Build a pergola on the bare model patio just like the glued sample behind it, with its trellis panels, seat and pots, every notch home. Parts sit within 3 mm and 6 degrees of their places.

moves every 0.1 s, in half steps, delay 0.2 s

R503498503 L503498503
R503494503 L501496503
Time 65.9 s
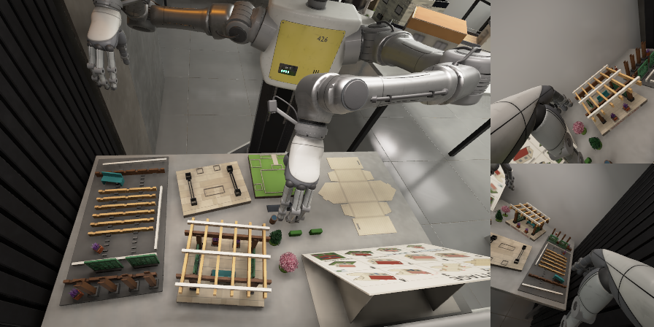C551 R427602404500600500490500401104t509490633i525612635m507613635r489613631e418602501 L540618325500600500511500599104t509510633i525388635m506387635r489387631e629559369

R501488503e499488497 L502488501e496494499
R502478501e501478498 L502478501e496482499
R504468501e500468500 L503470503e496472499
R503460503e500462500 L503462503e496466499
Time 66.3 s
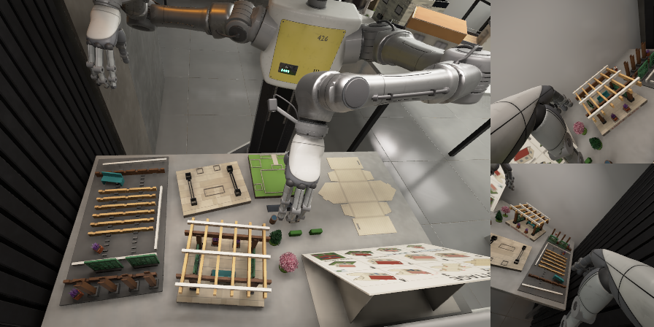C551 R427600404500600500490500401104t509490633i525612635m507613635r489613631e418600501 L540616324500600500511500599104t509510633i525388635m506387635r489387631e629556369

R503454503e499454497 L503452503e496458501
R503446503e497450495 L501446503e496456501
R501444503e497450495 L501446503e496456501
R501452503e499454497 L504452501e496460499
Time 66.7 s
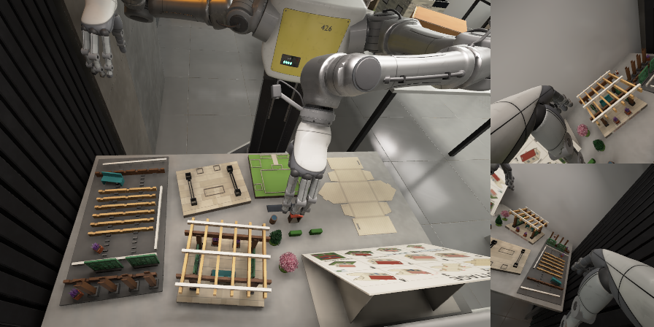C551 R427592404500600500490500401104t509490633i525612635m507613635r489613631e418593501 L540608325500600500511500599104t509510633i525388635m506387635r489387631e629549369

R503458503e500458500 L504458501e496462499
R504458501e500458500 L503458503e496462499
R504456501e499456497 L503458503e496460499
R503454503e499456497 L503456503e496460499
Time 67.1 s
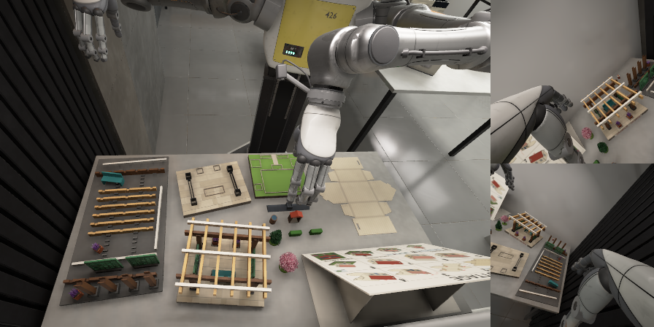C551 R427580404500600500490500401104t509490633i525612635m507613635r489613631e418581500 L540596325500600500511500599104t509510633i525388635m506387635r489387631e629537369

R503454503e500456500 L501454503e496460499
R501454503e500454500 L502454501e494460498
R501454503e500454500 L504454501e496458499
R503454503e500454500 L503456503e496458499
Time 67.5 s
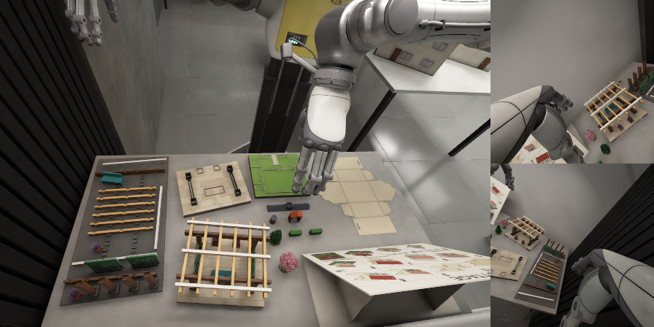C551 R427570404500600500490500401104t509490633i525612635m507613635r489613631e418571500 L540587324500600500511500599104t509510633i525388635m506387635r489387631e629528369

R503452503e499452497 L503452503e496458501
R503460503e499460497 L503460503e496464499
R504458501e499460497 L503460503e494464498
R504458501e501456498 L501458503e494462498
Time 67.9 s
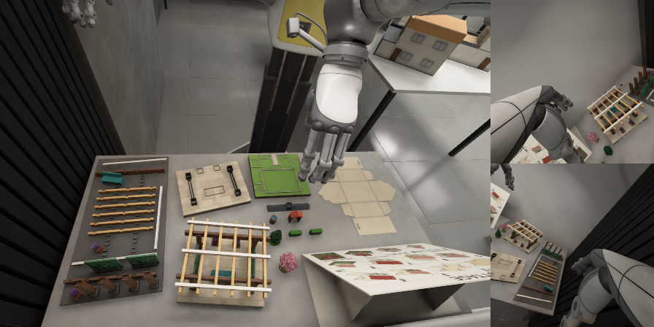C551 R427562404500600500490500401104t509490633i525612635m507613635r489613631e418564500 L540578324500600500511500599104t509510633i525388635m506387635r489387631e629520369

R503454503e500454500 L502454501e494458500
R503454503e499456497 L503456503e496460499
R503454503e499456497 L503454503e496462499
R503456503e500456500 L503456503e496462499
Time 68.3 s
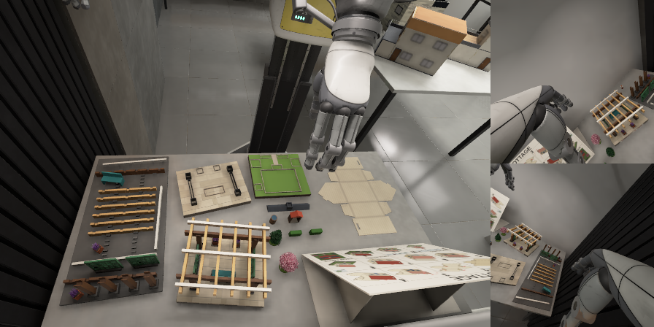C551 R427552404500600500490500401104t509490633i525612635m507613635r489613631e418552500 L540568324500600500511500599104t509510633i525388635m506387635r489387631e629509369

R503460503e500458500 L504460501e494462498
R501466503e501462503 L504466501e494466498
R501474503e501470503 L503476503e494476498
R504484501 L501486503e494488498
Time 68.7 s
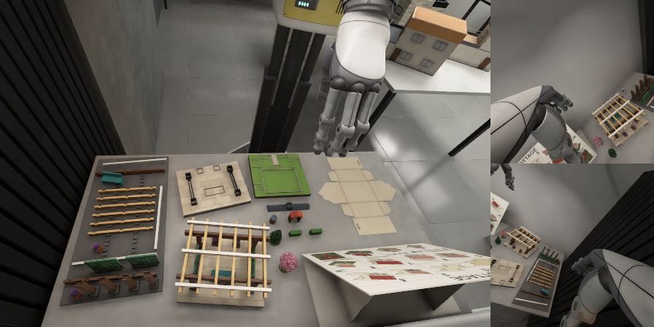C551 R427544404500600500490500401104t509490633i525612635m507613635r489613631e418546500 L540560324500600500511500599104t509510633i525388635m506387635r489387631e629502369

hold
hold
L503496503
R503496503
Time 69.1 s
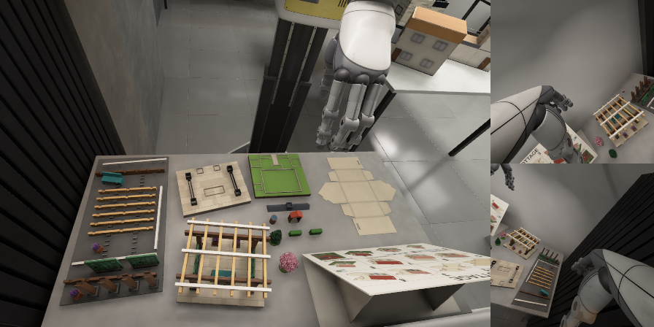C551 R427542404500600500490500401104t509490633i525612635m507613635r489613631e418541501 L540558324500600500511500599104t509510633i525388635m506387635r489387631e629498369

hold
R503500505
R497520503501506498500e502520501
R490558499501514492500e509554499
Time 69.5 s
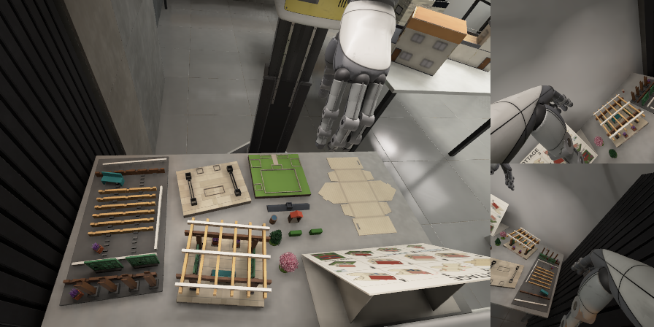C551 R427542404500600500490500401104t509490633i525612635m507613635r489613631e418542501 L540558324500600500511500599104t509510633i525388635m506387635r489387631e629498369

R491596495501522484500e518588497
R501618492502526482500e527606494
R514618488504524482500e532606485
R525594487502516486500e530586484
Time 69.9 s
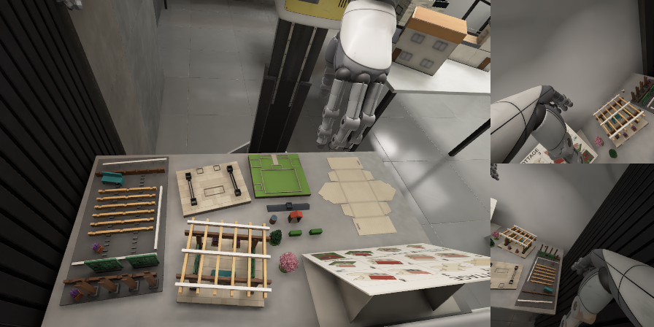C551 R425558403509600501477503403104t509490633i525612635m507613635r489613631e421553501 L540558324500600500511500599104t509510633i525388635m506387635r489387631e629498369

R523552493501508492500e520550490
R513516500e508520494
R505500504
hold
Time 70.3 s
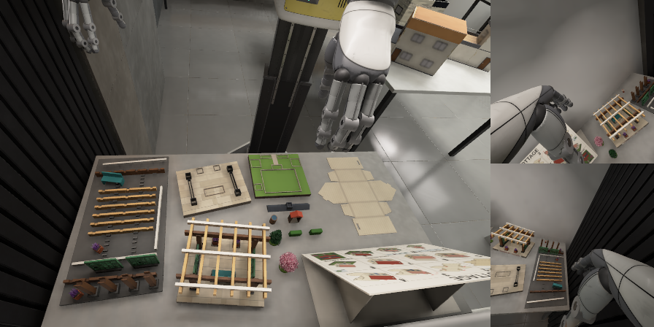C551 R429575401518598501468507406104t509490633i525612635m507613635r489613631e427571499 L540558324500600500511500599104t509510633i525388635m506387635r489387631e629498369

hold
hold
hold
hold
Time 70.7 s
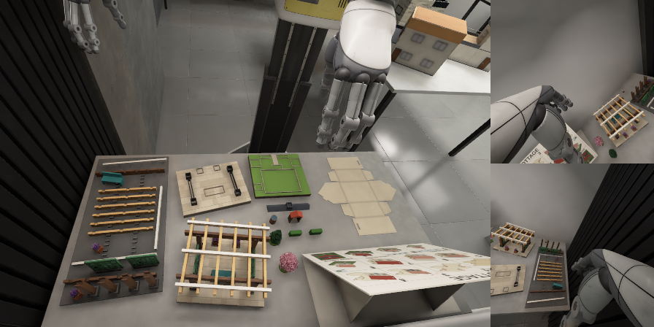C551 R429575401518598501468507406104t509490633i525612635m507613635r489613631e427572499 L540558324500600500511500599104t509510633i525388635m506387635r489387631e629498369

R505494504
L503498503
hold
hold
R501500503
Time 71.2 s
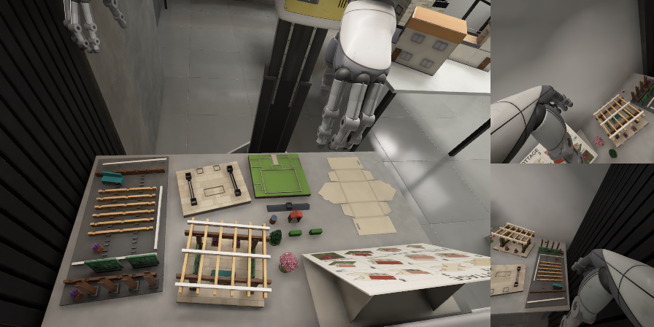C551 R430575401518598501468507406104t509490633i525612635m507613635r489613631e427572499 L540558324500600500511500599104t509510633i525388635m506387635r489387631e629498369

R497512501499500502500e507516498
R492532498497500503500e521540494
R487556494494496505500e535564490
R488578492495494509500e550584487
R493598489496494511500e567598481
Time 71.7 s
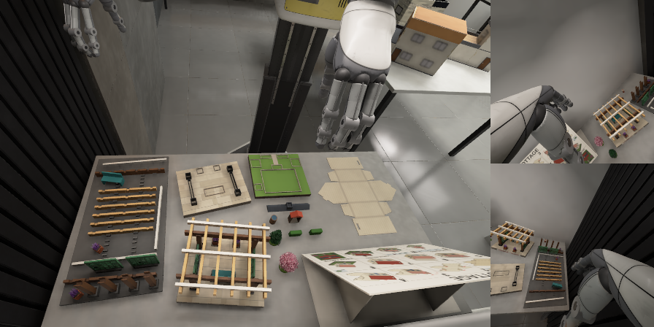C551 R428579400517599500468505406104t509490633i525612635m507613635r489613631e429576499 L540558324500600500511500599104t509510633i525388635m506387635r489387631e629498369

R504610487498492512500e581600477
R519612485498490512500e591596472
R533606483500488513500e594588469
R539592483502488513500e586572468
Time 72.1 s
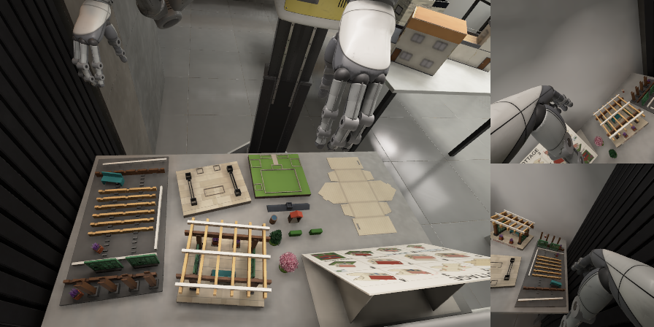C551 R426600398511599498472501404104t509490633i525612635m507613635r489613631e443596496 L540558324500600500511500599104t509510633i525388635m506387635r489387631e629498369

R538574485503490511500e572554471
R533550489501492509500e553534477
R518524495e528516486
R508506501501498503500e509504490
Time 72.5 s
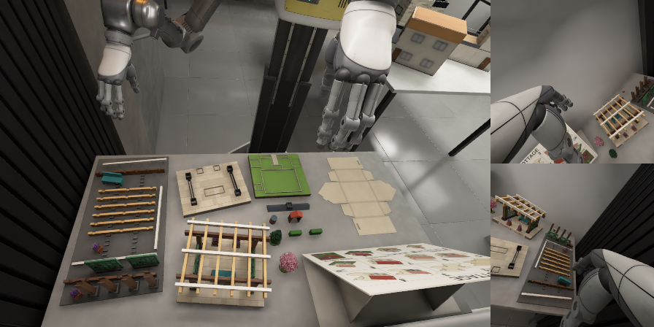C551 R433621394502600499481500402104t509490633i525612635m507613635r489613631e462612490 L540558324500600500511500599104t509510633i525388635m506387635r489387631e629498369

hold
hold
hold
B500499502
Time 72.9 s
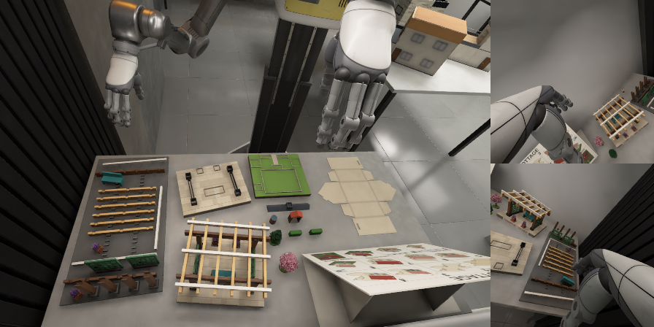C551 R435624393500600500483500401104t509490633i525612635m507613635r489613631e466614489 L540558324500600500511500599104t509510633i525388635m506387635r489387631e629498369

B502492513
B504482530
B507472546
B509466556
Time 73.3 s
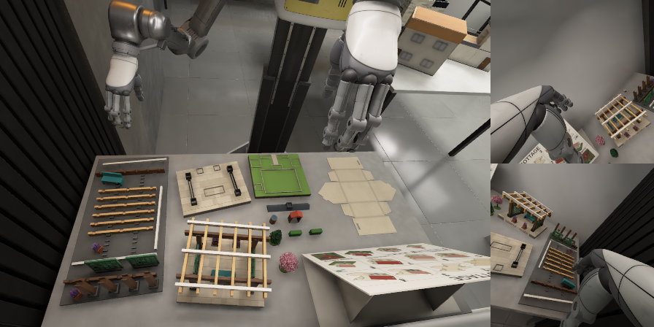C551 R436623389500600500486500401104t509490633i525612635m507613635r489613631e465614487 L543558324500600500508500600104t509510633i525388635m506387635r489387631e629498369

B510463560
B510464558
B508470550
B505479536
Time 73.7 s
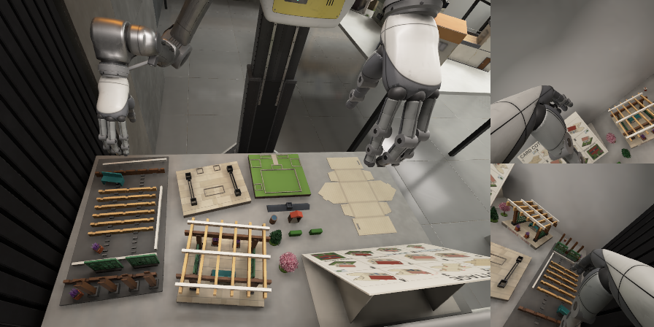C551 R439624360500600500505500400104t509490633i525612635m507613635r489613631e449614461 L557558317500600500489500599104t509510633i525388635m506387635r489387631e634498380

B503489519
hold
hold
hold
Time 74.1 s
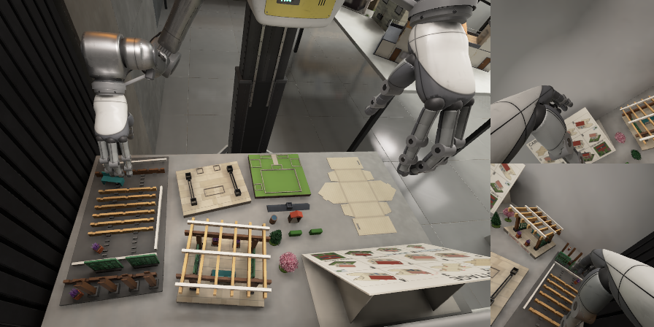C551 R444624351500600500512500401104t509490633i525612635m507613635r489613631e446614452 L564558316500600500482500598104t509510633i525388635m506387635r489387631e637498384

hold
hold
hold
hold
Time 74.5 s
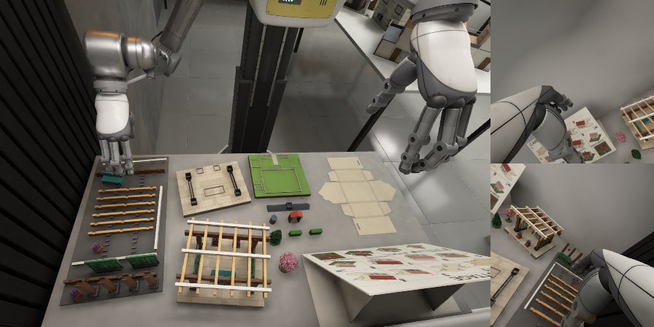C551 R444624351500600500512500401104t509490633i525612635m507613635r489613631e446614452 L564558316500600500482500598104t509510633i525388635m506387635r489387631e636498383

R503496503
hold
hold
Ri499500500m500497500
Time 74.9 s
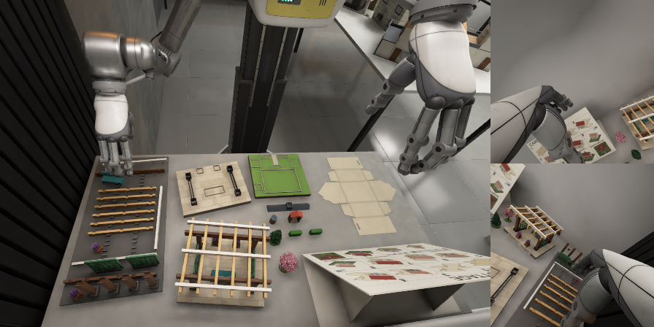C551 R443624351500600500512500401104t509490633i525612635m507613635r489613631e446614452 L564558316500600500482500598104t509510633i525388635m506387635r489387631e636498383

Ri497500500m499479497r499486501
Ri494500500m499449481r499458493
Ri493500499m500441455r500435464
Rm501460451r501449445
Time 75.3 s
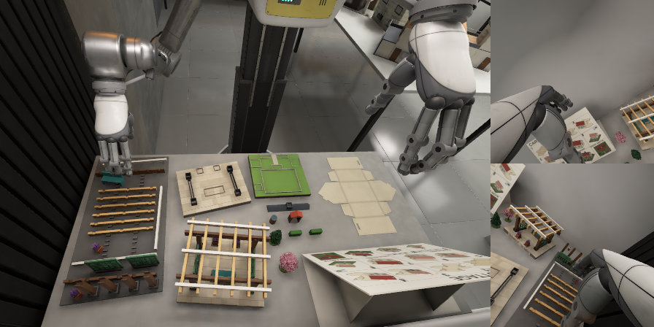C551 R443624351500600500512500401094t509490633i522612635m506587631r488595632e446614452 L564558316500600500482500598104t509510633i525388635m506387635r489387631e636498383

Rm501486466r502475454
Rm501499488
Rm500500496r501499493
Rr500501495
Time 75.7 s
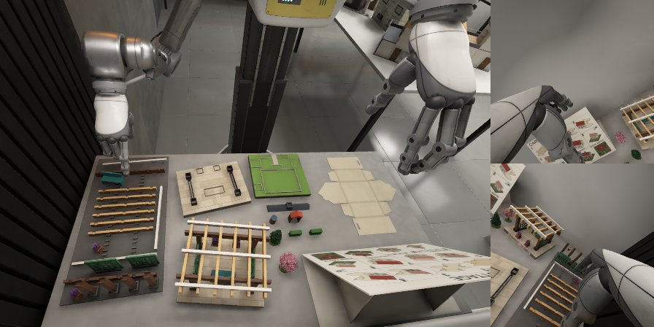C551 R443624351500600500512500401074t509490633i517612634m506547582r489543578e446614452 L564558316500600500482500598104t509510633i525388635m506387635r489387631e636498383

hold
hold
hold
hold
hold
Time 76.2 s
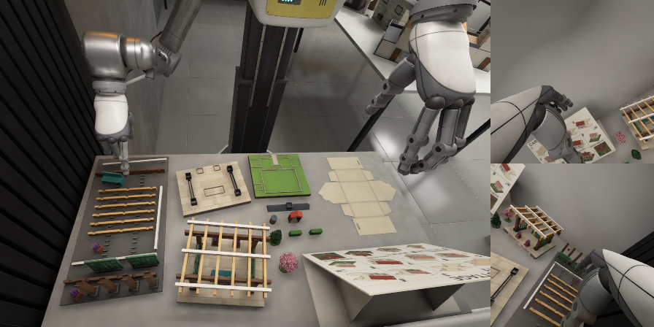C551 R443624351500600500512500401074t509490633i517612634m506547580r489544572e446614452 L564558316500600500482500598104t509510633i525388635m506387635r489387631e636498383

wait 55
R494496505500506500500t500504501i499493502 L504512514500506500500
R487498506500514500500t501507501i499489502 L507532525500512500500
R482508509500524500500t502510500i500487501 L512554542500518500500
R475518511500536500500t501510500i500489500 L517570554500524500500
R474524510499544502500t501510500i500497500 L517580560499528502500
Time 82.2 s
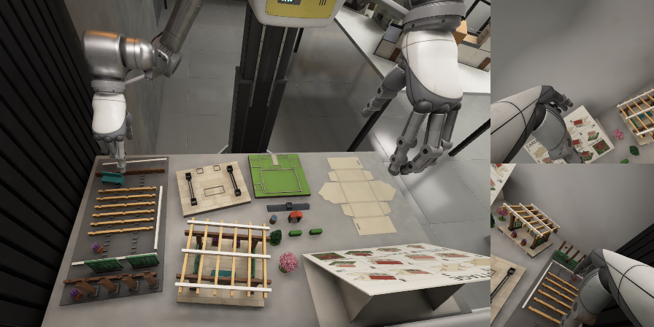C551 R440625352500600500502500400061t510497634i516601636m506547580r489544572e448615453 L565565320501600500490500599104t509510633i525388635m506387635r489387631e641501384

R474528510499550502500t501504500i500497500 L516584562499530502500
R476530509499552502500t501504500i500497500 L515586564502532501500
R476528509499552502500t500503500i500497500 L515588564502532501500
R476528509501550503500t501517500i501485500m500500498r500500497 L515588564500530500500
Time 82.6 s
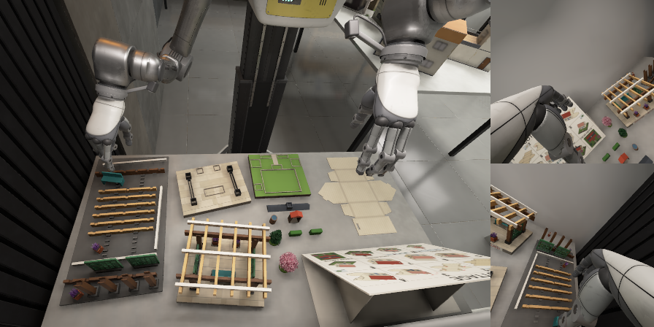C551 R434631354501600500466500406050t511506634i516595636m506547580r489544572e458620454 L568584333500600500513500599104t509510633i525388635m506387635r489387631e652510387

R479526508501552503500t500501500i500499500m500499500r500500499 L516586562500530500500
R479526508499552502500t500508500i500492500m500500499r500500499e543510478 L514582561502530501500
R479526508499552502500t499493500i500507500m500500501r500500502e519504485 L513576557502526501500
R479526508499552502500r500500501e507500485 L511558545500520500500
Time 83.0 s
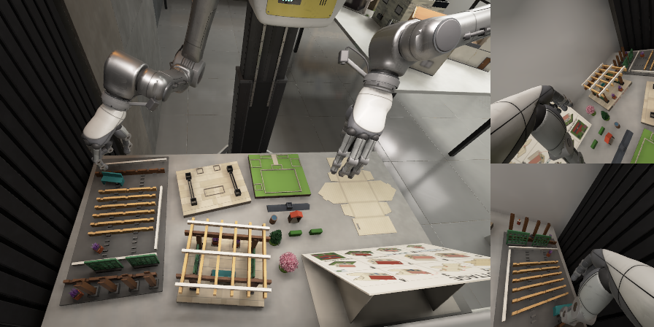C551 R430637355501600500436501423038t512513634i516588636m506547579r489544570e467623451 L571601345500600500533500594104t509510633i525388635m506387635r489387631e658518389

R478526510502550501500e499498483 L507538532500514500500
R476528509502550501500e506500475 L505520516
R477528507499552502500e505500472 L503504505500502500500
R479530508499550502500e500498473
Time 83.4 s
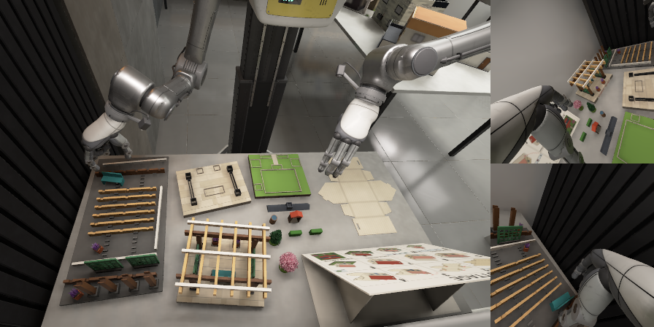C551 R424644357501600500409501458045t512509634i517593636m506547580r489544571e470623447 L573613353500600500546500589104t509510633i525388635m506387635r489387631e663527392

R476532509500550500500e506498466
R479532508500546500500e517498461
R483530507502540501500e518498462
R487526506502530501500e514498471
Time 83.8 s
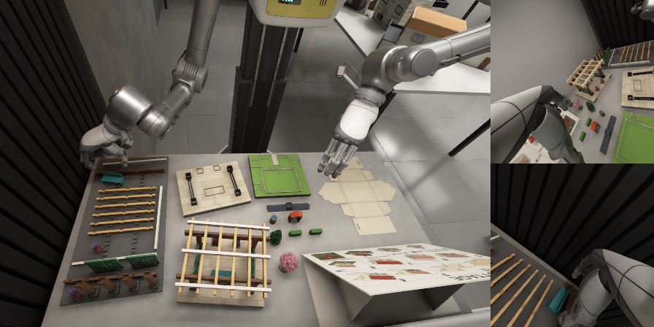C551 R419650358501600500401501490046t512508634i517593636m506547580r489544571e470623443 L573613353500600500546500589104t509510633i525388635m506387635r489387631e663527392

R492520506499520502500
R499516504499510502500
R501512503
R501508503
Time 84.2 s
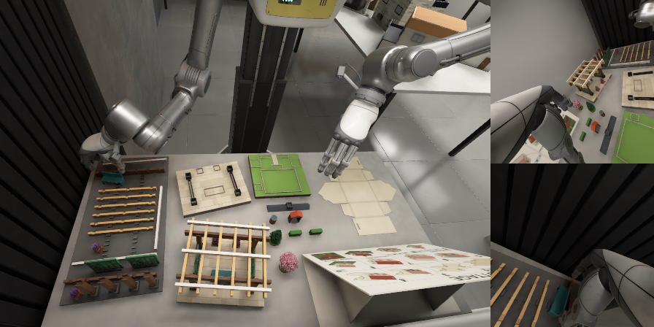C551 R417656359500600500401500510046t512508634i517593636m506547580r489544571e474623437 L573613353500600500546500589104t509510633i525388635m506387635r489387631e663527392

hold
hold
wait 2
R501498503
hold
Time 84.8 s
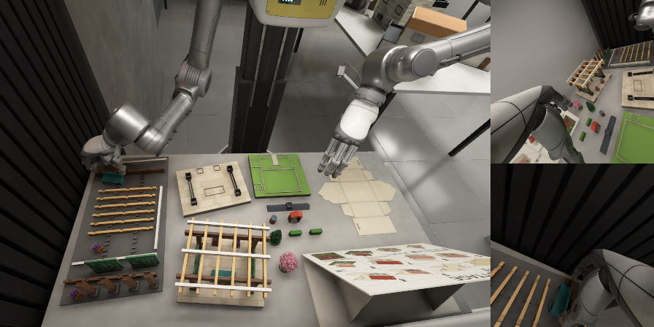C551 R417658359500600500401500511046t512508634i517593636m506547580r489544571e474623437 L573612353500600500546500589104t509510633i525388635m506387635r489387631e663527392

hold
hold
hold
L503498505
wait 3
R499508504
R498518506
R501522504
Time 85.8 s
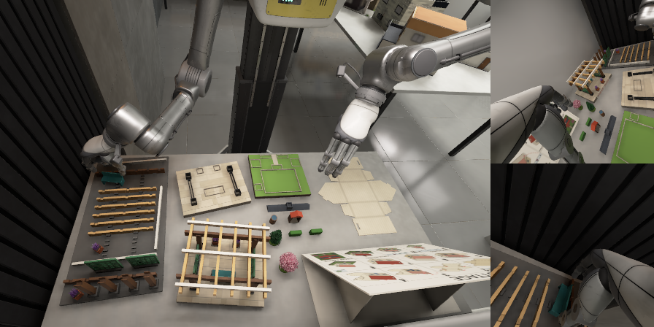C551 R417658359500600500401500511046t512508634i517593636m506547580r489544571e474623437 L573612353500600500546500589104t509510633i525388635m506387635r489387631e663526392

R501524503
R501524503e492498504
R501524503e485498508
R501520503498500499500e484498505
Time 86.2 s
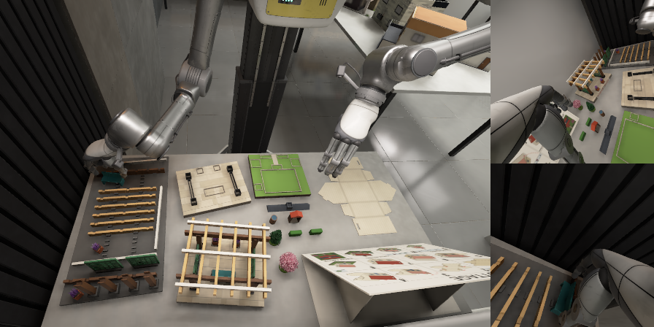C551 R416664359500600500401500511046t512508634i517593636m506547580r489544571e474623439 L573612353500600500546500589104t509510633i525388635m506387635r489387631e663526392

R499518502e486498504
R499510502e491498501
R501502503
hold
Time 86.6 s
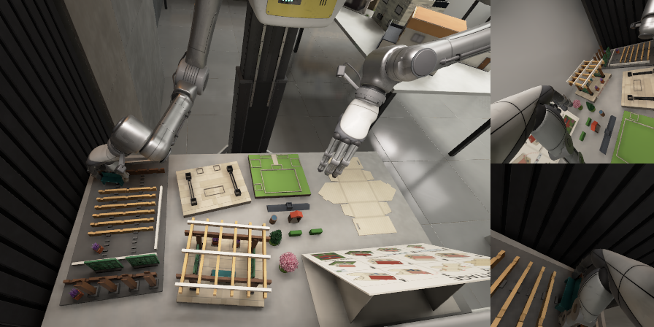C551 R416668359500600500401500511046t512508634i517593636m506547580r489544571e471623440 L573612353500600500546500589104t509510633i525388635m506387635r489387631e663526392

Rt500499500
Rt500502500i499497500
hold
hold
Rt500502500i500497500
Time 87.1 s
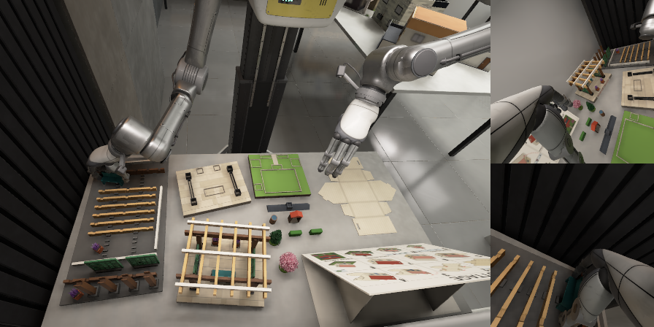C551 R416669359500600500401500511046t512508634i516593636m506547580r489544571e471623441 L573612353500600500546500589104t509510633i525388635m506387635r489387631e663526392

Ri500497500
Ri500497500
Rt500501500i500496500
Rt500501500i500495500
Rt500502500i500495500
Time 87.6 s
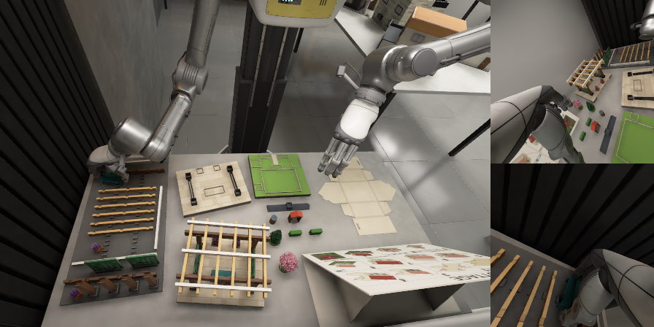C551 R416669359500600500401500511040t512511634i516587636m506547580r489544571e471623441 L573612353500600500546500589104t509510633i525388635m506387635r489387631e663526392

Rt500498500i501498500
Rt500504500i501494499m500500499r500500499
Rt500510499i501490498m500500496r500500497
Rt501513499i501488498
Rt501513499m500500497r500500497
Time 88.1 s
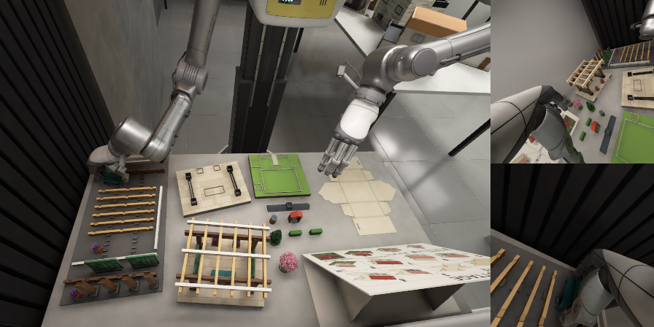C551 R416669359500600500401500511040t512510634i516584636m506547580r489544571e471623441 L573612353500600500546500589104t509510633i525388635m506387635r489387631e663526392

Rt501514499i501487498m500500497r500500497
Rt501514499m500500497r500500497
Rt501514499m500500497r500500497
Rt501514499m500500497r500501497
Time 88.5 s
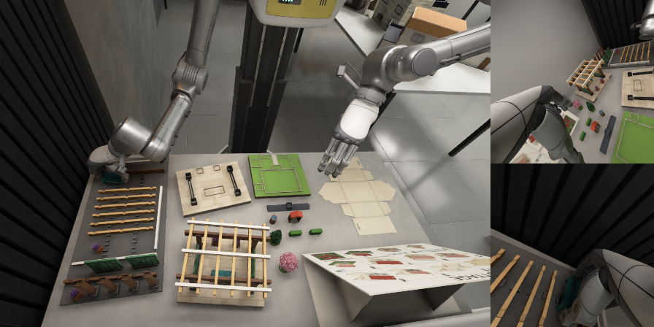C551 R416669359500600500401500511037t512512634i517583635m506547575r489544567e471623441 L573612353500600500546500589104t509510633i525388635m506387635r489387631e663526392

R501494503t501514499m500500497r500501497
R501482503t501514499m500500497r500501497
R503468499500496500500t501514499m501501497
R512462483500484500500t501514499r500501498
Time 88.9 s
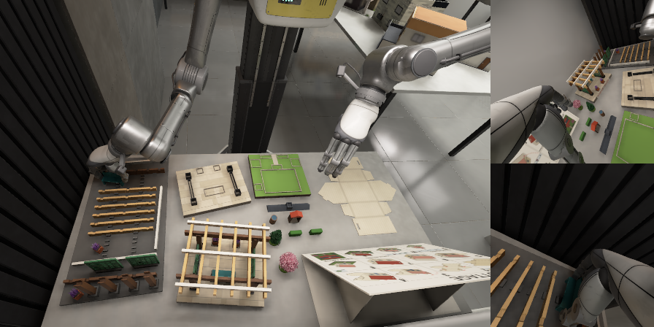C551 R416668359500600500401500511037t512512634i516583635m507547571r489545563e471623441 L573612353500600500546500589104t509510633i525388635m506387635r489387631e663526392

R525466468500470500500t501514499m500501498
R533478456500456500500
R537486451500448500500
R540492452500446500500
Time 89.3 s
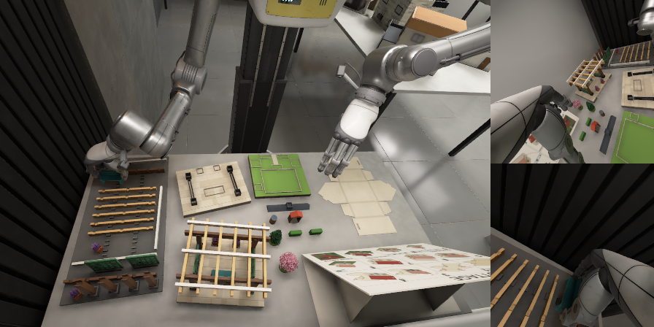C551 R419662355500600500400500498038t512512634i516583635m507548568r489546561e470622440 L573612353500600500546500589104t509510633i525388635m506387635r489387631e663526392

R542494455498446499500e471492505
R541494458498446499500
R540496460499444497500
R541496465499444497500
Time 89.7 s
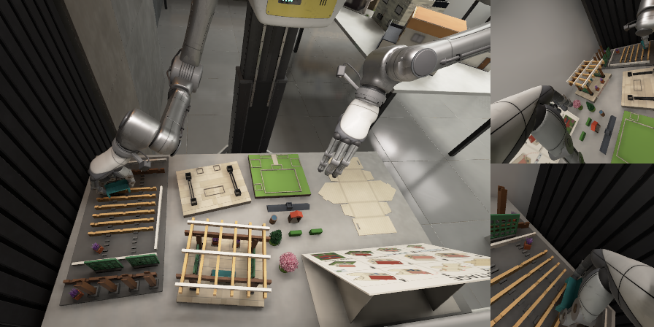C551 R428660343500600501411500455038t512512634i516583635m507549567r489546560e463621442 L573612353500600500546500589104t509510633i525388635m506387635r489387631e663526392

R542496467498446499500
R543496470498446499500
R545494472499446497500
R545494477499446497500e453478496
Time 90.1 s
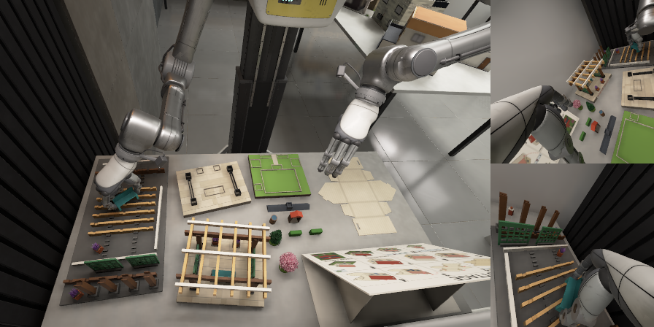C551 R436660336500600501433501426038t512512634i516583635m507549567r489546560e458619442 L573612353500600500546500589104t509510633i525388635m506387635r489387631e663526392

R547496479499446497500
R547496484499444497500
R548496488499444497500
R549496492499446497500
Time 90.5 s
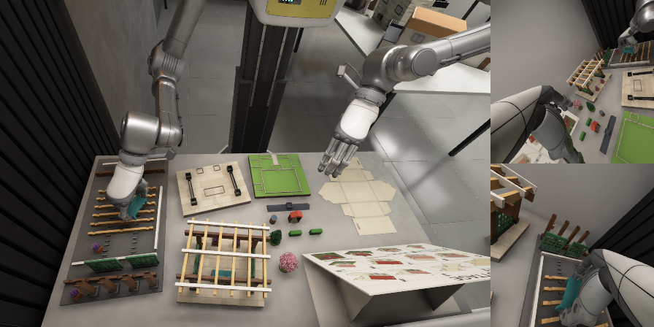C551 R447660329499600501473501404038t512512634i516583635m507549567r489546560e446613441 L573612353500600500546500589104t509510633i525388635m506387635r489387631e663526392

R551494497499446497500
R550494501499446497500
R551494506499446497500
R549494511499446497500
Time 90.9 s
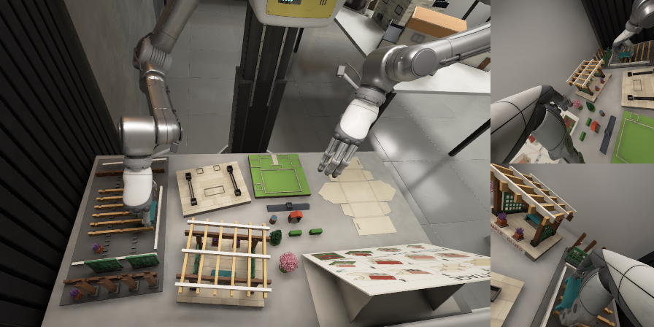C551 R458659328499600501514501401038t512512634i516583635m507549567r489546560e437607438 L573612353500600500546500589104t509510633i525388635m506387635r489387631e663526392

R548494515501446498500
R548494520501446498500
R548494521501446498500
R546494527501444498500
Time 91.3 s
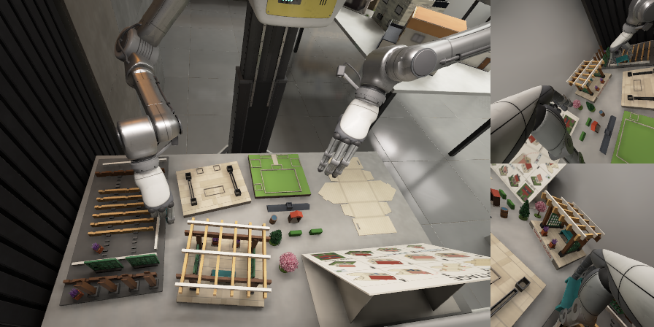C551 R467659330499600500548501413038t512512634i516583635m507549567r489546560e430600434 L573612353500600500546500589104t509510633i525388635m506387635r489387631e663526392

R545496531501444498500
R546494534501446498500
R545494535501446498500
R544494539501446498500
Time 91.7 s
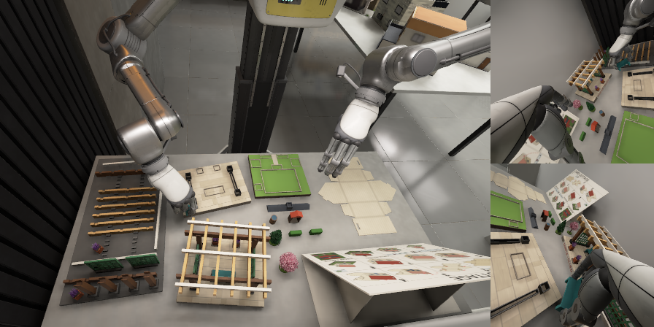C551 R478659336499600500583501444038t512512634i516583635m507549567r489546560e423591426 L573612353500600500546500589104t509510633i525388635m506387635r489387631e663526392

R544494541501446498500
R544496546503446499500
R544498547502446501500
R544500547502448501500
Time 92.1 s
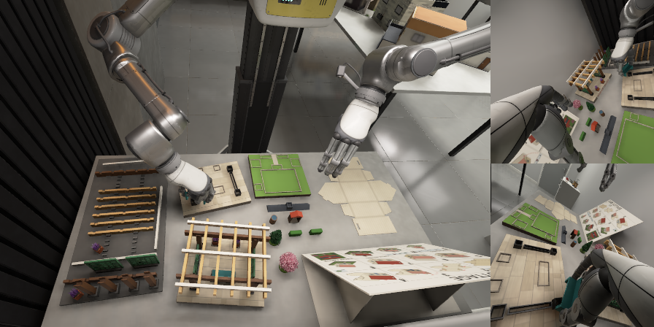C551 R487658343500600499597500477038t512512634i516583635m507549567r489546560e423587422 L573612353500600500546500589104t509510633i525388635m506387635r489387631e663526392

R540504546503454499500
R528510536501466498500
R519514525500478500500
R508514513
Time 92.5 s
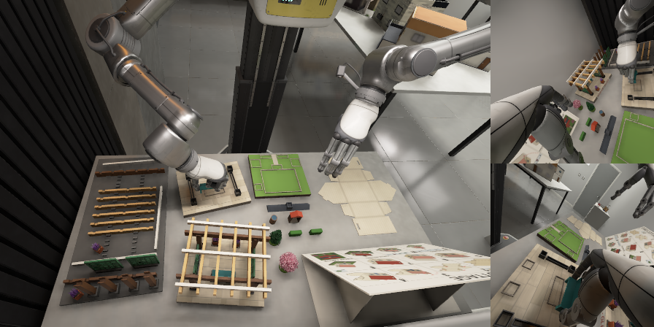C551 R497659354500600500598500518038t512512634i516583635m507549567r489546560e425587416 L573612353500600500546500589104t509510633i525388635m506387635r489387631e663526392

R503512505
R501508503
hold
hold
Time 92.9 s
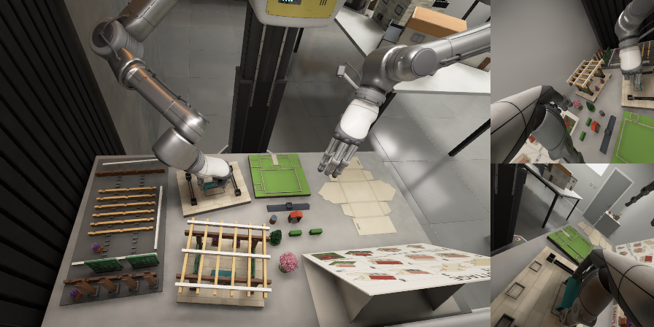C551 R498662356500600500597500525038t512512634i516583635m507549567r489546560e427588415 L573612353500600500546500589104t509510633i525388635m506387635r489387631e663526392

hold
R501498503500498500500
hold
R502498501500500500500
hold
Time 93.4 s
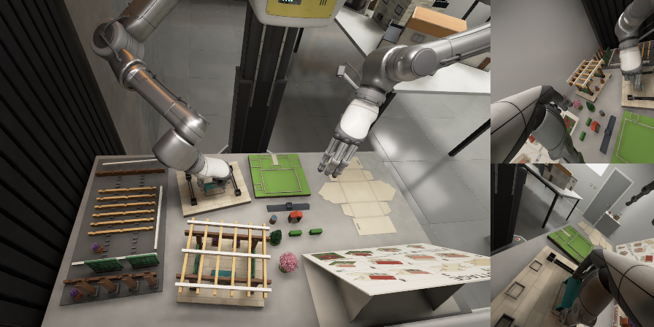C551 R498663356500600500597500525038t512512634i516583635m507549567r489546560e427588415 L573612353500600500546500589104t509510633i525388635m506387635r489387631e663526392

R501498503
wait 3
R501500503
R501502503
R501504503498502499500
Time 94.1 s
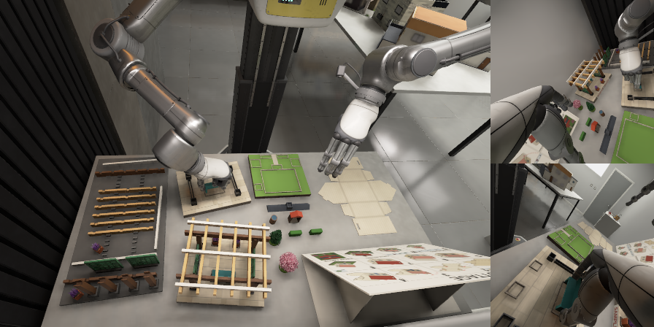C551 R498663356500600500597500525038t512512634i516583635m507549567r489546560e427588415 L573612353500600500546500589104t509510633i525388635m506387635r489387631e663526392

R502504501
R502504501499500497500
R501504503
R501506503
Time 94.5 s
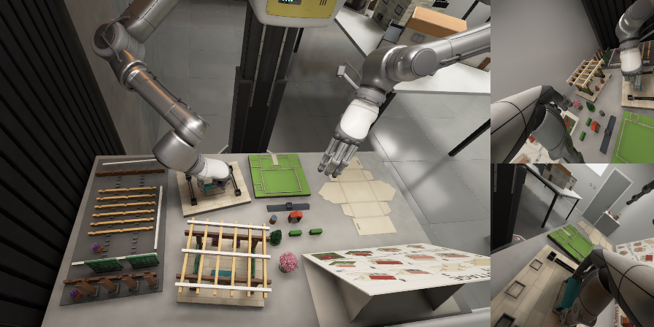C551 R498664356500600500597500524038t512512634i516583635m507549567r489546560e427589415 L573612353500600500546500589104t509510633i525388635m506387635r489387631e663526392

R501506503
R501504503
R501502503
hold
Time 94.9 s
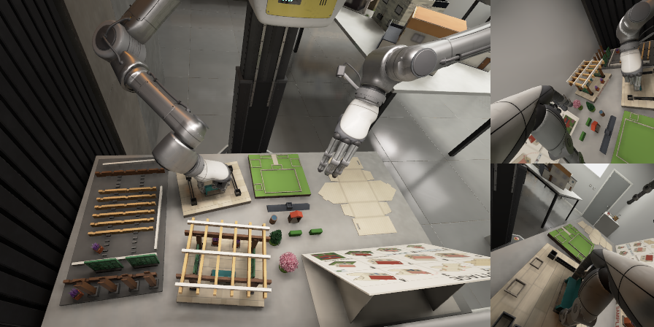C551 R498666356501600499597499524038t512512634i516583635m507549567r489546560e428590416 L573612353500600500546500589104t509510633i525388635m506387635r489387631e663526392

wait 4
R501500503
hold
hold
Rt502510499i500491499r500501500
Rt501503500i500497500r500501500
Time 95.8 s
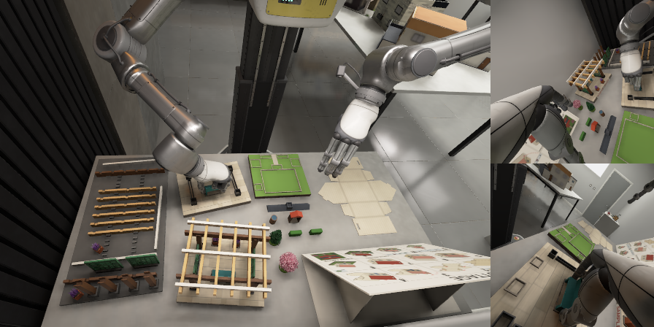C551 R498666356501600499597499524038t512512634i516583635m507549567r489546560e428590416 L573612353500600500546500589104t509510633i525388635m506387635r489387631e663526392

Rt500499500i501500500r500499500
Ri501500500r500499500
Rt500499500i500501500
Rt500499500
Rt500497500i500503500
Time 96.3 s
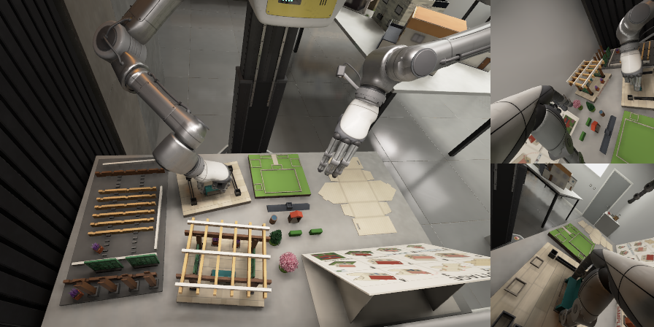C551 R498666356501600499597499524041t512510634i516585635m507549567r489545560e428590416 L573612353500600500546500589104t509510633i525388635m506387635r489387631e663526392

Rt499495500i500507500m500499504r500499503
Ri500508500m500499506r500499506
Rt500498500m500500506r500499506
R501496503t500501500m500500507r500499506
R501486503t500502500m500500506r500499505
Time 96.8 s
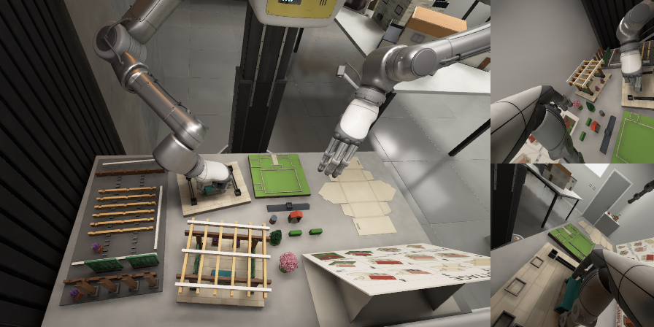C551 R498666356501600499597499524049t511505634i516593636m507548573r489544566e428590416 L573612353500600500546500589104t509510633i525388635m506387635r489387631e663526392

R501474503t500503500m500499505
R501464503r500500502
R500460500500504500500t500500499i500499500m500500502r500500501
R493460496500514500500t500502500i500495500m500500501
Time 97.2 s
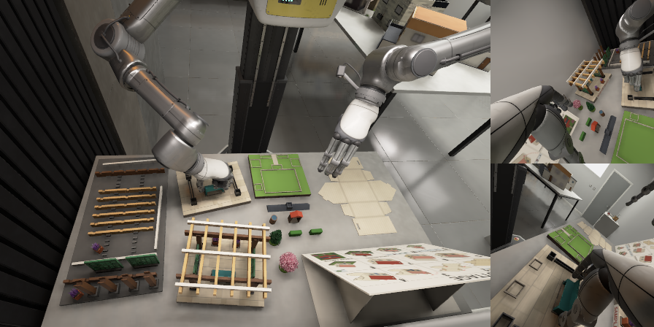C551 R498663356501600499597499524047t512507634i516593635m507547579r489543570e427589416 L573612353500600500546500589104t509510633i525388635m506387635r489387631e663526392

R482464490500526500500t501506500i500492500
R474474483500538500500t501509501i500490500e483498528
R469486480500548500500t502510500i500489500
R465492478500552500500t501509500i500489500
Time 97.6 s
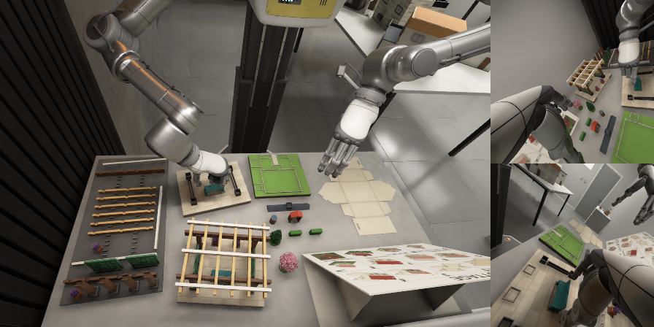C551 R495655354501600499599499510040t512511634i516587636m507547580r489543571e423585418 L573612353500600500546500589104t509510633i525388635m506387635r489387631e663526392

R463494478499554502500t501507500 L501498503
R464496476499554502500t501507500i500495500
R464498476498554499500t501508500i500496500
R462500475498552499500t500501499i500495499
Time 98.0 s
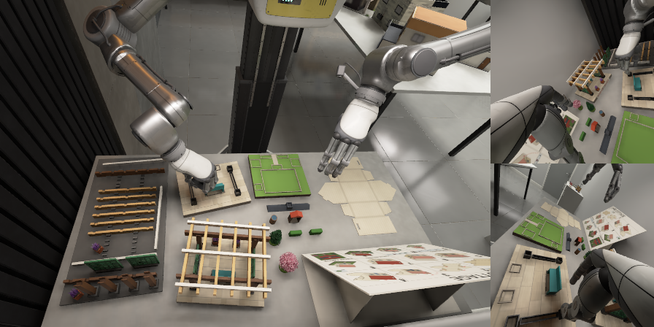C551 R487653348500600500596500470023t514522634i516575636m507547580r489543571e419586426 L573612353500600500546500589104t509510633i525388635m506387635r489387631e663526392

R462500475499552502500t500505499i501490498m500500497r500500498
R460498473499554502500t500501500i500499500m500501500r500500501
R459498472499554502500t500503501m500500501r500500501e531542529
R457500472499552502500t500501500i500501500r500500501e537546522
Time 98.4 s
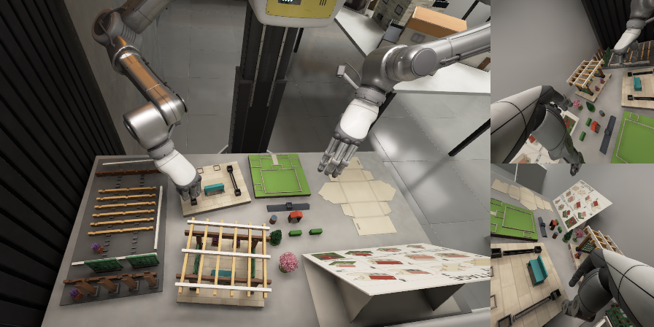C551 R478653342500600500576500435014t515527633i517568634m507547579r489543570e420590434 L573612353500600500546500589104t509510633i525388635m506387635r489387631e663526392

R453502470499554502500t500506499i500494499m500500499r500500498
R451500468499554502500t500501500i499501500m500501500r500501500
R448498465499554502500i499503501m500500501r500500501
R445498462499554502500m500500501r500500501
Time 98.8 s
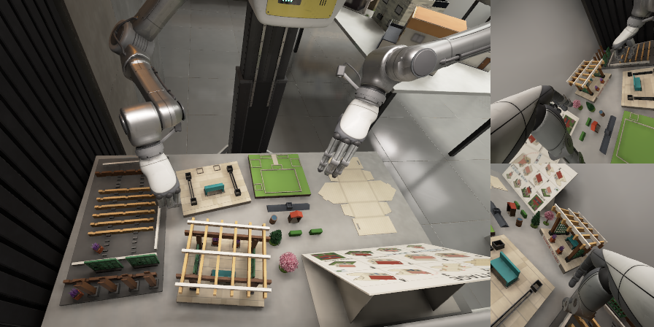C551 R468654335500600500544500410010t515531634i517567635m507547579r489543570e427599440 L573612353500600500546500589104t509510633i525388635m506387635r489387631e663527392

R440500458499552502500
R435500454501552503500
R428500450501554503500
R419500445499552502500
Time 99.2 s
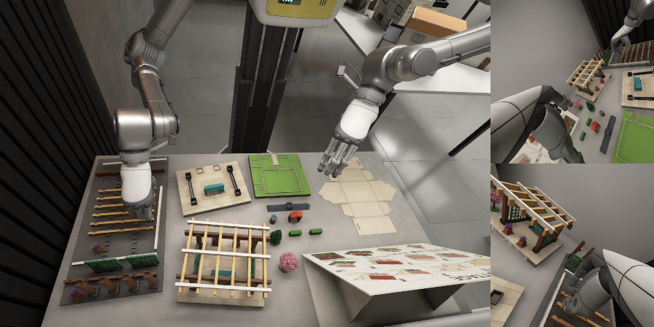C551 R453653324501600501500501400014t515530634i516571636m507547580r489543571e437607436 L573612353500600500546500589104t509510633i525388635m506387635r489387631e663526392

R411500438499550502500
R414502441501544504500
R425506447499534504500
R445512462499522502500
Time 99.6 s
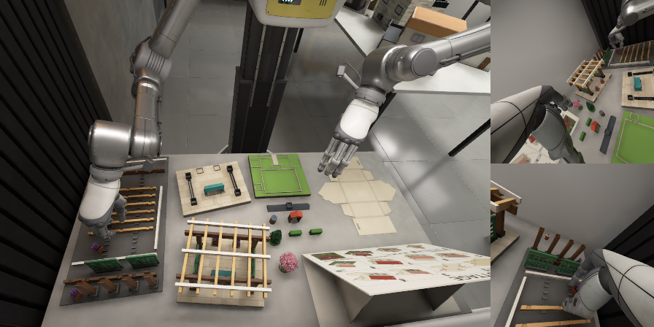C551 R436654313502600501467502406014t515530634i516571636m507547580r489543571e442607427 L573612353500600500546500589104t509510633i525388635m506387635r489387631e663526392

R467516479499514502500
R486514491
R498512499
R502506501
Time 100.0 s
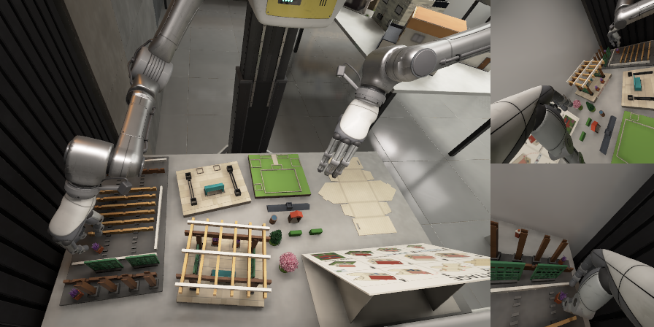C551 R425657305501600501453502412014t515530634i516571636m507547580r489543571e445605416 L573612353500600500546500589104t509510633i525388635m506387635r489387631e663526392

hold
hold
hold
R503498503
hold
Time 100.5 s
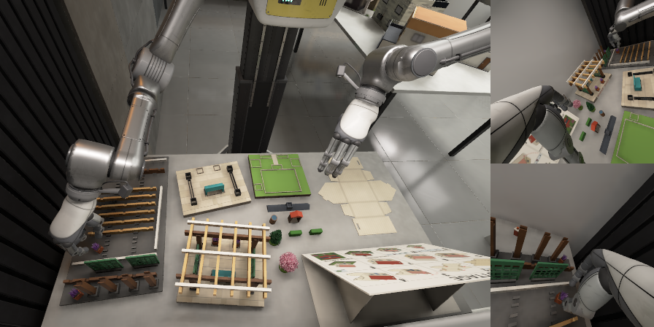C551 R424659305501600501453501412014t515530634i516571636m507547580r489543571e446605415 L573612353500600500546500589104t509510633i525388635m506387635r489387631e663526392

hold
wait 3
R501494503
hold
hold
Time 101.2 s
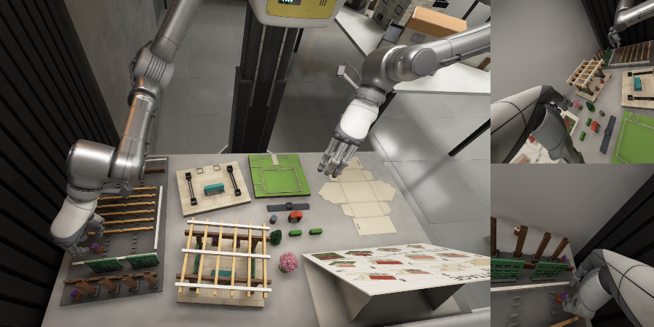C551 R425659305501600501453501412014t515530634i516571636m507547580r489543571e446605415 L573612353500600500546500589104t509510633i525388635m506387635r489387631e663526392

R501498503
hold
R501498503
R501506503
R499514502499500502500
R499518502
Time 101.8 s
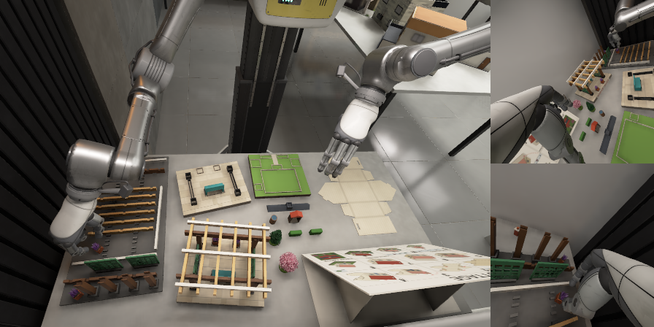C551 R425659305501600501453501412014t515530634i516571636m507547580r489543571e446605415 L573612353500600500546500589104t509510633i525388635m506387635r489387631e663526392

R501520503
R501520503
R501520503
R501520504
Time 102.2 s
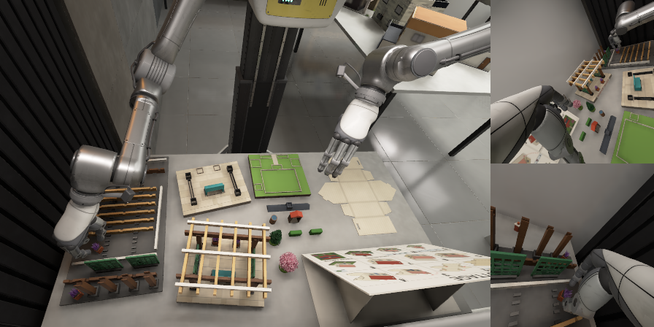C551 R424664305500600501453501412014t515530634i516571636m507547580r489543571e448606415 L573612353500600500546500589104t509510633i525388635m506387635r489387631e663526392

R501518504
R501510503
hold
hold
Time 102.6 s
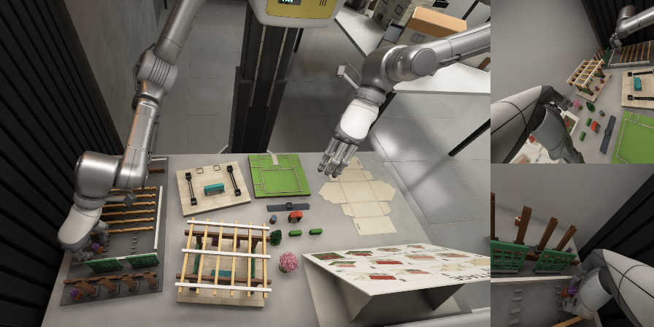C551 R424669305500600501453501412014t515530634i516571636m507547580r489543571e449606414 L573612353500600500546500589104t509510633i525388635m506387635r489387631e663526392

R503496503t500502500i500497500
Rt501506500i501494500
Ri501494500
Rt501505500i501494500
Rt501504500i501494500
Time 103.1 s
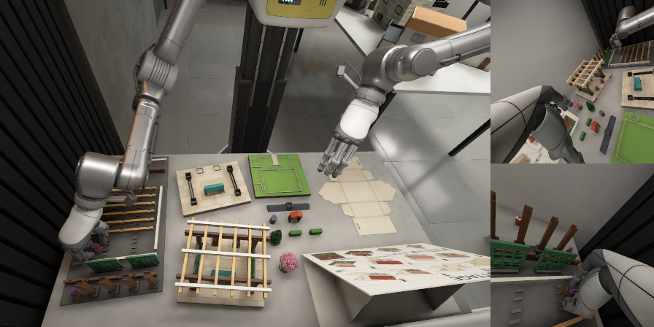C551 R424669305500600501453500412010t515532634i516569636m507547580r489543571e450606414 L573612353500600500546500589104t509510633i525388635m506387635r489387631e663526392

Rt500501499i500497499
Rt500505498i500494497m500500498r500500499
Rt501510497i501490496m500500496r500500497
Rt501512497i502489497r500500497
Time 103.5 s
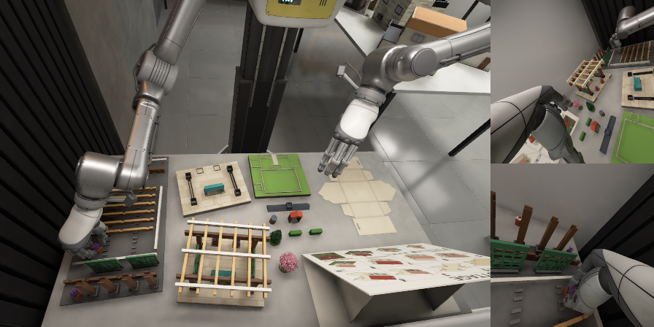C551 R424669305500600501453500412005t516535635i517564636m507547580r489543571e450606414 L573612353500600500546500589104t509510633i525388635m506387635r489387631e663526392

Rt501512497i502490497m500500497r500500497
Rt501511497m500500497r500500497
Rt501510497m500500497r500500497
Rt501510497m500500497r500500497
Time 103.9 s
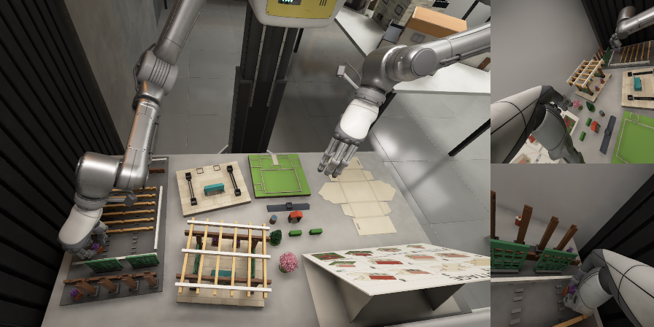C551 R424669305500600501453500412003t516536634i517563636m507547576r489543568e450606414 L573612353500600500546500589104t509510633i525388635m506387635r489387631e663526392

R501494503t501511497m500500497r500501497
R501480503t501511497m500500497r500501497
R508468509500498500500
R527466534497486501500t501511497m500500497r500501498
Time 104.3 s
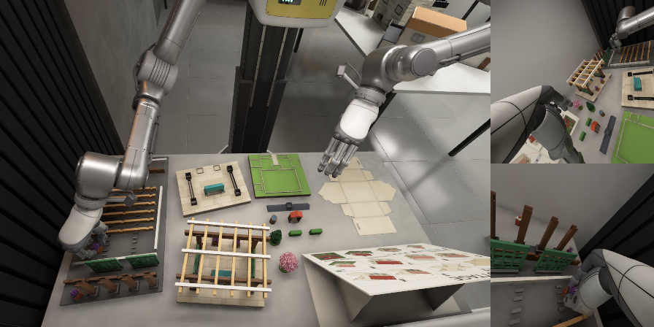C551 R424668305500600501453500412003t516536634i518563636m507548572r489544564e449606415 L573612353500600500546500589104t509510633i525388635m506387635r489387631e663526392

R548470559497472501500
R564478581497464501500e463510589
R574486591498458499500t501510497m500501498r500501499
R577490594498460499500
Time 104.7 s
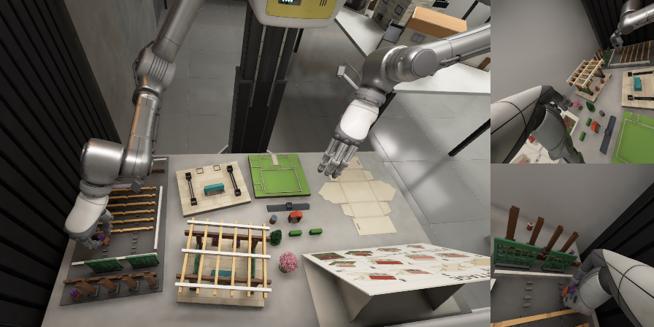C551 R430663311499600499462499407003t516536634i518563636m507548569r489545562e445608424 L573613353500600500546500589104t509510633i525388635m506387635r489387631e663526392

R579494594498462499500
R581494595499466497500
R581492595499468497500
R581492595499472497500
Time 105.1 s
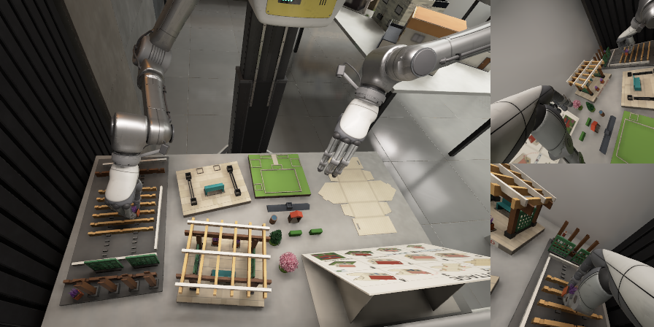C551 R446660331498600497491497400004t516536634i518563636m507549568r489546561e439609446 L573612354500600500546500589104t509510633i525388635m506387635r489387631e663526392

R579494594499476497500
R579494594499480497500
R579494594499482497500
R575498589501484498500
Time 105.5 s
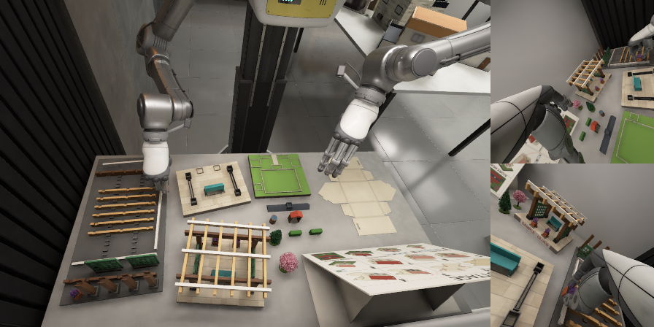C551 R463659351499600495512495401004t516536634i518563636m507549567r489546561e437609464 L573612353500600500546500589104t509510633i525388635m506387635r489387631e663526392

R566502578501488498500
R549510558500492500500
R530518537
R514518517
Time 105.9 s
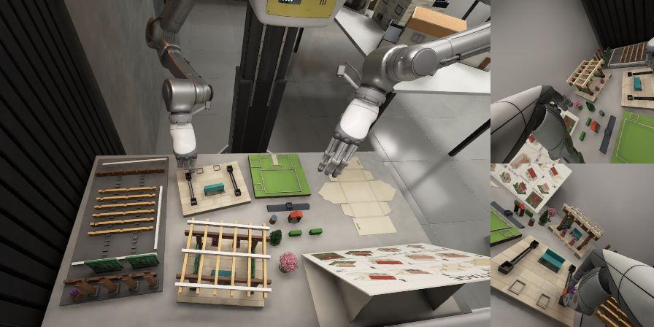C551 R479658370501600494523494403004t516536634i518563636m507549567r489546561e442609479 L573612354500600500546500589104t509510633i525388635m506387635r489387631e663526392

R505514506501498498500
R501508503
hold
R501500503
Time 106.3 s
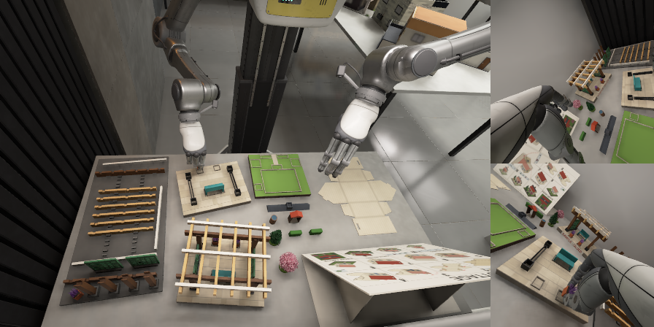C551 R483662375501600494525494403004t516536634i518563636m507549567r489546561e445609483 L573612353500600500546500589104t509510633i525388635m506387635r489387631e663526392

hold
hold
hold
hold
hold
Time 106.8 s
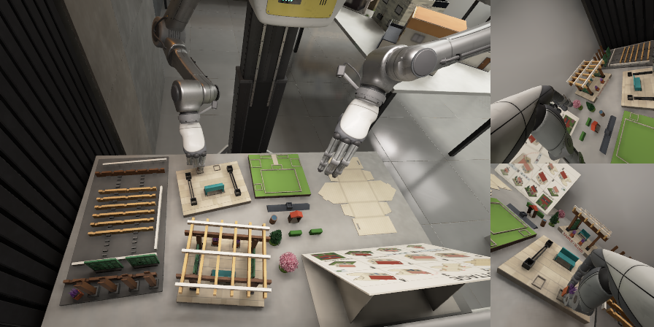C551 R483663375501600494525494403004t516536634i518563636m507549567r489546561e445609483 L573612353500600500546500589104t509510633i525388635m506387635r489387631e663526392

hold
R501502503504502501500
R502504501505502504500
R503504499505502504500
R502506501505502504500
R502506501
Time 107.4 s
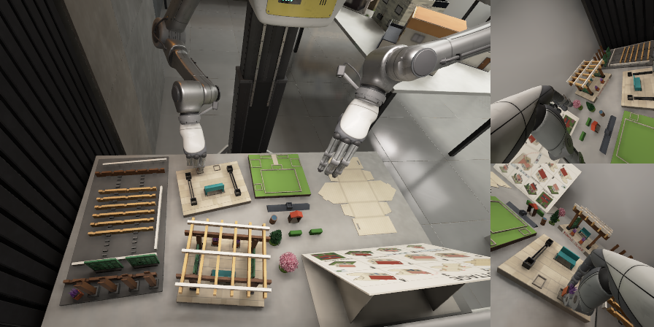C551 R484663375500600496524496403004t516536634i518563636m507549567r489546561e445610482 L573612353500600500546500589104t509510633i525388635m506387635r489387631e663526392

R502506501
R501508503
R499508502
hold
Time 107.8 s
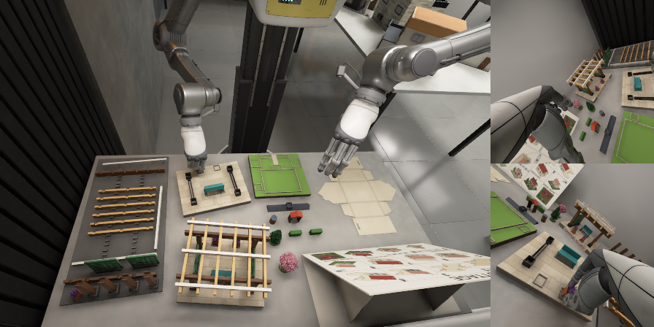C551 R484665374498600499524499403004t516536634i518563636m507549567r489546561e446611481 L573612353500600500546500589104t509510633i525388635m506387635r489387631e663526392

R501500503
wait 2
Rt502508498i501492498
Rt500503499i500497499
Rt500499500i500501500
hold
Rt500499500i500501500
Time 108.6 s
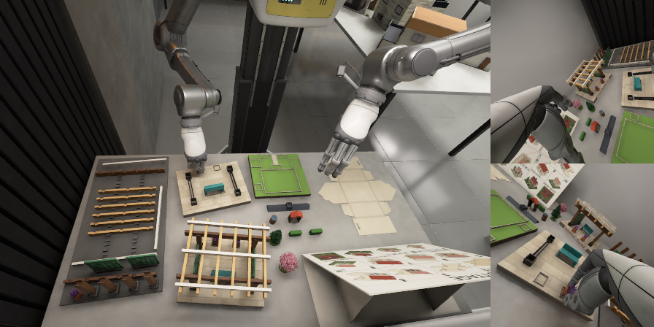C551 R484666374499600499524499403005t516536634i517564636m507549567r489546561e446611481 L573612353500600500546500589104t509510633i525388635m506387635r489387631e663526392

Rt500499500
Rt500497500i500503500
Rt499495500i499506500m500499503r500499503
Rm500499505r500499506
Rm500499509r500499506
Rr500499506
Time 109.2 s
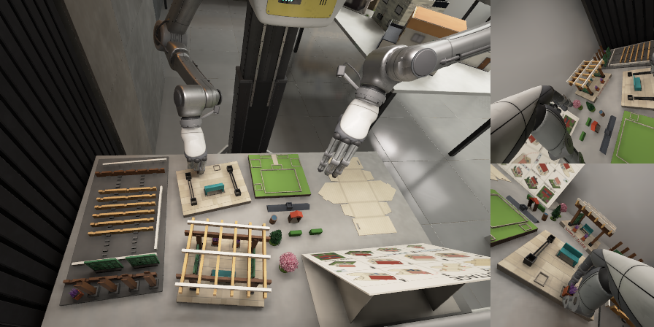C551 R484667374499600499524499403012t515531634i517570636m507548569r489545562e447611481 L573612353500600500546500589104t509510633i525388635m506387635r489387631e663526392

Rm500500503r500499505
R501496503m499500502r500499504
R501486503m499500502
R499474502
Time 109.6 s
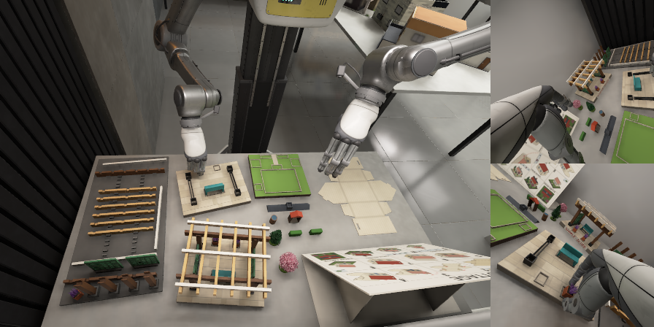C551 R484666374499600499524499403014t515529634i517572636m507547576r489544570e447611481 L573612353500600500546500589104t509510633i525388635m506387635r489387631e663526392

R499466502m500500502
R501462498t500501500i500497499m500500502
R501456477t501504500i500493499m500500502
R503452451500502500500i500494500
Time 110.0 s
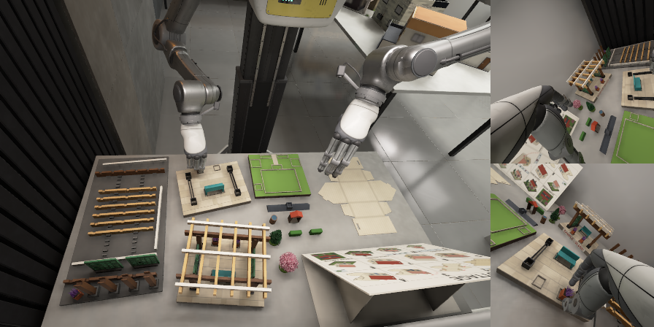C551 R484662374499600498524499403014t515529634i517572636m506547578r489544571e445610481 L573612353500600500546500589104t509510633i525388635m506387635r489387631e663526392

R502462421t501504500
R497476398498504499500t501503500
R491482388498506499500t500503500i500496499
R485484388498506499500t500499500i500499500
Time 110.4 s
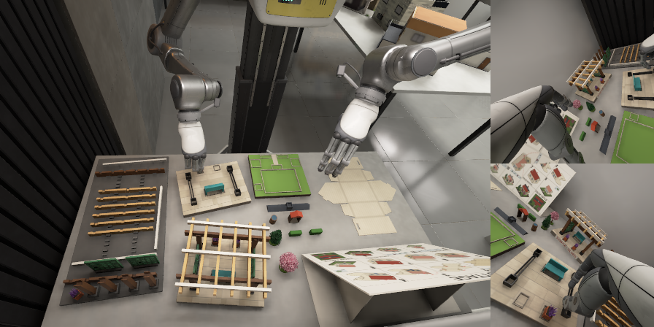C551 R484652361499600498522499403007t516534634i517566636m507547580r489544571e443612463 L573612353500600500546500589104t509510633i525388635m506387635r489387631e663526392

R478484390496506499500t499500500i500499500
R469484392496506499500t500501500i500502500
R462484396496506499500i500501500
R457486398496506499500
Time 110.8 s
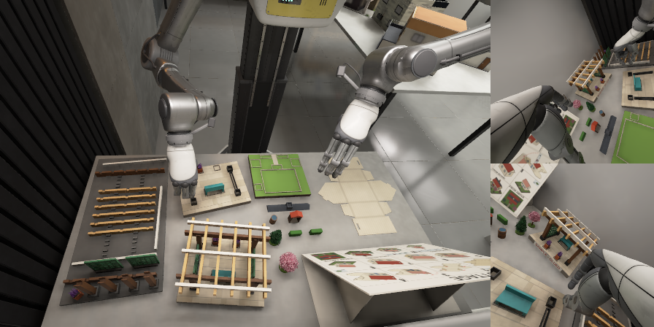C551 R480650338500600498518498402005t516534634i517564636m507547580r489544571e444612446 L573612353500600500546500589104t509510633i525388635m506387635r489387631e663526392

R447486401496506499500
R442486406496506501500
R441490414496506501500
R445496428
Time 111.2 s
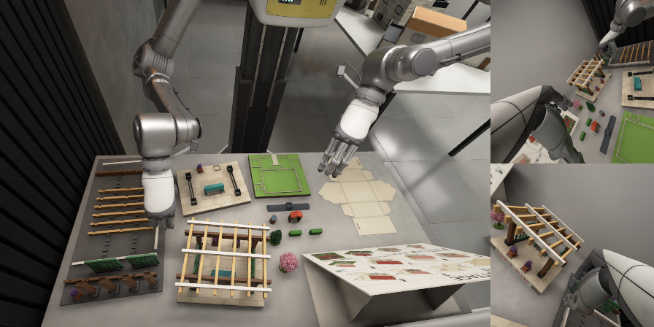C551 R471647315501600497514496401004t516536634i517565635m507547580r489544571e443608426 L573612353500600500546500589104t509510633i525388635m506387635r489387631e663526392

R457504451497504501500
R473512473
R488516490
R498512499
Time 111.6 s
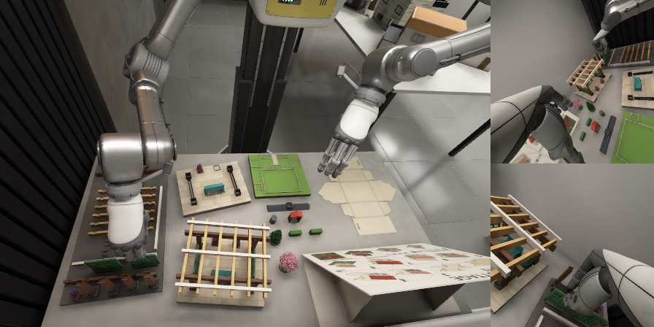C551 R459647298501600495511495401004t516536634i517565635m507547580r489544571e443602413 L573612353500600500546500589104t509510633i525388635m506387635r489387631e663526392

R501508504
R501504504
R501500503498500499500
hold
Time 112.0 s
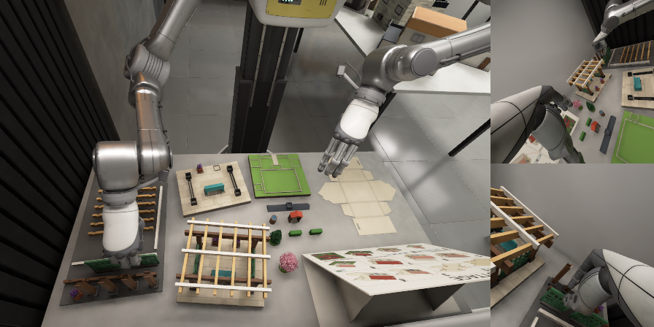C551 R457650297500600495510495401004t516536634i517565635m507547580r489544571e444602412 L573612353500600500546500589104t509510633i525388635m506387635r489387631e663526392

hold
hold
hold
R501508503
R499520502
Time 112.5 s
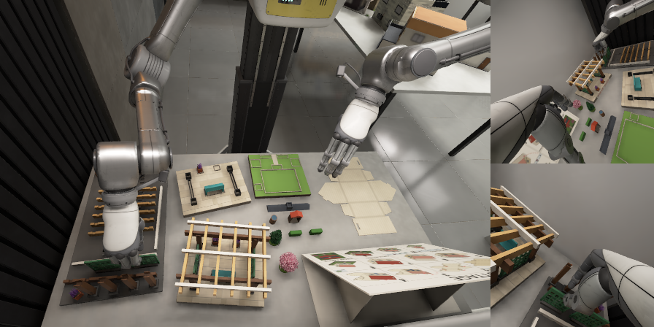C551 R457650297501600494510494401004t516536634i517565635m507547580r489544571e444602412 L573612353500600500546500589104t509510633i525388635m506387635r489387631e663526392

R499524502
R501522503
R501514503
hold
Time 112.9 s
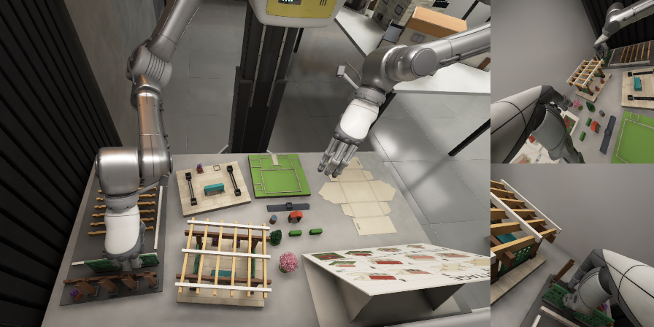C551 R457655297501600494510494401004t516536634i517565635m507547580r489544571e445602412 L573612353500600500546500589104t509510633i525388635m506387635r489387631e663526392

hold
Rt500501500i500498500
Rt500504500i500495500
hold
Rt501504500i501495500
Rt501504500i501495500
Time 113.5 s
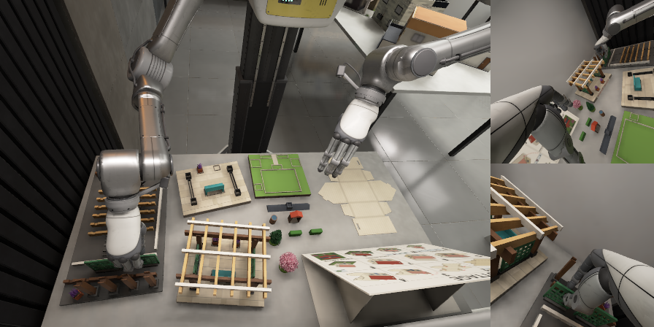C551 R457656297501600494510494401002t516537634i517563636m507547580r489544571e446603412 L573612353500600500546500589104t509510633i525388635m506387635r489387631e663526392

Ri501495500
Rt500500499i500498499
Rt500505498i501493497m500500499r500500499
Rt501511496i502489495m500500496r500500497
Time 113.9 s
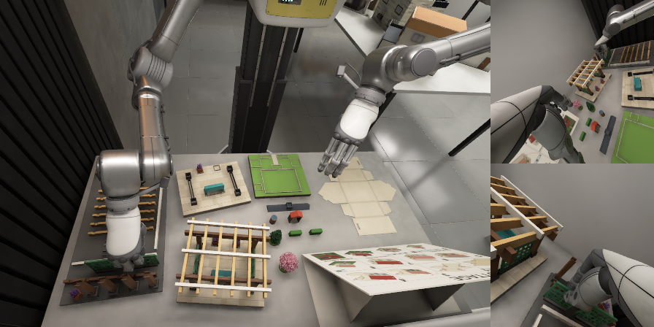C551 R457656297501600494510494401000t517541634i518559636m507547580r489544571e446603412 L573612353500600500546500589104t509510633i525388635m506387635r489387631e663526392

Rt502517495i502489495
Rt502517494i502491495m500500497r500500497
Rt502516495i501492496m500500497r500500497
Rt502515495i502490495m500500497r500500497
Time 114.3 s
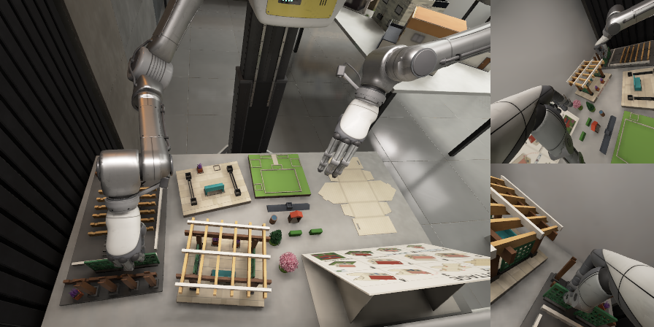C551 R457656297501600494510494401000t517539634i519554635m507547577r489544569e446603412 L573612353500600500546500589104t509510633i525388635m506387635r489387631e663526392

Rt501513496i502487495m500500497r500500497
Rt501511496i502486494m500500497r500501497
R501494503
R501484503t501511496m500500497r500501497
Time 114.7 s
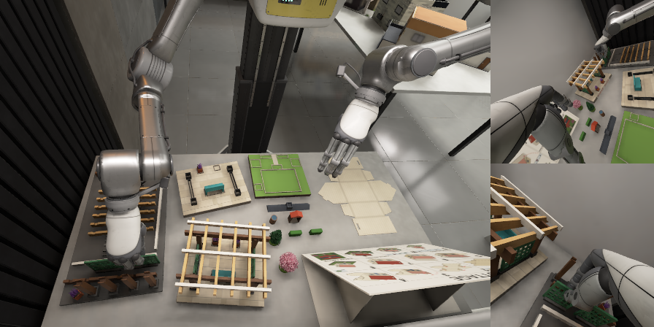C551 R457656297501600494510494401000t517543634i519558636m507547573r489544565e446603412 L573612353500600500546500589104t509510633i525388635m506387635r489387631e663526392

R503472505t501512496i502487495m500500497
R514460517500490500500t501513495r500501498
R525452533500480500500t501513496m500501498
R541454555500466500500t501512496r499501499
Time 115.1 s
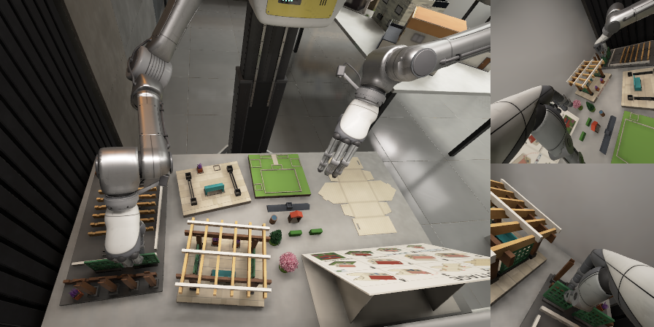C551 R457653297501600494511494401000t517542634i518557635m507547570r489545561e444602413 L573612353500600500546500589104t509510633i525388635m506387635r489387631e663526392

R557460573500454500500
R563468579502448501500t501512496
R563476579503446499500t501512496
R560480576501444498500t501512496
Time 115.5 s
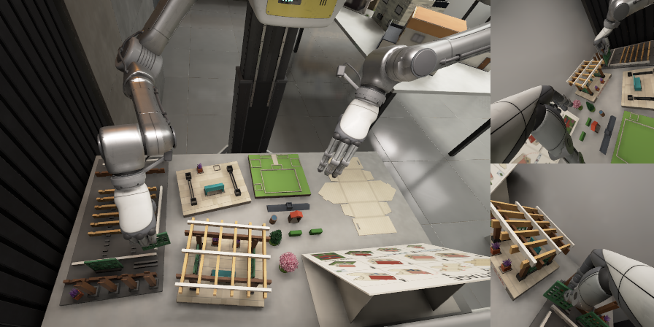C551 R467643309501600494538494408000t517542634i518557635m507548568r488546560e433598421 L573612353500600500546500589104t509510633i525388635m506387635r489387631e663526392

R559482573501444498500t501512496
R559484573503446499500t501512496
R559488573503446499500t501512496
R557492571503444499500t501512496
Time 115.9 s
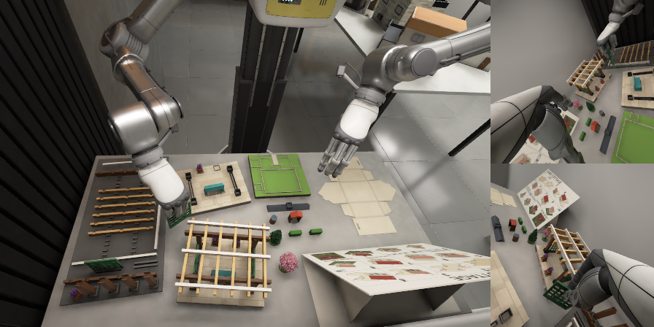C551 R478640323503600495568494427000t517542634i518557635m507548568r488546560e426593424 L573612353500600500546500589104t509510633i525388635m506387635r489387631e663526392

R557494573503444499500t501512496
R559494573503446499500t501512496
R560498576503446499500t501512496
R563500579501444498500t501512496
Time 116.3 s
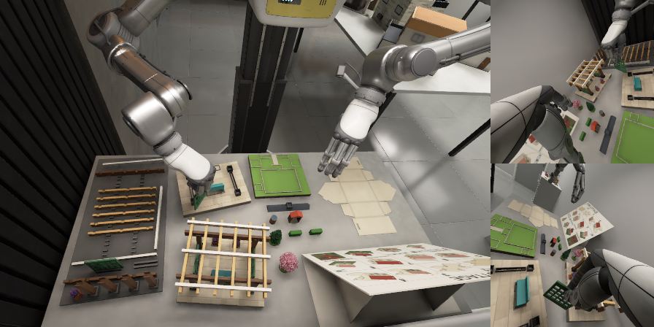C551 R492638341504600497594495465000t517542634i518557635m507548568r488546560e421586423 L573612353500600500546500589104t509510633i525388635m506387635r489387631e663526392

R565502579501446498500t501512496
R563514579503450499500t501512496
R557528571502456501500t501512496
R539536548502468501500t501512496
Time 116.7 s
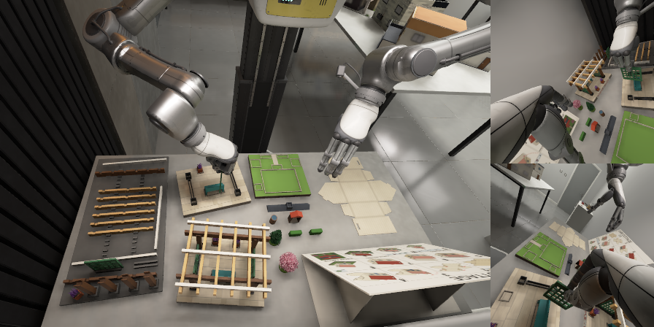C551 R504639355505600499600495500000t517542634i518557635m507548568r488546560e422586420 L573612353500600500546500589104t509510633i525388635m506387635r489387631e663526392

R520536523503482499500t501512496
R508526509t501512496
R503516505t501512496e512514502
R501508504t501512496
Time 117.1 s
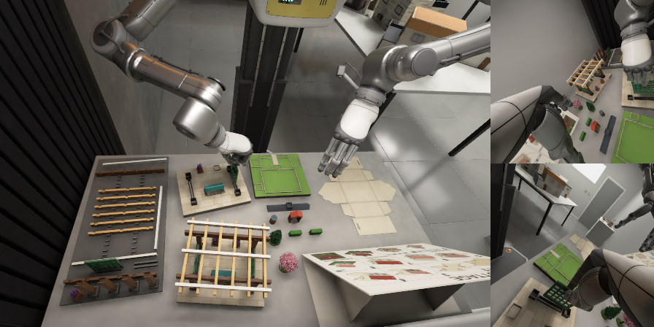C551 R513646365505600501597494524000t517542634i518557635m507548568r488546560e426589418 L573612353500600500546500589104t509510633i525388635m506387635r489387631e663526392

R501502503t501512496
Rt501512496
Rt501512496
Rt501512496
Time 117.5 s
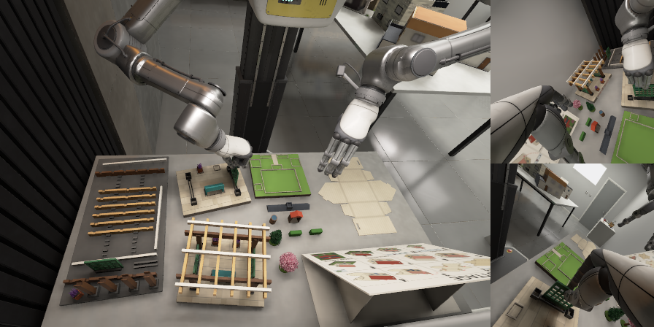C551 R513649366506600502597494524000t517542634i518557635m507548568r488546560e427591419 L573612353500600500546500589104t509510633i525388635m506387635r489387631e663526392

Rt500512496
Rt500512496
Rt500512496
Rt500512496
Rt500512496
R501500503t500512496
R501502503498498499500t500512496
R501504503498496499500t500512496
R501506503498496499500t500512496
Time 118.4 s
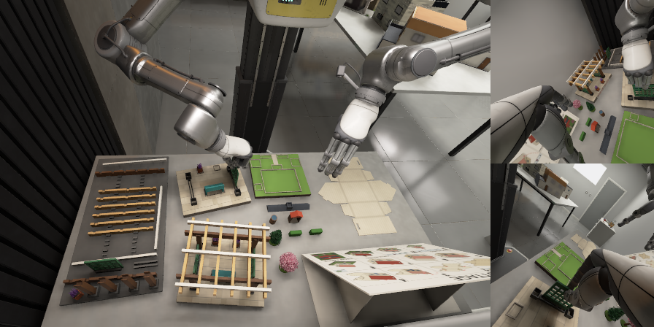C551 R513649366506600502597494525000t517542634i518557635m507548568r488546560e427591419 L573612353500600500546500589104t509510633i525388635m506387635r489387631e663526392

R501506503498496499500t500512496
R501506503t500512496
R501506503t500512496
R501508503t500512496
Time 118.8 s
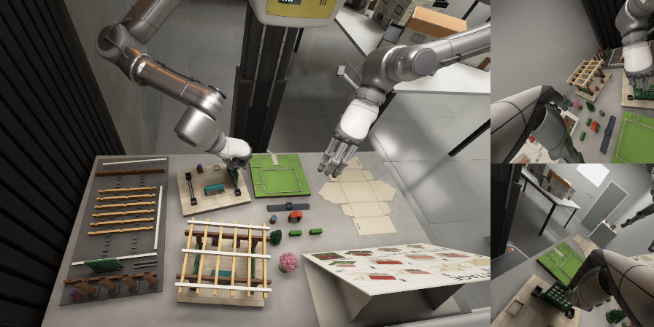C551 R513651366506600501596494528000t517542634i518557635m507548568r488546560e428591419 L573612353500600500546500589104t509510633i525388635m506387635r489387631e663526392

R501508503t500512496
R501508503t500512496
R501508503t500512496
Rt500512496
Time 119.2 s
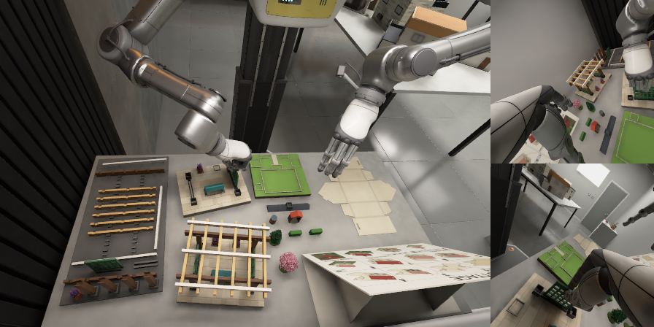C551 R513653366506600501596494528000t517542634i518557635m507548568r488546560e428592419 L573612353500600500546500589104t509510633i525388635m506387635r489387631e663526392

Rt500512496
Rt500512496
Rt500512496
Rt500512496
Rt500512496
R501500503t500512496
Rt500512496
Rt500512496
Rt500512496
Rt500512496
R499500502t500512496
Rt500506498i501493498
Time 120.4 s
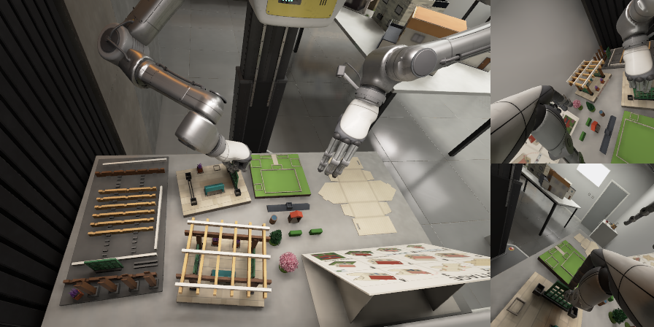C551 R513654366506600501596494528000t517542634i518557635m507548568r488546560e429593419 L573612353500600500546500589104t509510633i525388635m506387635r489387631e663526392

Rt500499500i500499500
Ri500501500
hold
Rt500499500i500501500
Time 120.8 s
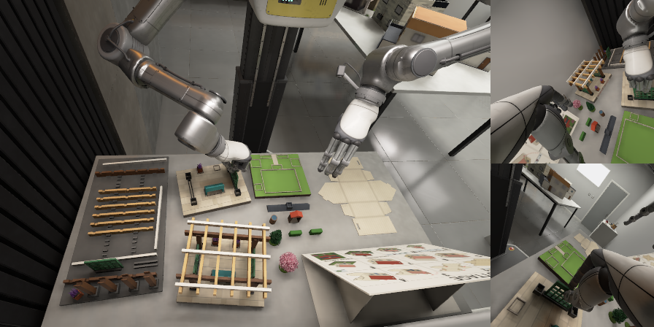C551 R513654366506600501596494528000t517541634i518558636m507548568r488546560e428593419 L573612353500600500546500589104t509510633i525388635m506387635r489387631e663526392

Ri500501500
Rt499496500i499505500
hold
Ri499505500m500500502r500499503
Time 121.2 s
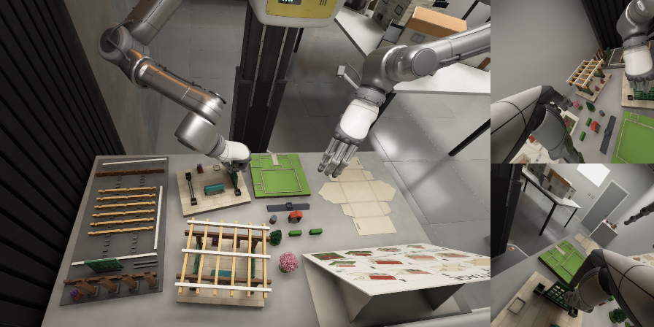C551 R513654366506600501596494528000t517539634i518560636m507548568r488546560e428593419 L573612353500600500546500589104t509510633i525388635m506387635r489387631e663526392

Rm500497504r500499506
Rm500499507r501499506
Rm500500504r501499506
R501492503m500500503r501499505
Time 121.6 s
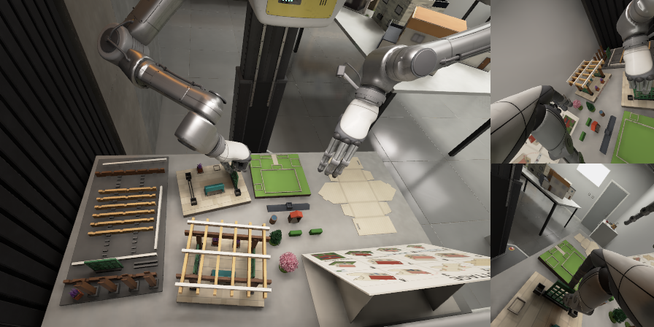C551 R513654366506600501596494528003t516536634i517565636m507546572r489545566e428593419 L573612353500600500546500589104t509510633i525388635m506387635r489387631e663526392

R501480503m500500502r500499504
R501466498500506500500t500497500i500503500m500500502
R497454491500514500500t499496500i499504500m500500502
R488454479500528500500m500500502
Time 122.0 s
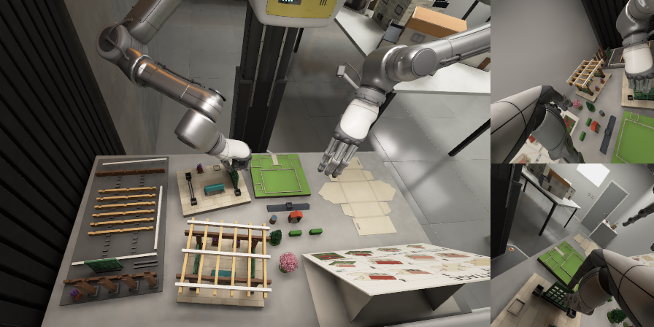C551 R513651366506600501596494527004t516536634i517565636m507546576r489544571e428592419 L573612353500600500546500589104t509510633i525388635m506387635r489387631e663526392

R477460466500542500500i500502500m500500502
R472468455500550500500m500500502
R470474449500554500500m500500502
R467478445500554500500e502514521
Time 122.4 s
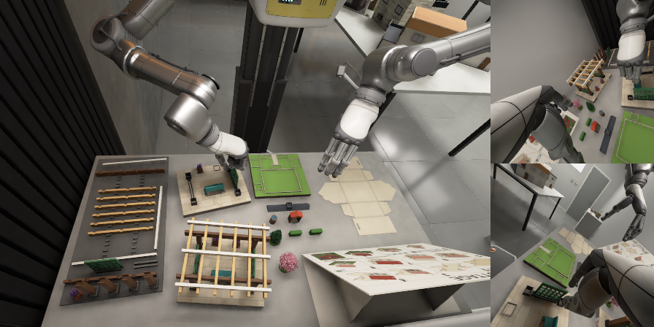C551 R509642359506600499600494502009t516533634i517569636m507547578r489544571e424589421 L573612353500600500546500589104t509510633i525388635m506387635r489387631e663526392

R466478443500554500500e509520518
R464480440500554500500
R464480436497554501500
R461482431499556502500
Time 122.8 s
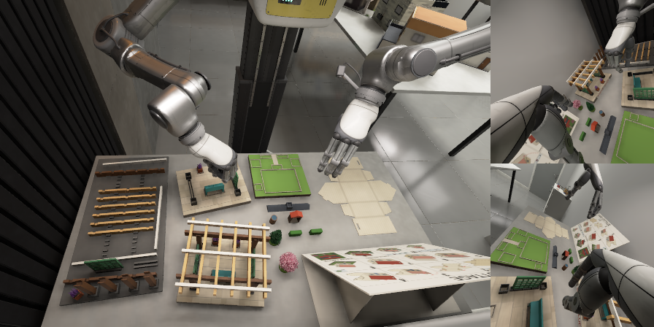C551 R500637345506600498590494457009t516532634i517569636m507547580r489544571e424592426 L573612353500600500546500589104t509510633i525388635m506387635r489387631e663526392

R458482428499556502500
R454486420499554502500
R449488410497554501500
R444492405497552501500
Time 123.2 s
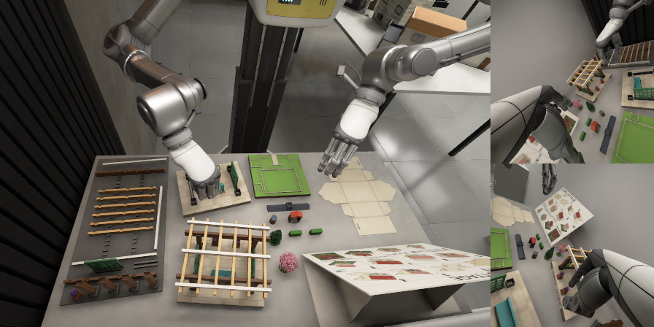C551 R490633328504600496565494424009t516532634i517569636m507547580r489544571e430596424 L573612353500600500546500589104t509510633i525388635m506387635r489387631e663526392

R442494400499548502500
R440498397499544502500
R440500397499540504500
R446508405499532504500
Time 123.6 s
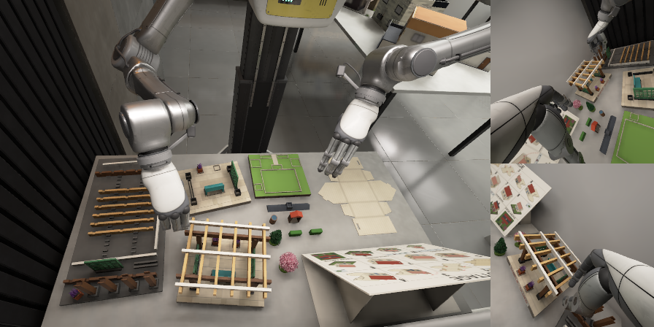C551 R477632306503600495533495406009t516532634i517569636m507547580r489544571e438598413 L573612353500600500546500589104t509510633i525388635m506387635r489387631e663526392

R452520413497526501500
R464530436497520501500
R480536464497512503500
R494532487
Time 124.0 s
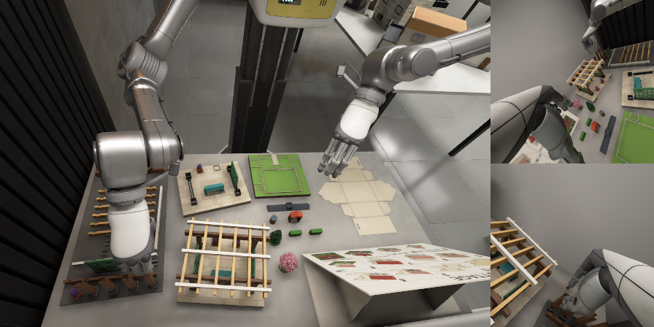C551 R466637287502600495513495401009t516532634i517569636m507547580r489544571e446596401 L573612353500600500546500589104t509510633i525388635m506387635r489387631e663526392

R500522500
R501512503499500502500
R501504503
R503500503
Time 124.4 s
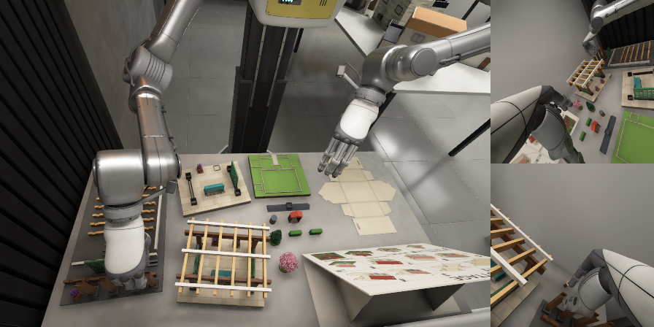C551 R465642285501600494511494401009t516532634i517569636m507547580r489544571e448596400 L573612353500600500546500589104t509510633i525388635m506387635r489387631e663526392

hold
R501498503
hold
hold
hold
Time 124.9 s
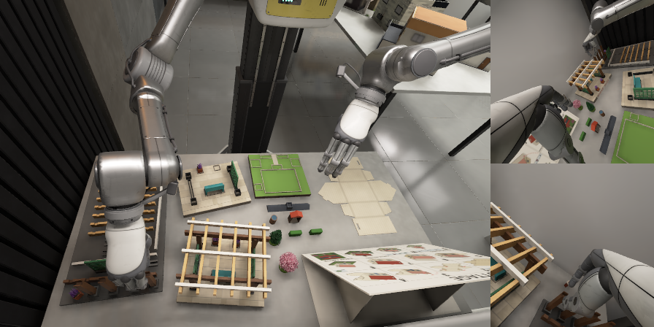C551 R465643285501600494511494401009t516532634i517569636m507547580r489544571e449597400 L573612353500600500546500589104t509510633i525388635m506387635r489387631e663526392

hold
hold
R501496503
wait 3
R501506503500502500500
R501518503
R501524503500502500500
R503524503
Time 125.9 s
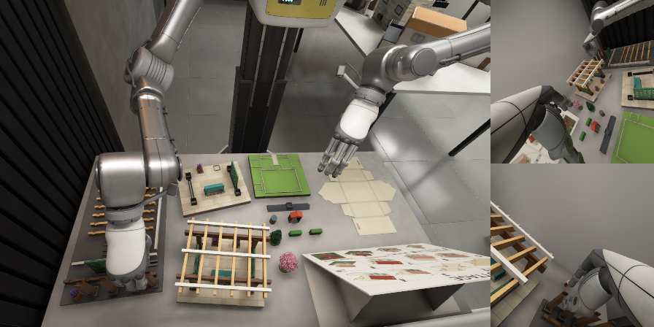C551 R465644285501600495511495401009t516532634i517569636m507547580r489544571e449597400 L573612353500600500546500589104t509510633i525388635m506387635r489387631e663526392

R503524503
R501522503
hold
R501500503
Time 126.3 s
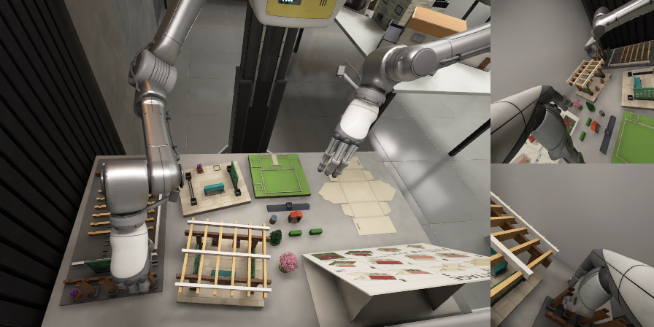C551 R465650285501600495510495401009t516532634i517569636m507547580r489544571e451598400 L573612353500600500546500589104t509510633i525388635m506387635r489387631e663526392

hold
Rt500503500i500496500
Rt501504500i500494500
Ri500494500
Rt501504500i501494500
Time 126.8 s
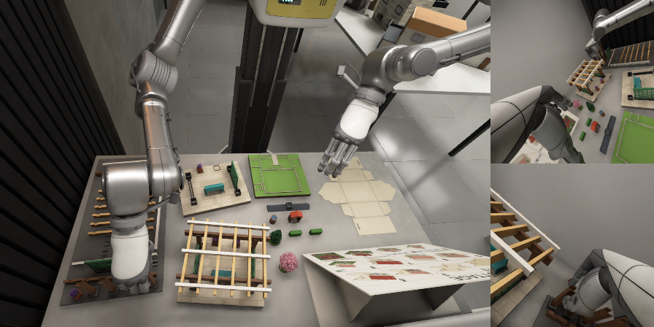C551 R465651285501600495510495401006t516535634i517566636m507547580r489544571e452599400 L573612353500600500546500589104t509510633i525388635m506387635r489387631e663526392

Ri501494500
Rt500499500i500498499
Rt500505498i501493497m500500499r500500499
Rt501512496i502488495m500500497r500500497
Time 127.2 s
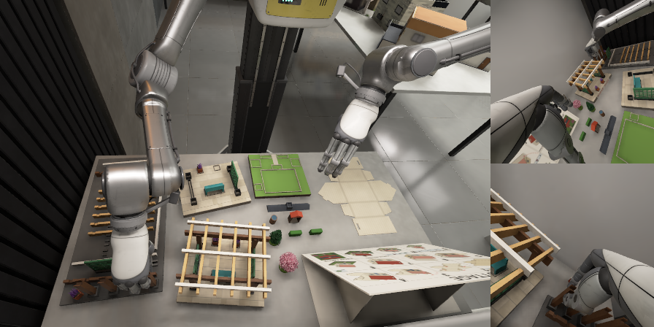C551 R465651285501600495510495401002t516536634i517561636m507547580r489544571e452599400 L573612353500600500546500589104t509510633i525388635m506387635r489387631e663526392

Rt502517495i503486495m500500496
Rt501516495r500500497
Rt501515495i502486495m500500497r500500497
Rt501514495i501485494m500500497r500500497
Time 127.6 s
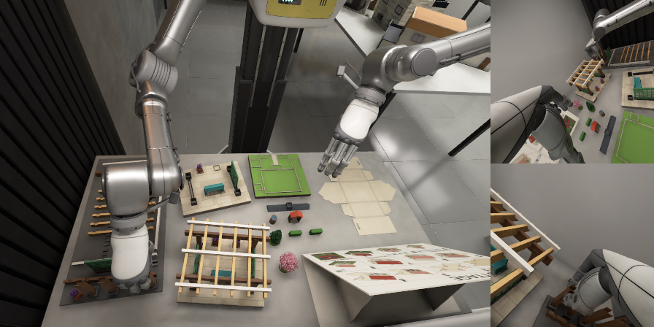C551 R465651285501600495510495401000t516538634i518561635m507547576r489544568e452599400 L573612353500600500546500589104t509510633i525388635m506387635r489387631e663526392

Rt501514495m500500497r500500497
Rt501514495m500500497r500501497
Rt502514495m500500497r500501497
R501490503t502514495m500500497r500501497
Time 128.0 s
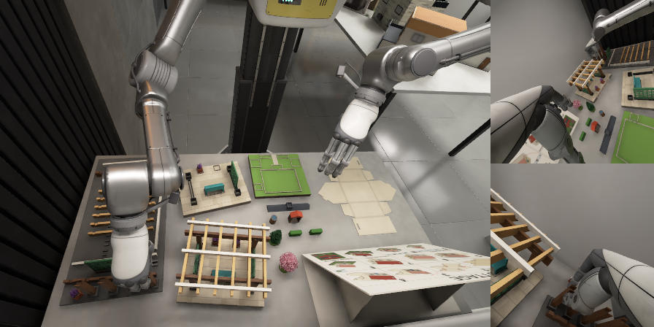C551 R465651285501600495510495401000t516538634i517560635m507547573r489544564e452599400 L573612353500600500546500589104t509510633i525388635m506387635r489387631e663526392

R501480503t502514495m500500497r500501498
R501470504t502515496m500501497r500501498
R501464504t502515496r500502499
R501454515t502515496m500501499
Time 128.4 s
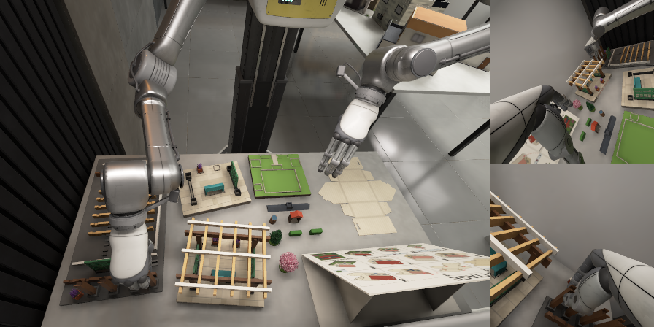C551 R465649285501600495510495401000t516538634i517560635m507547569r489545561e451598400 L573612353500600500546500589104t509510633i525388635m506387635r489387631e663526392

R502444534500498500500t502515495
R501448563t502515495
R504462594500496500500t502515495
R510480612500494500500t502515495
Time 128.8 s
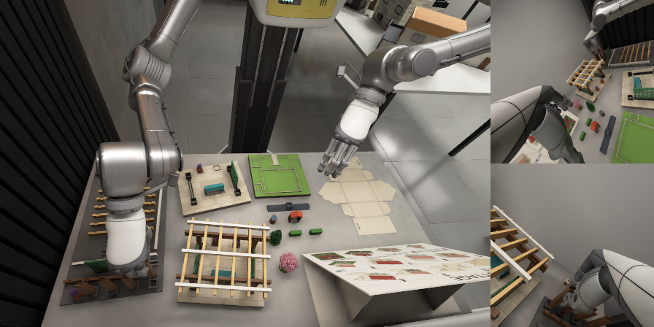C551 R465639289500600494511494401001t516538634i517560635m507548568r489547560e447598403 L573613353500600500546500589104t509510633i525388635m506387635r489387631e663526392

R519490619502494501500t502515495
R530498617503494499500
R542502612503494499500
R556502606503494499500
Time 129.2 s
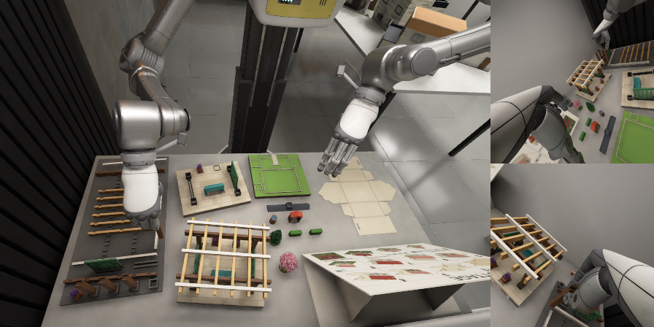C551 R467635313500600494514494401001t516538634i517560635m507548568r489547560e438602421 L573612354500600500546500589104t509510633i525388635m506387635r489387631e663526392

R569500600503494499500
R580500591503494499500
R590500581502494501500
R600500569502494501500
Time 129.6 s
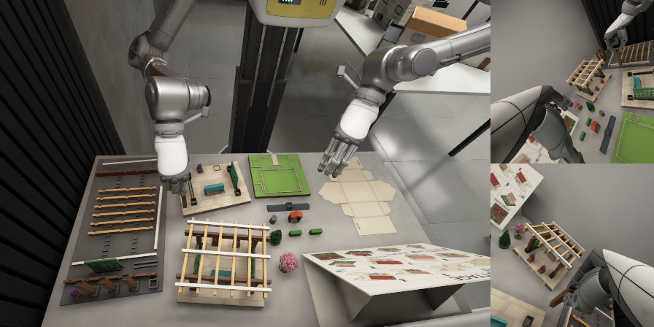C551 R483635338501600494519494402001t516538634i517560635m507548568r489547560e439609442 L573612353500600500546500589104t509510633i525388635m506387635r489387631e663526392

R607500559503494499500
R606504548503494499500
R599510538
R578516527
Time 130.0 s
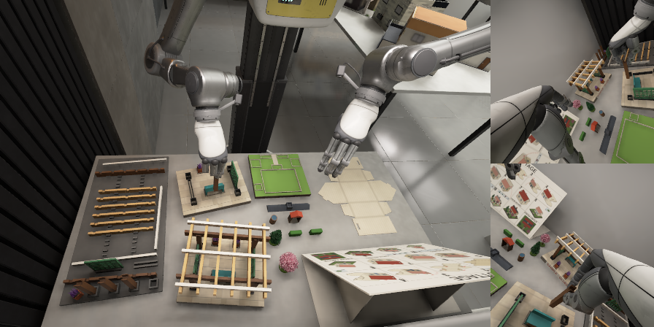C551 R505635351501600495523495403001t516538634i517560635m507548568r489547560e450616445 L573612353500600500546500589104t509510633i525388635m506387635r489387631e663526392

R550524516503496499500
R525524508
R509518505
R501512503498500499500
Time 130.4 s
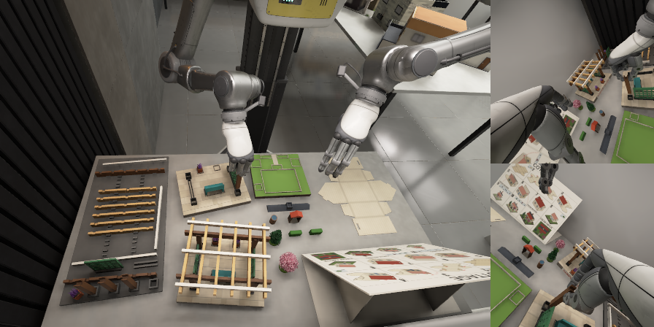C551 R517640354501600496525496403001t516538634i517560635m507548568r489547560e458620446 L573612353500600500546500589104t509510633i525388635m506387635r489387631e663526392

hold
R499500502
R499500502
hold
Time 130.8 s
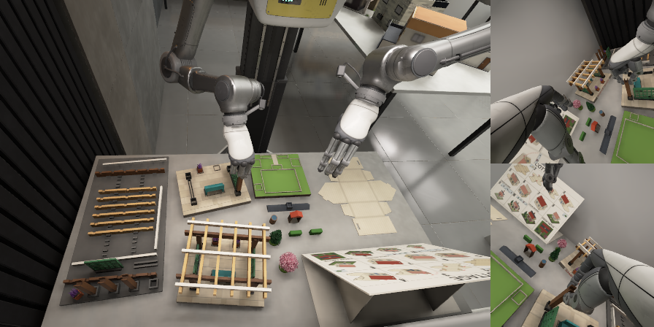C551 R517642354502600495525495403001t516538634i517560635m507548568r489547560e459620447 L573612353500600500546500589104t509510633i525388635m506387635r489387631e663526392

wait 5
R499500502
hold
Rt502515494i502486495
hold
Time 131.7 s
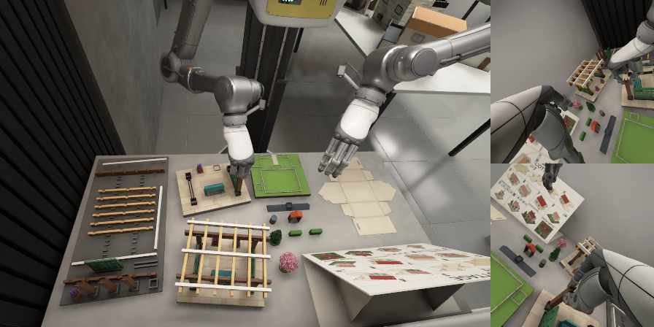C551 R517642354502600495525495403001t516538634i517560635m507548568r489547560e459620447 L573612353500600500546500589104t509510633i525388635m506387635r489387631e663526392

hold
R501500503502500501500
R502504501504502501500t502514495
R502506501
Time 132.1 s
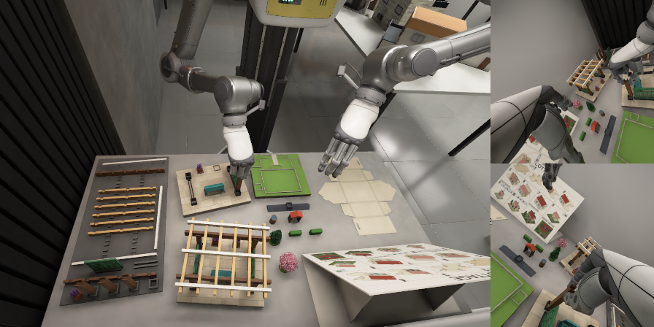C551 R517642354502600495525495403000t517538633i517561636m507548568r489547560e459620447 L573612353500600500546500589104t509510633i525388635m506387635r489387631e663526392

R500508500
R499508502
R499506502
R501506503
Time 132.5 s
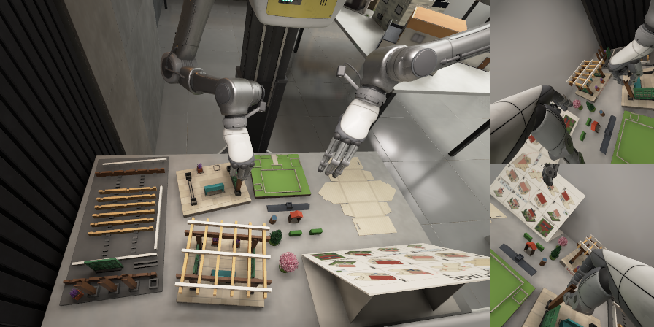C551 R517644354501600497524497403000t517538633i517561636m507548568r489547560e459620447 L573612353500600500546500589104t509510633i525388635m506387635r489387631e663526392

R501510503t502514496
R499512504
R499510502t502513496
R499510502
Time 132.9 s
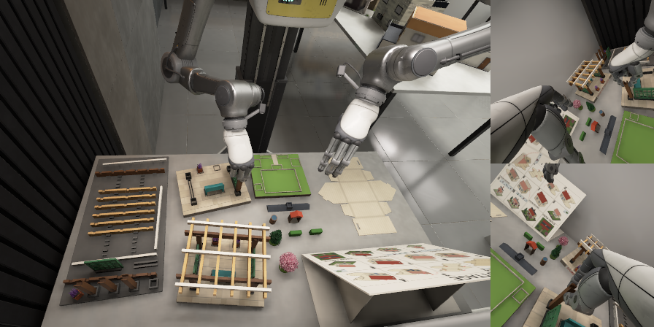C551 R517646354501600497524497403000t517539633i517561636m507548568r489547560e460620448 L573612354500600500546500589104t509510633i525388635m506387635r489387631e663526392

R499510502t502514495i503485494
R501508503t500511497i502487495
Rt500509497
Rt499494502i499505502m499499512r500496511
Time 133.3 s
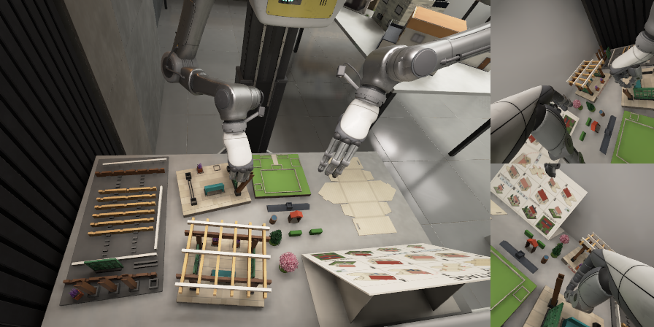C551 R517648354501600497524497403000t518544632i518555634m507548568r489547560e460620448 L573612353500600500546500589104t509510633i525388635m506387635r489387631e663527392

Rt500498502i500501502
Rt500500502i500499501r500498509
Rt500499501i500499500
R503490503499500502500t499495500i499508500
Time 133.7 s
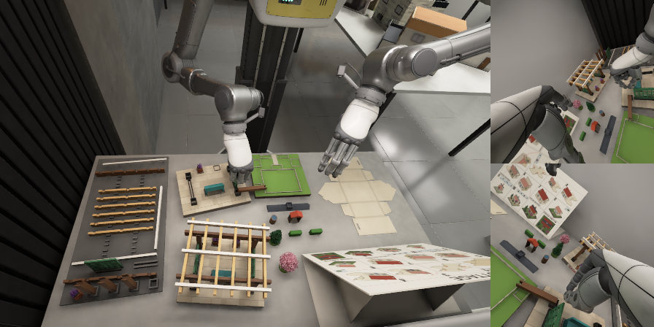C551 R517649354501600497524497403000t517541634i518558636m506547577r489543569e460620449 L573612353500600500546500589104t509510633i525388635m506387635r489387631e663526392

R509480505498500506500t499492500i499512500
R524486510495500515500t499493500i499511500
R540502513493498527500
R550516516490498539500i499503500
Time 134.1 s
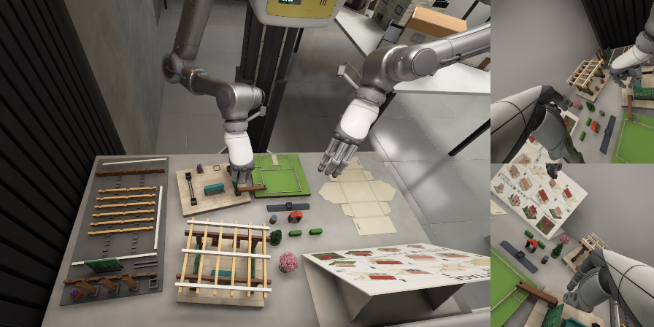C551 R518647354499600496524497403002t516537634i517562636m506547580r489544571e461621448 L573612353500600500546500589104t509510633i525388635m506387635r489387631e663526392

R553524517487498546500
R555526518488498551500t500499500
R551528518488498551500
R547530517487496546500e554502469
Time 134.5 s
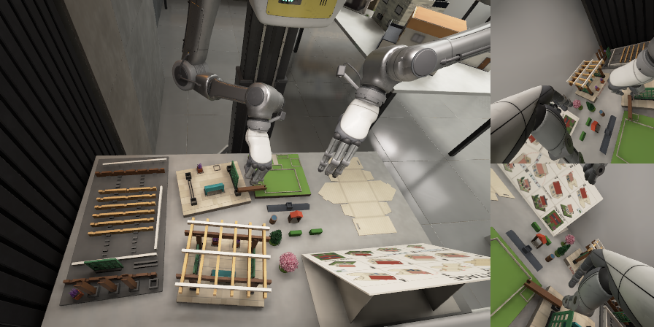C551 R526649357472595489526496403009t516533635i517568636m506548580r489544571e472623444 L573612353500600500546500589104t509510633i525388635m506387635r489387631e663526392

R541532515489496543500e550500470
R530532512492498533500e543500478
R520530509495498522500
R509522505497500510500
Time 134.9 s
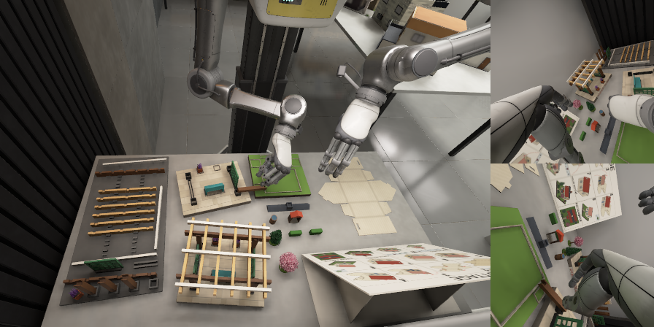C551 R537656360438576479529498404010t516532634i516568635m506548580r489544571e486624437 L573612353500600500546500589104t509510633i525388635m506387635r489387631e663526392

R501516503499500502500
R497510501
R497506501
hold
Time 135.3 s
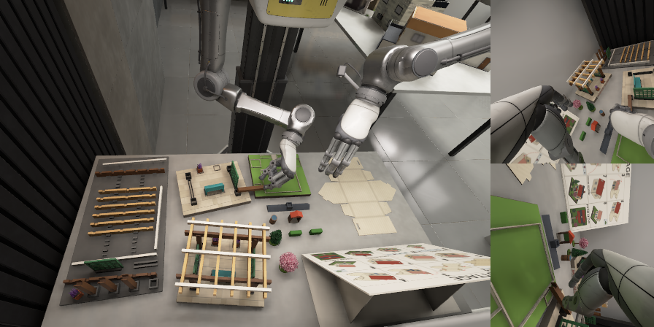C551 R538661360433570478530498404010t516532634i516568635m506548580r489544571e488624437 L573612353500600500546500589104t509510633i525388635m506387635r489387631e663526392

R499500502500500500500
R499498502
hold
hold
hold
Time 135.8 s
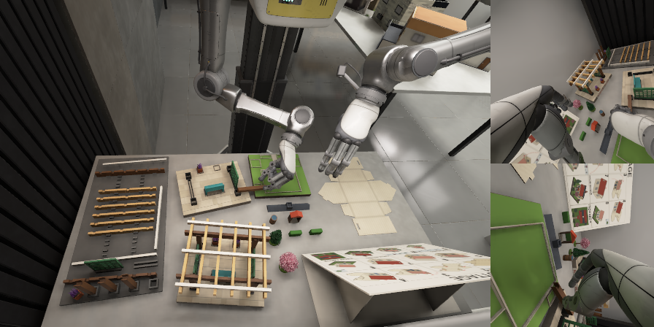C551 R538662360433571478530498405010t516532634i516568635m506548580r489544571e488624437 L573612353500600500546500589104t509510633i525388635m506387635r489387631e663526392

hold
R497506501
R497512501
R496514501
R496514499500502500500
R498514499
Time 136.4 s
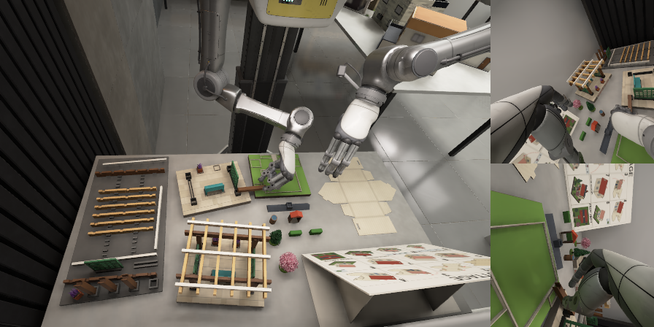C551 R538663360433571478530498405010t516532634i516568635m506548580r489544571e488624437 L573612353500600500546500589104t509510633i525388635m506387635r489387631e663526392

R499514502
R499514502
R499514502
hold
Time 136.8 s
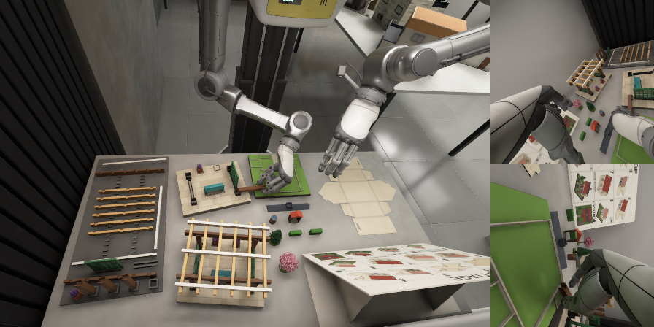C551 R538666360432570478529498404010t516532634i516568635m506548580r489544571e489624437 L573612353500600500546500589104t509510633i525388635m506387635r489387631e663526392

hold
Rt500503500i500498500
Rt501506500i501495500
hold
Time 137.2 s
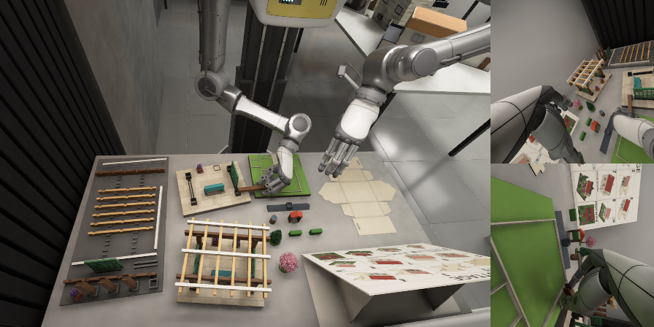C551 R538668360432570478529498404009t516533635i517568636m506548580r489544571e489624437 L573612353500600500546500589104t509510633i525388635m506387635r489387631e663526392

Rt501505500i501495500
Rt501505500i500495500
Rt500503499i500496499
Rt501510496i501490496m500500498r500500498
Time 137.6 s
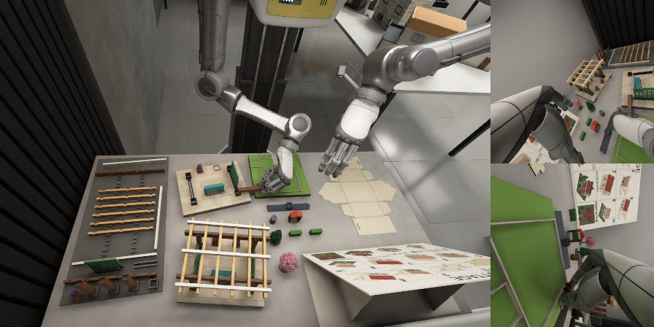C551 R538668360433571478529498404002t516538635i517564636m506547580r489544571e489624437 L573612353500600500546500589104t509510633i525388635m506387635r489387631e663526392

Rt502516494i503485494m500500496r500500497
Rt502518494i503484494r500500497
Rt502517494m500500497r500500497
Rt501517494i502484494m501500497r500500497
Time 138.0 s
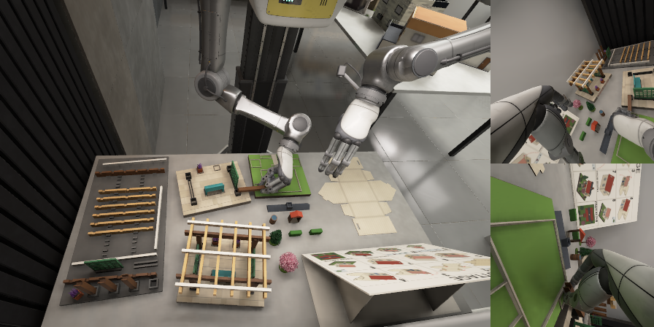C551 R538668360433571478529498404000t517539634i518562635m506548577r489544569e489624437 L573612353500600500546500589104t509510633i525388635m506387635r489387631e663526392

Rt501517494m501500497r500500497
Rt501516494m500500497r500500497
R499498502t501516494m500500497r500501497
R499488502t501516494m500500497r500501497
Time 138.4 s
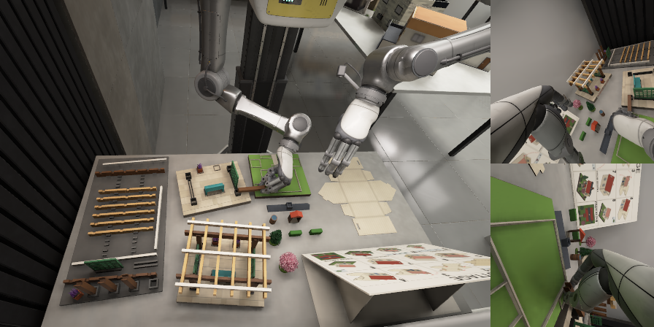C551 R538668360433571478529498404000t517539634i518562635m507548573r489544565e489624437 L573612353500600500546500589104t509510633i525388635m506387635r489387631e663526392

R499474502t501516494m500500497r500501497
R497462501t501516494m500500497r500501498
R499452502t501516494m500501497r500501498e497498491
R499430502t501516494r500501499e499498485
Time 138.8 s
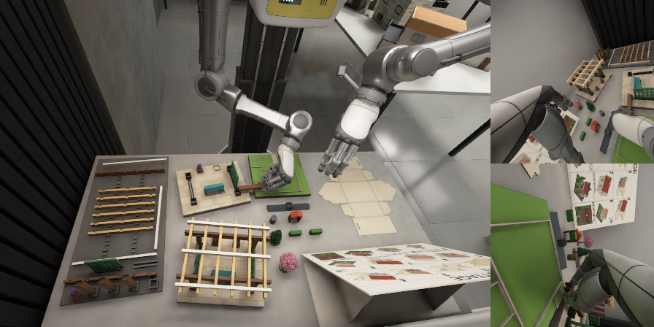C551 R538665360433571478529498404000t517539634i518562635m507548570r489545562e489624438 L573612353500600500546500589104t509510633i525388635m506387635r489387631e663526392

R499410502500500500500t501516494r500501499e503498484
R497402501502500494500t501516494
R494406500504500489500t501516495
R486428498508500473500t501516495
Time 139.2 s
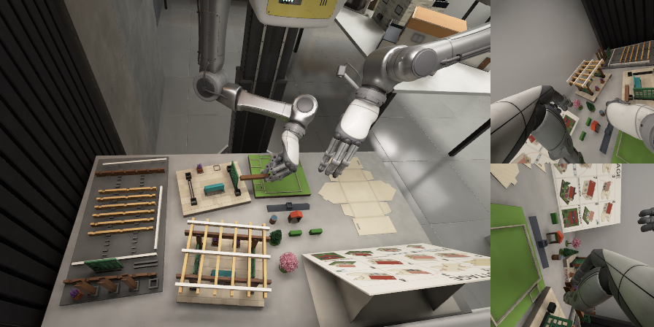C551 R538646360435572478529498404000t517539634i518562635m507549568r489546560e488624435 L573612353500600500546500589104t509510633i525388635m506387635r489387631e663527392

R481454494513500460500t501516494
R477470495515500454500t501517494e479500514
R472478495515500452500t501516494e459496504
R471482493515500452500t501516494e446494498
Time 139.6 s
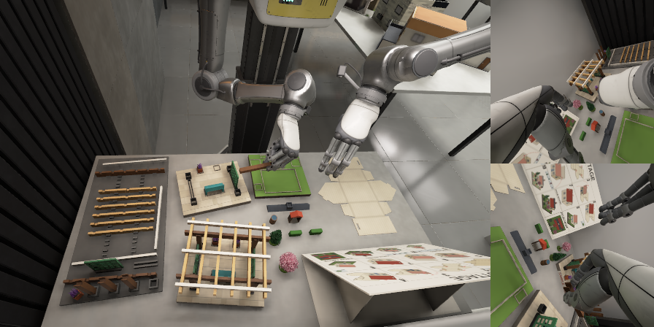C551 R535635359457589486529499404000t517539634i518562635m507549568r489546560e486624438 L573612353500600500546500589104t509510633i525388635m506387635r489387631e663526392

R469486492515500452500t501516494e453496508
R469488492515500452500t501516494
R469492492515500452500t501516494i503483493
R468496494513500452500t501516494
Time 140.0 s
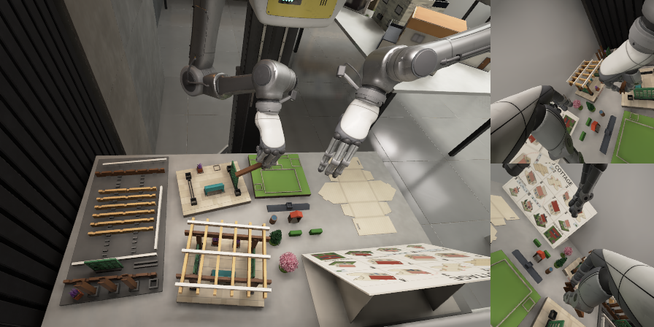C551 R531633358488599496529499404000t517539634i518562635m507549568r489546560e477624439 L573612353500600500546500589104t509510633i525388635m506387635r489387631e663527392

R468498494514500450500t501516494
R469500492516500450500t501517495
R469502492515500452500t501517495i502484494
R469504492515500452500t501517494
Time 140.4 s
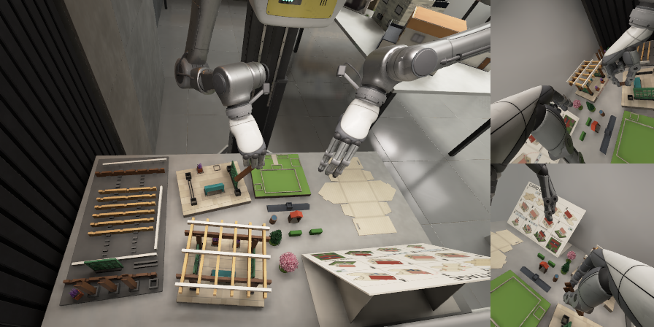C551 R526632356525597507529500404000t517539634i518561635m507549568r489546560e470623446 L573612354500600500546500589104t509510633i525388635m506387635r489387631e663526392

R469504492514498450500t501517494
R468506494514498450500t501517494
R468510494515500452500t501516494
R472522495513500458500t501516494
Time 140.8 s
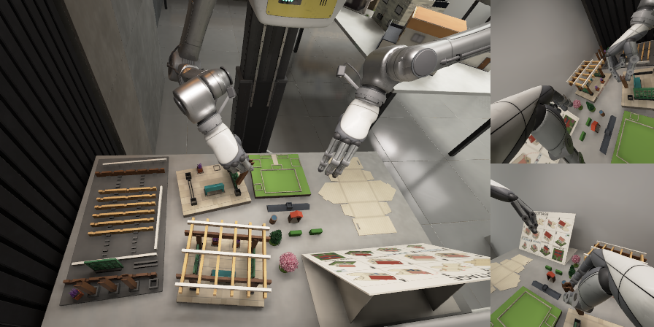C551 R519633354561576519530499405000t517539634i518562635m507549568r489546560e461621451 L573612353500600500546500589104t509510633i525388635m506387635r489387631e663527392

R480532496510500468500t501516494
R490536499506500481500t501516494
R497536501t501516494
R503528503t502516494
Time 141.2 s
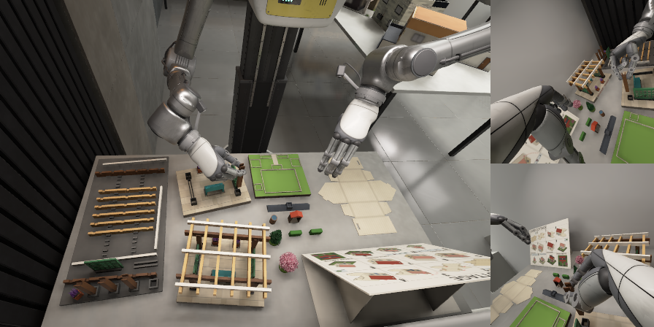C551 R515638353578557525530500405000t517539634i518562635m507549568r489546560e459620452 L573612353500600500546500589104t509510633i525388635m506387635r489387631e663527392

R503516503t502516494
R501508503t502516494
Rt502516494
R499500502t502516494
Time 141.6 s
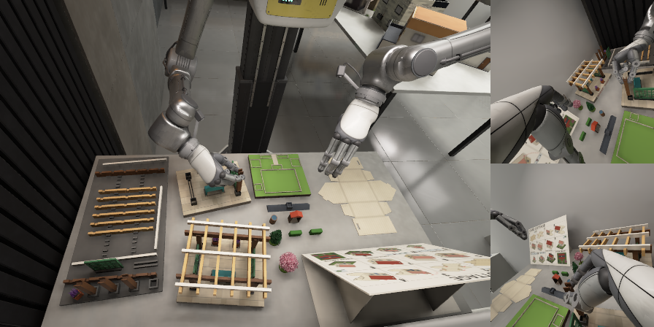C551 R515643353578557525530500405000t517539634i518562635m507549568r489546560e460621452 L573612353500600500546500589104t509510633i525388635m506387635r489387631e663526392

Rt502516494
R501498503t502516494
Rt502516494
Rt502516494
Rt502516494
Rt502516495
Rt502516495
hold
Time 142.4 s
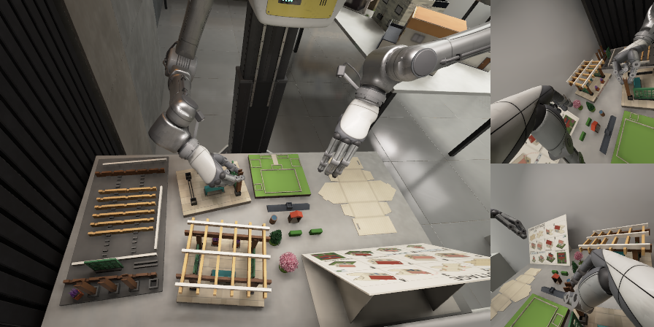C551 R515643353578557525530500405000t517539634i518562635m507549568r489546560e460621452 L573612353500600500546500589104t509510633i525388635m506387635r489387631e663526392

R501500503499504502500
R503502505499508502500
R502502507501508503500e519506512
R502504507501508503500
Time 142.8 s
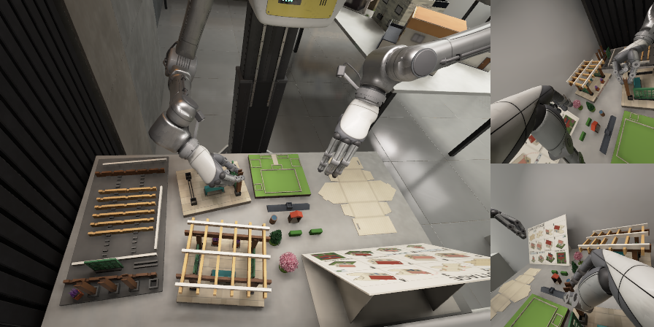C551 R515643353578558524529500404000t517539634i518562635m507549568r489546560e460621453 L573612353500600500546500589104t509510633i525388635m506387635r489387631e663526392

R503504505501508503500
R505504506499506502500
R503506503500504500500
R501508503
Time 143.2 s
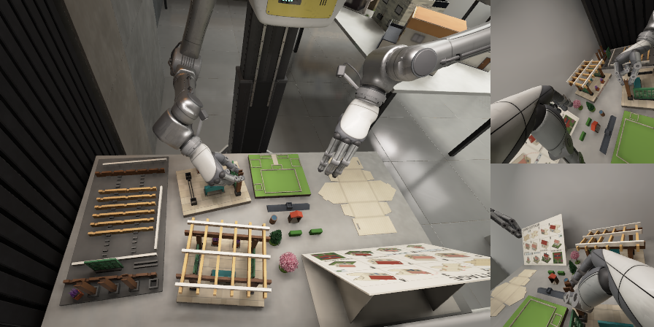C551 R515645354578559519523501403000t517539634i518562635m507549568r489546560e464622456 L573612353500600500546500589104t509510633i525388635m506387635r489387631e663526392

R499508502
R499508502
R501506503
R501506503
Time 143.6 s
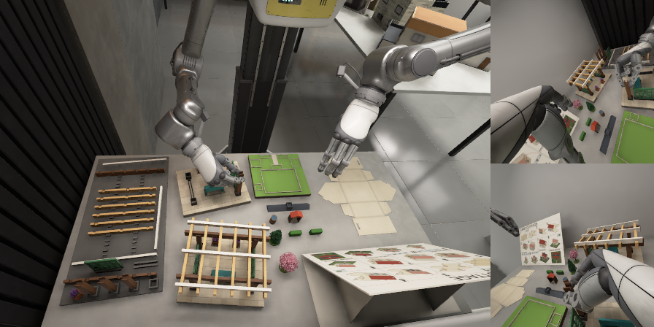C551 R516647354579559518521501402000t517539634i518562635m507549568r489546560e465622457 L573612353500600500546500589104t509510633i525388635m506387635r489387631e663526392

R499508502
R499508502
R501508503
R501506503
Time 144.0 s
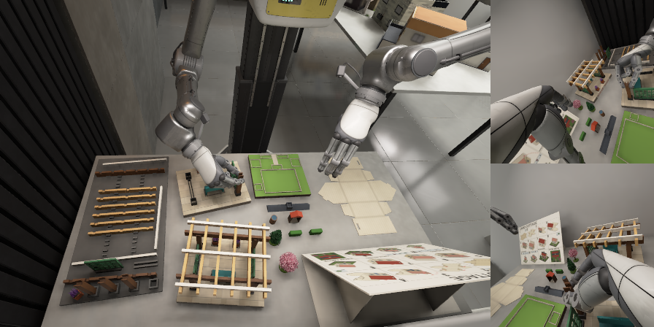C551 R516649354579559518521501402000t517539634i518562635m507549568r489546560e465622457 L573612353500600500546500589104t509510633i525388635m506387635r489387631e663526392

hold
R501500503
hold
hold
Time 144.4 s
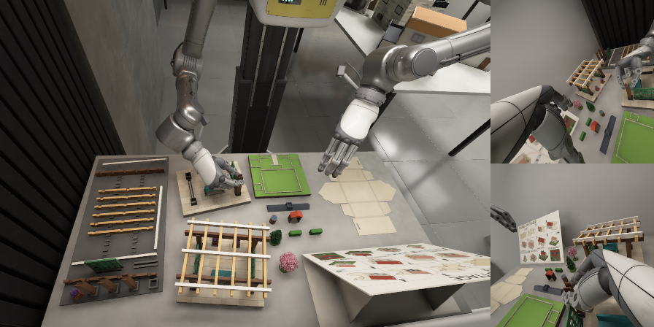C551 R516650354579559518521501402000t517539634i518562635m507549568r489546560e465622457 L573612353500600500546500589104t509510633i525388635m506387635r489387631e663526392

Rt502512496i501487495
Rt501504499i500496499
Rt500499500i500501500
hold
Rt500499500i500501500
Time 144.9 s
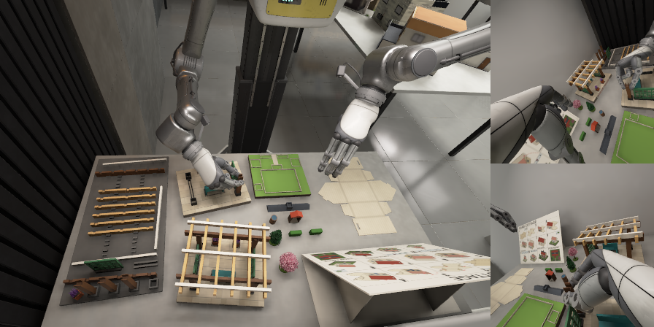C551 R516650354579559518521501402002t516538634i518563636m507549568r489546560e465622457 L573612353500600500546500589104t509510633i525388635m506387635r489387631e663526392

hold
Rt500497500i500503500
Rt499495500i499505500m500499503r500499503
Rm500499505r500499506
Rm500499508r500499506
Rm500499504r500499506
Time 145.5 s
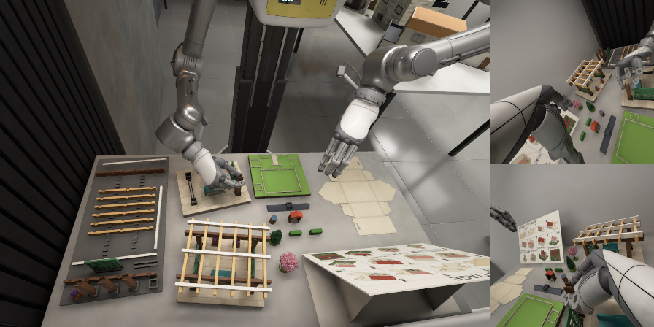C551 R516650354579559518521501402007t516535634i518566636m507549568r489546561e465622457 L573612353500600500546500589104t509510633i525388635m506387635r489387631e663526392

Rm500500502r500499505
R499496502i499500500m500500502r500499504
R499486502
R499474502m499500502r500499501
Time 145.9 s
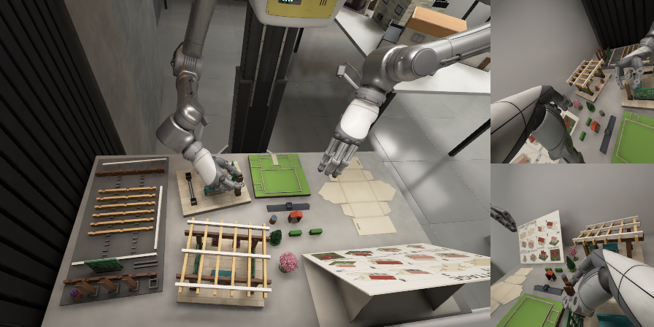C551 R516650354579559518521501402010t516532634i517569636m507547575r489544569e465622457 L573612353500600500546500589104t509510633i525388635m506387635r489387631e663526392

R501462503m499500502
R498454499499500502500m500500502
R486444485498500506500m500500502
R471440466497502510500m500500502
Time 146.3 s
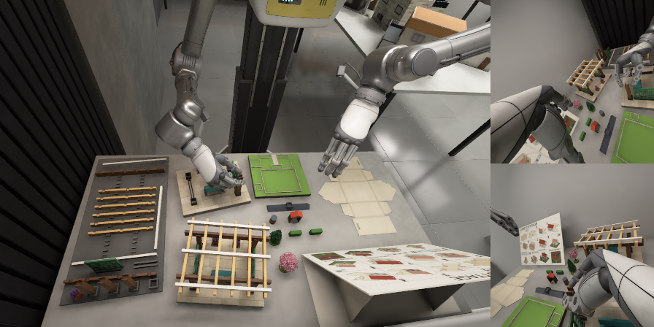C551 R516645354579559518521501402010t516532634i516569636m507547577r489543571e464622457 L573612353500600500546500589104t509510633i525388635m506387635r489387631e663526392

R450458440495502517500m500500502
R434480422492504525500e468482423
R426490416490504530500e472480422
R426492416489506534500
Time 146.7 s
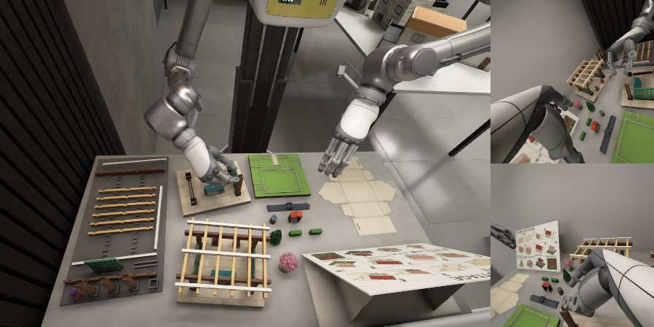C551 R507634344572568515520500402010t516532634i516569636m507547580r489543571e457619445 L573612354500600500546500589104t509510633i525388635m506387635r489387631e663527392

R428492416490506537500
R430494417490506537500
R428494416490506539500
R430496417490506539500
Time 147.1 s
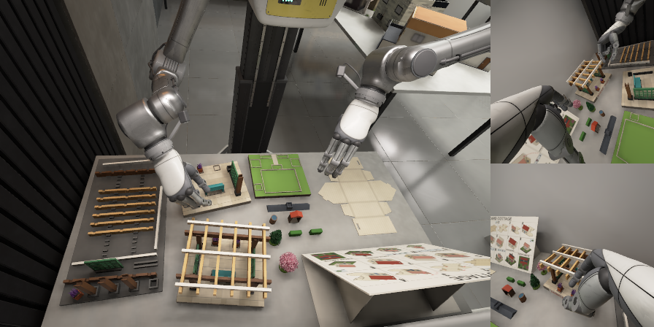C551 R490634324553584508516499401010t516532634i516569636m507547580r489543571e450613428 L573612353500600500546500589104t509510633i525388635m506387635r489387631e663526392

R431496415490506539500
R431496415490506539500
R430496417492506537500
R430500417494506534500
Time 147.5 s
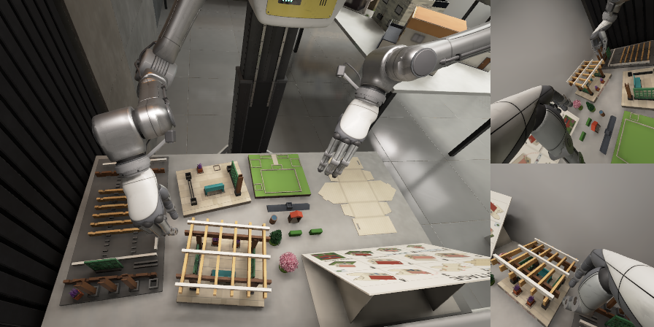C551 R473634304528596500513496401010t516532634i516569636m507547580r489543571e447604413 L573612353500600500546500589104t509510633i525388635m506387635r489387631e663526392

R436508423493506529500
R445516434494504525500
R468528462495502515500
R488534490
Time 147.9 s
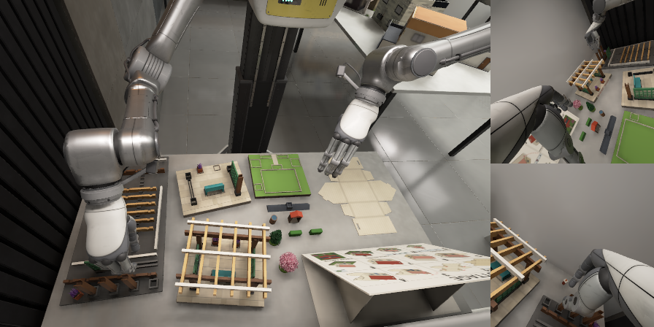C551 R458635288508600496511495401010t516532634i516569636m507547580r489543571e448598402 L573612353500600500546500589104t509510633i525388635m506387635r489387631e663526392

R499530502499500504500
R503518505
R505508504
R503504503
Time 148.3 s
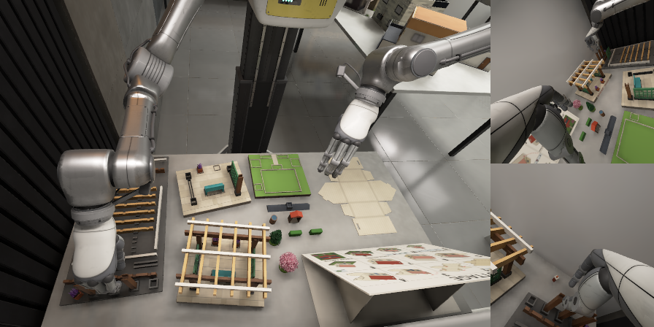C551 R453641283501600495510495401010t516532634i516569636m507547580r489543571e450596398 L573612353500600500546500589104t509510633i525388635m506387635r489387631e663526392

R501500503
hold
hold
hold
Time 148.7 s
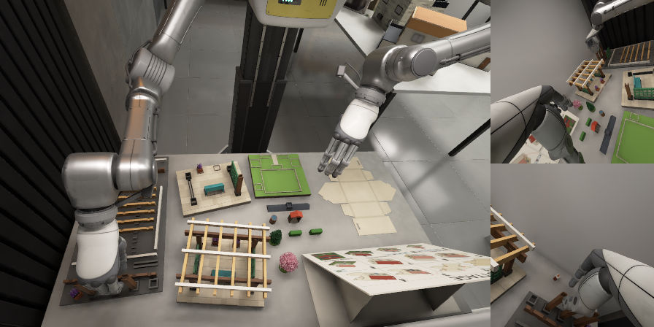C551 R453643283500600495510495401010t516532634i516569636m507547580r489543571e450596398 L573612353500600500546500589104t509510633i525388635m506387635r489387631e663526392

hold
hold
hold
R503496503
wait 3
R503508503498502499500
R503518505
R501524504
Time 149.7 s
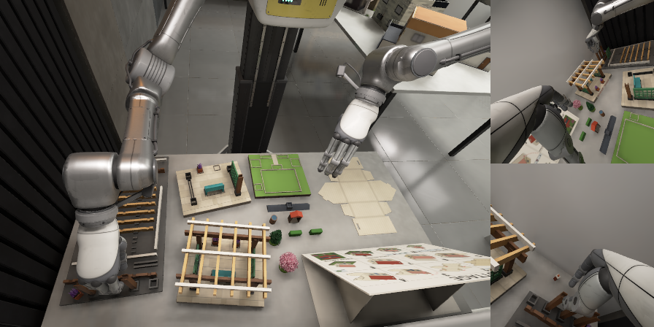C551 R453643283500600494510494401010t516532634i516569636m507547580r489543571e451597399 L573612353500600500546500589104t509510633i525388635m506387635r489387631e663526392

R501524503
R503522503
R503520503
R503512503
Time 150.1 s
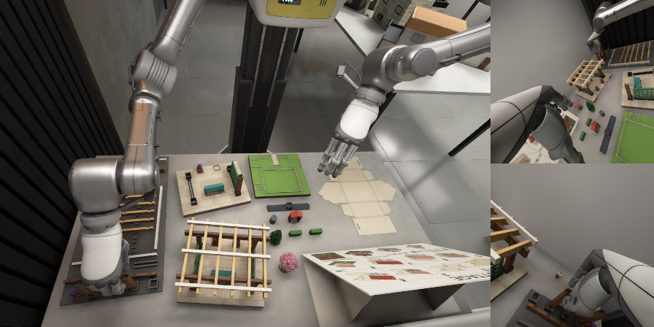C551 R453648283501600494509494401010t516532634i516569636m507547580r489543571e452598399 L573612353500600500546500589104t509510633i525388635m506387635r489387631e663526392

hold
hold
Rt500502500i500497500
Rt501505500i501493500
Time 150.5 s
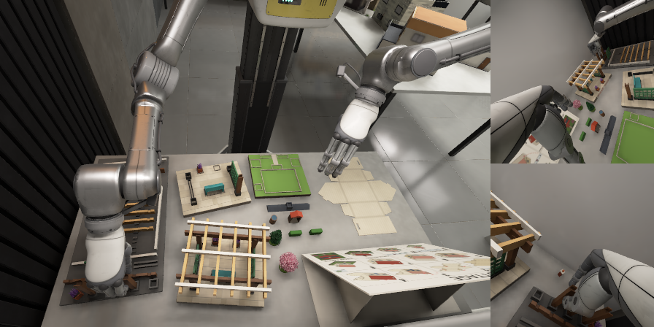C551 R454651283501600494509494401010t516532634i516569636m507547580r489543571e453598399 L573612353500600500546500589104t509510633i525388635m506387635r489387631e663526392

Rt501505500
Rt501505500i501493500
R501496503t501504500i501493500
Rt500502499i500496498
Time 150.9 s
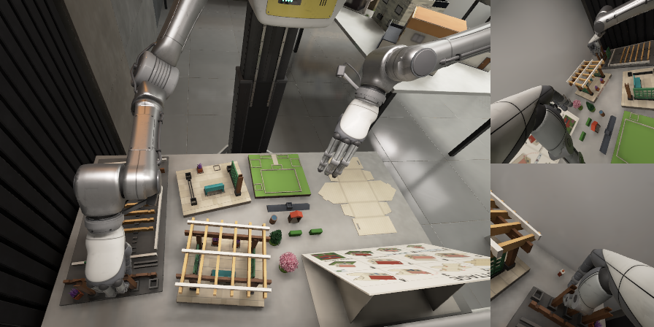C551 R454651283501600494509494401003t516536634i517563636m507547580r489543571e453598399 L573612353500600500546500589104t509510633i525388635m506387635r489387631e663526392

Rt501508497i502491496m500500498r500500498
Rt501515495i502486494m500500496r500500497
Rt502517494i503485494r500500497
Rt501516495m500500497r500500497
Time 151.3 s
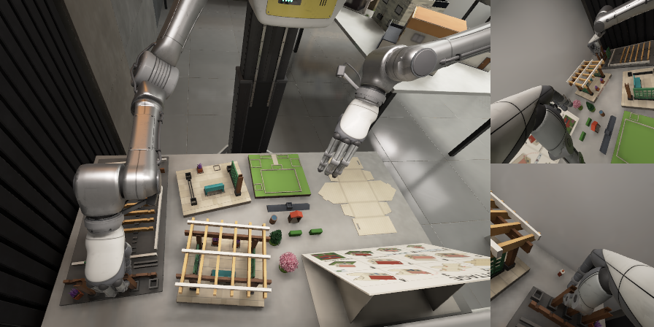C551 R453651283501600494509494401001t516537634i518561635m507547579r489543570e453598399 L573612353500600500546500589104t509510633i525388635m506387635r489387631e663526392

Rt501516495m500500497r500500497
Rt501515495m500500497r500500497
Rt501515495m500500497r500501497
R501494503t501515495m500500497r500501497
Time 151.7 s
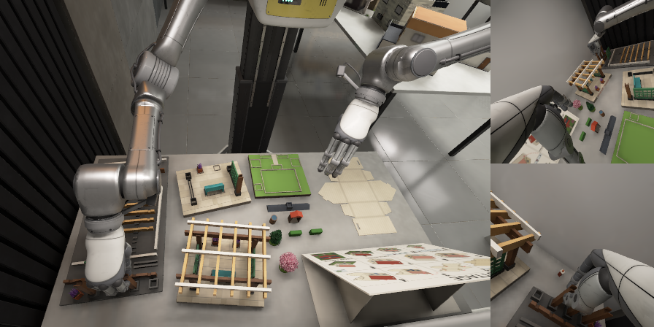C551 R454651283501600494509494401000t516538634i518561635m507547575r489543566e453598399 L573612353500600500546500589104t509510633i525388635m506387635r489387631e663526392

R501484503t502516495m500500497r500501497
R501474503t502516495m500500497
R501468509t502516495m500500497r500501498
R501466517
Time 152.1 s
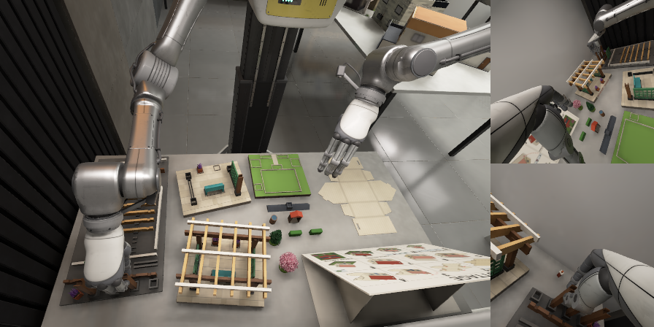C551 R453649283500600494509494401000t517538634i518561635m507547570r489544562e452598399 L573612353500600500546500589104t509510633i525388635m506387635r489387631e663526392

R500470546500498500500t502515495m500501498r500502499
R501476576
R503482602500498500500
R507488616500496500500
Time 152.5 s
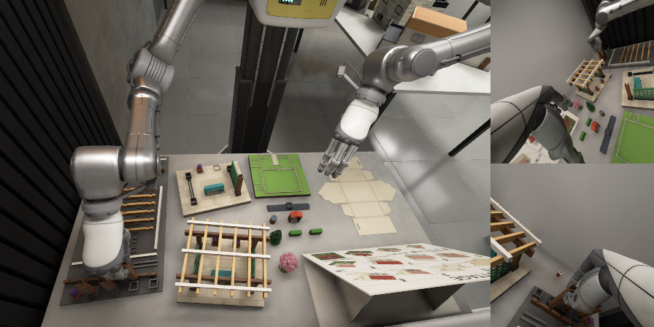C551 R453643290500600494510494401000t517538634i518561635m507548568r489546560e449599404 L573613353500600500546500589104t509510633i525388635m506387635r489387631e663526392

R514492622503494499500
R523494620503494499500
R532494617e494524597
R541494616503496499500e502522593
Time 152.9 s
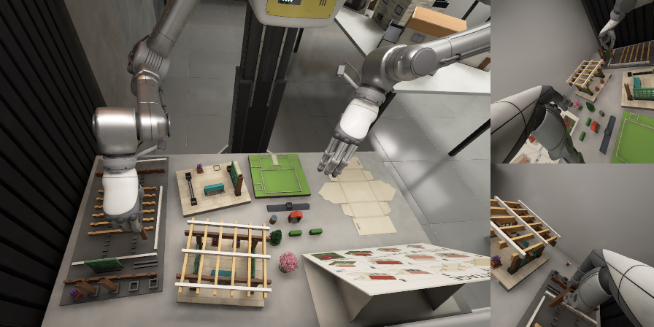C551 R456641318500600493513493401000t517538634i518561635m507548568r489547560e440608432 L573612354500600500546500589104t509510633i525388635m506387635r489387631e663526392

R550494613503494499500
R558494609502494501500
R567494605502494501500
R573494599503494499500
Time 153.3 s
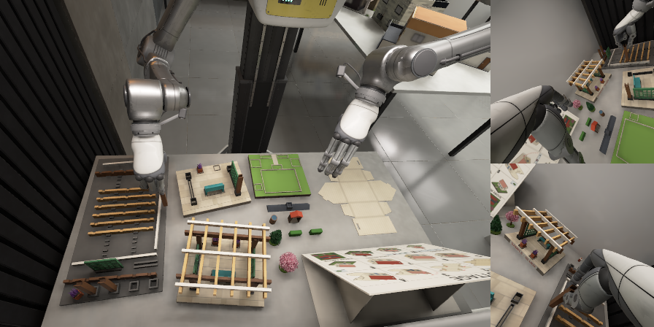C551 R467639342500600493517493402000t517538634i518561635m507548568r489547560e442612452 L573612353500600500546500589104t509510633i525388635m506387635r489387631e663526392

R582494591503494499500
R590494585503494499500
R596494581
R598494573503496499500
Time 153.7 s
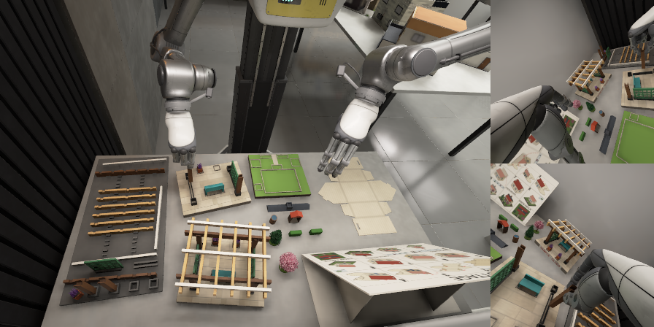C551 R484638362501600494521494402000t517538634i518561635m507548568r489547560e449615468 L573612353500600500546500589104t509510633i525388635m506387635r489387631e663526392

R595498564
R588502553500496500500
R566510536500496500500
R541516522
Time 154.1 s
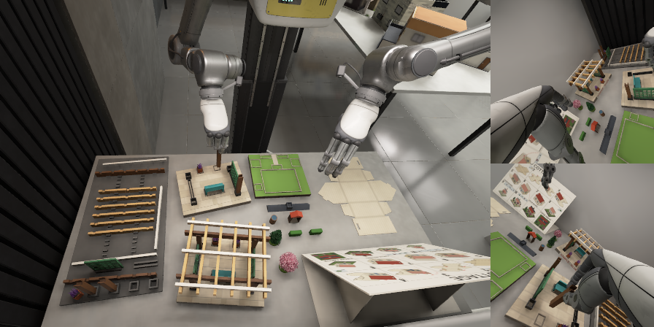C551 R502638374501600494522494403000t517538634i518561635m507548568r489547560e459618475 L573612353500600500546500589104t509510633i525388635m506387635r489387631e663526392

R519518512
R505514506
R499508502
R499504502
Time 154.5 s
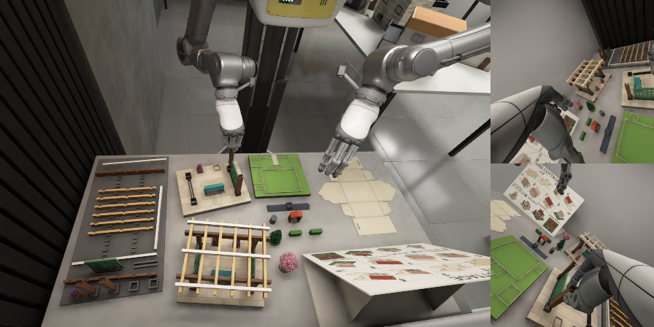C551 R510641378501600495524494403000t517538634i518561635m507548568r489547560e467620480 L573612353500600500546500589104t509510633i525388635m506387635r489387631e663527392

Rt504516495
hold
hold
hold
hold
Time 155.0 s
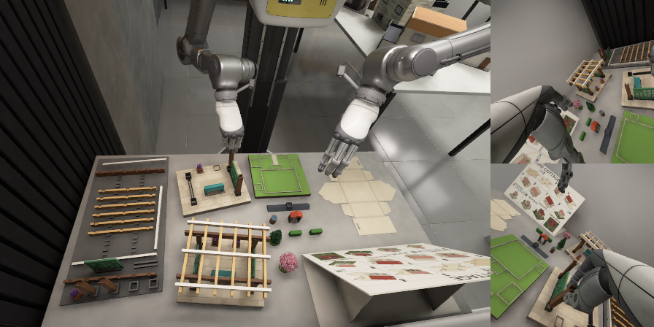C551 R510642378501600495524494403000t517539634i518561636m507548568r489547560e467620480 L573612353500600500546500589104t509510633i525388635m506387635r489387631e663527392

Rt504515495
Rt504515495
R497500501t504515495
Rt504515495
Rt504515495
Rt504515495
Rt504515495
Rt505515495
R502502501500502500500t505515495
R502506501500504500500t505515495
R500506500500504500500t505515495
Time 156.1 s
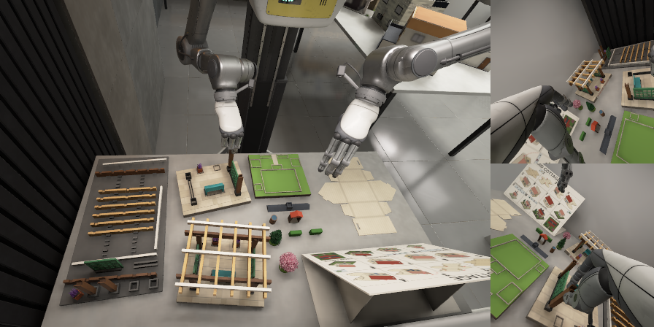C551 R509642378501600495524494403000t517539634i518561636m507548568r489547560e466620480 L573612353500600500546500589104t509510633i525388635m506387635r489387631e663527392

R500506500499504502500t505515495
R499506502t505515495
R501508503t505515495
R501508503t505515495
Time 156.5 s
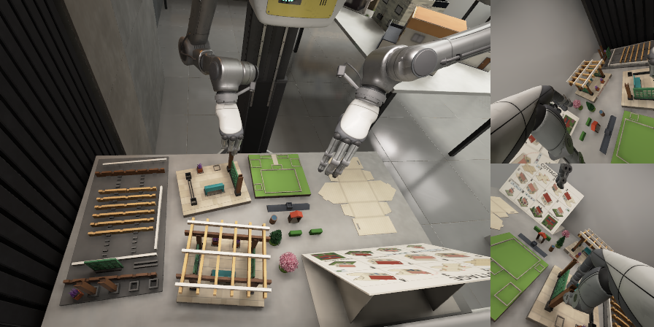C551 R510644378500600495521495402000t517539634i518561636m507548568r489547560e468620480 L573612353500600500546500589104t509510633i525388635m506387635r489387631e663527392

R499508502t505515495
R499508502t505515495
R499508502t505515495
R499508502t505515495
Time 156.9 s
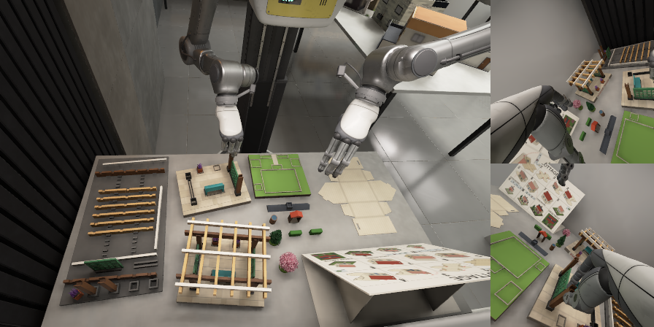C551 R510646378500600495521495402000t517539634i518561636m507548568r489547560e469620481 L573612353500600500546500589104t509510633i525388635m506387635r489387631e663527392

R499508502t506515495
R499508502t506515495i501485495
R499506502t506515495
Rt506515495
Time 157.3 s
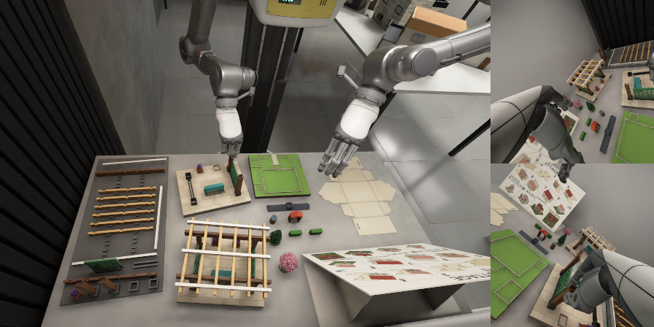C551 R510648378500600495521495402000t517539634i518561636m507548568r489547560e469620482 L573612353500600500546500589104t509510633i525388635m506387635r489387631e663527392

R501502504t506515495
Rt506515495
R499500502t506515495
Rt506515495
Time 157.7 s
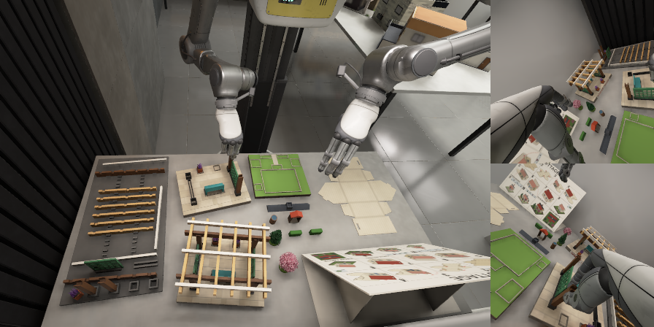C551 R510649378500600494521495402000t517539634i517561636m507548567r489547560e469620482 L573612353500600500546500589104t509510633i525388635m506387635r489387631e663527392

R499500502t506515495
Rt506515495
Rt506515495
R499498502t506515495
Rt506515495
Rt506515495
Rt506515495
Rt505514495i502485494
Rt502507498i501493498
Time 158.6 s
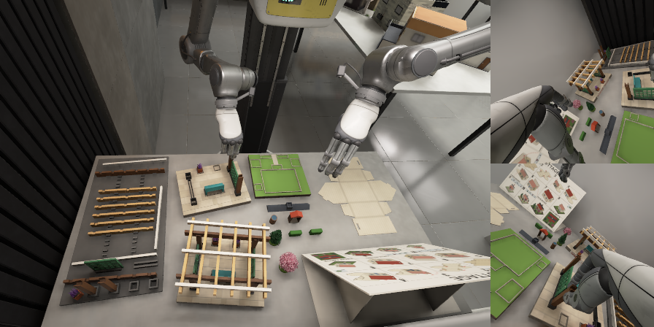C551 R510649378500600495521495402001t516538634i517562636m507548567r489547560e469620482 L573612353500600500546500589104t509510633i525388635m506387635r489387631e663527392

Rt500499500i500501500
hold
Ri500501500
Rt500499500
Ri500501500
Rt499495500i499506500m500500501r500499501
Rt499494500i499507499m500499505r500498505
Rt499496500i499505499r500499506
Rt500499500m500499508r500499506
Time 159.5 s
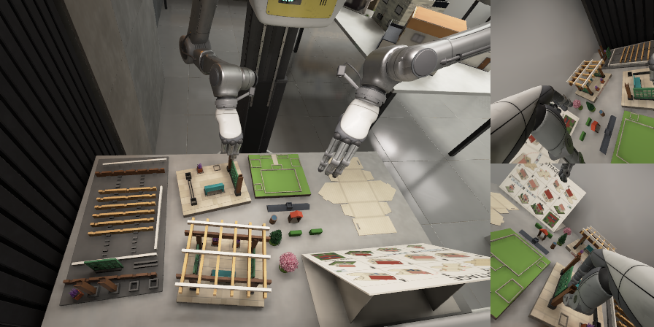C551 R510649378500600495521495402007t516534634i517566636m507548568r489546561e469620482 L573612353500600500546500589104t509510633i525388635m506387635r489387631e663527392

Rm500500505r500499506
Ri500499500m499501504
R499492502m499500502r500499503
R499482502i500501500m500500504
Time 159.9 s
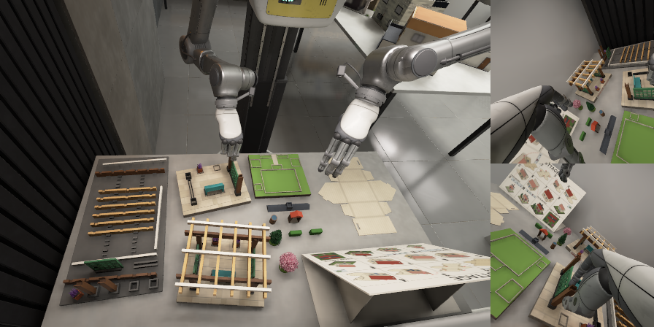C551 R510649378500600495521495402011t515532634i516570635m507547576r489544569e469620482 L573612353500600500546500589104t509510633i525388635m506387635r489387631e663527392

R500470500t500503500i500497500
R498458499t500502500i500498500m500500502
R481460481t500507498i501493498m500500499r500500499
R457472451500502500500t500502500i500498500m499500500r500500501
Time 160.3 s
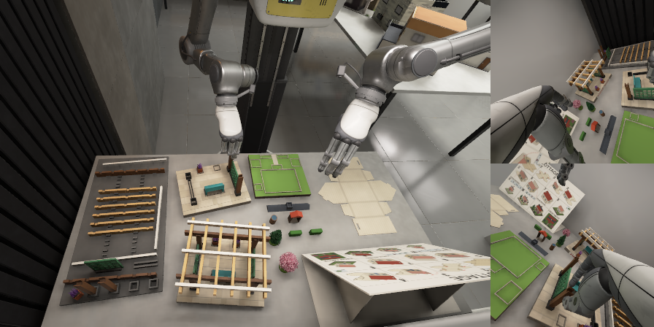C551 R510645378500600494521495402010t516532634i516570635m507547580r489543571e469620481 L573612353500600500546500589104t509510633i525388635m506387635r489387631e663527392

R436488429t500501500i500499500r500500501
R427498420500502500500t500505499i501495499m500500499r500500499
R424502417500504500500t500500501i500499500m500500501r499500500
R424504417500504500500t500503499i500497499m501500500r500500499
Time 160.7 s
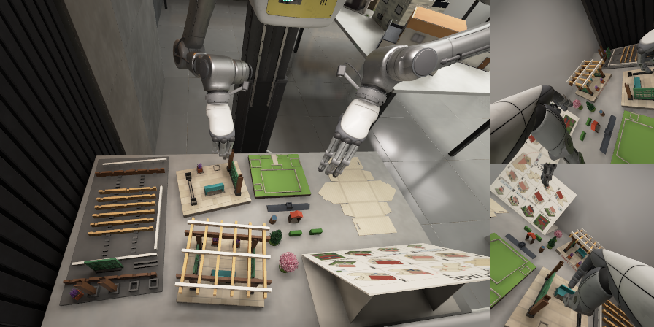C551 R499639366500600495520495402004t516536634i517566635m506547580r489543572e460620466 L573612353500600500546500589104t509510633i525388635m506387635r489387631e663527392

R425504418498504499500t500507498i501493498m500500498r500501497
R425504418498504499500t500501500i500501500m500500501r500500501
R424504415t499496502i499504502
R424504415497504501500t499494502m500500502
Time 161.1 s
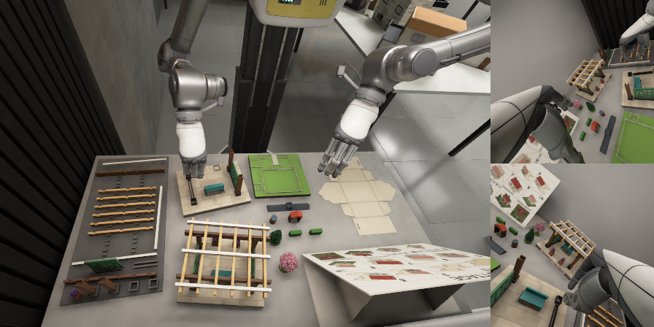C551 R482641347501600496517495402000t517542632i518559633m507547578r489544569e451617452 L573612353500600500546500589104t509510633i525388635m506387635r489387631e663527392

R425506418497504501500
R425506418497504501500
R425504418497504501500
R424504417497504501500
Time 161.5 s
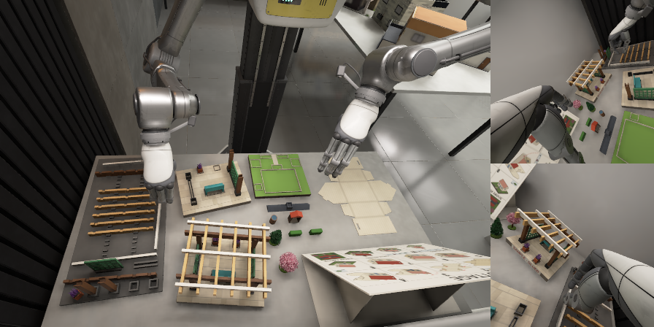C551 R467642330501600496515495401003t516537635i517565636m507547580r489543572e445613441 L573612353500600500546500589104t509510633i525388635m506387635r489387631e663527392

R425506418498504499500
R427506418
R431508421499504502500
R436512429
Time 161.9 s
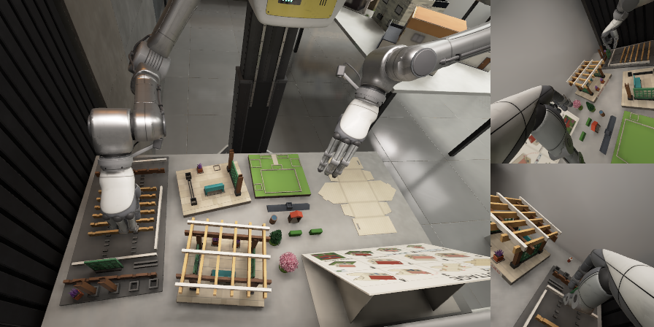C551 R448644309502600495512495401004t516536634i517565636m507547580r489543572e440604421 L573612353500600500546500589104t509510633i525388635m506387635r489387631e663526392

R452514447497502503500
R469518467
R485520487
R496516499
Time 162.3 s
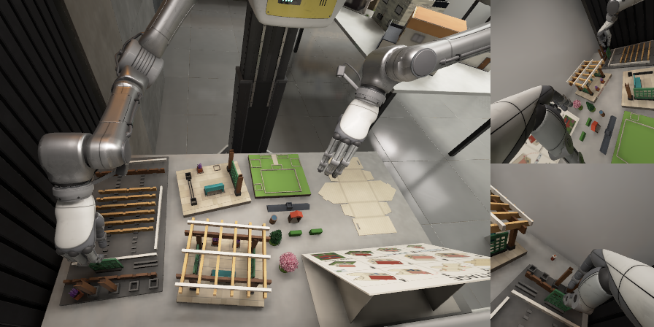C551 R437646295502600495511495401004t516536635i517565636m507547580r489543572e440598410 L573612353500600500546500589104t509510633i525388635m506387635r489387631e663526392

R501512503
R503506503
hold
hold
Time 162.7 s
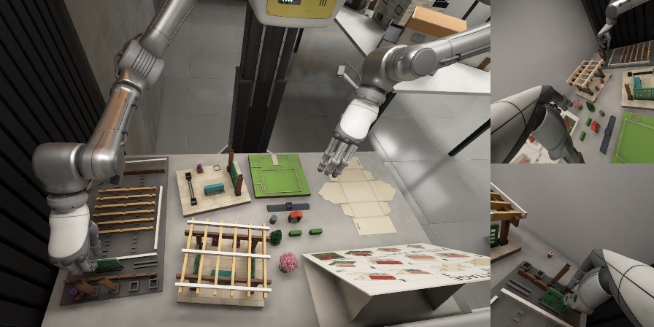C551 R434650293501600495510495401004t516536635i517565636m507547580r489543572e442597407 L573612353500600500546500589104t509510633i525388635m506387635r489387631e663526392

hold
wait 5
R503496503
hold
hold
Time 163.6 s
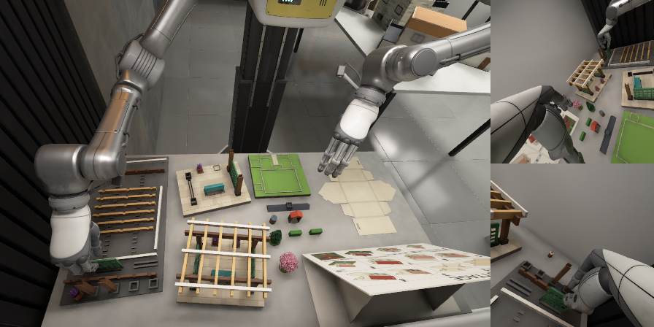C551 R434650293501600494510494401004t516536635i517565636m507547580r489543572e442597407 L573612353500600500546500589104t509510633i525388635m506387635r489387631e663526392

R501498503
R503508505500502500500
R504518508
R502522507
R501522503
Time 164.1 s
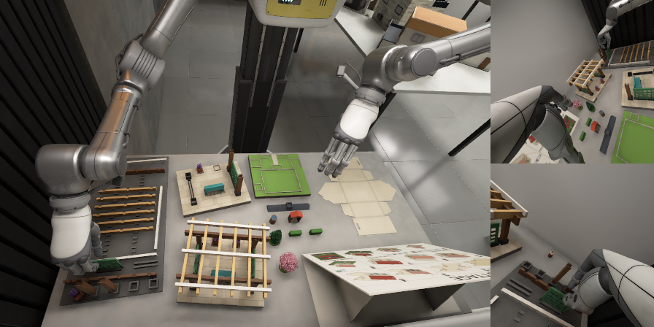C551 R435651293501600495510494401004t516536635i517565636m507547580r489543572e442598408 L573612353500600500546500589104t509510633i525388635m506387635r489387631e663526392

R501512503
hold
hold
Rt500503500i500497500
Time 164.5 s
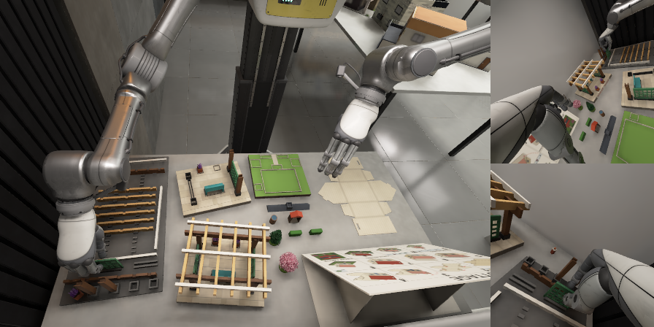C551 R435656293501600495510495401004t516536635i517565636m507547580r489543572e444599408 L573612353500600500546500589104t509510633i525388635m506387635r489387631e663526392

Rt501506500i501494500
Ri501494500
Rt501505500i501493500
Rt501505500i501494500
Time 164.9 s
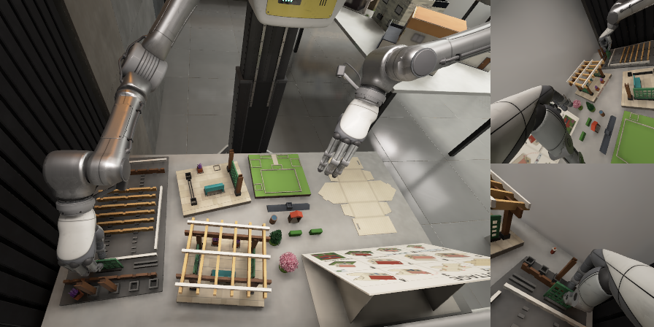C551 R435656294501600495510495401000t517541635i517560636m507547580r489543572e443599408 L573612353500600500546500589104t509510633i525388635m506387635r489387631e663526392

Rt500503499i500495498r500500499
R501498503t501509496i502491496m500500497r500500497
Rt501515494i502487494
Rt502518493m500500496r500500497
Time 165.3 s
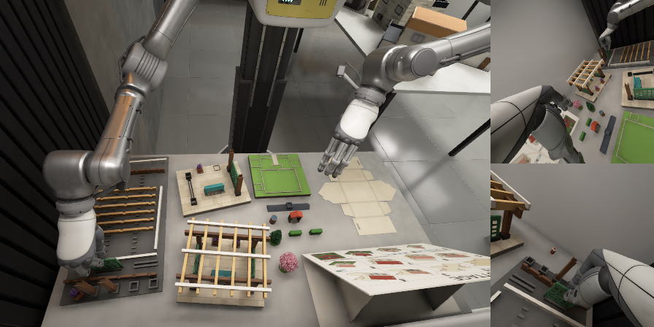C551 R435656294501600495510494401000t517540635i518556636m507547580r489543571e443599408 L573612353500600500546500589104t509510633i525388635m506387635r489387631e663526392

R503496503t502517494m500500497r500500497
R503484503t501515495m500500497r500500497
R503474505t501513495m500500497r500500497
R513468519500490500500t501513495i503486494m500500497r500501497
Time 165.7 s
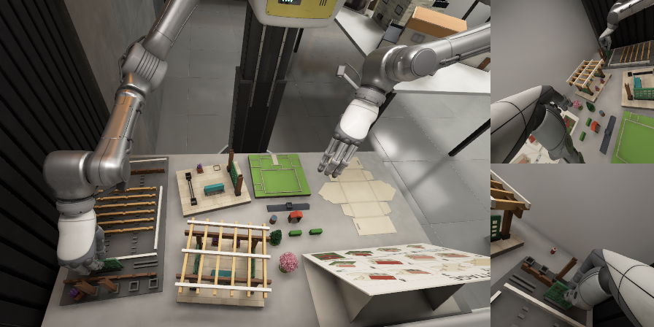C551 R435656294501600495510495401000t517543634i518558636m507547576r489543567e444599408 L573612353500600500546500589104t509510633i525388635m506387635r489387631e663526392

R524470537500478500500t501513495m500500497r500501497
R537474554500464500500t501513496m500500497r500501497
R546480565500454500500t501513496m500500497r500501497
R547486570501448498500t501513496m500500497
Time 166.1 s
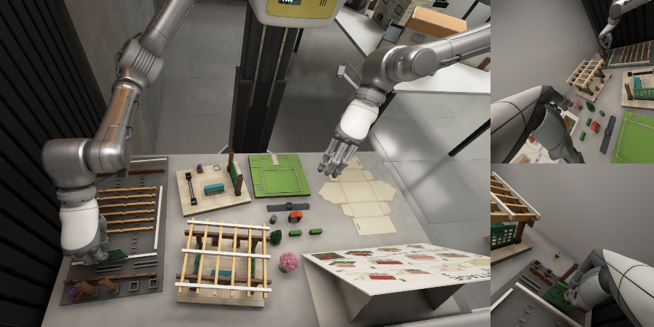C551 R438650299501600494521494402000t517543634i519558635m507547572r489544563e440598412 L573612353500600500546500589104t509510633i525388635m506387635r489387631e663526392

R548490568501446498500t501513495m500501498r500501498
R546492565501446498500
R545492563503448499500e477484514
R544492560503448499500e483486507
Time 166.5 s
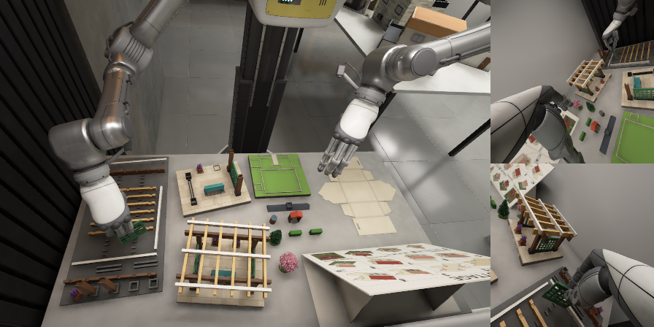C551 R449648313502600495556494417000t517544634i519558635m507548569r489546560e430596422 L573612353500600500546500589104t509510633i525388635m506387635r489387631e663526392

R543492562501446498500
R544490560501446498500
R544490560503446499500
R543492562503446499500
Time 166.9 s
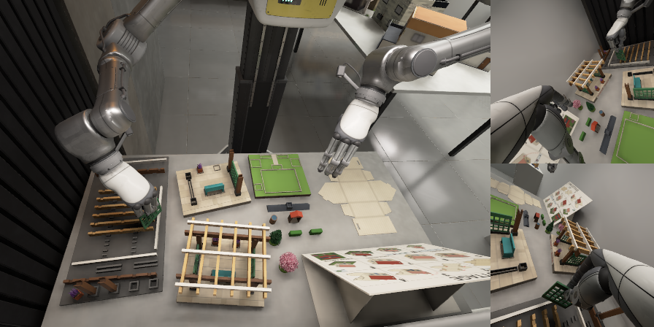C551 R459646327504600496586495449000t517544634i519558635m507548569r489546560e424592426 L573612353500600500546500589104t509510633i525388635m506387635r489387631e663526392

R545492563503446499500
R548492568503446499500
R548492568503446499500
R548496568503450499500
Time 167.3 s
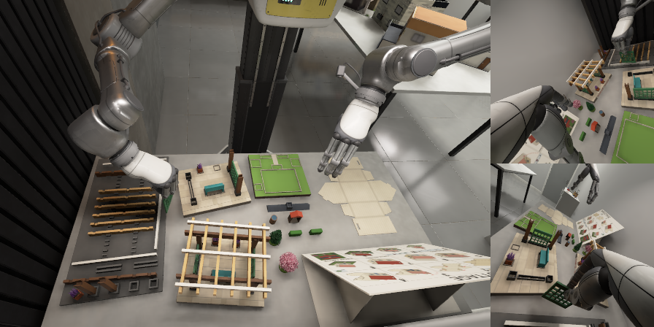C551 R468645339505600499598495482000t517544634i519558635m507548569r489546560e422590426 L573612353500600500546500589104t509510633i525388635m506387635r489387631e663526392

R545500563501456498500
R535508549501468498500
R525514535503480499500
R515516519502490501500
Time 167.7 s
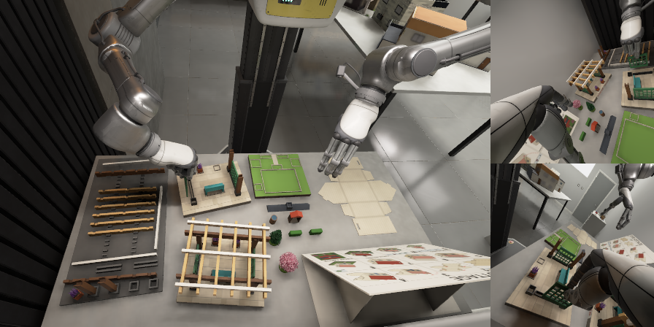C551 R478645353505600500598495519000t517544634i519558635m507548569r489546560e422589426 L573612353500600500546500589104t509510633i525388635m506387635r489387631e663526392

R506512506500496500500
R501506503
R501502503
R501500503
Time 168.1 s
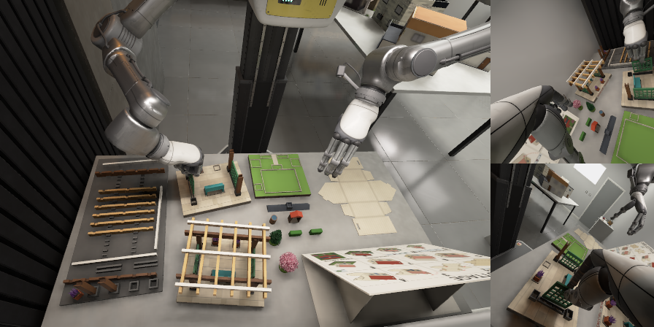C551 R479648355506600501597494524000t517544634i519558635m507548569r489546560e423590426 L573612353500600500546500589104t509510633i525388635m506387635r489387631e663526392

hold
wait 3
R499498502500502500500
R499500502499504497500
R499502504497504497500
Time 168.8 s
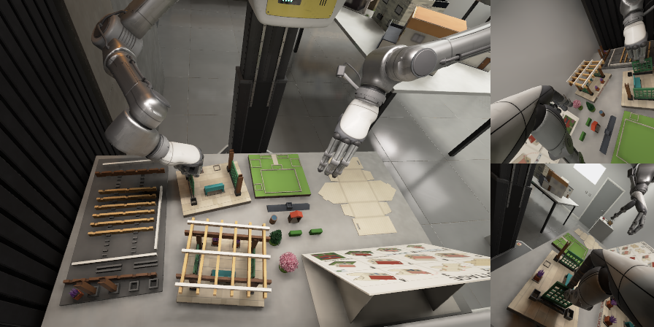C551 R479649355506600501597494524000t517544634i519558635m507548569r489546560e423590426 L573612353500600500546500589104t509510633i525388635m506387635r489387631e663526392

R497504503497504497500
R497502501499506497500
R497502501499506497500
R499504502497504497500t504512496m500501499r500501500
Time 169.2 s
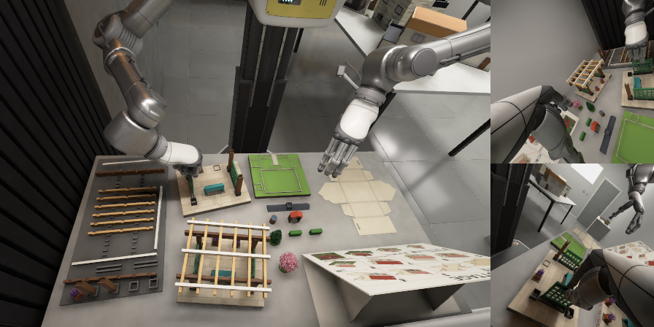C551 R479650355508600500598492520000t517544634i519558635m507548569r489546560e422591428 L573612353500600500546500589104t509510633i525388635m506387635r489387631e663526392

R501506503t504512496
R501508503t504512496
R501508503t504513496i501486495
R501508503t504513496
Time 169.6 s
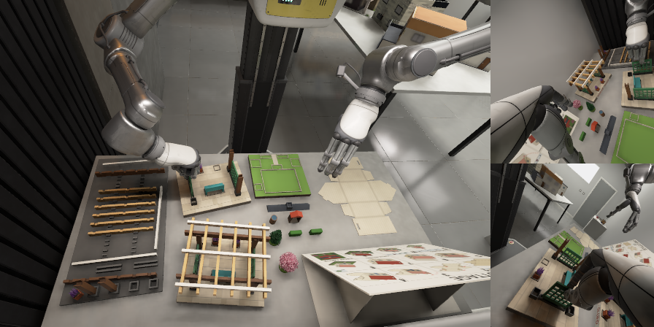C551 R478651355510600498598491518000t517543634i519558635m507549568r489547560e423592430 L573612353500600500546500589104t509510633i525388635m506387635r489387631e663526392

R501508503t504513495
R501506503t504512495
Rt504512495
Rt504512495
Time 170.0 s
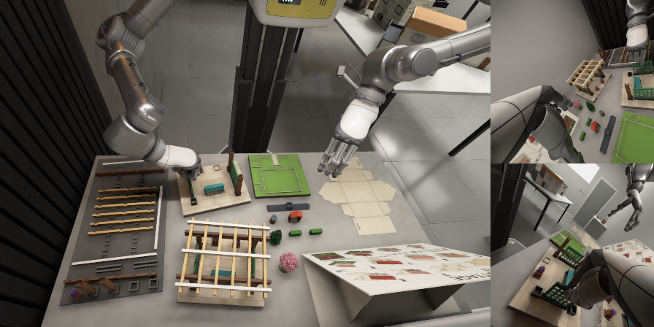C551 R478653355510600499598491518000t517544634i518558636m507549568r489547560e423592430 L573612353500600500546500589104t509510633i525388635m506387635r489387631e663526392

Rt504513496
Rt504513496
Rt502506498i501493497
Rt500500499i500499500
Rt500499500i500501500
hold
Rt500499500i500501500
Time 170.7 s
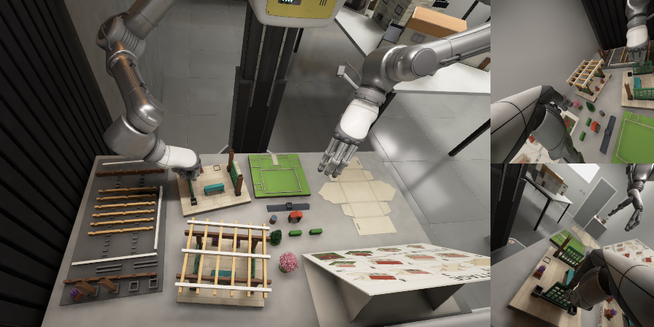C551 R478654355509600498598491518000t517542634i518559636m507549568r489547560e423593430 L573612353500600500546500589104t509510633i525388635m506387635r489387631e663527392

Ri500501500
Rt499496499i499505499m500500501
Rt499495500i499505499m500501504r500498505
Rm500498507
Rm500498508r500499506
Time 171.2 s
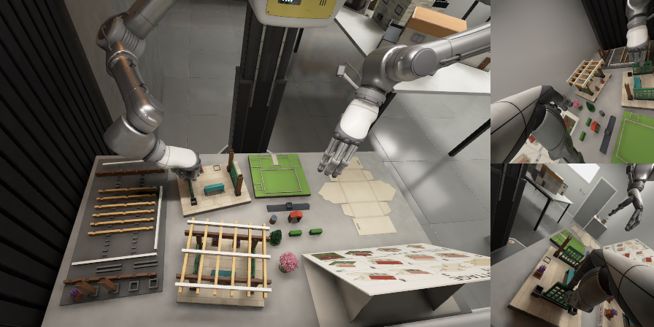C551 R478654355509600498598491518000t517539633i518562635m507549568r489547560e423593430 L573612353500600500546500589104t509510633i525388635m506387635r489387631e663526392

R502490501m500499506r500499506
R502478501r500499505
R498468493500504500500t499496500i499504500m500500502r500499504
R490460478502514501500m500500502
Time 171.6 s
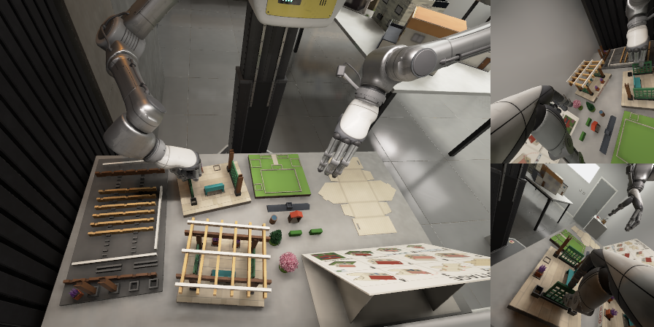C551 R478653355509600498598491518004t516536634i517565635m507547576r489545567e423592430 L573612353500600500546500589104t509510633i525388635m506387635r489387631e663526392

R479462455502526501500
R468472435500538500500m500500502
R463482425500546500500
R464486423499550502500
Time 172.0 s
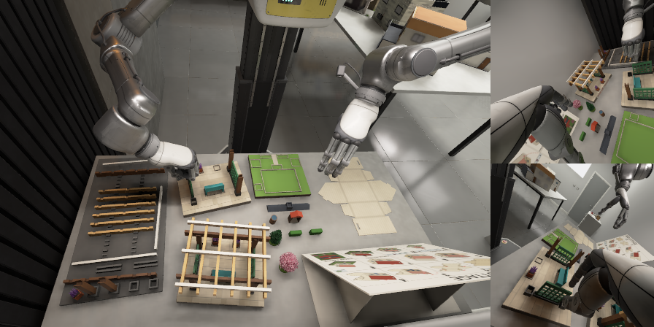C551 R475645347509600498600491503010t516532634i516569635m507548579r489544571e422590427 L573612353500600500546500589104t509510633i525388635m506387635r489387631e663526392

R465490426501552503500
R466490428499552502500e519512481
R467490431499552502500
R469490433499552502500
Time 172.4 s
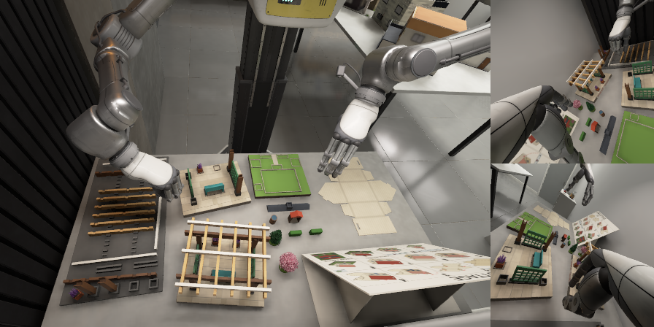C551 R467643332507600497595492471010t516532634i516569635m507547580r489544571e423590424 L573612353500600500546500589104t509510633i525388635m506387635r489387631e663526392

R469488433499552502500
R468490435499550502500
R469492433499550502500
R467490431499552502500
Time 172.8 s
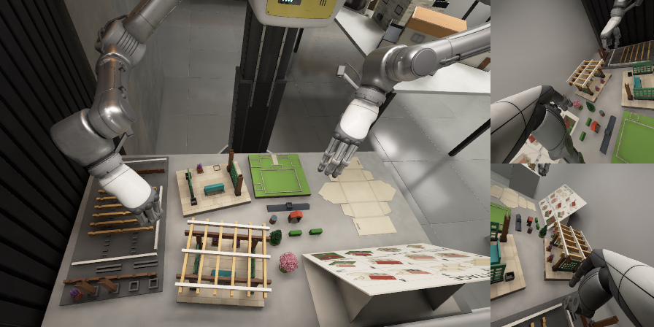C551 R458641315505600496574493433010t516532634i516569635m507547580r489544571e428592418 L573612353500600500546500589104t509510633i525388635m506387635r489387631e663526392

R468490429499552502500
R467490426499552502500
R465492426499550502500
R465496426499544502500
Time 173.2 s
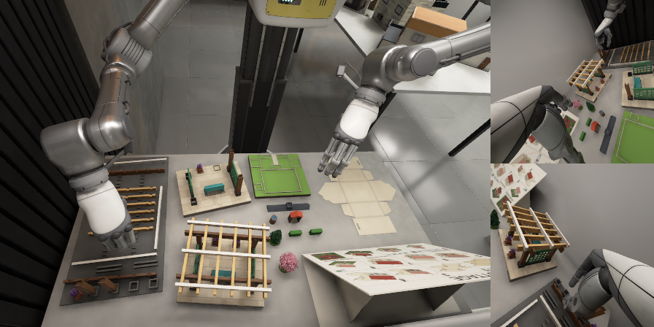C551 R452639301504600495547494412010t516532634i516569635m507547580r489544571e433593412 L573612353500600500546500589104t509510633i525388635m506387635r489387631e663526392

R472502437499536502500
R480508456499526502500
R491514476497516503500
R496514492
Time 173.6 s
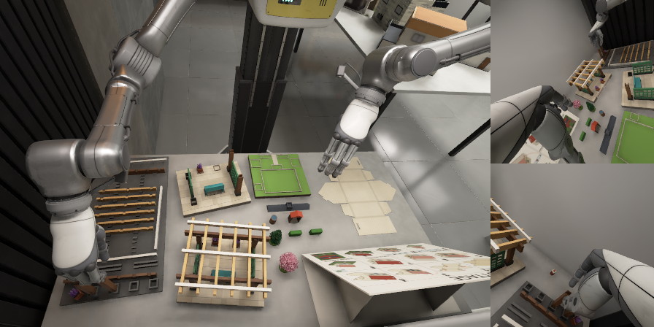C551 R443639284503600495514495401010t516532634i516569635m507548580r489544571e444591398 L573612353500600500546500589104t509510633i525388635m506387635r489387631e663526392

R501510503
hold
R503500503500500500500
hold
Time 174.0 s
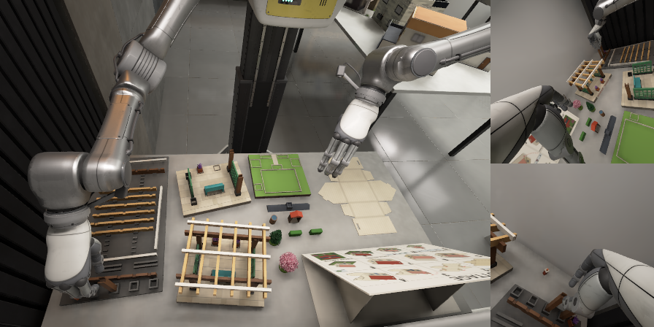C551 R442642281501600494509494401010t516532634i516569635m507548580r489544571e446592397 L573612353500600500546500589104t509510633i525388635m506387635r489387631e663526392

R501498503
hold
hold
hold
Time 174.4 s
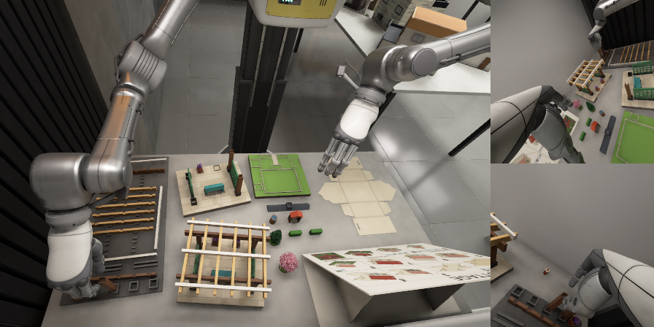C551 R442643281501600494509494401010t516532634i516569635m507548580r489544571e446592397 L573612353500600500546500589104t509510633i525388635m506387635r489387631e663526392

R501508503499500502500
R501518504
R501524503499498502500
R501524503
R501524503
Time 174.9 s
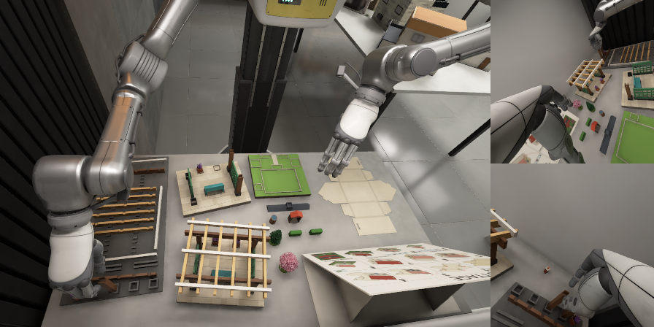C551 R442646281501600494510494401010t516532634i516569635m507548580r489544571e447593397 L573612353500600500546500589104t509510633i525388635m506387635r489387631e663526392

R501522504
R503512505
hold
hold
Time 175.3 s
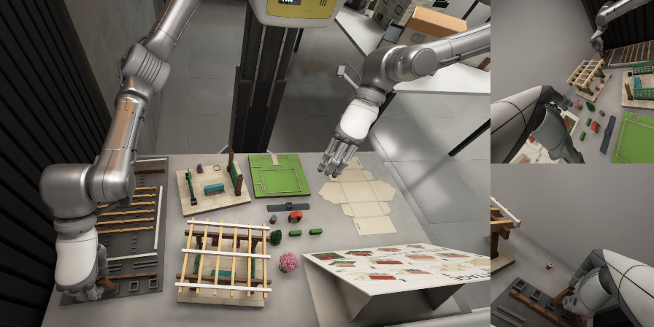C551 R442651281500600494510494401010t516532634i516569635m507548580r489544571e448593396 L573612353500600500546500589104t509510633i525388635m506387635r489387631e663526392

R501496503t500501500
Rt500504500i500496500
R501496503
Rt500503500
Rt500503500i500496500
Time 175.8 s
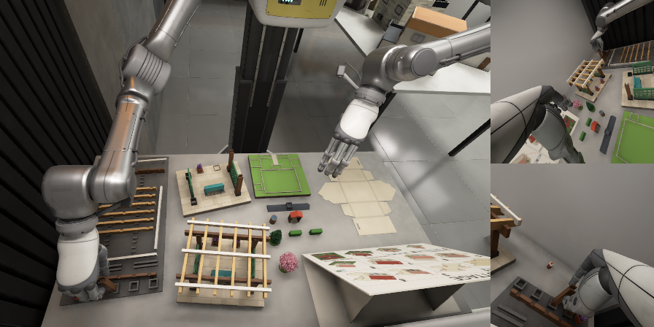C551 R442652281500600494510494401007t516534634i516568635m507547580r489544571e448593396 L573612353500600500546500589104t509510633i525388635m506387635r489387631e663526392

Rt500503500i500496500
Rt500503500i500496500
Rt500499500i500499500
Rt500505498i501494498m500500499r500500499
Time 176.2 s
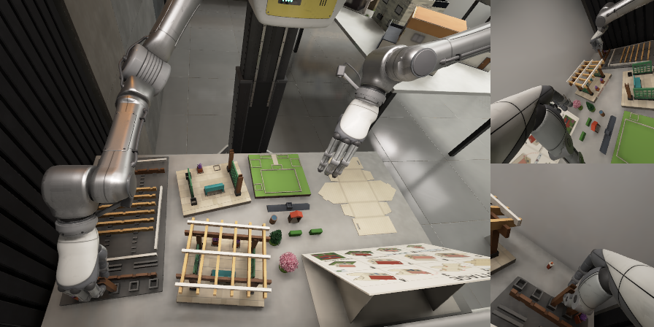C551 R442652281500600494510494401002t516537634i517564636m507547580r489544571e448593396 L573612353500600500546500589104t509510633i525388635m506387635r489387631e663526392

Rt501511496i502489496m500500496r500500497
Rt501516495i502486495
Rt501514495m500500497r500500497
Rt501514496m500500497r500500497
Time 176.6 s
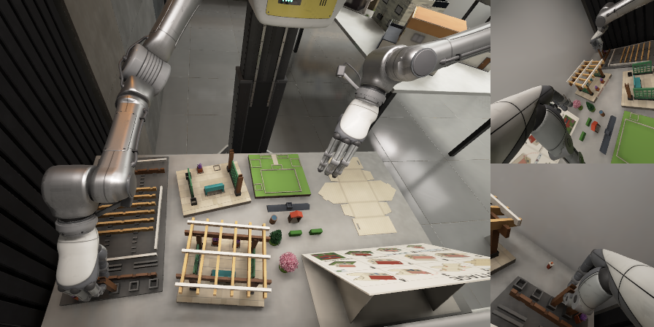C551 R442652281500600494510494401001t517538634i517562635m507548579r489544570e448593396 L573612353500600500546500589104t509510633i525388635m506387635r489387631e663526392

Rt501514496m500500497r500500497
Rt501514496i502486495m500500497r500501497
R501494503t501514496m500500497r500501497
R501484503t501513495m500500497r500501497
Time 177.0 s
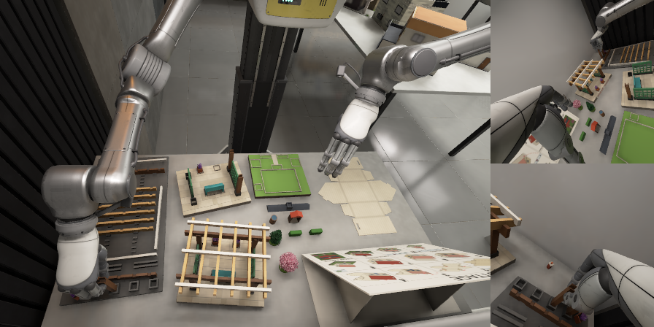C551 R442652281500600494510494401000t517539634i517562635m507548574r489544565e448593396 L573612353500600500546500589104t509510633i525388635m506387635r489387631e663526392

R503474503t501513495m500500497r500501497
R504468508t501514495m500500497
R508466513t501514496m500500497r500501498
R521468534t501514496m500501497r500501499
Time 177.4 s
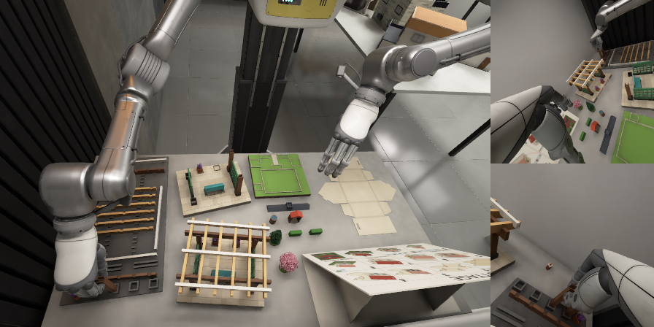C551 R442649281500600494510494401000t517539634i517562635m507548571r489545562e448593396 L573612353500600500546500589104t509510633i525388635m506387635r489387631e663526392

R536474558500496500500t501514496
R550480579500494500500t501514495
R559484592503494499500t501514495
R565488598503492499500t501514495
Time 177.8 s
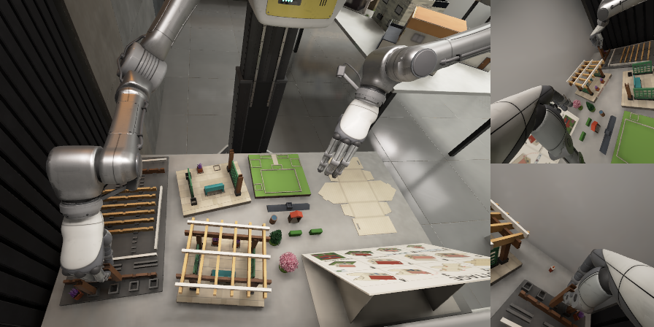C551 R447642290500600494512494401000t517539634i517562635m507549568r489546560e443599409 L573612353500600500546500589104t509510633i525388635m506387635r489387631e663526392

R567490601501492498500t501513495e502536574
R565490600501492498500t501513495
R565490598503492499500t501513495
R565492598503492499500t501514496
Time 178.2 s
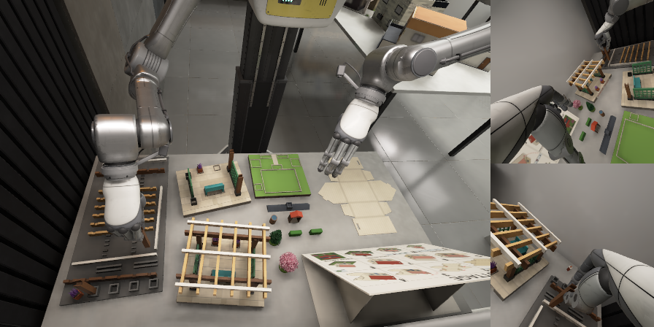C551 R461640311501600493517493402000t517539634i517562635m507549567r489546560e442607427 L573612353500600500546500589104t509510633i525388635m506387635r489387631e663526392

R565492598502492501500t501514496
R561494593503492499500t501514496
R554500582503494499500t501514495
R541510561t501514495
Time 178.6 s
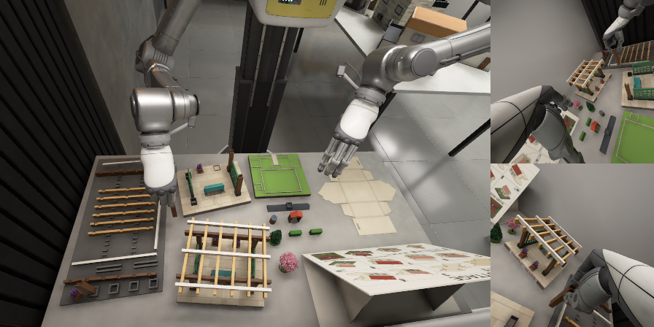C551 R475638332500600494522494403000t517539634i517562635m507549567r489546560e443612442 L573612353500600500546500589104t509510633i525388635m506387635r489387631e663526392

R526516538t501514495
R513518519503498499500t501513495
R505514506t501513495
R501508503t501514495
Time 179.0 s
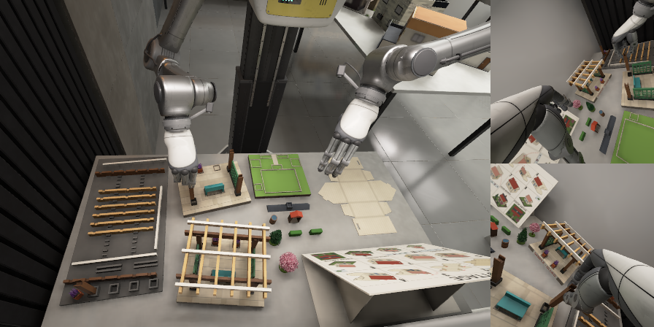C551 R482640343501600494524494403000t517539634i517562635m507549567r489546560e446614449 L573612354500600500546500589104t509510633i525388635m506387635r489387631e663526392

Rt501514496
Rt501514496
R501498503t501514496
Rt501514495
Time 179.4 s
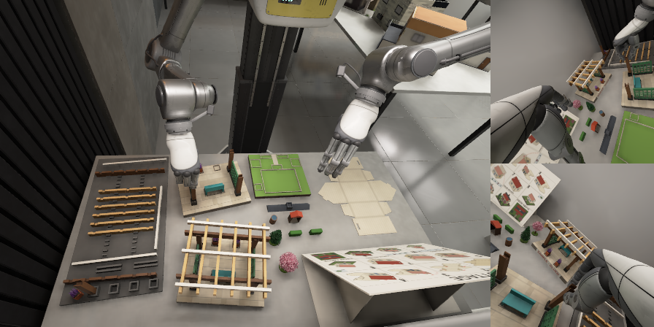C551 R482642344502600495524495403000t517539634i517562635m507549567r489546560e446614450 L573612353500600500546500589104t509510633i525388635m506387635r489387631e663526392

Rt501514495
Rt501514495
Rt501513495
Rt501513495
Rt501514495
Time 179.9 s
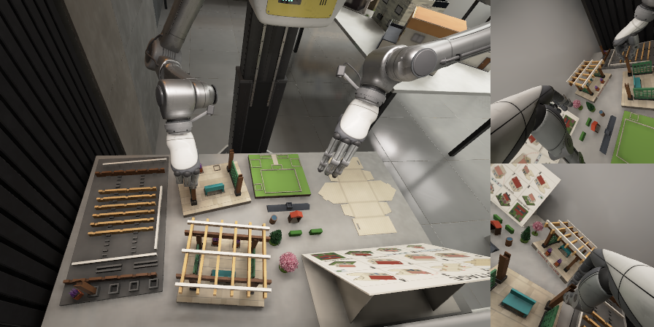C551 R483642344502600495524495403000t517539634i517562635m507549567r489546560e446614450 L573612353500600500546500589104t509510633i525388635m506387635r489387631e663526392

Rt501514496
R499502502497498501500t501514496
R500504500t501514496
R500504500500498500500t501514495
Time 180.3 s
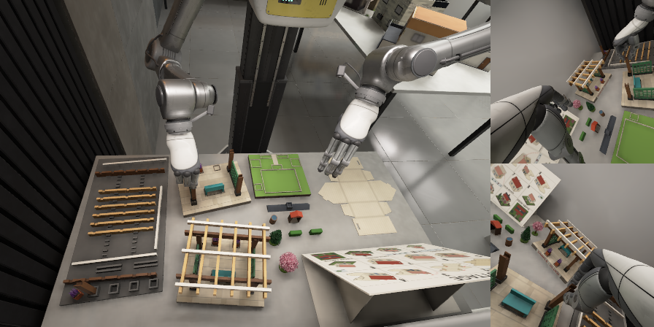C551 R482642343501600495525495403000t517539634i517562635m507549567r489546560e446614450 L573612353500600500546500589104t509510633i525388635m506387635r489387631e663526392

R499506502t501514495
R499506502t501514495
R501506503t501513495
R501506503t501513495
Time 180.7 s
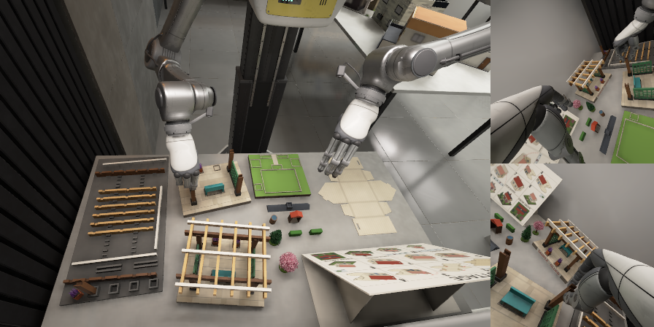C551 R482644343501600495526495404000t517539634i517562635m507549567r489546560e445614450 L573612353500600500546500589104t509510633i525388635m506387635r489387631e663526392

R501508503t501514495
R501508503t501514496
R501508503t501514496
R501506503t501514496
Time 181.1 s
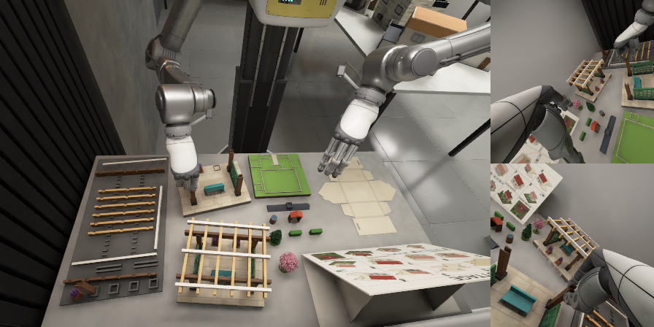C551 R482646343501600495526495404000t517539634i517562635m507549567r489546560e446614451 L573612353500600500546500589104t509510633i525388635m506387635r489387631e663526392

R501506503t501514495
R501508503t501514495
R501506503t501514495
R501502503t501513495
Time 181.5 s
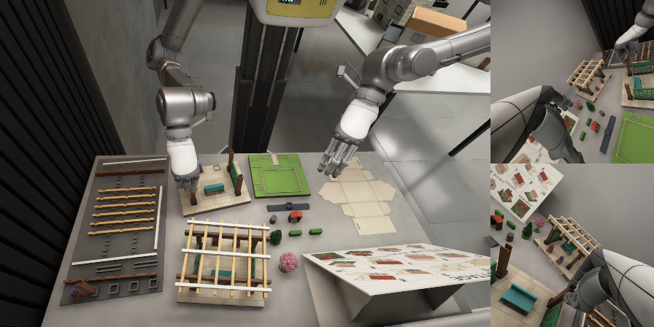C551 R482648343501600495526495404000t517539634i517562635m507549567r489546560e446614451 L573612353500600500546500589104t509510633i525388635m506387635r489387631e663526392

Rt501513495
Rt501513495
Rt501514496
Rt501510497i502490496
Rt500503499i500496499
Rt500500499i500501500
Rt500499500
Ri500501500
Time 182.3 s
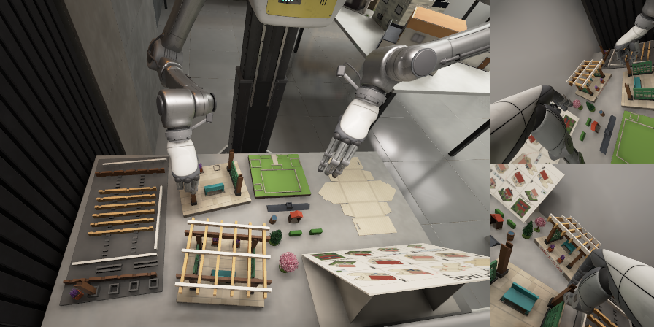C551 R482649343501600495526495404003t516537634i517563635m507549567r489546560e447615452 L573612353500600500546500589104t509510633i525388635m506387635r489387631e663526392

Rt500499500i500501500
Rt500498500i500503500
Rt499496500i499504500
Ri499504500m500500502r500499502
Rm500497504r500499505
R499496502m499499506r500499506
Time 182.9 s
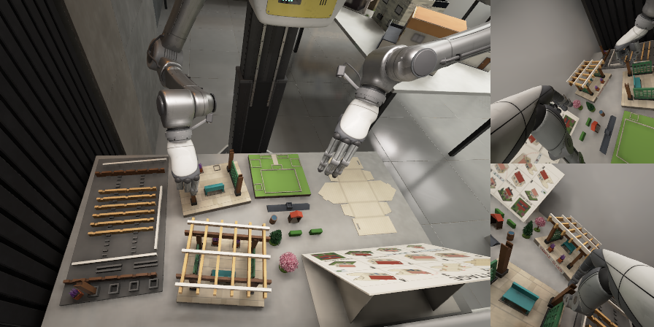C551 R482649343501600495526495404007t516535634i517566635m507549567r489546560e447615452 L573612353500600500546500589104t509510633i525388635m506387635r489387631e663526392

R499486502i500501500m499499508r500499506
R502472501r500499505
R501458498m500500505r500499504
R490452491r500499503
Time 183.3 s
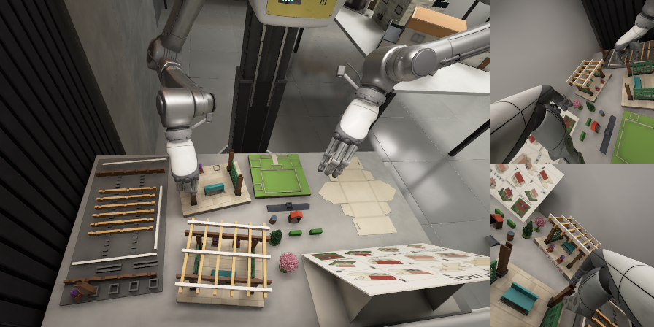C551 R482647343501600495526495404009t516533634i516569636m507547575r489545567e446614451 L573612353500600500546500589104t509510633i525388635m506387635r489387631e663526392

R468462462500502500500m500500502
R445474430500504500500m500500502
R429486412500506500500
R424494409498508499500
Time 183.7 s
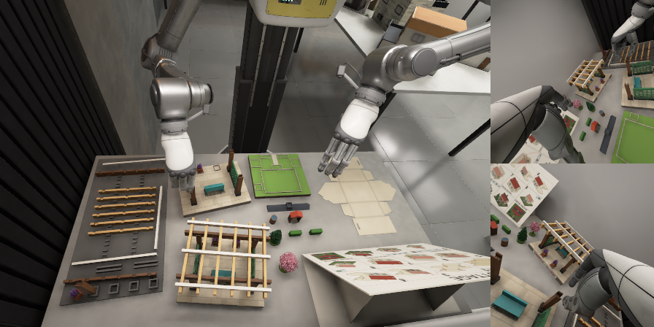C551 R477639337501600495525495403010t516533634i517569636m507547579r489543571e441610442 L573612354500600500546500589104t509510633i525388635m506387635r489387631e663526392

R424496409498508499500
R426494409497508501500
R425494407497508501500
R427496407497508501500
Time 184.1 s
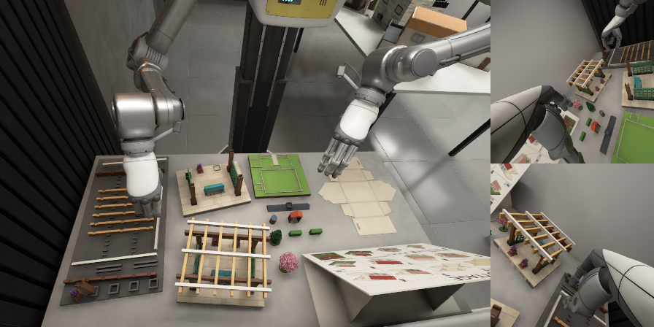C551 R460638316502600495520495402010t516533634i517569636m507547580r489543571e438604426 L573612353500600500546500589104t509510633i525388635m506387635r489387631e663526392

R425496407497508501500
R426498409499508502500
R432500416497508501500
R440504424497506501500
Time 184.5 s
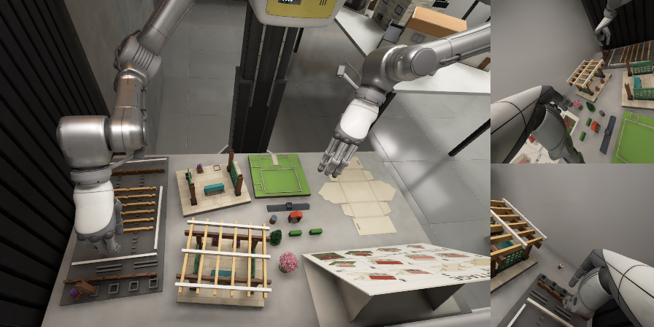C551 R446638298502600495515495401010t516533634i517569636m507547580r489543571e438597413 L573612353500600500546500589104t509510633i525388635m506387635r489387631e663526392

R454510446
R472514468
R489516488497502503500
R500512500
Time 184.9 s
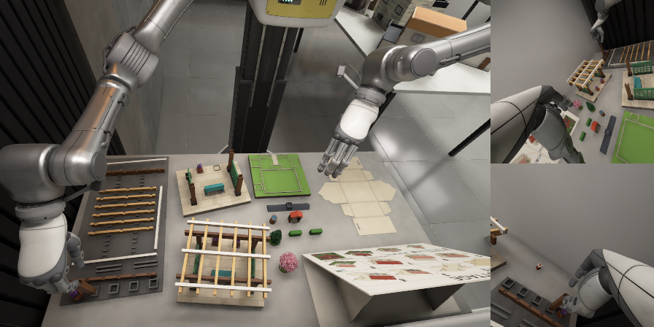C551 R431640280502600495511495401010t516533634i517569635m507547580r489543571e442586393 L573612353500600500546500589104t509510633i525388635m506387635r489387631e663526392

R503508505
hold
hold
hold
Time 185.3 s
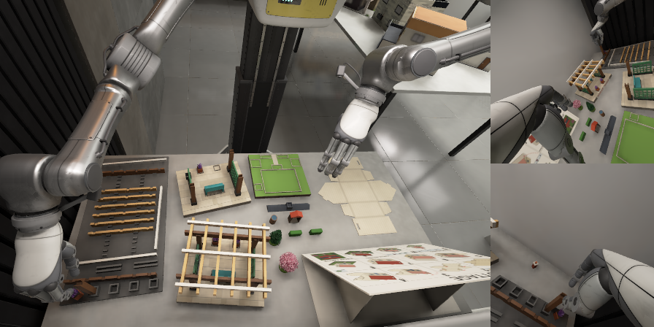C551 R430643279501600494510494401010t516533634i517569635m507547580r489543571e443586393 L573612353500600500546500589104t509510633i525388635m506387635r489387631e663526392

hold
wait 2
R503508505
R505518506500502500500
R503524505
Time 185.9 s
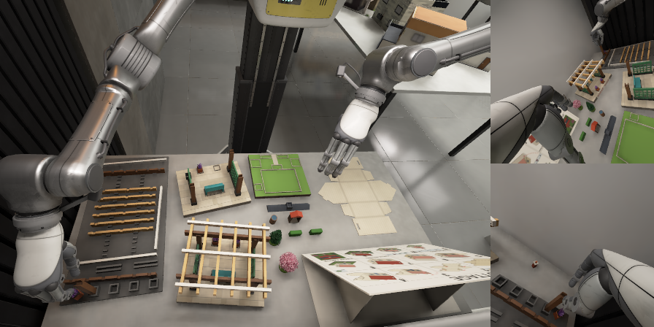C551 R430643279501600494510494401010t516533634i517569635m507547580r489543571e443586393 L573612353500600500546500589104t509510633i525388635m506387635r489387631e663526392

R503524503
R503524503
R503520503
R503510505
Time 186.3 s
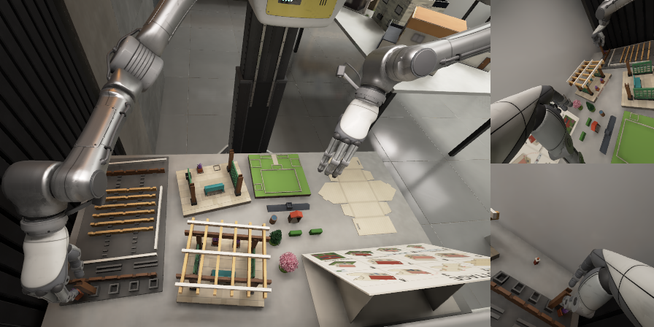C551 R431649279501600494509494401010t516533634i517569635m507547580r489543571e446587392 L573612353500600500546500589104t509510633i525388635m506387635r489387631e663526392

hold
R501496504
Ri500498500
Rt500503501i500495500
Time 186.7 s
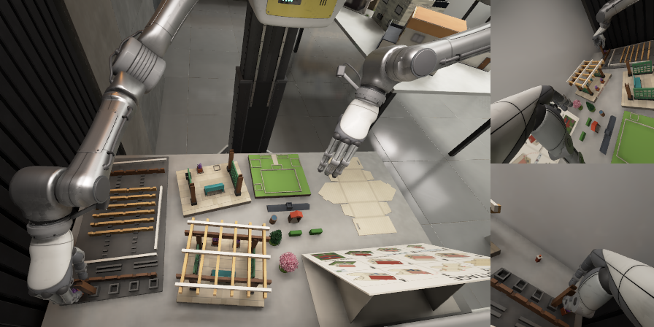C551 R431652280501600494509494401010t516533634i517569635m507547580r489543571e447588392 L573612353500600500546500589104t509510633i525388635m506387635r489387631e663526392

hold
Rt501504500i501494500
Rt501506500i501495500
Ri501495500
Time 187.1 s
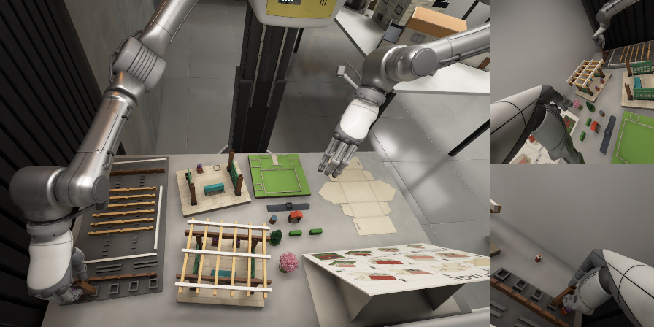C551 R430652280501600494509494401004t516535635i517564636m507547580r489543571e447588392 L573612353500600500546500589104t509510633i525388635m506387635r489387631e663526392

Rt500501499i500498499
Rt500506497i501492497m500500499r500500499
Rt501512495i502487495m500500496r500500497
Rt501516494i502485494
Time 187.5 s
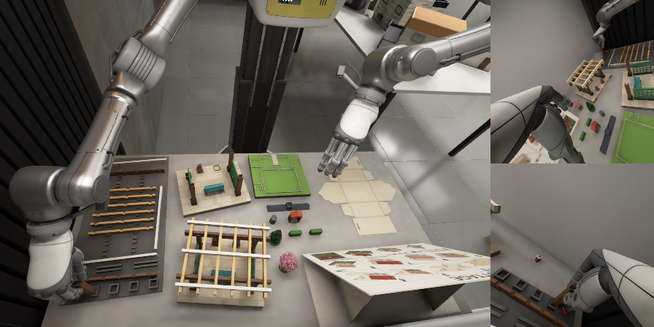C551 R430652280501600494509494401002t516537635i517562636m507547580r489543571e446588392 L573612353500600500546500589104t509510633i525388635m506387635r489387631e663526392

Rt501515495m500500497r500500497
Rt501515495m500500497r500500497
Rt501515496m500500497r500500497
Rt501515496m500500497r500501497
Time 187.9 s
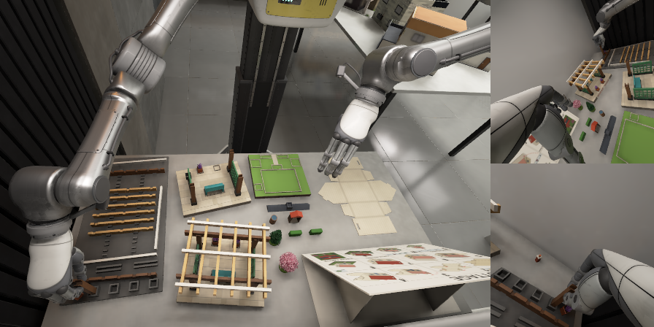C551 R430652280501600494509494401000t517538634i517561635m507547576r489543568e447588392 L573612353500600500546500589104t509510633i525388635m506387635r489387631e663526392

Rt501515495m500500497r500501497
R503494503t501515495m500500497r500501497
R503484503t501515495m500500497r500501497
R501472504t501515495m500500497
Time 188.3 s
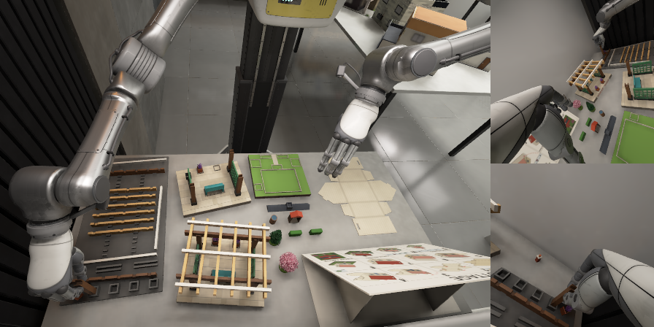C551 R431652280501600494509494401000t516538634i517561635m507547572r489544564e447588392 L573612353500600500546500589104t509510633i525388635m506387635r489387631e663526392

R499466508t501515495m500501497r500501498
R500464521t501515495r500502499
R497470549500498500500t501515495
R492476577500496500500t501515495
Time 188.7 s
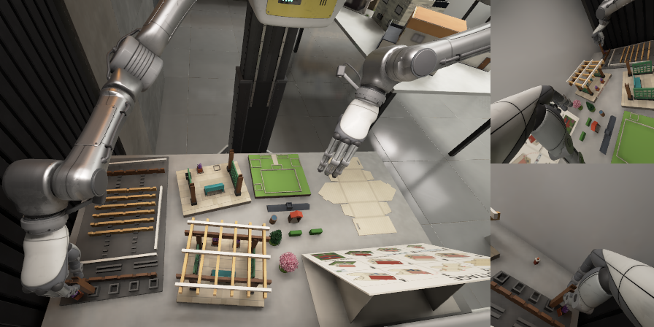C551 R430646280500600494509494401000t517538634i517561635m507548568r489546561e444588393 L573612353500600500546500589104t509510633i525388635m506387635r489387631e663526392

R492482604501496498500t501515495
R498488619501496498500t501515495
R506492626501494498500t501515495e462530612
R515492624503494499500t501515495
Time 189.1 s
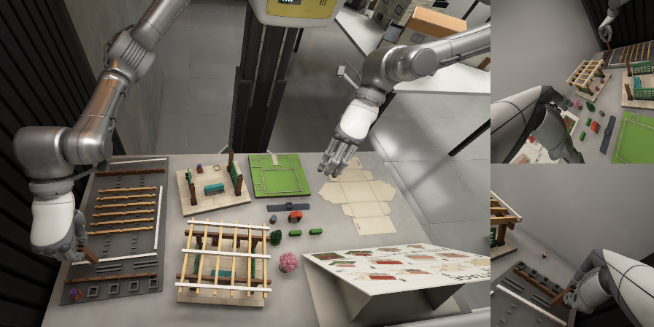C551 R429642302500600493512493401000t517538634i517561635m507549568r489547560e432595418 L573612353500600500546500589104t509510633i525388635m506387635r489387631e663526392

R527492620503494499500t501515495
R538492617503494499500t501515495
R552494613503494499500t501515495
R562494608503494499500t501515495
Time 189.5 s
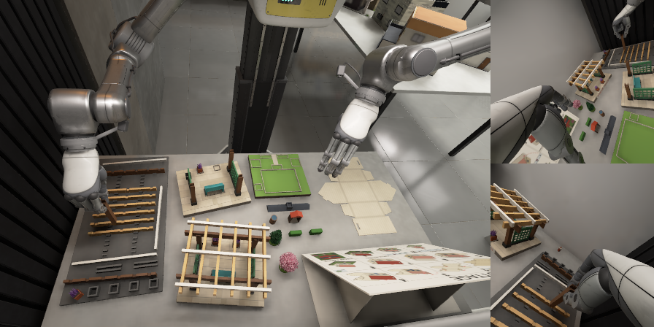C551 R434640328500600494516494402000t517538634i517561635m507548568r489547560e427600443 L573612353500600500546500589104t509510633i525388635m506387635r489387631e663526392

R573494601501494498500t501515495
R581494595501494498500t501515495
R588494587503494499500t501515495
R594494580503494499500t501515495e540526553
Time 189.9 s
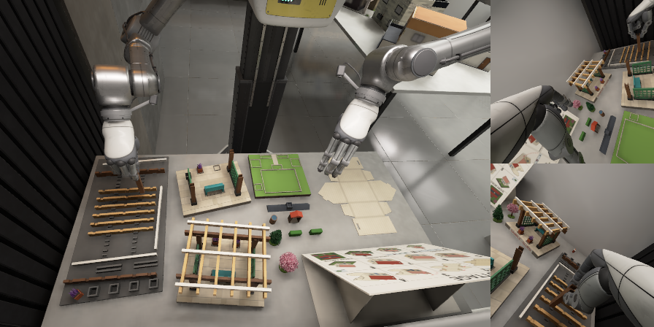C551 R447639347501600493520493402000t517538634i517561635m507548568r489547560e428602459 L573612353500600500546500589104t509510633i525388635m506387635r489387631e663526392

R596498568t501515495
R589502556503496499500t501515495
R569510539t501515495
R545516525t501515495
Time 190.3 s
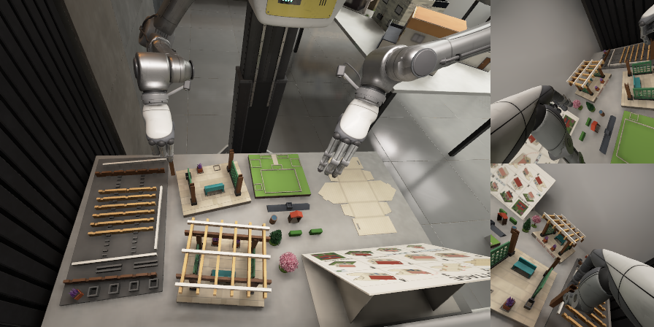C551 R469638365501600494523494403000t517538634i517561635m507548568r489547560e439609474 L573612353500600500546500589104t509510633i525388635m506387635r489387631e663527392

R521518513501498498500t501515495
R506514506t501515495
R499508502t500515495
R500504500t500515495
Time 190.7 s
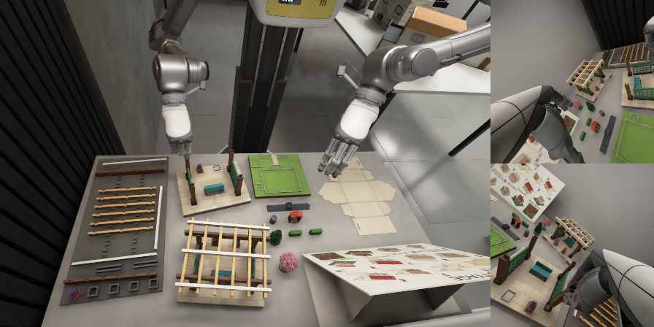C551 R475642368502600495524495403000t517538634i517561635m507548568r489547560e443610477 L573612353500600500546500589104t509510633i525388635m506387635r489387631e663527392

Rt500515495
Rt500515495
Rt500515495
Rt500515495
Rt500515495
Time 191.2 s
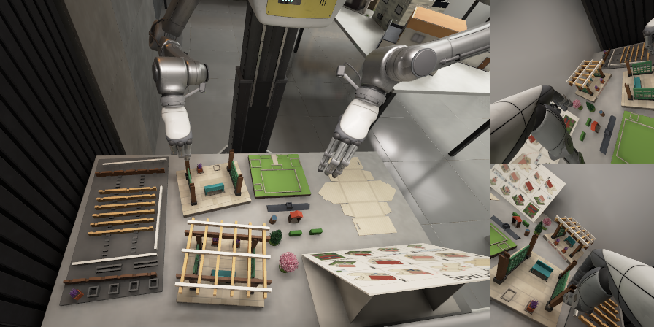C551 R475642367502600495524494403000t517538634i517561635m507548568r489547560e443611477 L573612353500600500546500589104t509510633i525388635m506387635r489387631e663527392

Rt500515495
Rt500515495
Rt500515495
Rt500515495
R505498506t500515495 L505498504 B500499500
R508498507t500515495 L508498507 B501496500
R512498508t500515495 L512498510 B502493500
R516498509t500515495 L513500511 B503491500
R520500510t500515495 L518500510 B503490500
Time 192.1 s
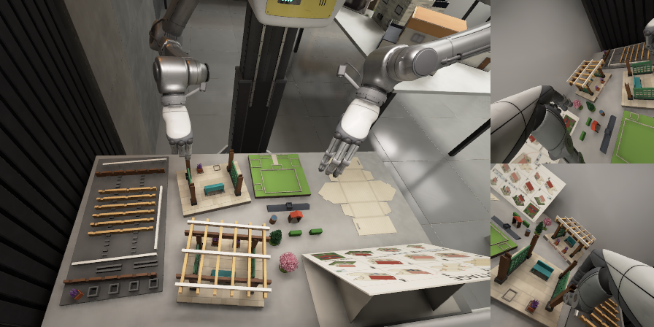C551 R475642368502600495524494403000t517538634i517561635m507548568r489547560e443611477 L573612354500600500546500589104t509510633i525388635m506387635r489387631e663526393

R522500511t500515495 L524498512 B503488500
R525498514t500515495 L526498517 B503487500
R526498517t500515495 L526498519 B504486500
R526498517t500515495 L526500517 B504486500
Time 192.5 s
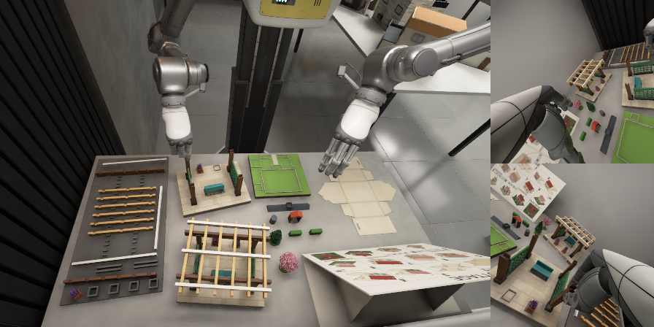C551 R475642367502600495524494403000t517538634i517561635m507548568r489547560e441613476 L573612354500600500546500589104t509510633i525388635m506387635r489387631e663526394

R525498514t500515495 L525500514 B504486500
R525500512t500515495 L524498512 B504487500
R522500511t500515495 L522498511 B503488500
R519498512t500515495 L519498512 B503490500
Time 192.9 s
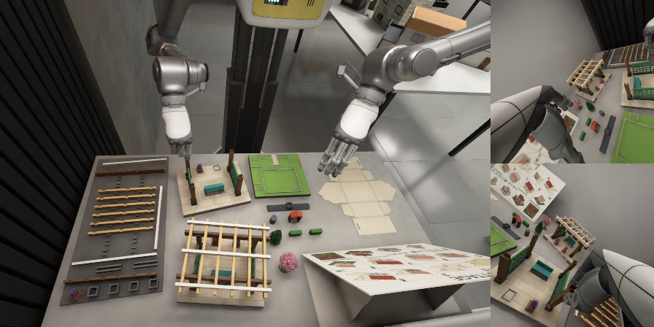C551 R475642368502600495524494403000t517538634i517561635m507548568r489547560e440614475 L573612354500600500546500589104t509510633i525388635m506387635r489387631e662525395

R515498511t500515495 L515498511 B502492500
R512498508t500515495 L512498508 B501495500
Rt500515495 B501497500
Rt500515495
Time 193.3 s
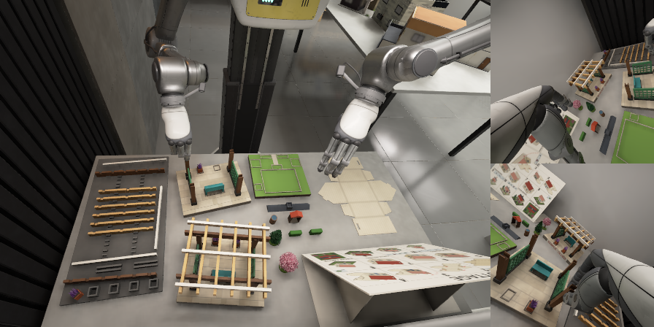C551 R475642367502600495524494403000t517538634i517561635m507548568r489547560e439615474 L573612354500600500546500589104t509510633i525388635m506387635r489387631e661524396

Rt500515495
Rt500515495
Rt500515495
Rt500515495
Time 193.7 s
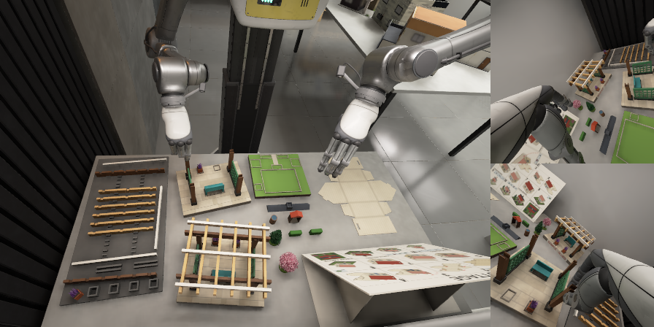C551 R475642367502600495524494403000t517538634i517561635m507548568r489547560e439615474 L573612353500600500546500589104t509510633i525388635m506387635r489387631e661524396

Rt500515495
Rt500515495
Rt500515495
Rt500515495
Rt500515495
Rt500515495
Rt500515495
Rt500515495
Rt500515495
Rt499515495
R499500502t499515495
R500504500t499515495
R500506500502500501500t499515495
R500506500t499515495
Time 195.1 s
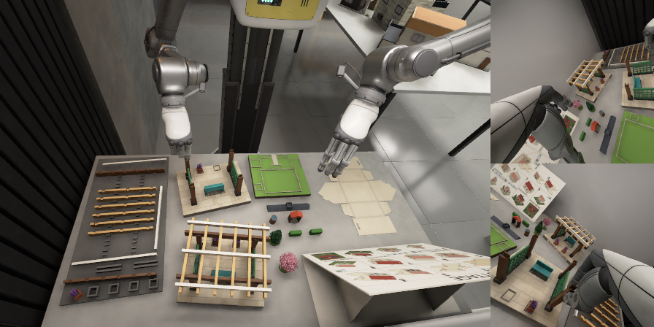C551 R475643367502600495524494403000t517538634i517561635m507548568r489547560e439615474 L573612353500600500546500589104t509510633i525388635m506387635r489387631e661524396

R500506500t499515495
R499508502t499515495
R499508502t499515495
R499508502t499515495
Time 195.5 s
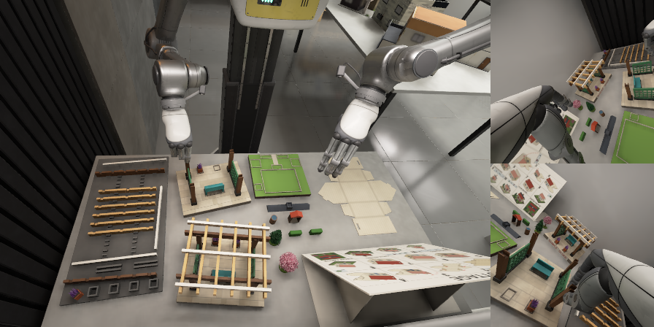C551 R475644367502600496524495403000t517538634i517561635m507548568r489547560e439615473 L573612353500600500546500589104t509510633i525388635m506387635r489387631e661524396

R499508502t499515495
R499508502t499515495
R499508502t499515495
R499508502t499515495
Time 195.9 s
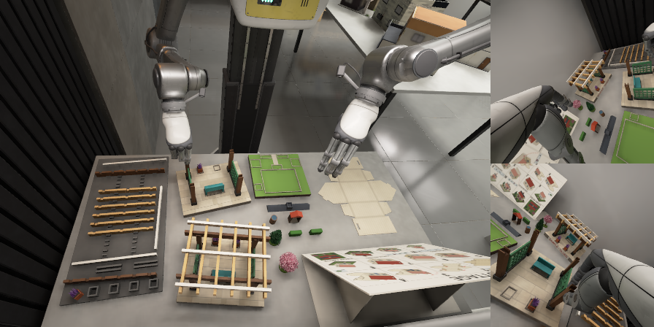C551 R475646367502600496524495403000t517538634i517561635m507548568r489547560e439615474 L573612353500600500546500589104t509510633i525388635m506387635r489387631e661524396

R501508503t499515495
R501506503t499515495
R499506502t499515495
Rt499515495
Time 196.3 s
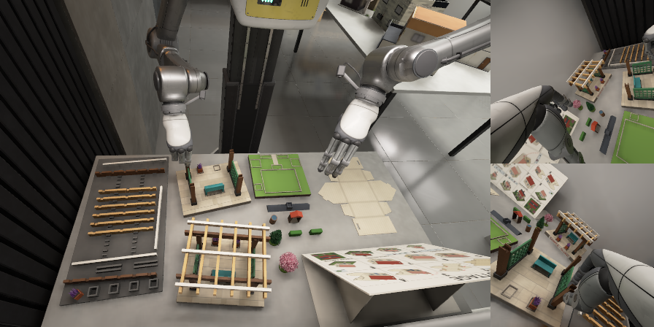C551 R475649367502600496524495403000t517538634i517561635m507548568r489547560e440615475 L573612353500600500546500589104t509510633i525388635m506387635r489387631e661524396

Rt499515495
Rt499515495
Rt499515495
Rt499509497i501492497
Rt500502500i500499500
Rt500499500i500501500
hold
Rt500499500
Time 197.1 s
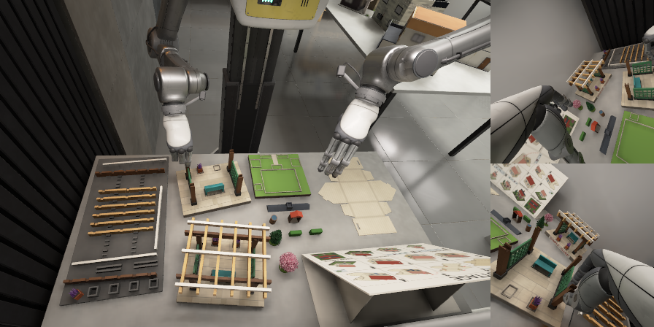C551 R475649367502600496524495403002t516537634i517562635m507548568r489547560e440615475 L573612353500600500546500589104t509510633i525388635m506387635r489387631e661524396

Ri500501500
Rt499496500i499504500
Rt499495500i499507500m500501503r500498504
Rt499496500i499505500m500500505r500499505
Rt500499500m500497507r500499506
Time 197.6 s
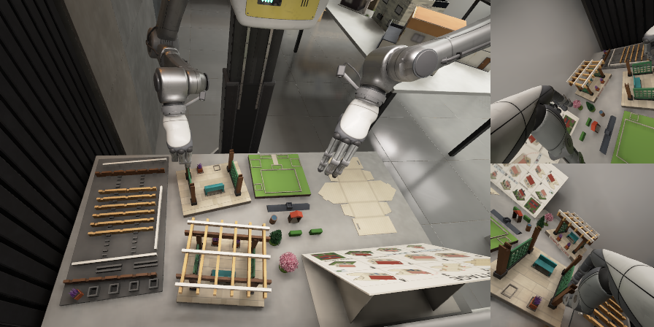C551 R475649367502600496524495403007t516534634i517565635m507548568r489547560e440615475 L573612353500600500546500589104t509510633i525388635m506387635r489387631e661524396

R499494502m500498507r500499506
R499482502m499501504
R499470502t500498500i500502500m499501504r500498504
R499458497500502500500
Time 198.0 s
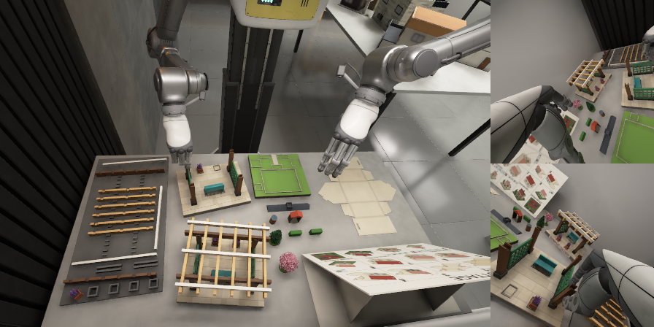C551 R475649367502600496524495403010t515532634i516569635m507546575r489545567e440615475 L573612353500600500546500589104t509510633i525388635m506387635r489387631e661524396

R489458482502506501500i500502500m500500502
R468474448502512501500m500500502
R451494417500520500500t500502500
R444508405500524500500t500506499i500495499m500499500
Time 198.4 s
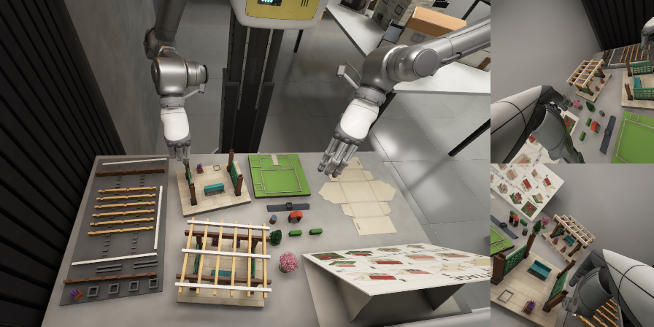C551 R474641365502600496522496403013t515530634i517571635m506547579r489543571e439616470 L573612354500600500546500589104t509510633i525388635m506387635r489387631e661524396

R441514402502528501500t501507499m500500499r500500499
R439516401501530503500t500502499i500497499
R441516402499532502500t499497500i499502500m500500501r500501500
R441516402499534502500t499494501i499504501m500500501r500500501
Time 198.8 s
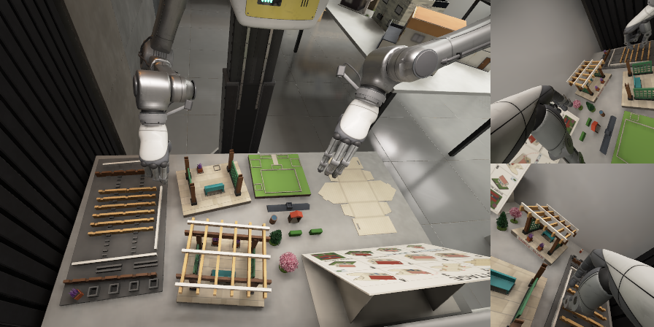C551 R462642345501600497505497400007t516535634i517568635m507547579r489543571e439618453 L573612353500600500546500589104t509510633i525388635m506387635r489387631e661524396

R441516402499534502500
R442518400499534502500
R442518400501534503500t500499500i500501500
R442516400501534503500
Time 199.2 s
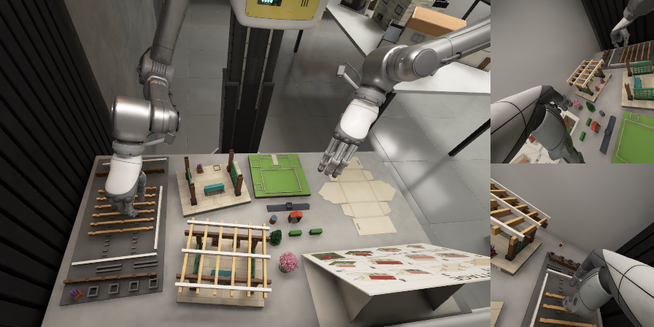C551 R447647320501600499477499403013t515530634i516571635m507547580r489543571e444619427 L573612353500600500546500589104t509510633i525388635m506387635r489387631e661524396

R440516399499534502500
R441516402499530502500
R442516404499528502500
R446518412499526502500
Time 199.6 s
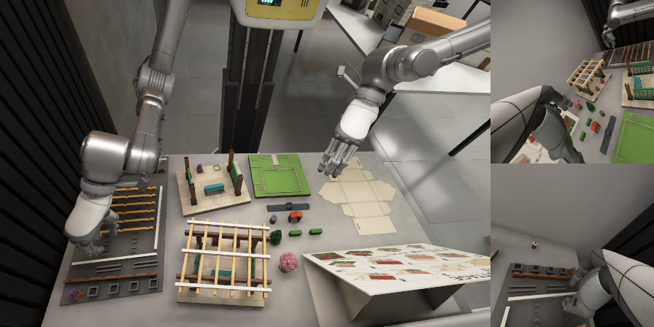C551 R435651300501600501456501410013t515530634i516571635m507547580r489543571e448614410 L573612353500600500546500589104t509510633i525388635m506387635r489387631e661524396

R456522427497520503500
R471522451497514503500
R484520476
R494516494
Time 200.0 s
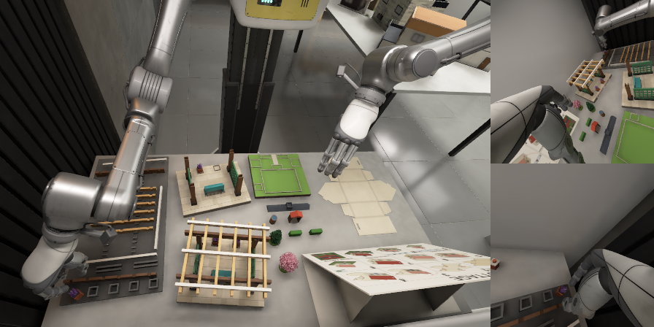C551 R424655280501600501440502420013t515530634i516571635m507547580r489543571e451602388 L573612353500600500546500589104t509510633i525388635m506387635r489387631e661524396

R497512501
R501506503
R501502503500502500500
hold
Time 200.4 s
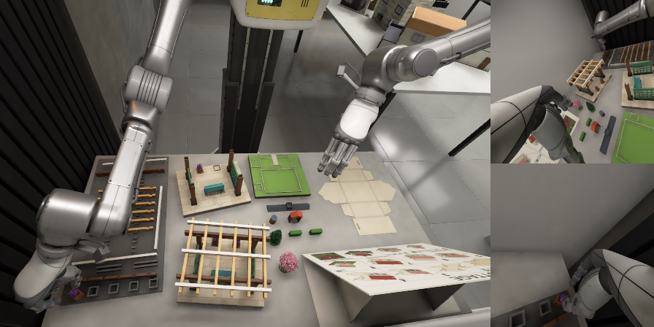C551 R421660277500600501438501422013t515530634i516571635m507547580r489543571e453599383 L573612353500600500546500589104t509510633i525388635m506387635r489387631e661524396

hold
hold
hold
hold
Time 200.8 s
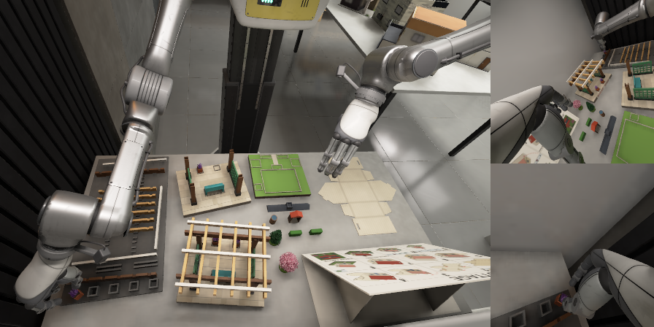C551 R421660277501600501437501422013t515530634i516571635m507547580r489543571e453599383 L573612353500600500546500589104t509510633i525388635m506387635r489387631e661524396

R502508507497500501500
R501522509
R500528506
R499526504498500499500
R501526503
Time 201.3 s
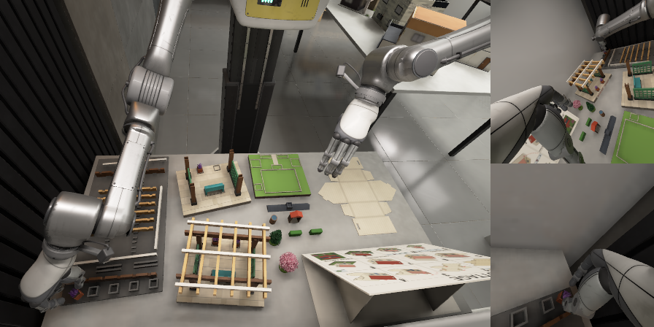C551 R421664277500600500437500422013t515530634i516571635m507547580r489543571e453600384 L573612353500600500546500589104t509510633i525388635m506387635r489387631e661524396

R501522503
R501510503
R501502504
hold
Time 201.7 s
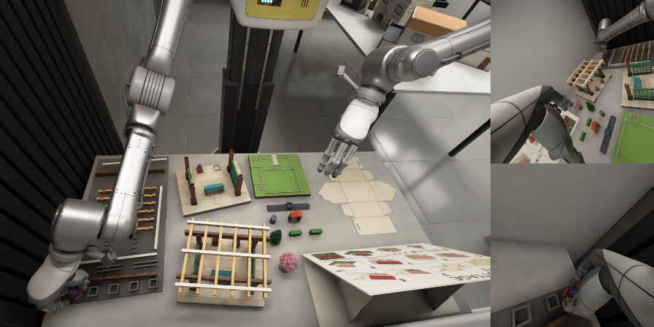C551 R421669277500600499437500422013t515530634i516571635m507547580r489543571e454598382 L573612353500600500546500589104t509510633i525388635m506387635r489387631e661524396

Rt500502500i500498500
Rt501505500i500495500
Rt501505500
Rt501505500i501495500
Rt501504500i501495500
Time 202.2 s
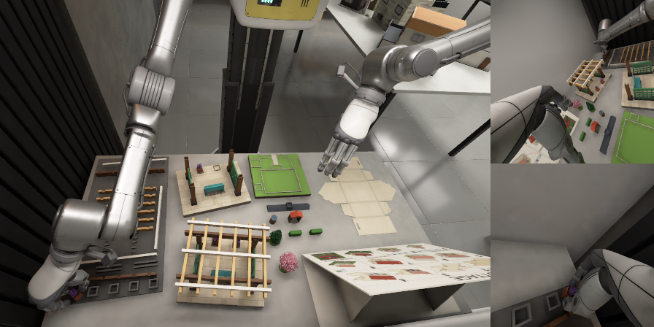C551 R421670277500600499437500422011t515532634i516570635m507547580r489543571e455598382 L573612353500600500546500589104t509510633i525388635m506387635r489387631e661524396

Rt501504500i501495500
Rt500502499i500497499
Rt501506498i501494498m500500498r500500498
Rt501511496i501490496m500500496r500500497
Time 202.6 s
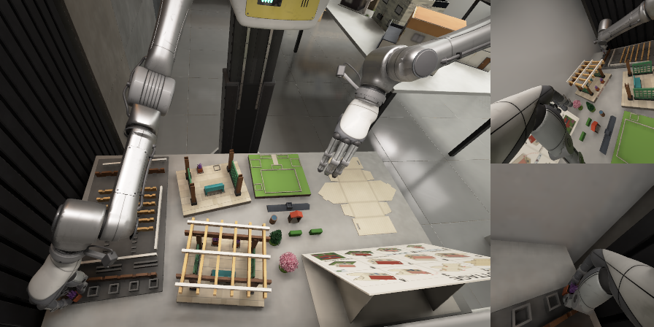C551 R421670277500600499437499422004t516536635i517565636m507547580r489543571e455598382 L573612353500600500546500589104t509510633i525388635m506387635r489387631e661524396

Rt501512496i501490496r500500497
Rt501512497i501489497m500500497r500500497
Rt501511497i502489497m500500497r500500497
Rt501511497m500500497r500500497
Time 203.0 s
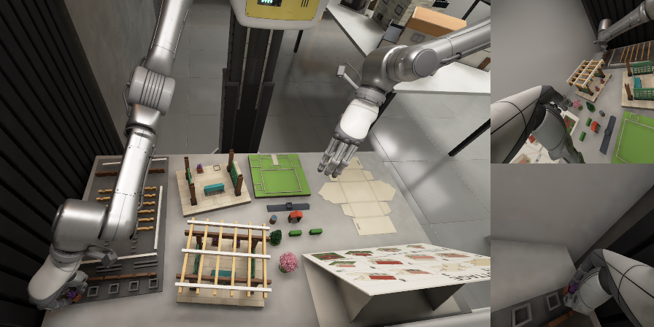C551 R421670277500600499437500422003t516537634i517564635m507547577r489543568e455598382 L573612353500600500546500589104t509510633i525388635m506387635r489387631e661524396

Rt501511497m500500497r500501497
Rt501511497m500500497r500501497
R503494503t501511497m500500497r500501497
R503480505t501511497m500500497r500501497
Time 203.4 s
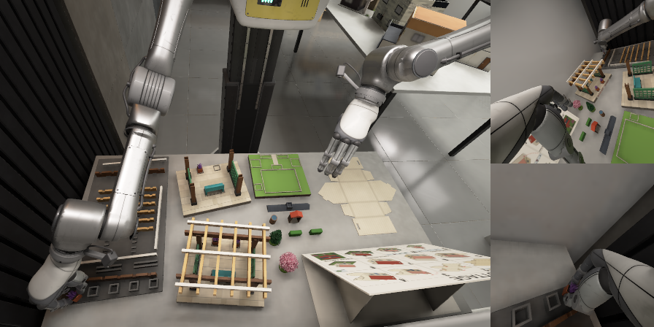C551 R421670277500600499437500422003t516537634i517564636m507547573r489544564e455598382 L573612353500600500546500589104t509510633i525388635m506387635r489387631e661524396

R507466511500498500500t501511497m500500497
R521452528500494500500t501511497m500501497r500501498
R535446549499488502500t501511497r500502499e484544564
R551446571499484502500t501511497e485550581
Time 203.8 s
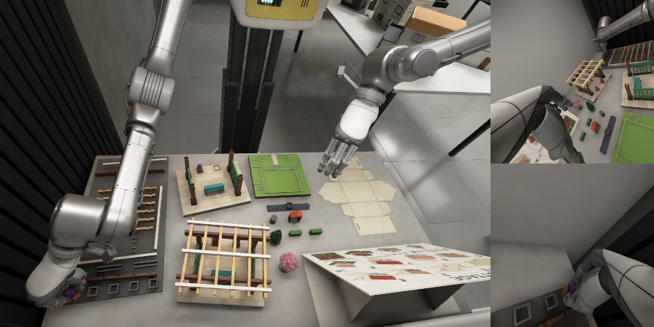C551 R423663280500600499439499421003t516537634i517564636m507548569r489545561e453603388 L573612353500600500546500589104t509510633i525388635m506387635r489387631e661524396

R561448585500480500500t501511496
R566450588500478500500t501511496
R568454589500478500500t501511497
R568456589501478498500t501511497
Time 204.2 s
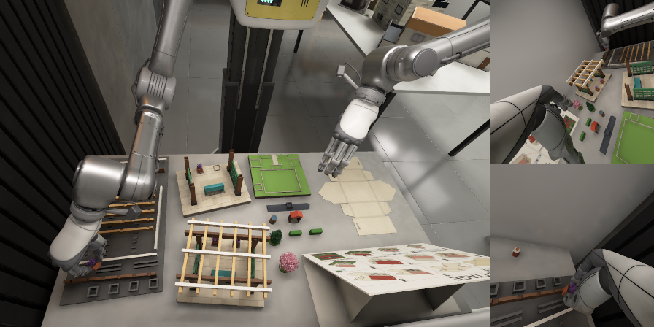C551 R434653294499600498449497414003t516537634i517564636m507548568r489547560e451611403 L573612353500600500546500589104t509510633i525388635m506387635r489387631e661524396

R566458588501476498500
R568462591500474500500
R569466593500474500500
R571474594501474498500e495512570
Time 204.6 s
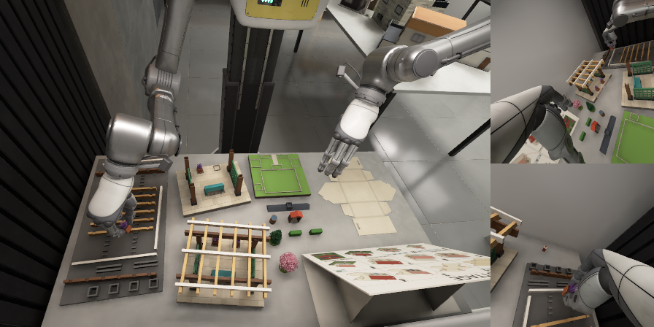C551 R448644313499600496464496407003t516537634i517564636m507548568r489547560e451619421 L573612353500600500546500589104t509510633i525388635m506387635r489387631e661524396

R570482596503474499500
R570490596500474500500
R571498594500474500500
R572502596501474498500
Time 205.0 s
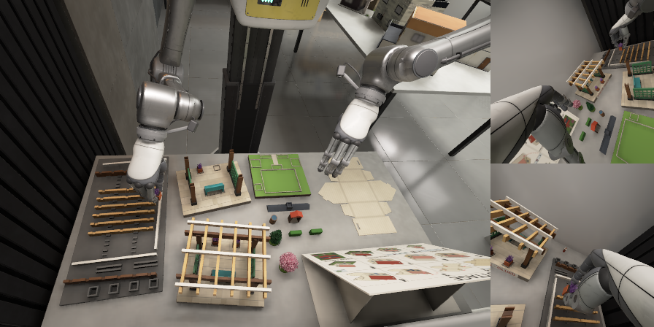C551 R464639333500600495483495402003t516537634i517564636m507548568r489547560e450622438 L573612353500600500546500589104t509510633i525388635m506387635r489387631e661524396

R572506596501476498500
R571516594501476498500
R570528591501476498500
R566544588501478498500
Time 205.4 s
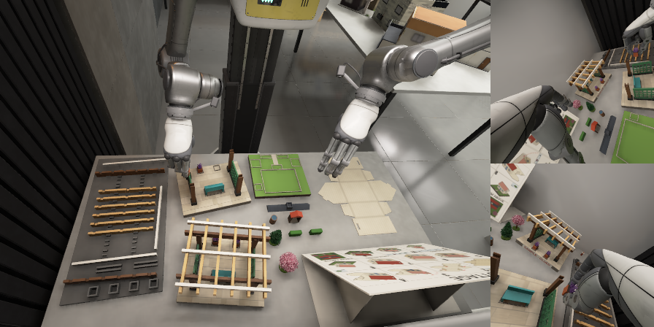C551 R481640356500600494503494400003t516537634i517564636m507548568r489547560e453622461 L573612353500600500546500589104t509510633i525388635m506387635r489387631e661524396

R562556583498478499500
R551564571499480497500e498478571
R541568557501484498500e496482551
R526558538501490498500e499488531
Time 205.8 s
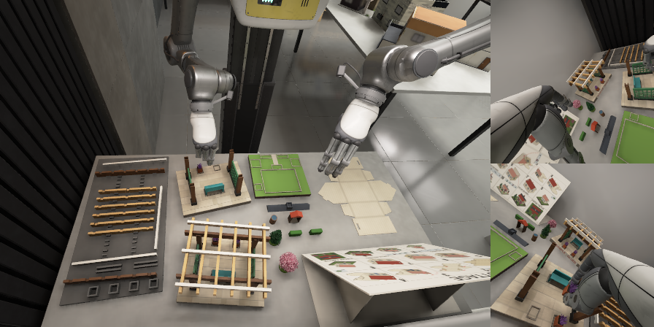C551 R493650372501600493518493402003t516537634i517564636m507548568r489547560e455619477 L573612353500600500546500589104t509510633i525388635m506387635r489387631e661524396

R513544519501494498500
R504528508
R499516502
R497508501
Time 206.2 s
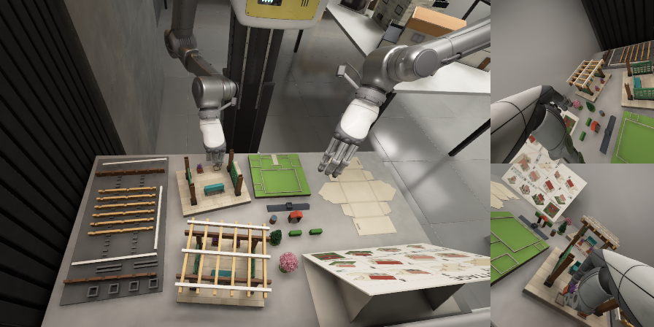C551 R498662379502600494524494403003t516537634i517564636m507548568r489547560e455616485 L573612353500600500546500589104t509510633i525388635m506387635r489387631e661524396

R499504502
hold
hold
hold
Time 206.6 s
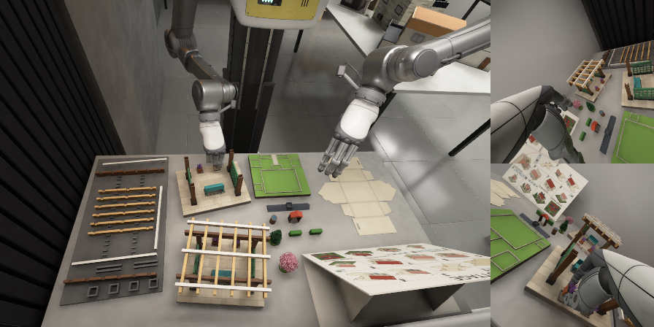C551 R498663379502600494524494403003t516537634i517564636m507548568r489547560e455616485 L573612353500600500546500589104t509510633i525388635m506387635r489387631e661524396

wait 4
R496500501
hold
hold
hold
R499502502
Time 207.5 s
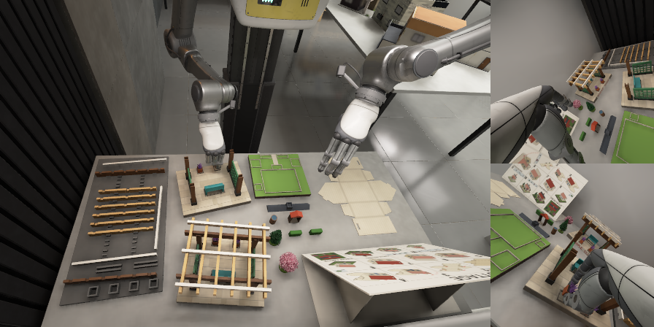C551 R498663379503600494524494403003t516537634i517564636m507548568r489547560e454616485 L573612353500600500546500589104t509510633i525388635m506387635r489387631e661524396

R497504501
R497506501502500501500
R497508501503498503500
R497508501
R497508501
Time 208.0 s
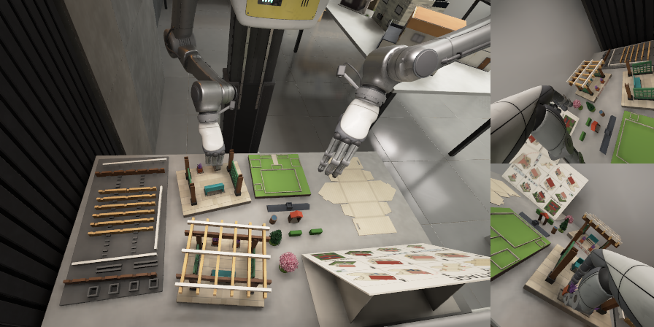C551 R498664379502600495524494403003t516537634i517564636m507548568r489547560e454616485 L573612353500600500546500589104t509510633i525388635m506387635r489387631e661524396

R497508503
R499508504
R499508502
hold
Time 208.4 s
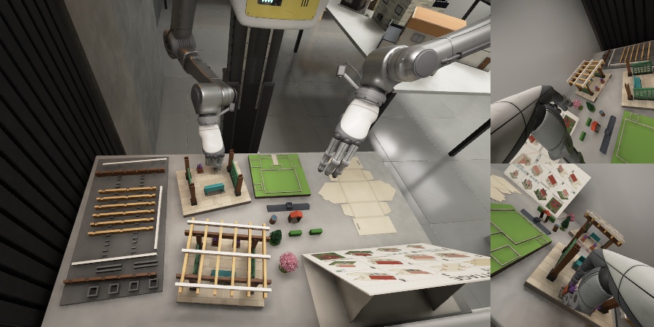C551 R497666379501600496525495403003t516537634i517564636m507548568r489547560e454616484 L573612353500600500546500589104t509510633i525388635m506387635r489387631e661524396

hold
hold
hold
R499494502
R499488502501500498500
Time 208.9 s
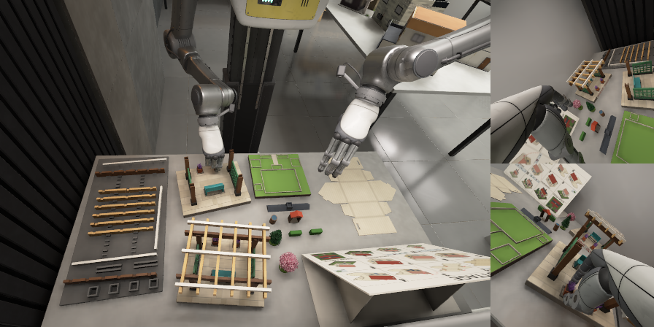C551 R497667379501600496525495403003t516537634i517564636m507548568r489547560e454617484 L573612353500600500546500589104t509510633i525388635m506387635r489387631e661524396

R497490501503500490500
R496496501504500482500
R494498500505500478500
R493498502505502477500
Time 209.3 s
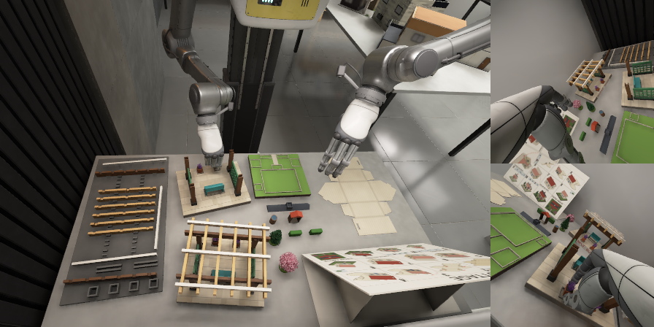C551 R497666379506600497525496403003t516537634i517564636m507548568r489547560e453616484 L573612353500600500546500589104t509510633i525388635m506387635r489387631e661524396

R493500502503502476500
R496500501503500478500
hold
R499498502501500496500
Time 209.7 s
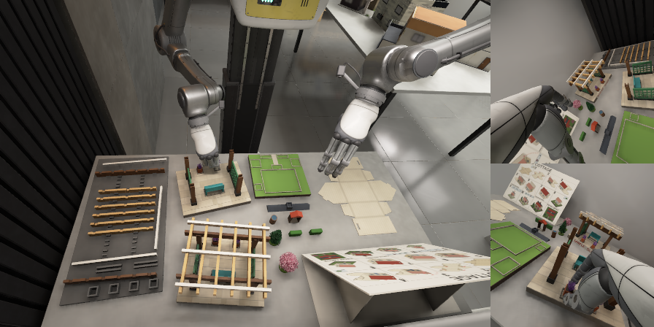C551 R497666379523597500523495403003t516537634i517564636m507548568r489547560e445614483 L573612353500600500546500589104t509510633i525388635m506387635r489387631e661524396

hold
hold
hold
R500500500
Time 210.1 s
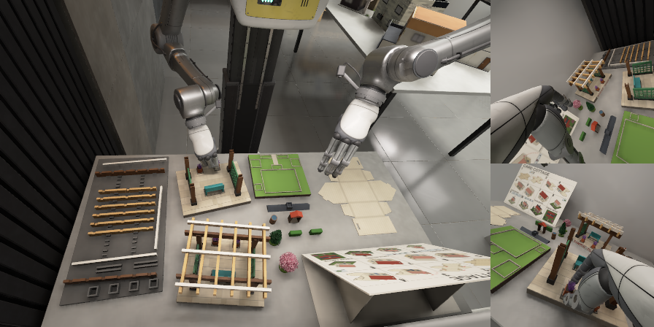C551 R497666379527596501523495403003t516537634i517564636m507548568r489547560e443614483 L573612353500600500546500589104t509510633i525388635m506387635r489387631e661524396

R502502501499498497500
hold
hold
R499502502
R499506502
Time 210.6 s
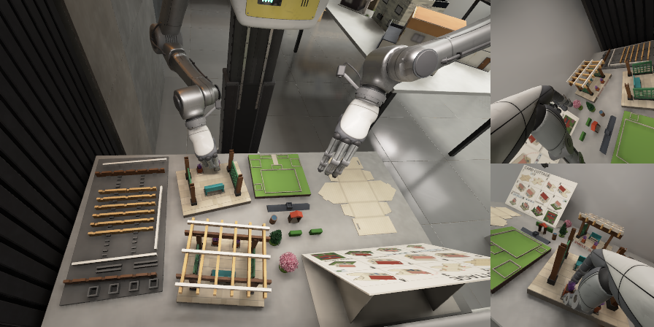C551 R497666379528596501524494403003t516537634i517564636m507548568r489547560e442613482 L573612353500600500546500589104t509510633i525388635m506387635r489387631e661524396

R499508502
R499506502
R499502502
hold
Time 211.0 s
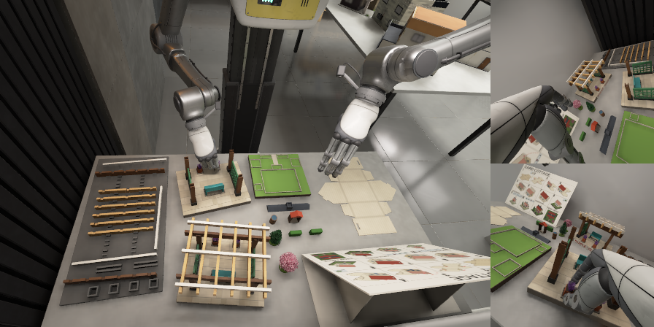C551 R497668379528596501524494403003t516537634i517564636m507548568r489547560e442613482 L573612353500600500546500589104t509510633i525388635m506387635r489387631e661524396

hold
Rt501505499i501494498
Rt500499500i500499500
Ri500501500
Rt500499500
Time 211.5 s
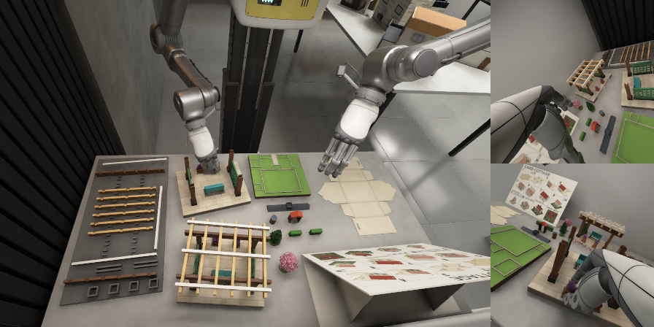C551 R497668379528596501524494403004t516537634i517565636m507548568r489547560e442613482 L573612353500600500546500589104t509510633i525388635m506387635r489387631e661524396

Rt500499500i500500499
Rt500498500i500501499
Rt499493500i499505499m500500501
Rt498491500i499506500m500500502r500498505
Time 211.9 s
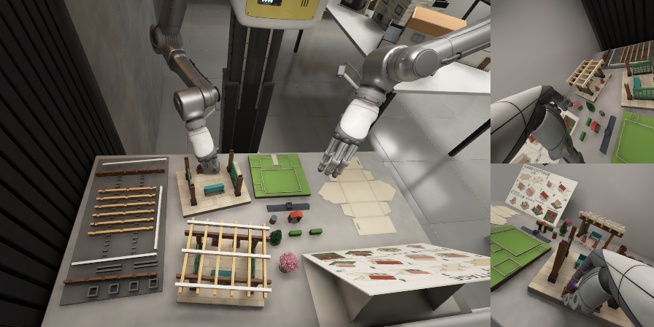C551 R497668379528596501524494403005t516537634i517567636m507548568r489547560e442613482 L573612353500600500546500589104t509510633i525388635m506387635r489387631e661524396

Rt498490500i499504500m500499508
Rt499496500m500499505r500499506
R499492502t500501500m500497505r500499506
R499480502i500499500m500498504r500499505
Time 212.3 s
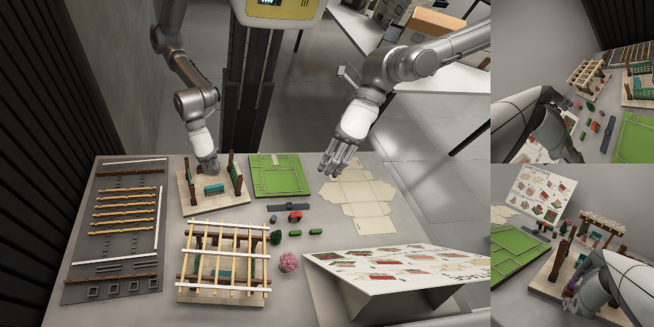C551 R497668379528596501524494403016t515529634i516572635m507548571r489545564e442613482 L573612353500600500546500589104t509510633i525388635m506387635r489387631e661524396

R499470502m500499504r500499504
R499464502r500499502
R501452492t500502500i500498500m500502503
R503436476t500503500i500496500
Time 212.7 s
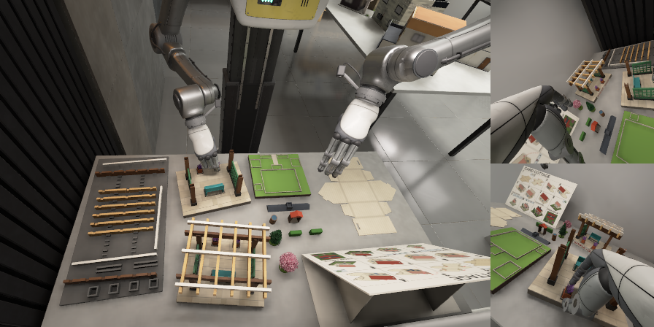C551 R497664379528596501524494403013t515529634i516572635m507545577r489544570e442613483 L573612353500600500546500589104t509510633i525388635m506387635r489387631e661524396

R504430449501502503500t500503500i500496500
R505436420500504506500t500503500i500496500
R502444400498504508500t500503500i500497500
R496450394498506506500
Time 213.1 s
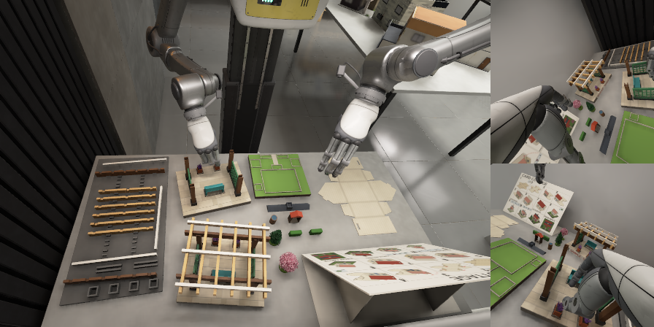C551 R498652373527596501523494403010t516532634i516569635m507547580r489543571e440615475 L573612354500600500546500589104t509510633i525388635m506387635r489387631e661524396

R490452394498506506500t500502500i501496499
R483452396498506508500t500499500i500499500
R473454395497506510500t500499500
R466460397497506510500t500504499i500496499m500500499r500500499
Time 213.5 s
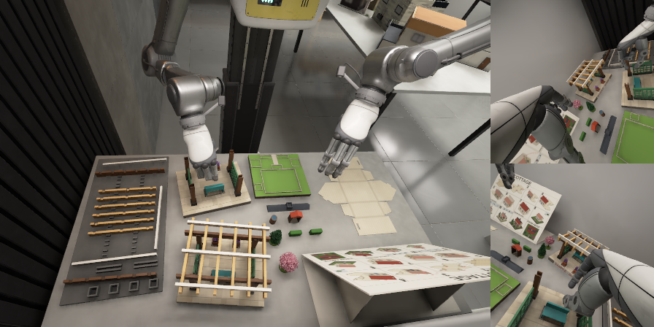C551 R496640346522598499519495402005t516535634i517565635m507547580r489543571e441619442 L573612353500600500546500589104t509510633i525388635m506387635r489387631e661524396

R456474400498506508500t500500501i500501500m499500500r501500500
R447496403498506508500t499500500i500499500r501500500
R439518409498506508500t500503499i501496499m500500499r500500499
R432536416497506510500t500501500i500502500m500500501r499500500
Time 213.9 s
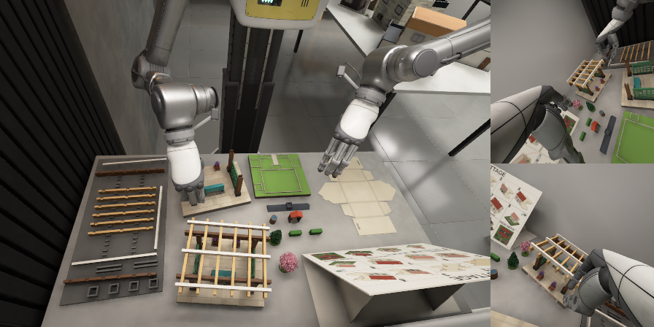C551 R487633323515599498515495401004t516535634i517564635m507547580r490543571e439615422 L573612353500600500546500589104t509510633i525388635m506387635r489387631e661524396

R426544422497508510500t500500501m500500501
R421548431498508508500i499504501m500500501r500500501
R419550439498506508500
R413552443495504509500
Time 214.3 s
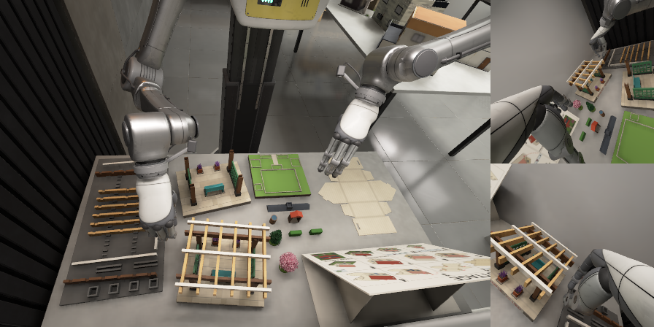C551 R472641304509600497511496401004t516536634i517565635m507547581r489543571e437610412 L573612353500600500546500589104t509510633i525388635m506387635r489387631e661524396

R415554450496504507500
R423556459498506508500
R441554473
R466546487497502503500
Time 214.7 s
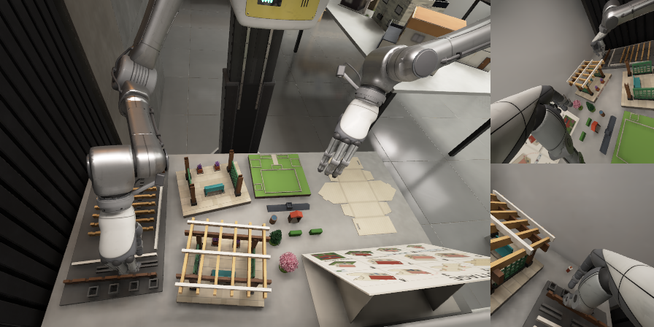C551 R453653291504600496508495400005t516536635i517565635m507547580r489543571e435606405 L573612353500600500546500589104t509510633i525388635m506387635r489387631e661524396

R485536500
R496524505
R501512504499500502500
R501506503
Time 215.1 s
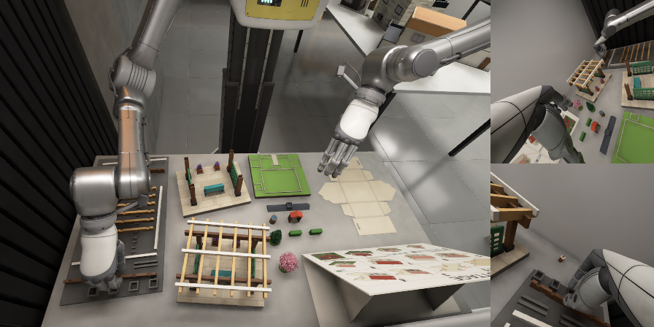C551 R446662288503600495506495400005t516536635i517565635m507547580r489543571e436606403 L573612353500600500546500589104t509510633i525388635m506387635r489387631e661524396

R501502503
hold
hold
hold
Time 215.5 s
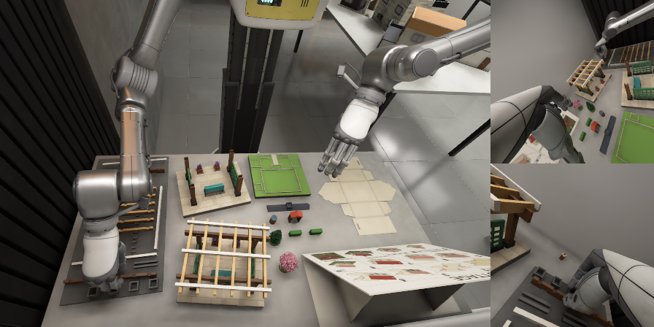C551 R446664288502600495506495400005t516536635i517565635m507547580r489543571e437606403 L573612353500600500546500589104t509510633i525388635m506387635r489387631e661524396

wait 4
R503496503
hold
hold
hold
R501510503499502502500
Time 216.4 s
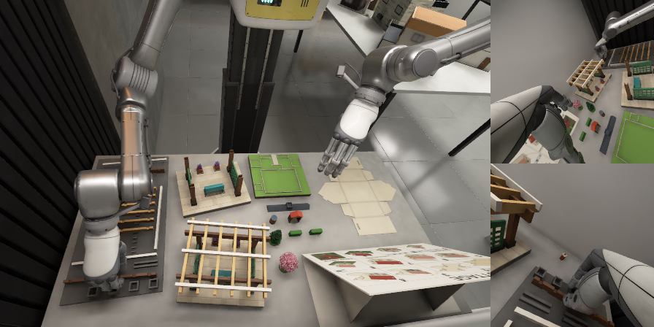C551 R447663288502600495506495400005t516536635i517565635m507547580r489543571e437606403 L573612353500600500546500589104t509510633i525388635m506387635r489387631e661524396

R501522504497502503500
R501526503
R501524503499500502500
R503514503
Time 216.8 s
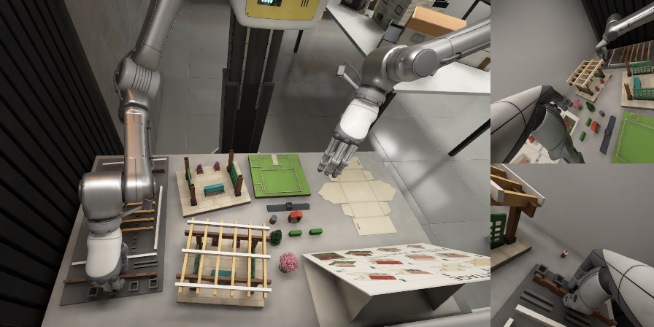C551 R446667288500600494506494400005t516536635i517565635m507547580r489543571e438607403 L573612353500600500546500589104t509510633i525388635m506387635r489387631e661524396

hold
hold
Rt501503500i500499500
Rt501506500i500496500
Rt501506500
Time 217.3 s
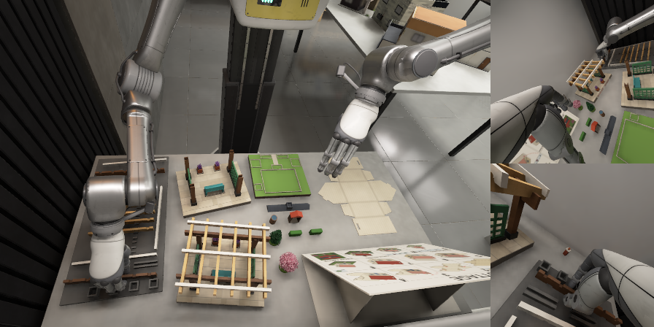C551 R447670288500600494506494400004t516536635i517565635m507547580r489543571e440607403 L573612353500600500546500589104t509510633i525388635m506387635r489387631e661524396

Rt501506500i501495500
Rt501505500i501495500
Rt500502499i500499499
Rt501507497i501494497m500500498r500500499
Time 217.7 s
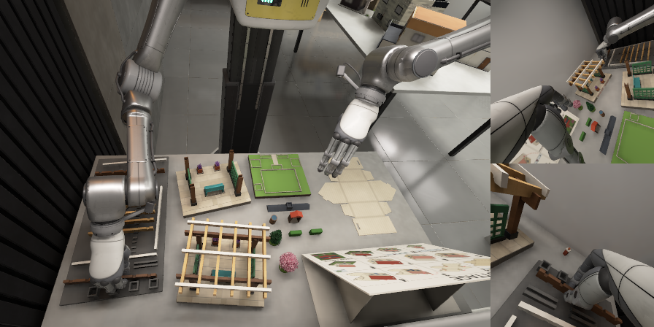C551 R447670288500600494506494400000t517542635i517562636m507547580r489543571e440607403 L573612353500600500546500589104t509510633i525388635m506387635r489387631e661524396

Rt501513495i502488495m500500496r500500497
Rt502516494i503485495
Rt501515495m500500497r500500497
Rt501515495m500500497r500500497
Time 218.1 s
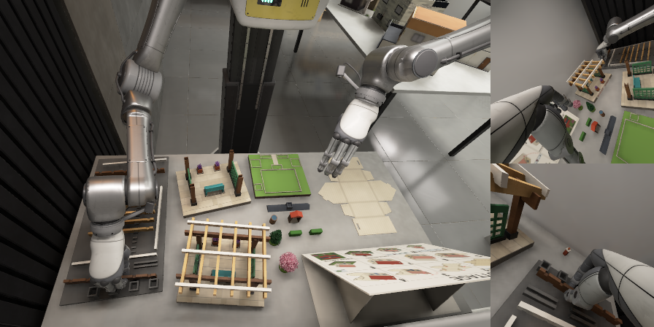C551 R447670288500600494506494400000t517543634i518561635m507547578r489543569e440607403 L573612353500600500546500589104t509510633i525388635m506387635r489387631e661524396

Rt501515494i501486494m500500497r500500497
Rt501514494m500500497r500500497
R499494502t502514494m500500497r500501497
R499484502t501515495m500500497r500501497
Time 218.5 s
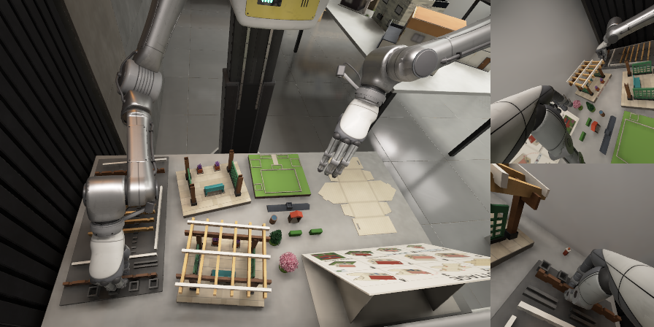C551 R447670288500600494506494400000t517544634i518560635m507547574r489543566e440607403 L573612353500600500546500589104t509510633i525388635m506387635r489387631e661524396

R503472505t501515495m500500497r500501497
R507456517t501515495m500500497
R514444534500498500500t501515494m500501497r500501498
R525438558500496500500t501515494
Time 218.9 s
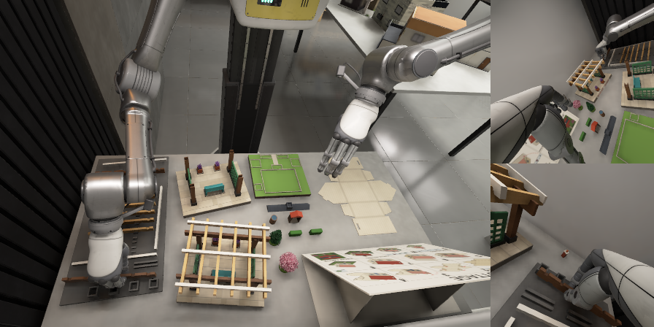C551 R447664289500600494506494400000t517543634i517560635m507548570r489545562e438607405 L573612353500600500546500589104t509510633i525388635m506387635r489387631e661524396

R536434577500494500500t501515494r500502499
R544436587500492500500t501515495
R551440590503492499500t501515495
R558446588503494499500t501515495
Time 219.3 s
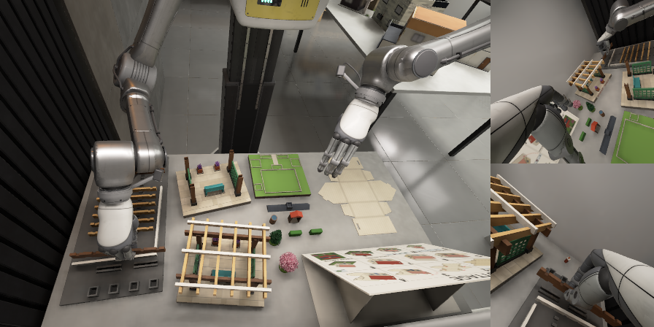C551 R454650304500600493510493401000t517543634i517560635m507549568r489547560e432610418 L573612353500600500546500589104t509510633i525388635m506387635r489387631e661524396

R563452585503494499500t501515494
R571458586502492501500t501515494
R578464586502492501500t501515494
R583474583503492499500t501514495
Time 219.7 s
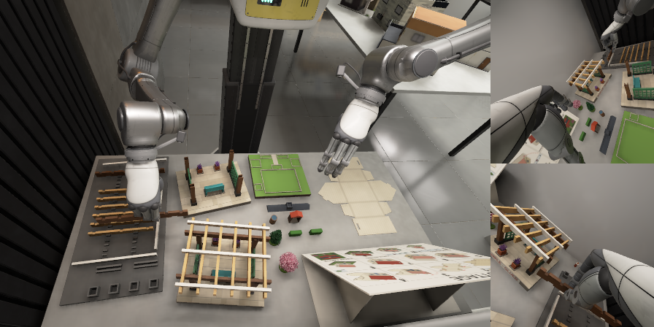C551 R466641321500600493513493401000t517543634i517560635m507549568r489547560e431613428 L573612353500600500546500589104t509510633i525388635m506387635r489387631e661524396

R588480578503492499500t501514495
R594484574501492498500t501515495
R596488568500492500500t501515495e543520516
R593492559502494501500t501515495
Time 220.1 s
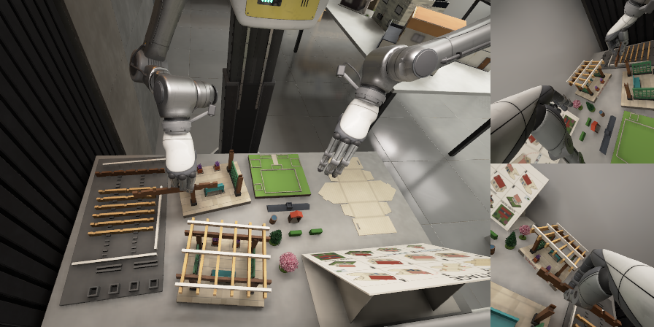C551 R484635338501600493519493402000t517543634i517560635m507549568r489547560e436617436 L573612353500600500546500589104t509510633i525388635m506387635r489387631e661524396

R583498549503494499500t501515494
R562506535t501515494
R540514521t501515494
R520516510t501514495
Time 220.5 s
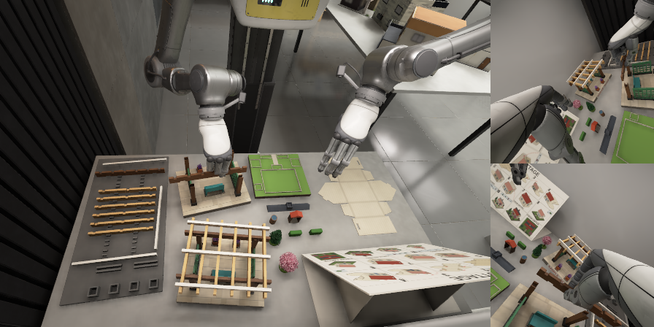C551 R503634350501600493523493403000t517543634i517560635m507549568r489547560e447621440 L573612353500600500546500589104t509510633i525388635m506387635r489387631e661524396

R505514506t501514495
R499508504t501514495
R499504502t501515495
Rt501515495
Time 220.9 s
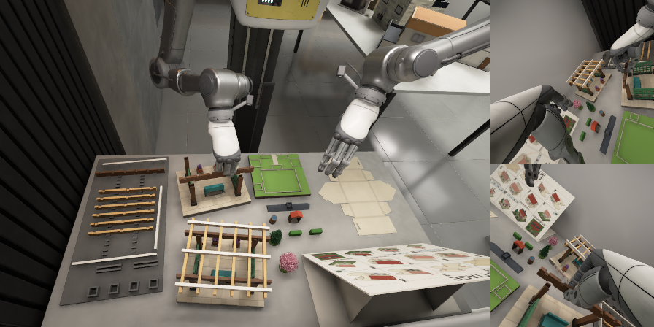C551 R507638352501600494523494403000t517543634i517560635m507549568r489547560e450622442 L573612353500600500546500589104t509510633i525388635m506387635r489387631e661524396

Rt501515495
Rt501515494
Rt501515494
Rt501515494
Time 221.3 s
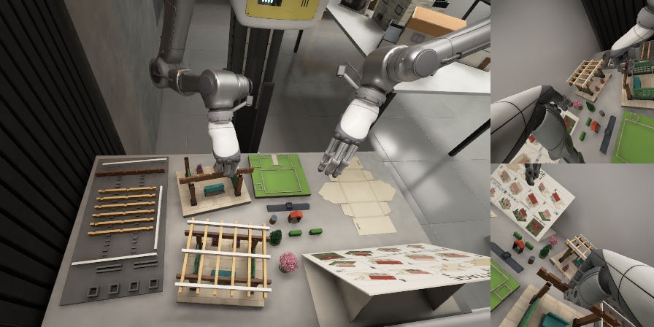C551 R507638351501600494524494403000t517543634i517560635m507549568r489547560e450622443 L573612353500600500546500589104t509510633i525388635m506387635r489387631e661524396

Rt501514495
Rt501514495
Rt501514495
Rt501515495
Rt501515495
R497500501t501515495
Rt501515495
Rt501515494
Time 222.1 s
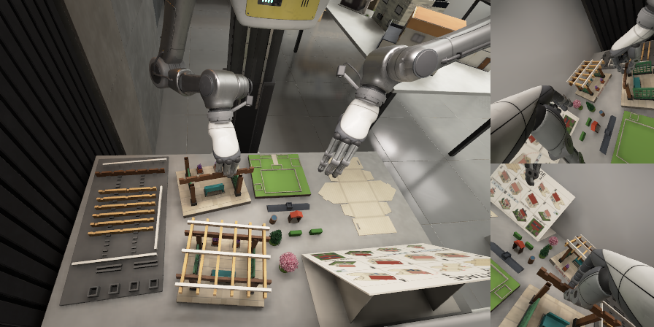C551 R507638351501600494524494403000t517543634i517560635m507549568r489547560e450622443 L573612353500600500546500589104t509510633i525388635m506387635r489387631e661524396

Rt501515494
Rt501515494
Rt501514495
Rt501514495
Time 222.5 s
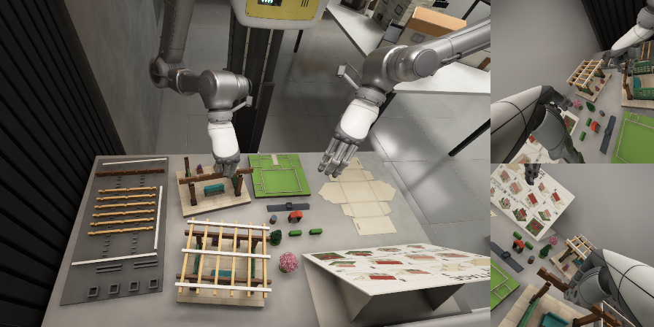C551 R507638351501600494524494403000t517544634i517560635m507549568r489547560e450622443 L573612353500600500546500589104t509510633i525388635m506387635r489387631e661524396

R499498497t501514495 L499498497 B498501500
R496498492t501514495 L498498493 B496502500
R496498492t501514495 L496498492 B495502500
R495498490t501514495 L495498490 B493503500
R495498484t501514495 L495498484 B491504500
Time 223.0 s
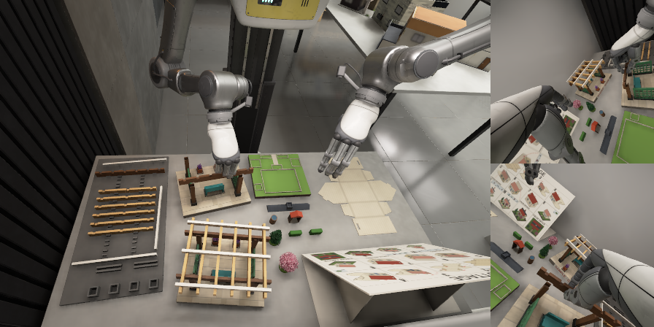C551 R507638351501600494524494403000t517543634i517560635m507549568r489547560e450622443 L573612353500600500546500589104t509510633i525388635m506387635r489387631e661524396

R494498479t501514495 L495498482 B490505500
R494498479t501514495 L494498479 B489505500
R495498477t501514495 L493498477 B488505500
R493498475t501514495 L493498475 B487506500
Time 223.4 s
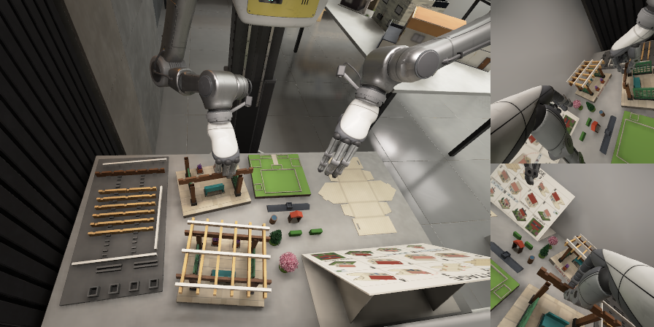C551 R507638351501600494524494403000t517543634i517560635m507549568r489547560e451622444 L573612353500600500546500589104t509510633i525388635m506387635r489387631e660524399

R492496472t501514495 L494498473 B486506500
R492498472t501514495 L492500472 B486507500
R492498472t501514495 L492498472 B486507500
R493498470t501514495 L492498472 B486507500
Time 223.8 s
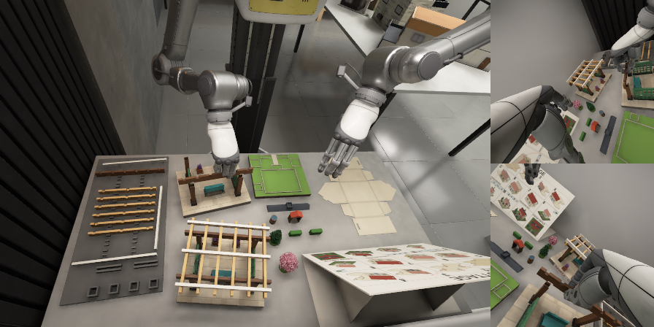C551 R506638351501600494524494403000t517543634i517560635m507549568r489547560e452621445 L573612353500600500546500589104t509510633i525388635m506387635r489387631e658523402

R494498473t501514495 L494498473 B486506500
R492498472t501514495 L491498474 B486506500
R491498474t501514495 L491498476 B487506500
R492498479t501514495 L495498477 B488505500
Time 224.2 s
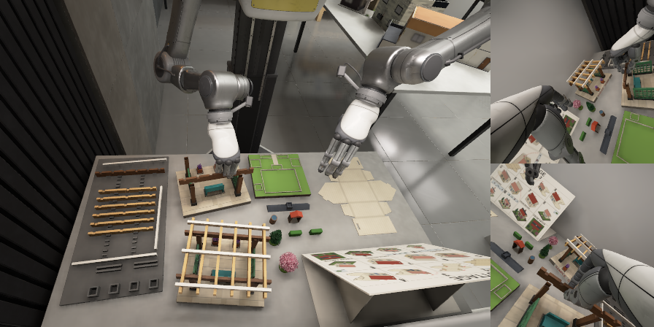C551 R507638351501600494524494403000t517543634i517560635m507549568r489547560e453620447 L573612353500600500546500589104t509510633i525388635m506387635r489387631e656523407

R494496479t501514495 L496498480 B489505500
R495498482t501514495 L493498481 B490504500
R496498486t501514495 L496498486 B492504500
R497498489t501514495 L497498489 B494503500
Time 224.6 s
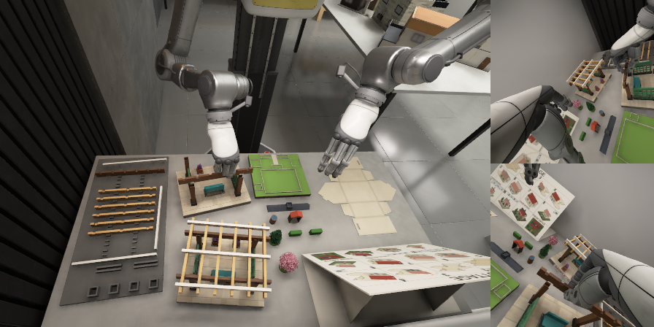C551 R506638351501600494524494403000t517543634i517560635m507549568r489547560e454619448 L573612353500600500546500589104t509510633i525388635m506387635r489387631e655524410

R499498491t501514495 L496498492 B495502500
R497498495t501514495 L497500495
R498498499t501514495
Rt501514495 L499498502
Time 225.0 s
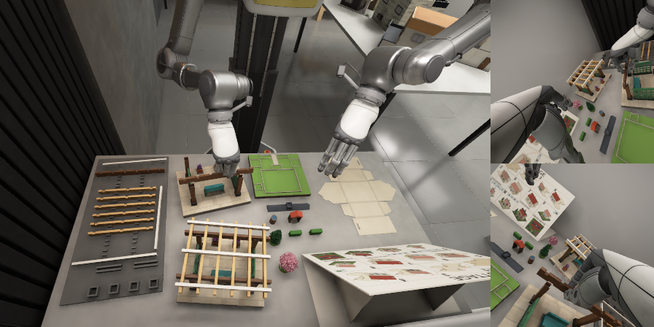C551 R507638351501600494524494403000t517543634i517560635m507549568r489547560e455619449 L573612353500600500546500589104t509510633i525388635m506387635r489387631e654524411

Rt501514495
Rt501514495
Rt501514495
Rt501514495
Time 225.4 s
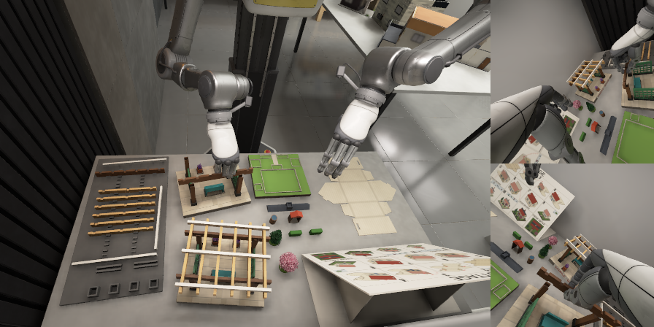C551 R506638351501600494524494403000t517543634i517560635m507549568r489547560e455619448 L573612353500600500546500589104t509510633i525388635m506387635r489387631e654524411

Rt501514495
Rt501514495
Rt501514495
Rt501514495
Rt501514495
Rt501514495
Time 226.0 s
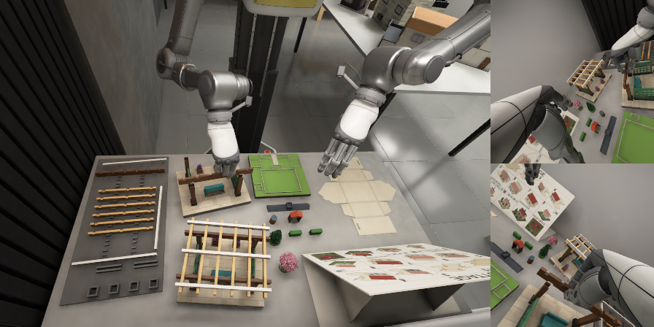C551 R506638351501600494524494403000t517543634i517560635m507549568r489547560e455619448 L573612353500600500546500589104t509510633i525388635m506387635r489387631e654524411

Rt501514495
Rt501514495
Rt501514495
Rt501514495
R501502503501498503500t501514495
R502506501501496504500t501514495
R502506501501494504500t501514495
R504506501503494505500t501514495
R502508501t501514495
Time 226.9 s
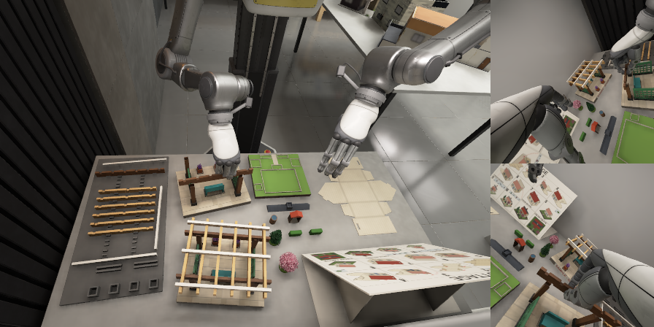C551 R507639351499600495526495403000t517543634i517560635m507549568r489547560e455618448 L573612353500600500546500589104t509510633i525388635m506387635r489387631e654524411

R502508501t501514495
R501508503t501514495
R501508504t501514495
R499508502t501514495
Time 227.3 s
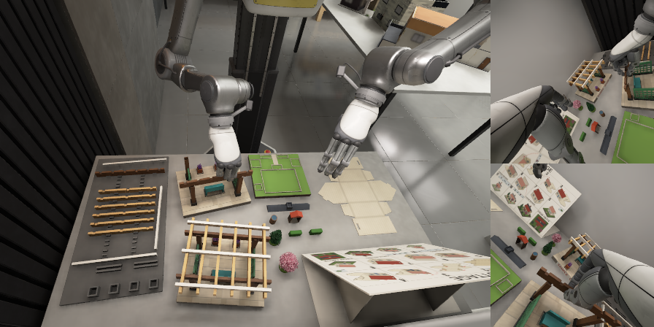C551 R507641351497600496528497404000t517543634i517560635m507549568r489547560e455618447 L573612353500600500546500589104t509510633i525388635m506387635r489387631e654524411

R499508502t501514495
R499508502t501514495
R501508503t501514495
R501506503t501514495
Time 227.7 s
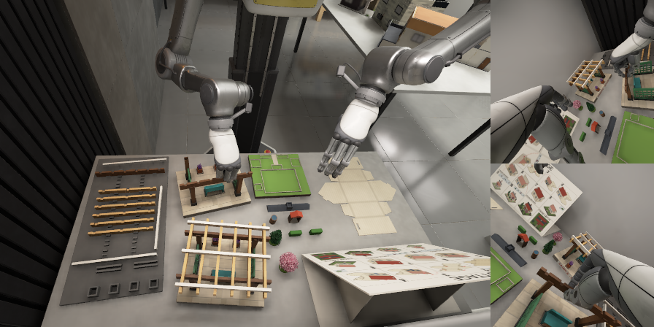C551 R507644351498600496528497404000t517543634i517560635m507549568r489547560e455618448 L573612353500600500546500589104t509510633i525388635m506387635r489387631e654524411

Rt501514495
Rt501514495
R499500502t501514495
Rt500512496i502488496
Rt500505498i501495498
Rt500499500i500501500
hold
Ri500501500
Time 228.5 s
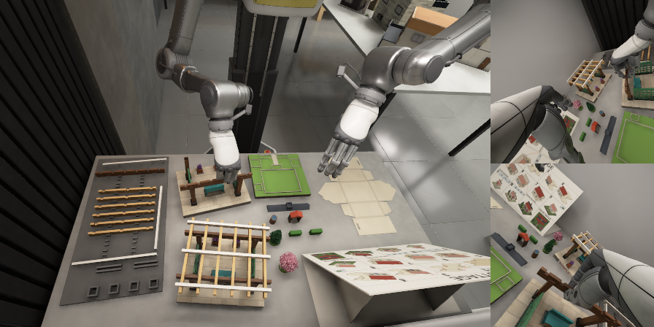C551 R507645351498600496528497404000t517543634i517561635m507549568r489547560e455618448 L573612353500600500546500589104t509510633i525388635m506387635r489387631e654524411

Rt500499500
Rt500498500i500502500
Rt499496500i499504500
hold
Rt499496500i499502500m500501503r500498504
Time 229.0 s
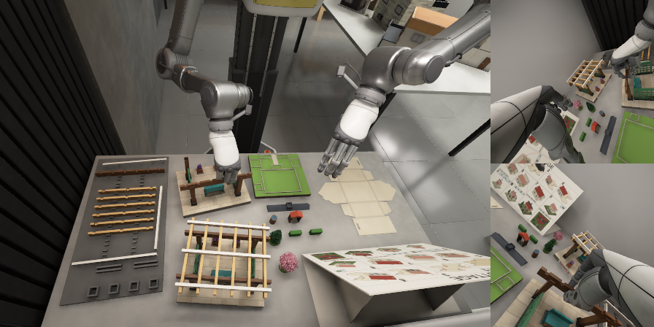C551 R507645351497600496528497404000t517540634i517564635m507549568r489547560e455618448 L573612353500600500546500589104t509510633i525388635m506387635r489387631e654524411

Rm500500505r500497507
R499488502m500497507r500497507
R499476504m500498507r500499506
R488468505m500501504r500500504
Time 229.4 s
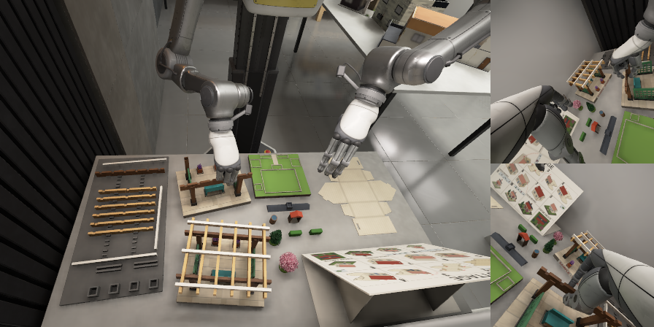C551 R507644351498600496528497404005t516536634i517566635m507548573r489544567e455618448 L573612353500600500546500589104t509510633i525388635m506387635r489387631e654524411

R472462508m500501504r500500503
R443472513500502500500
R412488520501504498500
R393500525499506497500m499500502
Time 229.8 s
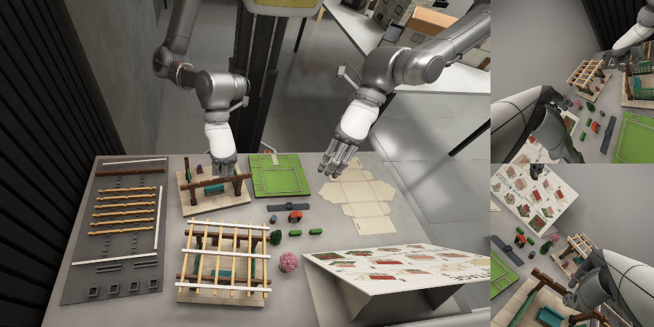C551 R500637352497600496527496404005t516536634i517566635m507547579r489543571e450617449 L573612353500600500546500589104t509510633i525388635m506387635r489387631e654524411

R391504526498506499500
R392506524500506500500m500500501
R392508522501506498500
R392508524501508498500
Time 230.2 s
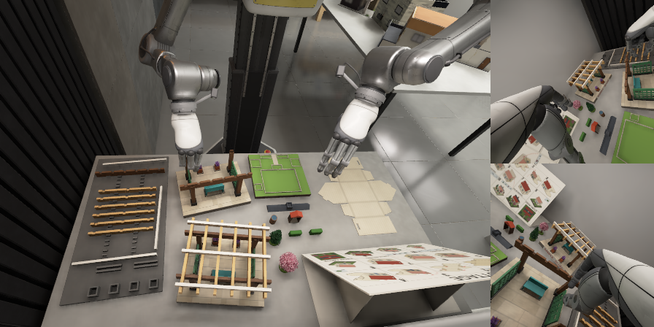C551 R480638357499600495524496403005t516536634i517566635m506547580r489543571e439614458 L572612353500600500546500589104t509510633i525388635m506387635r489387631e654524411

R391508526498508499500
R392512524498506499500
R395518525500506500500
R400532525500508500500
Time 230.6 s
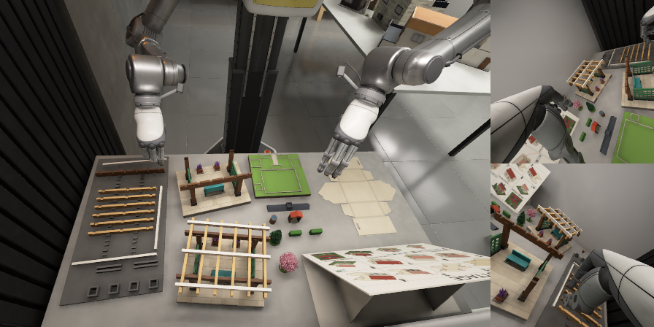C551 R456640362500600495518495402005t516536634i517566635m507547580r489543571e426608470 L572612353500600500546500589104t509510633i525388635m506387635r489387631e654524411

R407548521498506499500
R425560518498506499500
R443564515
R465556510499504502500
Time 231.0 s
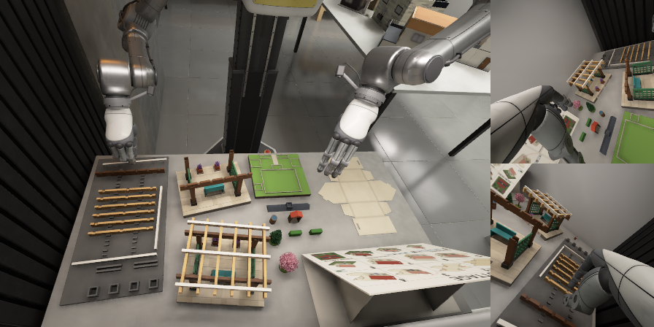C551 R434649366501600495514494401005t516536634i517566635m507547580r489543571e419602480 L572612353500600500546500589104t509510633i525388635m506387635r489387631e654524411

R486542506
R497528503
R501516503
R501508503
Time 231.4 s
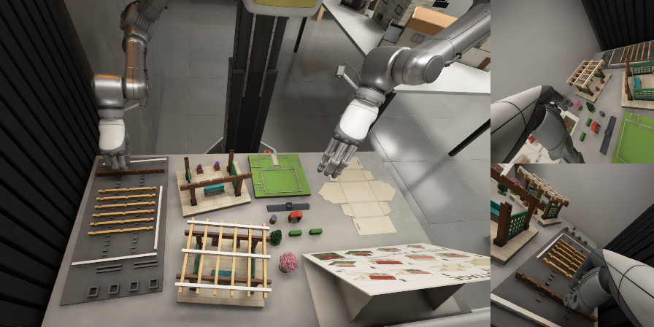C551 R427661368501600495512494401005t516536634i517566635m507547580r489543571e420602483 L572612353500600500546500589104t509510633i525388635m506387635r489387631e654524411

R501502503
hold
R504498501
hold
R501498503
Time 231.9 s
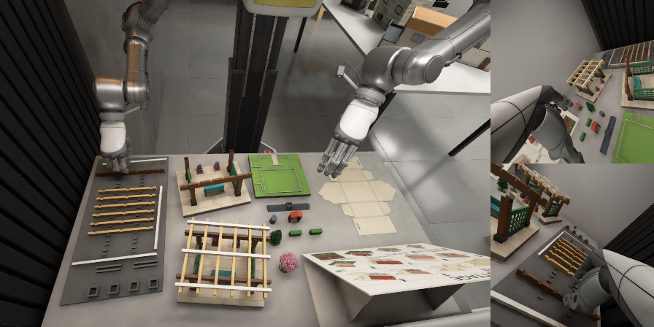C551 R427663368500600494512494401005t516536634i517566635m507547580r489543571e421603483 L572612353500600500546500589104t509510633i525388635m506387635r489387631e654524411

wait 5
R504496501
hold
hold
R505504504
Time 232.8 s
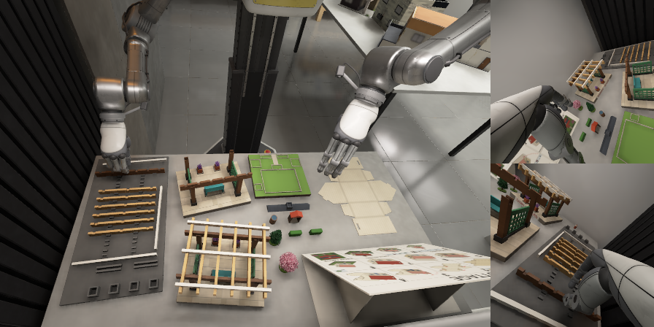C551 R427663368500600494512494401005t516536634i517566635m507547580r489543571e421603483 L572612353500600500546500589104t509510633i525388635m506387635r489387631e654524411

R508512507
R506518506
R503520503
R502518501498502499500
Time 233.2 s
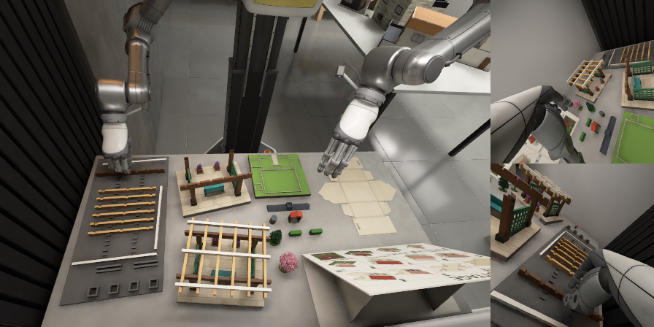C551 R428665368500600494512494401005t516536634i517566635m507547580r489543571e422604483 L572612353500600500546500589104t509510633i525388635m506387635r489387631e654524411

R501516503
R501508503500500500500
R501500503
R501498503
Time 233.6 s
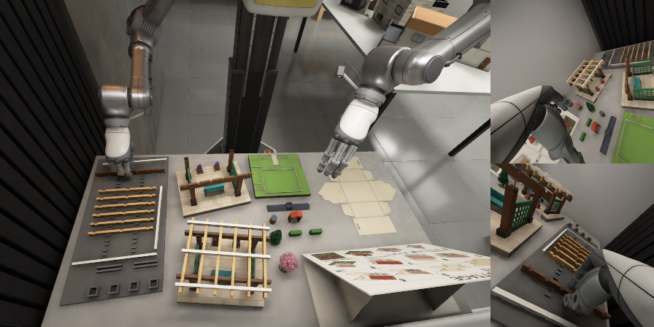C551 R428670368501600494511494401005t516536634i517566635m507547580r489543571e424606483 L572612353500600500546500589104t509510633i525388635m506387635r489387631e654524411

Rt500502500
Rt501505500i501496500
hold
Rt501505500
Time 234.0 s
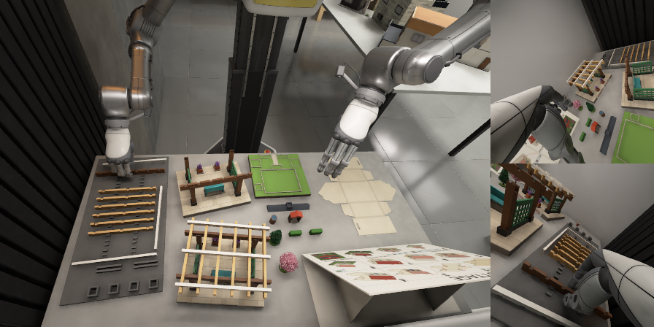C551 R428670368501600494511494401004t516537634i517566635m507547580r489543571e424606483 L572612353500600500546500589104t509510633i525388635m506387635r489387631e654524411

Rt501504500i500496500
Rt501504500
Rt500501500i499500500
Rt501507498i501495498m500500499r500500499
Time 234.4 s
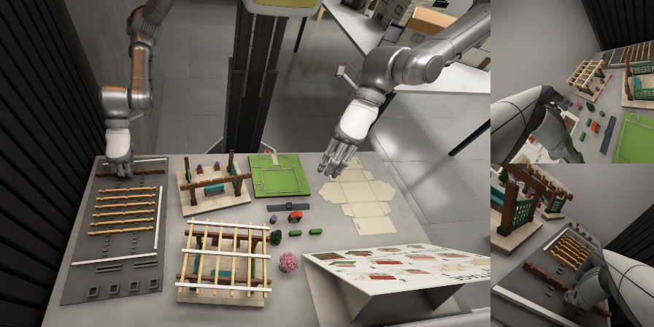C551 R428670368501600494511494401000t517542635i517562636m507547580r489543571e424606483 L572612353500600500546500589104t509510633i525388635m506387635r489387631e654524411

Rt501512495i502489495m500500496r500500497
Rt501515494i502485494
Rt501514494m500500496r500500497
Rt501515495i502486495m500500497r500500497
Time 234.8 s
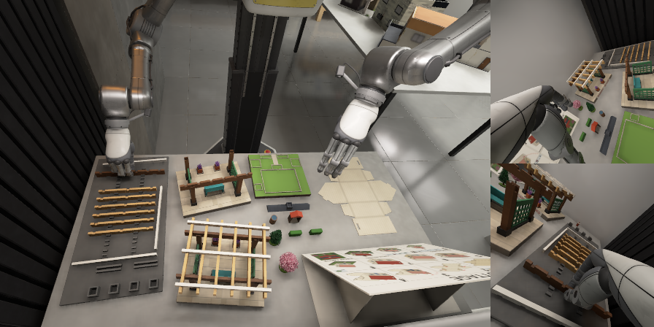C551 R428670368501600494511494401000t517544634i517561635m507547577r489543569e424606483 L572612353500600500546500589104t509510633i525388635m506387635r489387631e654524411

Rt501514495m500500497r500500497
Rt501514495m500500497r500500497
Rt501514495m500500497r500501497
R501496503t501514495m500500497r500501497
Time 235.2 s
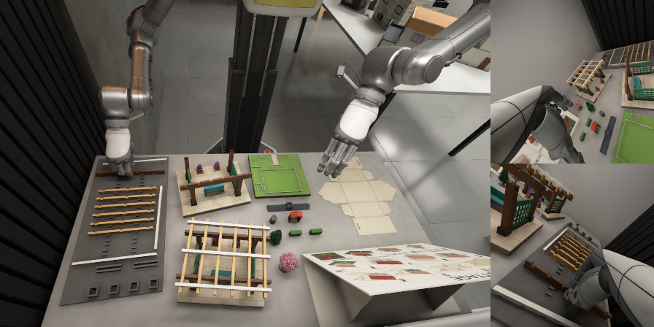C551 R428670368501600494511494401000t517544634i517560635m507548574r489543565e424606483 L572612353500600500546500589104t509510633i525388635m506387635r489387631e654524411

R501484503t501515495m500500497r500501497
R505472504t501514495m500500497r500501498
R521462513t501515495m500500497
R542454526500498500500t501514494m500501498r500502499
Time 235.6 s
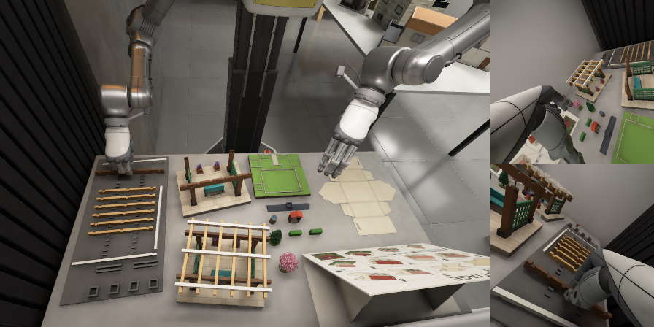C551 R429667369501600494511494401000t517544634i517561635m507548570r489545561e423605483 L572612353500600500546500589104t509510633i525388635m506387635r489387631e654524411

R568448536500494500500t501514494
R588448541500494500500t501514494
R600448536500494500500t500514495
R604450529501492498500t500514495
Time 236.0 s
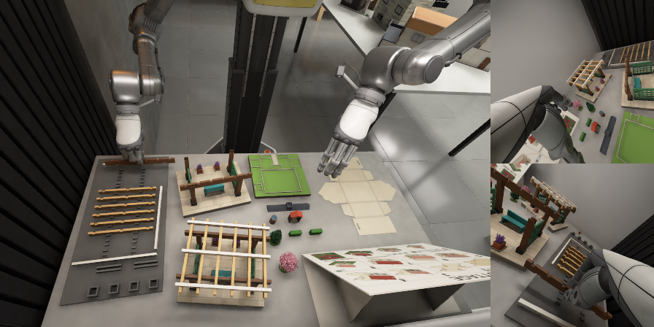C551 R440658374501600494514494401000t517544634i517561635m507549568r489547560e424605488 L572612353500600500546500589104t509510633i525388635m506387635r489387631e654524411

R606450517501492498500t500514495
R609450507500492500500t500515495
R610448497502492501500t500515495
R609450488503492499500t500514495
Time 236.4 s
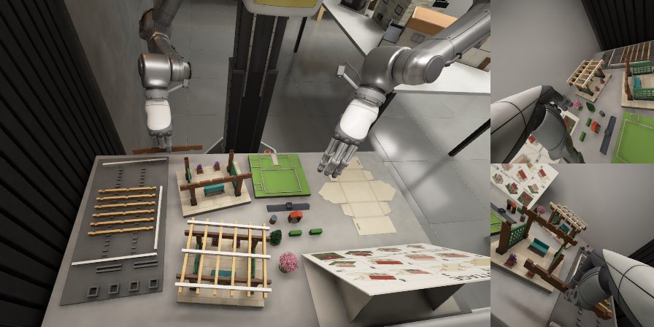C551 R465645379501600493519493402000t517543634i517560635m507549568r489547560e433611489 L572612353500600500546500589104t509510633i525388635m506387635r489387631e654524411

R600456482501494498500t500514495
R587464477500494500500t500514495
R565480481t500514495
R542498486501498498500t500514495
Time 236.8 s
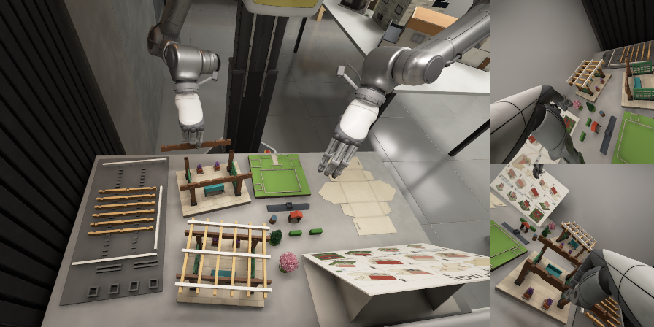C551 R485637376501600494523494403000t517544634i517560635m507549568r489547560e440616479 L573612353500600500546500589104t509510633i525388635m506387635r489387631e654524411

R521508494t500514494
R506510500t500514494
R499508502t500514495
R499504502t500514495
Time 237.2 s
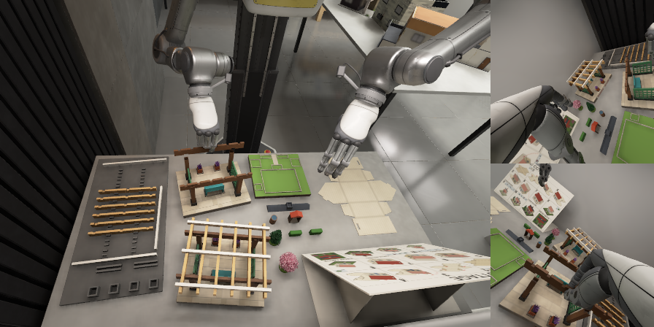C551 R493637373502600494524494403000t517544634i517560635m507549568r489547560e446619472 L573612353500600500546500589104t509510633i525388635m506387635r489387631e654524411

Rt500514495
Rt500514495
Rt500514495
Rt500514495
Rt500514495
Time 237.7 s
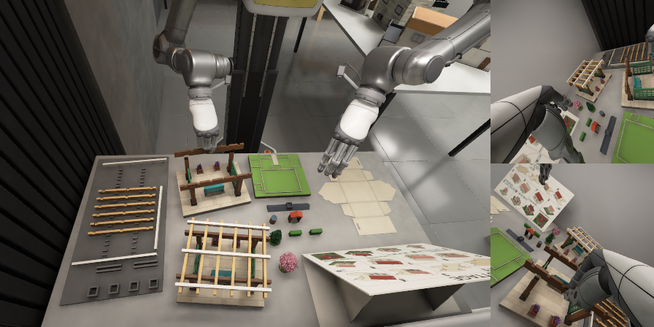C551 R492638373502600494525494403000t517543634i517560635m507549568r489547560e446619472 L573612353500600500546500589104t509510633i525388635m506387635r489387631e654524411

Rt500514495
Rt500514495
Rt500514495
R501500503t500514495
R499502502499498502500t499514495
R499506502499496502500t499514495
R499508502500494500500t499514495
R499508502t499514495
R499506502499498502500t499514495
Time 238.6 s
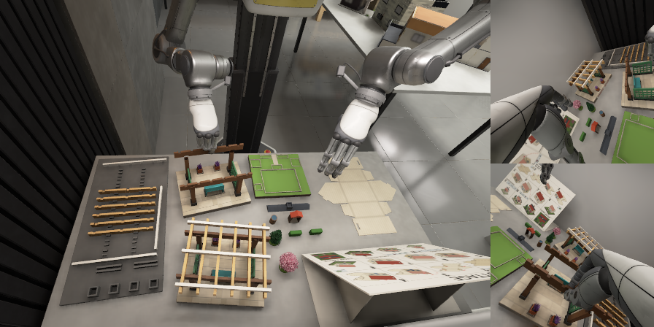C551 R492639373501600494526494404000t517543634i517560635m507549568r489547560e446619473 L573612353500600500546500589104t509510633i525388635m506387635r489387631e654524411

R499508502t499514495
R499508502t499514495
R501508503t499514495
R501508503t499514495
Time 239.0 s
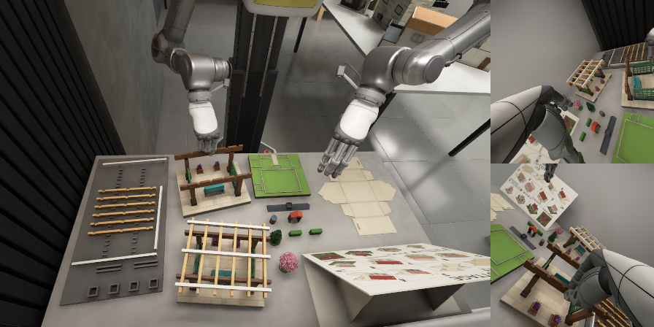C551 R492641373501600494528494404000t517543634i517560635m507549568r489547560e445618473 L573612353500600500546500589104t509510633i525388635m506387635r489387631e654524411

R501508503t499514495
R499508502t499514495
R499508502t499514495
Rt499514495
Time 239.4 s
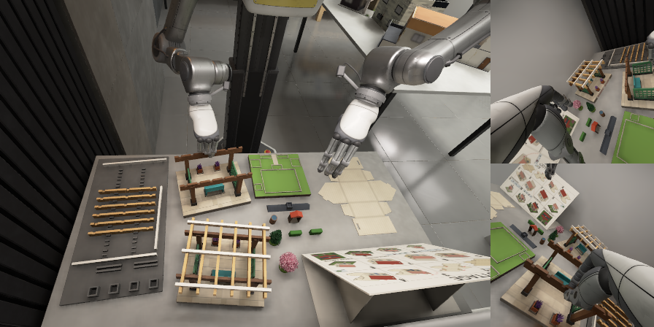C551 R492643373501600494528494404000t517543634i517560635m507549568r489547560e445619474 L573612353500600500546500589104t509510633i525388635m506387635r489387631e654524411

R501500503t499514495
Rt499514495i503486494
Rt499514495
Rt499511496i502489496
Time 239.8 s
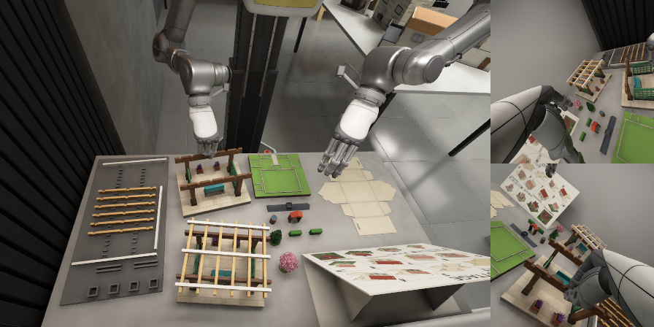C551 R492644373501600494528494404000t517543634i517560635m507549568r489547560e446619475 L573612353500600500546500589104t509510633i525388635m506387635r489387631e654524411

Rt500504499i500496499
Rt500499500i499500500
Ri500501500
Rt500499500i500501500
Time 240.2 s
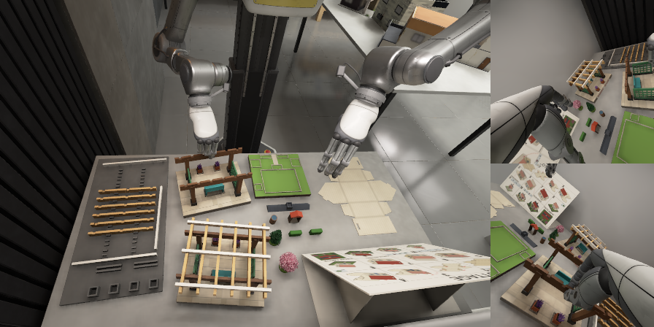C551 R492644373501600494528494404000t517542634i518561635m507549568r489547560e446619475 L573612353500600500546500589104t509510633i525388635m506387635r489387631e654524411

Ri500501500
Rt499497500i499503500
Ri499503500
Rt499497500m500500501r500499501
Rt500497500m500498504r500498505
R501496503m500499504r500499506
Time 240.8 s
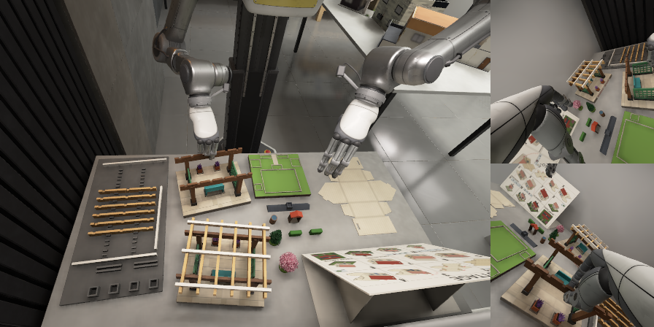C551 R492645373501600494528494404001t517539634i517564635m507549568r489547560e446619475 L573612353500600500546500589104t509510633i525388635m506387635r489387631e654524411

R501486503t500498500m499499507r500499506
R497474501r500499505
R482466496m500500503r500498505
R464464488500502500500m500500502r500499503
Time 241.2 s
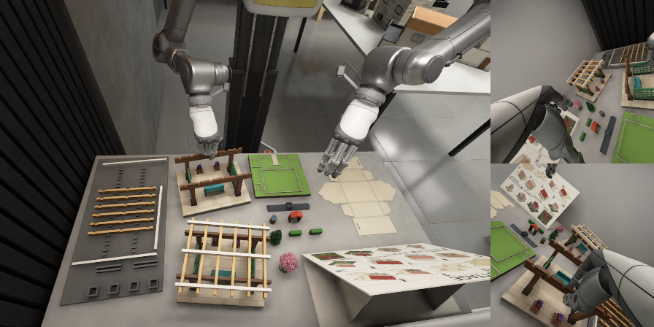C551 R492643373501600494528494404004t516536634i517566635m507547574r489545567e445619474 L573612353500600500546500589104t509510633i525388635m506387635r489387631e654524411

R436476477503504499500m500500502
R409492471503506499500m500500502
R395502467502508501500m500500502e455476490
R392506464502508501500m500500502e459476489
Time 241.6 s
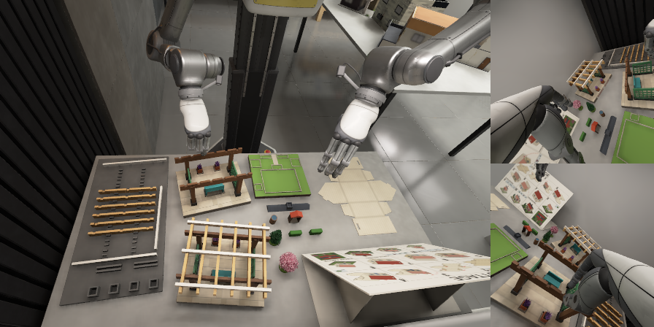C551 R484637370501600495527495404004t516536634i517566635m507547577r489543571e440616471 L573612353500600500546500589104t509510633i525388635m506387635r489387631e654524411

R392506464502510501500m500500502e459472485
R394506464502510501500e459472483
R394508464501510503500
R396512465501510503500
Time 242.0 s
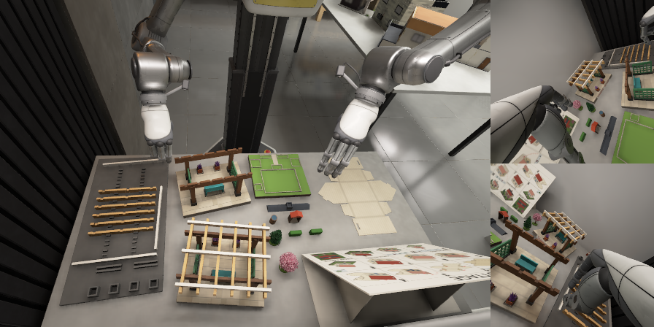C551 R457639361501600497520497402004t516536634i517566635m507547579r489543571e427608468 L572612353500600500546500589104t509510633i525388635m506387635r489387631e654524411

R405532470502508501500
R418556474502508501500
R443572482499508502500
R470580490499506502500
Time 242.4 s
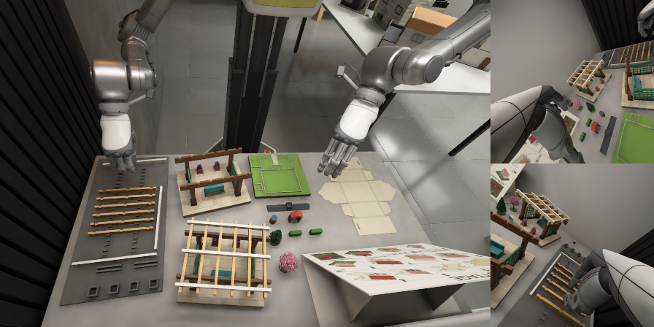C551 R435645353501600500513500401004t516536634i517566635m507547580r489543571e422604464 L572612353500600500546500589104t509510633i525388635m506387635r489387631e654524411

R488568498
R499546502
R503528503499500502500
R503516503
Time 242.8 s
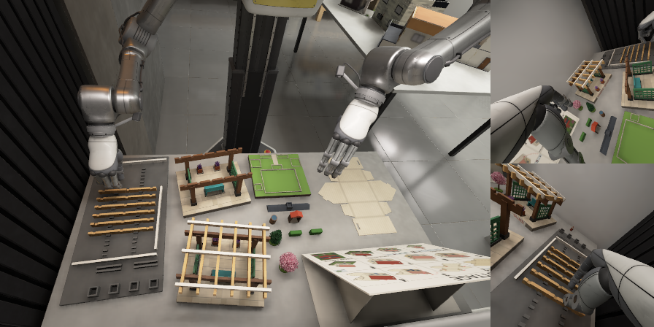C551 R428659350501600500510500400004t516536634i517566635m507547580r489543571e424606463 L572612353500600500546500589104t509510633i525388635m506387635r489387631e654524411

R503508503
hold
hold
R501498503
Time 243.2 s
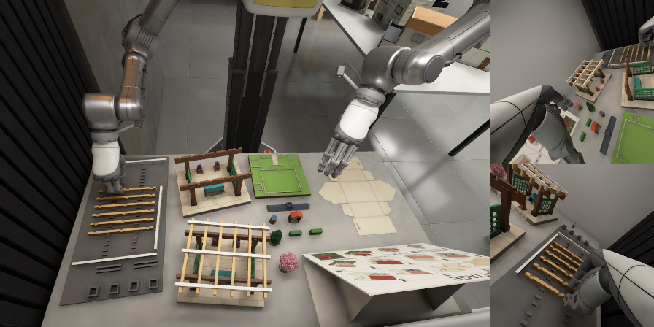C551 R428664351500600500510500400004t516536634i517566635m507547580r489543571e426607463 L572612353500600500546500589104t509510633i525388635m506387635r489387631e654524411

hold
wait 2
R503508505
R504518508499502502500
R504522508
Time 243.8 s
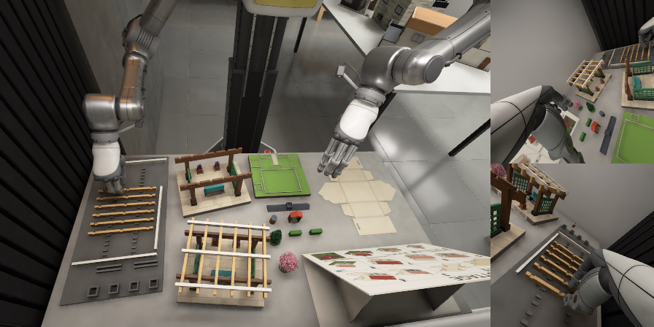C551 R428664351500600500510500400004t516536634i517566635m507547580r489543571e426607463 L572612353500600500546500589104t509510633i525388635m506387635r489387631e654524411

R503522503t500501500i500499500
R502514501t501505500i501496500
R501502498
Rt501504500i501496500
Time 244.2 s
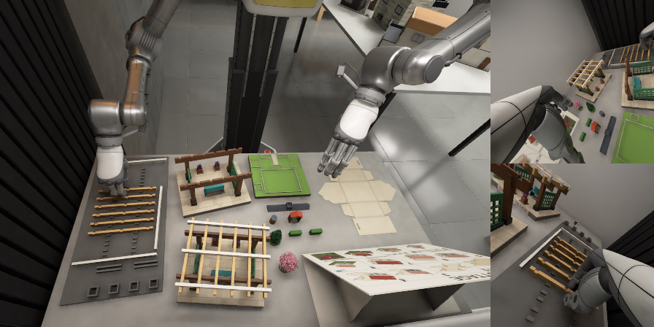C551 R429670351500600500509500400004t516536634i517565635m507547580r489543571e428609463 L572612353500600500546500589104t509510633i525388635m506387635r489387631e654524411

Rt501504500i500496500
Rt500499500i500496500
Rt500501500i500499500
Rt501506498i501495498m500500499
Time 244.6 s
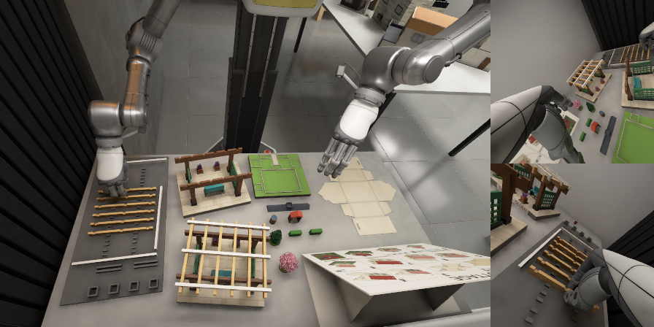C551 R428670351499600500509500400000t517541635i517561636m507547580r489543571e429609463 L572612353500600500546500589104t509510633i525388635m506387635r489387631e654524411

Rt501513496i501491496m500500497r500500497
R501494503t501515495i502487495m500500496
R501484503t501514495r500500497
R504470501500498500500t501514495m500500497r500500497
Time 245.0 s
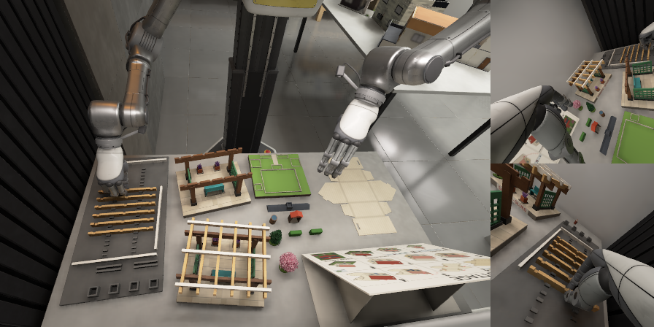C551 R428670351499600500509500400000t517542634i518559635m507547577r489543569e429609463 L572612353500600500546500589104t509510633i525388635m506387635r489387631e654524411

R514452494498488499500t501513495i502487495m500500497r500500497
R528438486498478499500t501513495m500500497r500500497
R546424475498466499500t501513495m500500497r500501497
R563418468500454500500t501513496m500500497r500501497e466456443
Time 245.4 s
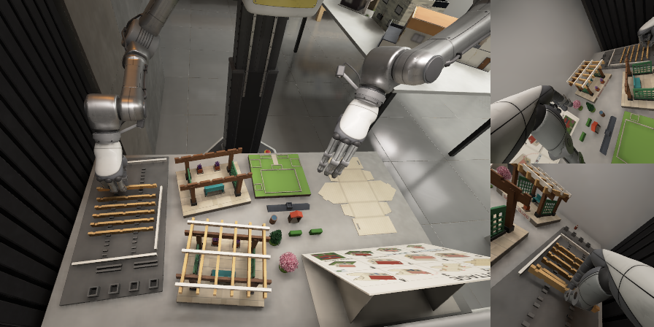C551 R430662350499600499515499401000t517543634i517559635m507547574r489544565e426607463 L572612353500600500546500589104t509510633i525388635m506387635r489387631e654524411

R574420465501448498500t501513496m500500497r500501497
R580426467499446497500t500513496m500500497
R584436472499446497500t500513495m500501497r500501498
R588448480499446497500t500513495
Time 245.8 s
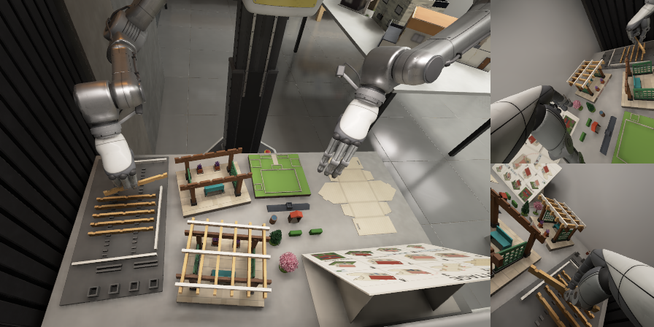C551 R446644341500600498552499415000t517542634i517559635m507547570r489545561e417596449 L572612353500600500546500589104t509510633i525388635m506387635r489387631e654524411

R592460487499444497500t500513495r499502499
R595470497499444496500t500513495
R599478506499446496500t500513495
R600486517499446497500t500513495
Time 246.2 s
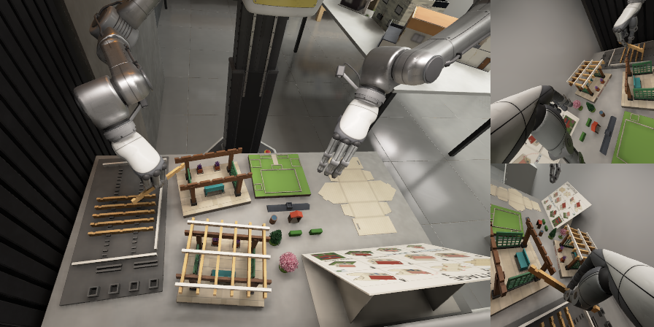C551 R466636338502600498582497443000t517542634i517559635m507548568r489547560e418589435 L572612353500600500546500589104t509510633i525388635m506387635r489387631e654524411

R598488529501446498500t500513496
R598488542501446496500t500513496e537504457
R596488556501446496500t500513496e536508465
R595488566501446496500t500513495
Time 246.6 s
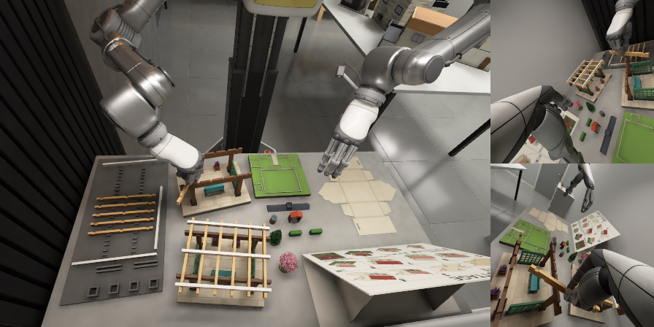C551 R484633342503600498597497475000t517542634i517559635m507548568r488547560e422588427 L572612353500600500546500589104t509510633i525388635m506387635r489387631e654524411

R584492571501450498500t500513495
R574498570501458498500t500513495
R554508555501470498500t500513495
R535514536503482499500t500513495
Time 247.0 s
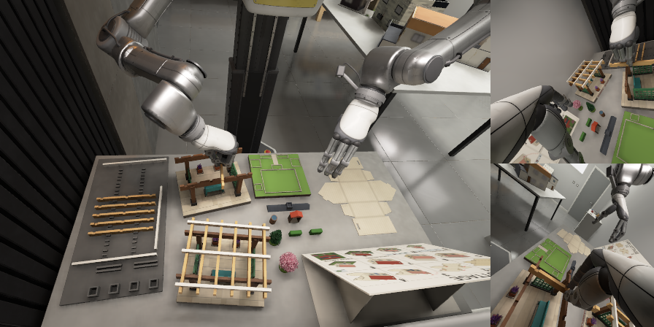C551 R505632357505600500599495516000t517542634i517559635m507548568r488547560e429590421 L572612353500600500546500589104t509510633i525388635m506387635r489387631e654524411

R517514520503492499500t500513495
R504512508501498498500t500513496
R499508502t500513496
R501504503t500513496
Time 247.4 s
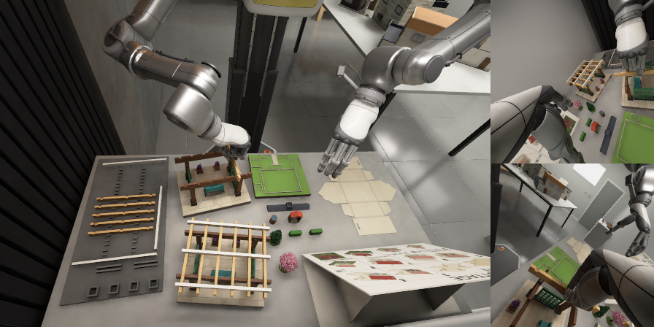C551 R509635362506600501597494525000t517542634i517559635m507548568r488547560e431592422 L573612353500600500546500589104t509510633i525388635m506387635r489387631e654524411

Rt500513495
Rt500513495
Rt500513495
Rt500513495
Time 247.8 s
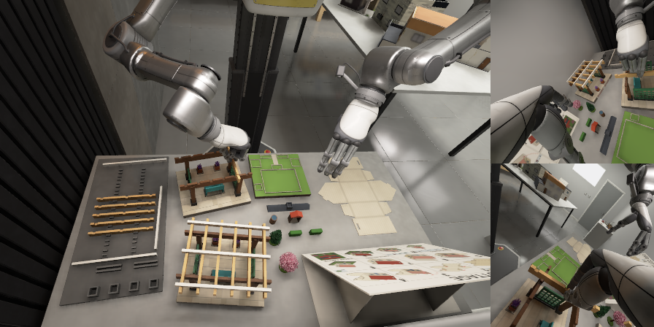C551 R509636362506600501597494524000t517542634i517559635m507548568r488547560e431592422 L572612353500600500546500589104t509510633i525388635m506387635r489387631e654524411

Rt499513495
Rt499513496
Rt499513496
Rt499513496
Rt499513495
R499502502502498501500t499513495
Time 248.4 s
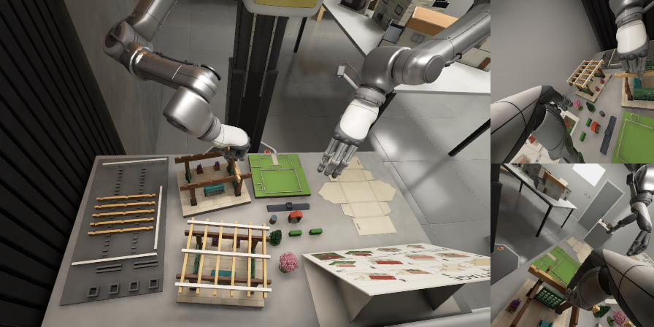C551 R509636362506600501597494524000t517542634i517559635m507548568r488547560e431592422 L572612353500600500546500589104t509510633i525388635m506387635r489387631e654524411

R500506500503496499500t499513495
R500508500503496497500t499513495
R500508500t499513495
R499508502501498498500t499513495
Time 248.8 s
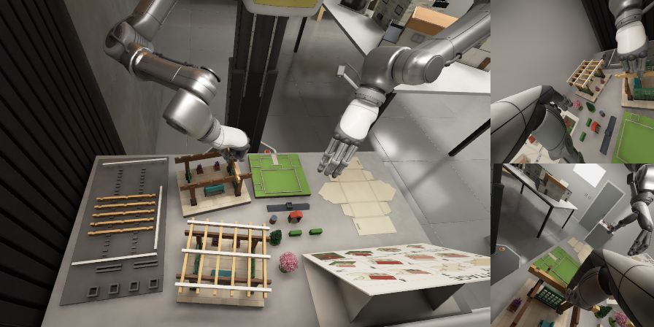C551 R509637362507600503596493526000t517542634i517559635m507548568r488547560e432592421 L572612353500600500546500589104t509510633i525388635m506387635r489387631e654524411

R501508503500498500500t499513496
R501508503t499513496
R501508503t499513496
R501508503t499513495
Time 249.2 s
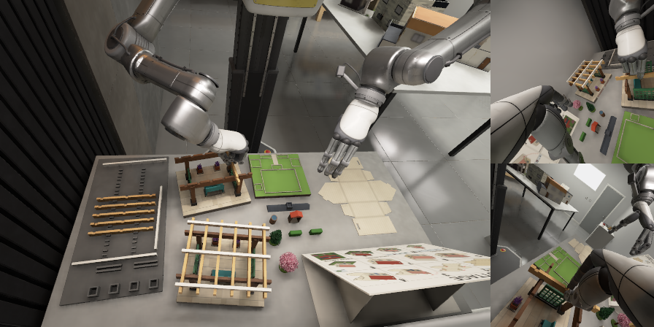C551 R509640362508600504596492528000t517542634i518559635m507548568r488547560e432593421 L572612353500600500546500589104t509510633i525388635m506387635r489387631e654524411

R501508503t499513495
Rt499513495
Rt499513495
Rt499513495
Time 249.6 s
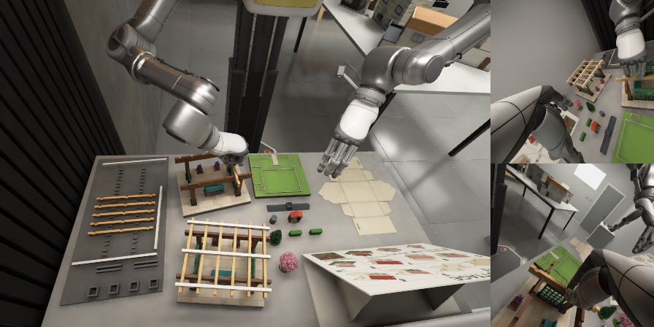C551 R509642362507600504596492527000t517542634i517559635m507548568r488547560e433593421 L572612353500600500546500589104t509510633i525388635m506387635r489387631e654524411

Rt499513495
Rt499510496i502490496
Rt500503499i501496499
Rt500499500i500501500
hold
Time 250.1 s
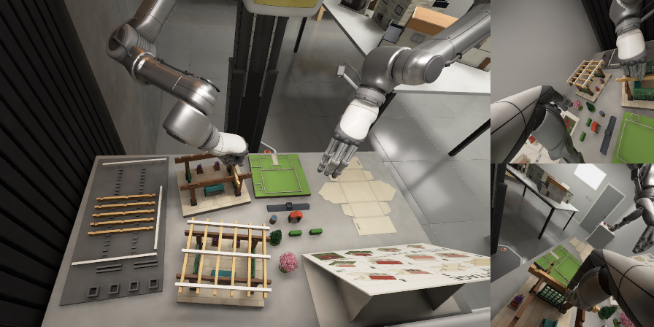C551 R509642362507600504596492527000t517542634i518559635m507548568r488547560e433593421 L572612353500600500546500589104t509510633i525388635m506387635r489387631e654524411

Ri500501500
Rt500499500i500501500
Rt499497500i499503500
Ri499504500
Ri499503500m500500502r500499502
Rt500498500r500498505
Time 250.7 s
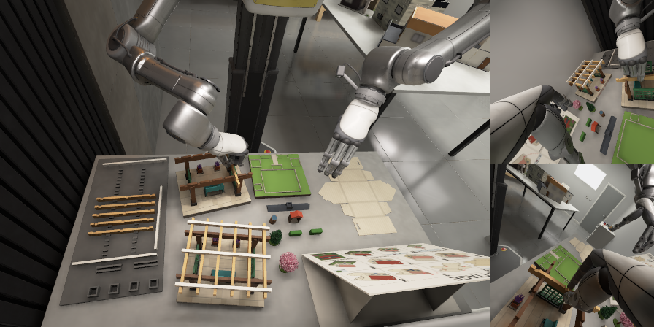C551 R509642362507600504596492527001t517539634i517563635m507548568r488547560e433593421 L572612353500600500546500589104t509510633i525388635m506387635r489387631e654524411

Rm500499507r500499506
R501486503m500499504r501499506
R498472499500502500500m500497505r501499505
R478466489500512500500m500498504r500498504
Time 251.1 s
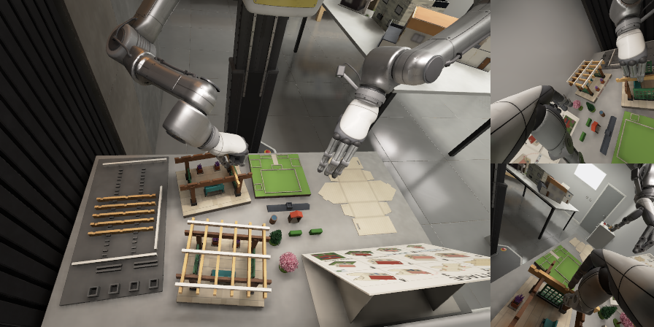C551 R509641362507600504596492527004t516536634i517565635m507547574r489545566e432593421 L572612353500600500546500589104t509510633i525388635m506387635r489387631e654524411

R455470475500524500500r500499503
R432482462499536502500m499500502
R416496452499546502500m499501502r500500501
R415504450499552502500
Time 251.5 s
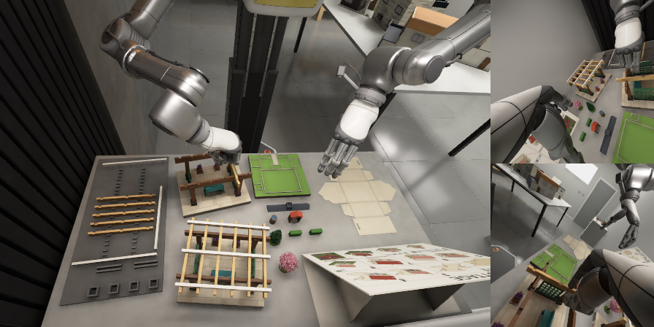C551 R500635356507600502599492511003t516536634i517565635m507545577r489544571e427590423 L573612353500600500546500589104t509510633i525388635m506387635r489387631e654524411

R418506453499554504500
R424504455499554504500m500501502
R427504458499554504500e493510523
R429506459501554504500
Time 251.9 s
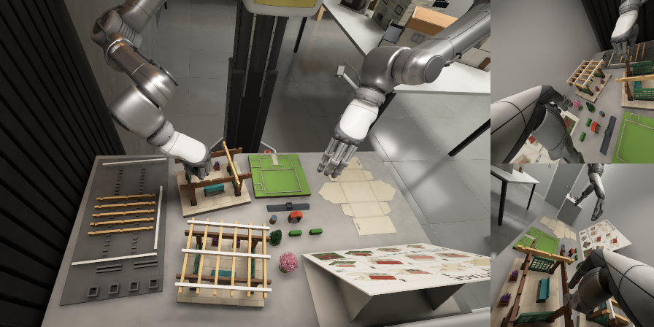C551 R484636346506600500597494476003t516536634i517565635m507546579r489543571e422589429 L572612353500600500546500589104t509510633i525388635m506387635r489387631e654524411

R431508459501554504500
R431514459499554504500
R431520459499554504500
R433526460501554504500
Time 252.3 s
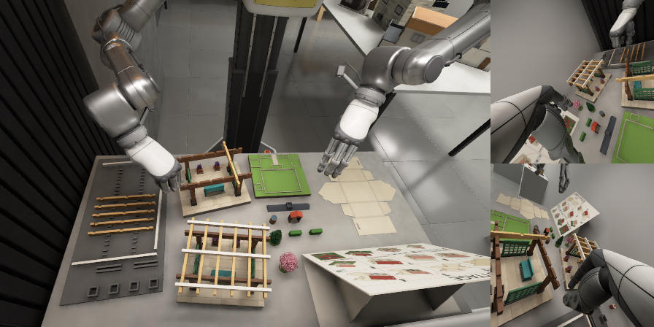C551 R467638337504600499579497439004t516536634i517565635m507547580r489543571e420591434 L572612353500600500546500589104t509510633i525388635m506387635r489387631e654524411

R434534458501554504500
R436542459501554503500
R435552460501554504500
R440560464501550504500
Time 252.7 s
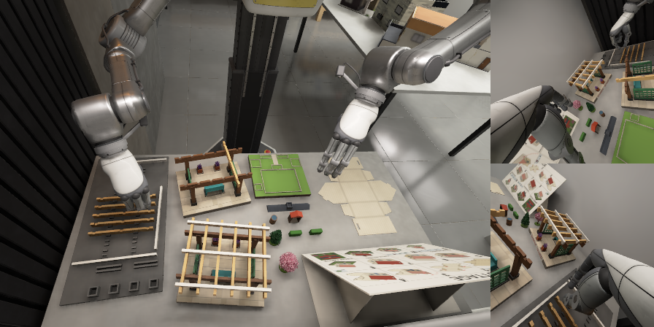C551 R450646326502600500544499410004t516536634i517565635m507547580r489543571e424596435 L572612353500600500546500589104t509510633i525388635m506387635r489387631e654524411

R449562469499544504500
R468554481499532504500
R486544491499518502500
R497528497499508502500
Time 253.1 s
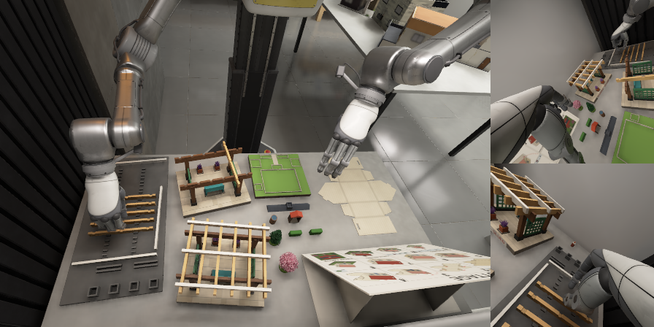C551 R438659319501600501513501401004t516536634i517565635m507547580r489543571e433601431 L572612353500600500546500589104t509510633i525388635m506387635r489387631e654524411

R501516503
R501508503
R503502503
hold
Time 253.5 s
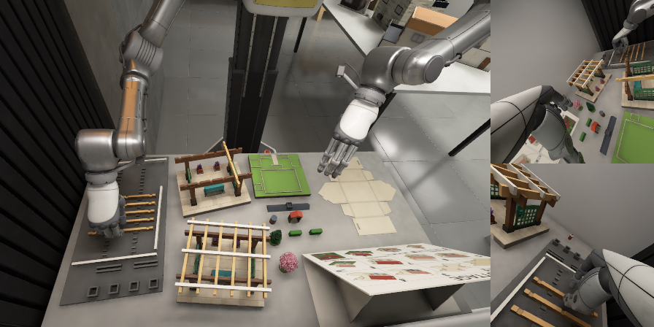C551 R437664318501600501510501400004t516536634i517565635m507547580r489543571e436602430 L572612353500600500546500589104t509510633i525388635m506387635r489387631e654524411

hold
R501498503
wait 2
R502508501499500502500
R502518501
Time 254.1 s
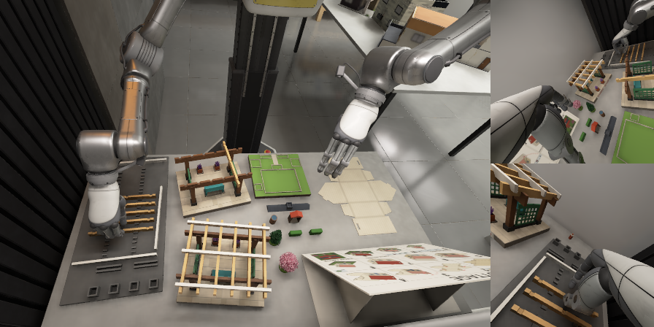C551 R438664318500600501510500400004t516536634i517565635m507547580r489543571e436602430 L572612353500600500546500589104t509510633i525388635m506387635r489387631e654524411

R502522501497502501500
R501520503t500501500i500498500
R501512504t501504500i501495500
hold
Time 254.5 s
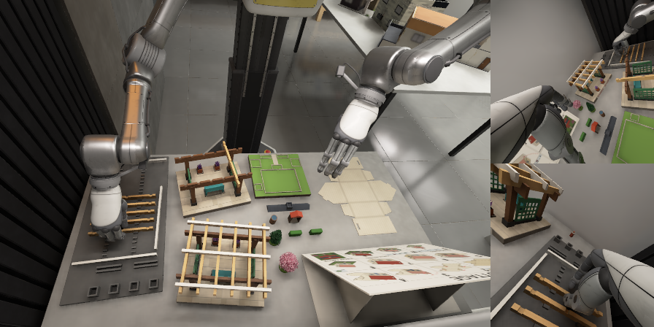C551 R438669318500600500509500400003t516536634i517565635m507547580r489543571e438603430 L572612353500600500546500589104t509510633i525388635m506387635r489387631e654524411

Rt501504500i501495500
R501496504t500504500i500495500
Rt500499500i500497500
Rt500505498i500495497m500500499
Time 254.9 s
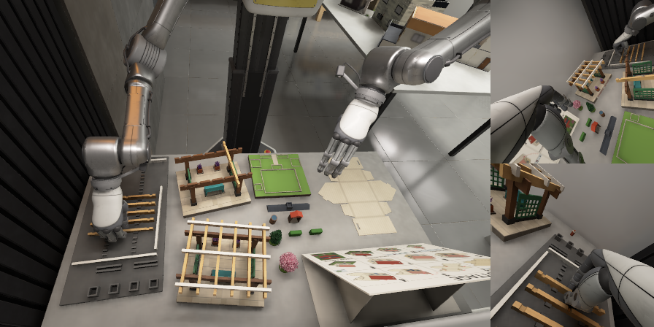C551 R438670318499600499509500400000t517540634i518560636m507547580r489543571e438603430 L572612353500600500546500589104t509510633i525388635m506387635r489387631e654524411

Rt501511496i502490495m500500497r500500497
Rt501515495i502488495m500500496
R501494503t501514495r500500497
R501484503t501513496m500500497r500500497
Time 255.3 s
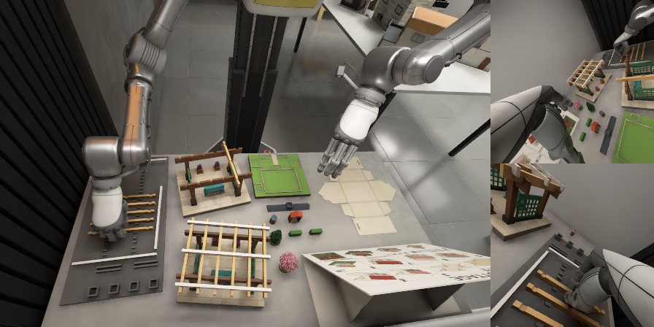C551 R437670318499600500509500400000t517541634i518558635m507547578r489544569e438603430 L572612353500600500546500589104t509510633i525388635m506387635r489387631e654524411

R505472504500498500500t501512496i502487495m500500497r500500497
R513456511500488500500t500512496m500500497r500500497
R525442521500476500500t500512496m500500497r500501497
R542434532498462499500t500512496m500500497r500501497
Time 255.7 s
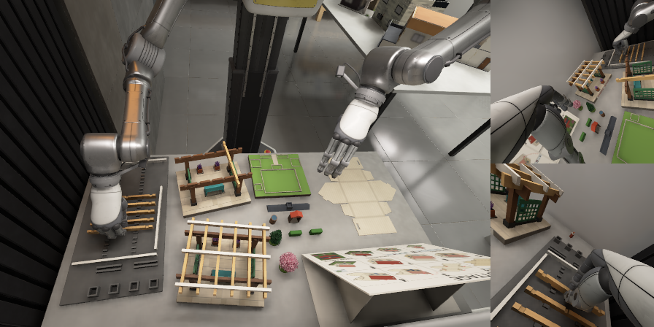C551 R439664319499600499513500401000t517541634i518558635m507547574r489544565e435602431 L572612353500600500546500589104t509510633i525388635m506387635r489387631e654524411

R554434542498452499500t500512496m500500497r500501497
R559436546499448497500t500512495m500500497
R561442547501448498500t500513495m500500497r500501498
R561448545501446498500t500513495m500501498e470470497
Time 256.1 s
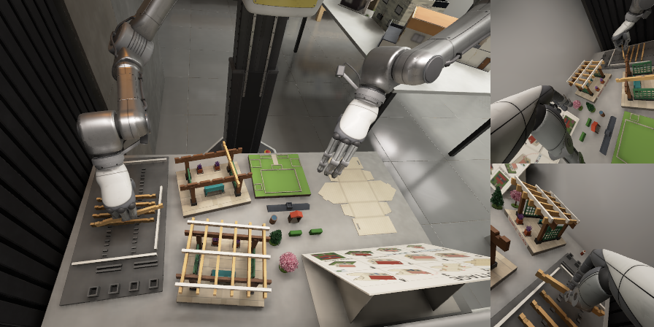C551 R449651327499600497544498410000t517541634i518558635m507547571r489545562e425597437 L572612353500600500546500589104t509510633i525388635m506387635r489387631e654524411

R559452544501446496500t500512496m500501498r500502499
R559456544501446496500t500512496
R559460546499446496500t500512496
R561466547499446496500t500513496i502488495
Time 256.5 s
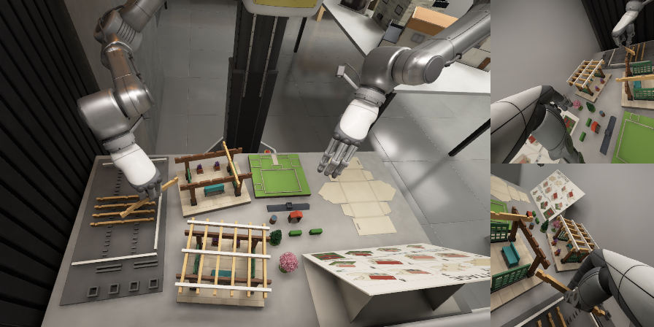C551 R460642335501600497572498431000t517541634i518558635m507548568r489546560e419592437 L572612353500600500546500589104t509510633i525388635m506387635r489387631e654524411

R565470548501446496500t500513496
R568476549501446498500t500513495
R570480552501446498500t500513495
R573484553501446496500t500513495
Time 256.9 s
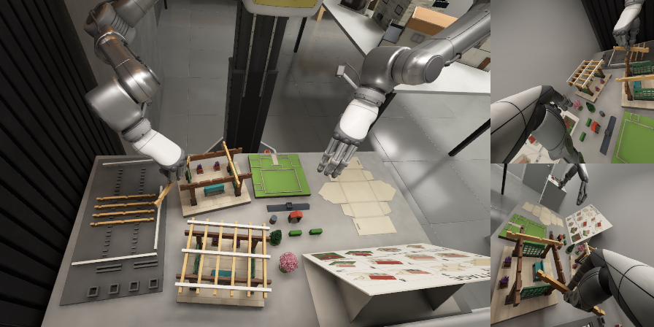C551 R475635346503600497595496470000t517541634i518558635m507548568r489547560e416586433 L572612353500600500546500589104t509510633i525388635m506387635r489387631e654524411

R575486555503448497500t500512496
R575488555503452497500t500512496
R572494552501456498500t500512496
R556504541501466498500t500513496
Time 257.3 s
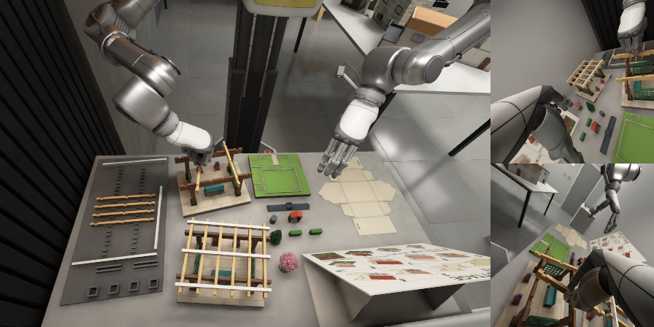C551 R489633356505600499600495503000t517541634i518558635m507548568r489547560e418586429 L572612353500600500546500589104t509510633i525388635m506387635r489387631e654524411

R537512529501480498500t500513496
R518514516501490498500t500513495
R506512506t500513495
R501506503t500513495
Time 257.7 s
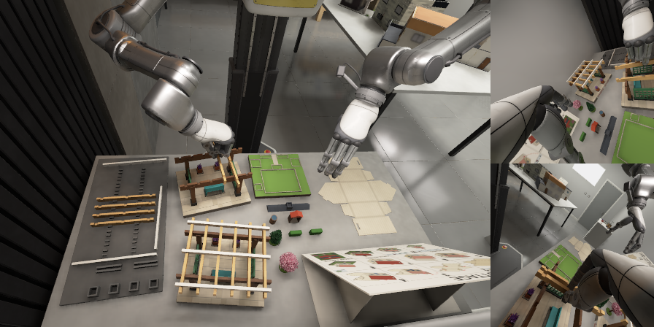C551 R499634363506600501597494524000t517541634i518558635m507548568r489547560e423587425 L573612353500600500546500589104t509510633i525388635m506387635r489387631e654524411

R501502503t500512496
R501500503t500512496
Rt500513496
Rt500513495
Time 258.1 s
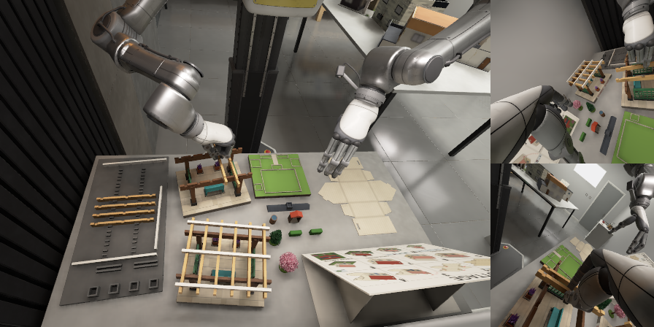C551 R499636364506600501597494525000t517541634i518558635m507548568r489547560e423588425 L572612353500600500546500589104t509510633i525388635m506387635r489387631e654524411

Rt500513495
Rt500513495
Rt500513496
Rt500513496
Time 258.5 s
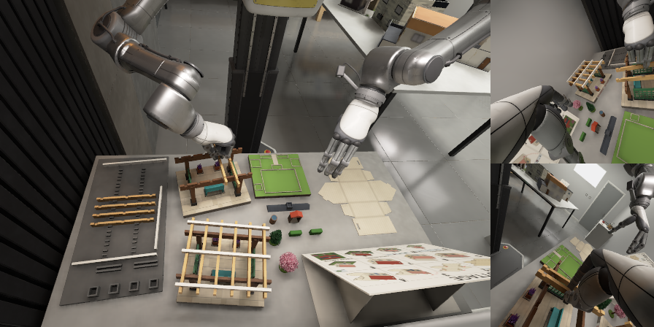C551 R499636364506600501597494525000t517541634i518558635m507548568r489547560e423588425 L572612353500600500546500589104t509510633i525388635m506387635r489387631e654524411

Rt500513496
Rt500513495
R501502503499500502500t500513495
R502506501497500503500t500513495
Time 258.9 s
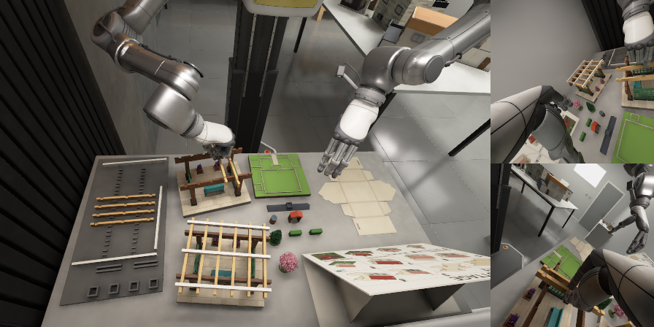C551 R499636364506600501597494525000t517541634i518558635m507548568r489547560e423588425 L572612353500600500546500589104t509510633i525388635m506387635r489387631e654524411

R504508501497498503500t500512495
R503508503497498503500t500512496
R503508503t500513496
R501510503t500513496
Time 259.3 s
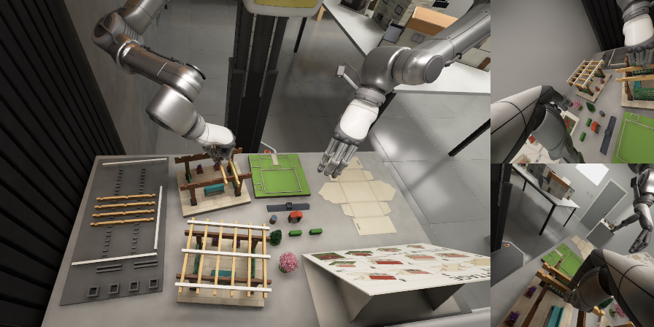C551 R500638363504600499596496526000t517541633i518558635m507548568r489547560e424589425 L572612353500600500546500589104t509510633i525388635m506387635r489387631e654524411

R501510503t500513496
R501508503t500513495
R499508502t500513495
R499508504t500513495
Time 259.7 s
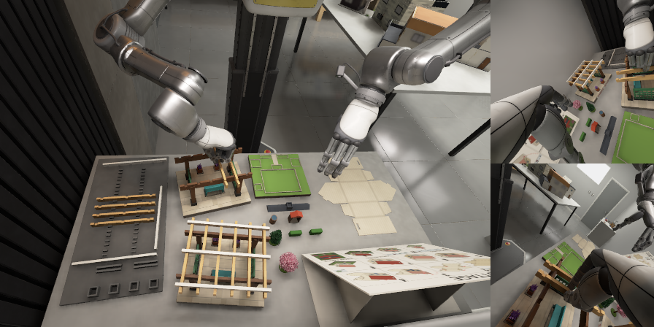C551 R500640363504600499596496526000t517541634i518558635m507548568r489547560e424589425 L572612353500600500546500589104t509510633i525388635m506387635r489387631e654524411

R501504504t500513495
Rt500513496
Rt500513496
Rt499513496
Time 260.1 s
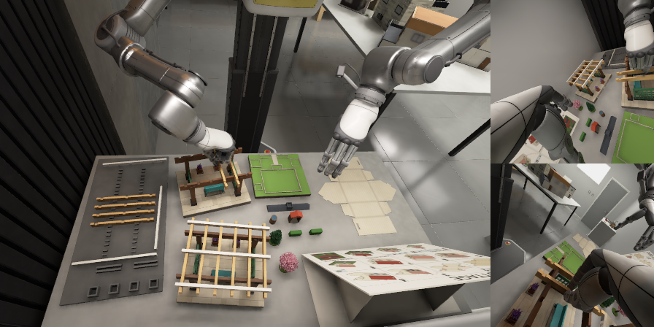C551 R500642363504600499596496526000t517541634i518558635m507548568r489547560e425590426 L572612353500600500546500589104t509510633i525388635m506387635r489387631e654524411

Rt500510497i502491497
Rt500503499i501497499
Rt500499500i500501500
hold
Rt500499500i499501500
hold
Rt500498500i500503500
Rt500498499
hold
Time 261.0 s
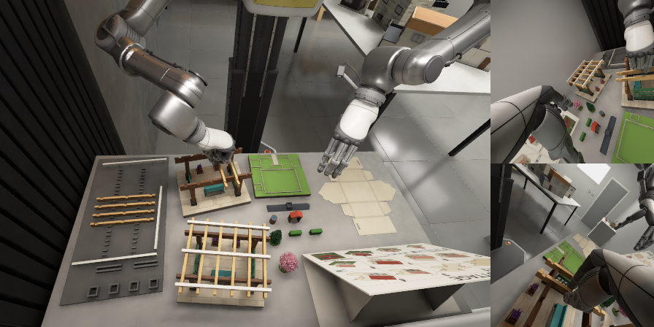C551 R500642363504600499596497526000t517539634i517560635m507548568r489547560e425590426 L572612353500600500546500589104t509510633i525388635m506387635r489387631e654524411

Rt500499500i499502500m500499505r500498505
R501496503t500499501i499502500r500497507
R501484503m500499508r500497507
R499472497500502500500i500501500m500500506r500499506
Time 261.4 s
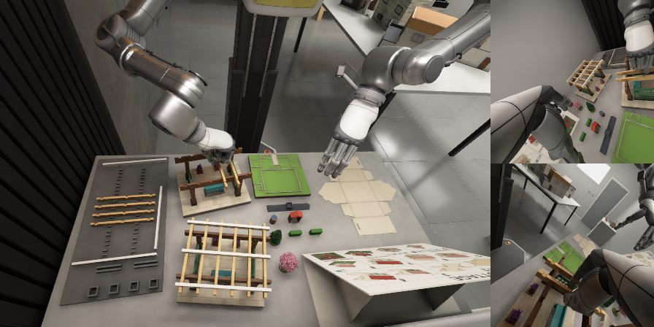C551 R500642363504600499596496526002t516537634i517563635m507547570r489545563e425590426 L572612353500600500546500589104t509510633i525388635m506387635r489387631e654524411

R485468481500512500500m500501504
R470470461500522500500m500500502r500500503
R452482445500536500500m500500502e496494499
R440494433499548502500t500499500m500500502e496500505
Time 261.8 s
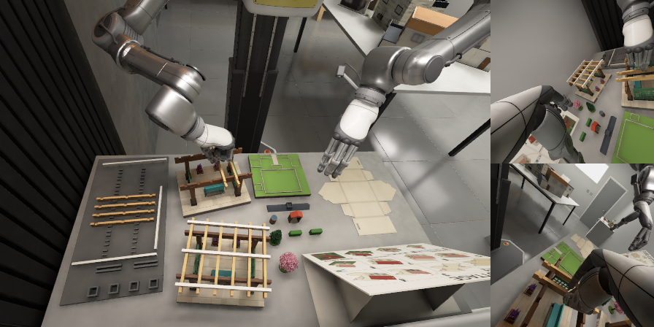C551 R498637361504600499597497522004t516536634i517565635m507547577r489544570e423588425 L573612353500600500546500589104t509510633i525388635m506387635r489387631e654524411

R433502435499552502500m500500502
R433506441499552502500
R433506447499554502500
R434504452499554502500
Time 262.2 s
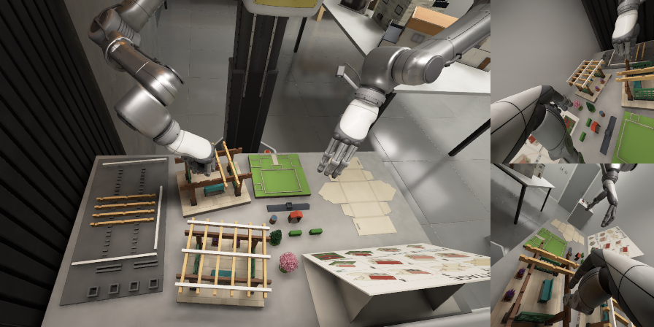C551 R486636348503600499599497490004t516536634i517565635m507547579r489543571e421587427 L572612353500600500546500589104t509510633i525388635m506387635r489387631e654524411

R432506457499554502500
R432508462499554502500
R431514467499554502500
R430520469499552502500
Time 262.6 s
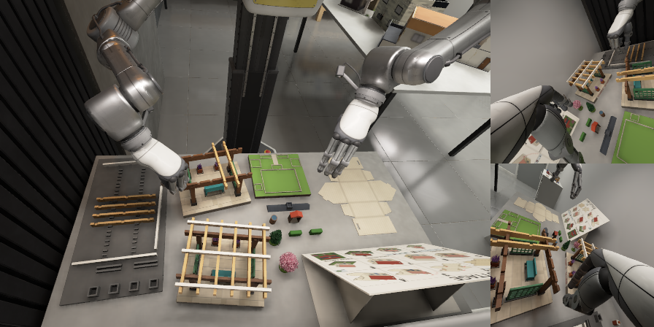C551 R470637336502600499587498451004t516536634i517565635m507547580r489543571e419588430 L572612353500600500546500589104t509510633i525388635m506387635r489387631e654524411

R429526473499552502500
R427534479499554502500
R426542481499554502500
R429550486499552502500
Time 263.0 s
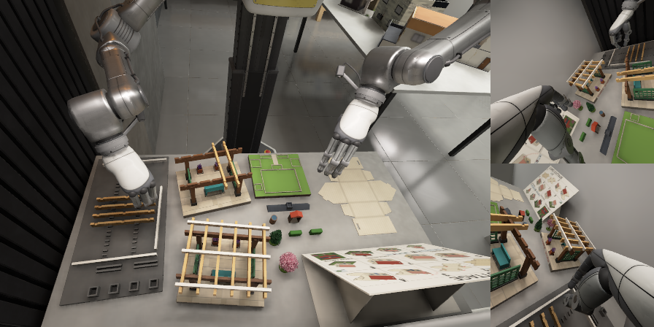C551 R454642329501600500561499421004t516536634i517565635m507547580r489543571e420590434 L572612353500600500546500589104t509510633i525388635m506387635r489387631e654524411

R434560490499550502500
R442562492499544502500
R463554497499532502500
R483542501499520502500
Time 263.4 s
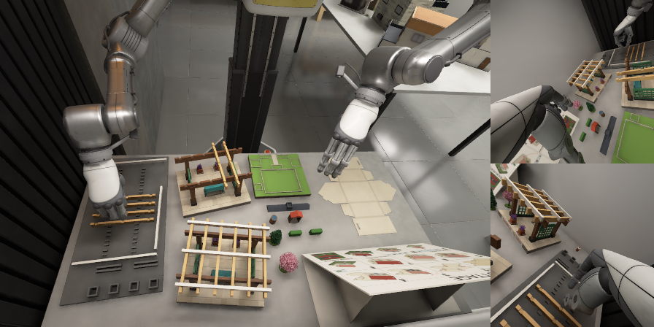C551 R438653325501600500526500404004t516536634i517565635m507547580r489543571e425597436 L572612353500600500546500589104t509510633i525388635m506387635r489387631e654524411

R495528503
R499516502
R503508503
R503502503499500502500
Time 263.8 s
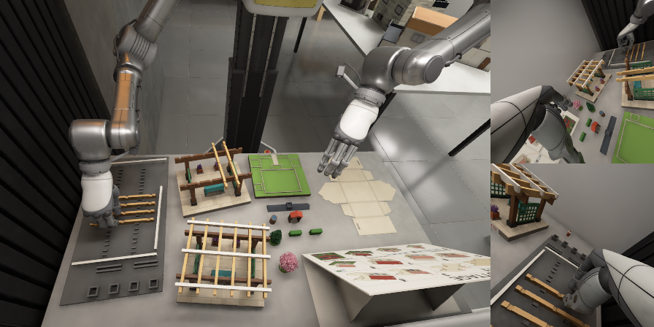C551 R432663324501600500510500400004t516536634i517565635m507547580r489543571e430601436 L572612353500600500546500589104t509510633i525388635m506387635r489387631e654524411

R501500503
hold
hold
hold
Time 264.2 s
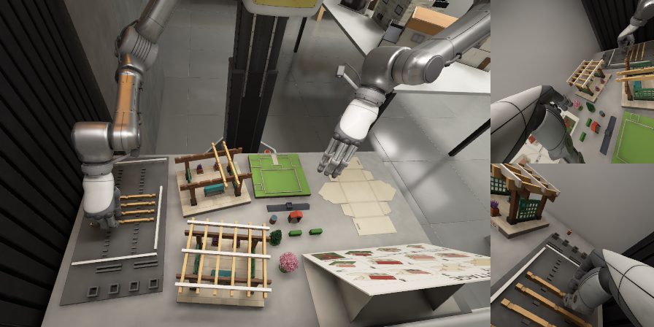C551 R432664324500600500510500400004t516536634i517565635m507547580r489543571e430601436 L572612353500600500546500589104t509510633i525388635m506387635r489387631e654524411

hold
R502508501
R502518501
R502522501499502502500
R501520503t501502500
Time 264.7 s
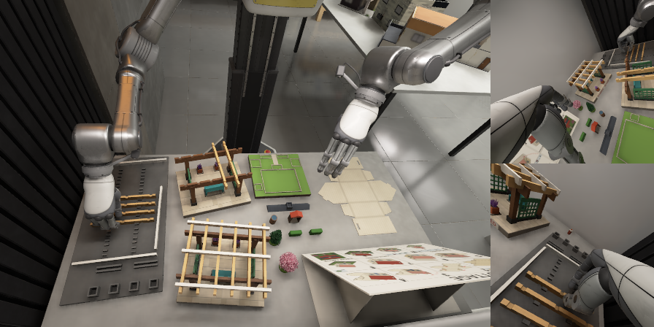C551 R433667324500600500510500401004t516536634i517565635m507547580r489543571e431602436 L572612353500600500546500589104t509510633i525388635m506387635r489387631e654524411

R501512504t501505500i500496500
Rt501505500
R503498505t501505500i500496500
Rt501505500i501496500
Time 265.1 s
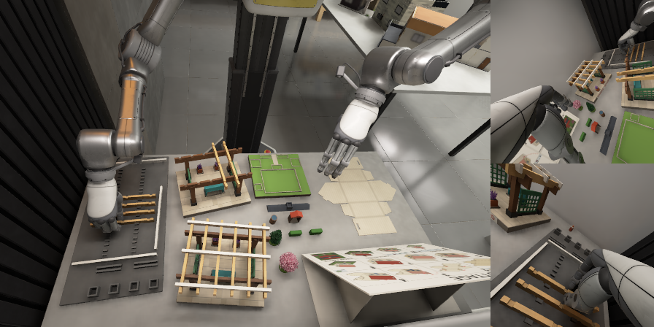C551 R432670324500600500509500400000t517538634i517563635m507547580r489543571e433603435 L572612353500600500546500589104t509510633i525388635m506387635r489387631e654524411

R501496503t500499500i501496500
Rt500503499i500497499
Rt501509497i501493497m500500498r500500498
Rt502515494i502489495m500500496r500500497
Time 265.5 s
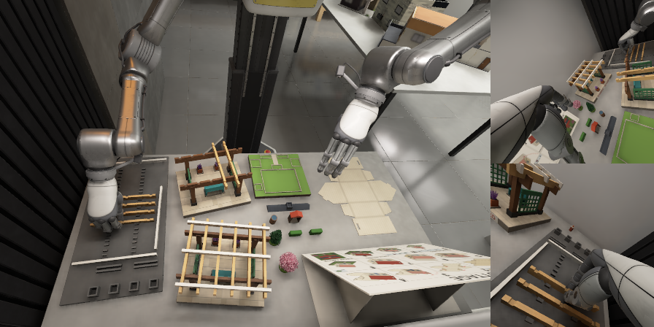C551 R432670324500600500509500400000t517540635i518560636m507547580r489543571e433603436 L572612353500600500546500589104t509510633i525388635m506387635r489387631e654524411

Rt501515494i502488495r500500497
R501484503t501514495m500500497r500500497
R503470503500498500500t501514496m500500497r500500497
R511454504500488500500t501513496m500500497r500500497
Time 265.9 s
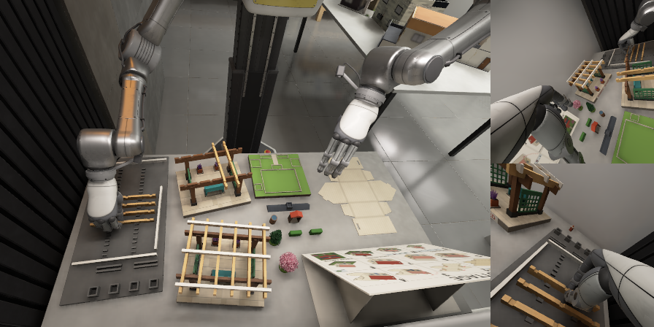C551 R432669324500600500509500400000t517542634i518559635m507547576r489544568e432603436 L572612353500600500546500589104t509510633i525388635m506387635r489387631e654524411

R524438503498476499500t501514495m500500497r500501497
R538426506498462499500t501513495m500500497r500501497
R550422508498452499500t501513495m500500497r500501497
R556426507499448497500t501513495i502487495m500500497r500501497e469460478
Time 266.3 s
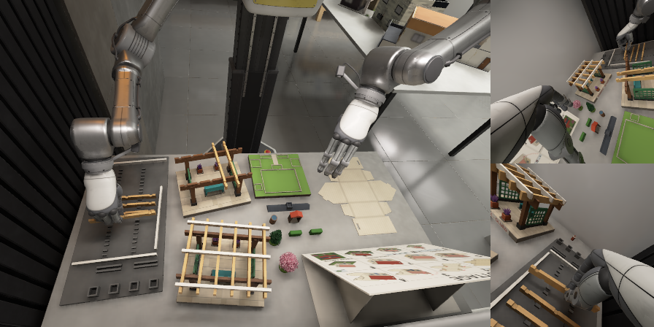C551 R436659324499600499522499402000t517543634i518559635m507547573r489544564e428600437 L572612353500600500546500589104t509510633i525388635m506387635r489387631e654524411

R560432511501448498500t501513495m500500497
R562440516501448498500t501513495m500501498r500501498
R565448519499446497500t501513495m500501498r500501499
R566456523499446496500t501513495
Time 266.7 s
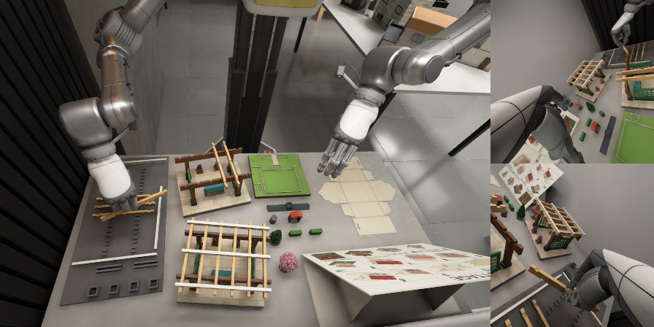C551 R450643327500600498561498421000t517542634i518559635m507548569r489546561e419590433 L572612353500600500546500589104t509510633i525388635m506387635r489387631e654524411

R567464528501446496500t501513495r500501500
R569472533501446498500t501513495
R570480537501446498500t501513496
R570484543501446496500t501513496
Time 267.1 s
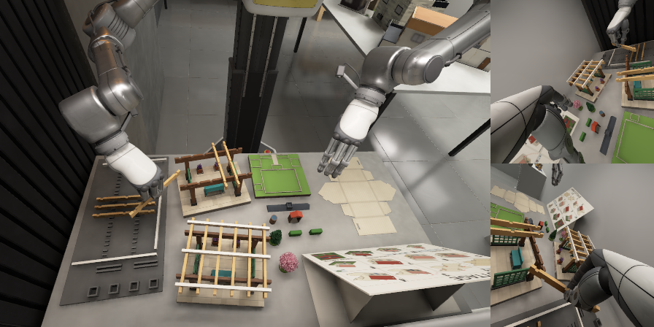C551 R462636331502600498585497447000t517542634i518559635m507549568r489547560e418585429 L572612353500600500546500589104t509510633i525388635m506387635r489387631e654524411

R568486549501448496500t501513495
R568488555501448496500t501513495
R567490561501448496500t501513495
R564492564501450498500t501513495
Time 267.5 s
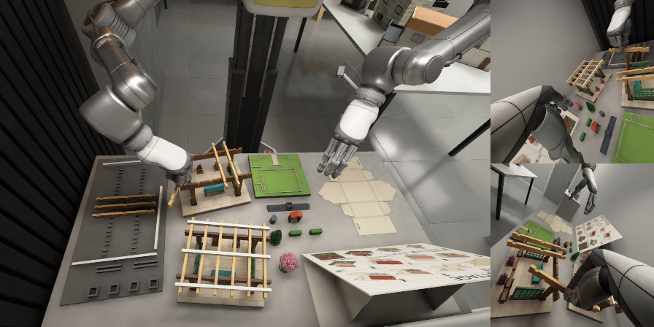C551 R479633342504600499599495489000t517542634i518559635m507549568r489547560e420584424 L572612353500600500546500589104t509510633i525388635m506387635r489387631e654524411

R557496564501456498500t501513495
R542504553503466499500t501513495
R526512536503478499500t501513496
R513514519t501513496
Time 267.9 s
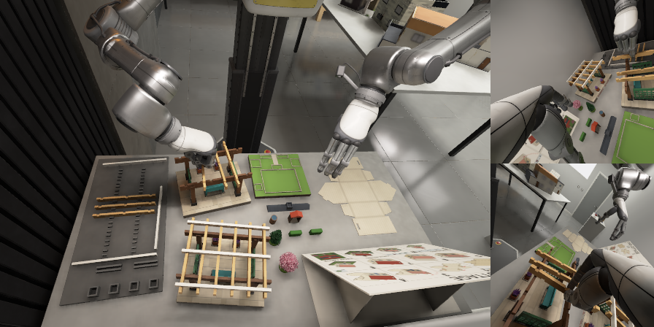C551 R490633355505600500598495521000t517542634i518559635m507549568r489547560e422584422 L572612353500600500546500589104t509510633i525388635m506387635r489387631e654524411

R506512508t501513495
R501508503t501513495
R501504503t501513495
Rt501513495
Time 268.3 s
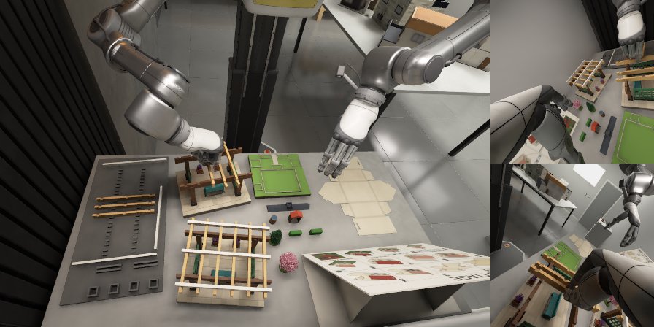C551 R492636357506600501597494524000t517542634i518559635m507549568r489547560e423586422 L572612353500600500546500589104t509510633i525388635m506387635r489387631e654524411

Rt501513495
Rt501513495
Rt501513496
Rt501513496
Rt501513496
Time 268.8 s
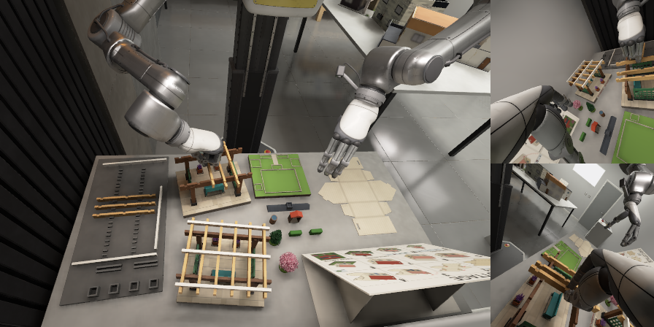C551 R492636357506600502597494524000t517542634i518559635m507549568r489547560e423586422 L572612353500600500546500589104t509510633i525388635m506387635r489387631e654524411

Rt501513495
Rt501513495
R501498503500498500500t501513495
R501502503501498498500t501513495
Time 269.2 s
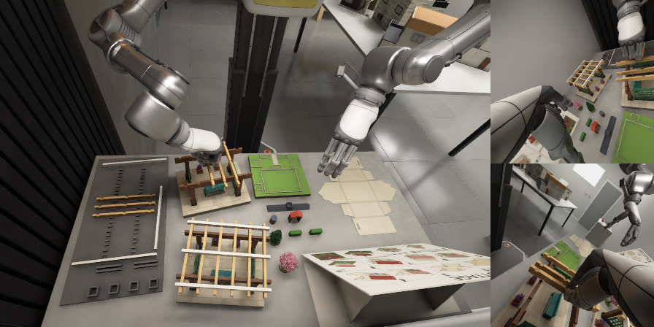C551 R492636357506600502597494524000t517542634i518559635m507549568r489547560e423586422 L572612353500600500546500589104t509510633i525388635m506387635r489387631e654524411

R501506503501496498500t501513495
R499508502503496499500t501513495
R499508502503496497500t501513495
R501508503t501513496
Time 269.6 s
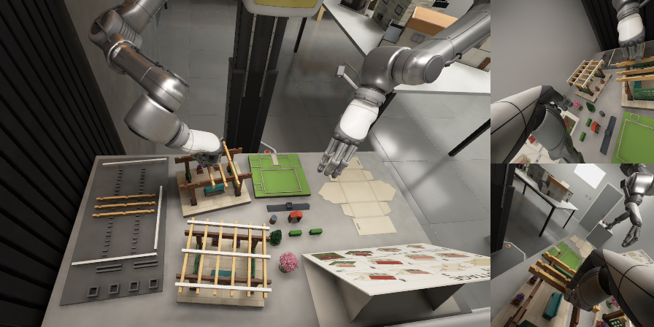C551 R492638357507600503596492527000t517542634i518559635m507549568r489547560e424586422 L572612353500600500546500589104t509510633i525388635m506387635r489387631e654524411

R501508503t501513496
R501508503t501513496
R503508503t501513495
R503508503t501513495
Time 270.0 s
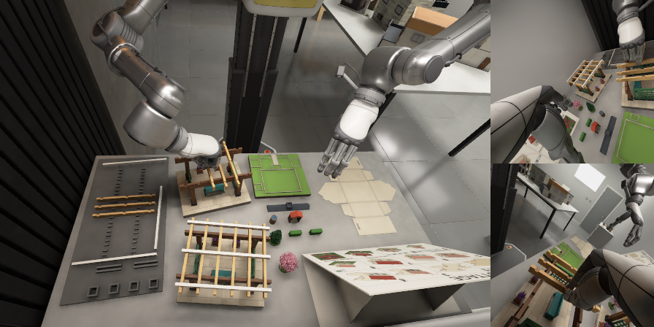C551 R492640357508600504596491528000t517542634i518559635m507549568r489547560e425587422 L572612353500600500546500589104t509510633i525388635m506387635r489387631e654524411

R501508503t501513495
Rt501513495
Rt501513495
Rt501513496
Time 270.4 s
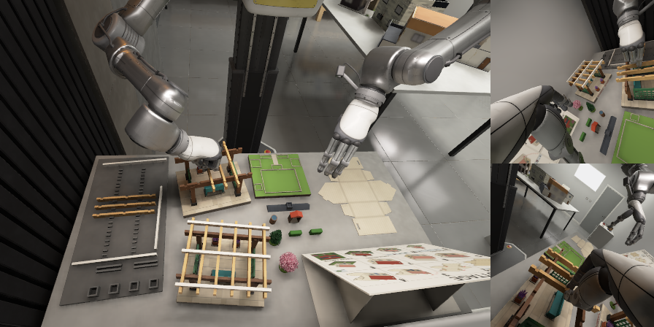C551 R492642357508600504596491528000t517543634i518559635m507549568r489547560e426588422 L572612353500600500546500589104t509510633i525388635m506387635r489387631e654524411

Rt501513496
Rt501510497i502490497
Rt500503499i500497499
Rt500500499i500500499
Rt500499500i500501500
hold
Rt500499500i500501500
Rt500498500i500502500
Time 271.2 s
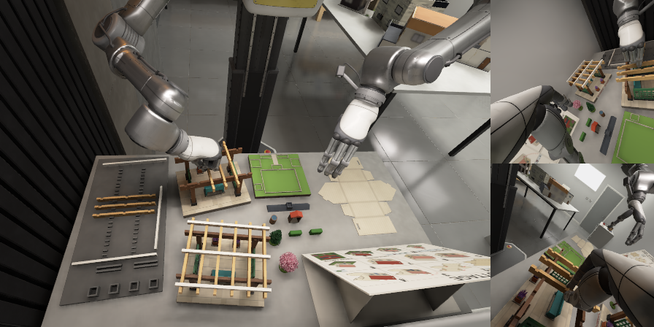C551 R492642357508600504596491528000t517541634i517561635m507549568r489547560e426588422 L572612353500600500546500589104t509510633i525388635m506387635r489387631e654524411

Rt499497499i499502499
Rt500498500m500500501
Rt500498500i500501500m500500502r500498505
R501496503t500498501i500501501m500499508
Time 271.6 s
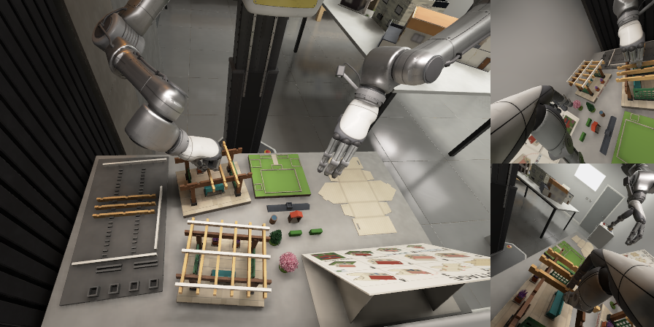C551 R492642357508600504596491528001t517539634i517563635m507549568r489547560e426588422 L572612353500600500546500589104t509510633i525388635m506387635r489387631e654524411

R501486503i500501501m500499505r500499506
R499474502500502500500m499499508r500499506
R485472495499510502500m499500506r500499505
R466476487499520502500r500499504
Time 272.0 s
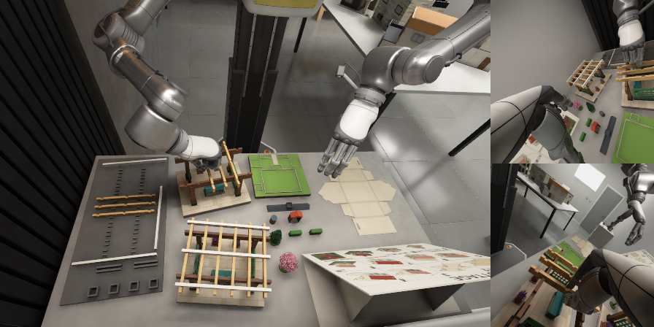C551 R492640357508600504596491528004t516536634i517565636m507547574r489545566e425587422 L572612353500600500546500589104t509510633i525388635m506387635r489387631e654524411

R449490482499534502500
R438506478499544502500m500500501
R438514476499550502500i500501500
R441516475499552502500
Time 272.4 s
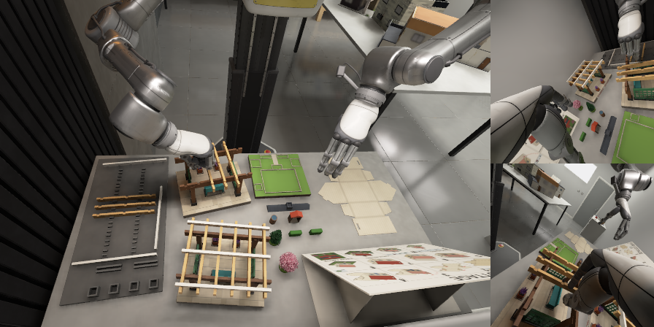C551 R485637354507600502599492512004t516536635i517565636m506547579r489544571e420585425 L573612353500600500546500589104t509510633i525388635m506387635r489387631e654524411

R444516478499550504500
R448514479499550504500
R448514479499550504500
R447516481499552504500
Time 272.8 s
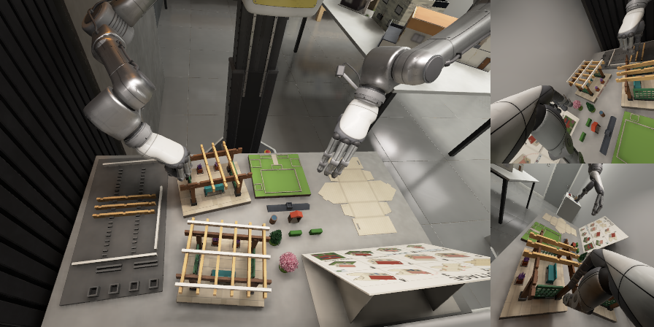C551 R470641347506600500595494470004t516536635i517565636m507547580r489544571e415586436 L572612353500600500546500589104t509510633i525388635m506387635r489387631e654524411

R449516482501552503500
R450514480501550503500
R450514480501550504500e515526519
R448516479501552504500
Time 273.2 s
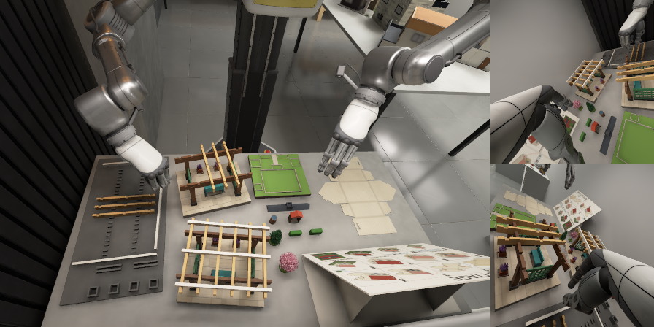C551 R458644342504600499577496436004t516536635i517565636m507547580r489544571e414589442 L572612353500600500546500589104t509510633i525388635m506387635r489387631e654524411

R446518479501552504500
R445518476499550504500
R443522475501550503500
R440526477501550503500
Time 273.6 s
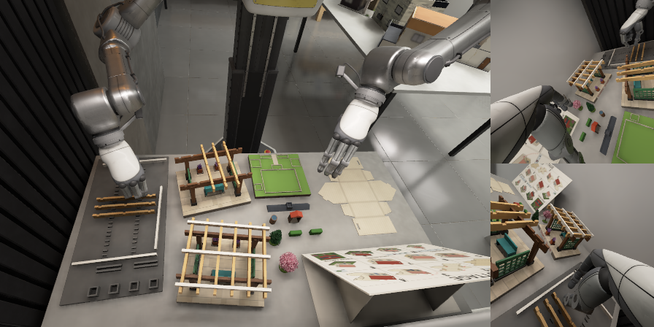C551 R447648338502600500551499414004t516536635i517565636m507547580r489544571e417593445 L572612353500600500546500589104t509510633i525388635m506387635r489387631e654524411

R450538480501542503500
R463548484501532503500
R482546492499518504500
R496540499499506504500
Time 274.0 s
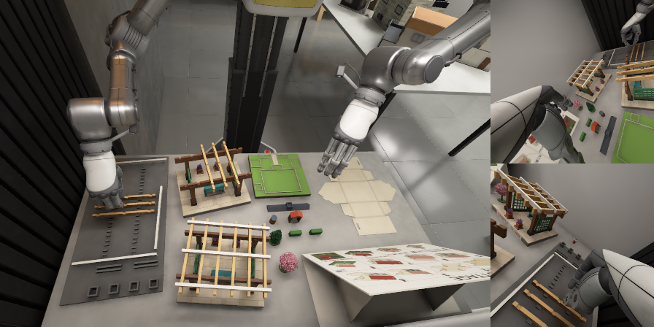C551 R434654332502600501518500402004t516536635i517565636m507547580r489544571e423599444 L572612353500600500546500589104t509510633i525388635m506387635r489387631e654524411

R503528503
R503516503
R501508503
hold
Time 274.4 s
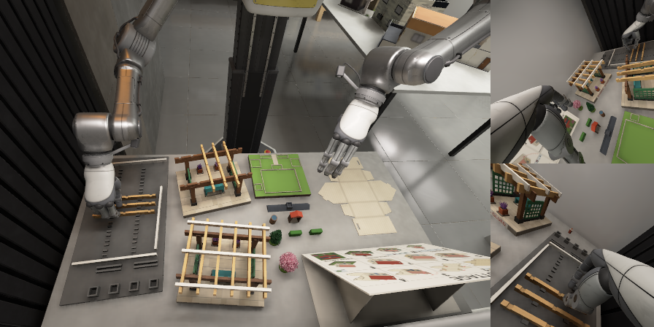C551 R431663331501600501510501401004t516536635i517565636m507547580r489544571e427602443 L572612353500600500546500589104t509510633i525388635m506387635r489387631e654524411

hold
R503498503
hold
hold
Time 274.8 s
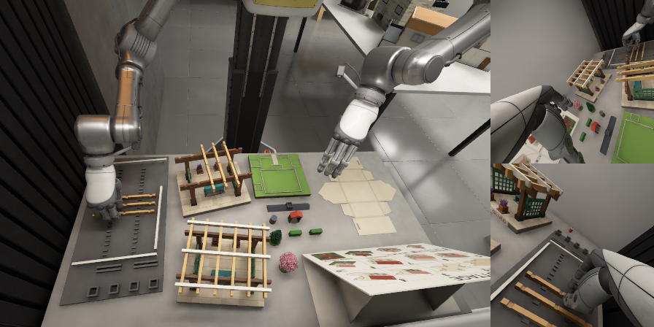C551 R431665331500600500510500401004t516536635i517565636m507547580r489544571e428603443 L572612353500600500546500589104t509510633i525388635m506387635r489387631e654524411

hold
R502508501
R502518501497502501500
R502522501
R501520503t501503500i500498500
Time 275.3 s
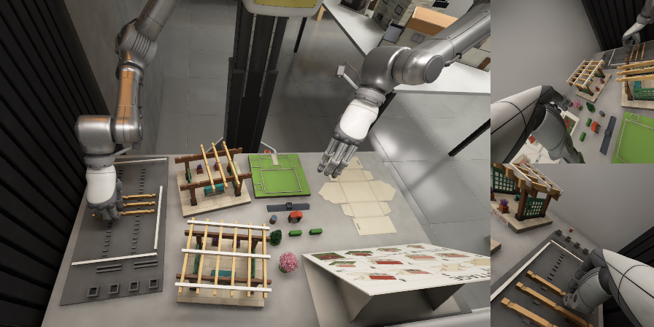C551 R431666331500600501510500401004t516536635i517565636m507547580r489544571e428603443 L572612353500600500546500589104t509510633i525388635m506387635r489387631e654524411

R501512503t501506500i500495500
R503502505
Rt501505500i500495500
Rt500500499i501495500
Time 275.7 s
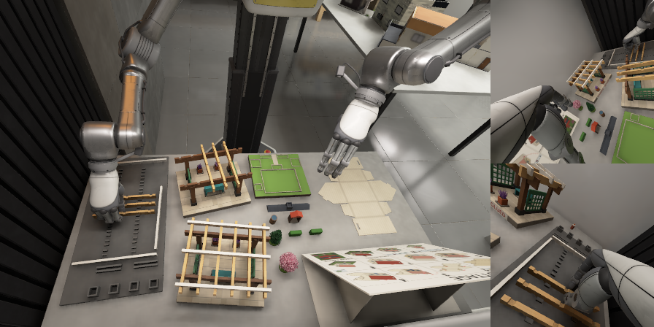C551 R431670331500600500509500400000t517539635i517563636m507547580r489544571e430604443 L572612353500600500546500589104t509510633i525388635m506387635r489387631e654524411

Rt501504499i501496499
Rt501510496i502491496m500500498r500500498
Rt502516495i502488495m500500496r500500497
Rt502515495i502487495r500500497
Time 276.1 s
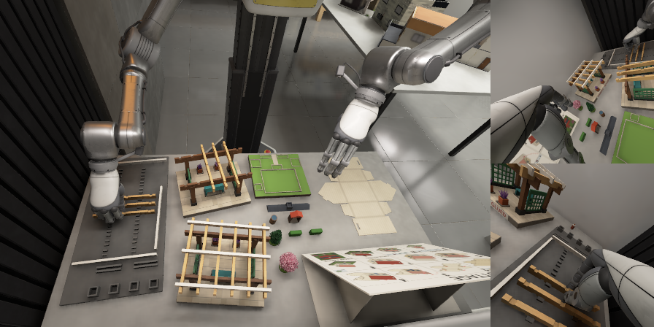C551 R431670331500600499509499400000t517540635i518560636m507547580r489544571e430604443 L572612353500600500546500589104t509510633i525388635m506387635r489387631e654524411

R501494503t501514495i502487495m500500497r500500497
R501484503t501514495m500500497r500500497
R504472501500498500500t501513495m500500497r500500497
R509454497500488500500t501513495m500500497r500501497
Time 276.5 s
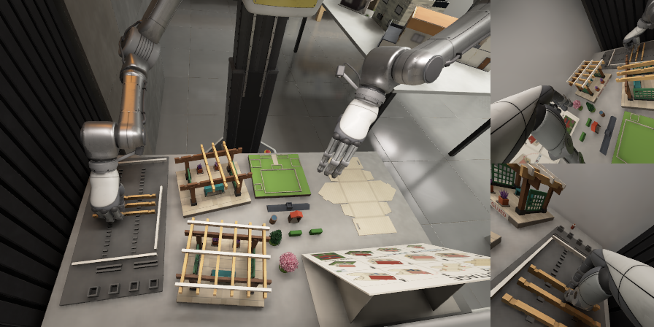C551 R431670331500600499509500400000t517543634i518559635m507547576r489544568e430604443 L572612353500600500546500589104t509510633i525388635m506387635r489387631e654524411

R519438492500476500500t501513495m500500497r500501497
R534428486500464500500t501513496m500500497r500501497
R546422481498454499500t501513496m500500497r500501497
R552426481499448497500t502513496m500500497
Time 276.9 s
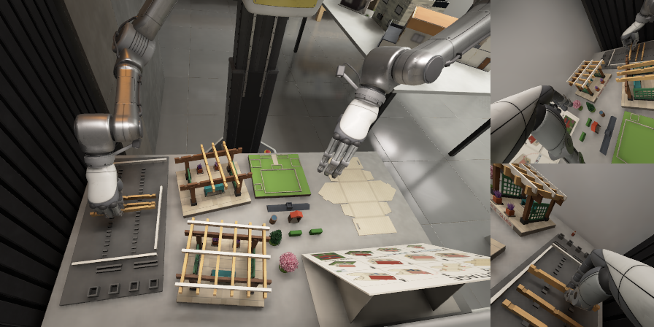C551 R434661330500600499518499402000t517543634i518560635m507548572r489545564e426601442 L572612353500600500546500589104t509510633i525388635m506387635r489387631e654524411

R556432482499446497500t502513495m500501497r500501498
R559438485499446497500
R564446489499446497500e509468444
R570456497499446497500
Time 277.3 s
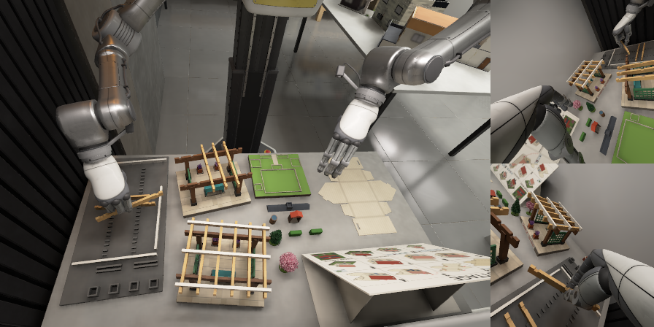C551 R446645325500600498557498418000t517543634i518560635m507548568r489546560e419587431 L572612353500600500546500589104t509510633i525388635m506387635r489387631e654524411

R574464505499448497500
R573472515501448498500
R573480527501446496500
R566484542501446496500
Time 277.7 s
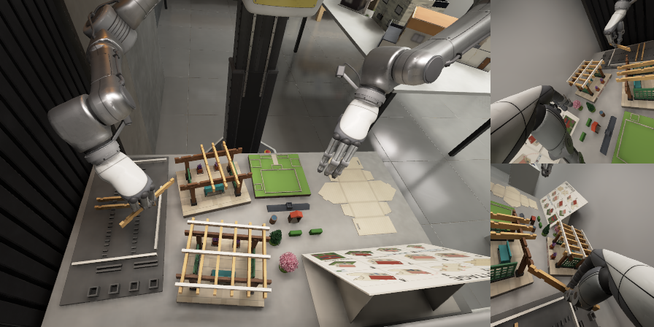C551 R461637324502600497584497446000t517543634i518559635m507549568r489546560e421583422 L572612353500600500546500589104t509510633i525388635m506387635r489387631e654524411

R562486555501446498500
R556488568501446498500
R547488576501448496500
R540492580501452496500
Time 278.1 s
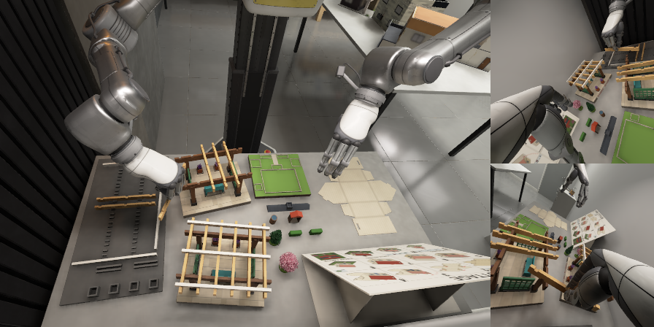C551 R475634334504600499599496484000t517543634i518559635m507549568r489546560e423582419 L572612353500600500546500589104t509510633i525388635m506387635r489387631e654524411

R532498577501456498500
R520506563503466499500
R511512543503480499500
R508514521503490499500
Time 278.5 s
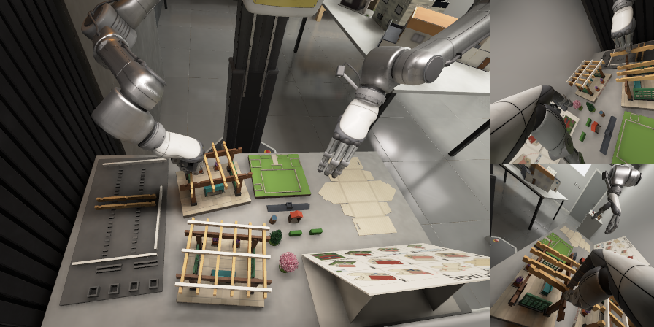C551 R483633350505600500598495519000t517543634i518559635m507549568r489546560e421583422 L572612353500600500546500589104t509510633i525388635m506387635r489387631e654524411

R503514509
R501508503
R501502503
hold
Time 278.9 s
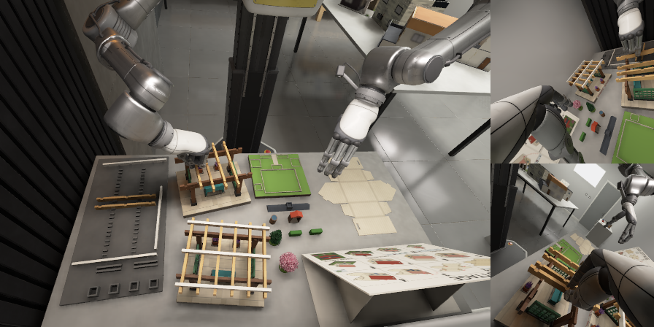C551 R483636354506600502597494525000t517543634i518559635m507549568r489546560e421584423 L572612353500600500546500589104t509510633i525388635m506387635r489387631e654524411

hold
R501498503
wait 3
R501502503
R501506503
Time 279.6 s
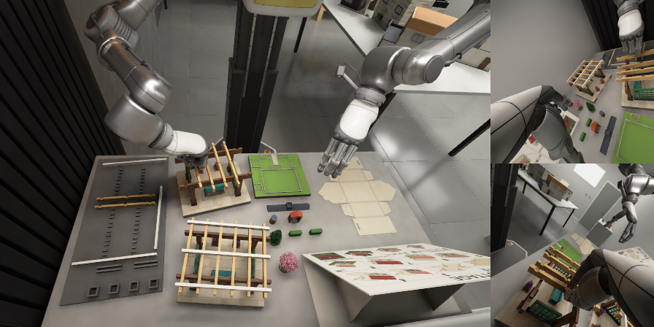C551 R483637354506600502597494525000t517543634i518559635m507549568r489546560e422584423 L572612353500600500546500589104t509510633i525388635m506387635r489387631e654524411

R501506503501502498500
R501506503
R501508503
R501510503
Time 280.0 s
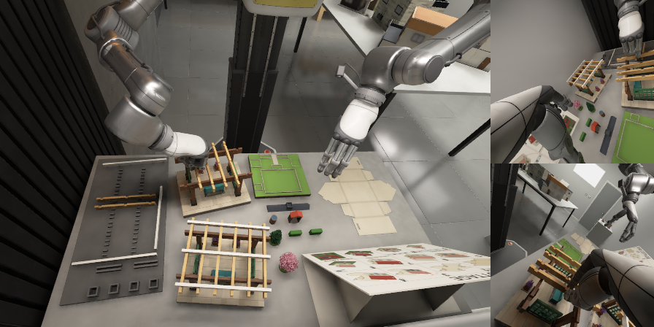C551 R483638354507600502597493524000t517543634i518559635m507549568r489546560e422585423 L572612353500600500546500589104t509510633i525388635m506387635r489387631e654524411

R501508503
R501508503
R501508503
R501508503
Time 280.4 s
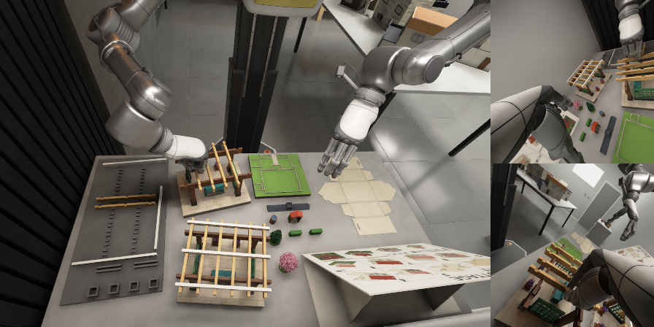C551 R483641354507600502597493524000t517543634i518559635m507549568r489546560e423586423 L572612353500600500546500589104t509510633i525388635m506387635r489387631e654524411

hold
hold
hold
Rt502509497i501489496
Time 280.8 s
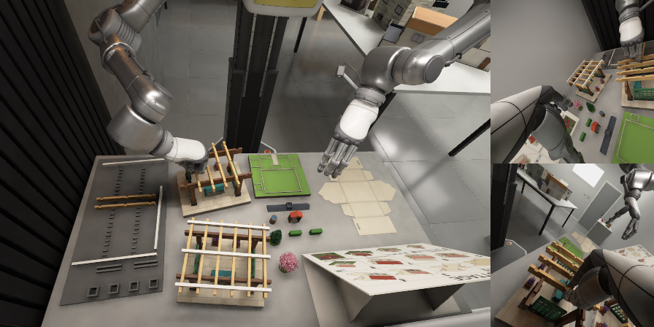C551 R483642354507600502597493524000t517543634i518559635m507549568r489546560e423586423 L572612353500600500546500589104t509510633i525388635m506387635r489387631e654524411

Rt500503499i500496499
Rt500499500i500501500
hold
Ri500501500
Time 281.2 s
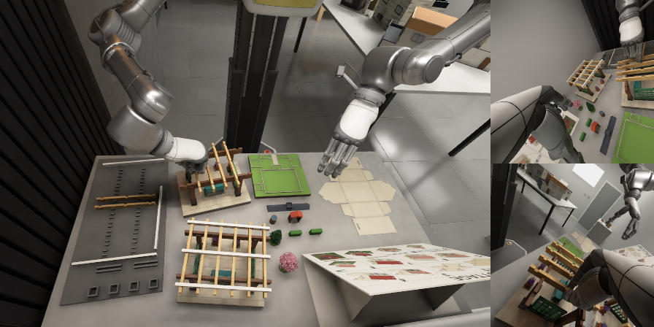C551 R483642354507600502597493524000t517541634i518560636m507549568r489546560e423586423 L572612353500600500546500589104t509510633i525388635m506387635r489387631e654524411

Rt500499500i500501500
Rt500497500i500503500
Rt499496500i500504500
Rt500497500i500503500m500500501r500500501
Rm500499505r500498505
R501496503t500499500i499500500m500499504r500498508
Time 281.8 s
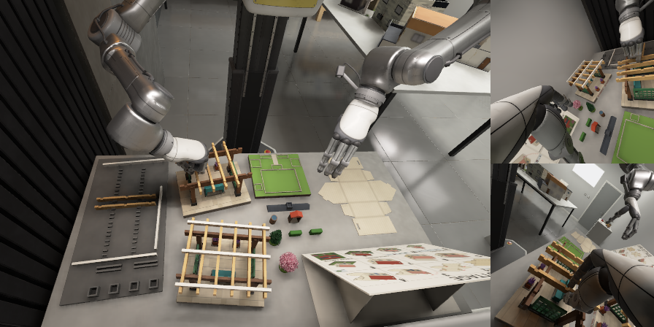C551 R483642354507600502597493524003t516538634i518564636m507549568r489546560e423586423 L572612353500600500546500589104t509510633i525388635m506387635r489387631e654524411

R501484503m500499508r500498508
R499472502500502500500i499500500m500500505r500499506
R491470501500512500500m500501505
R483474501500524500500m500500502r500500502
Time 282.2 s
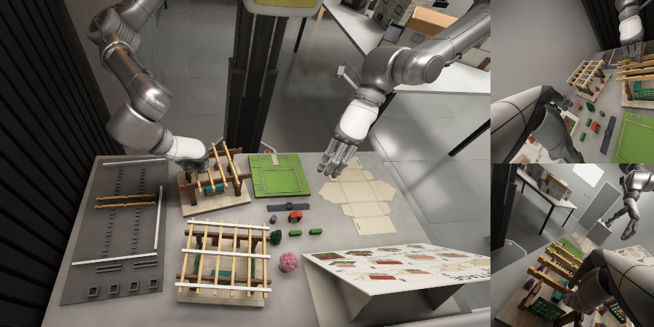C551 R483639354507600502597493524004t516537634i517565636m507547576r489543569e422585423 L572612353500600500546500589104t509510633i525388635m506387635r489387631e654524411

R473486498499538502500m500500502
R465496497499548502500m500500502
R461500496499552502500m500500502
R461502496499552502500
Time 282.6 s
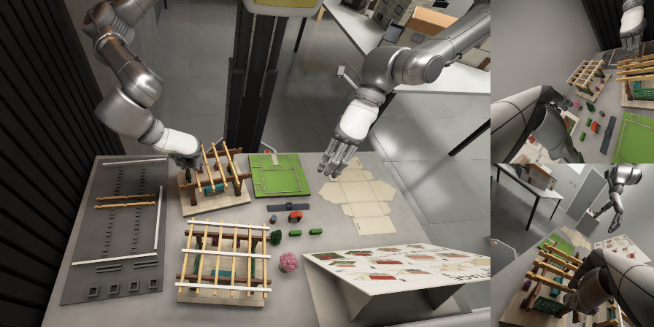C551 R478636353506600501600494502004t516536634i517565636m507547578r489543571e418584428 L572612353500600500546500589104t509510633i525388635m506387635r489387631e654524411

R461506496499552502500
R459508496499552502500m500500501
R458508495501554503500
R456510494501554503500
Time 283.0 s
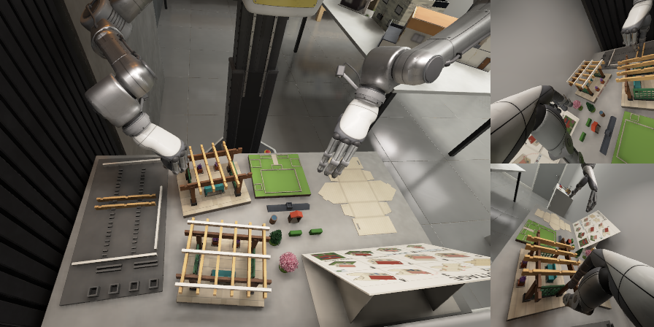C551 R468638351505600499591495458004t516536634i517565636m507547580r489543571e412586442 L572612353500600500546500589104t509510633i525388635m506387635r489387631e654524411

R454512494499552504500
R450514492499552504500
R444518493501554503500e521538532
R442526492501554503500
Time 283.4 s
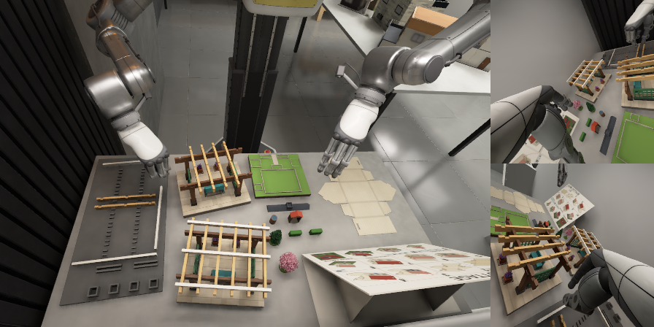C551 R459640350503600498571497429004t516536634i517565636m507547580r489543571e411589449 L572612353500600500546500589104t509510633i525388635m506387635r489387631e654524411

R436536490501552503500
R430546488501552503500
R433560491503548503500
R444568493501540504500
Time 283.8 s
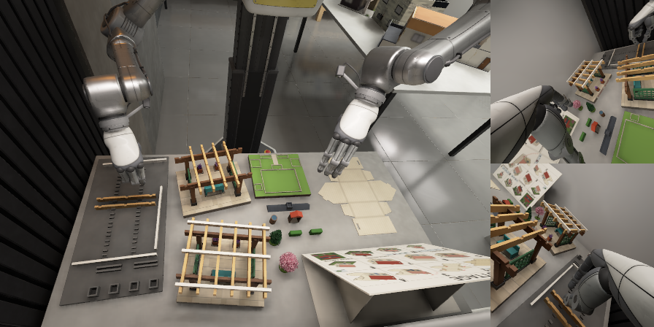C551 R444647347502600499537498407004t516536634i517565636m507547580r489543571e416597456 L572612353500600500546500589104t509510633i525388635m506387635r489387631e654524411

R466562495501526504500
R485548500501514503500
R496530501499506502500
R501516504
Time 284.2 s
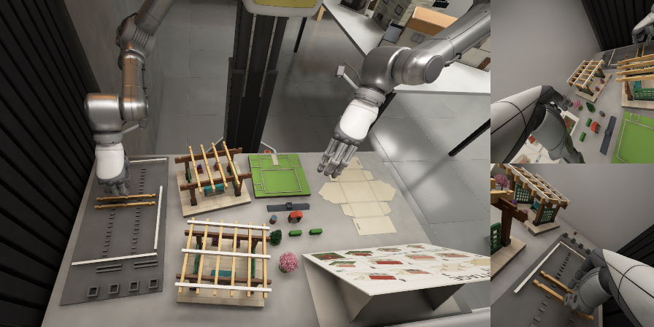C551 R434661345501600501511500401004t516536634i517565636m507547580r489543571e425605457 L572612353500600500546500589104t509510633i525388635m506387635r489387631e654524411

R501506503
R501504503
hold
hold
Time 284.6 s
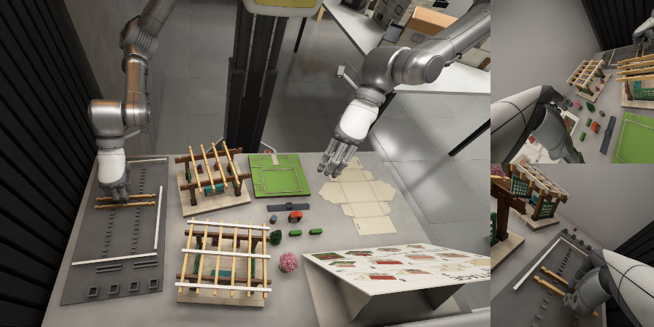C551 R433664345501600500510500401004t516536634i517565636m507547580r489543571e426606458 L572612353500600500546500589104t509510633i525388635m506387635r489387631e654524411

hold
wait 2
R501508503499502502500
R503520503
R503524503
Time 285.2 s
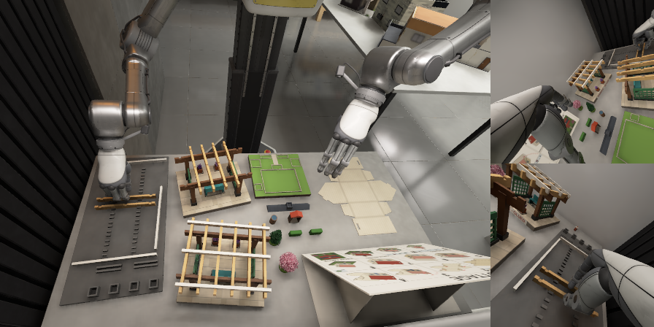C551 R433664345500600500510500401004t516536634i517565636m507547580r489543571e426606458 L572612353500600500546500589104t509510633i525388635m506387635r489387631e654524411

R501520503499500502500t500501500i500497500
R502510501t501504500i501494500
Ri501494500
R502498501t501504500i501494500
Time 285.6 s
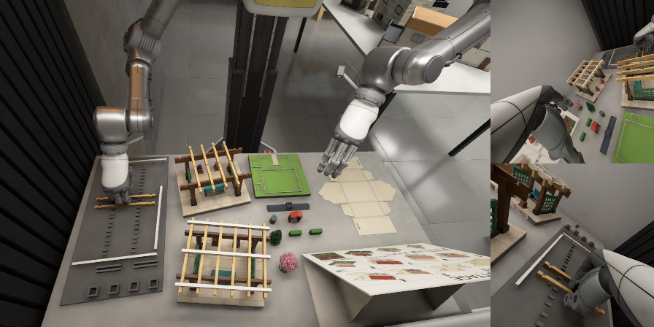C551 R434670345499600500509500400001t516538634i517563636m507547580r489543571e429608457 L572612353500600500546500589104t509510633i525388635m506387635r489387631e654524411

Rt501504500i501494499
Rt500503499i501495498
Rt501508497i502491496m500500497r500500498
Rt501514495i502486494r500500497
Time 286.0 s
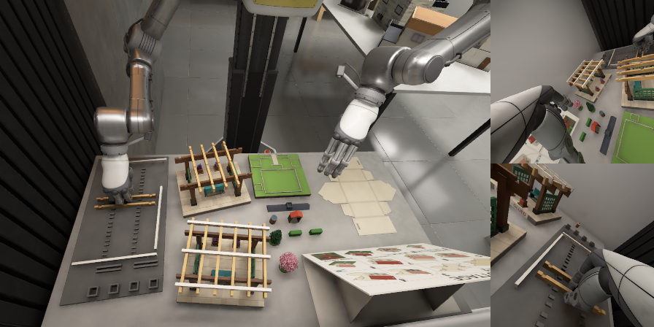C551 R434670345499600500509500400000t517540635i518559636m507547580r489543571e429608457 L572612353500600500546500589104t509510633i525388635m506387635r489387631e654524411

Rt501514495m500500496r500500497
R501494503t501513496m500500497r500500497
R501484503t501513496m500500497r500500497
R502470501t501513496m500500497r500500497
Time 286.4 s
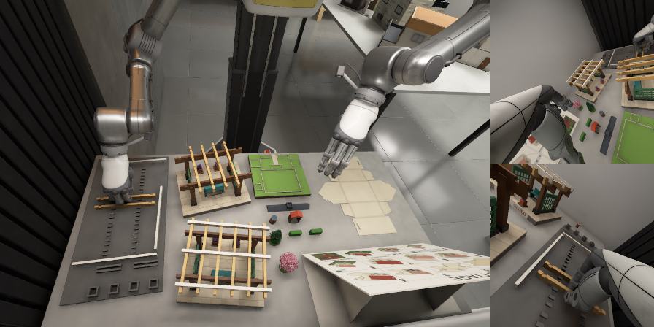C551 R434670345499600500509500400000t517541634i518558635m507548577r489543568e429608457 L572612353500600500546500589104t509510633i525388635m506387635r489387631e654524411

R508452496500492500500t501513495m500500497r500501497
R518434489498482499500t501513495m500500497r500501497
R534416479498472499500t501513495m500500497r500501497
R545404470500464500500t501513496m500500497r500501497
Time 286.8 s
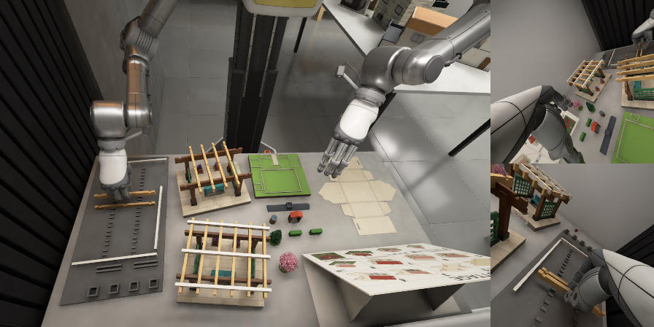C551 R435660343499600499516499401000t517541634i518558635m507548572r489544564e424604456 L572612353500600500546500589104t509510633i525388635m506387635r489387631e654524411

R557404466501458498500t501513496m500500497
R569410461499454497500t501513496m500501497r500501499
R582424459499450497500t501513495r500501499e499458418
R594442461499450497500t501513495
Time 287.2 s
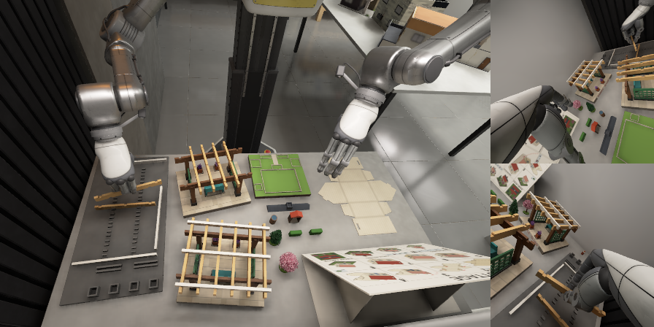C551 R447641336499600498545499411000t517541634i518558635m507548569r489545561e417593444 L572612353500600500546500589104t509510633i525388635m506387635r489387631e654524411

R606462464499448497500t501513495
R613480475499446497500t501513496
R616490493499446497500t501513496
R616492512499448497500t501513496
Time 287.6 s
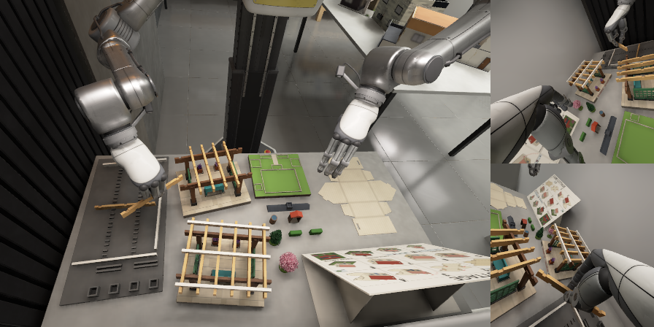C551 R466633328501600498572498431000t517541634i518558635m507549568r489546560e420589431 L572612353500600500546500589104t509510633i525388635m506387635r489387631e654524411

R612494536499448497500t501513495
R606494555499448497500t501513495
R595496572501448496500t501513495
R584494585501448496500t501513496
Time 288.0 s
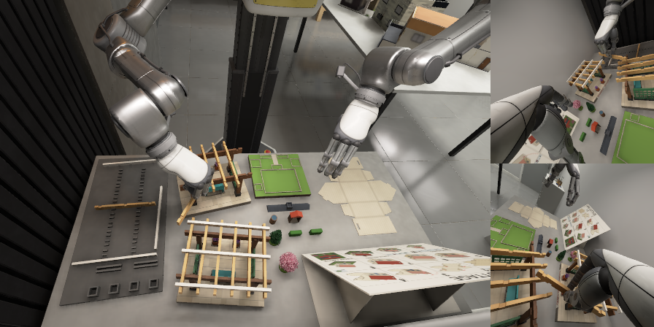C551 R494632334503600497595496469000t517541634i518558635m507549568r489546560e429588418 L572612353500600500546500589104t509510633i525388635m506387635r489387631e654524411

R574496597501452498500t501513496
R564498602501456498500t501513496
R552502600503460497500t501513495e509518511
R542504593503466497500t501513495
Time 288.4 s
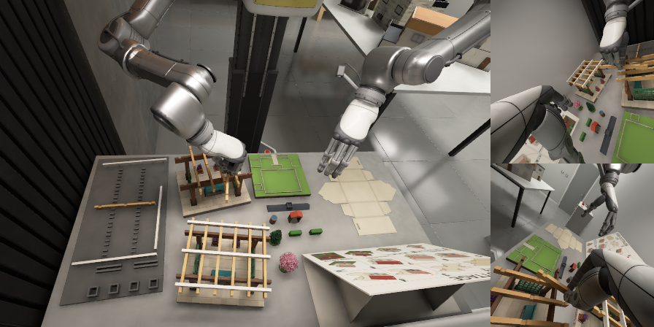C551 R508631351505600498600495501000t517541634i518558635m507549568r489546560e430589418 L572612353500600500546500589104t509510633i525388635m506387635r489387631e654524411

R530512570503476499500t501513495
R518518543502486501500t501513496
R508518521t501513496
R504514508501498498500t501513496
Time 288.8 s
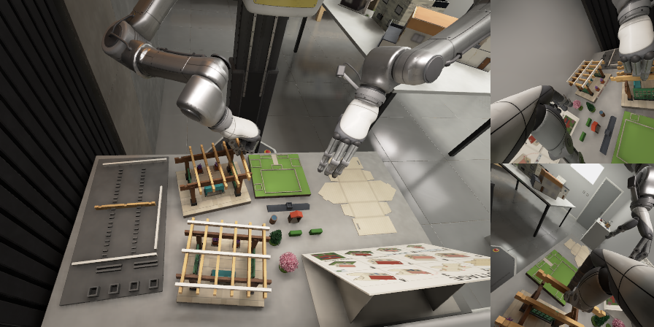C551 R516633367506600500597494523000t517541634i518558635m507549568r489546560e430592421 L573612353500600500546500589104t509510633i525388635m506387635r489387631e654524411

R501508503t501513495
Rt501513495
R501500504t501513495
Rt501513496
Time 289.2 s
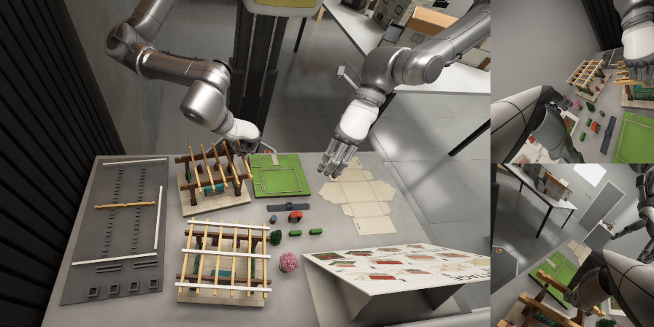C551 R517636369506600501597494525000t517541634i518558635m507549568r489546560e431593423 L572612353500600500546500589104t509510633i525388635m506387635r489387631e654524411

Rt500513496
Rt500513496
Rt500513495
Rt500513495
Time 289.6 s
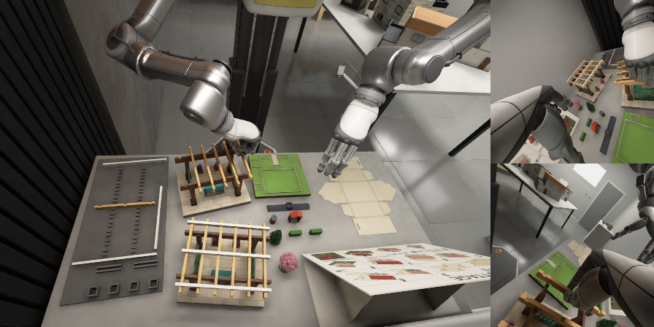C551 R517636369507600501597493525000t517541634i518558635m507549568r489546560e431593423 L573612353500600500546500589104t509510633i525388635m506387635r489387631e654524411

Rt500513495
Rt500513495
Rt500513496
R499502502499498502500t500513496
R500508500499498504500t500513496
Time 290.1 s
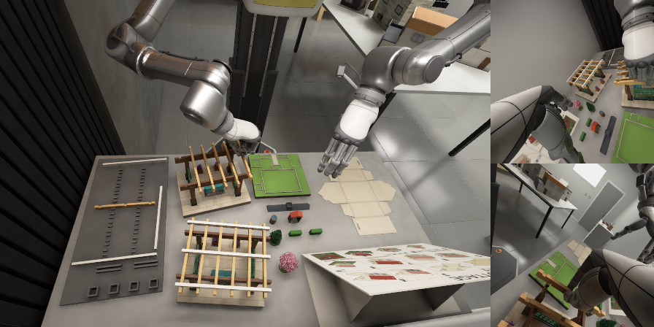C551 R517636369507600501597493525000t517541634i518558635m507549568r489546560e431593423 L573612353500600500546500589104t509510633i525388635m506387635r489387631e654524411

R502510501498498506500t500513495
R501508503496498505500t500513495
R501508503t500513495
R501508503t500513495
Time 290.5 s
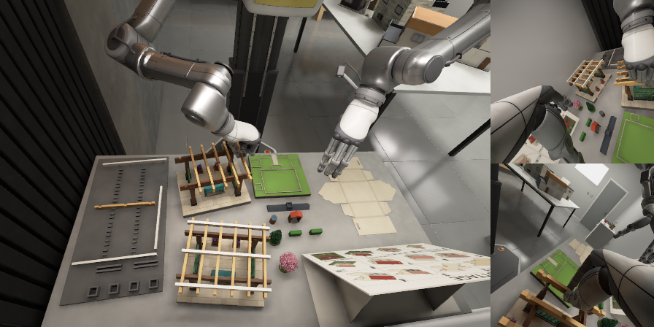C551 R517638369503600500596497526000t517541634i518558635m507549568r489546560e432593422 L573612353500600500546500589104t509510633i525388635m506387635r489387631e654524411

R501508503t500513496
R501508503t500513496
R501508503t500513496
R501506503t500513495
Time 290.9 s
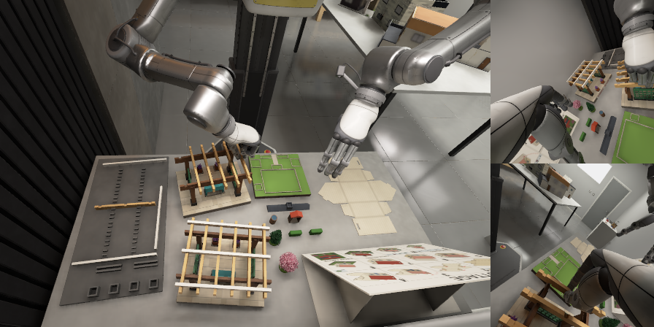C551 R517640369503600499596497527000t517541634i518558635m507549568r489546560e432594422 L572612353500600500546500589104t509510633i525388635m506387635r489387631e654524411

Rt500513495
R499500504t500513495
Rt500513495
Rt500513496
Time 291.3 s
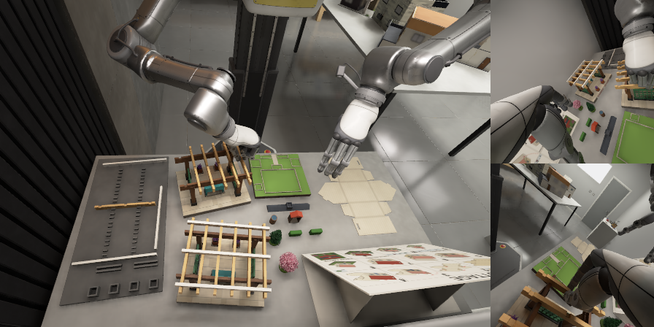C551 R517642369503600499596497527000t517541634i518558635m507549568r489546560e433595423 L573612353500600500546500589104t509510633i525388635m506387635r489387631e654524411

R501498503t500510497i502490497
Rt500503499i501497499
Rt500499500i500500499
Ri499500500
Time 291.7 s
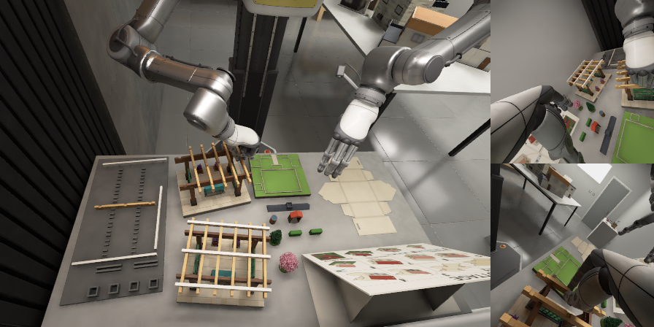C551 R517642369503600499596497527000t517541634i518558636m507549568r489546560e432595423 L572612353500600500546500589104t509510633i525388635m506387635r489387631e654524411

Rt500499500i500501500
Ri500501500
Rt500497499i500503499
hold
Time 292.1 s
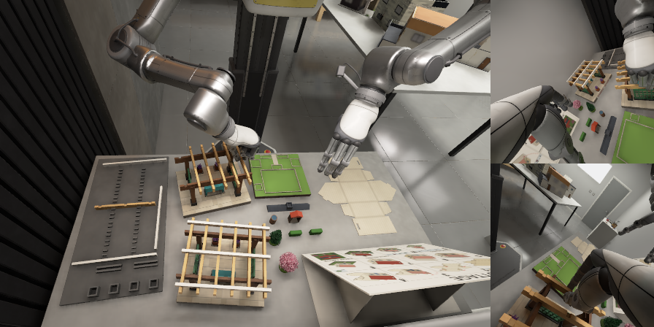C551 R517642369503600499596497527000t517539634i517560636m507549568r489546560e432595423 L573612353500600500546500589104t509510633i525388635m506387635r489387631e654524411

Rt500498500m500500501r500500501
Ri499503501m500500502r500498505
R501496503t500500501m500498508r500499506
R501484503m500499505r500499506
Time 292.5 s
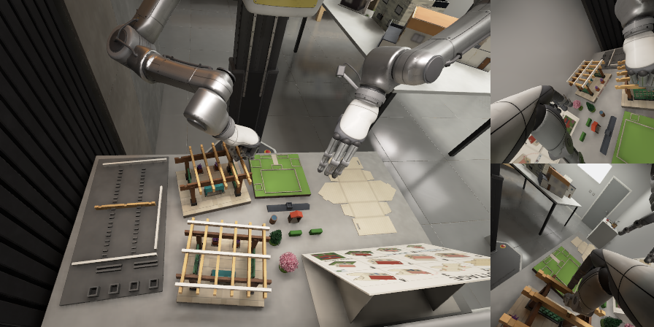C551 R517642369503600499596497527003t516536633i517563635m507549568r489546561e432595423 L573612353500600500546500589104t509510633i525388635m506387635r489387631e654524411

R496472499m500499507r500499506
R480466485500508500500m500500506
R458466468500522500500t500499500r500499503
R432478451500536500500
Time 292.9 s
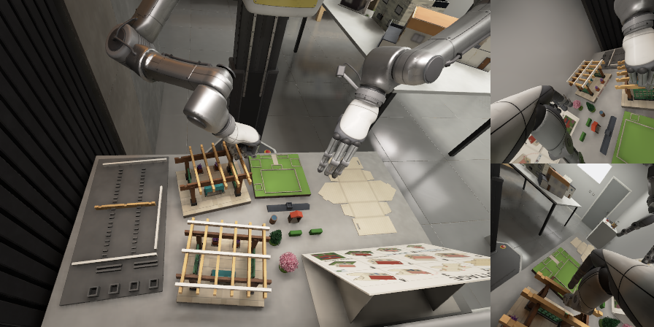C551 R516639369503600499596497527004t516537634i517565636m507547574r489544568e432593422 L573612353500600500546500589104t509510633i525388635m506387635r489387631e654524411

R414490439502546501500r500500501
R406496441502552501500
R406500447499554502500e473498533
R408500454499554502500e478504535
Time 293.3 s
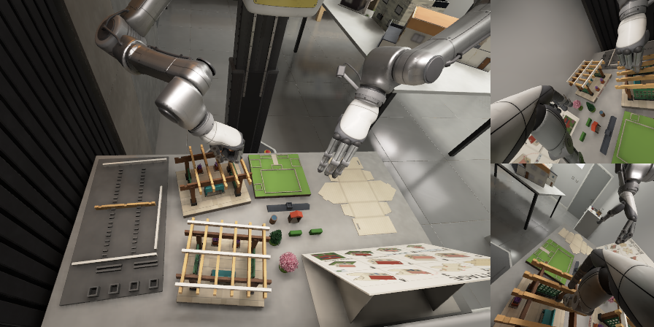C551 R500634356503600500600497497004t516536634i517565636m507547580r489543571e423589427 L572612353500600500546500589104t509510633i525388635m506387635r489387631e654524411

R410500459499554502500
R410502465499554502500
R411504470499554502500
R412510474499554502500
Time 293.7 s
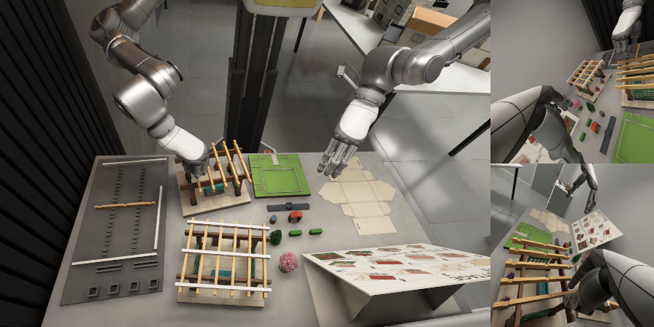C551 R482634347502600499592498462004t516536634i517565636m507547580r489544571e419589433 L572612353500600500546500589104t509510633i525388635m506387635r489387631e654524411

R409518477499554502500
R409530484499556502500
R411540489499556502500
R413554491499554502500
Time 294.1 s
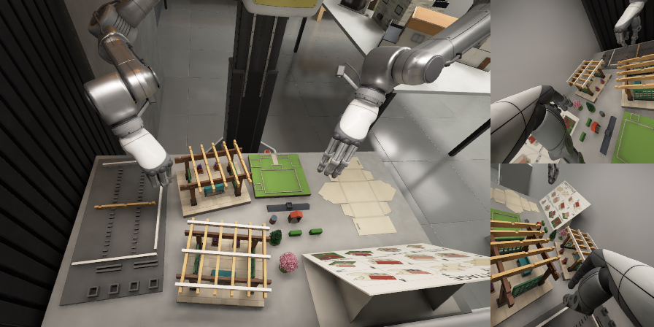C551 R461637340501600500569499428004t516536634i517565636m507547580r489544571e415590441 L572612353500600500546500589104t509510633i525388635m506387635r489387631e654524411

R414564494501554503500
R423572499501548503500e541546517
R434572502499542502500e544544512
R459562504499530502500
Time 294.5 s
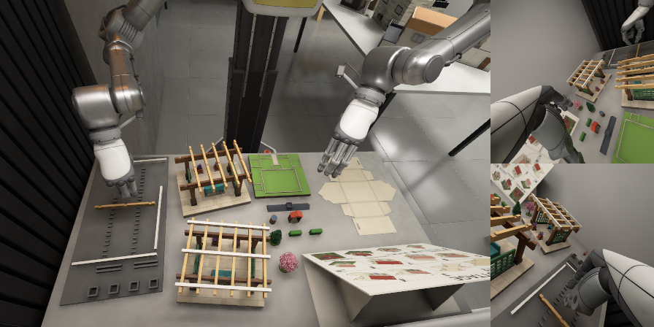C551 R439650338502600500530500405004t516536634i517565636m507547580r489544571e421599449 L572612353500600500546500589104t509510633i525388635m506387635r489387631e654524411

R480546502499518504500
R495530503
R501516503
R503508503
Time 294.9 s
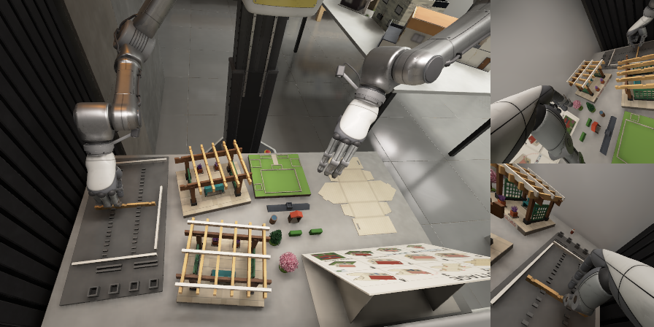C551 R431662338501600500511500401004t516536634i517565636m507547580r489544571e426603450 L572612353500600500546500589104t509510633i525388635m506387635r489387631e654524411

hold
hold
hold
hold
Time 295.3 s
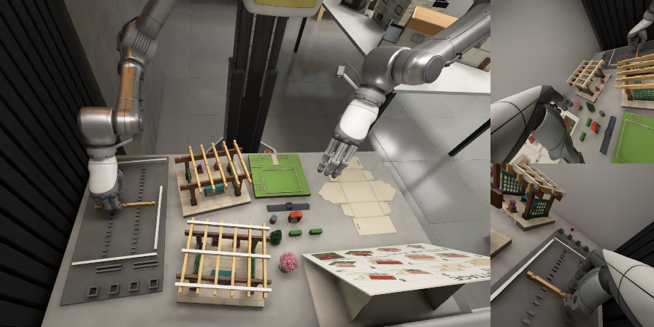C551 R430664338500600500511500401004t516536634i517565636m507547580r489544571e427604450 L572612353500600500546500589104t509510633i525388635m506387635r489387631e654524411

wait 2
R501510503499502502500
R501522503499504502500
R503524503499502502500
R503520503
R501512503
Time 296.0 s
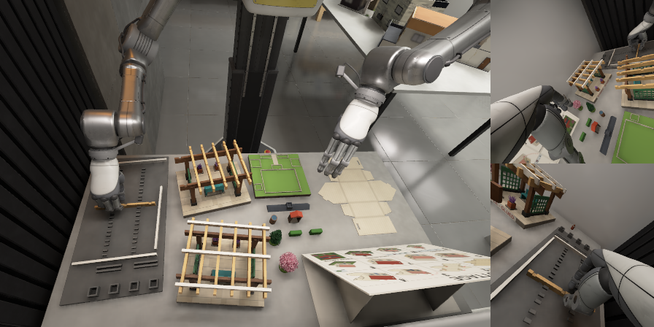C551 R430667338500600500509500400004t516536634i517565636m507547580r489544571e428605450 L572612353500600500546500589104t509510633i525388635m506387635r489387631e654524411

hold
hold
Rt500501500i500497499
Rt501504500i501494500
hold
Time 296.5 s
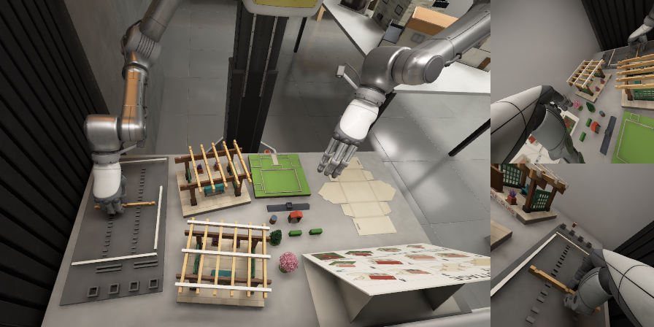C551 R431670338499600500509500400004t516536634i517564636m507547580r489544571e430606450 L572612353500600500546500589104t509510633i525388635m506387635r489387631e654524411

Rt501504500i501495500
Rt501504500i501495499
Rt500501500i500497499
R501498503t500505498i501492497m500500499r500500499
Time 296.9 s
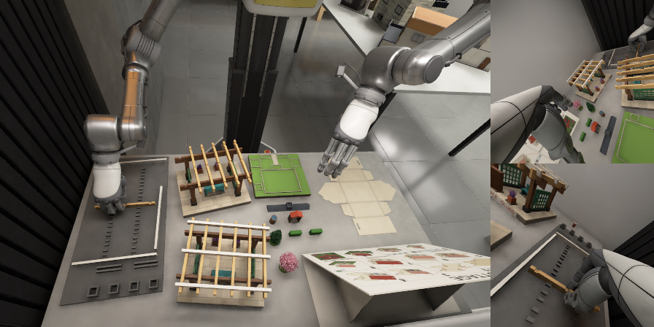C551 R431670338499600500509500400000t517539634i518559636m507547580r489544571e430606450 L572612353500600500546500589104t509510633i525388635m506387635r489387631e654524411

Rt501511496i502487495m500500497r500500497
Rt501514495i502485494m500500496
Rt501513495r500500497
Rt501513496m500500497r500500497
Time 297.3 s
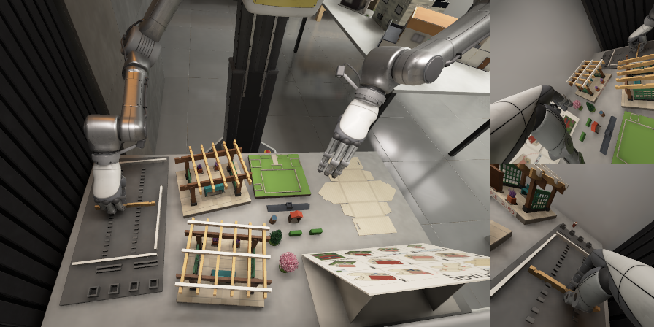C551 R431670338499600500509500400000t517540634i518558635m507547578r489544569e430606450 L572612353500600500546500589104t509510633i525388635m506387635r489387631e654524411

Rt501513496i503486495m500500497r500500497
Rt501513496m500500497r500500497
R501494503t501513496m500500497r500501497
R501484503t501512495m500500497r500501497
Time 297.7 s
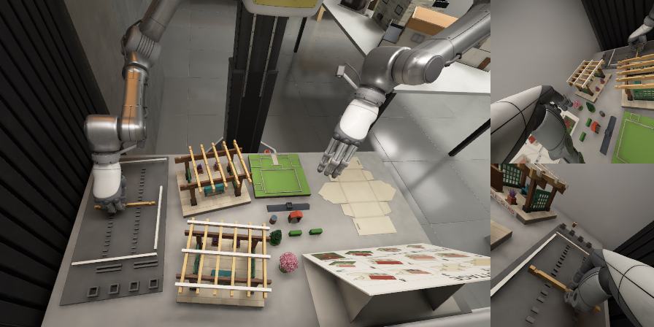C551 R431670338499600500509500400000t517541634i519558636m507547573r489544565e430606450 L572612353500600500546500589104t509510633i525388635m506387635r489387631e654524411

R502470501t501512496i501485494m500500497r500501497
R507454498498492499500t501512496m500501497
R513440494498480499500t501512496r500501498
R524432484500466500500t501513495m500501498
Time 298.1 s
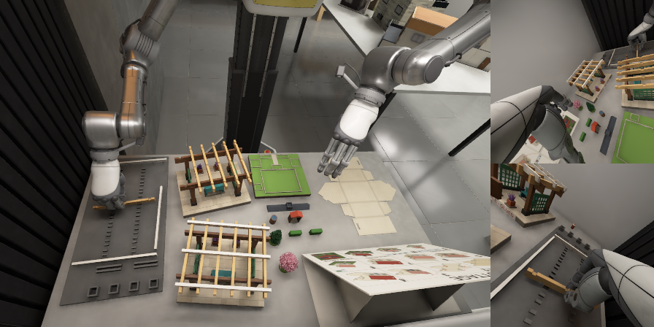C551 R431665337499600499512499401000t517541634i518557636m507547569r489545561e427605450 L572612353500600500546500589104t509510633i525388635m506387635r489387631e654524411

R538432474498454499500t501513495r500502499
R548442469498448499500t501513495
R554454469499446497500t501513496
R557462472499446497500t501513496
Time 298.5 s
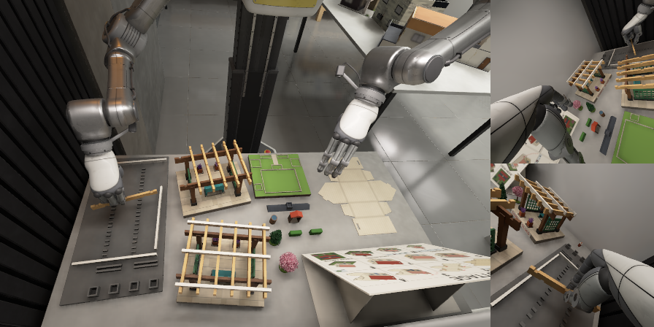C551 R437653333499600498537498407000t517541634i518557636m507549568r489546560e420597445 L572612353500600500546500589104t509510633i525388635m506387635r489387631e654524411

R562468478499446497500t501513496
R564472485499446497500t501513496
R565472493499446497500t501513495
R565472508499446497500t501513495
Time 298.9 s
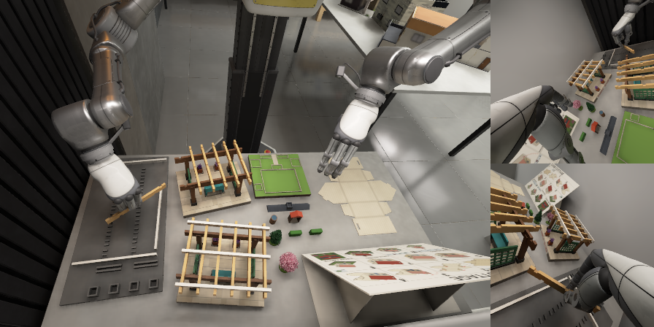C551 R451645327501600497574497433000t517541634i518557636m507549567r489547560e419587430 L572612353500600500546500589104t509510633i525388635m506387635r489387631e654524411

R562472522501446498500t501513495
R556472535501446498500t501513496
R551472545501446496500t501513496
R543472556501446496500t501513496
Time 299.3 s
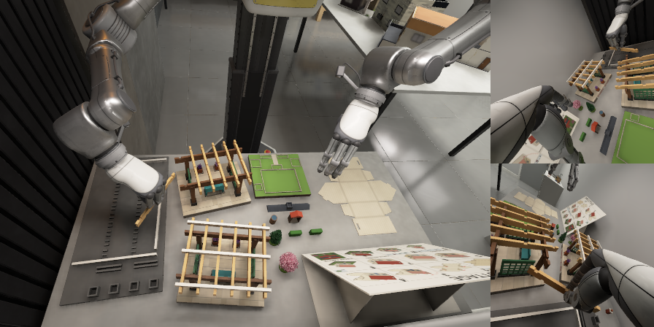C551 R464640330503600497595496468000t517541634i518557636m507549567r489547560e421583422 L572612353500600500546500589104t509510633i525388635m506387635r489387631e654524411

R538472560501446496500t501513496
R534476565501450498500t501513495
R529482566501456498500t501513495
R520494557503466499500t501513495
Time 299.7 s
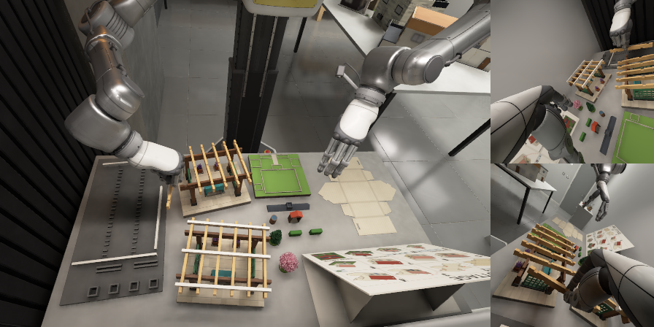C551 R471635341505600499600495503000t517541634i518557636m507549567r489547560e420581421 L572612353500600500546500589104t509510633i525388635m506387635r489387631e654524411

R513504540503478499500t501513496
R508510521t501513496
R504510508t501513496
R501506503t501513496
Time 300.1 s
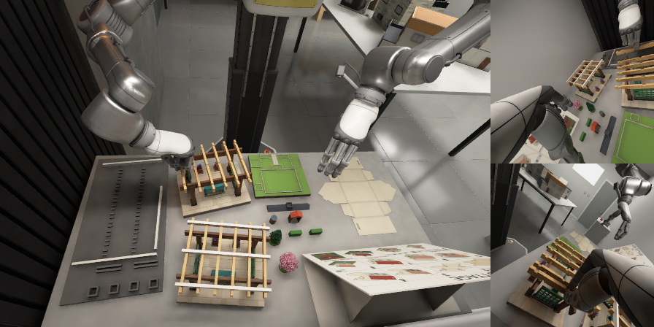C551 R475635351506600500597494524000t517540634i518557636m507549567r489547560e419581423 L572612353500600500546500589104t509510633i525388635m506387635r489387631e654524411

R501502503t501513495
R503500503500498500500t501513495
Rt501513495
R501498503500500500500t501513496
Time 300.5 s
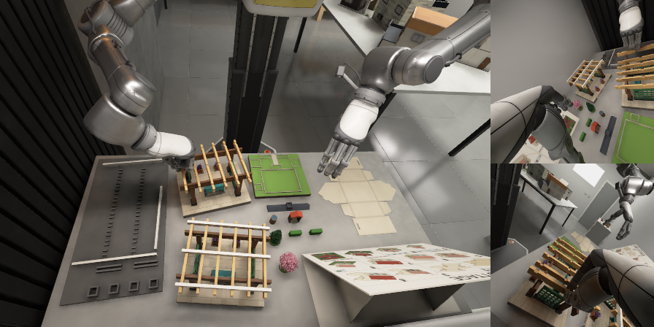C551 R475637351507600501597493525000t517541634i518557636m507549567r489547560e419582423 L572612353500600500546500589104t509510633i525388635m506387635r489387631e654524411

Rt501513496
Rt501513496
Rt501513496
Rt501513495
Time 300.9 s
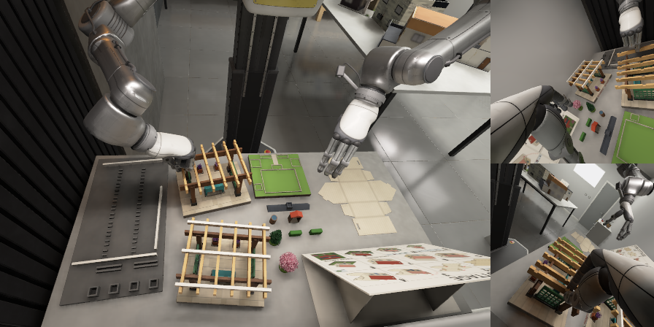C551 R475637351507600501597493525000t517540634i518557636m507549567r489547560e419582423 L572612353500600500546500589104t509510633i525388635m506387635r489387631e654524411

Rt501513495
Rt501513495
R501500503t501513496
R501504503503500499500t501513496
R501504504t501513496
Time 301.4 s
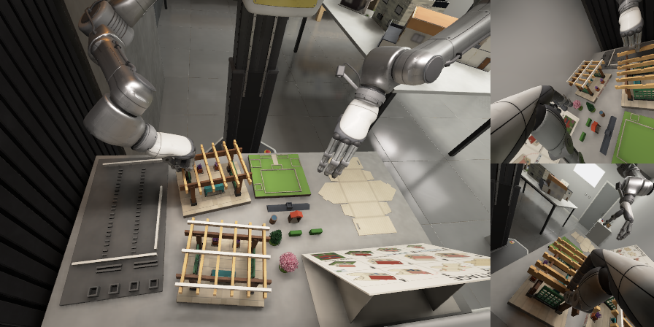C551 R475637351507600501597493525000t517541634i518557636m507549567r489547560e419582423 L572612353500600500546500589104t509510633i525388635m506387635r489387631e654524411

R501504503501500498500t501513496
R501506503501500498500t501513495
R501508503t501513495
R501508503t501513495
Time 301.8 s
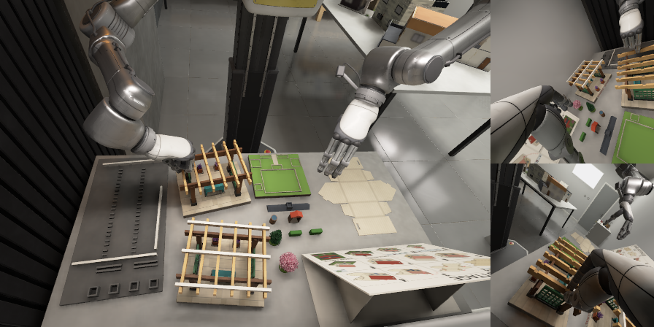C551 R475639352508600503597491525000t517540634i518557636m507549567r489547560e420582423 L572612353500600500546500589104t509510633i525388635m506387635r489387631e654524411

R501506503t501513496
R501506503t501513496
R501506503t501513496
R503504503t501513496
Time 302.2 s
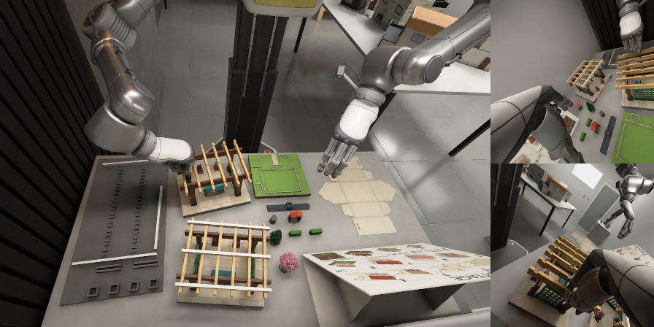C551 R475641351508600503597491525000t517540634i518557636m507549567r489547560e421583423 L572612353500600500546500589104t509510633i525388635m506387635r489387631e654524411

Rt501513495
Rt501513495
Rt501513495
Rt501510497i502489496
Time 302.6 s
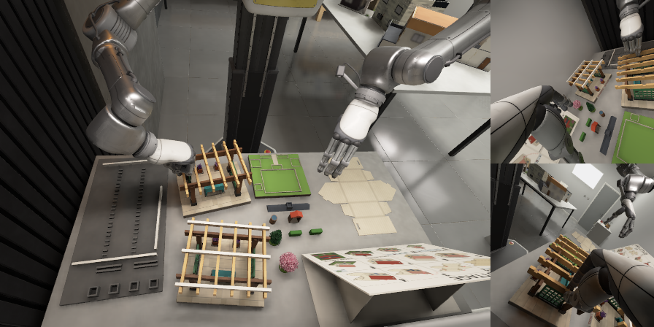C551 R475642352508600503597491525000t517541634i518557636m507549567r489547560e421584423 L572612353500600500546500589104t509510633i525388635m506387635r489387631e654524411

Rt500503499i501496499
Rt500499500i500501500
hold
Ri500501500
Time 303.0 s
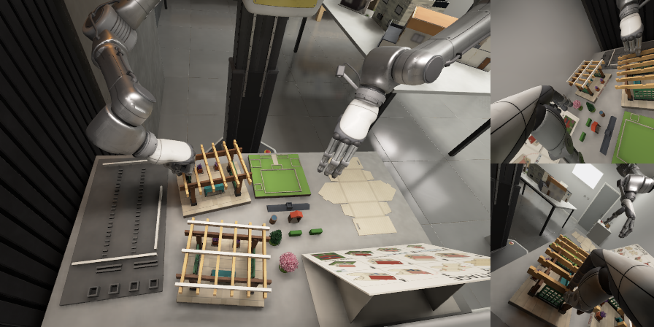C551 R475642352508600503597491525000t517539634i518558636m507549567r489547560e421584423 L572612353500600500546500589104t509510633i525388635m506387635r489387631e654524411

Rt500499500
Rt499497500i499503500
Rt499496500i499504499
Rm500500501r500499501
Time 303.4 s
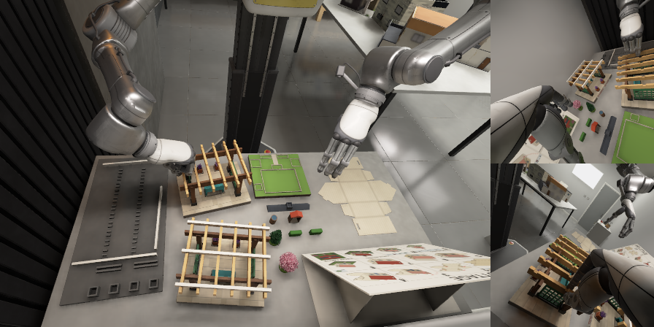C551 R475642352508600503597491525000t517538634i518559636m507549567r489547560e421584423 L572612353500600500546500589104t509510633i525388635m506387635r489387631e654524411

Rt500499500i500504500m500499505r500498505
R501496503t500501500r500497507
R501484504m499499508r500497507
R498472499500502500500m499500505r500499506
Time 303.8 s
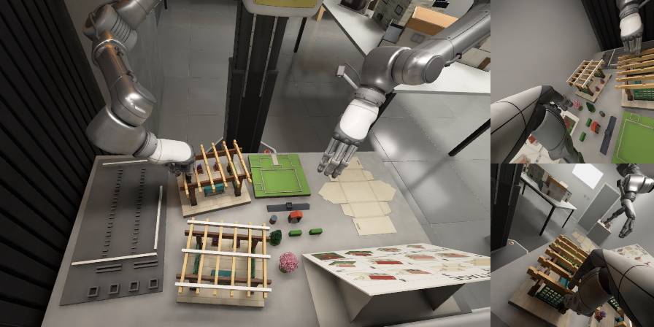C551 R475642352508600503597491525005t516535634i517564635m507548570r489545563e421584423 L572612353500600500546500589104t509510633i525388635m506387635r489387631e654524411

R490468484499512502500m500501504
R481472467499522502500m500500502
R470486450499536502500m500500502r500500501
R462498440499546502500m500500502
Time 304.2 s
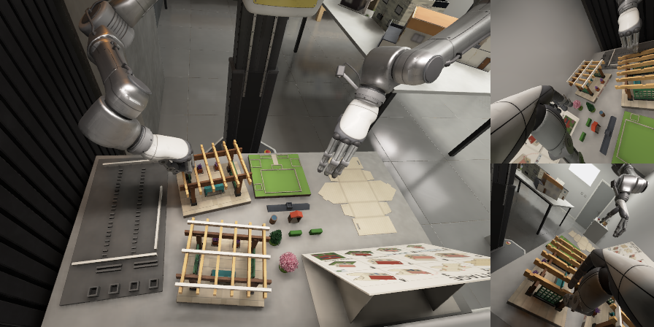C551 R473637349508600502598492518004t516536634i517565636m507548577r489544570e420582422 L572612353500600500546500589104t509510633i525388635m506387635r489387631e654524411

R463506438499552502500m500500502
R464508440499552504500m500500502
R467510445499552504500
R469508446499554504500
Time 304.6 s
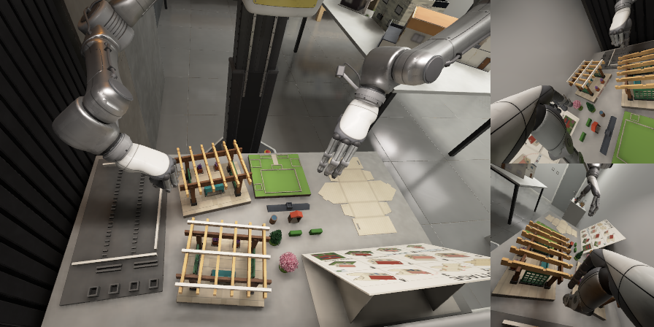C551 R464637334506600500598494479004t516536634i517565636m507547580r489544571e420581421 L572612353500600500546500589104t509510633i525388635m506387635r489387631e654524411

R469510446499554504500
R468510448499552504500
R470512449499552502500
R470518449499552502500
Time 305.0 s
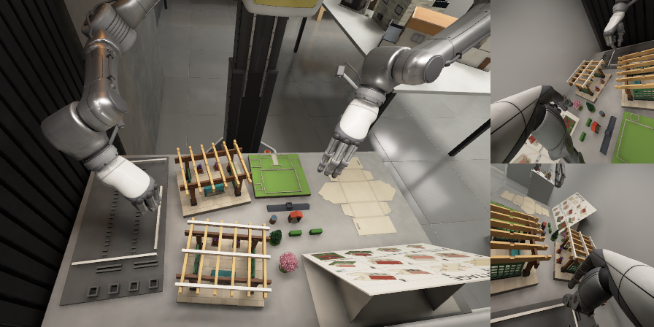C551 R458639323504600499584496447004t516536634i517565636m507547580r489544571e421582421 L572612353500600500546500589104t509510633i525388635m506387635r489387631e654524411

R472524449501552504500
R471528451501554504500
R475540454501554504500
R477552459501552504500
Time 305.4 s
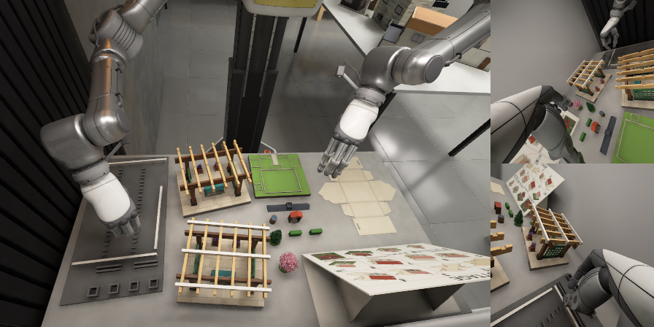C551 R450644311503600500557498418004t516536634i517565636m507547580r489544571e426585418 L572612353500600500546500589104t509510633i525388635m506387635r489387631e654524411

R483558467499548504500
R486560477499544504500
R494552487499532502500
R499540496499518502500
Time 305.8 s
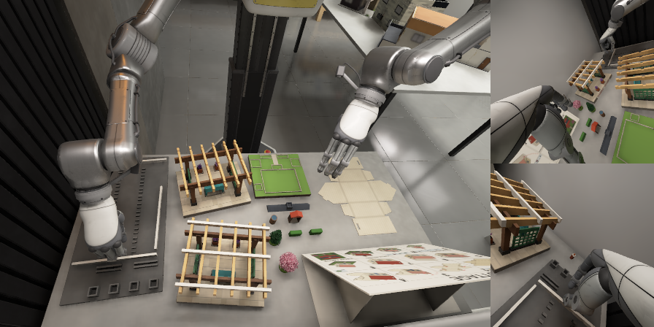C551 R445656302501600501523500403004t516536634i517565636m507547580r489544571e436590413 L572612353500600500546500589104t509510633i525388635m506387635r489387631e654524411

R502526501499508504500
R501514503
R501506504
R503502505
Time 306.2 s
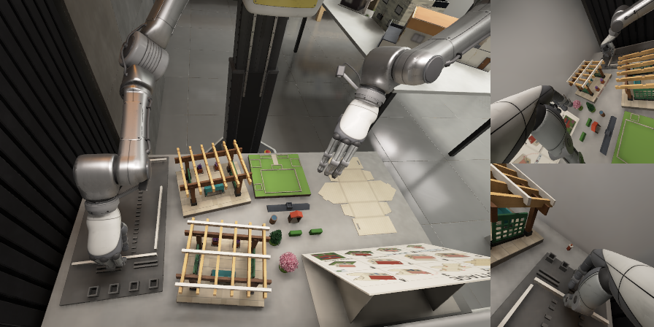C551 R444664300500600501511501401004t516536634i517565636m507547580r489544571e444592411 L572612353500600500546500589104t509510633i525388635m506387635r489387631e654524411

hold
R503498503
hold
hold
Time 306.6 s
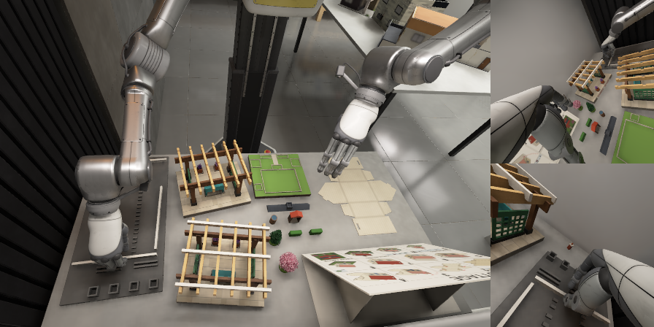C551 R444665300500600501511501401004t516536634i517565636m507547580r489544571e445593410 L572612353500600500546500589104t509510633i525388635m506387635r489387631e654524411

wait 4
R503496505
hold
hold
hold
R499506502498502499500
R499516502
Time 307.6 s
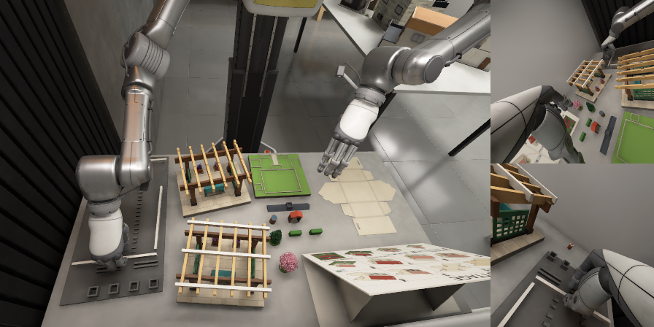C551 R444665301500600501511501401004t516536634i517565636m507547580r489544571e445593411 L572612353500600500546500589104t509510633i525388635m506387635r489387631e654524411

R501520503
R501516503
R501508503
hold
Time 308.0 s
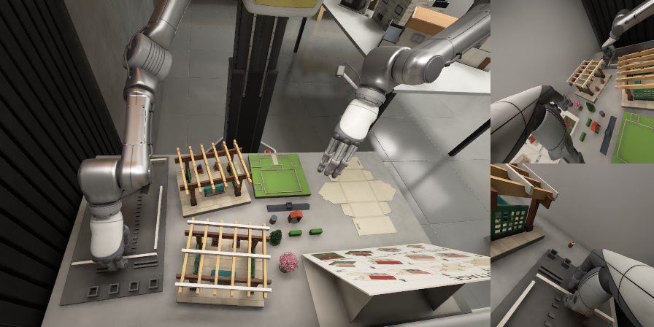C551 R444669300500600500510500401004t516536634i517565636m507547580r489544571e448593409 L572612353500600500546500589104t509510633i525388635m506387635r489387631e654524411

hold
Ri500498500
Rt501504500i500495500
Ri500495500
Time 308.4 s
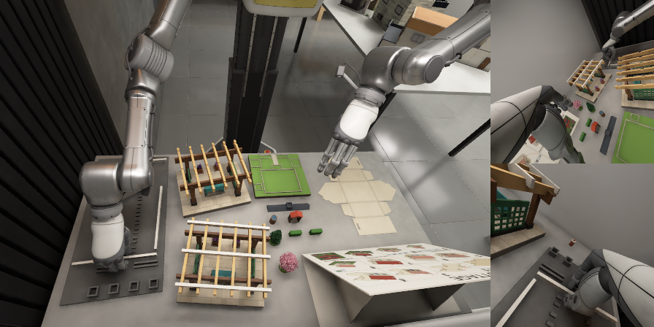C551 R444670300500600500510500401004t516536634i517565636m507547580r489544571e448593409 L572612353500600500546500589104t509510633i525388635m506387635r489387631e654524411

Ri500494500
Rt501503501i501494500
Ri500496500
Rt500503499i501495498
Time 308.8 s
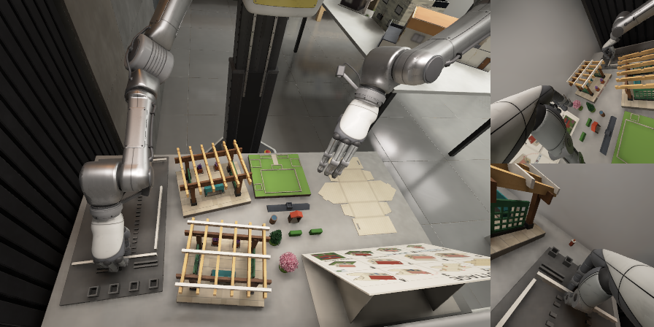C551 R444670300500600500510500401000t517539634i517559636m507547580r489544571e448593409 L572612353500600500546500589104t509510633i525388635m506387635r489387631e654524411

R501498504t501508496i502491496m500500497r500500498
Rt501513494i502487494r500500497
Rt501513495i502488495m500500496r500500497
Rt501512496m500500497r500500497
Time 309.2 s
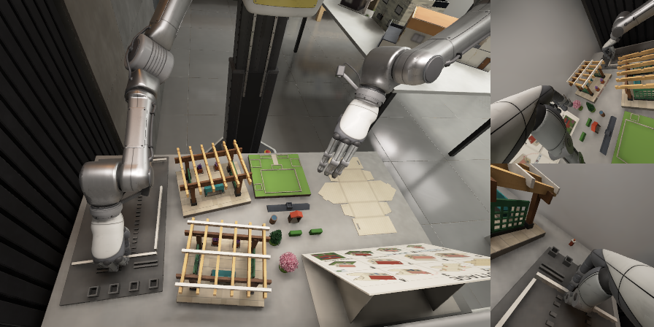C551 R444670300500600500510500401000t517540634i518557635m507547579r489544570e448593409 L572612353500600500546500589104t509510633i525388635m506387635r489387631e654524411

Rt501512497m500500497r500500497
Rt501512497m500500497r500500497
R503494505t501512496m500500497r500501497
R503484503
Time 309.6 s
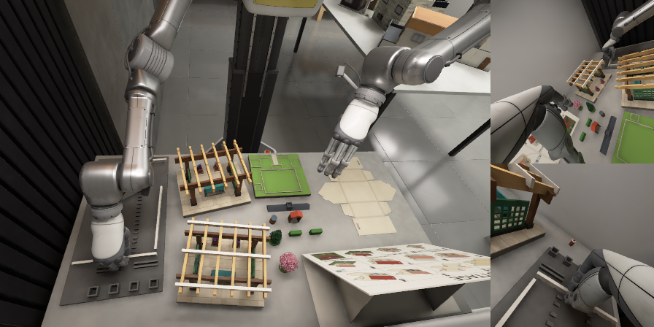C551 R444670300500600500510500401000t517540634i518557635m507548574r489544565e448593409 L572612353500600500546500589104t509510633i525388635m506387635r489387631e654524411

R503470505t501512496m500500497r500501497
R508452513499498502500
R518438523t501512496m500500497r500501498
R533422536498498499500
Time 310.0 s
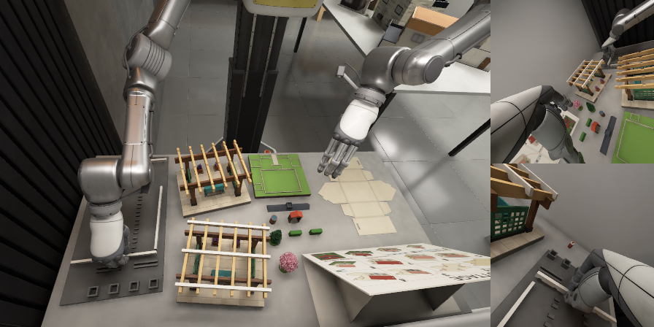C551 R445664301500600500511500401000t517541634i518558635m507548571r489545562e444594412 L572612353500600500546500589104t509510633i525388635m506387635r489387631e654524411

R545414550499496497500t501512496m500501498r500501499
R553414559499494497500
R559418565498494499500
R566430571500494500500
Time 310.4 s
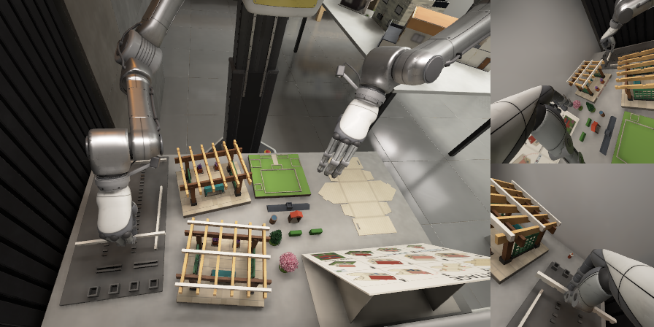C551 R453647310500600497513497401000t517541634i518557635m507549568r489546561e435597424 L572612353500600500546500589104t509510633i525388635m506387635r489387631e654524411

R572444577501494498500
R577460581501494498500
R580472584501494498500
R582482587499494497500
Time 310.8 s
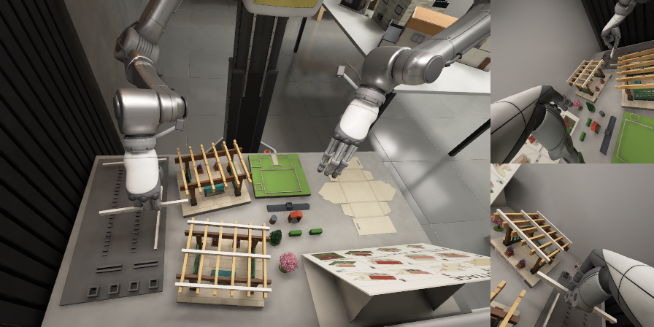C551 R469634327500600496517496402000t517541634i518557635m507549568r489546561e432602434 L572612353500600500546500589104t509510633i525388635m506387635r489387631e654524411

R583488589498494499500
R583488589500494500500
R583490587501494498500
R578494579501494498500
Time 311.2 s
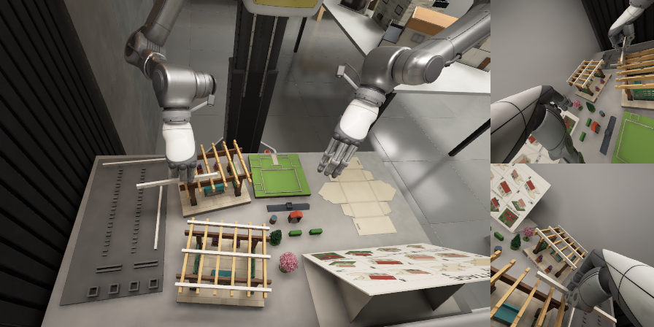C551 R486631345501600494521494402000t517541634i518557635m507549568r489546561e436608445 L572612353500600500546500589104t509510633i525388635m506387635r489387631e654524411

R569500572
R550508554500496500500
R531516533
R515516517
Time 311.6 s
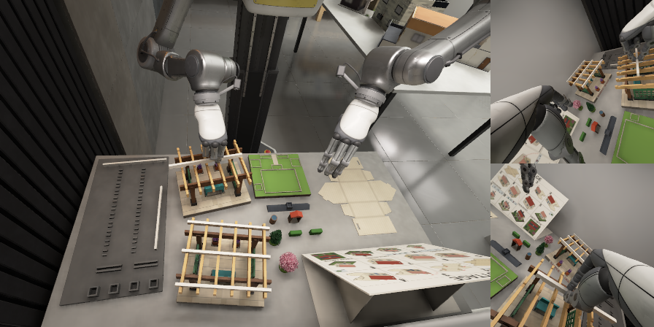C551 R499631359501600493523493403000t517541634i518557635m507549568r489546561e440613450 L573612353500600500546500589104t509510633i525388635m506387635r489387631e654524411

R504514508
R501510503
hold
hold
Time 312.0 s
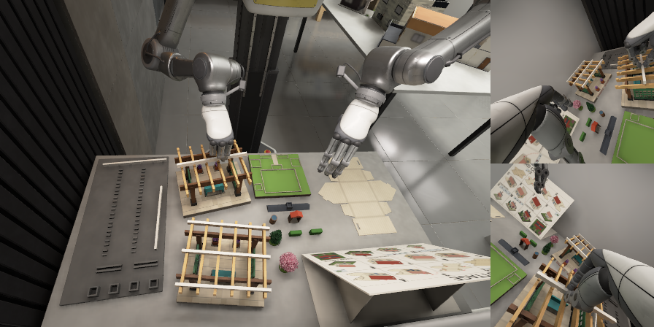C551 R502634362501600493524493403000t517541634i518557635m507549568r489546561e443615454 L573612353500600500546500589104t509510633i525388635m506387635r489387631e654524411

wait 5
R499500502
hold
R500500500
hold
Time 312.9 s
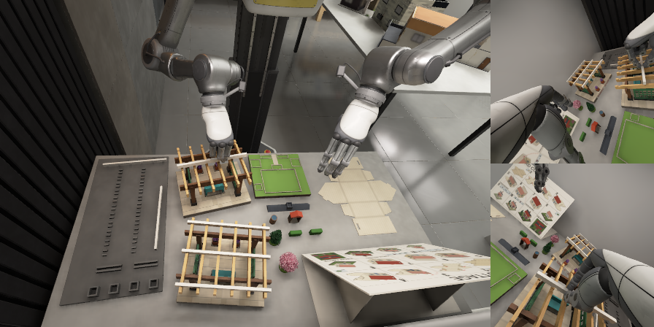C551 R502635362501600494524493403000t517541634i518557635m507549568r489546561e443615454 L573612353500600500546500589104t509510633i525388635m506387635r489387631e654524411

R499498502
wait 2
R501502503
R503506503501500503500
R503508503503502503500
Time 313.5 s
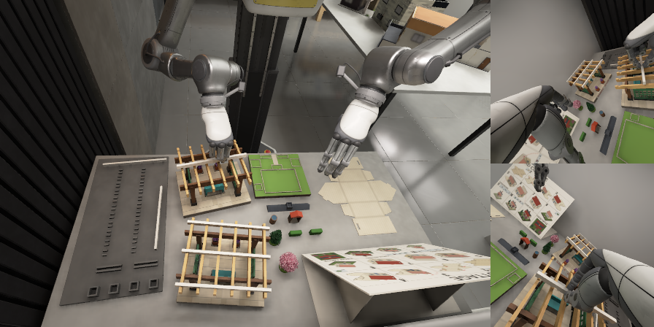C551 R502635362502600494524493403000t517541634i518557635m507549568r489546561e443615454 L573612353500600500546500589104t509510633i525388635m506387635r489387631e654524411

R504508501
R502506501
R499506502
R499508504
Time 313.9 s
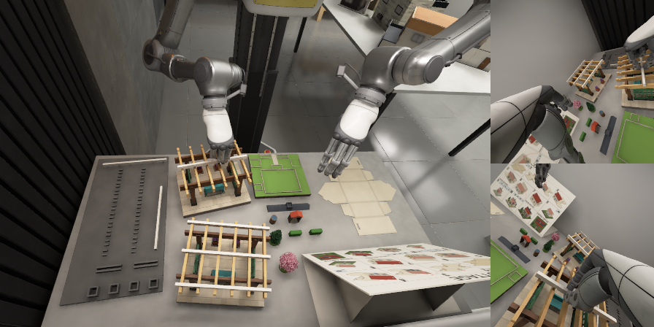C551 R502637362500600495524495403000t517541634i518557635m507549568r489546561e444616454 L573612353500600500546500589104t509510633i525388635m506387635r489387631e654524411

R501508504t502513495i502489496r500501500
R501506503
R499506502
hold
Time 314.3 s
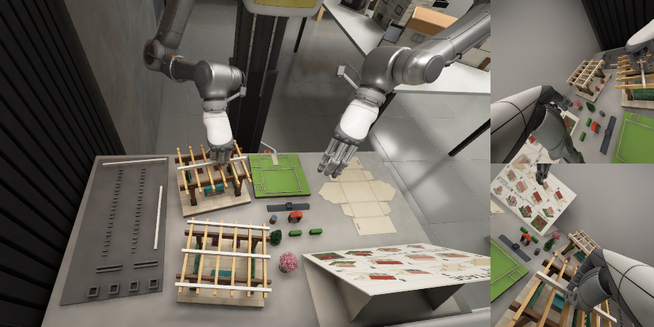C551 R502639362500600495524495403000t517541634i518558635m507549568r489547560e444616455 L573612353500600500546500589104t509510633i525388635m506387635r489387631e654524411

hold
Rt501509497i501491497
Rt500503499i500497499
Rt500499500i500501500
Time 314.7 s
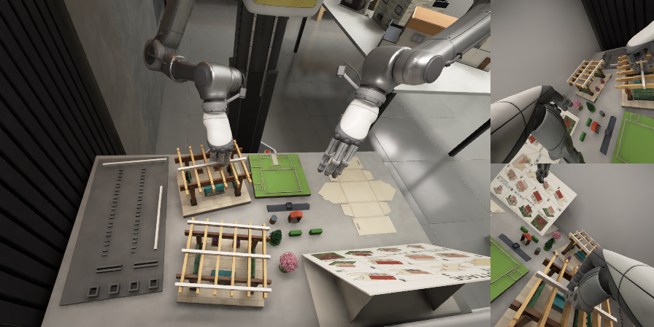C551 R502640362500600495524495403000t517541633i518558636m507549568r489547560e444616455 L573612353500600500546500589104t509510633i525388635m506387635r489387631e654524411

hold
Rt500499500i500501500
Ri500501500
Rt500497500i500503500
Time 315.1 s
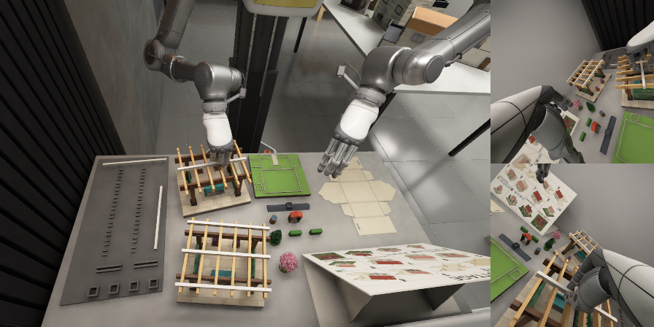C551 R502640362500600495524495403000t517540634i518560636m507549568r489547560e444616455 L573612353500600500546500589104t509510633i525388635m506387635r489387631e654524411

Ri500504500
Ri500503500
Ri500501500
R501496503
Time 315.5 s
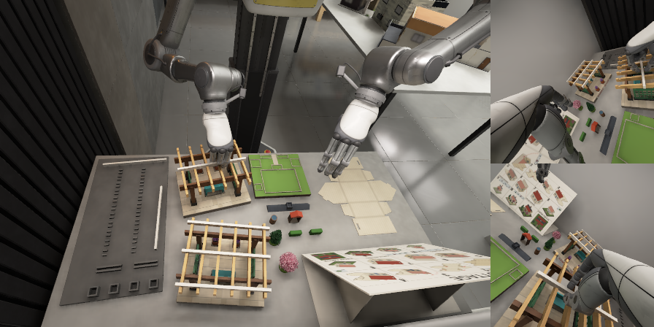C551 R502640362500600495524495403003t516537633i518563636m507549568r489547560e444616455 L573612353500600500546500589104t509510633i525388635m506387635r489387631e654524411

R501484503
R497472503
R472470508i499502500m500498503r500498504
R443474513m500499504r500497507
R414486521502502501500t500500501m500499508r500497507
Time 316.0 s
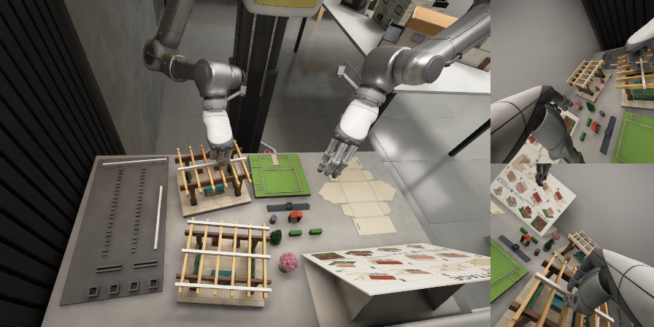C551 R501636362500600495524495403003t516537633i518563636m507549568r489547561e442615455 L573612353500600500546500589104t509510633i525388635m506387635r489387631e654524411

R393498527r500499506
R383504530502504501500t500500501
R384506528502504501500m500500502r500500503
R387510527502504501500m500500502
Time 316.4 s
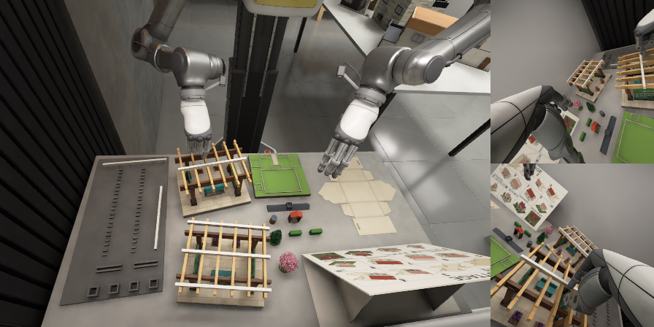C551 R481634367500600496522496403004t516537634i517565636m507547576r489544569e427608466 L572612353500600500546500589104t509510633i525388635m506387635r489387631e654524411

R387516527502504501500m500500502
R390528528502504501500t500499500m500500502
R395540527502504501500m500500502
R402556525502504501500
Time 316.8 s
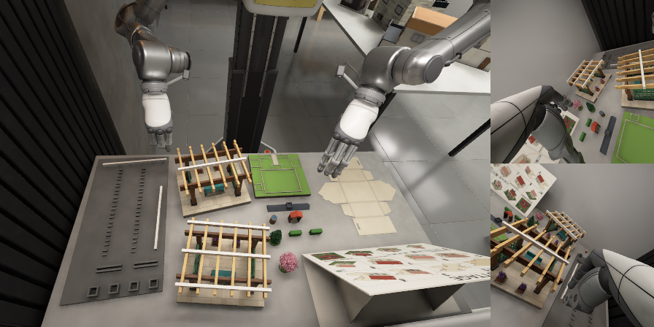C551 R456637372500600498520498402004t516537635i517565636m507547578r489544571e415598480 L572612353500600500546500589104t509510633i525388635m506387635r489387631e654524411

R411568522
R425574518501502503500
R440572517501504503500
R463560511
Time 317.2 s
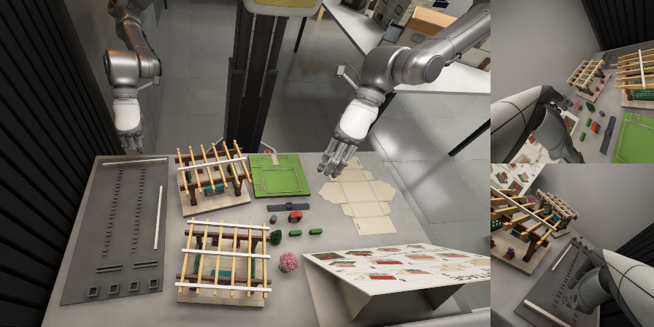C551 R434651377500600499518499402004t516536635i517565636m507547580r489544571e411592488 L572612353500600500546500589104t509510633i525388635m506387635r489387631e654524411

R483544507
R496526505500500500500
R501514503
R501508503
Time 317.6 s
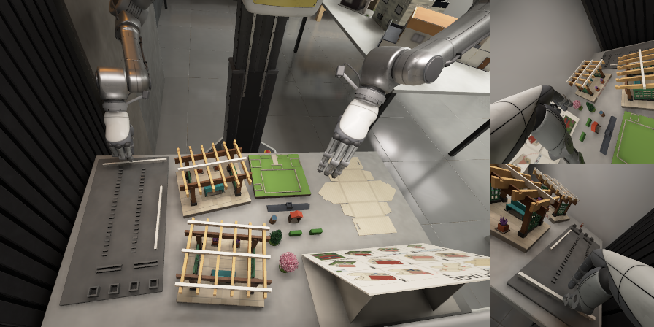C551 R427663379500600500516500401004t516536635i517565636m507547580r489544571e412594489 L572612353500600500546500589104t509510633i525388635m506387635r489387631e654524411

hold
hold
hold
hold
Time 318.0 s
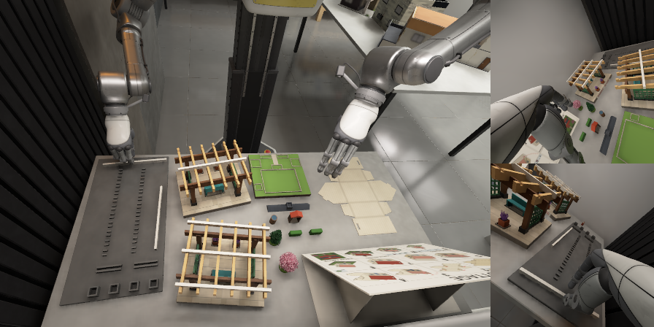C551 R427665379500600500516500401004t516536635i517565636m507547580r489544571e413594489 L572612353500600500546500589104t509510633i525388635m506387635r489387631e654524411

R502498501
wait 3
R507506504
R509516505
R507520504
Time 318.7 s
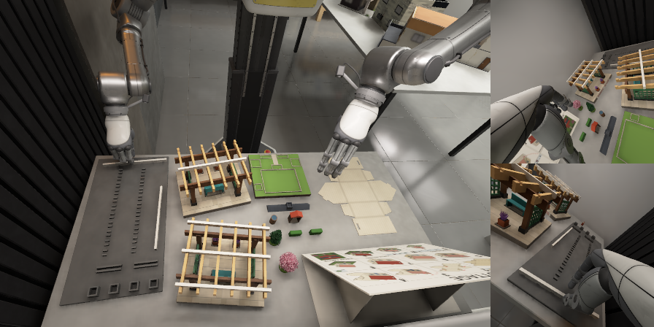C551 R427666379500600500516500401004t516536635i517565636m507547580r489544571e413595489 L572612353500600500546500589104t509510633i525388635m506387635r489387631e654524411

R504520501
R502512501
hold
hold
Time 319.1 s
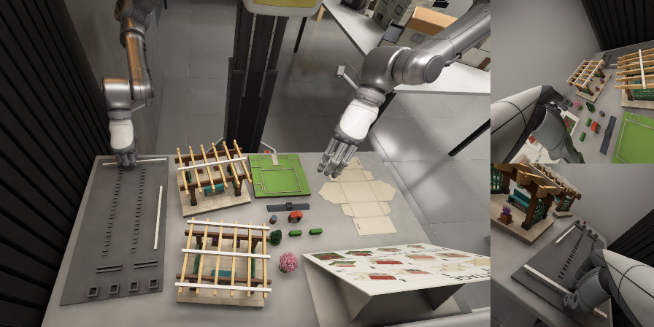C551 R428670379500600500516500401004t516536635i517565636m507547580r489544571e415597489 L572612353500600500546500589104t509510633i525388635m506387635r489387631e654524411

Rt500503500i500498500
Rt501506500i501494500
Rt501506500
Rt501506500i501494500
Rt500501500i500496500
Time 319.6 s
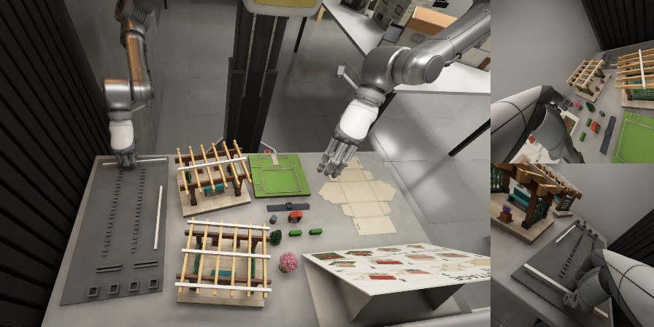C551 R428670379500600500516500401001t516538635i517563636m507547580r489544571e415597489 L572612353500600500546500589104t509510633i525388635m506387635r489387631e654524411

Rt501506498i501494498m500500499r500500499
Rt501511496i502489496m500500497r500500497
Rt501515494i502487494m500500496
Rt501513495r500500497
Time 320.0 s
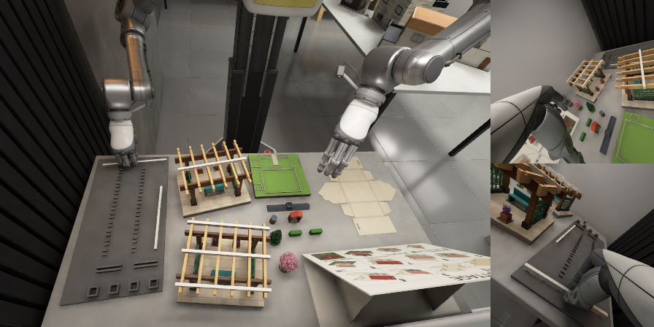C551 R428670379500600500516500401000t517541635i518559636m507547580r489544571e415597489 L572612353500600500546500589104t509510633i525388635m506387635r489387631e654524411

R501494503t501514496i502486495m500500497r500500497
R501484503t501514496m500500497r500500497
R503470503t501514495m500500497r500500497
R510450501t501514495m500500497r500501497
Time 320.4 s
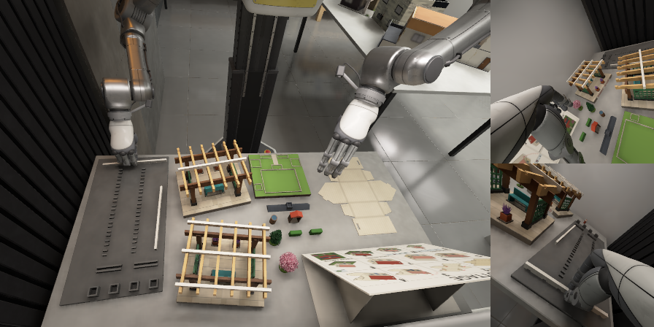C551 R428670379500600500516500401000t517542634i518559636m507547576r489544567e415597489 L572612353500600500546500589104t509510633i525388635m506387635r489387631e654524411

R519432500t501514495m500500497r500501497
R534414498498498499500t501513495m500500497r500501497
R549402497t501513495m500500497
R566404496498498499500t501513495m500501497r500501498
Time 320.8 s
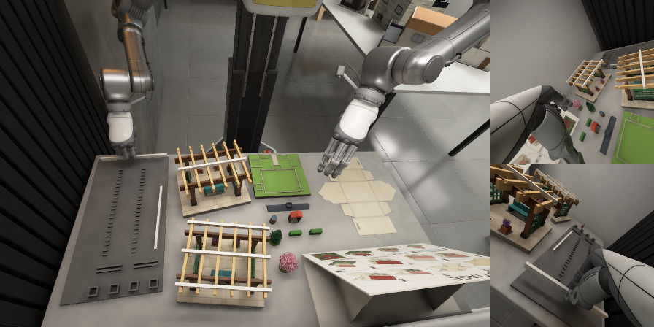C551 R431658379500600500516500401000t517542634i518559636m507547571r489545563e412593490 L572612353500600500546500589104t509510633i525388635m506387635r489387631e654524411

R581412490498496499500t501514496
R594432482498496499500t501514496r500502499
R605452473498496499500t501514496
R610472466498496499500t501514495
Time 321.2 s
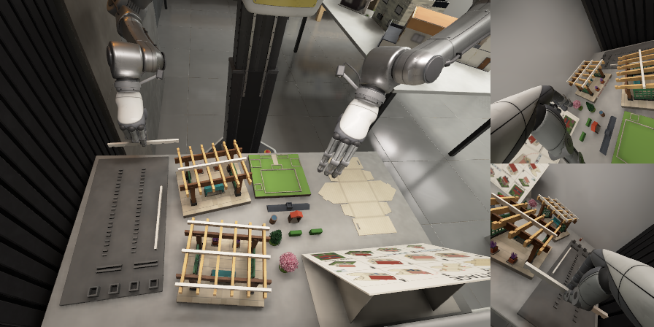C551 R444640378500600498518498402000t517542634i518559636m507548568r489546561e411593487 L572612353500600500546500589104t509510633i525388635m506387635r489387631e654524411

R612484458498496499500t501514495
R610488451499496497500t501514495
R606488445499496497500t501514495
R600488437498496499500t501514495
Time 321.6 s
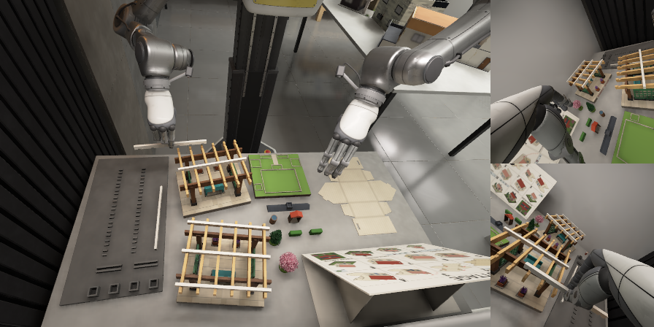C551 R467633369500600496520496402000t517542635i518559636m507548568r489547560e419602471 L572612353500600500546500589104t509510633i525388635m506387635r489387631e654524411

R593488431496496499500t501514495
R585492431t501514495
R573498437498498499500t501514495
R552506454498498499500t501514495
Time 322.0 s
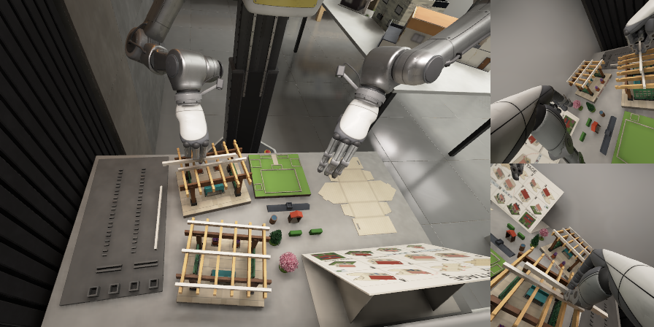C551 R491631353501600495523495403000t517542635i518559636m507548568r489547560e437610446 L572612353500600500546500589104t509510633i525388635m506387635r489387631e654524411

R530514472t501514495
R512516489t501514495
R503512499t501514495
R499508502t501513495
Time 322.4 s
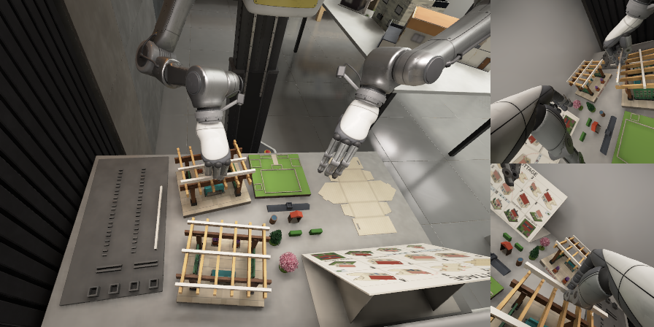C551 R501633343501600495524495403000t517542635i518559636m507548568r489547560e444611438 L573612353500600500546500589104t509510633i525388635m506387635r489387631e654524411

Rt501513495
Rt500514495
Rt500514495
Rt500514495
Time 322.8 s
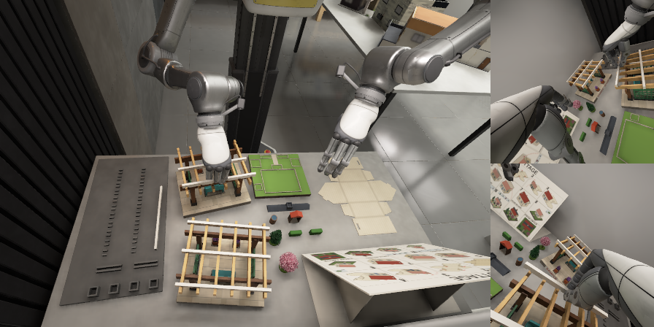C551 R501635343501600494524494403000t517542634i518559636m507548568r489547560e444611439 L573612353500600500546500589104t509510633i525388635m506387635r489387631e654524411

Rt500514495
Rt500514495
Rt500514495
Rt500514495
Rt500514495
R501500503t500514495
R499502504498498499500t500514495
R497506503t500514495
R497508503496496499500t500514495
R497508503t500513495
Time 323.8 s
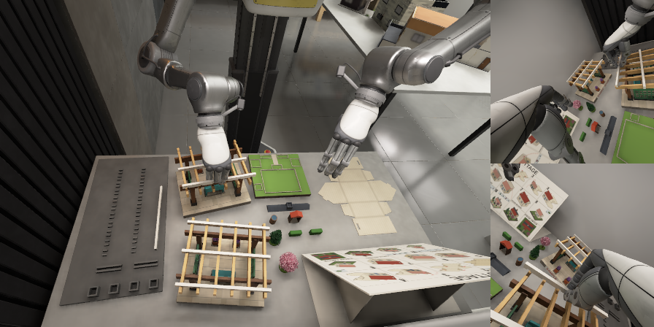C551 R501635343502600494525494403000t517542634i518559636m507548568r489547560e444611439 L573612353500600500546500589104t509510633i525388635m506387635r489387631e654524411

R499508504t500513495
R499506502t500513495
R501506503t500514496
R501506503t500514496
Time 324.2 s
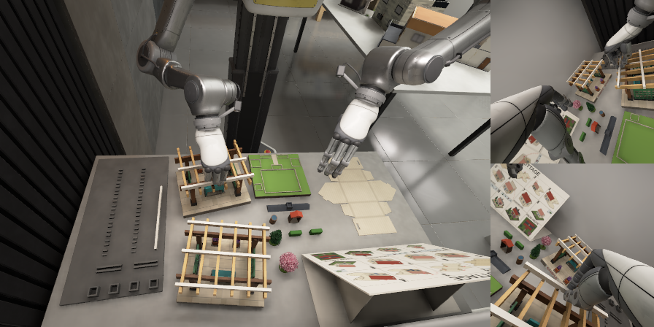C551 R501638343502600493526492404000t517542634i518558636m507548568r489547560e443611441 L573612353500600500546500589104t509510633i525388635m506387635r489387631e654524411

R501506503t500514496
R501504503t500514495
Rt500514495
Rt500514495
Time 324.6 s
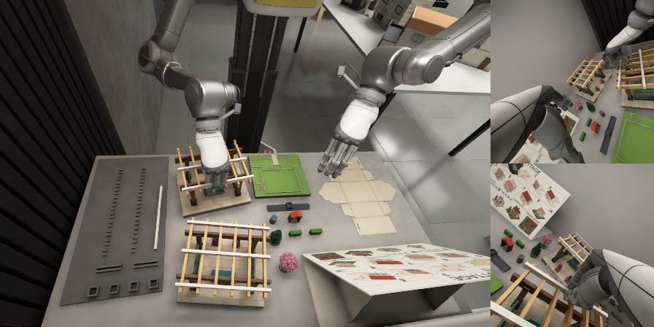C551 R501639343502600492526492404000t517542635i518558636m507548568r489547560e443612442 L573612353500600500546500589104t509510633i525388635m506387635r489387631e654524411

R499498502t500513495i503486494
Rt500513495
Rt500510497i501489496
Rt500504499i500497499
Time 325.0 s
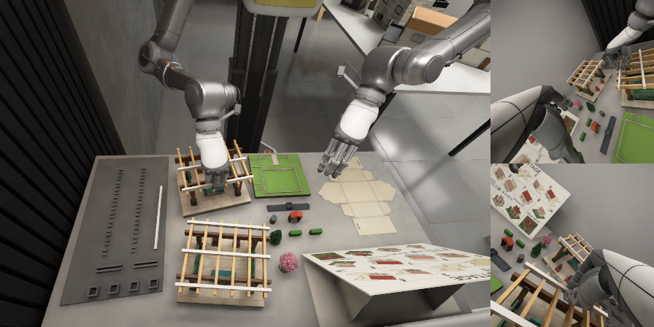C551 R501640343502600492526492404000t517542634i519558636m507548568r489547560e443612442 L573612353500600500546500589104t509510633i525388635m506387635r489387631e654524411

Rt500500501i499500500
Rt500499500i500501500
hold
Rt500499499i500501500
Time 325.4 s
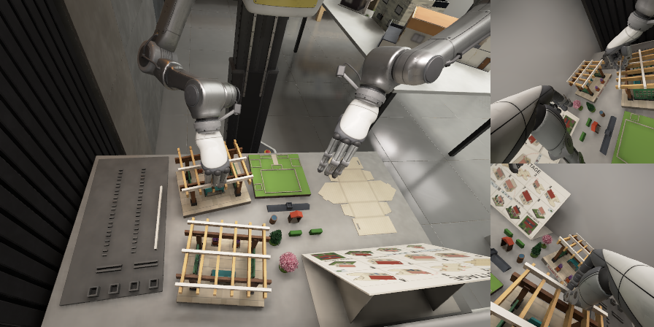C551 R501640343502600492526492404000t517540635i518560636m507548568r489547560e443612442 L573612353500600500546500589104t509510633i525388635m506387635r489387631e654524411

Rt500497500i500503500
Rt499495499i499507499m500500502r500499503
Rt499496500i499505500m500500505r500497507
Rt500499500m500497506r500497507
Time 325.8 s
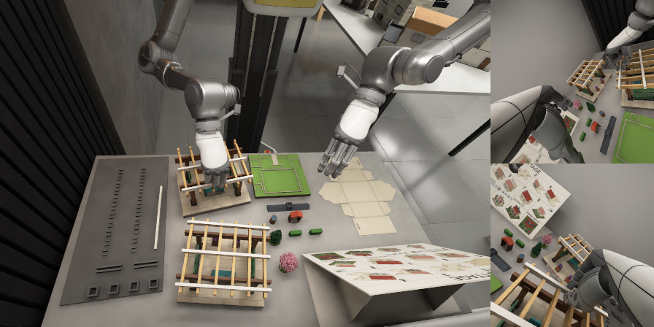C551 R501640343502600492526492404001t516538635i518562636m507548568r489547560e443612442 L573612353500600500546500589104t509510633i525388635m506387635r489387631e654524411

R501496503m500499507r500498507
R501486503i500499500m499501505
R498474499500498500500m499501505r500500503
R483468488500488500500m500500502
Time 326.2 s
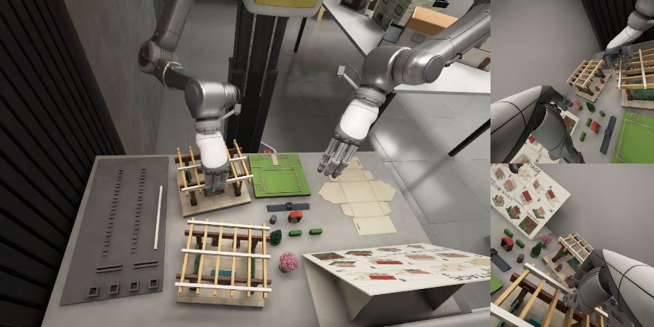C551 R501639343502600493526492404004t516536635i517566636m507546576r489543569e443612442 L573612353500600500546500589104t509510633i525388635m506387635r489387631e654524411

R468470475502476501500m500500502r500500501
R450480465502462501500m500500502
R439488462502452501500
R433494466502450501500m500500501
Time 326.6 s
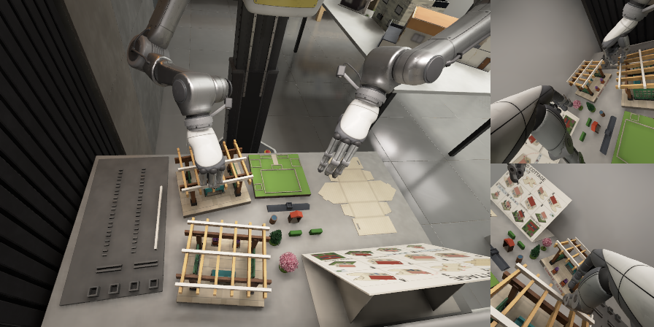C551 R494633338502600494543493410004t516536635i517566636m507547579r489544571e434603435 L573612353500600500546500589104t509510633i525388635m506387635r489387631e654524411

R432498476502450501500
R435502488502450501500
R434506496502450501500
R436514503501448503500
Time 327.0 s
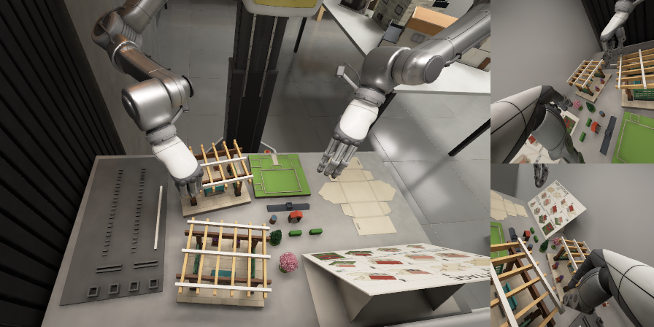C551 R481634333503600496571495429004t516536635i517566636m507547580r489543571e422590430 L572612353500600500546500589104t509510633i525388635m506387635r489387631e654524411

R440522510501448503500
R446532517501450503500
R452540518501450503500
R457552522503448503500
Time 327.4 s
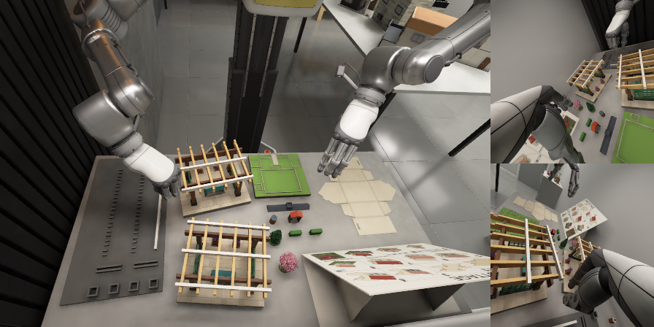C551 R468638334502600498592497462004t516536635i517565636m507547580r489543571e415578425 L572612353500600500546500589104t509510633i525388635m506387635r489387631e654524411

R464560522501450503500
R476572517501460504500
R486576512501470504500
R495562509499484502500
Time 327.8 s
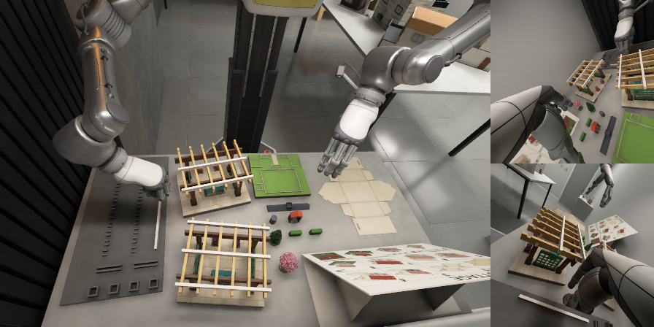C551 R458650337502600499600498498004t516536635i517565636m507547580r489543571e419578419 L572612353500600500546500589104t509510633i525388635m506387635r489387631e654524411

R500544506
R501526503
R501514503499500502500
R501508503
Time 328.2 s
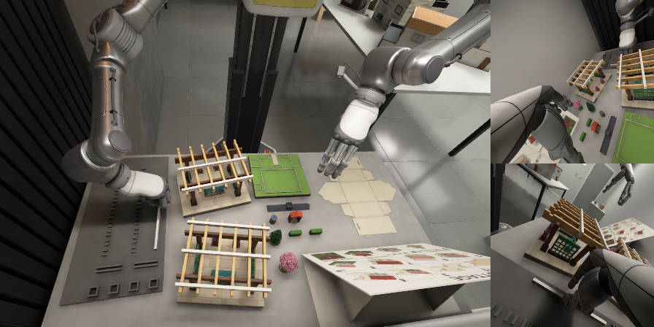C551 R457664338501600500600499508004t516536635i517565636m507547580r489543571e428583414 L572612353500600500546500589104t509510633i525388635m506387635r489387631e654524411

R501502503
hold
hold
hold
hold
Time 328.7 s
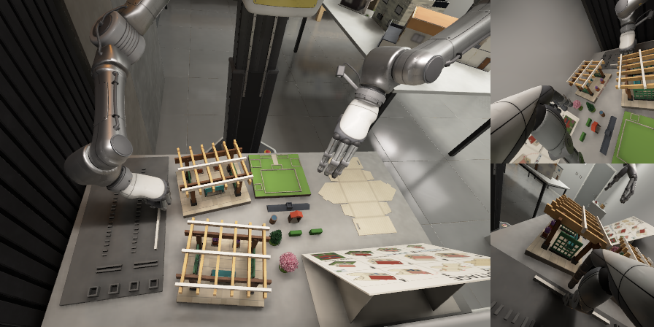C551 R457665338500600500600500508004t516536635i517565636m507547580r489543571e429583414 L572612353500600500546500589104t509510633i525388635m506387635r489387631e654524411

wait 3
R503496503
hold
hold
R503506505499500502500
R504516508501500503500
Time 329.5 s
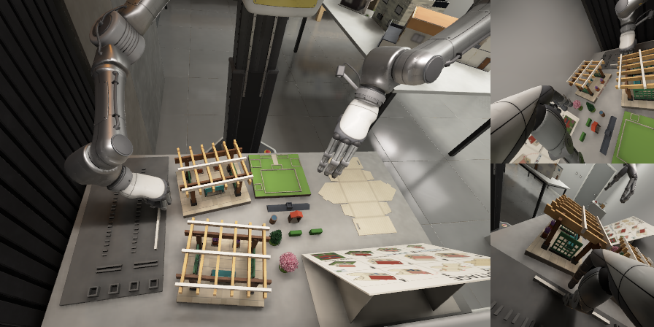C551 R457665338500600500600500508004t516536635i517565636m507547580r489543571e429583414 L572612353500600500546500589104t509510633i525388635m506387635r489387631e654524411

R505522506
R503520503
R503510503
hold
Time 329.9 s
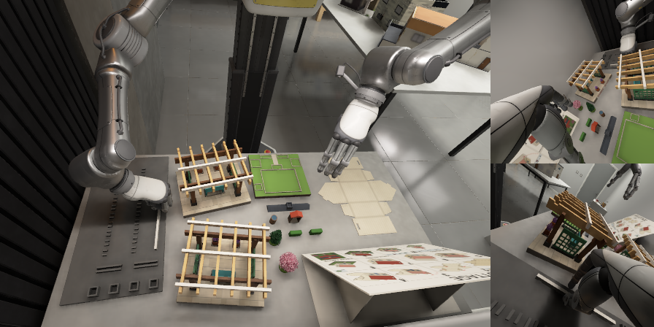C551 R457670339500600500600500508004t516536635i517565636m507547580r489543571e431585413 L572612353500600500546500589104t509510633i525388635m506387635r489387631e654524411

hold
R501498504t501504500i501495500
Rt501506500i501494500
Ri501493500
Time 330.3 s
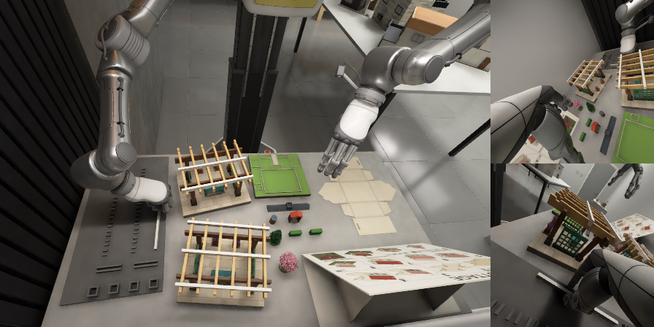C551 R457670339499600500600501508004t516536635i517565636m507547580r489543571e432585413 L572612353500600500546500589104t509510633i525388635m506387635r489387631e654524411

Rt501505500i500493500
Rt500503499i500496499
Rt501508497i501492496m500500498r500500499
Rt501513495i502489495m500500496r500500497
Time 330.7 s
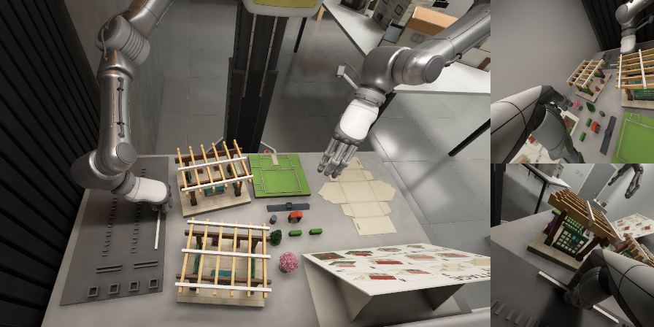C551 R457670339499600500600501508000t517541635i517560637m507547580r489543571e432585413 L572612353500600500546500589104t509510633i525388635m506387635r489387631e654524411

Rt501515495i502488495
Rt501514495i502487495m500500497r500500497
R501490503t501513496m500500497r500500497
R501476503t501513496m500500497r500500497
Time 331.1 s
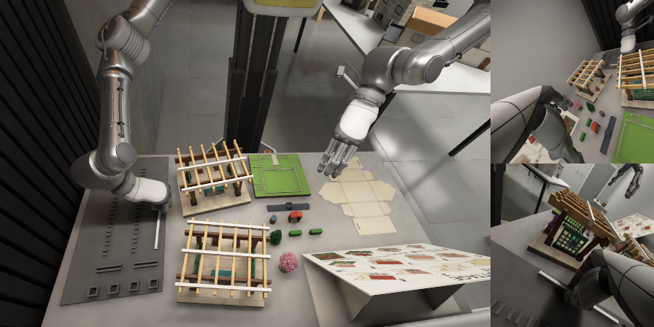C551 R457670339499600500600501508000t517542634i517559636m507547576r489544568e432585413 L572612353500600500546500589104t509510633i525388635m506387635r489387631e654524411

R501458503t501513496i503486495m500500497r500500497
R503438503t501513496m500500497r500501497
R503416503500502500500t501513496m500500497r500501497
R507394504500506500500t500513495m500500497r500501497
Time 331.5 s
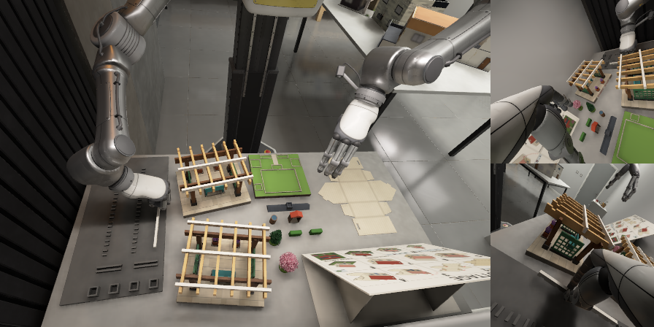C551 R457664339499600500600501508000t517542634i518559636m507547573r489544565e429584414 L572612353500600500546500589104t509510633i525388635m506387635r489387631e654524411

R518386508500512500500t501513495m500500497r500501498
R538388514501522498500t501512495m500501497r500501498
R563410526501534496500t501512496r500501499e461476532
R586440540501544496500t501512496r500501499e469494538
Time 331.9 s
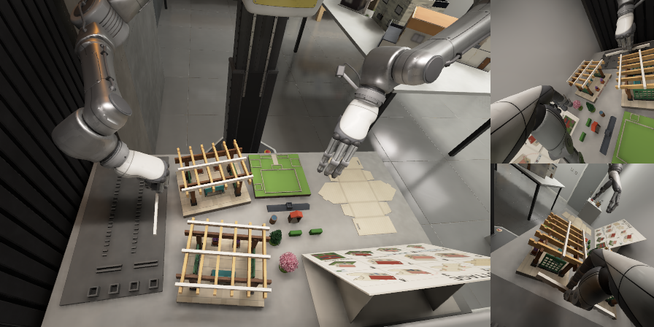C551 R460642340498600500600502501000t517542634i519559636m507547569r489545561e418577419 L572612353500600500546500589104t509510633i525388635m506387635r489387631e654524411

R592468552501548498500t501513496e479516546
R586486559499552497500e490534551
R574494563497554495500e498546558
R562496564497554495500e510558562
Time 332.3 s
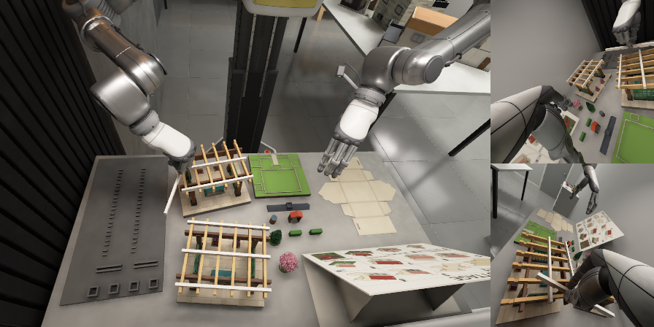C551 R480630350499600500593501463000t517542634i519559636m507548568r489546560e410577431 L573612353500600500546500589104t509510633i525388635m506387635r489387631e654524411

R549496564499554496500e522570564
R541498561499554497500
R536500560498554499500
R529500560498554499500
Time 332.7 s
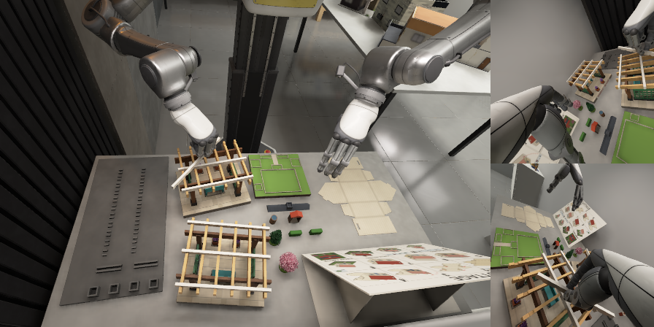C551 R491629363502600499570498429000t517542634i519559636m507548568r489546560e414591446 L572612353500600500546500589104t509510633i525388635m506387635r489387631e654524411

R524504558498552499500
R518508554498548499500
R515512545497540501500
R510518528499526502500
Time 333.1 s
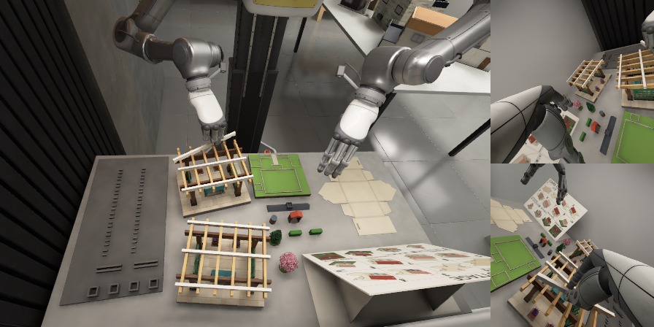C551 R496630375503600496537495407000t517542634i519559636m507548568r489546560e426607461 L573612353500600500546500589104t509510633i525388635m506387635r489387631e654524411

R505522516501514503500
R502518507
R501512503
R501508503
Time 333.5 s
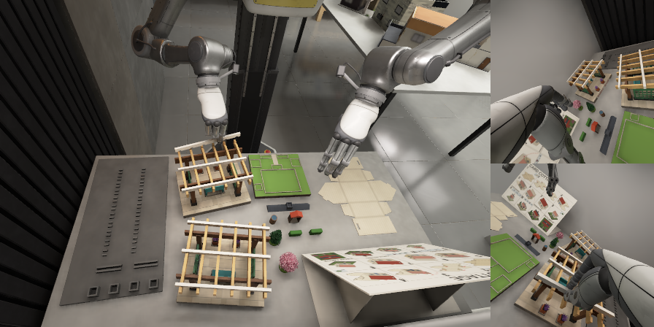C551 R498634379501600495525495403000t517542634i519559636m507548568r489546560e432612467 L573612353500600500546500589104t509510633i525388635m506387635r489387631e654524411

hold
hold
hold
hold
R499498502
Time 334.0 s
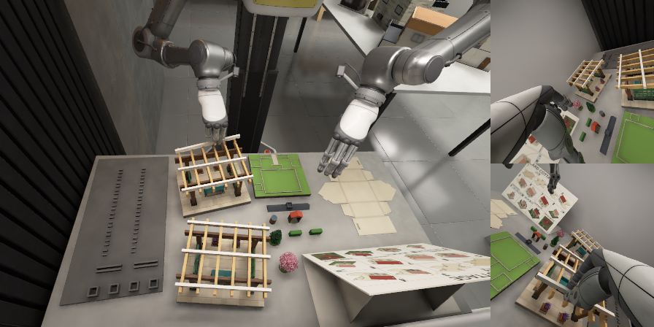C551 R498635379501600496525495403000t517542634i519559636m507548568r489546560e433612467 L573612353500600500546500589104t509510633i525388635m506387635r489387631e654524411

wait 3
R501500503497506501500
R501500504493510502500
R501500504492510504500
R501500503494510505500
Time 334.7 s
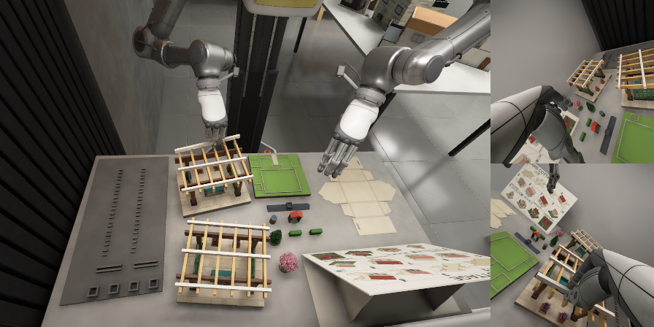C551 R498635379501600494522494403000t517542634i519559636m507548568r489546560e434613469 L572612353500600500546500589104t509510633i525388635m506387635r489387631e654524411

R501500503
R499498502497502501500
R499498502
Rt504513496
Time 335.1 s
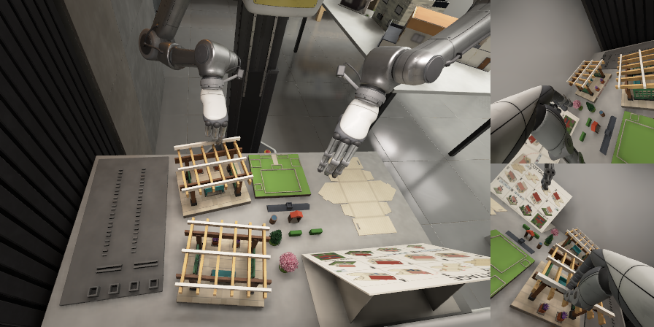C551 R497635379498600491517491402000t517542634i519559636m507548568r489546560e437614470 L573612353500600500546500589104t509510633i525388635m506387635r489387631e654524411

Rt504513496
Rt504513496
R501500503t504513495
R499500502t504513495
R499500502t504513495
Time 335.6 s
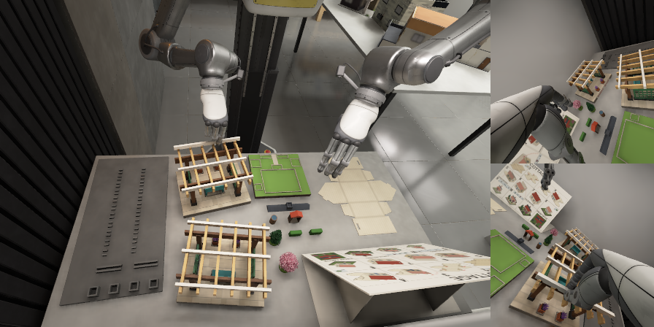C551 R497635379498599490517491402000t517542634i519559636m507548568r489546560e437615470 L573612353500600500546500589104t509510633i525388635m506387635r489387631e654524411

Rt504512496
Rt504512496
Rt505513496
R501500503t505513496
R501502503t505513496
R501504503t505513496
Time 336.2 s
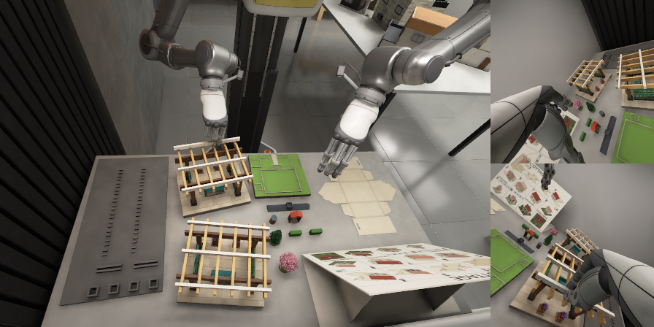C551 R497636379498599490517491402000t517542634i519559636m507548568r489546560e437615470 L573612353500600500546500589104t509510633i525388635m506387635r489387631e654524411

R501506503t505513496
R501506503498500499500t505513496
R501506503t505513495
R499506502t505513495
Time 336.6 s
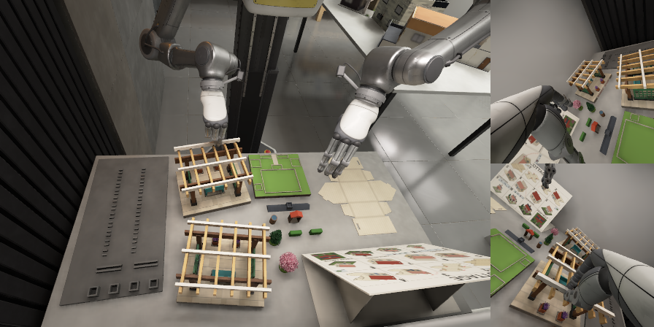C551 R497637379498599490517491402000t517542634i519559636m507548568r489546560e437615472 L573612353500600500546500589104t509510633i525388635m506387635r489387631e654524411

R499506502t505513495
R501506503t505512496
R501506503t505512496
R501504503t505512496
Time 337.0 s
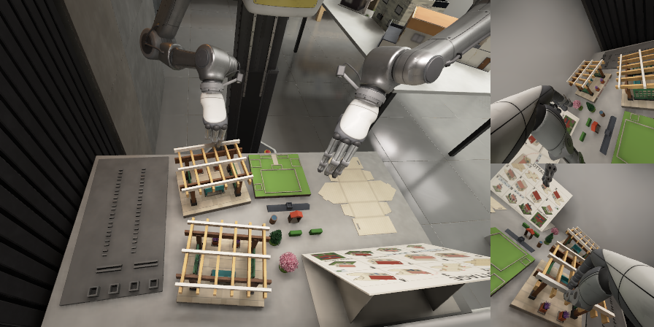C551 R497639379498599490517490402000t517542634i519559636m507548568r489546560e437615473 L573612353500600500546500589104t509510633i525388635m506387635r489387631e654524411

Rt505512496
Rt506512496
R499498502t506512496
Rt506512496
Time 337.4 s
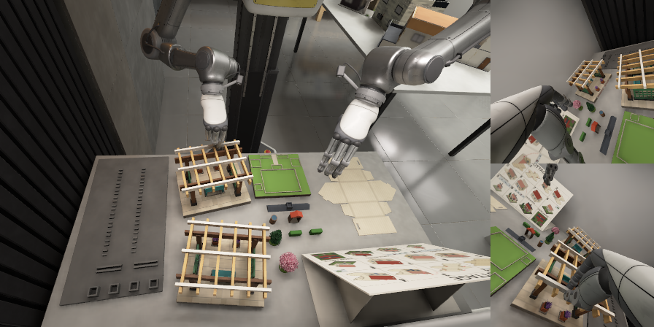C551 R497640379498599490517490402000t517542634i519559636m507548568r489546560e437615473 L573612353500600500546500589104t509510633i525388635m506387635r489387631e654524411

Rt503506498i500493497
Rt500499500i500499500
Ri500501500
hold
Rt500500499i500501500
Rt500499500i500501500
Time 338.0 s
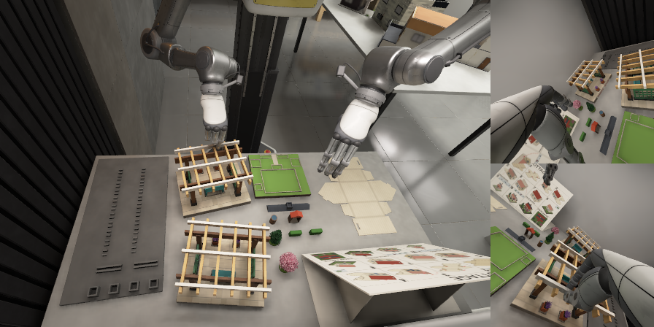C551 R497640379498599490517490402000t517540634i519561636m507548568r489546560e437615473 L573612353500600500546500589104t509510633i525388635m506387635r489387631e654524411

Rt499495500i500505500m500500501r500500501
Ri499505499m500500502r500498505
Ri499503499m500499508r500499506
Rt500499500m500499505r500499506
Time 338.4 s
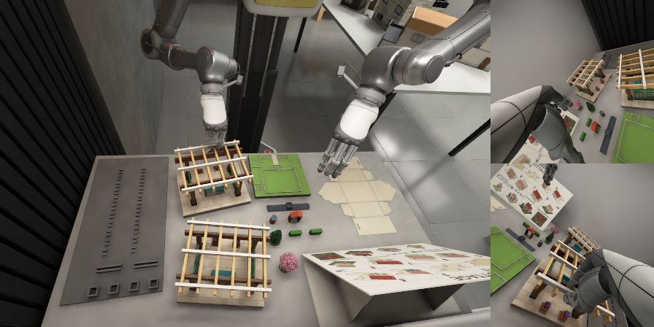C551 R497640379498599490517490402002t516538634i519563636m507548568r489546561e437615473 L573612353500600500546500589104t509510633i525388635m506387635r489387631e654524411

R499492502i499500500m500497505r500499506
R499478502i499500500m500498504
R495468490m500499504r500499503
R483464467
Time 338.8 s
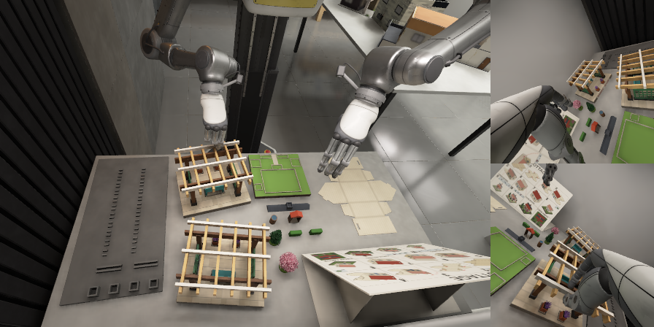C551 R497638379498599489517490402004t516536634i517566635m507545576r489544570e437615472 L573612353500600500546500589104t509510633i525388635m506387635r489387631e654524411

R463466446m500501502r500500501
R440474431
R420482435
R405484449m500501501
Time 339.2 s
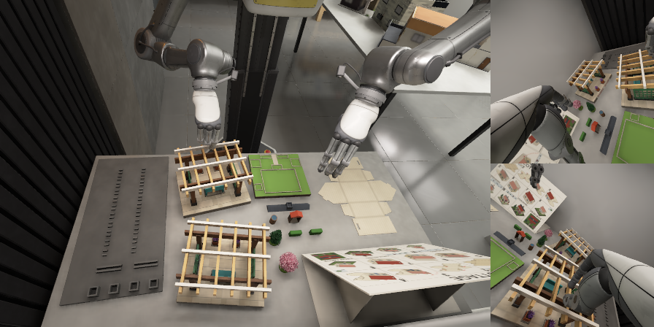C551 R489631368498599490517490402004t516536634i517566635m507546579r489544571e432611462 L573612353500600500546500589104t509510633i525388635m506387635r489387631e654524411

R400486470
R404490491
R423496505
R445500508
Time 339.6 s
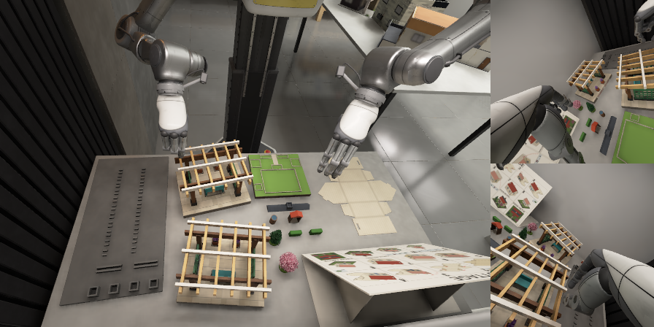C551 R470629360498599490517490402005t516536634i517566635m507547580r489544571e422604462 L572612353500600500546500589104t509510633i525388635m506387635r489387631e654524411

R466504508
R484508505
R492506504
R499502504
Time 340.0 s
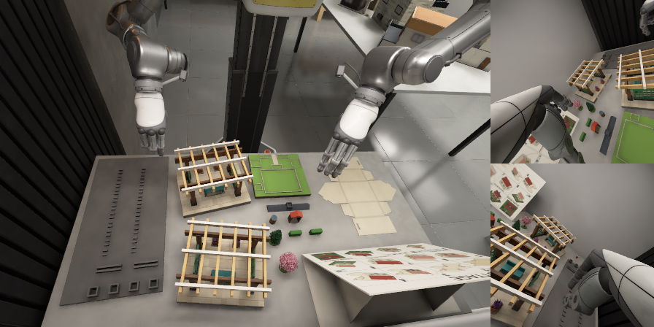C551 R459630361498599490517490402005t516536634i517566635m507547580r489544571e415598468 L572612353500600500546500589104t509510633i525388635m506387635r489387631e654524411

hold
hold
hold
hold
hold
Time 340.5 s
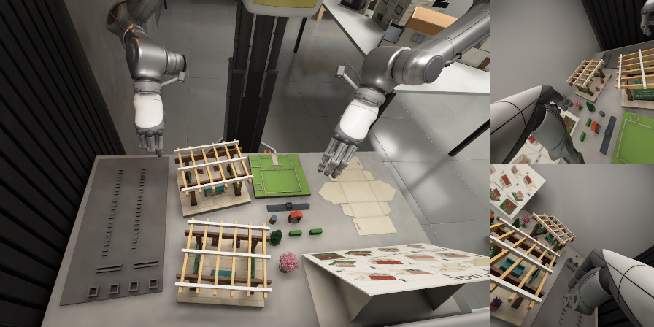C551 R459631361498599490517490402005t516536634i517566635m507547580r489544571e415598469 L572612353500600500546500589104t509510633i525388635m506387635r489387631e654524411

R504496501
hold
hold
hold
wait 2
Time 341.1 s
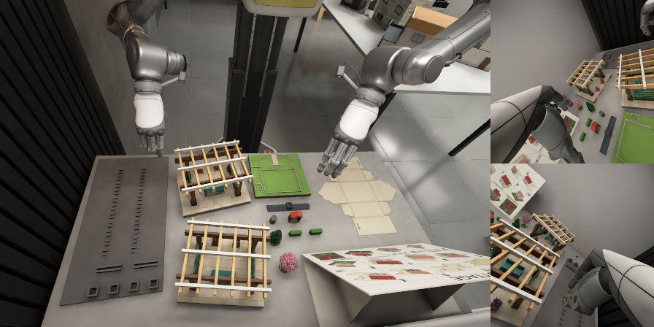C551 R459630361498599490517490402005t516536634i517566635m507547580r489544571e415598468 L572612353500600500546500589104t509510633i525388635m506387635r489387631e654524411

hold
hold
hold
hold
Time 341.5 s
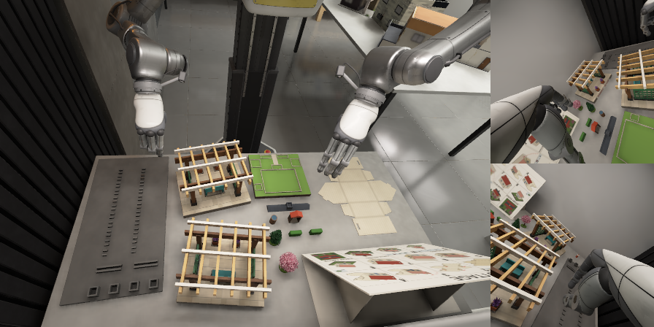C551 R459630361498599490517490402005t516536634i517566635m507547580r489544571e415598468 L572612353500600500546500589104t509510633i525388635m506387635r489387631e654524411

hold
hold
hold
hold
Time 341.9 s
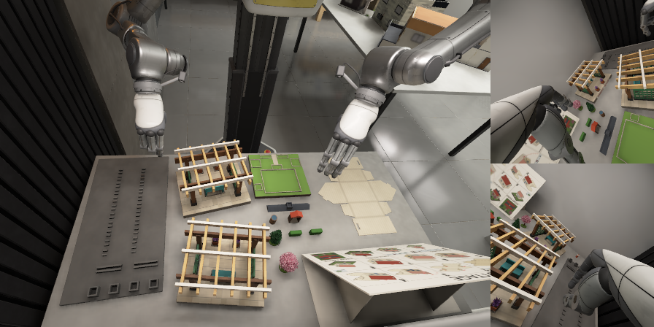C551 R459630361498599490517490402005t516536634i517566635m507547580r489544571e415598468 L572612353500600500546500589104t509510633i525388635m506387635r489387631e654524411

done
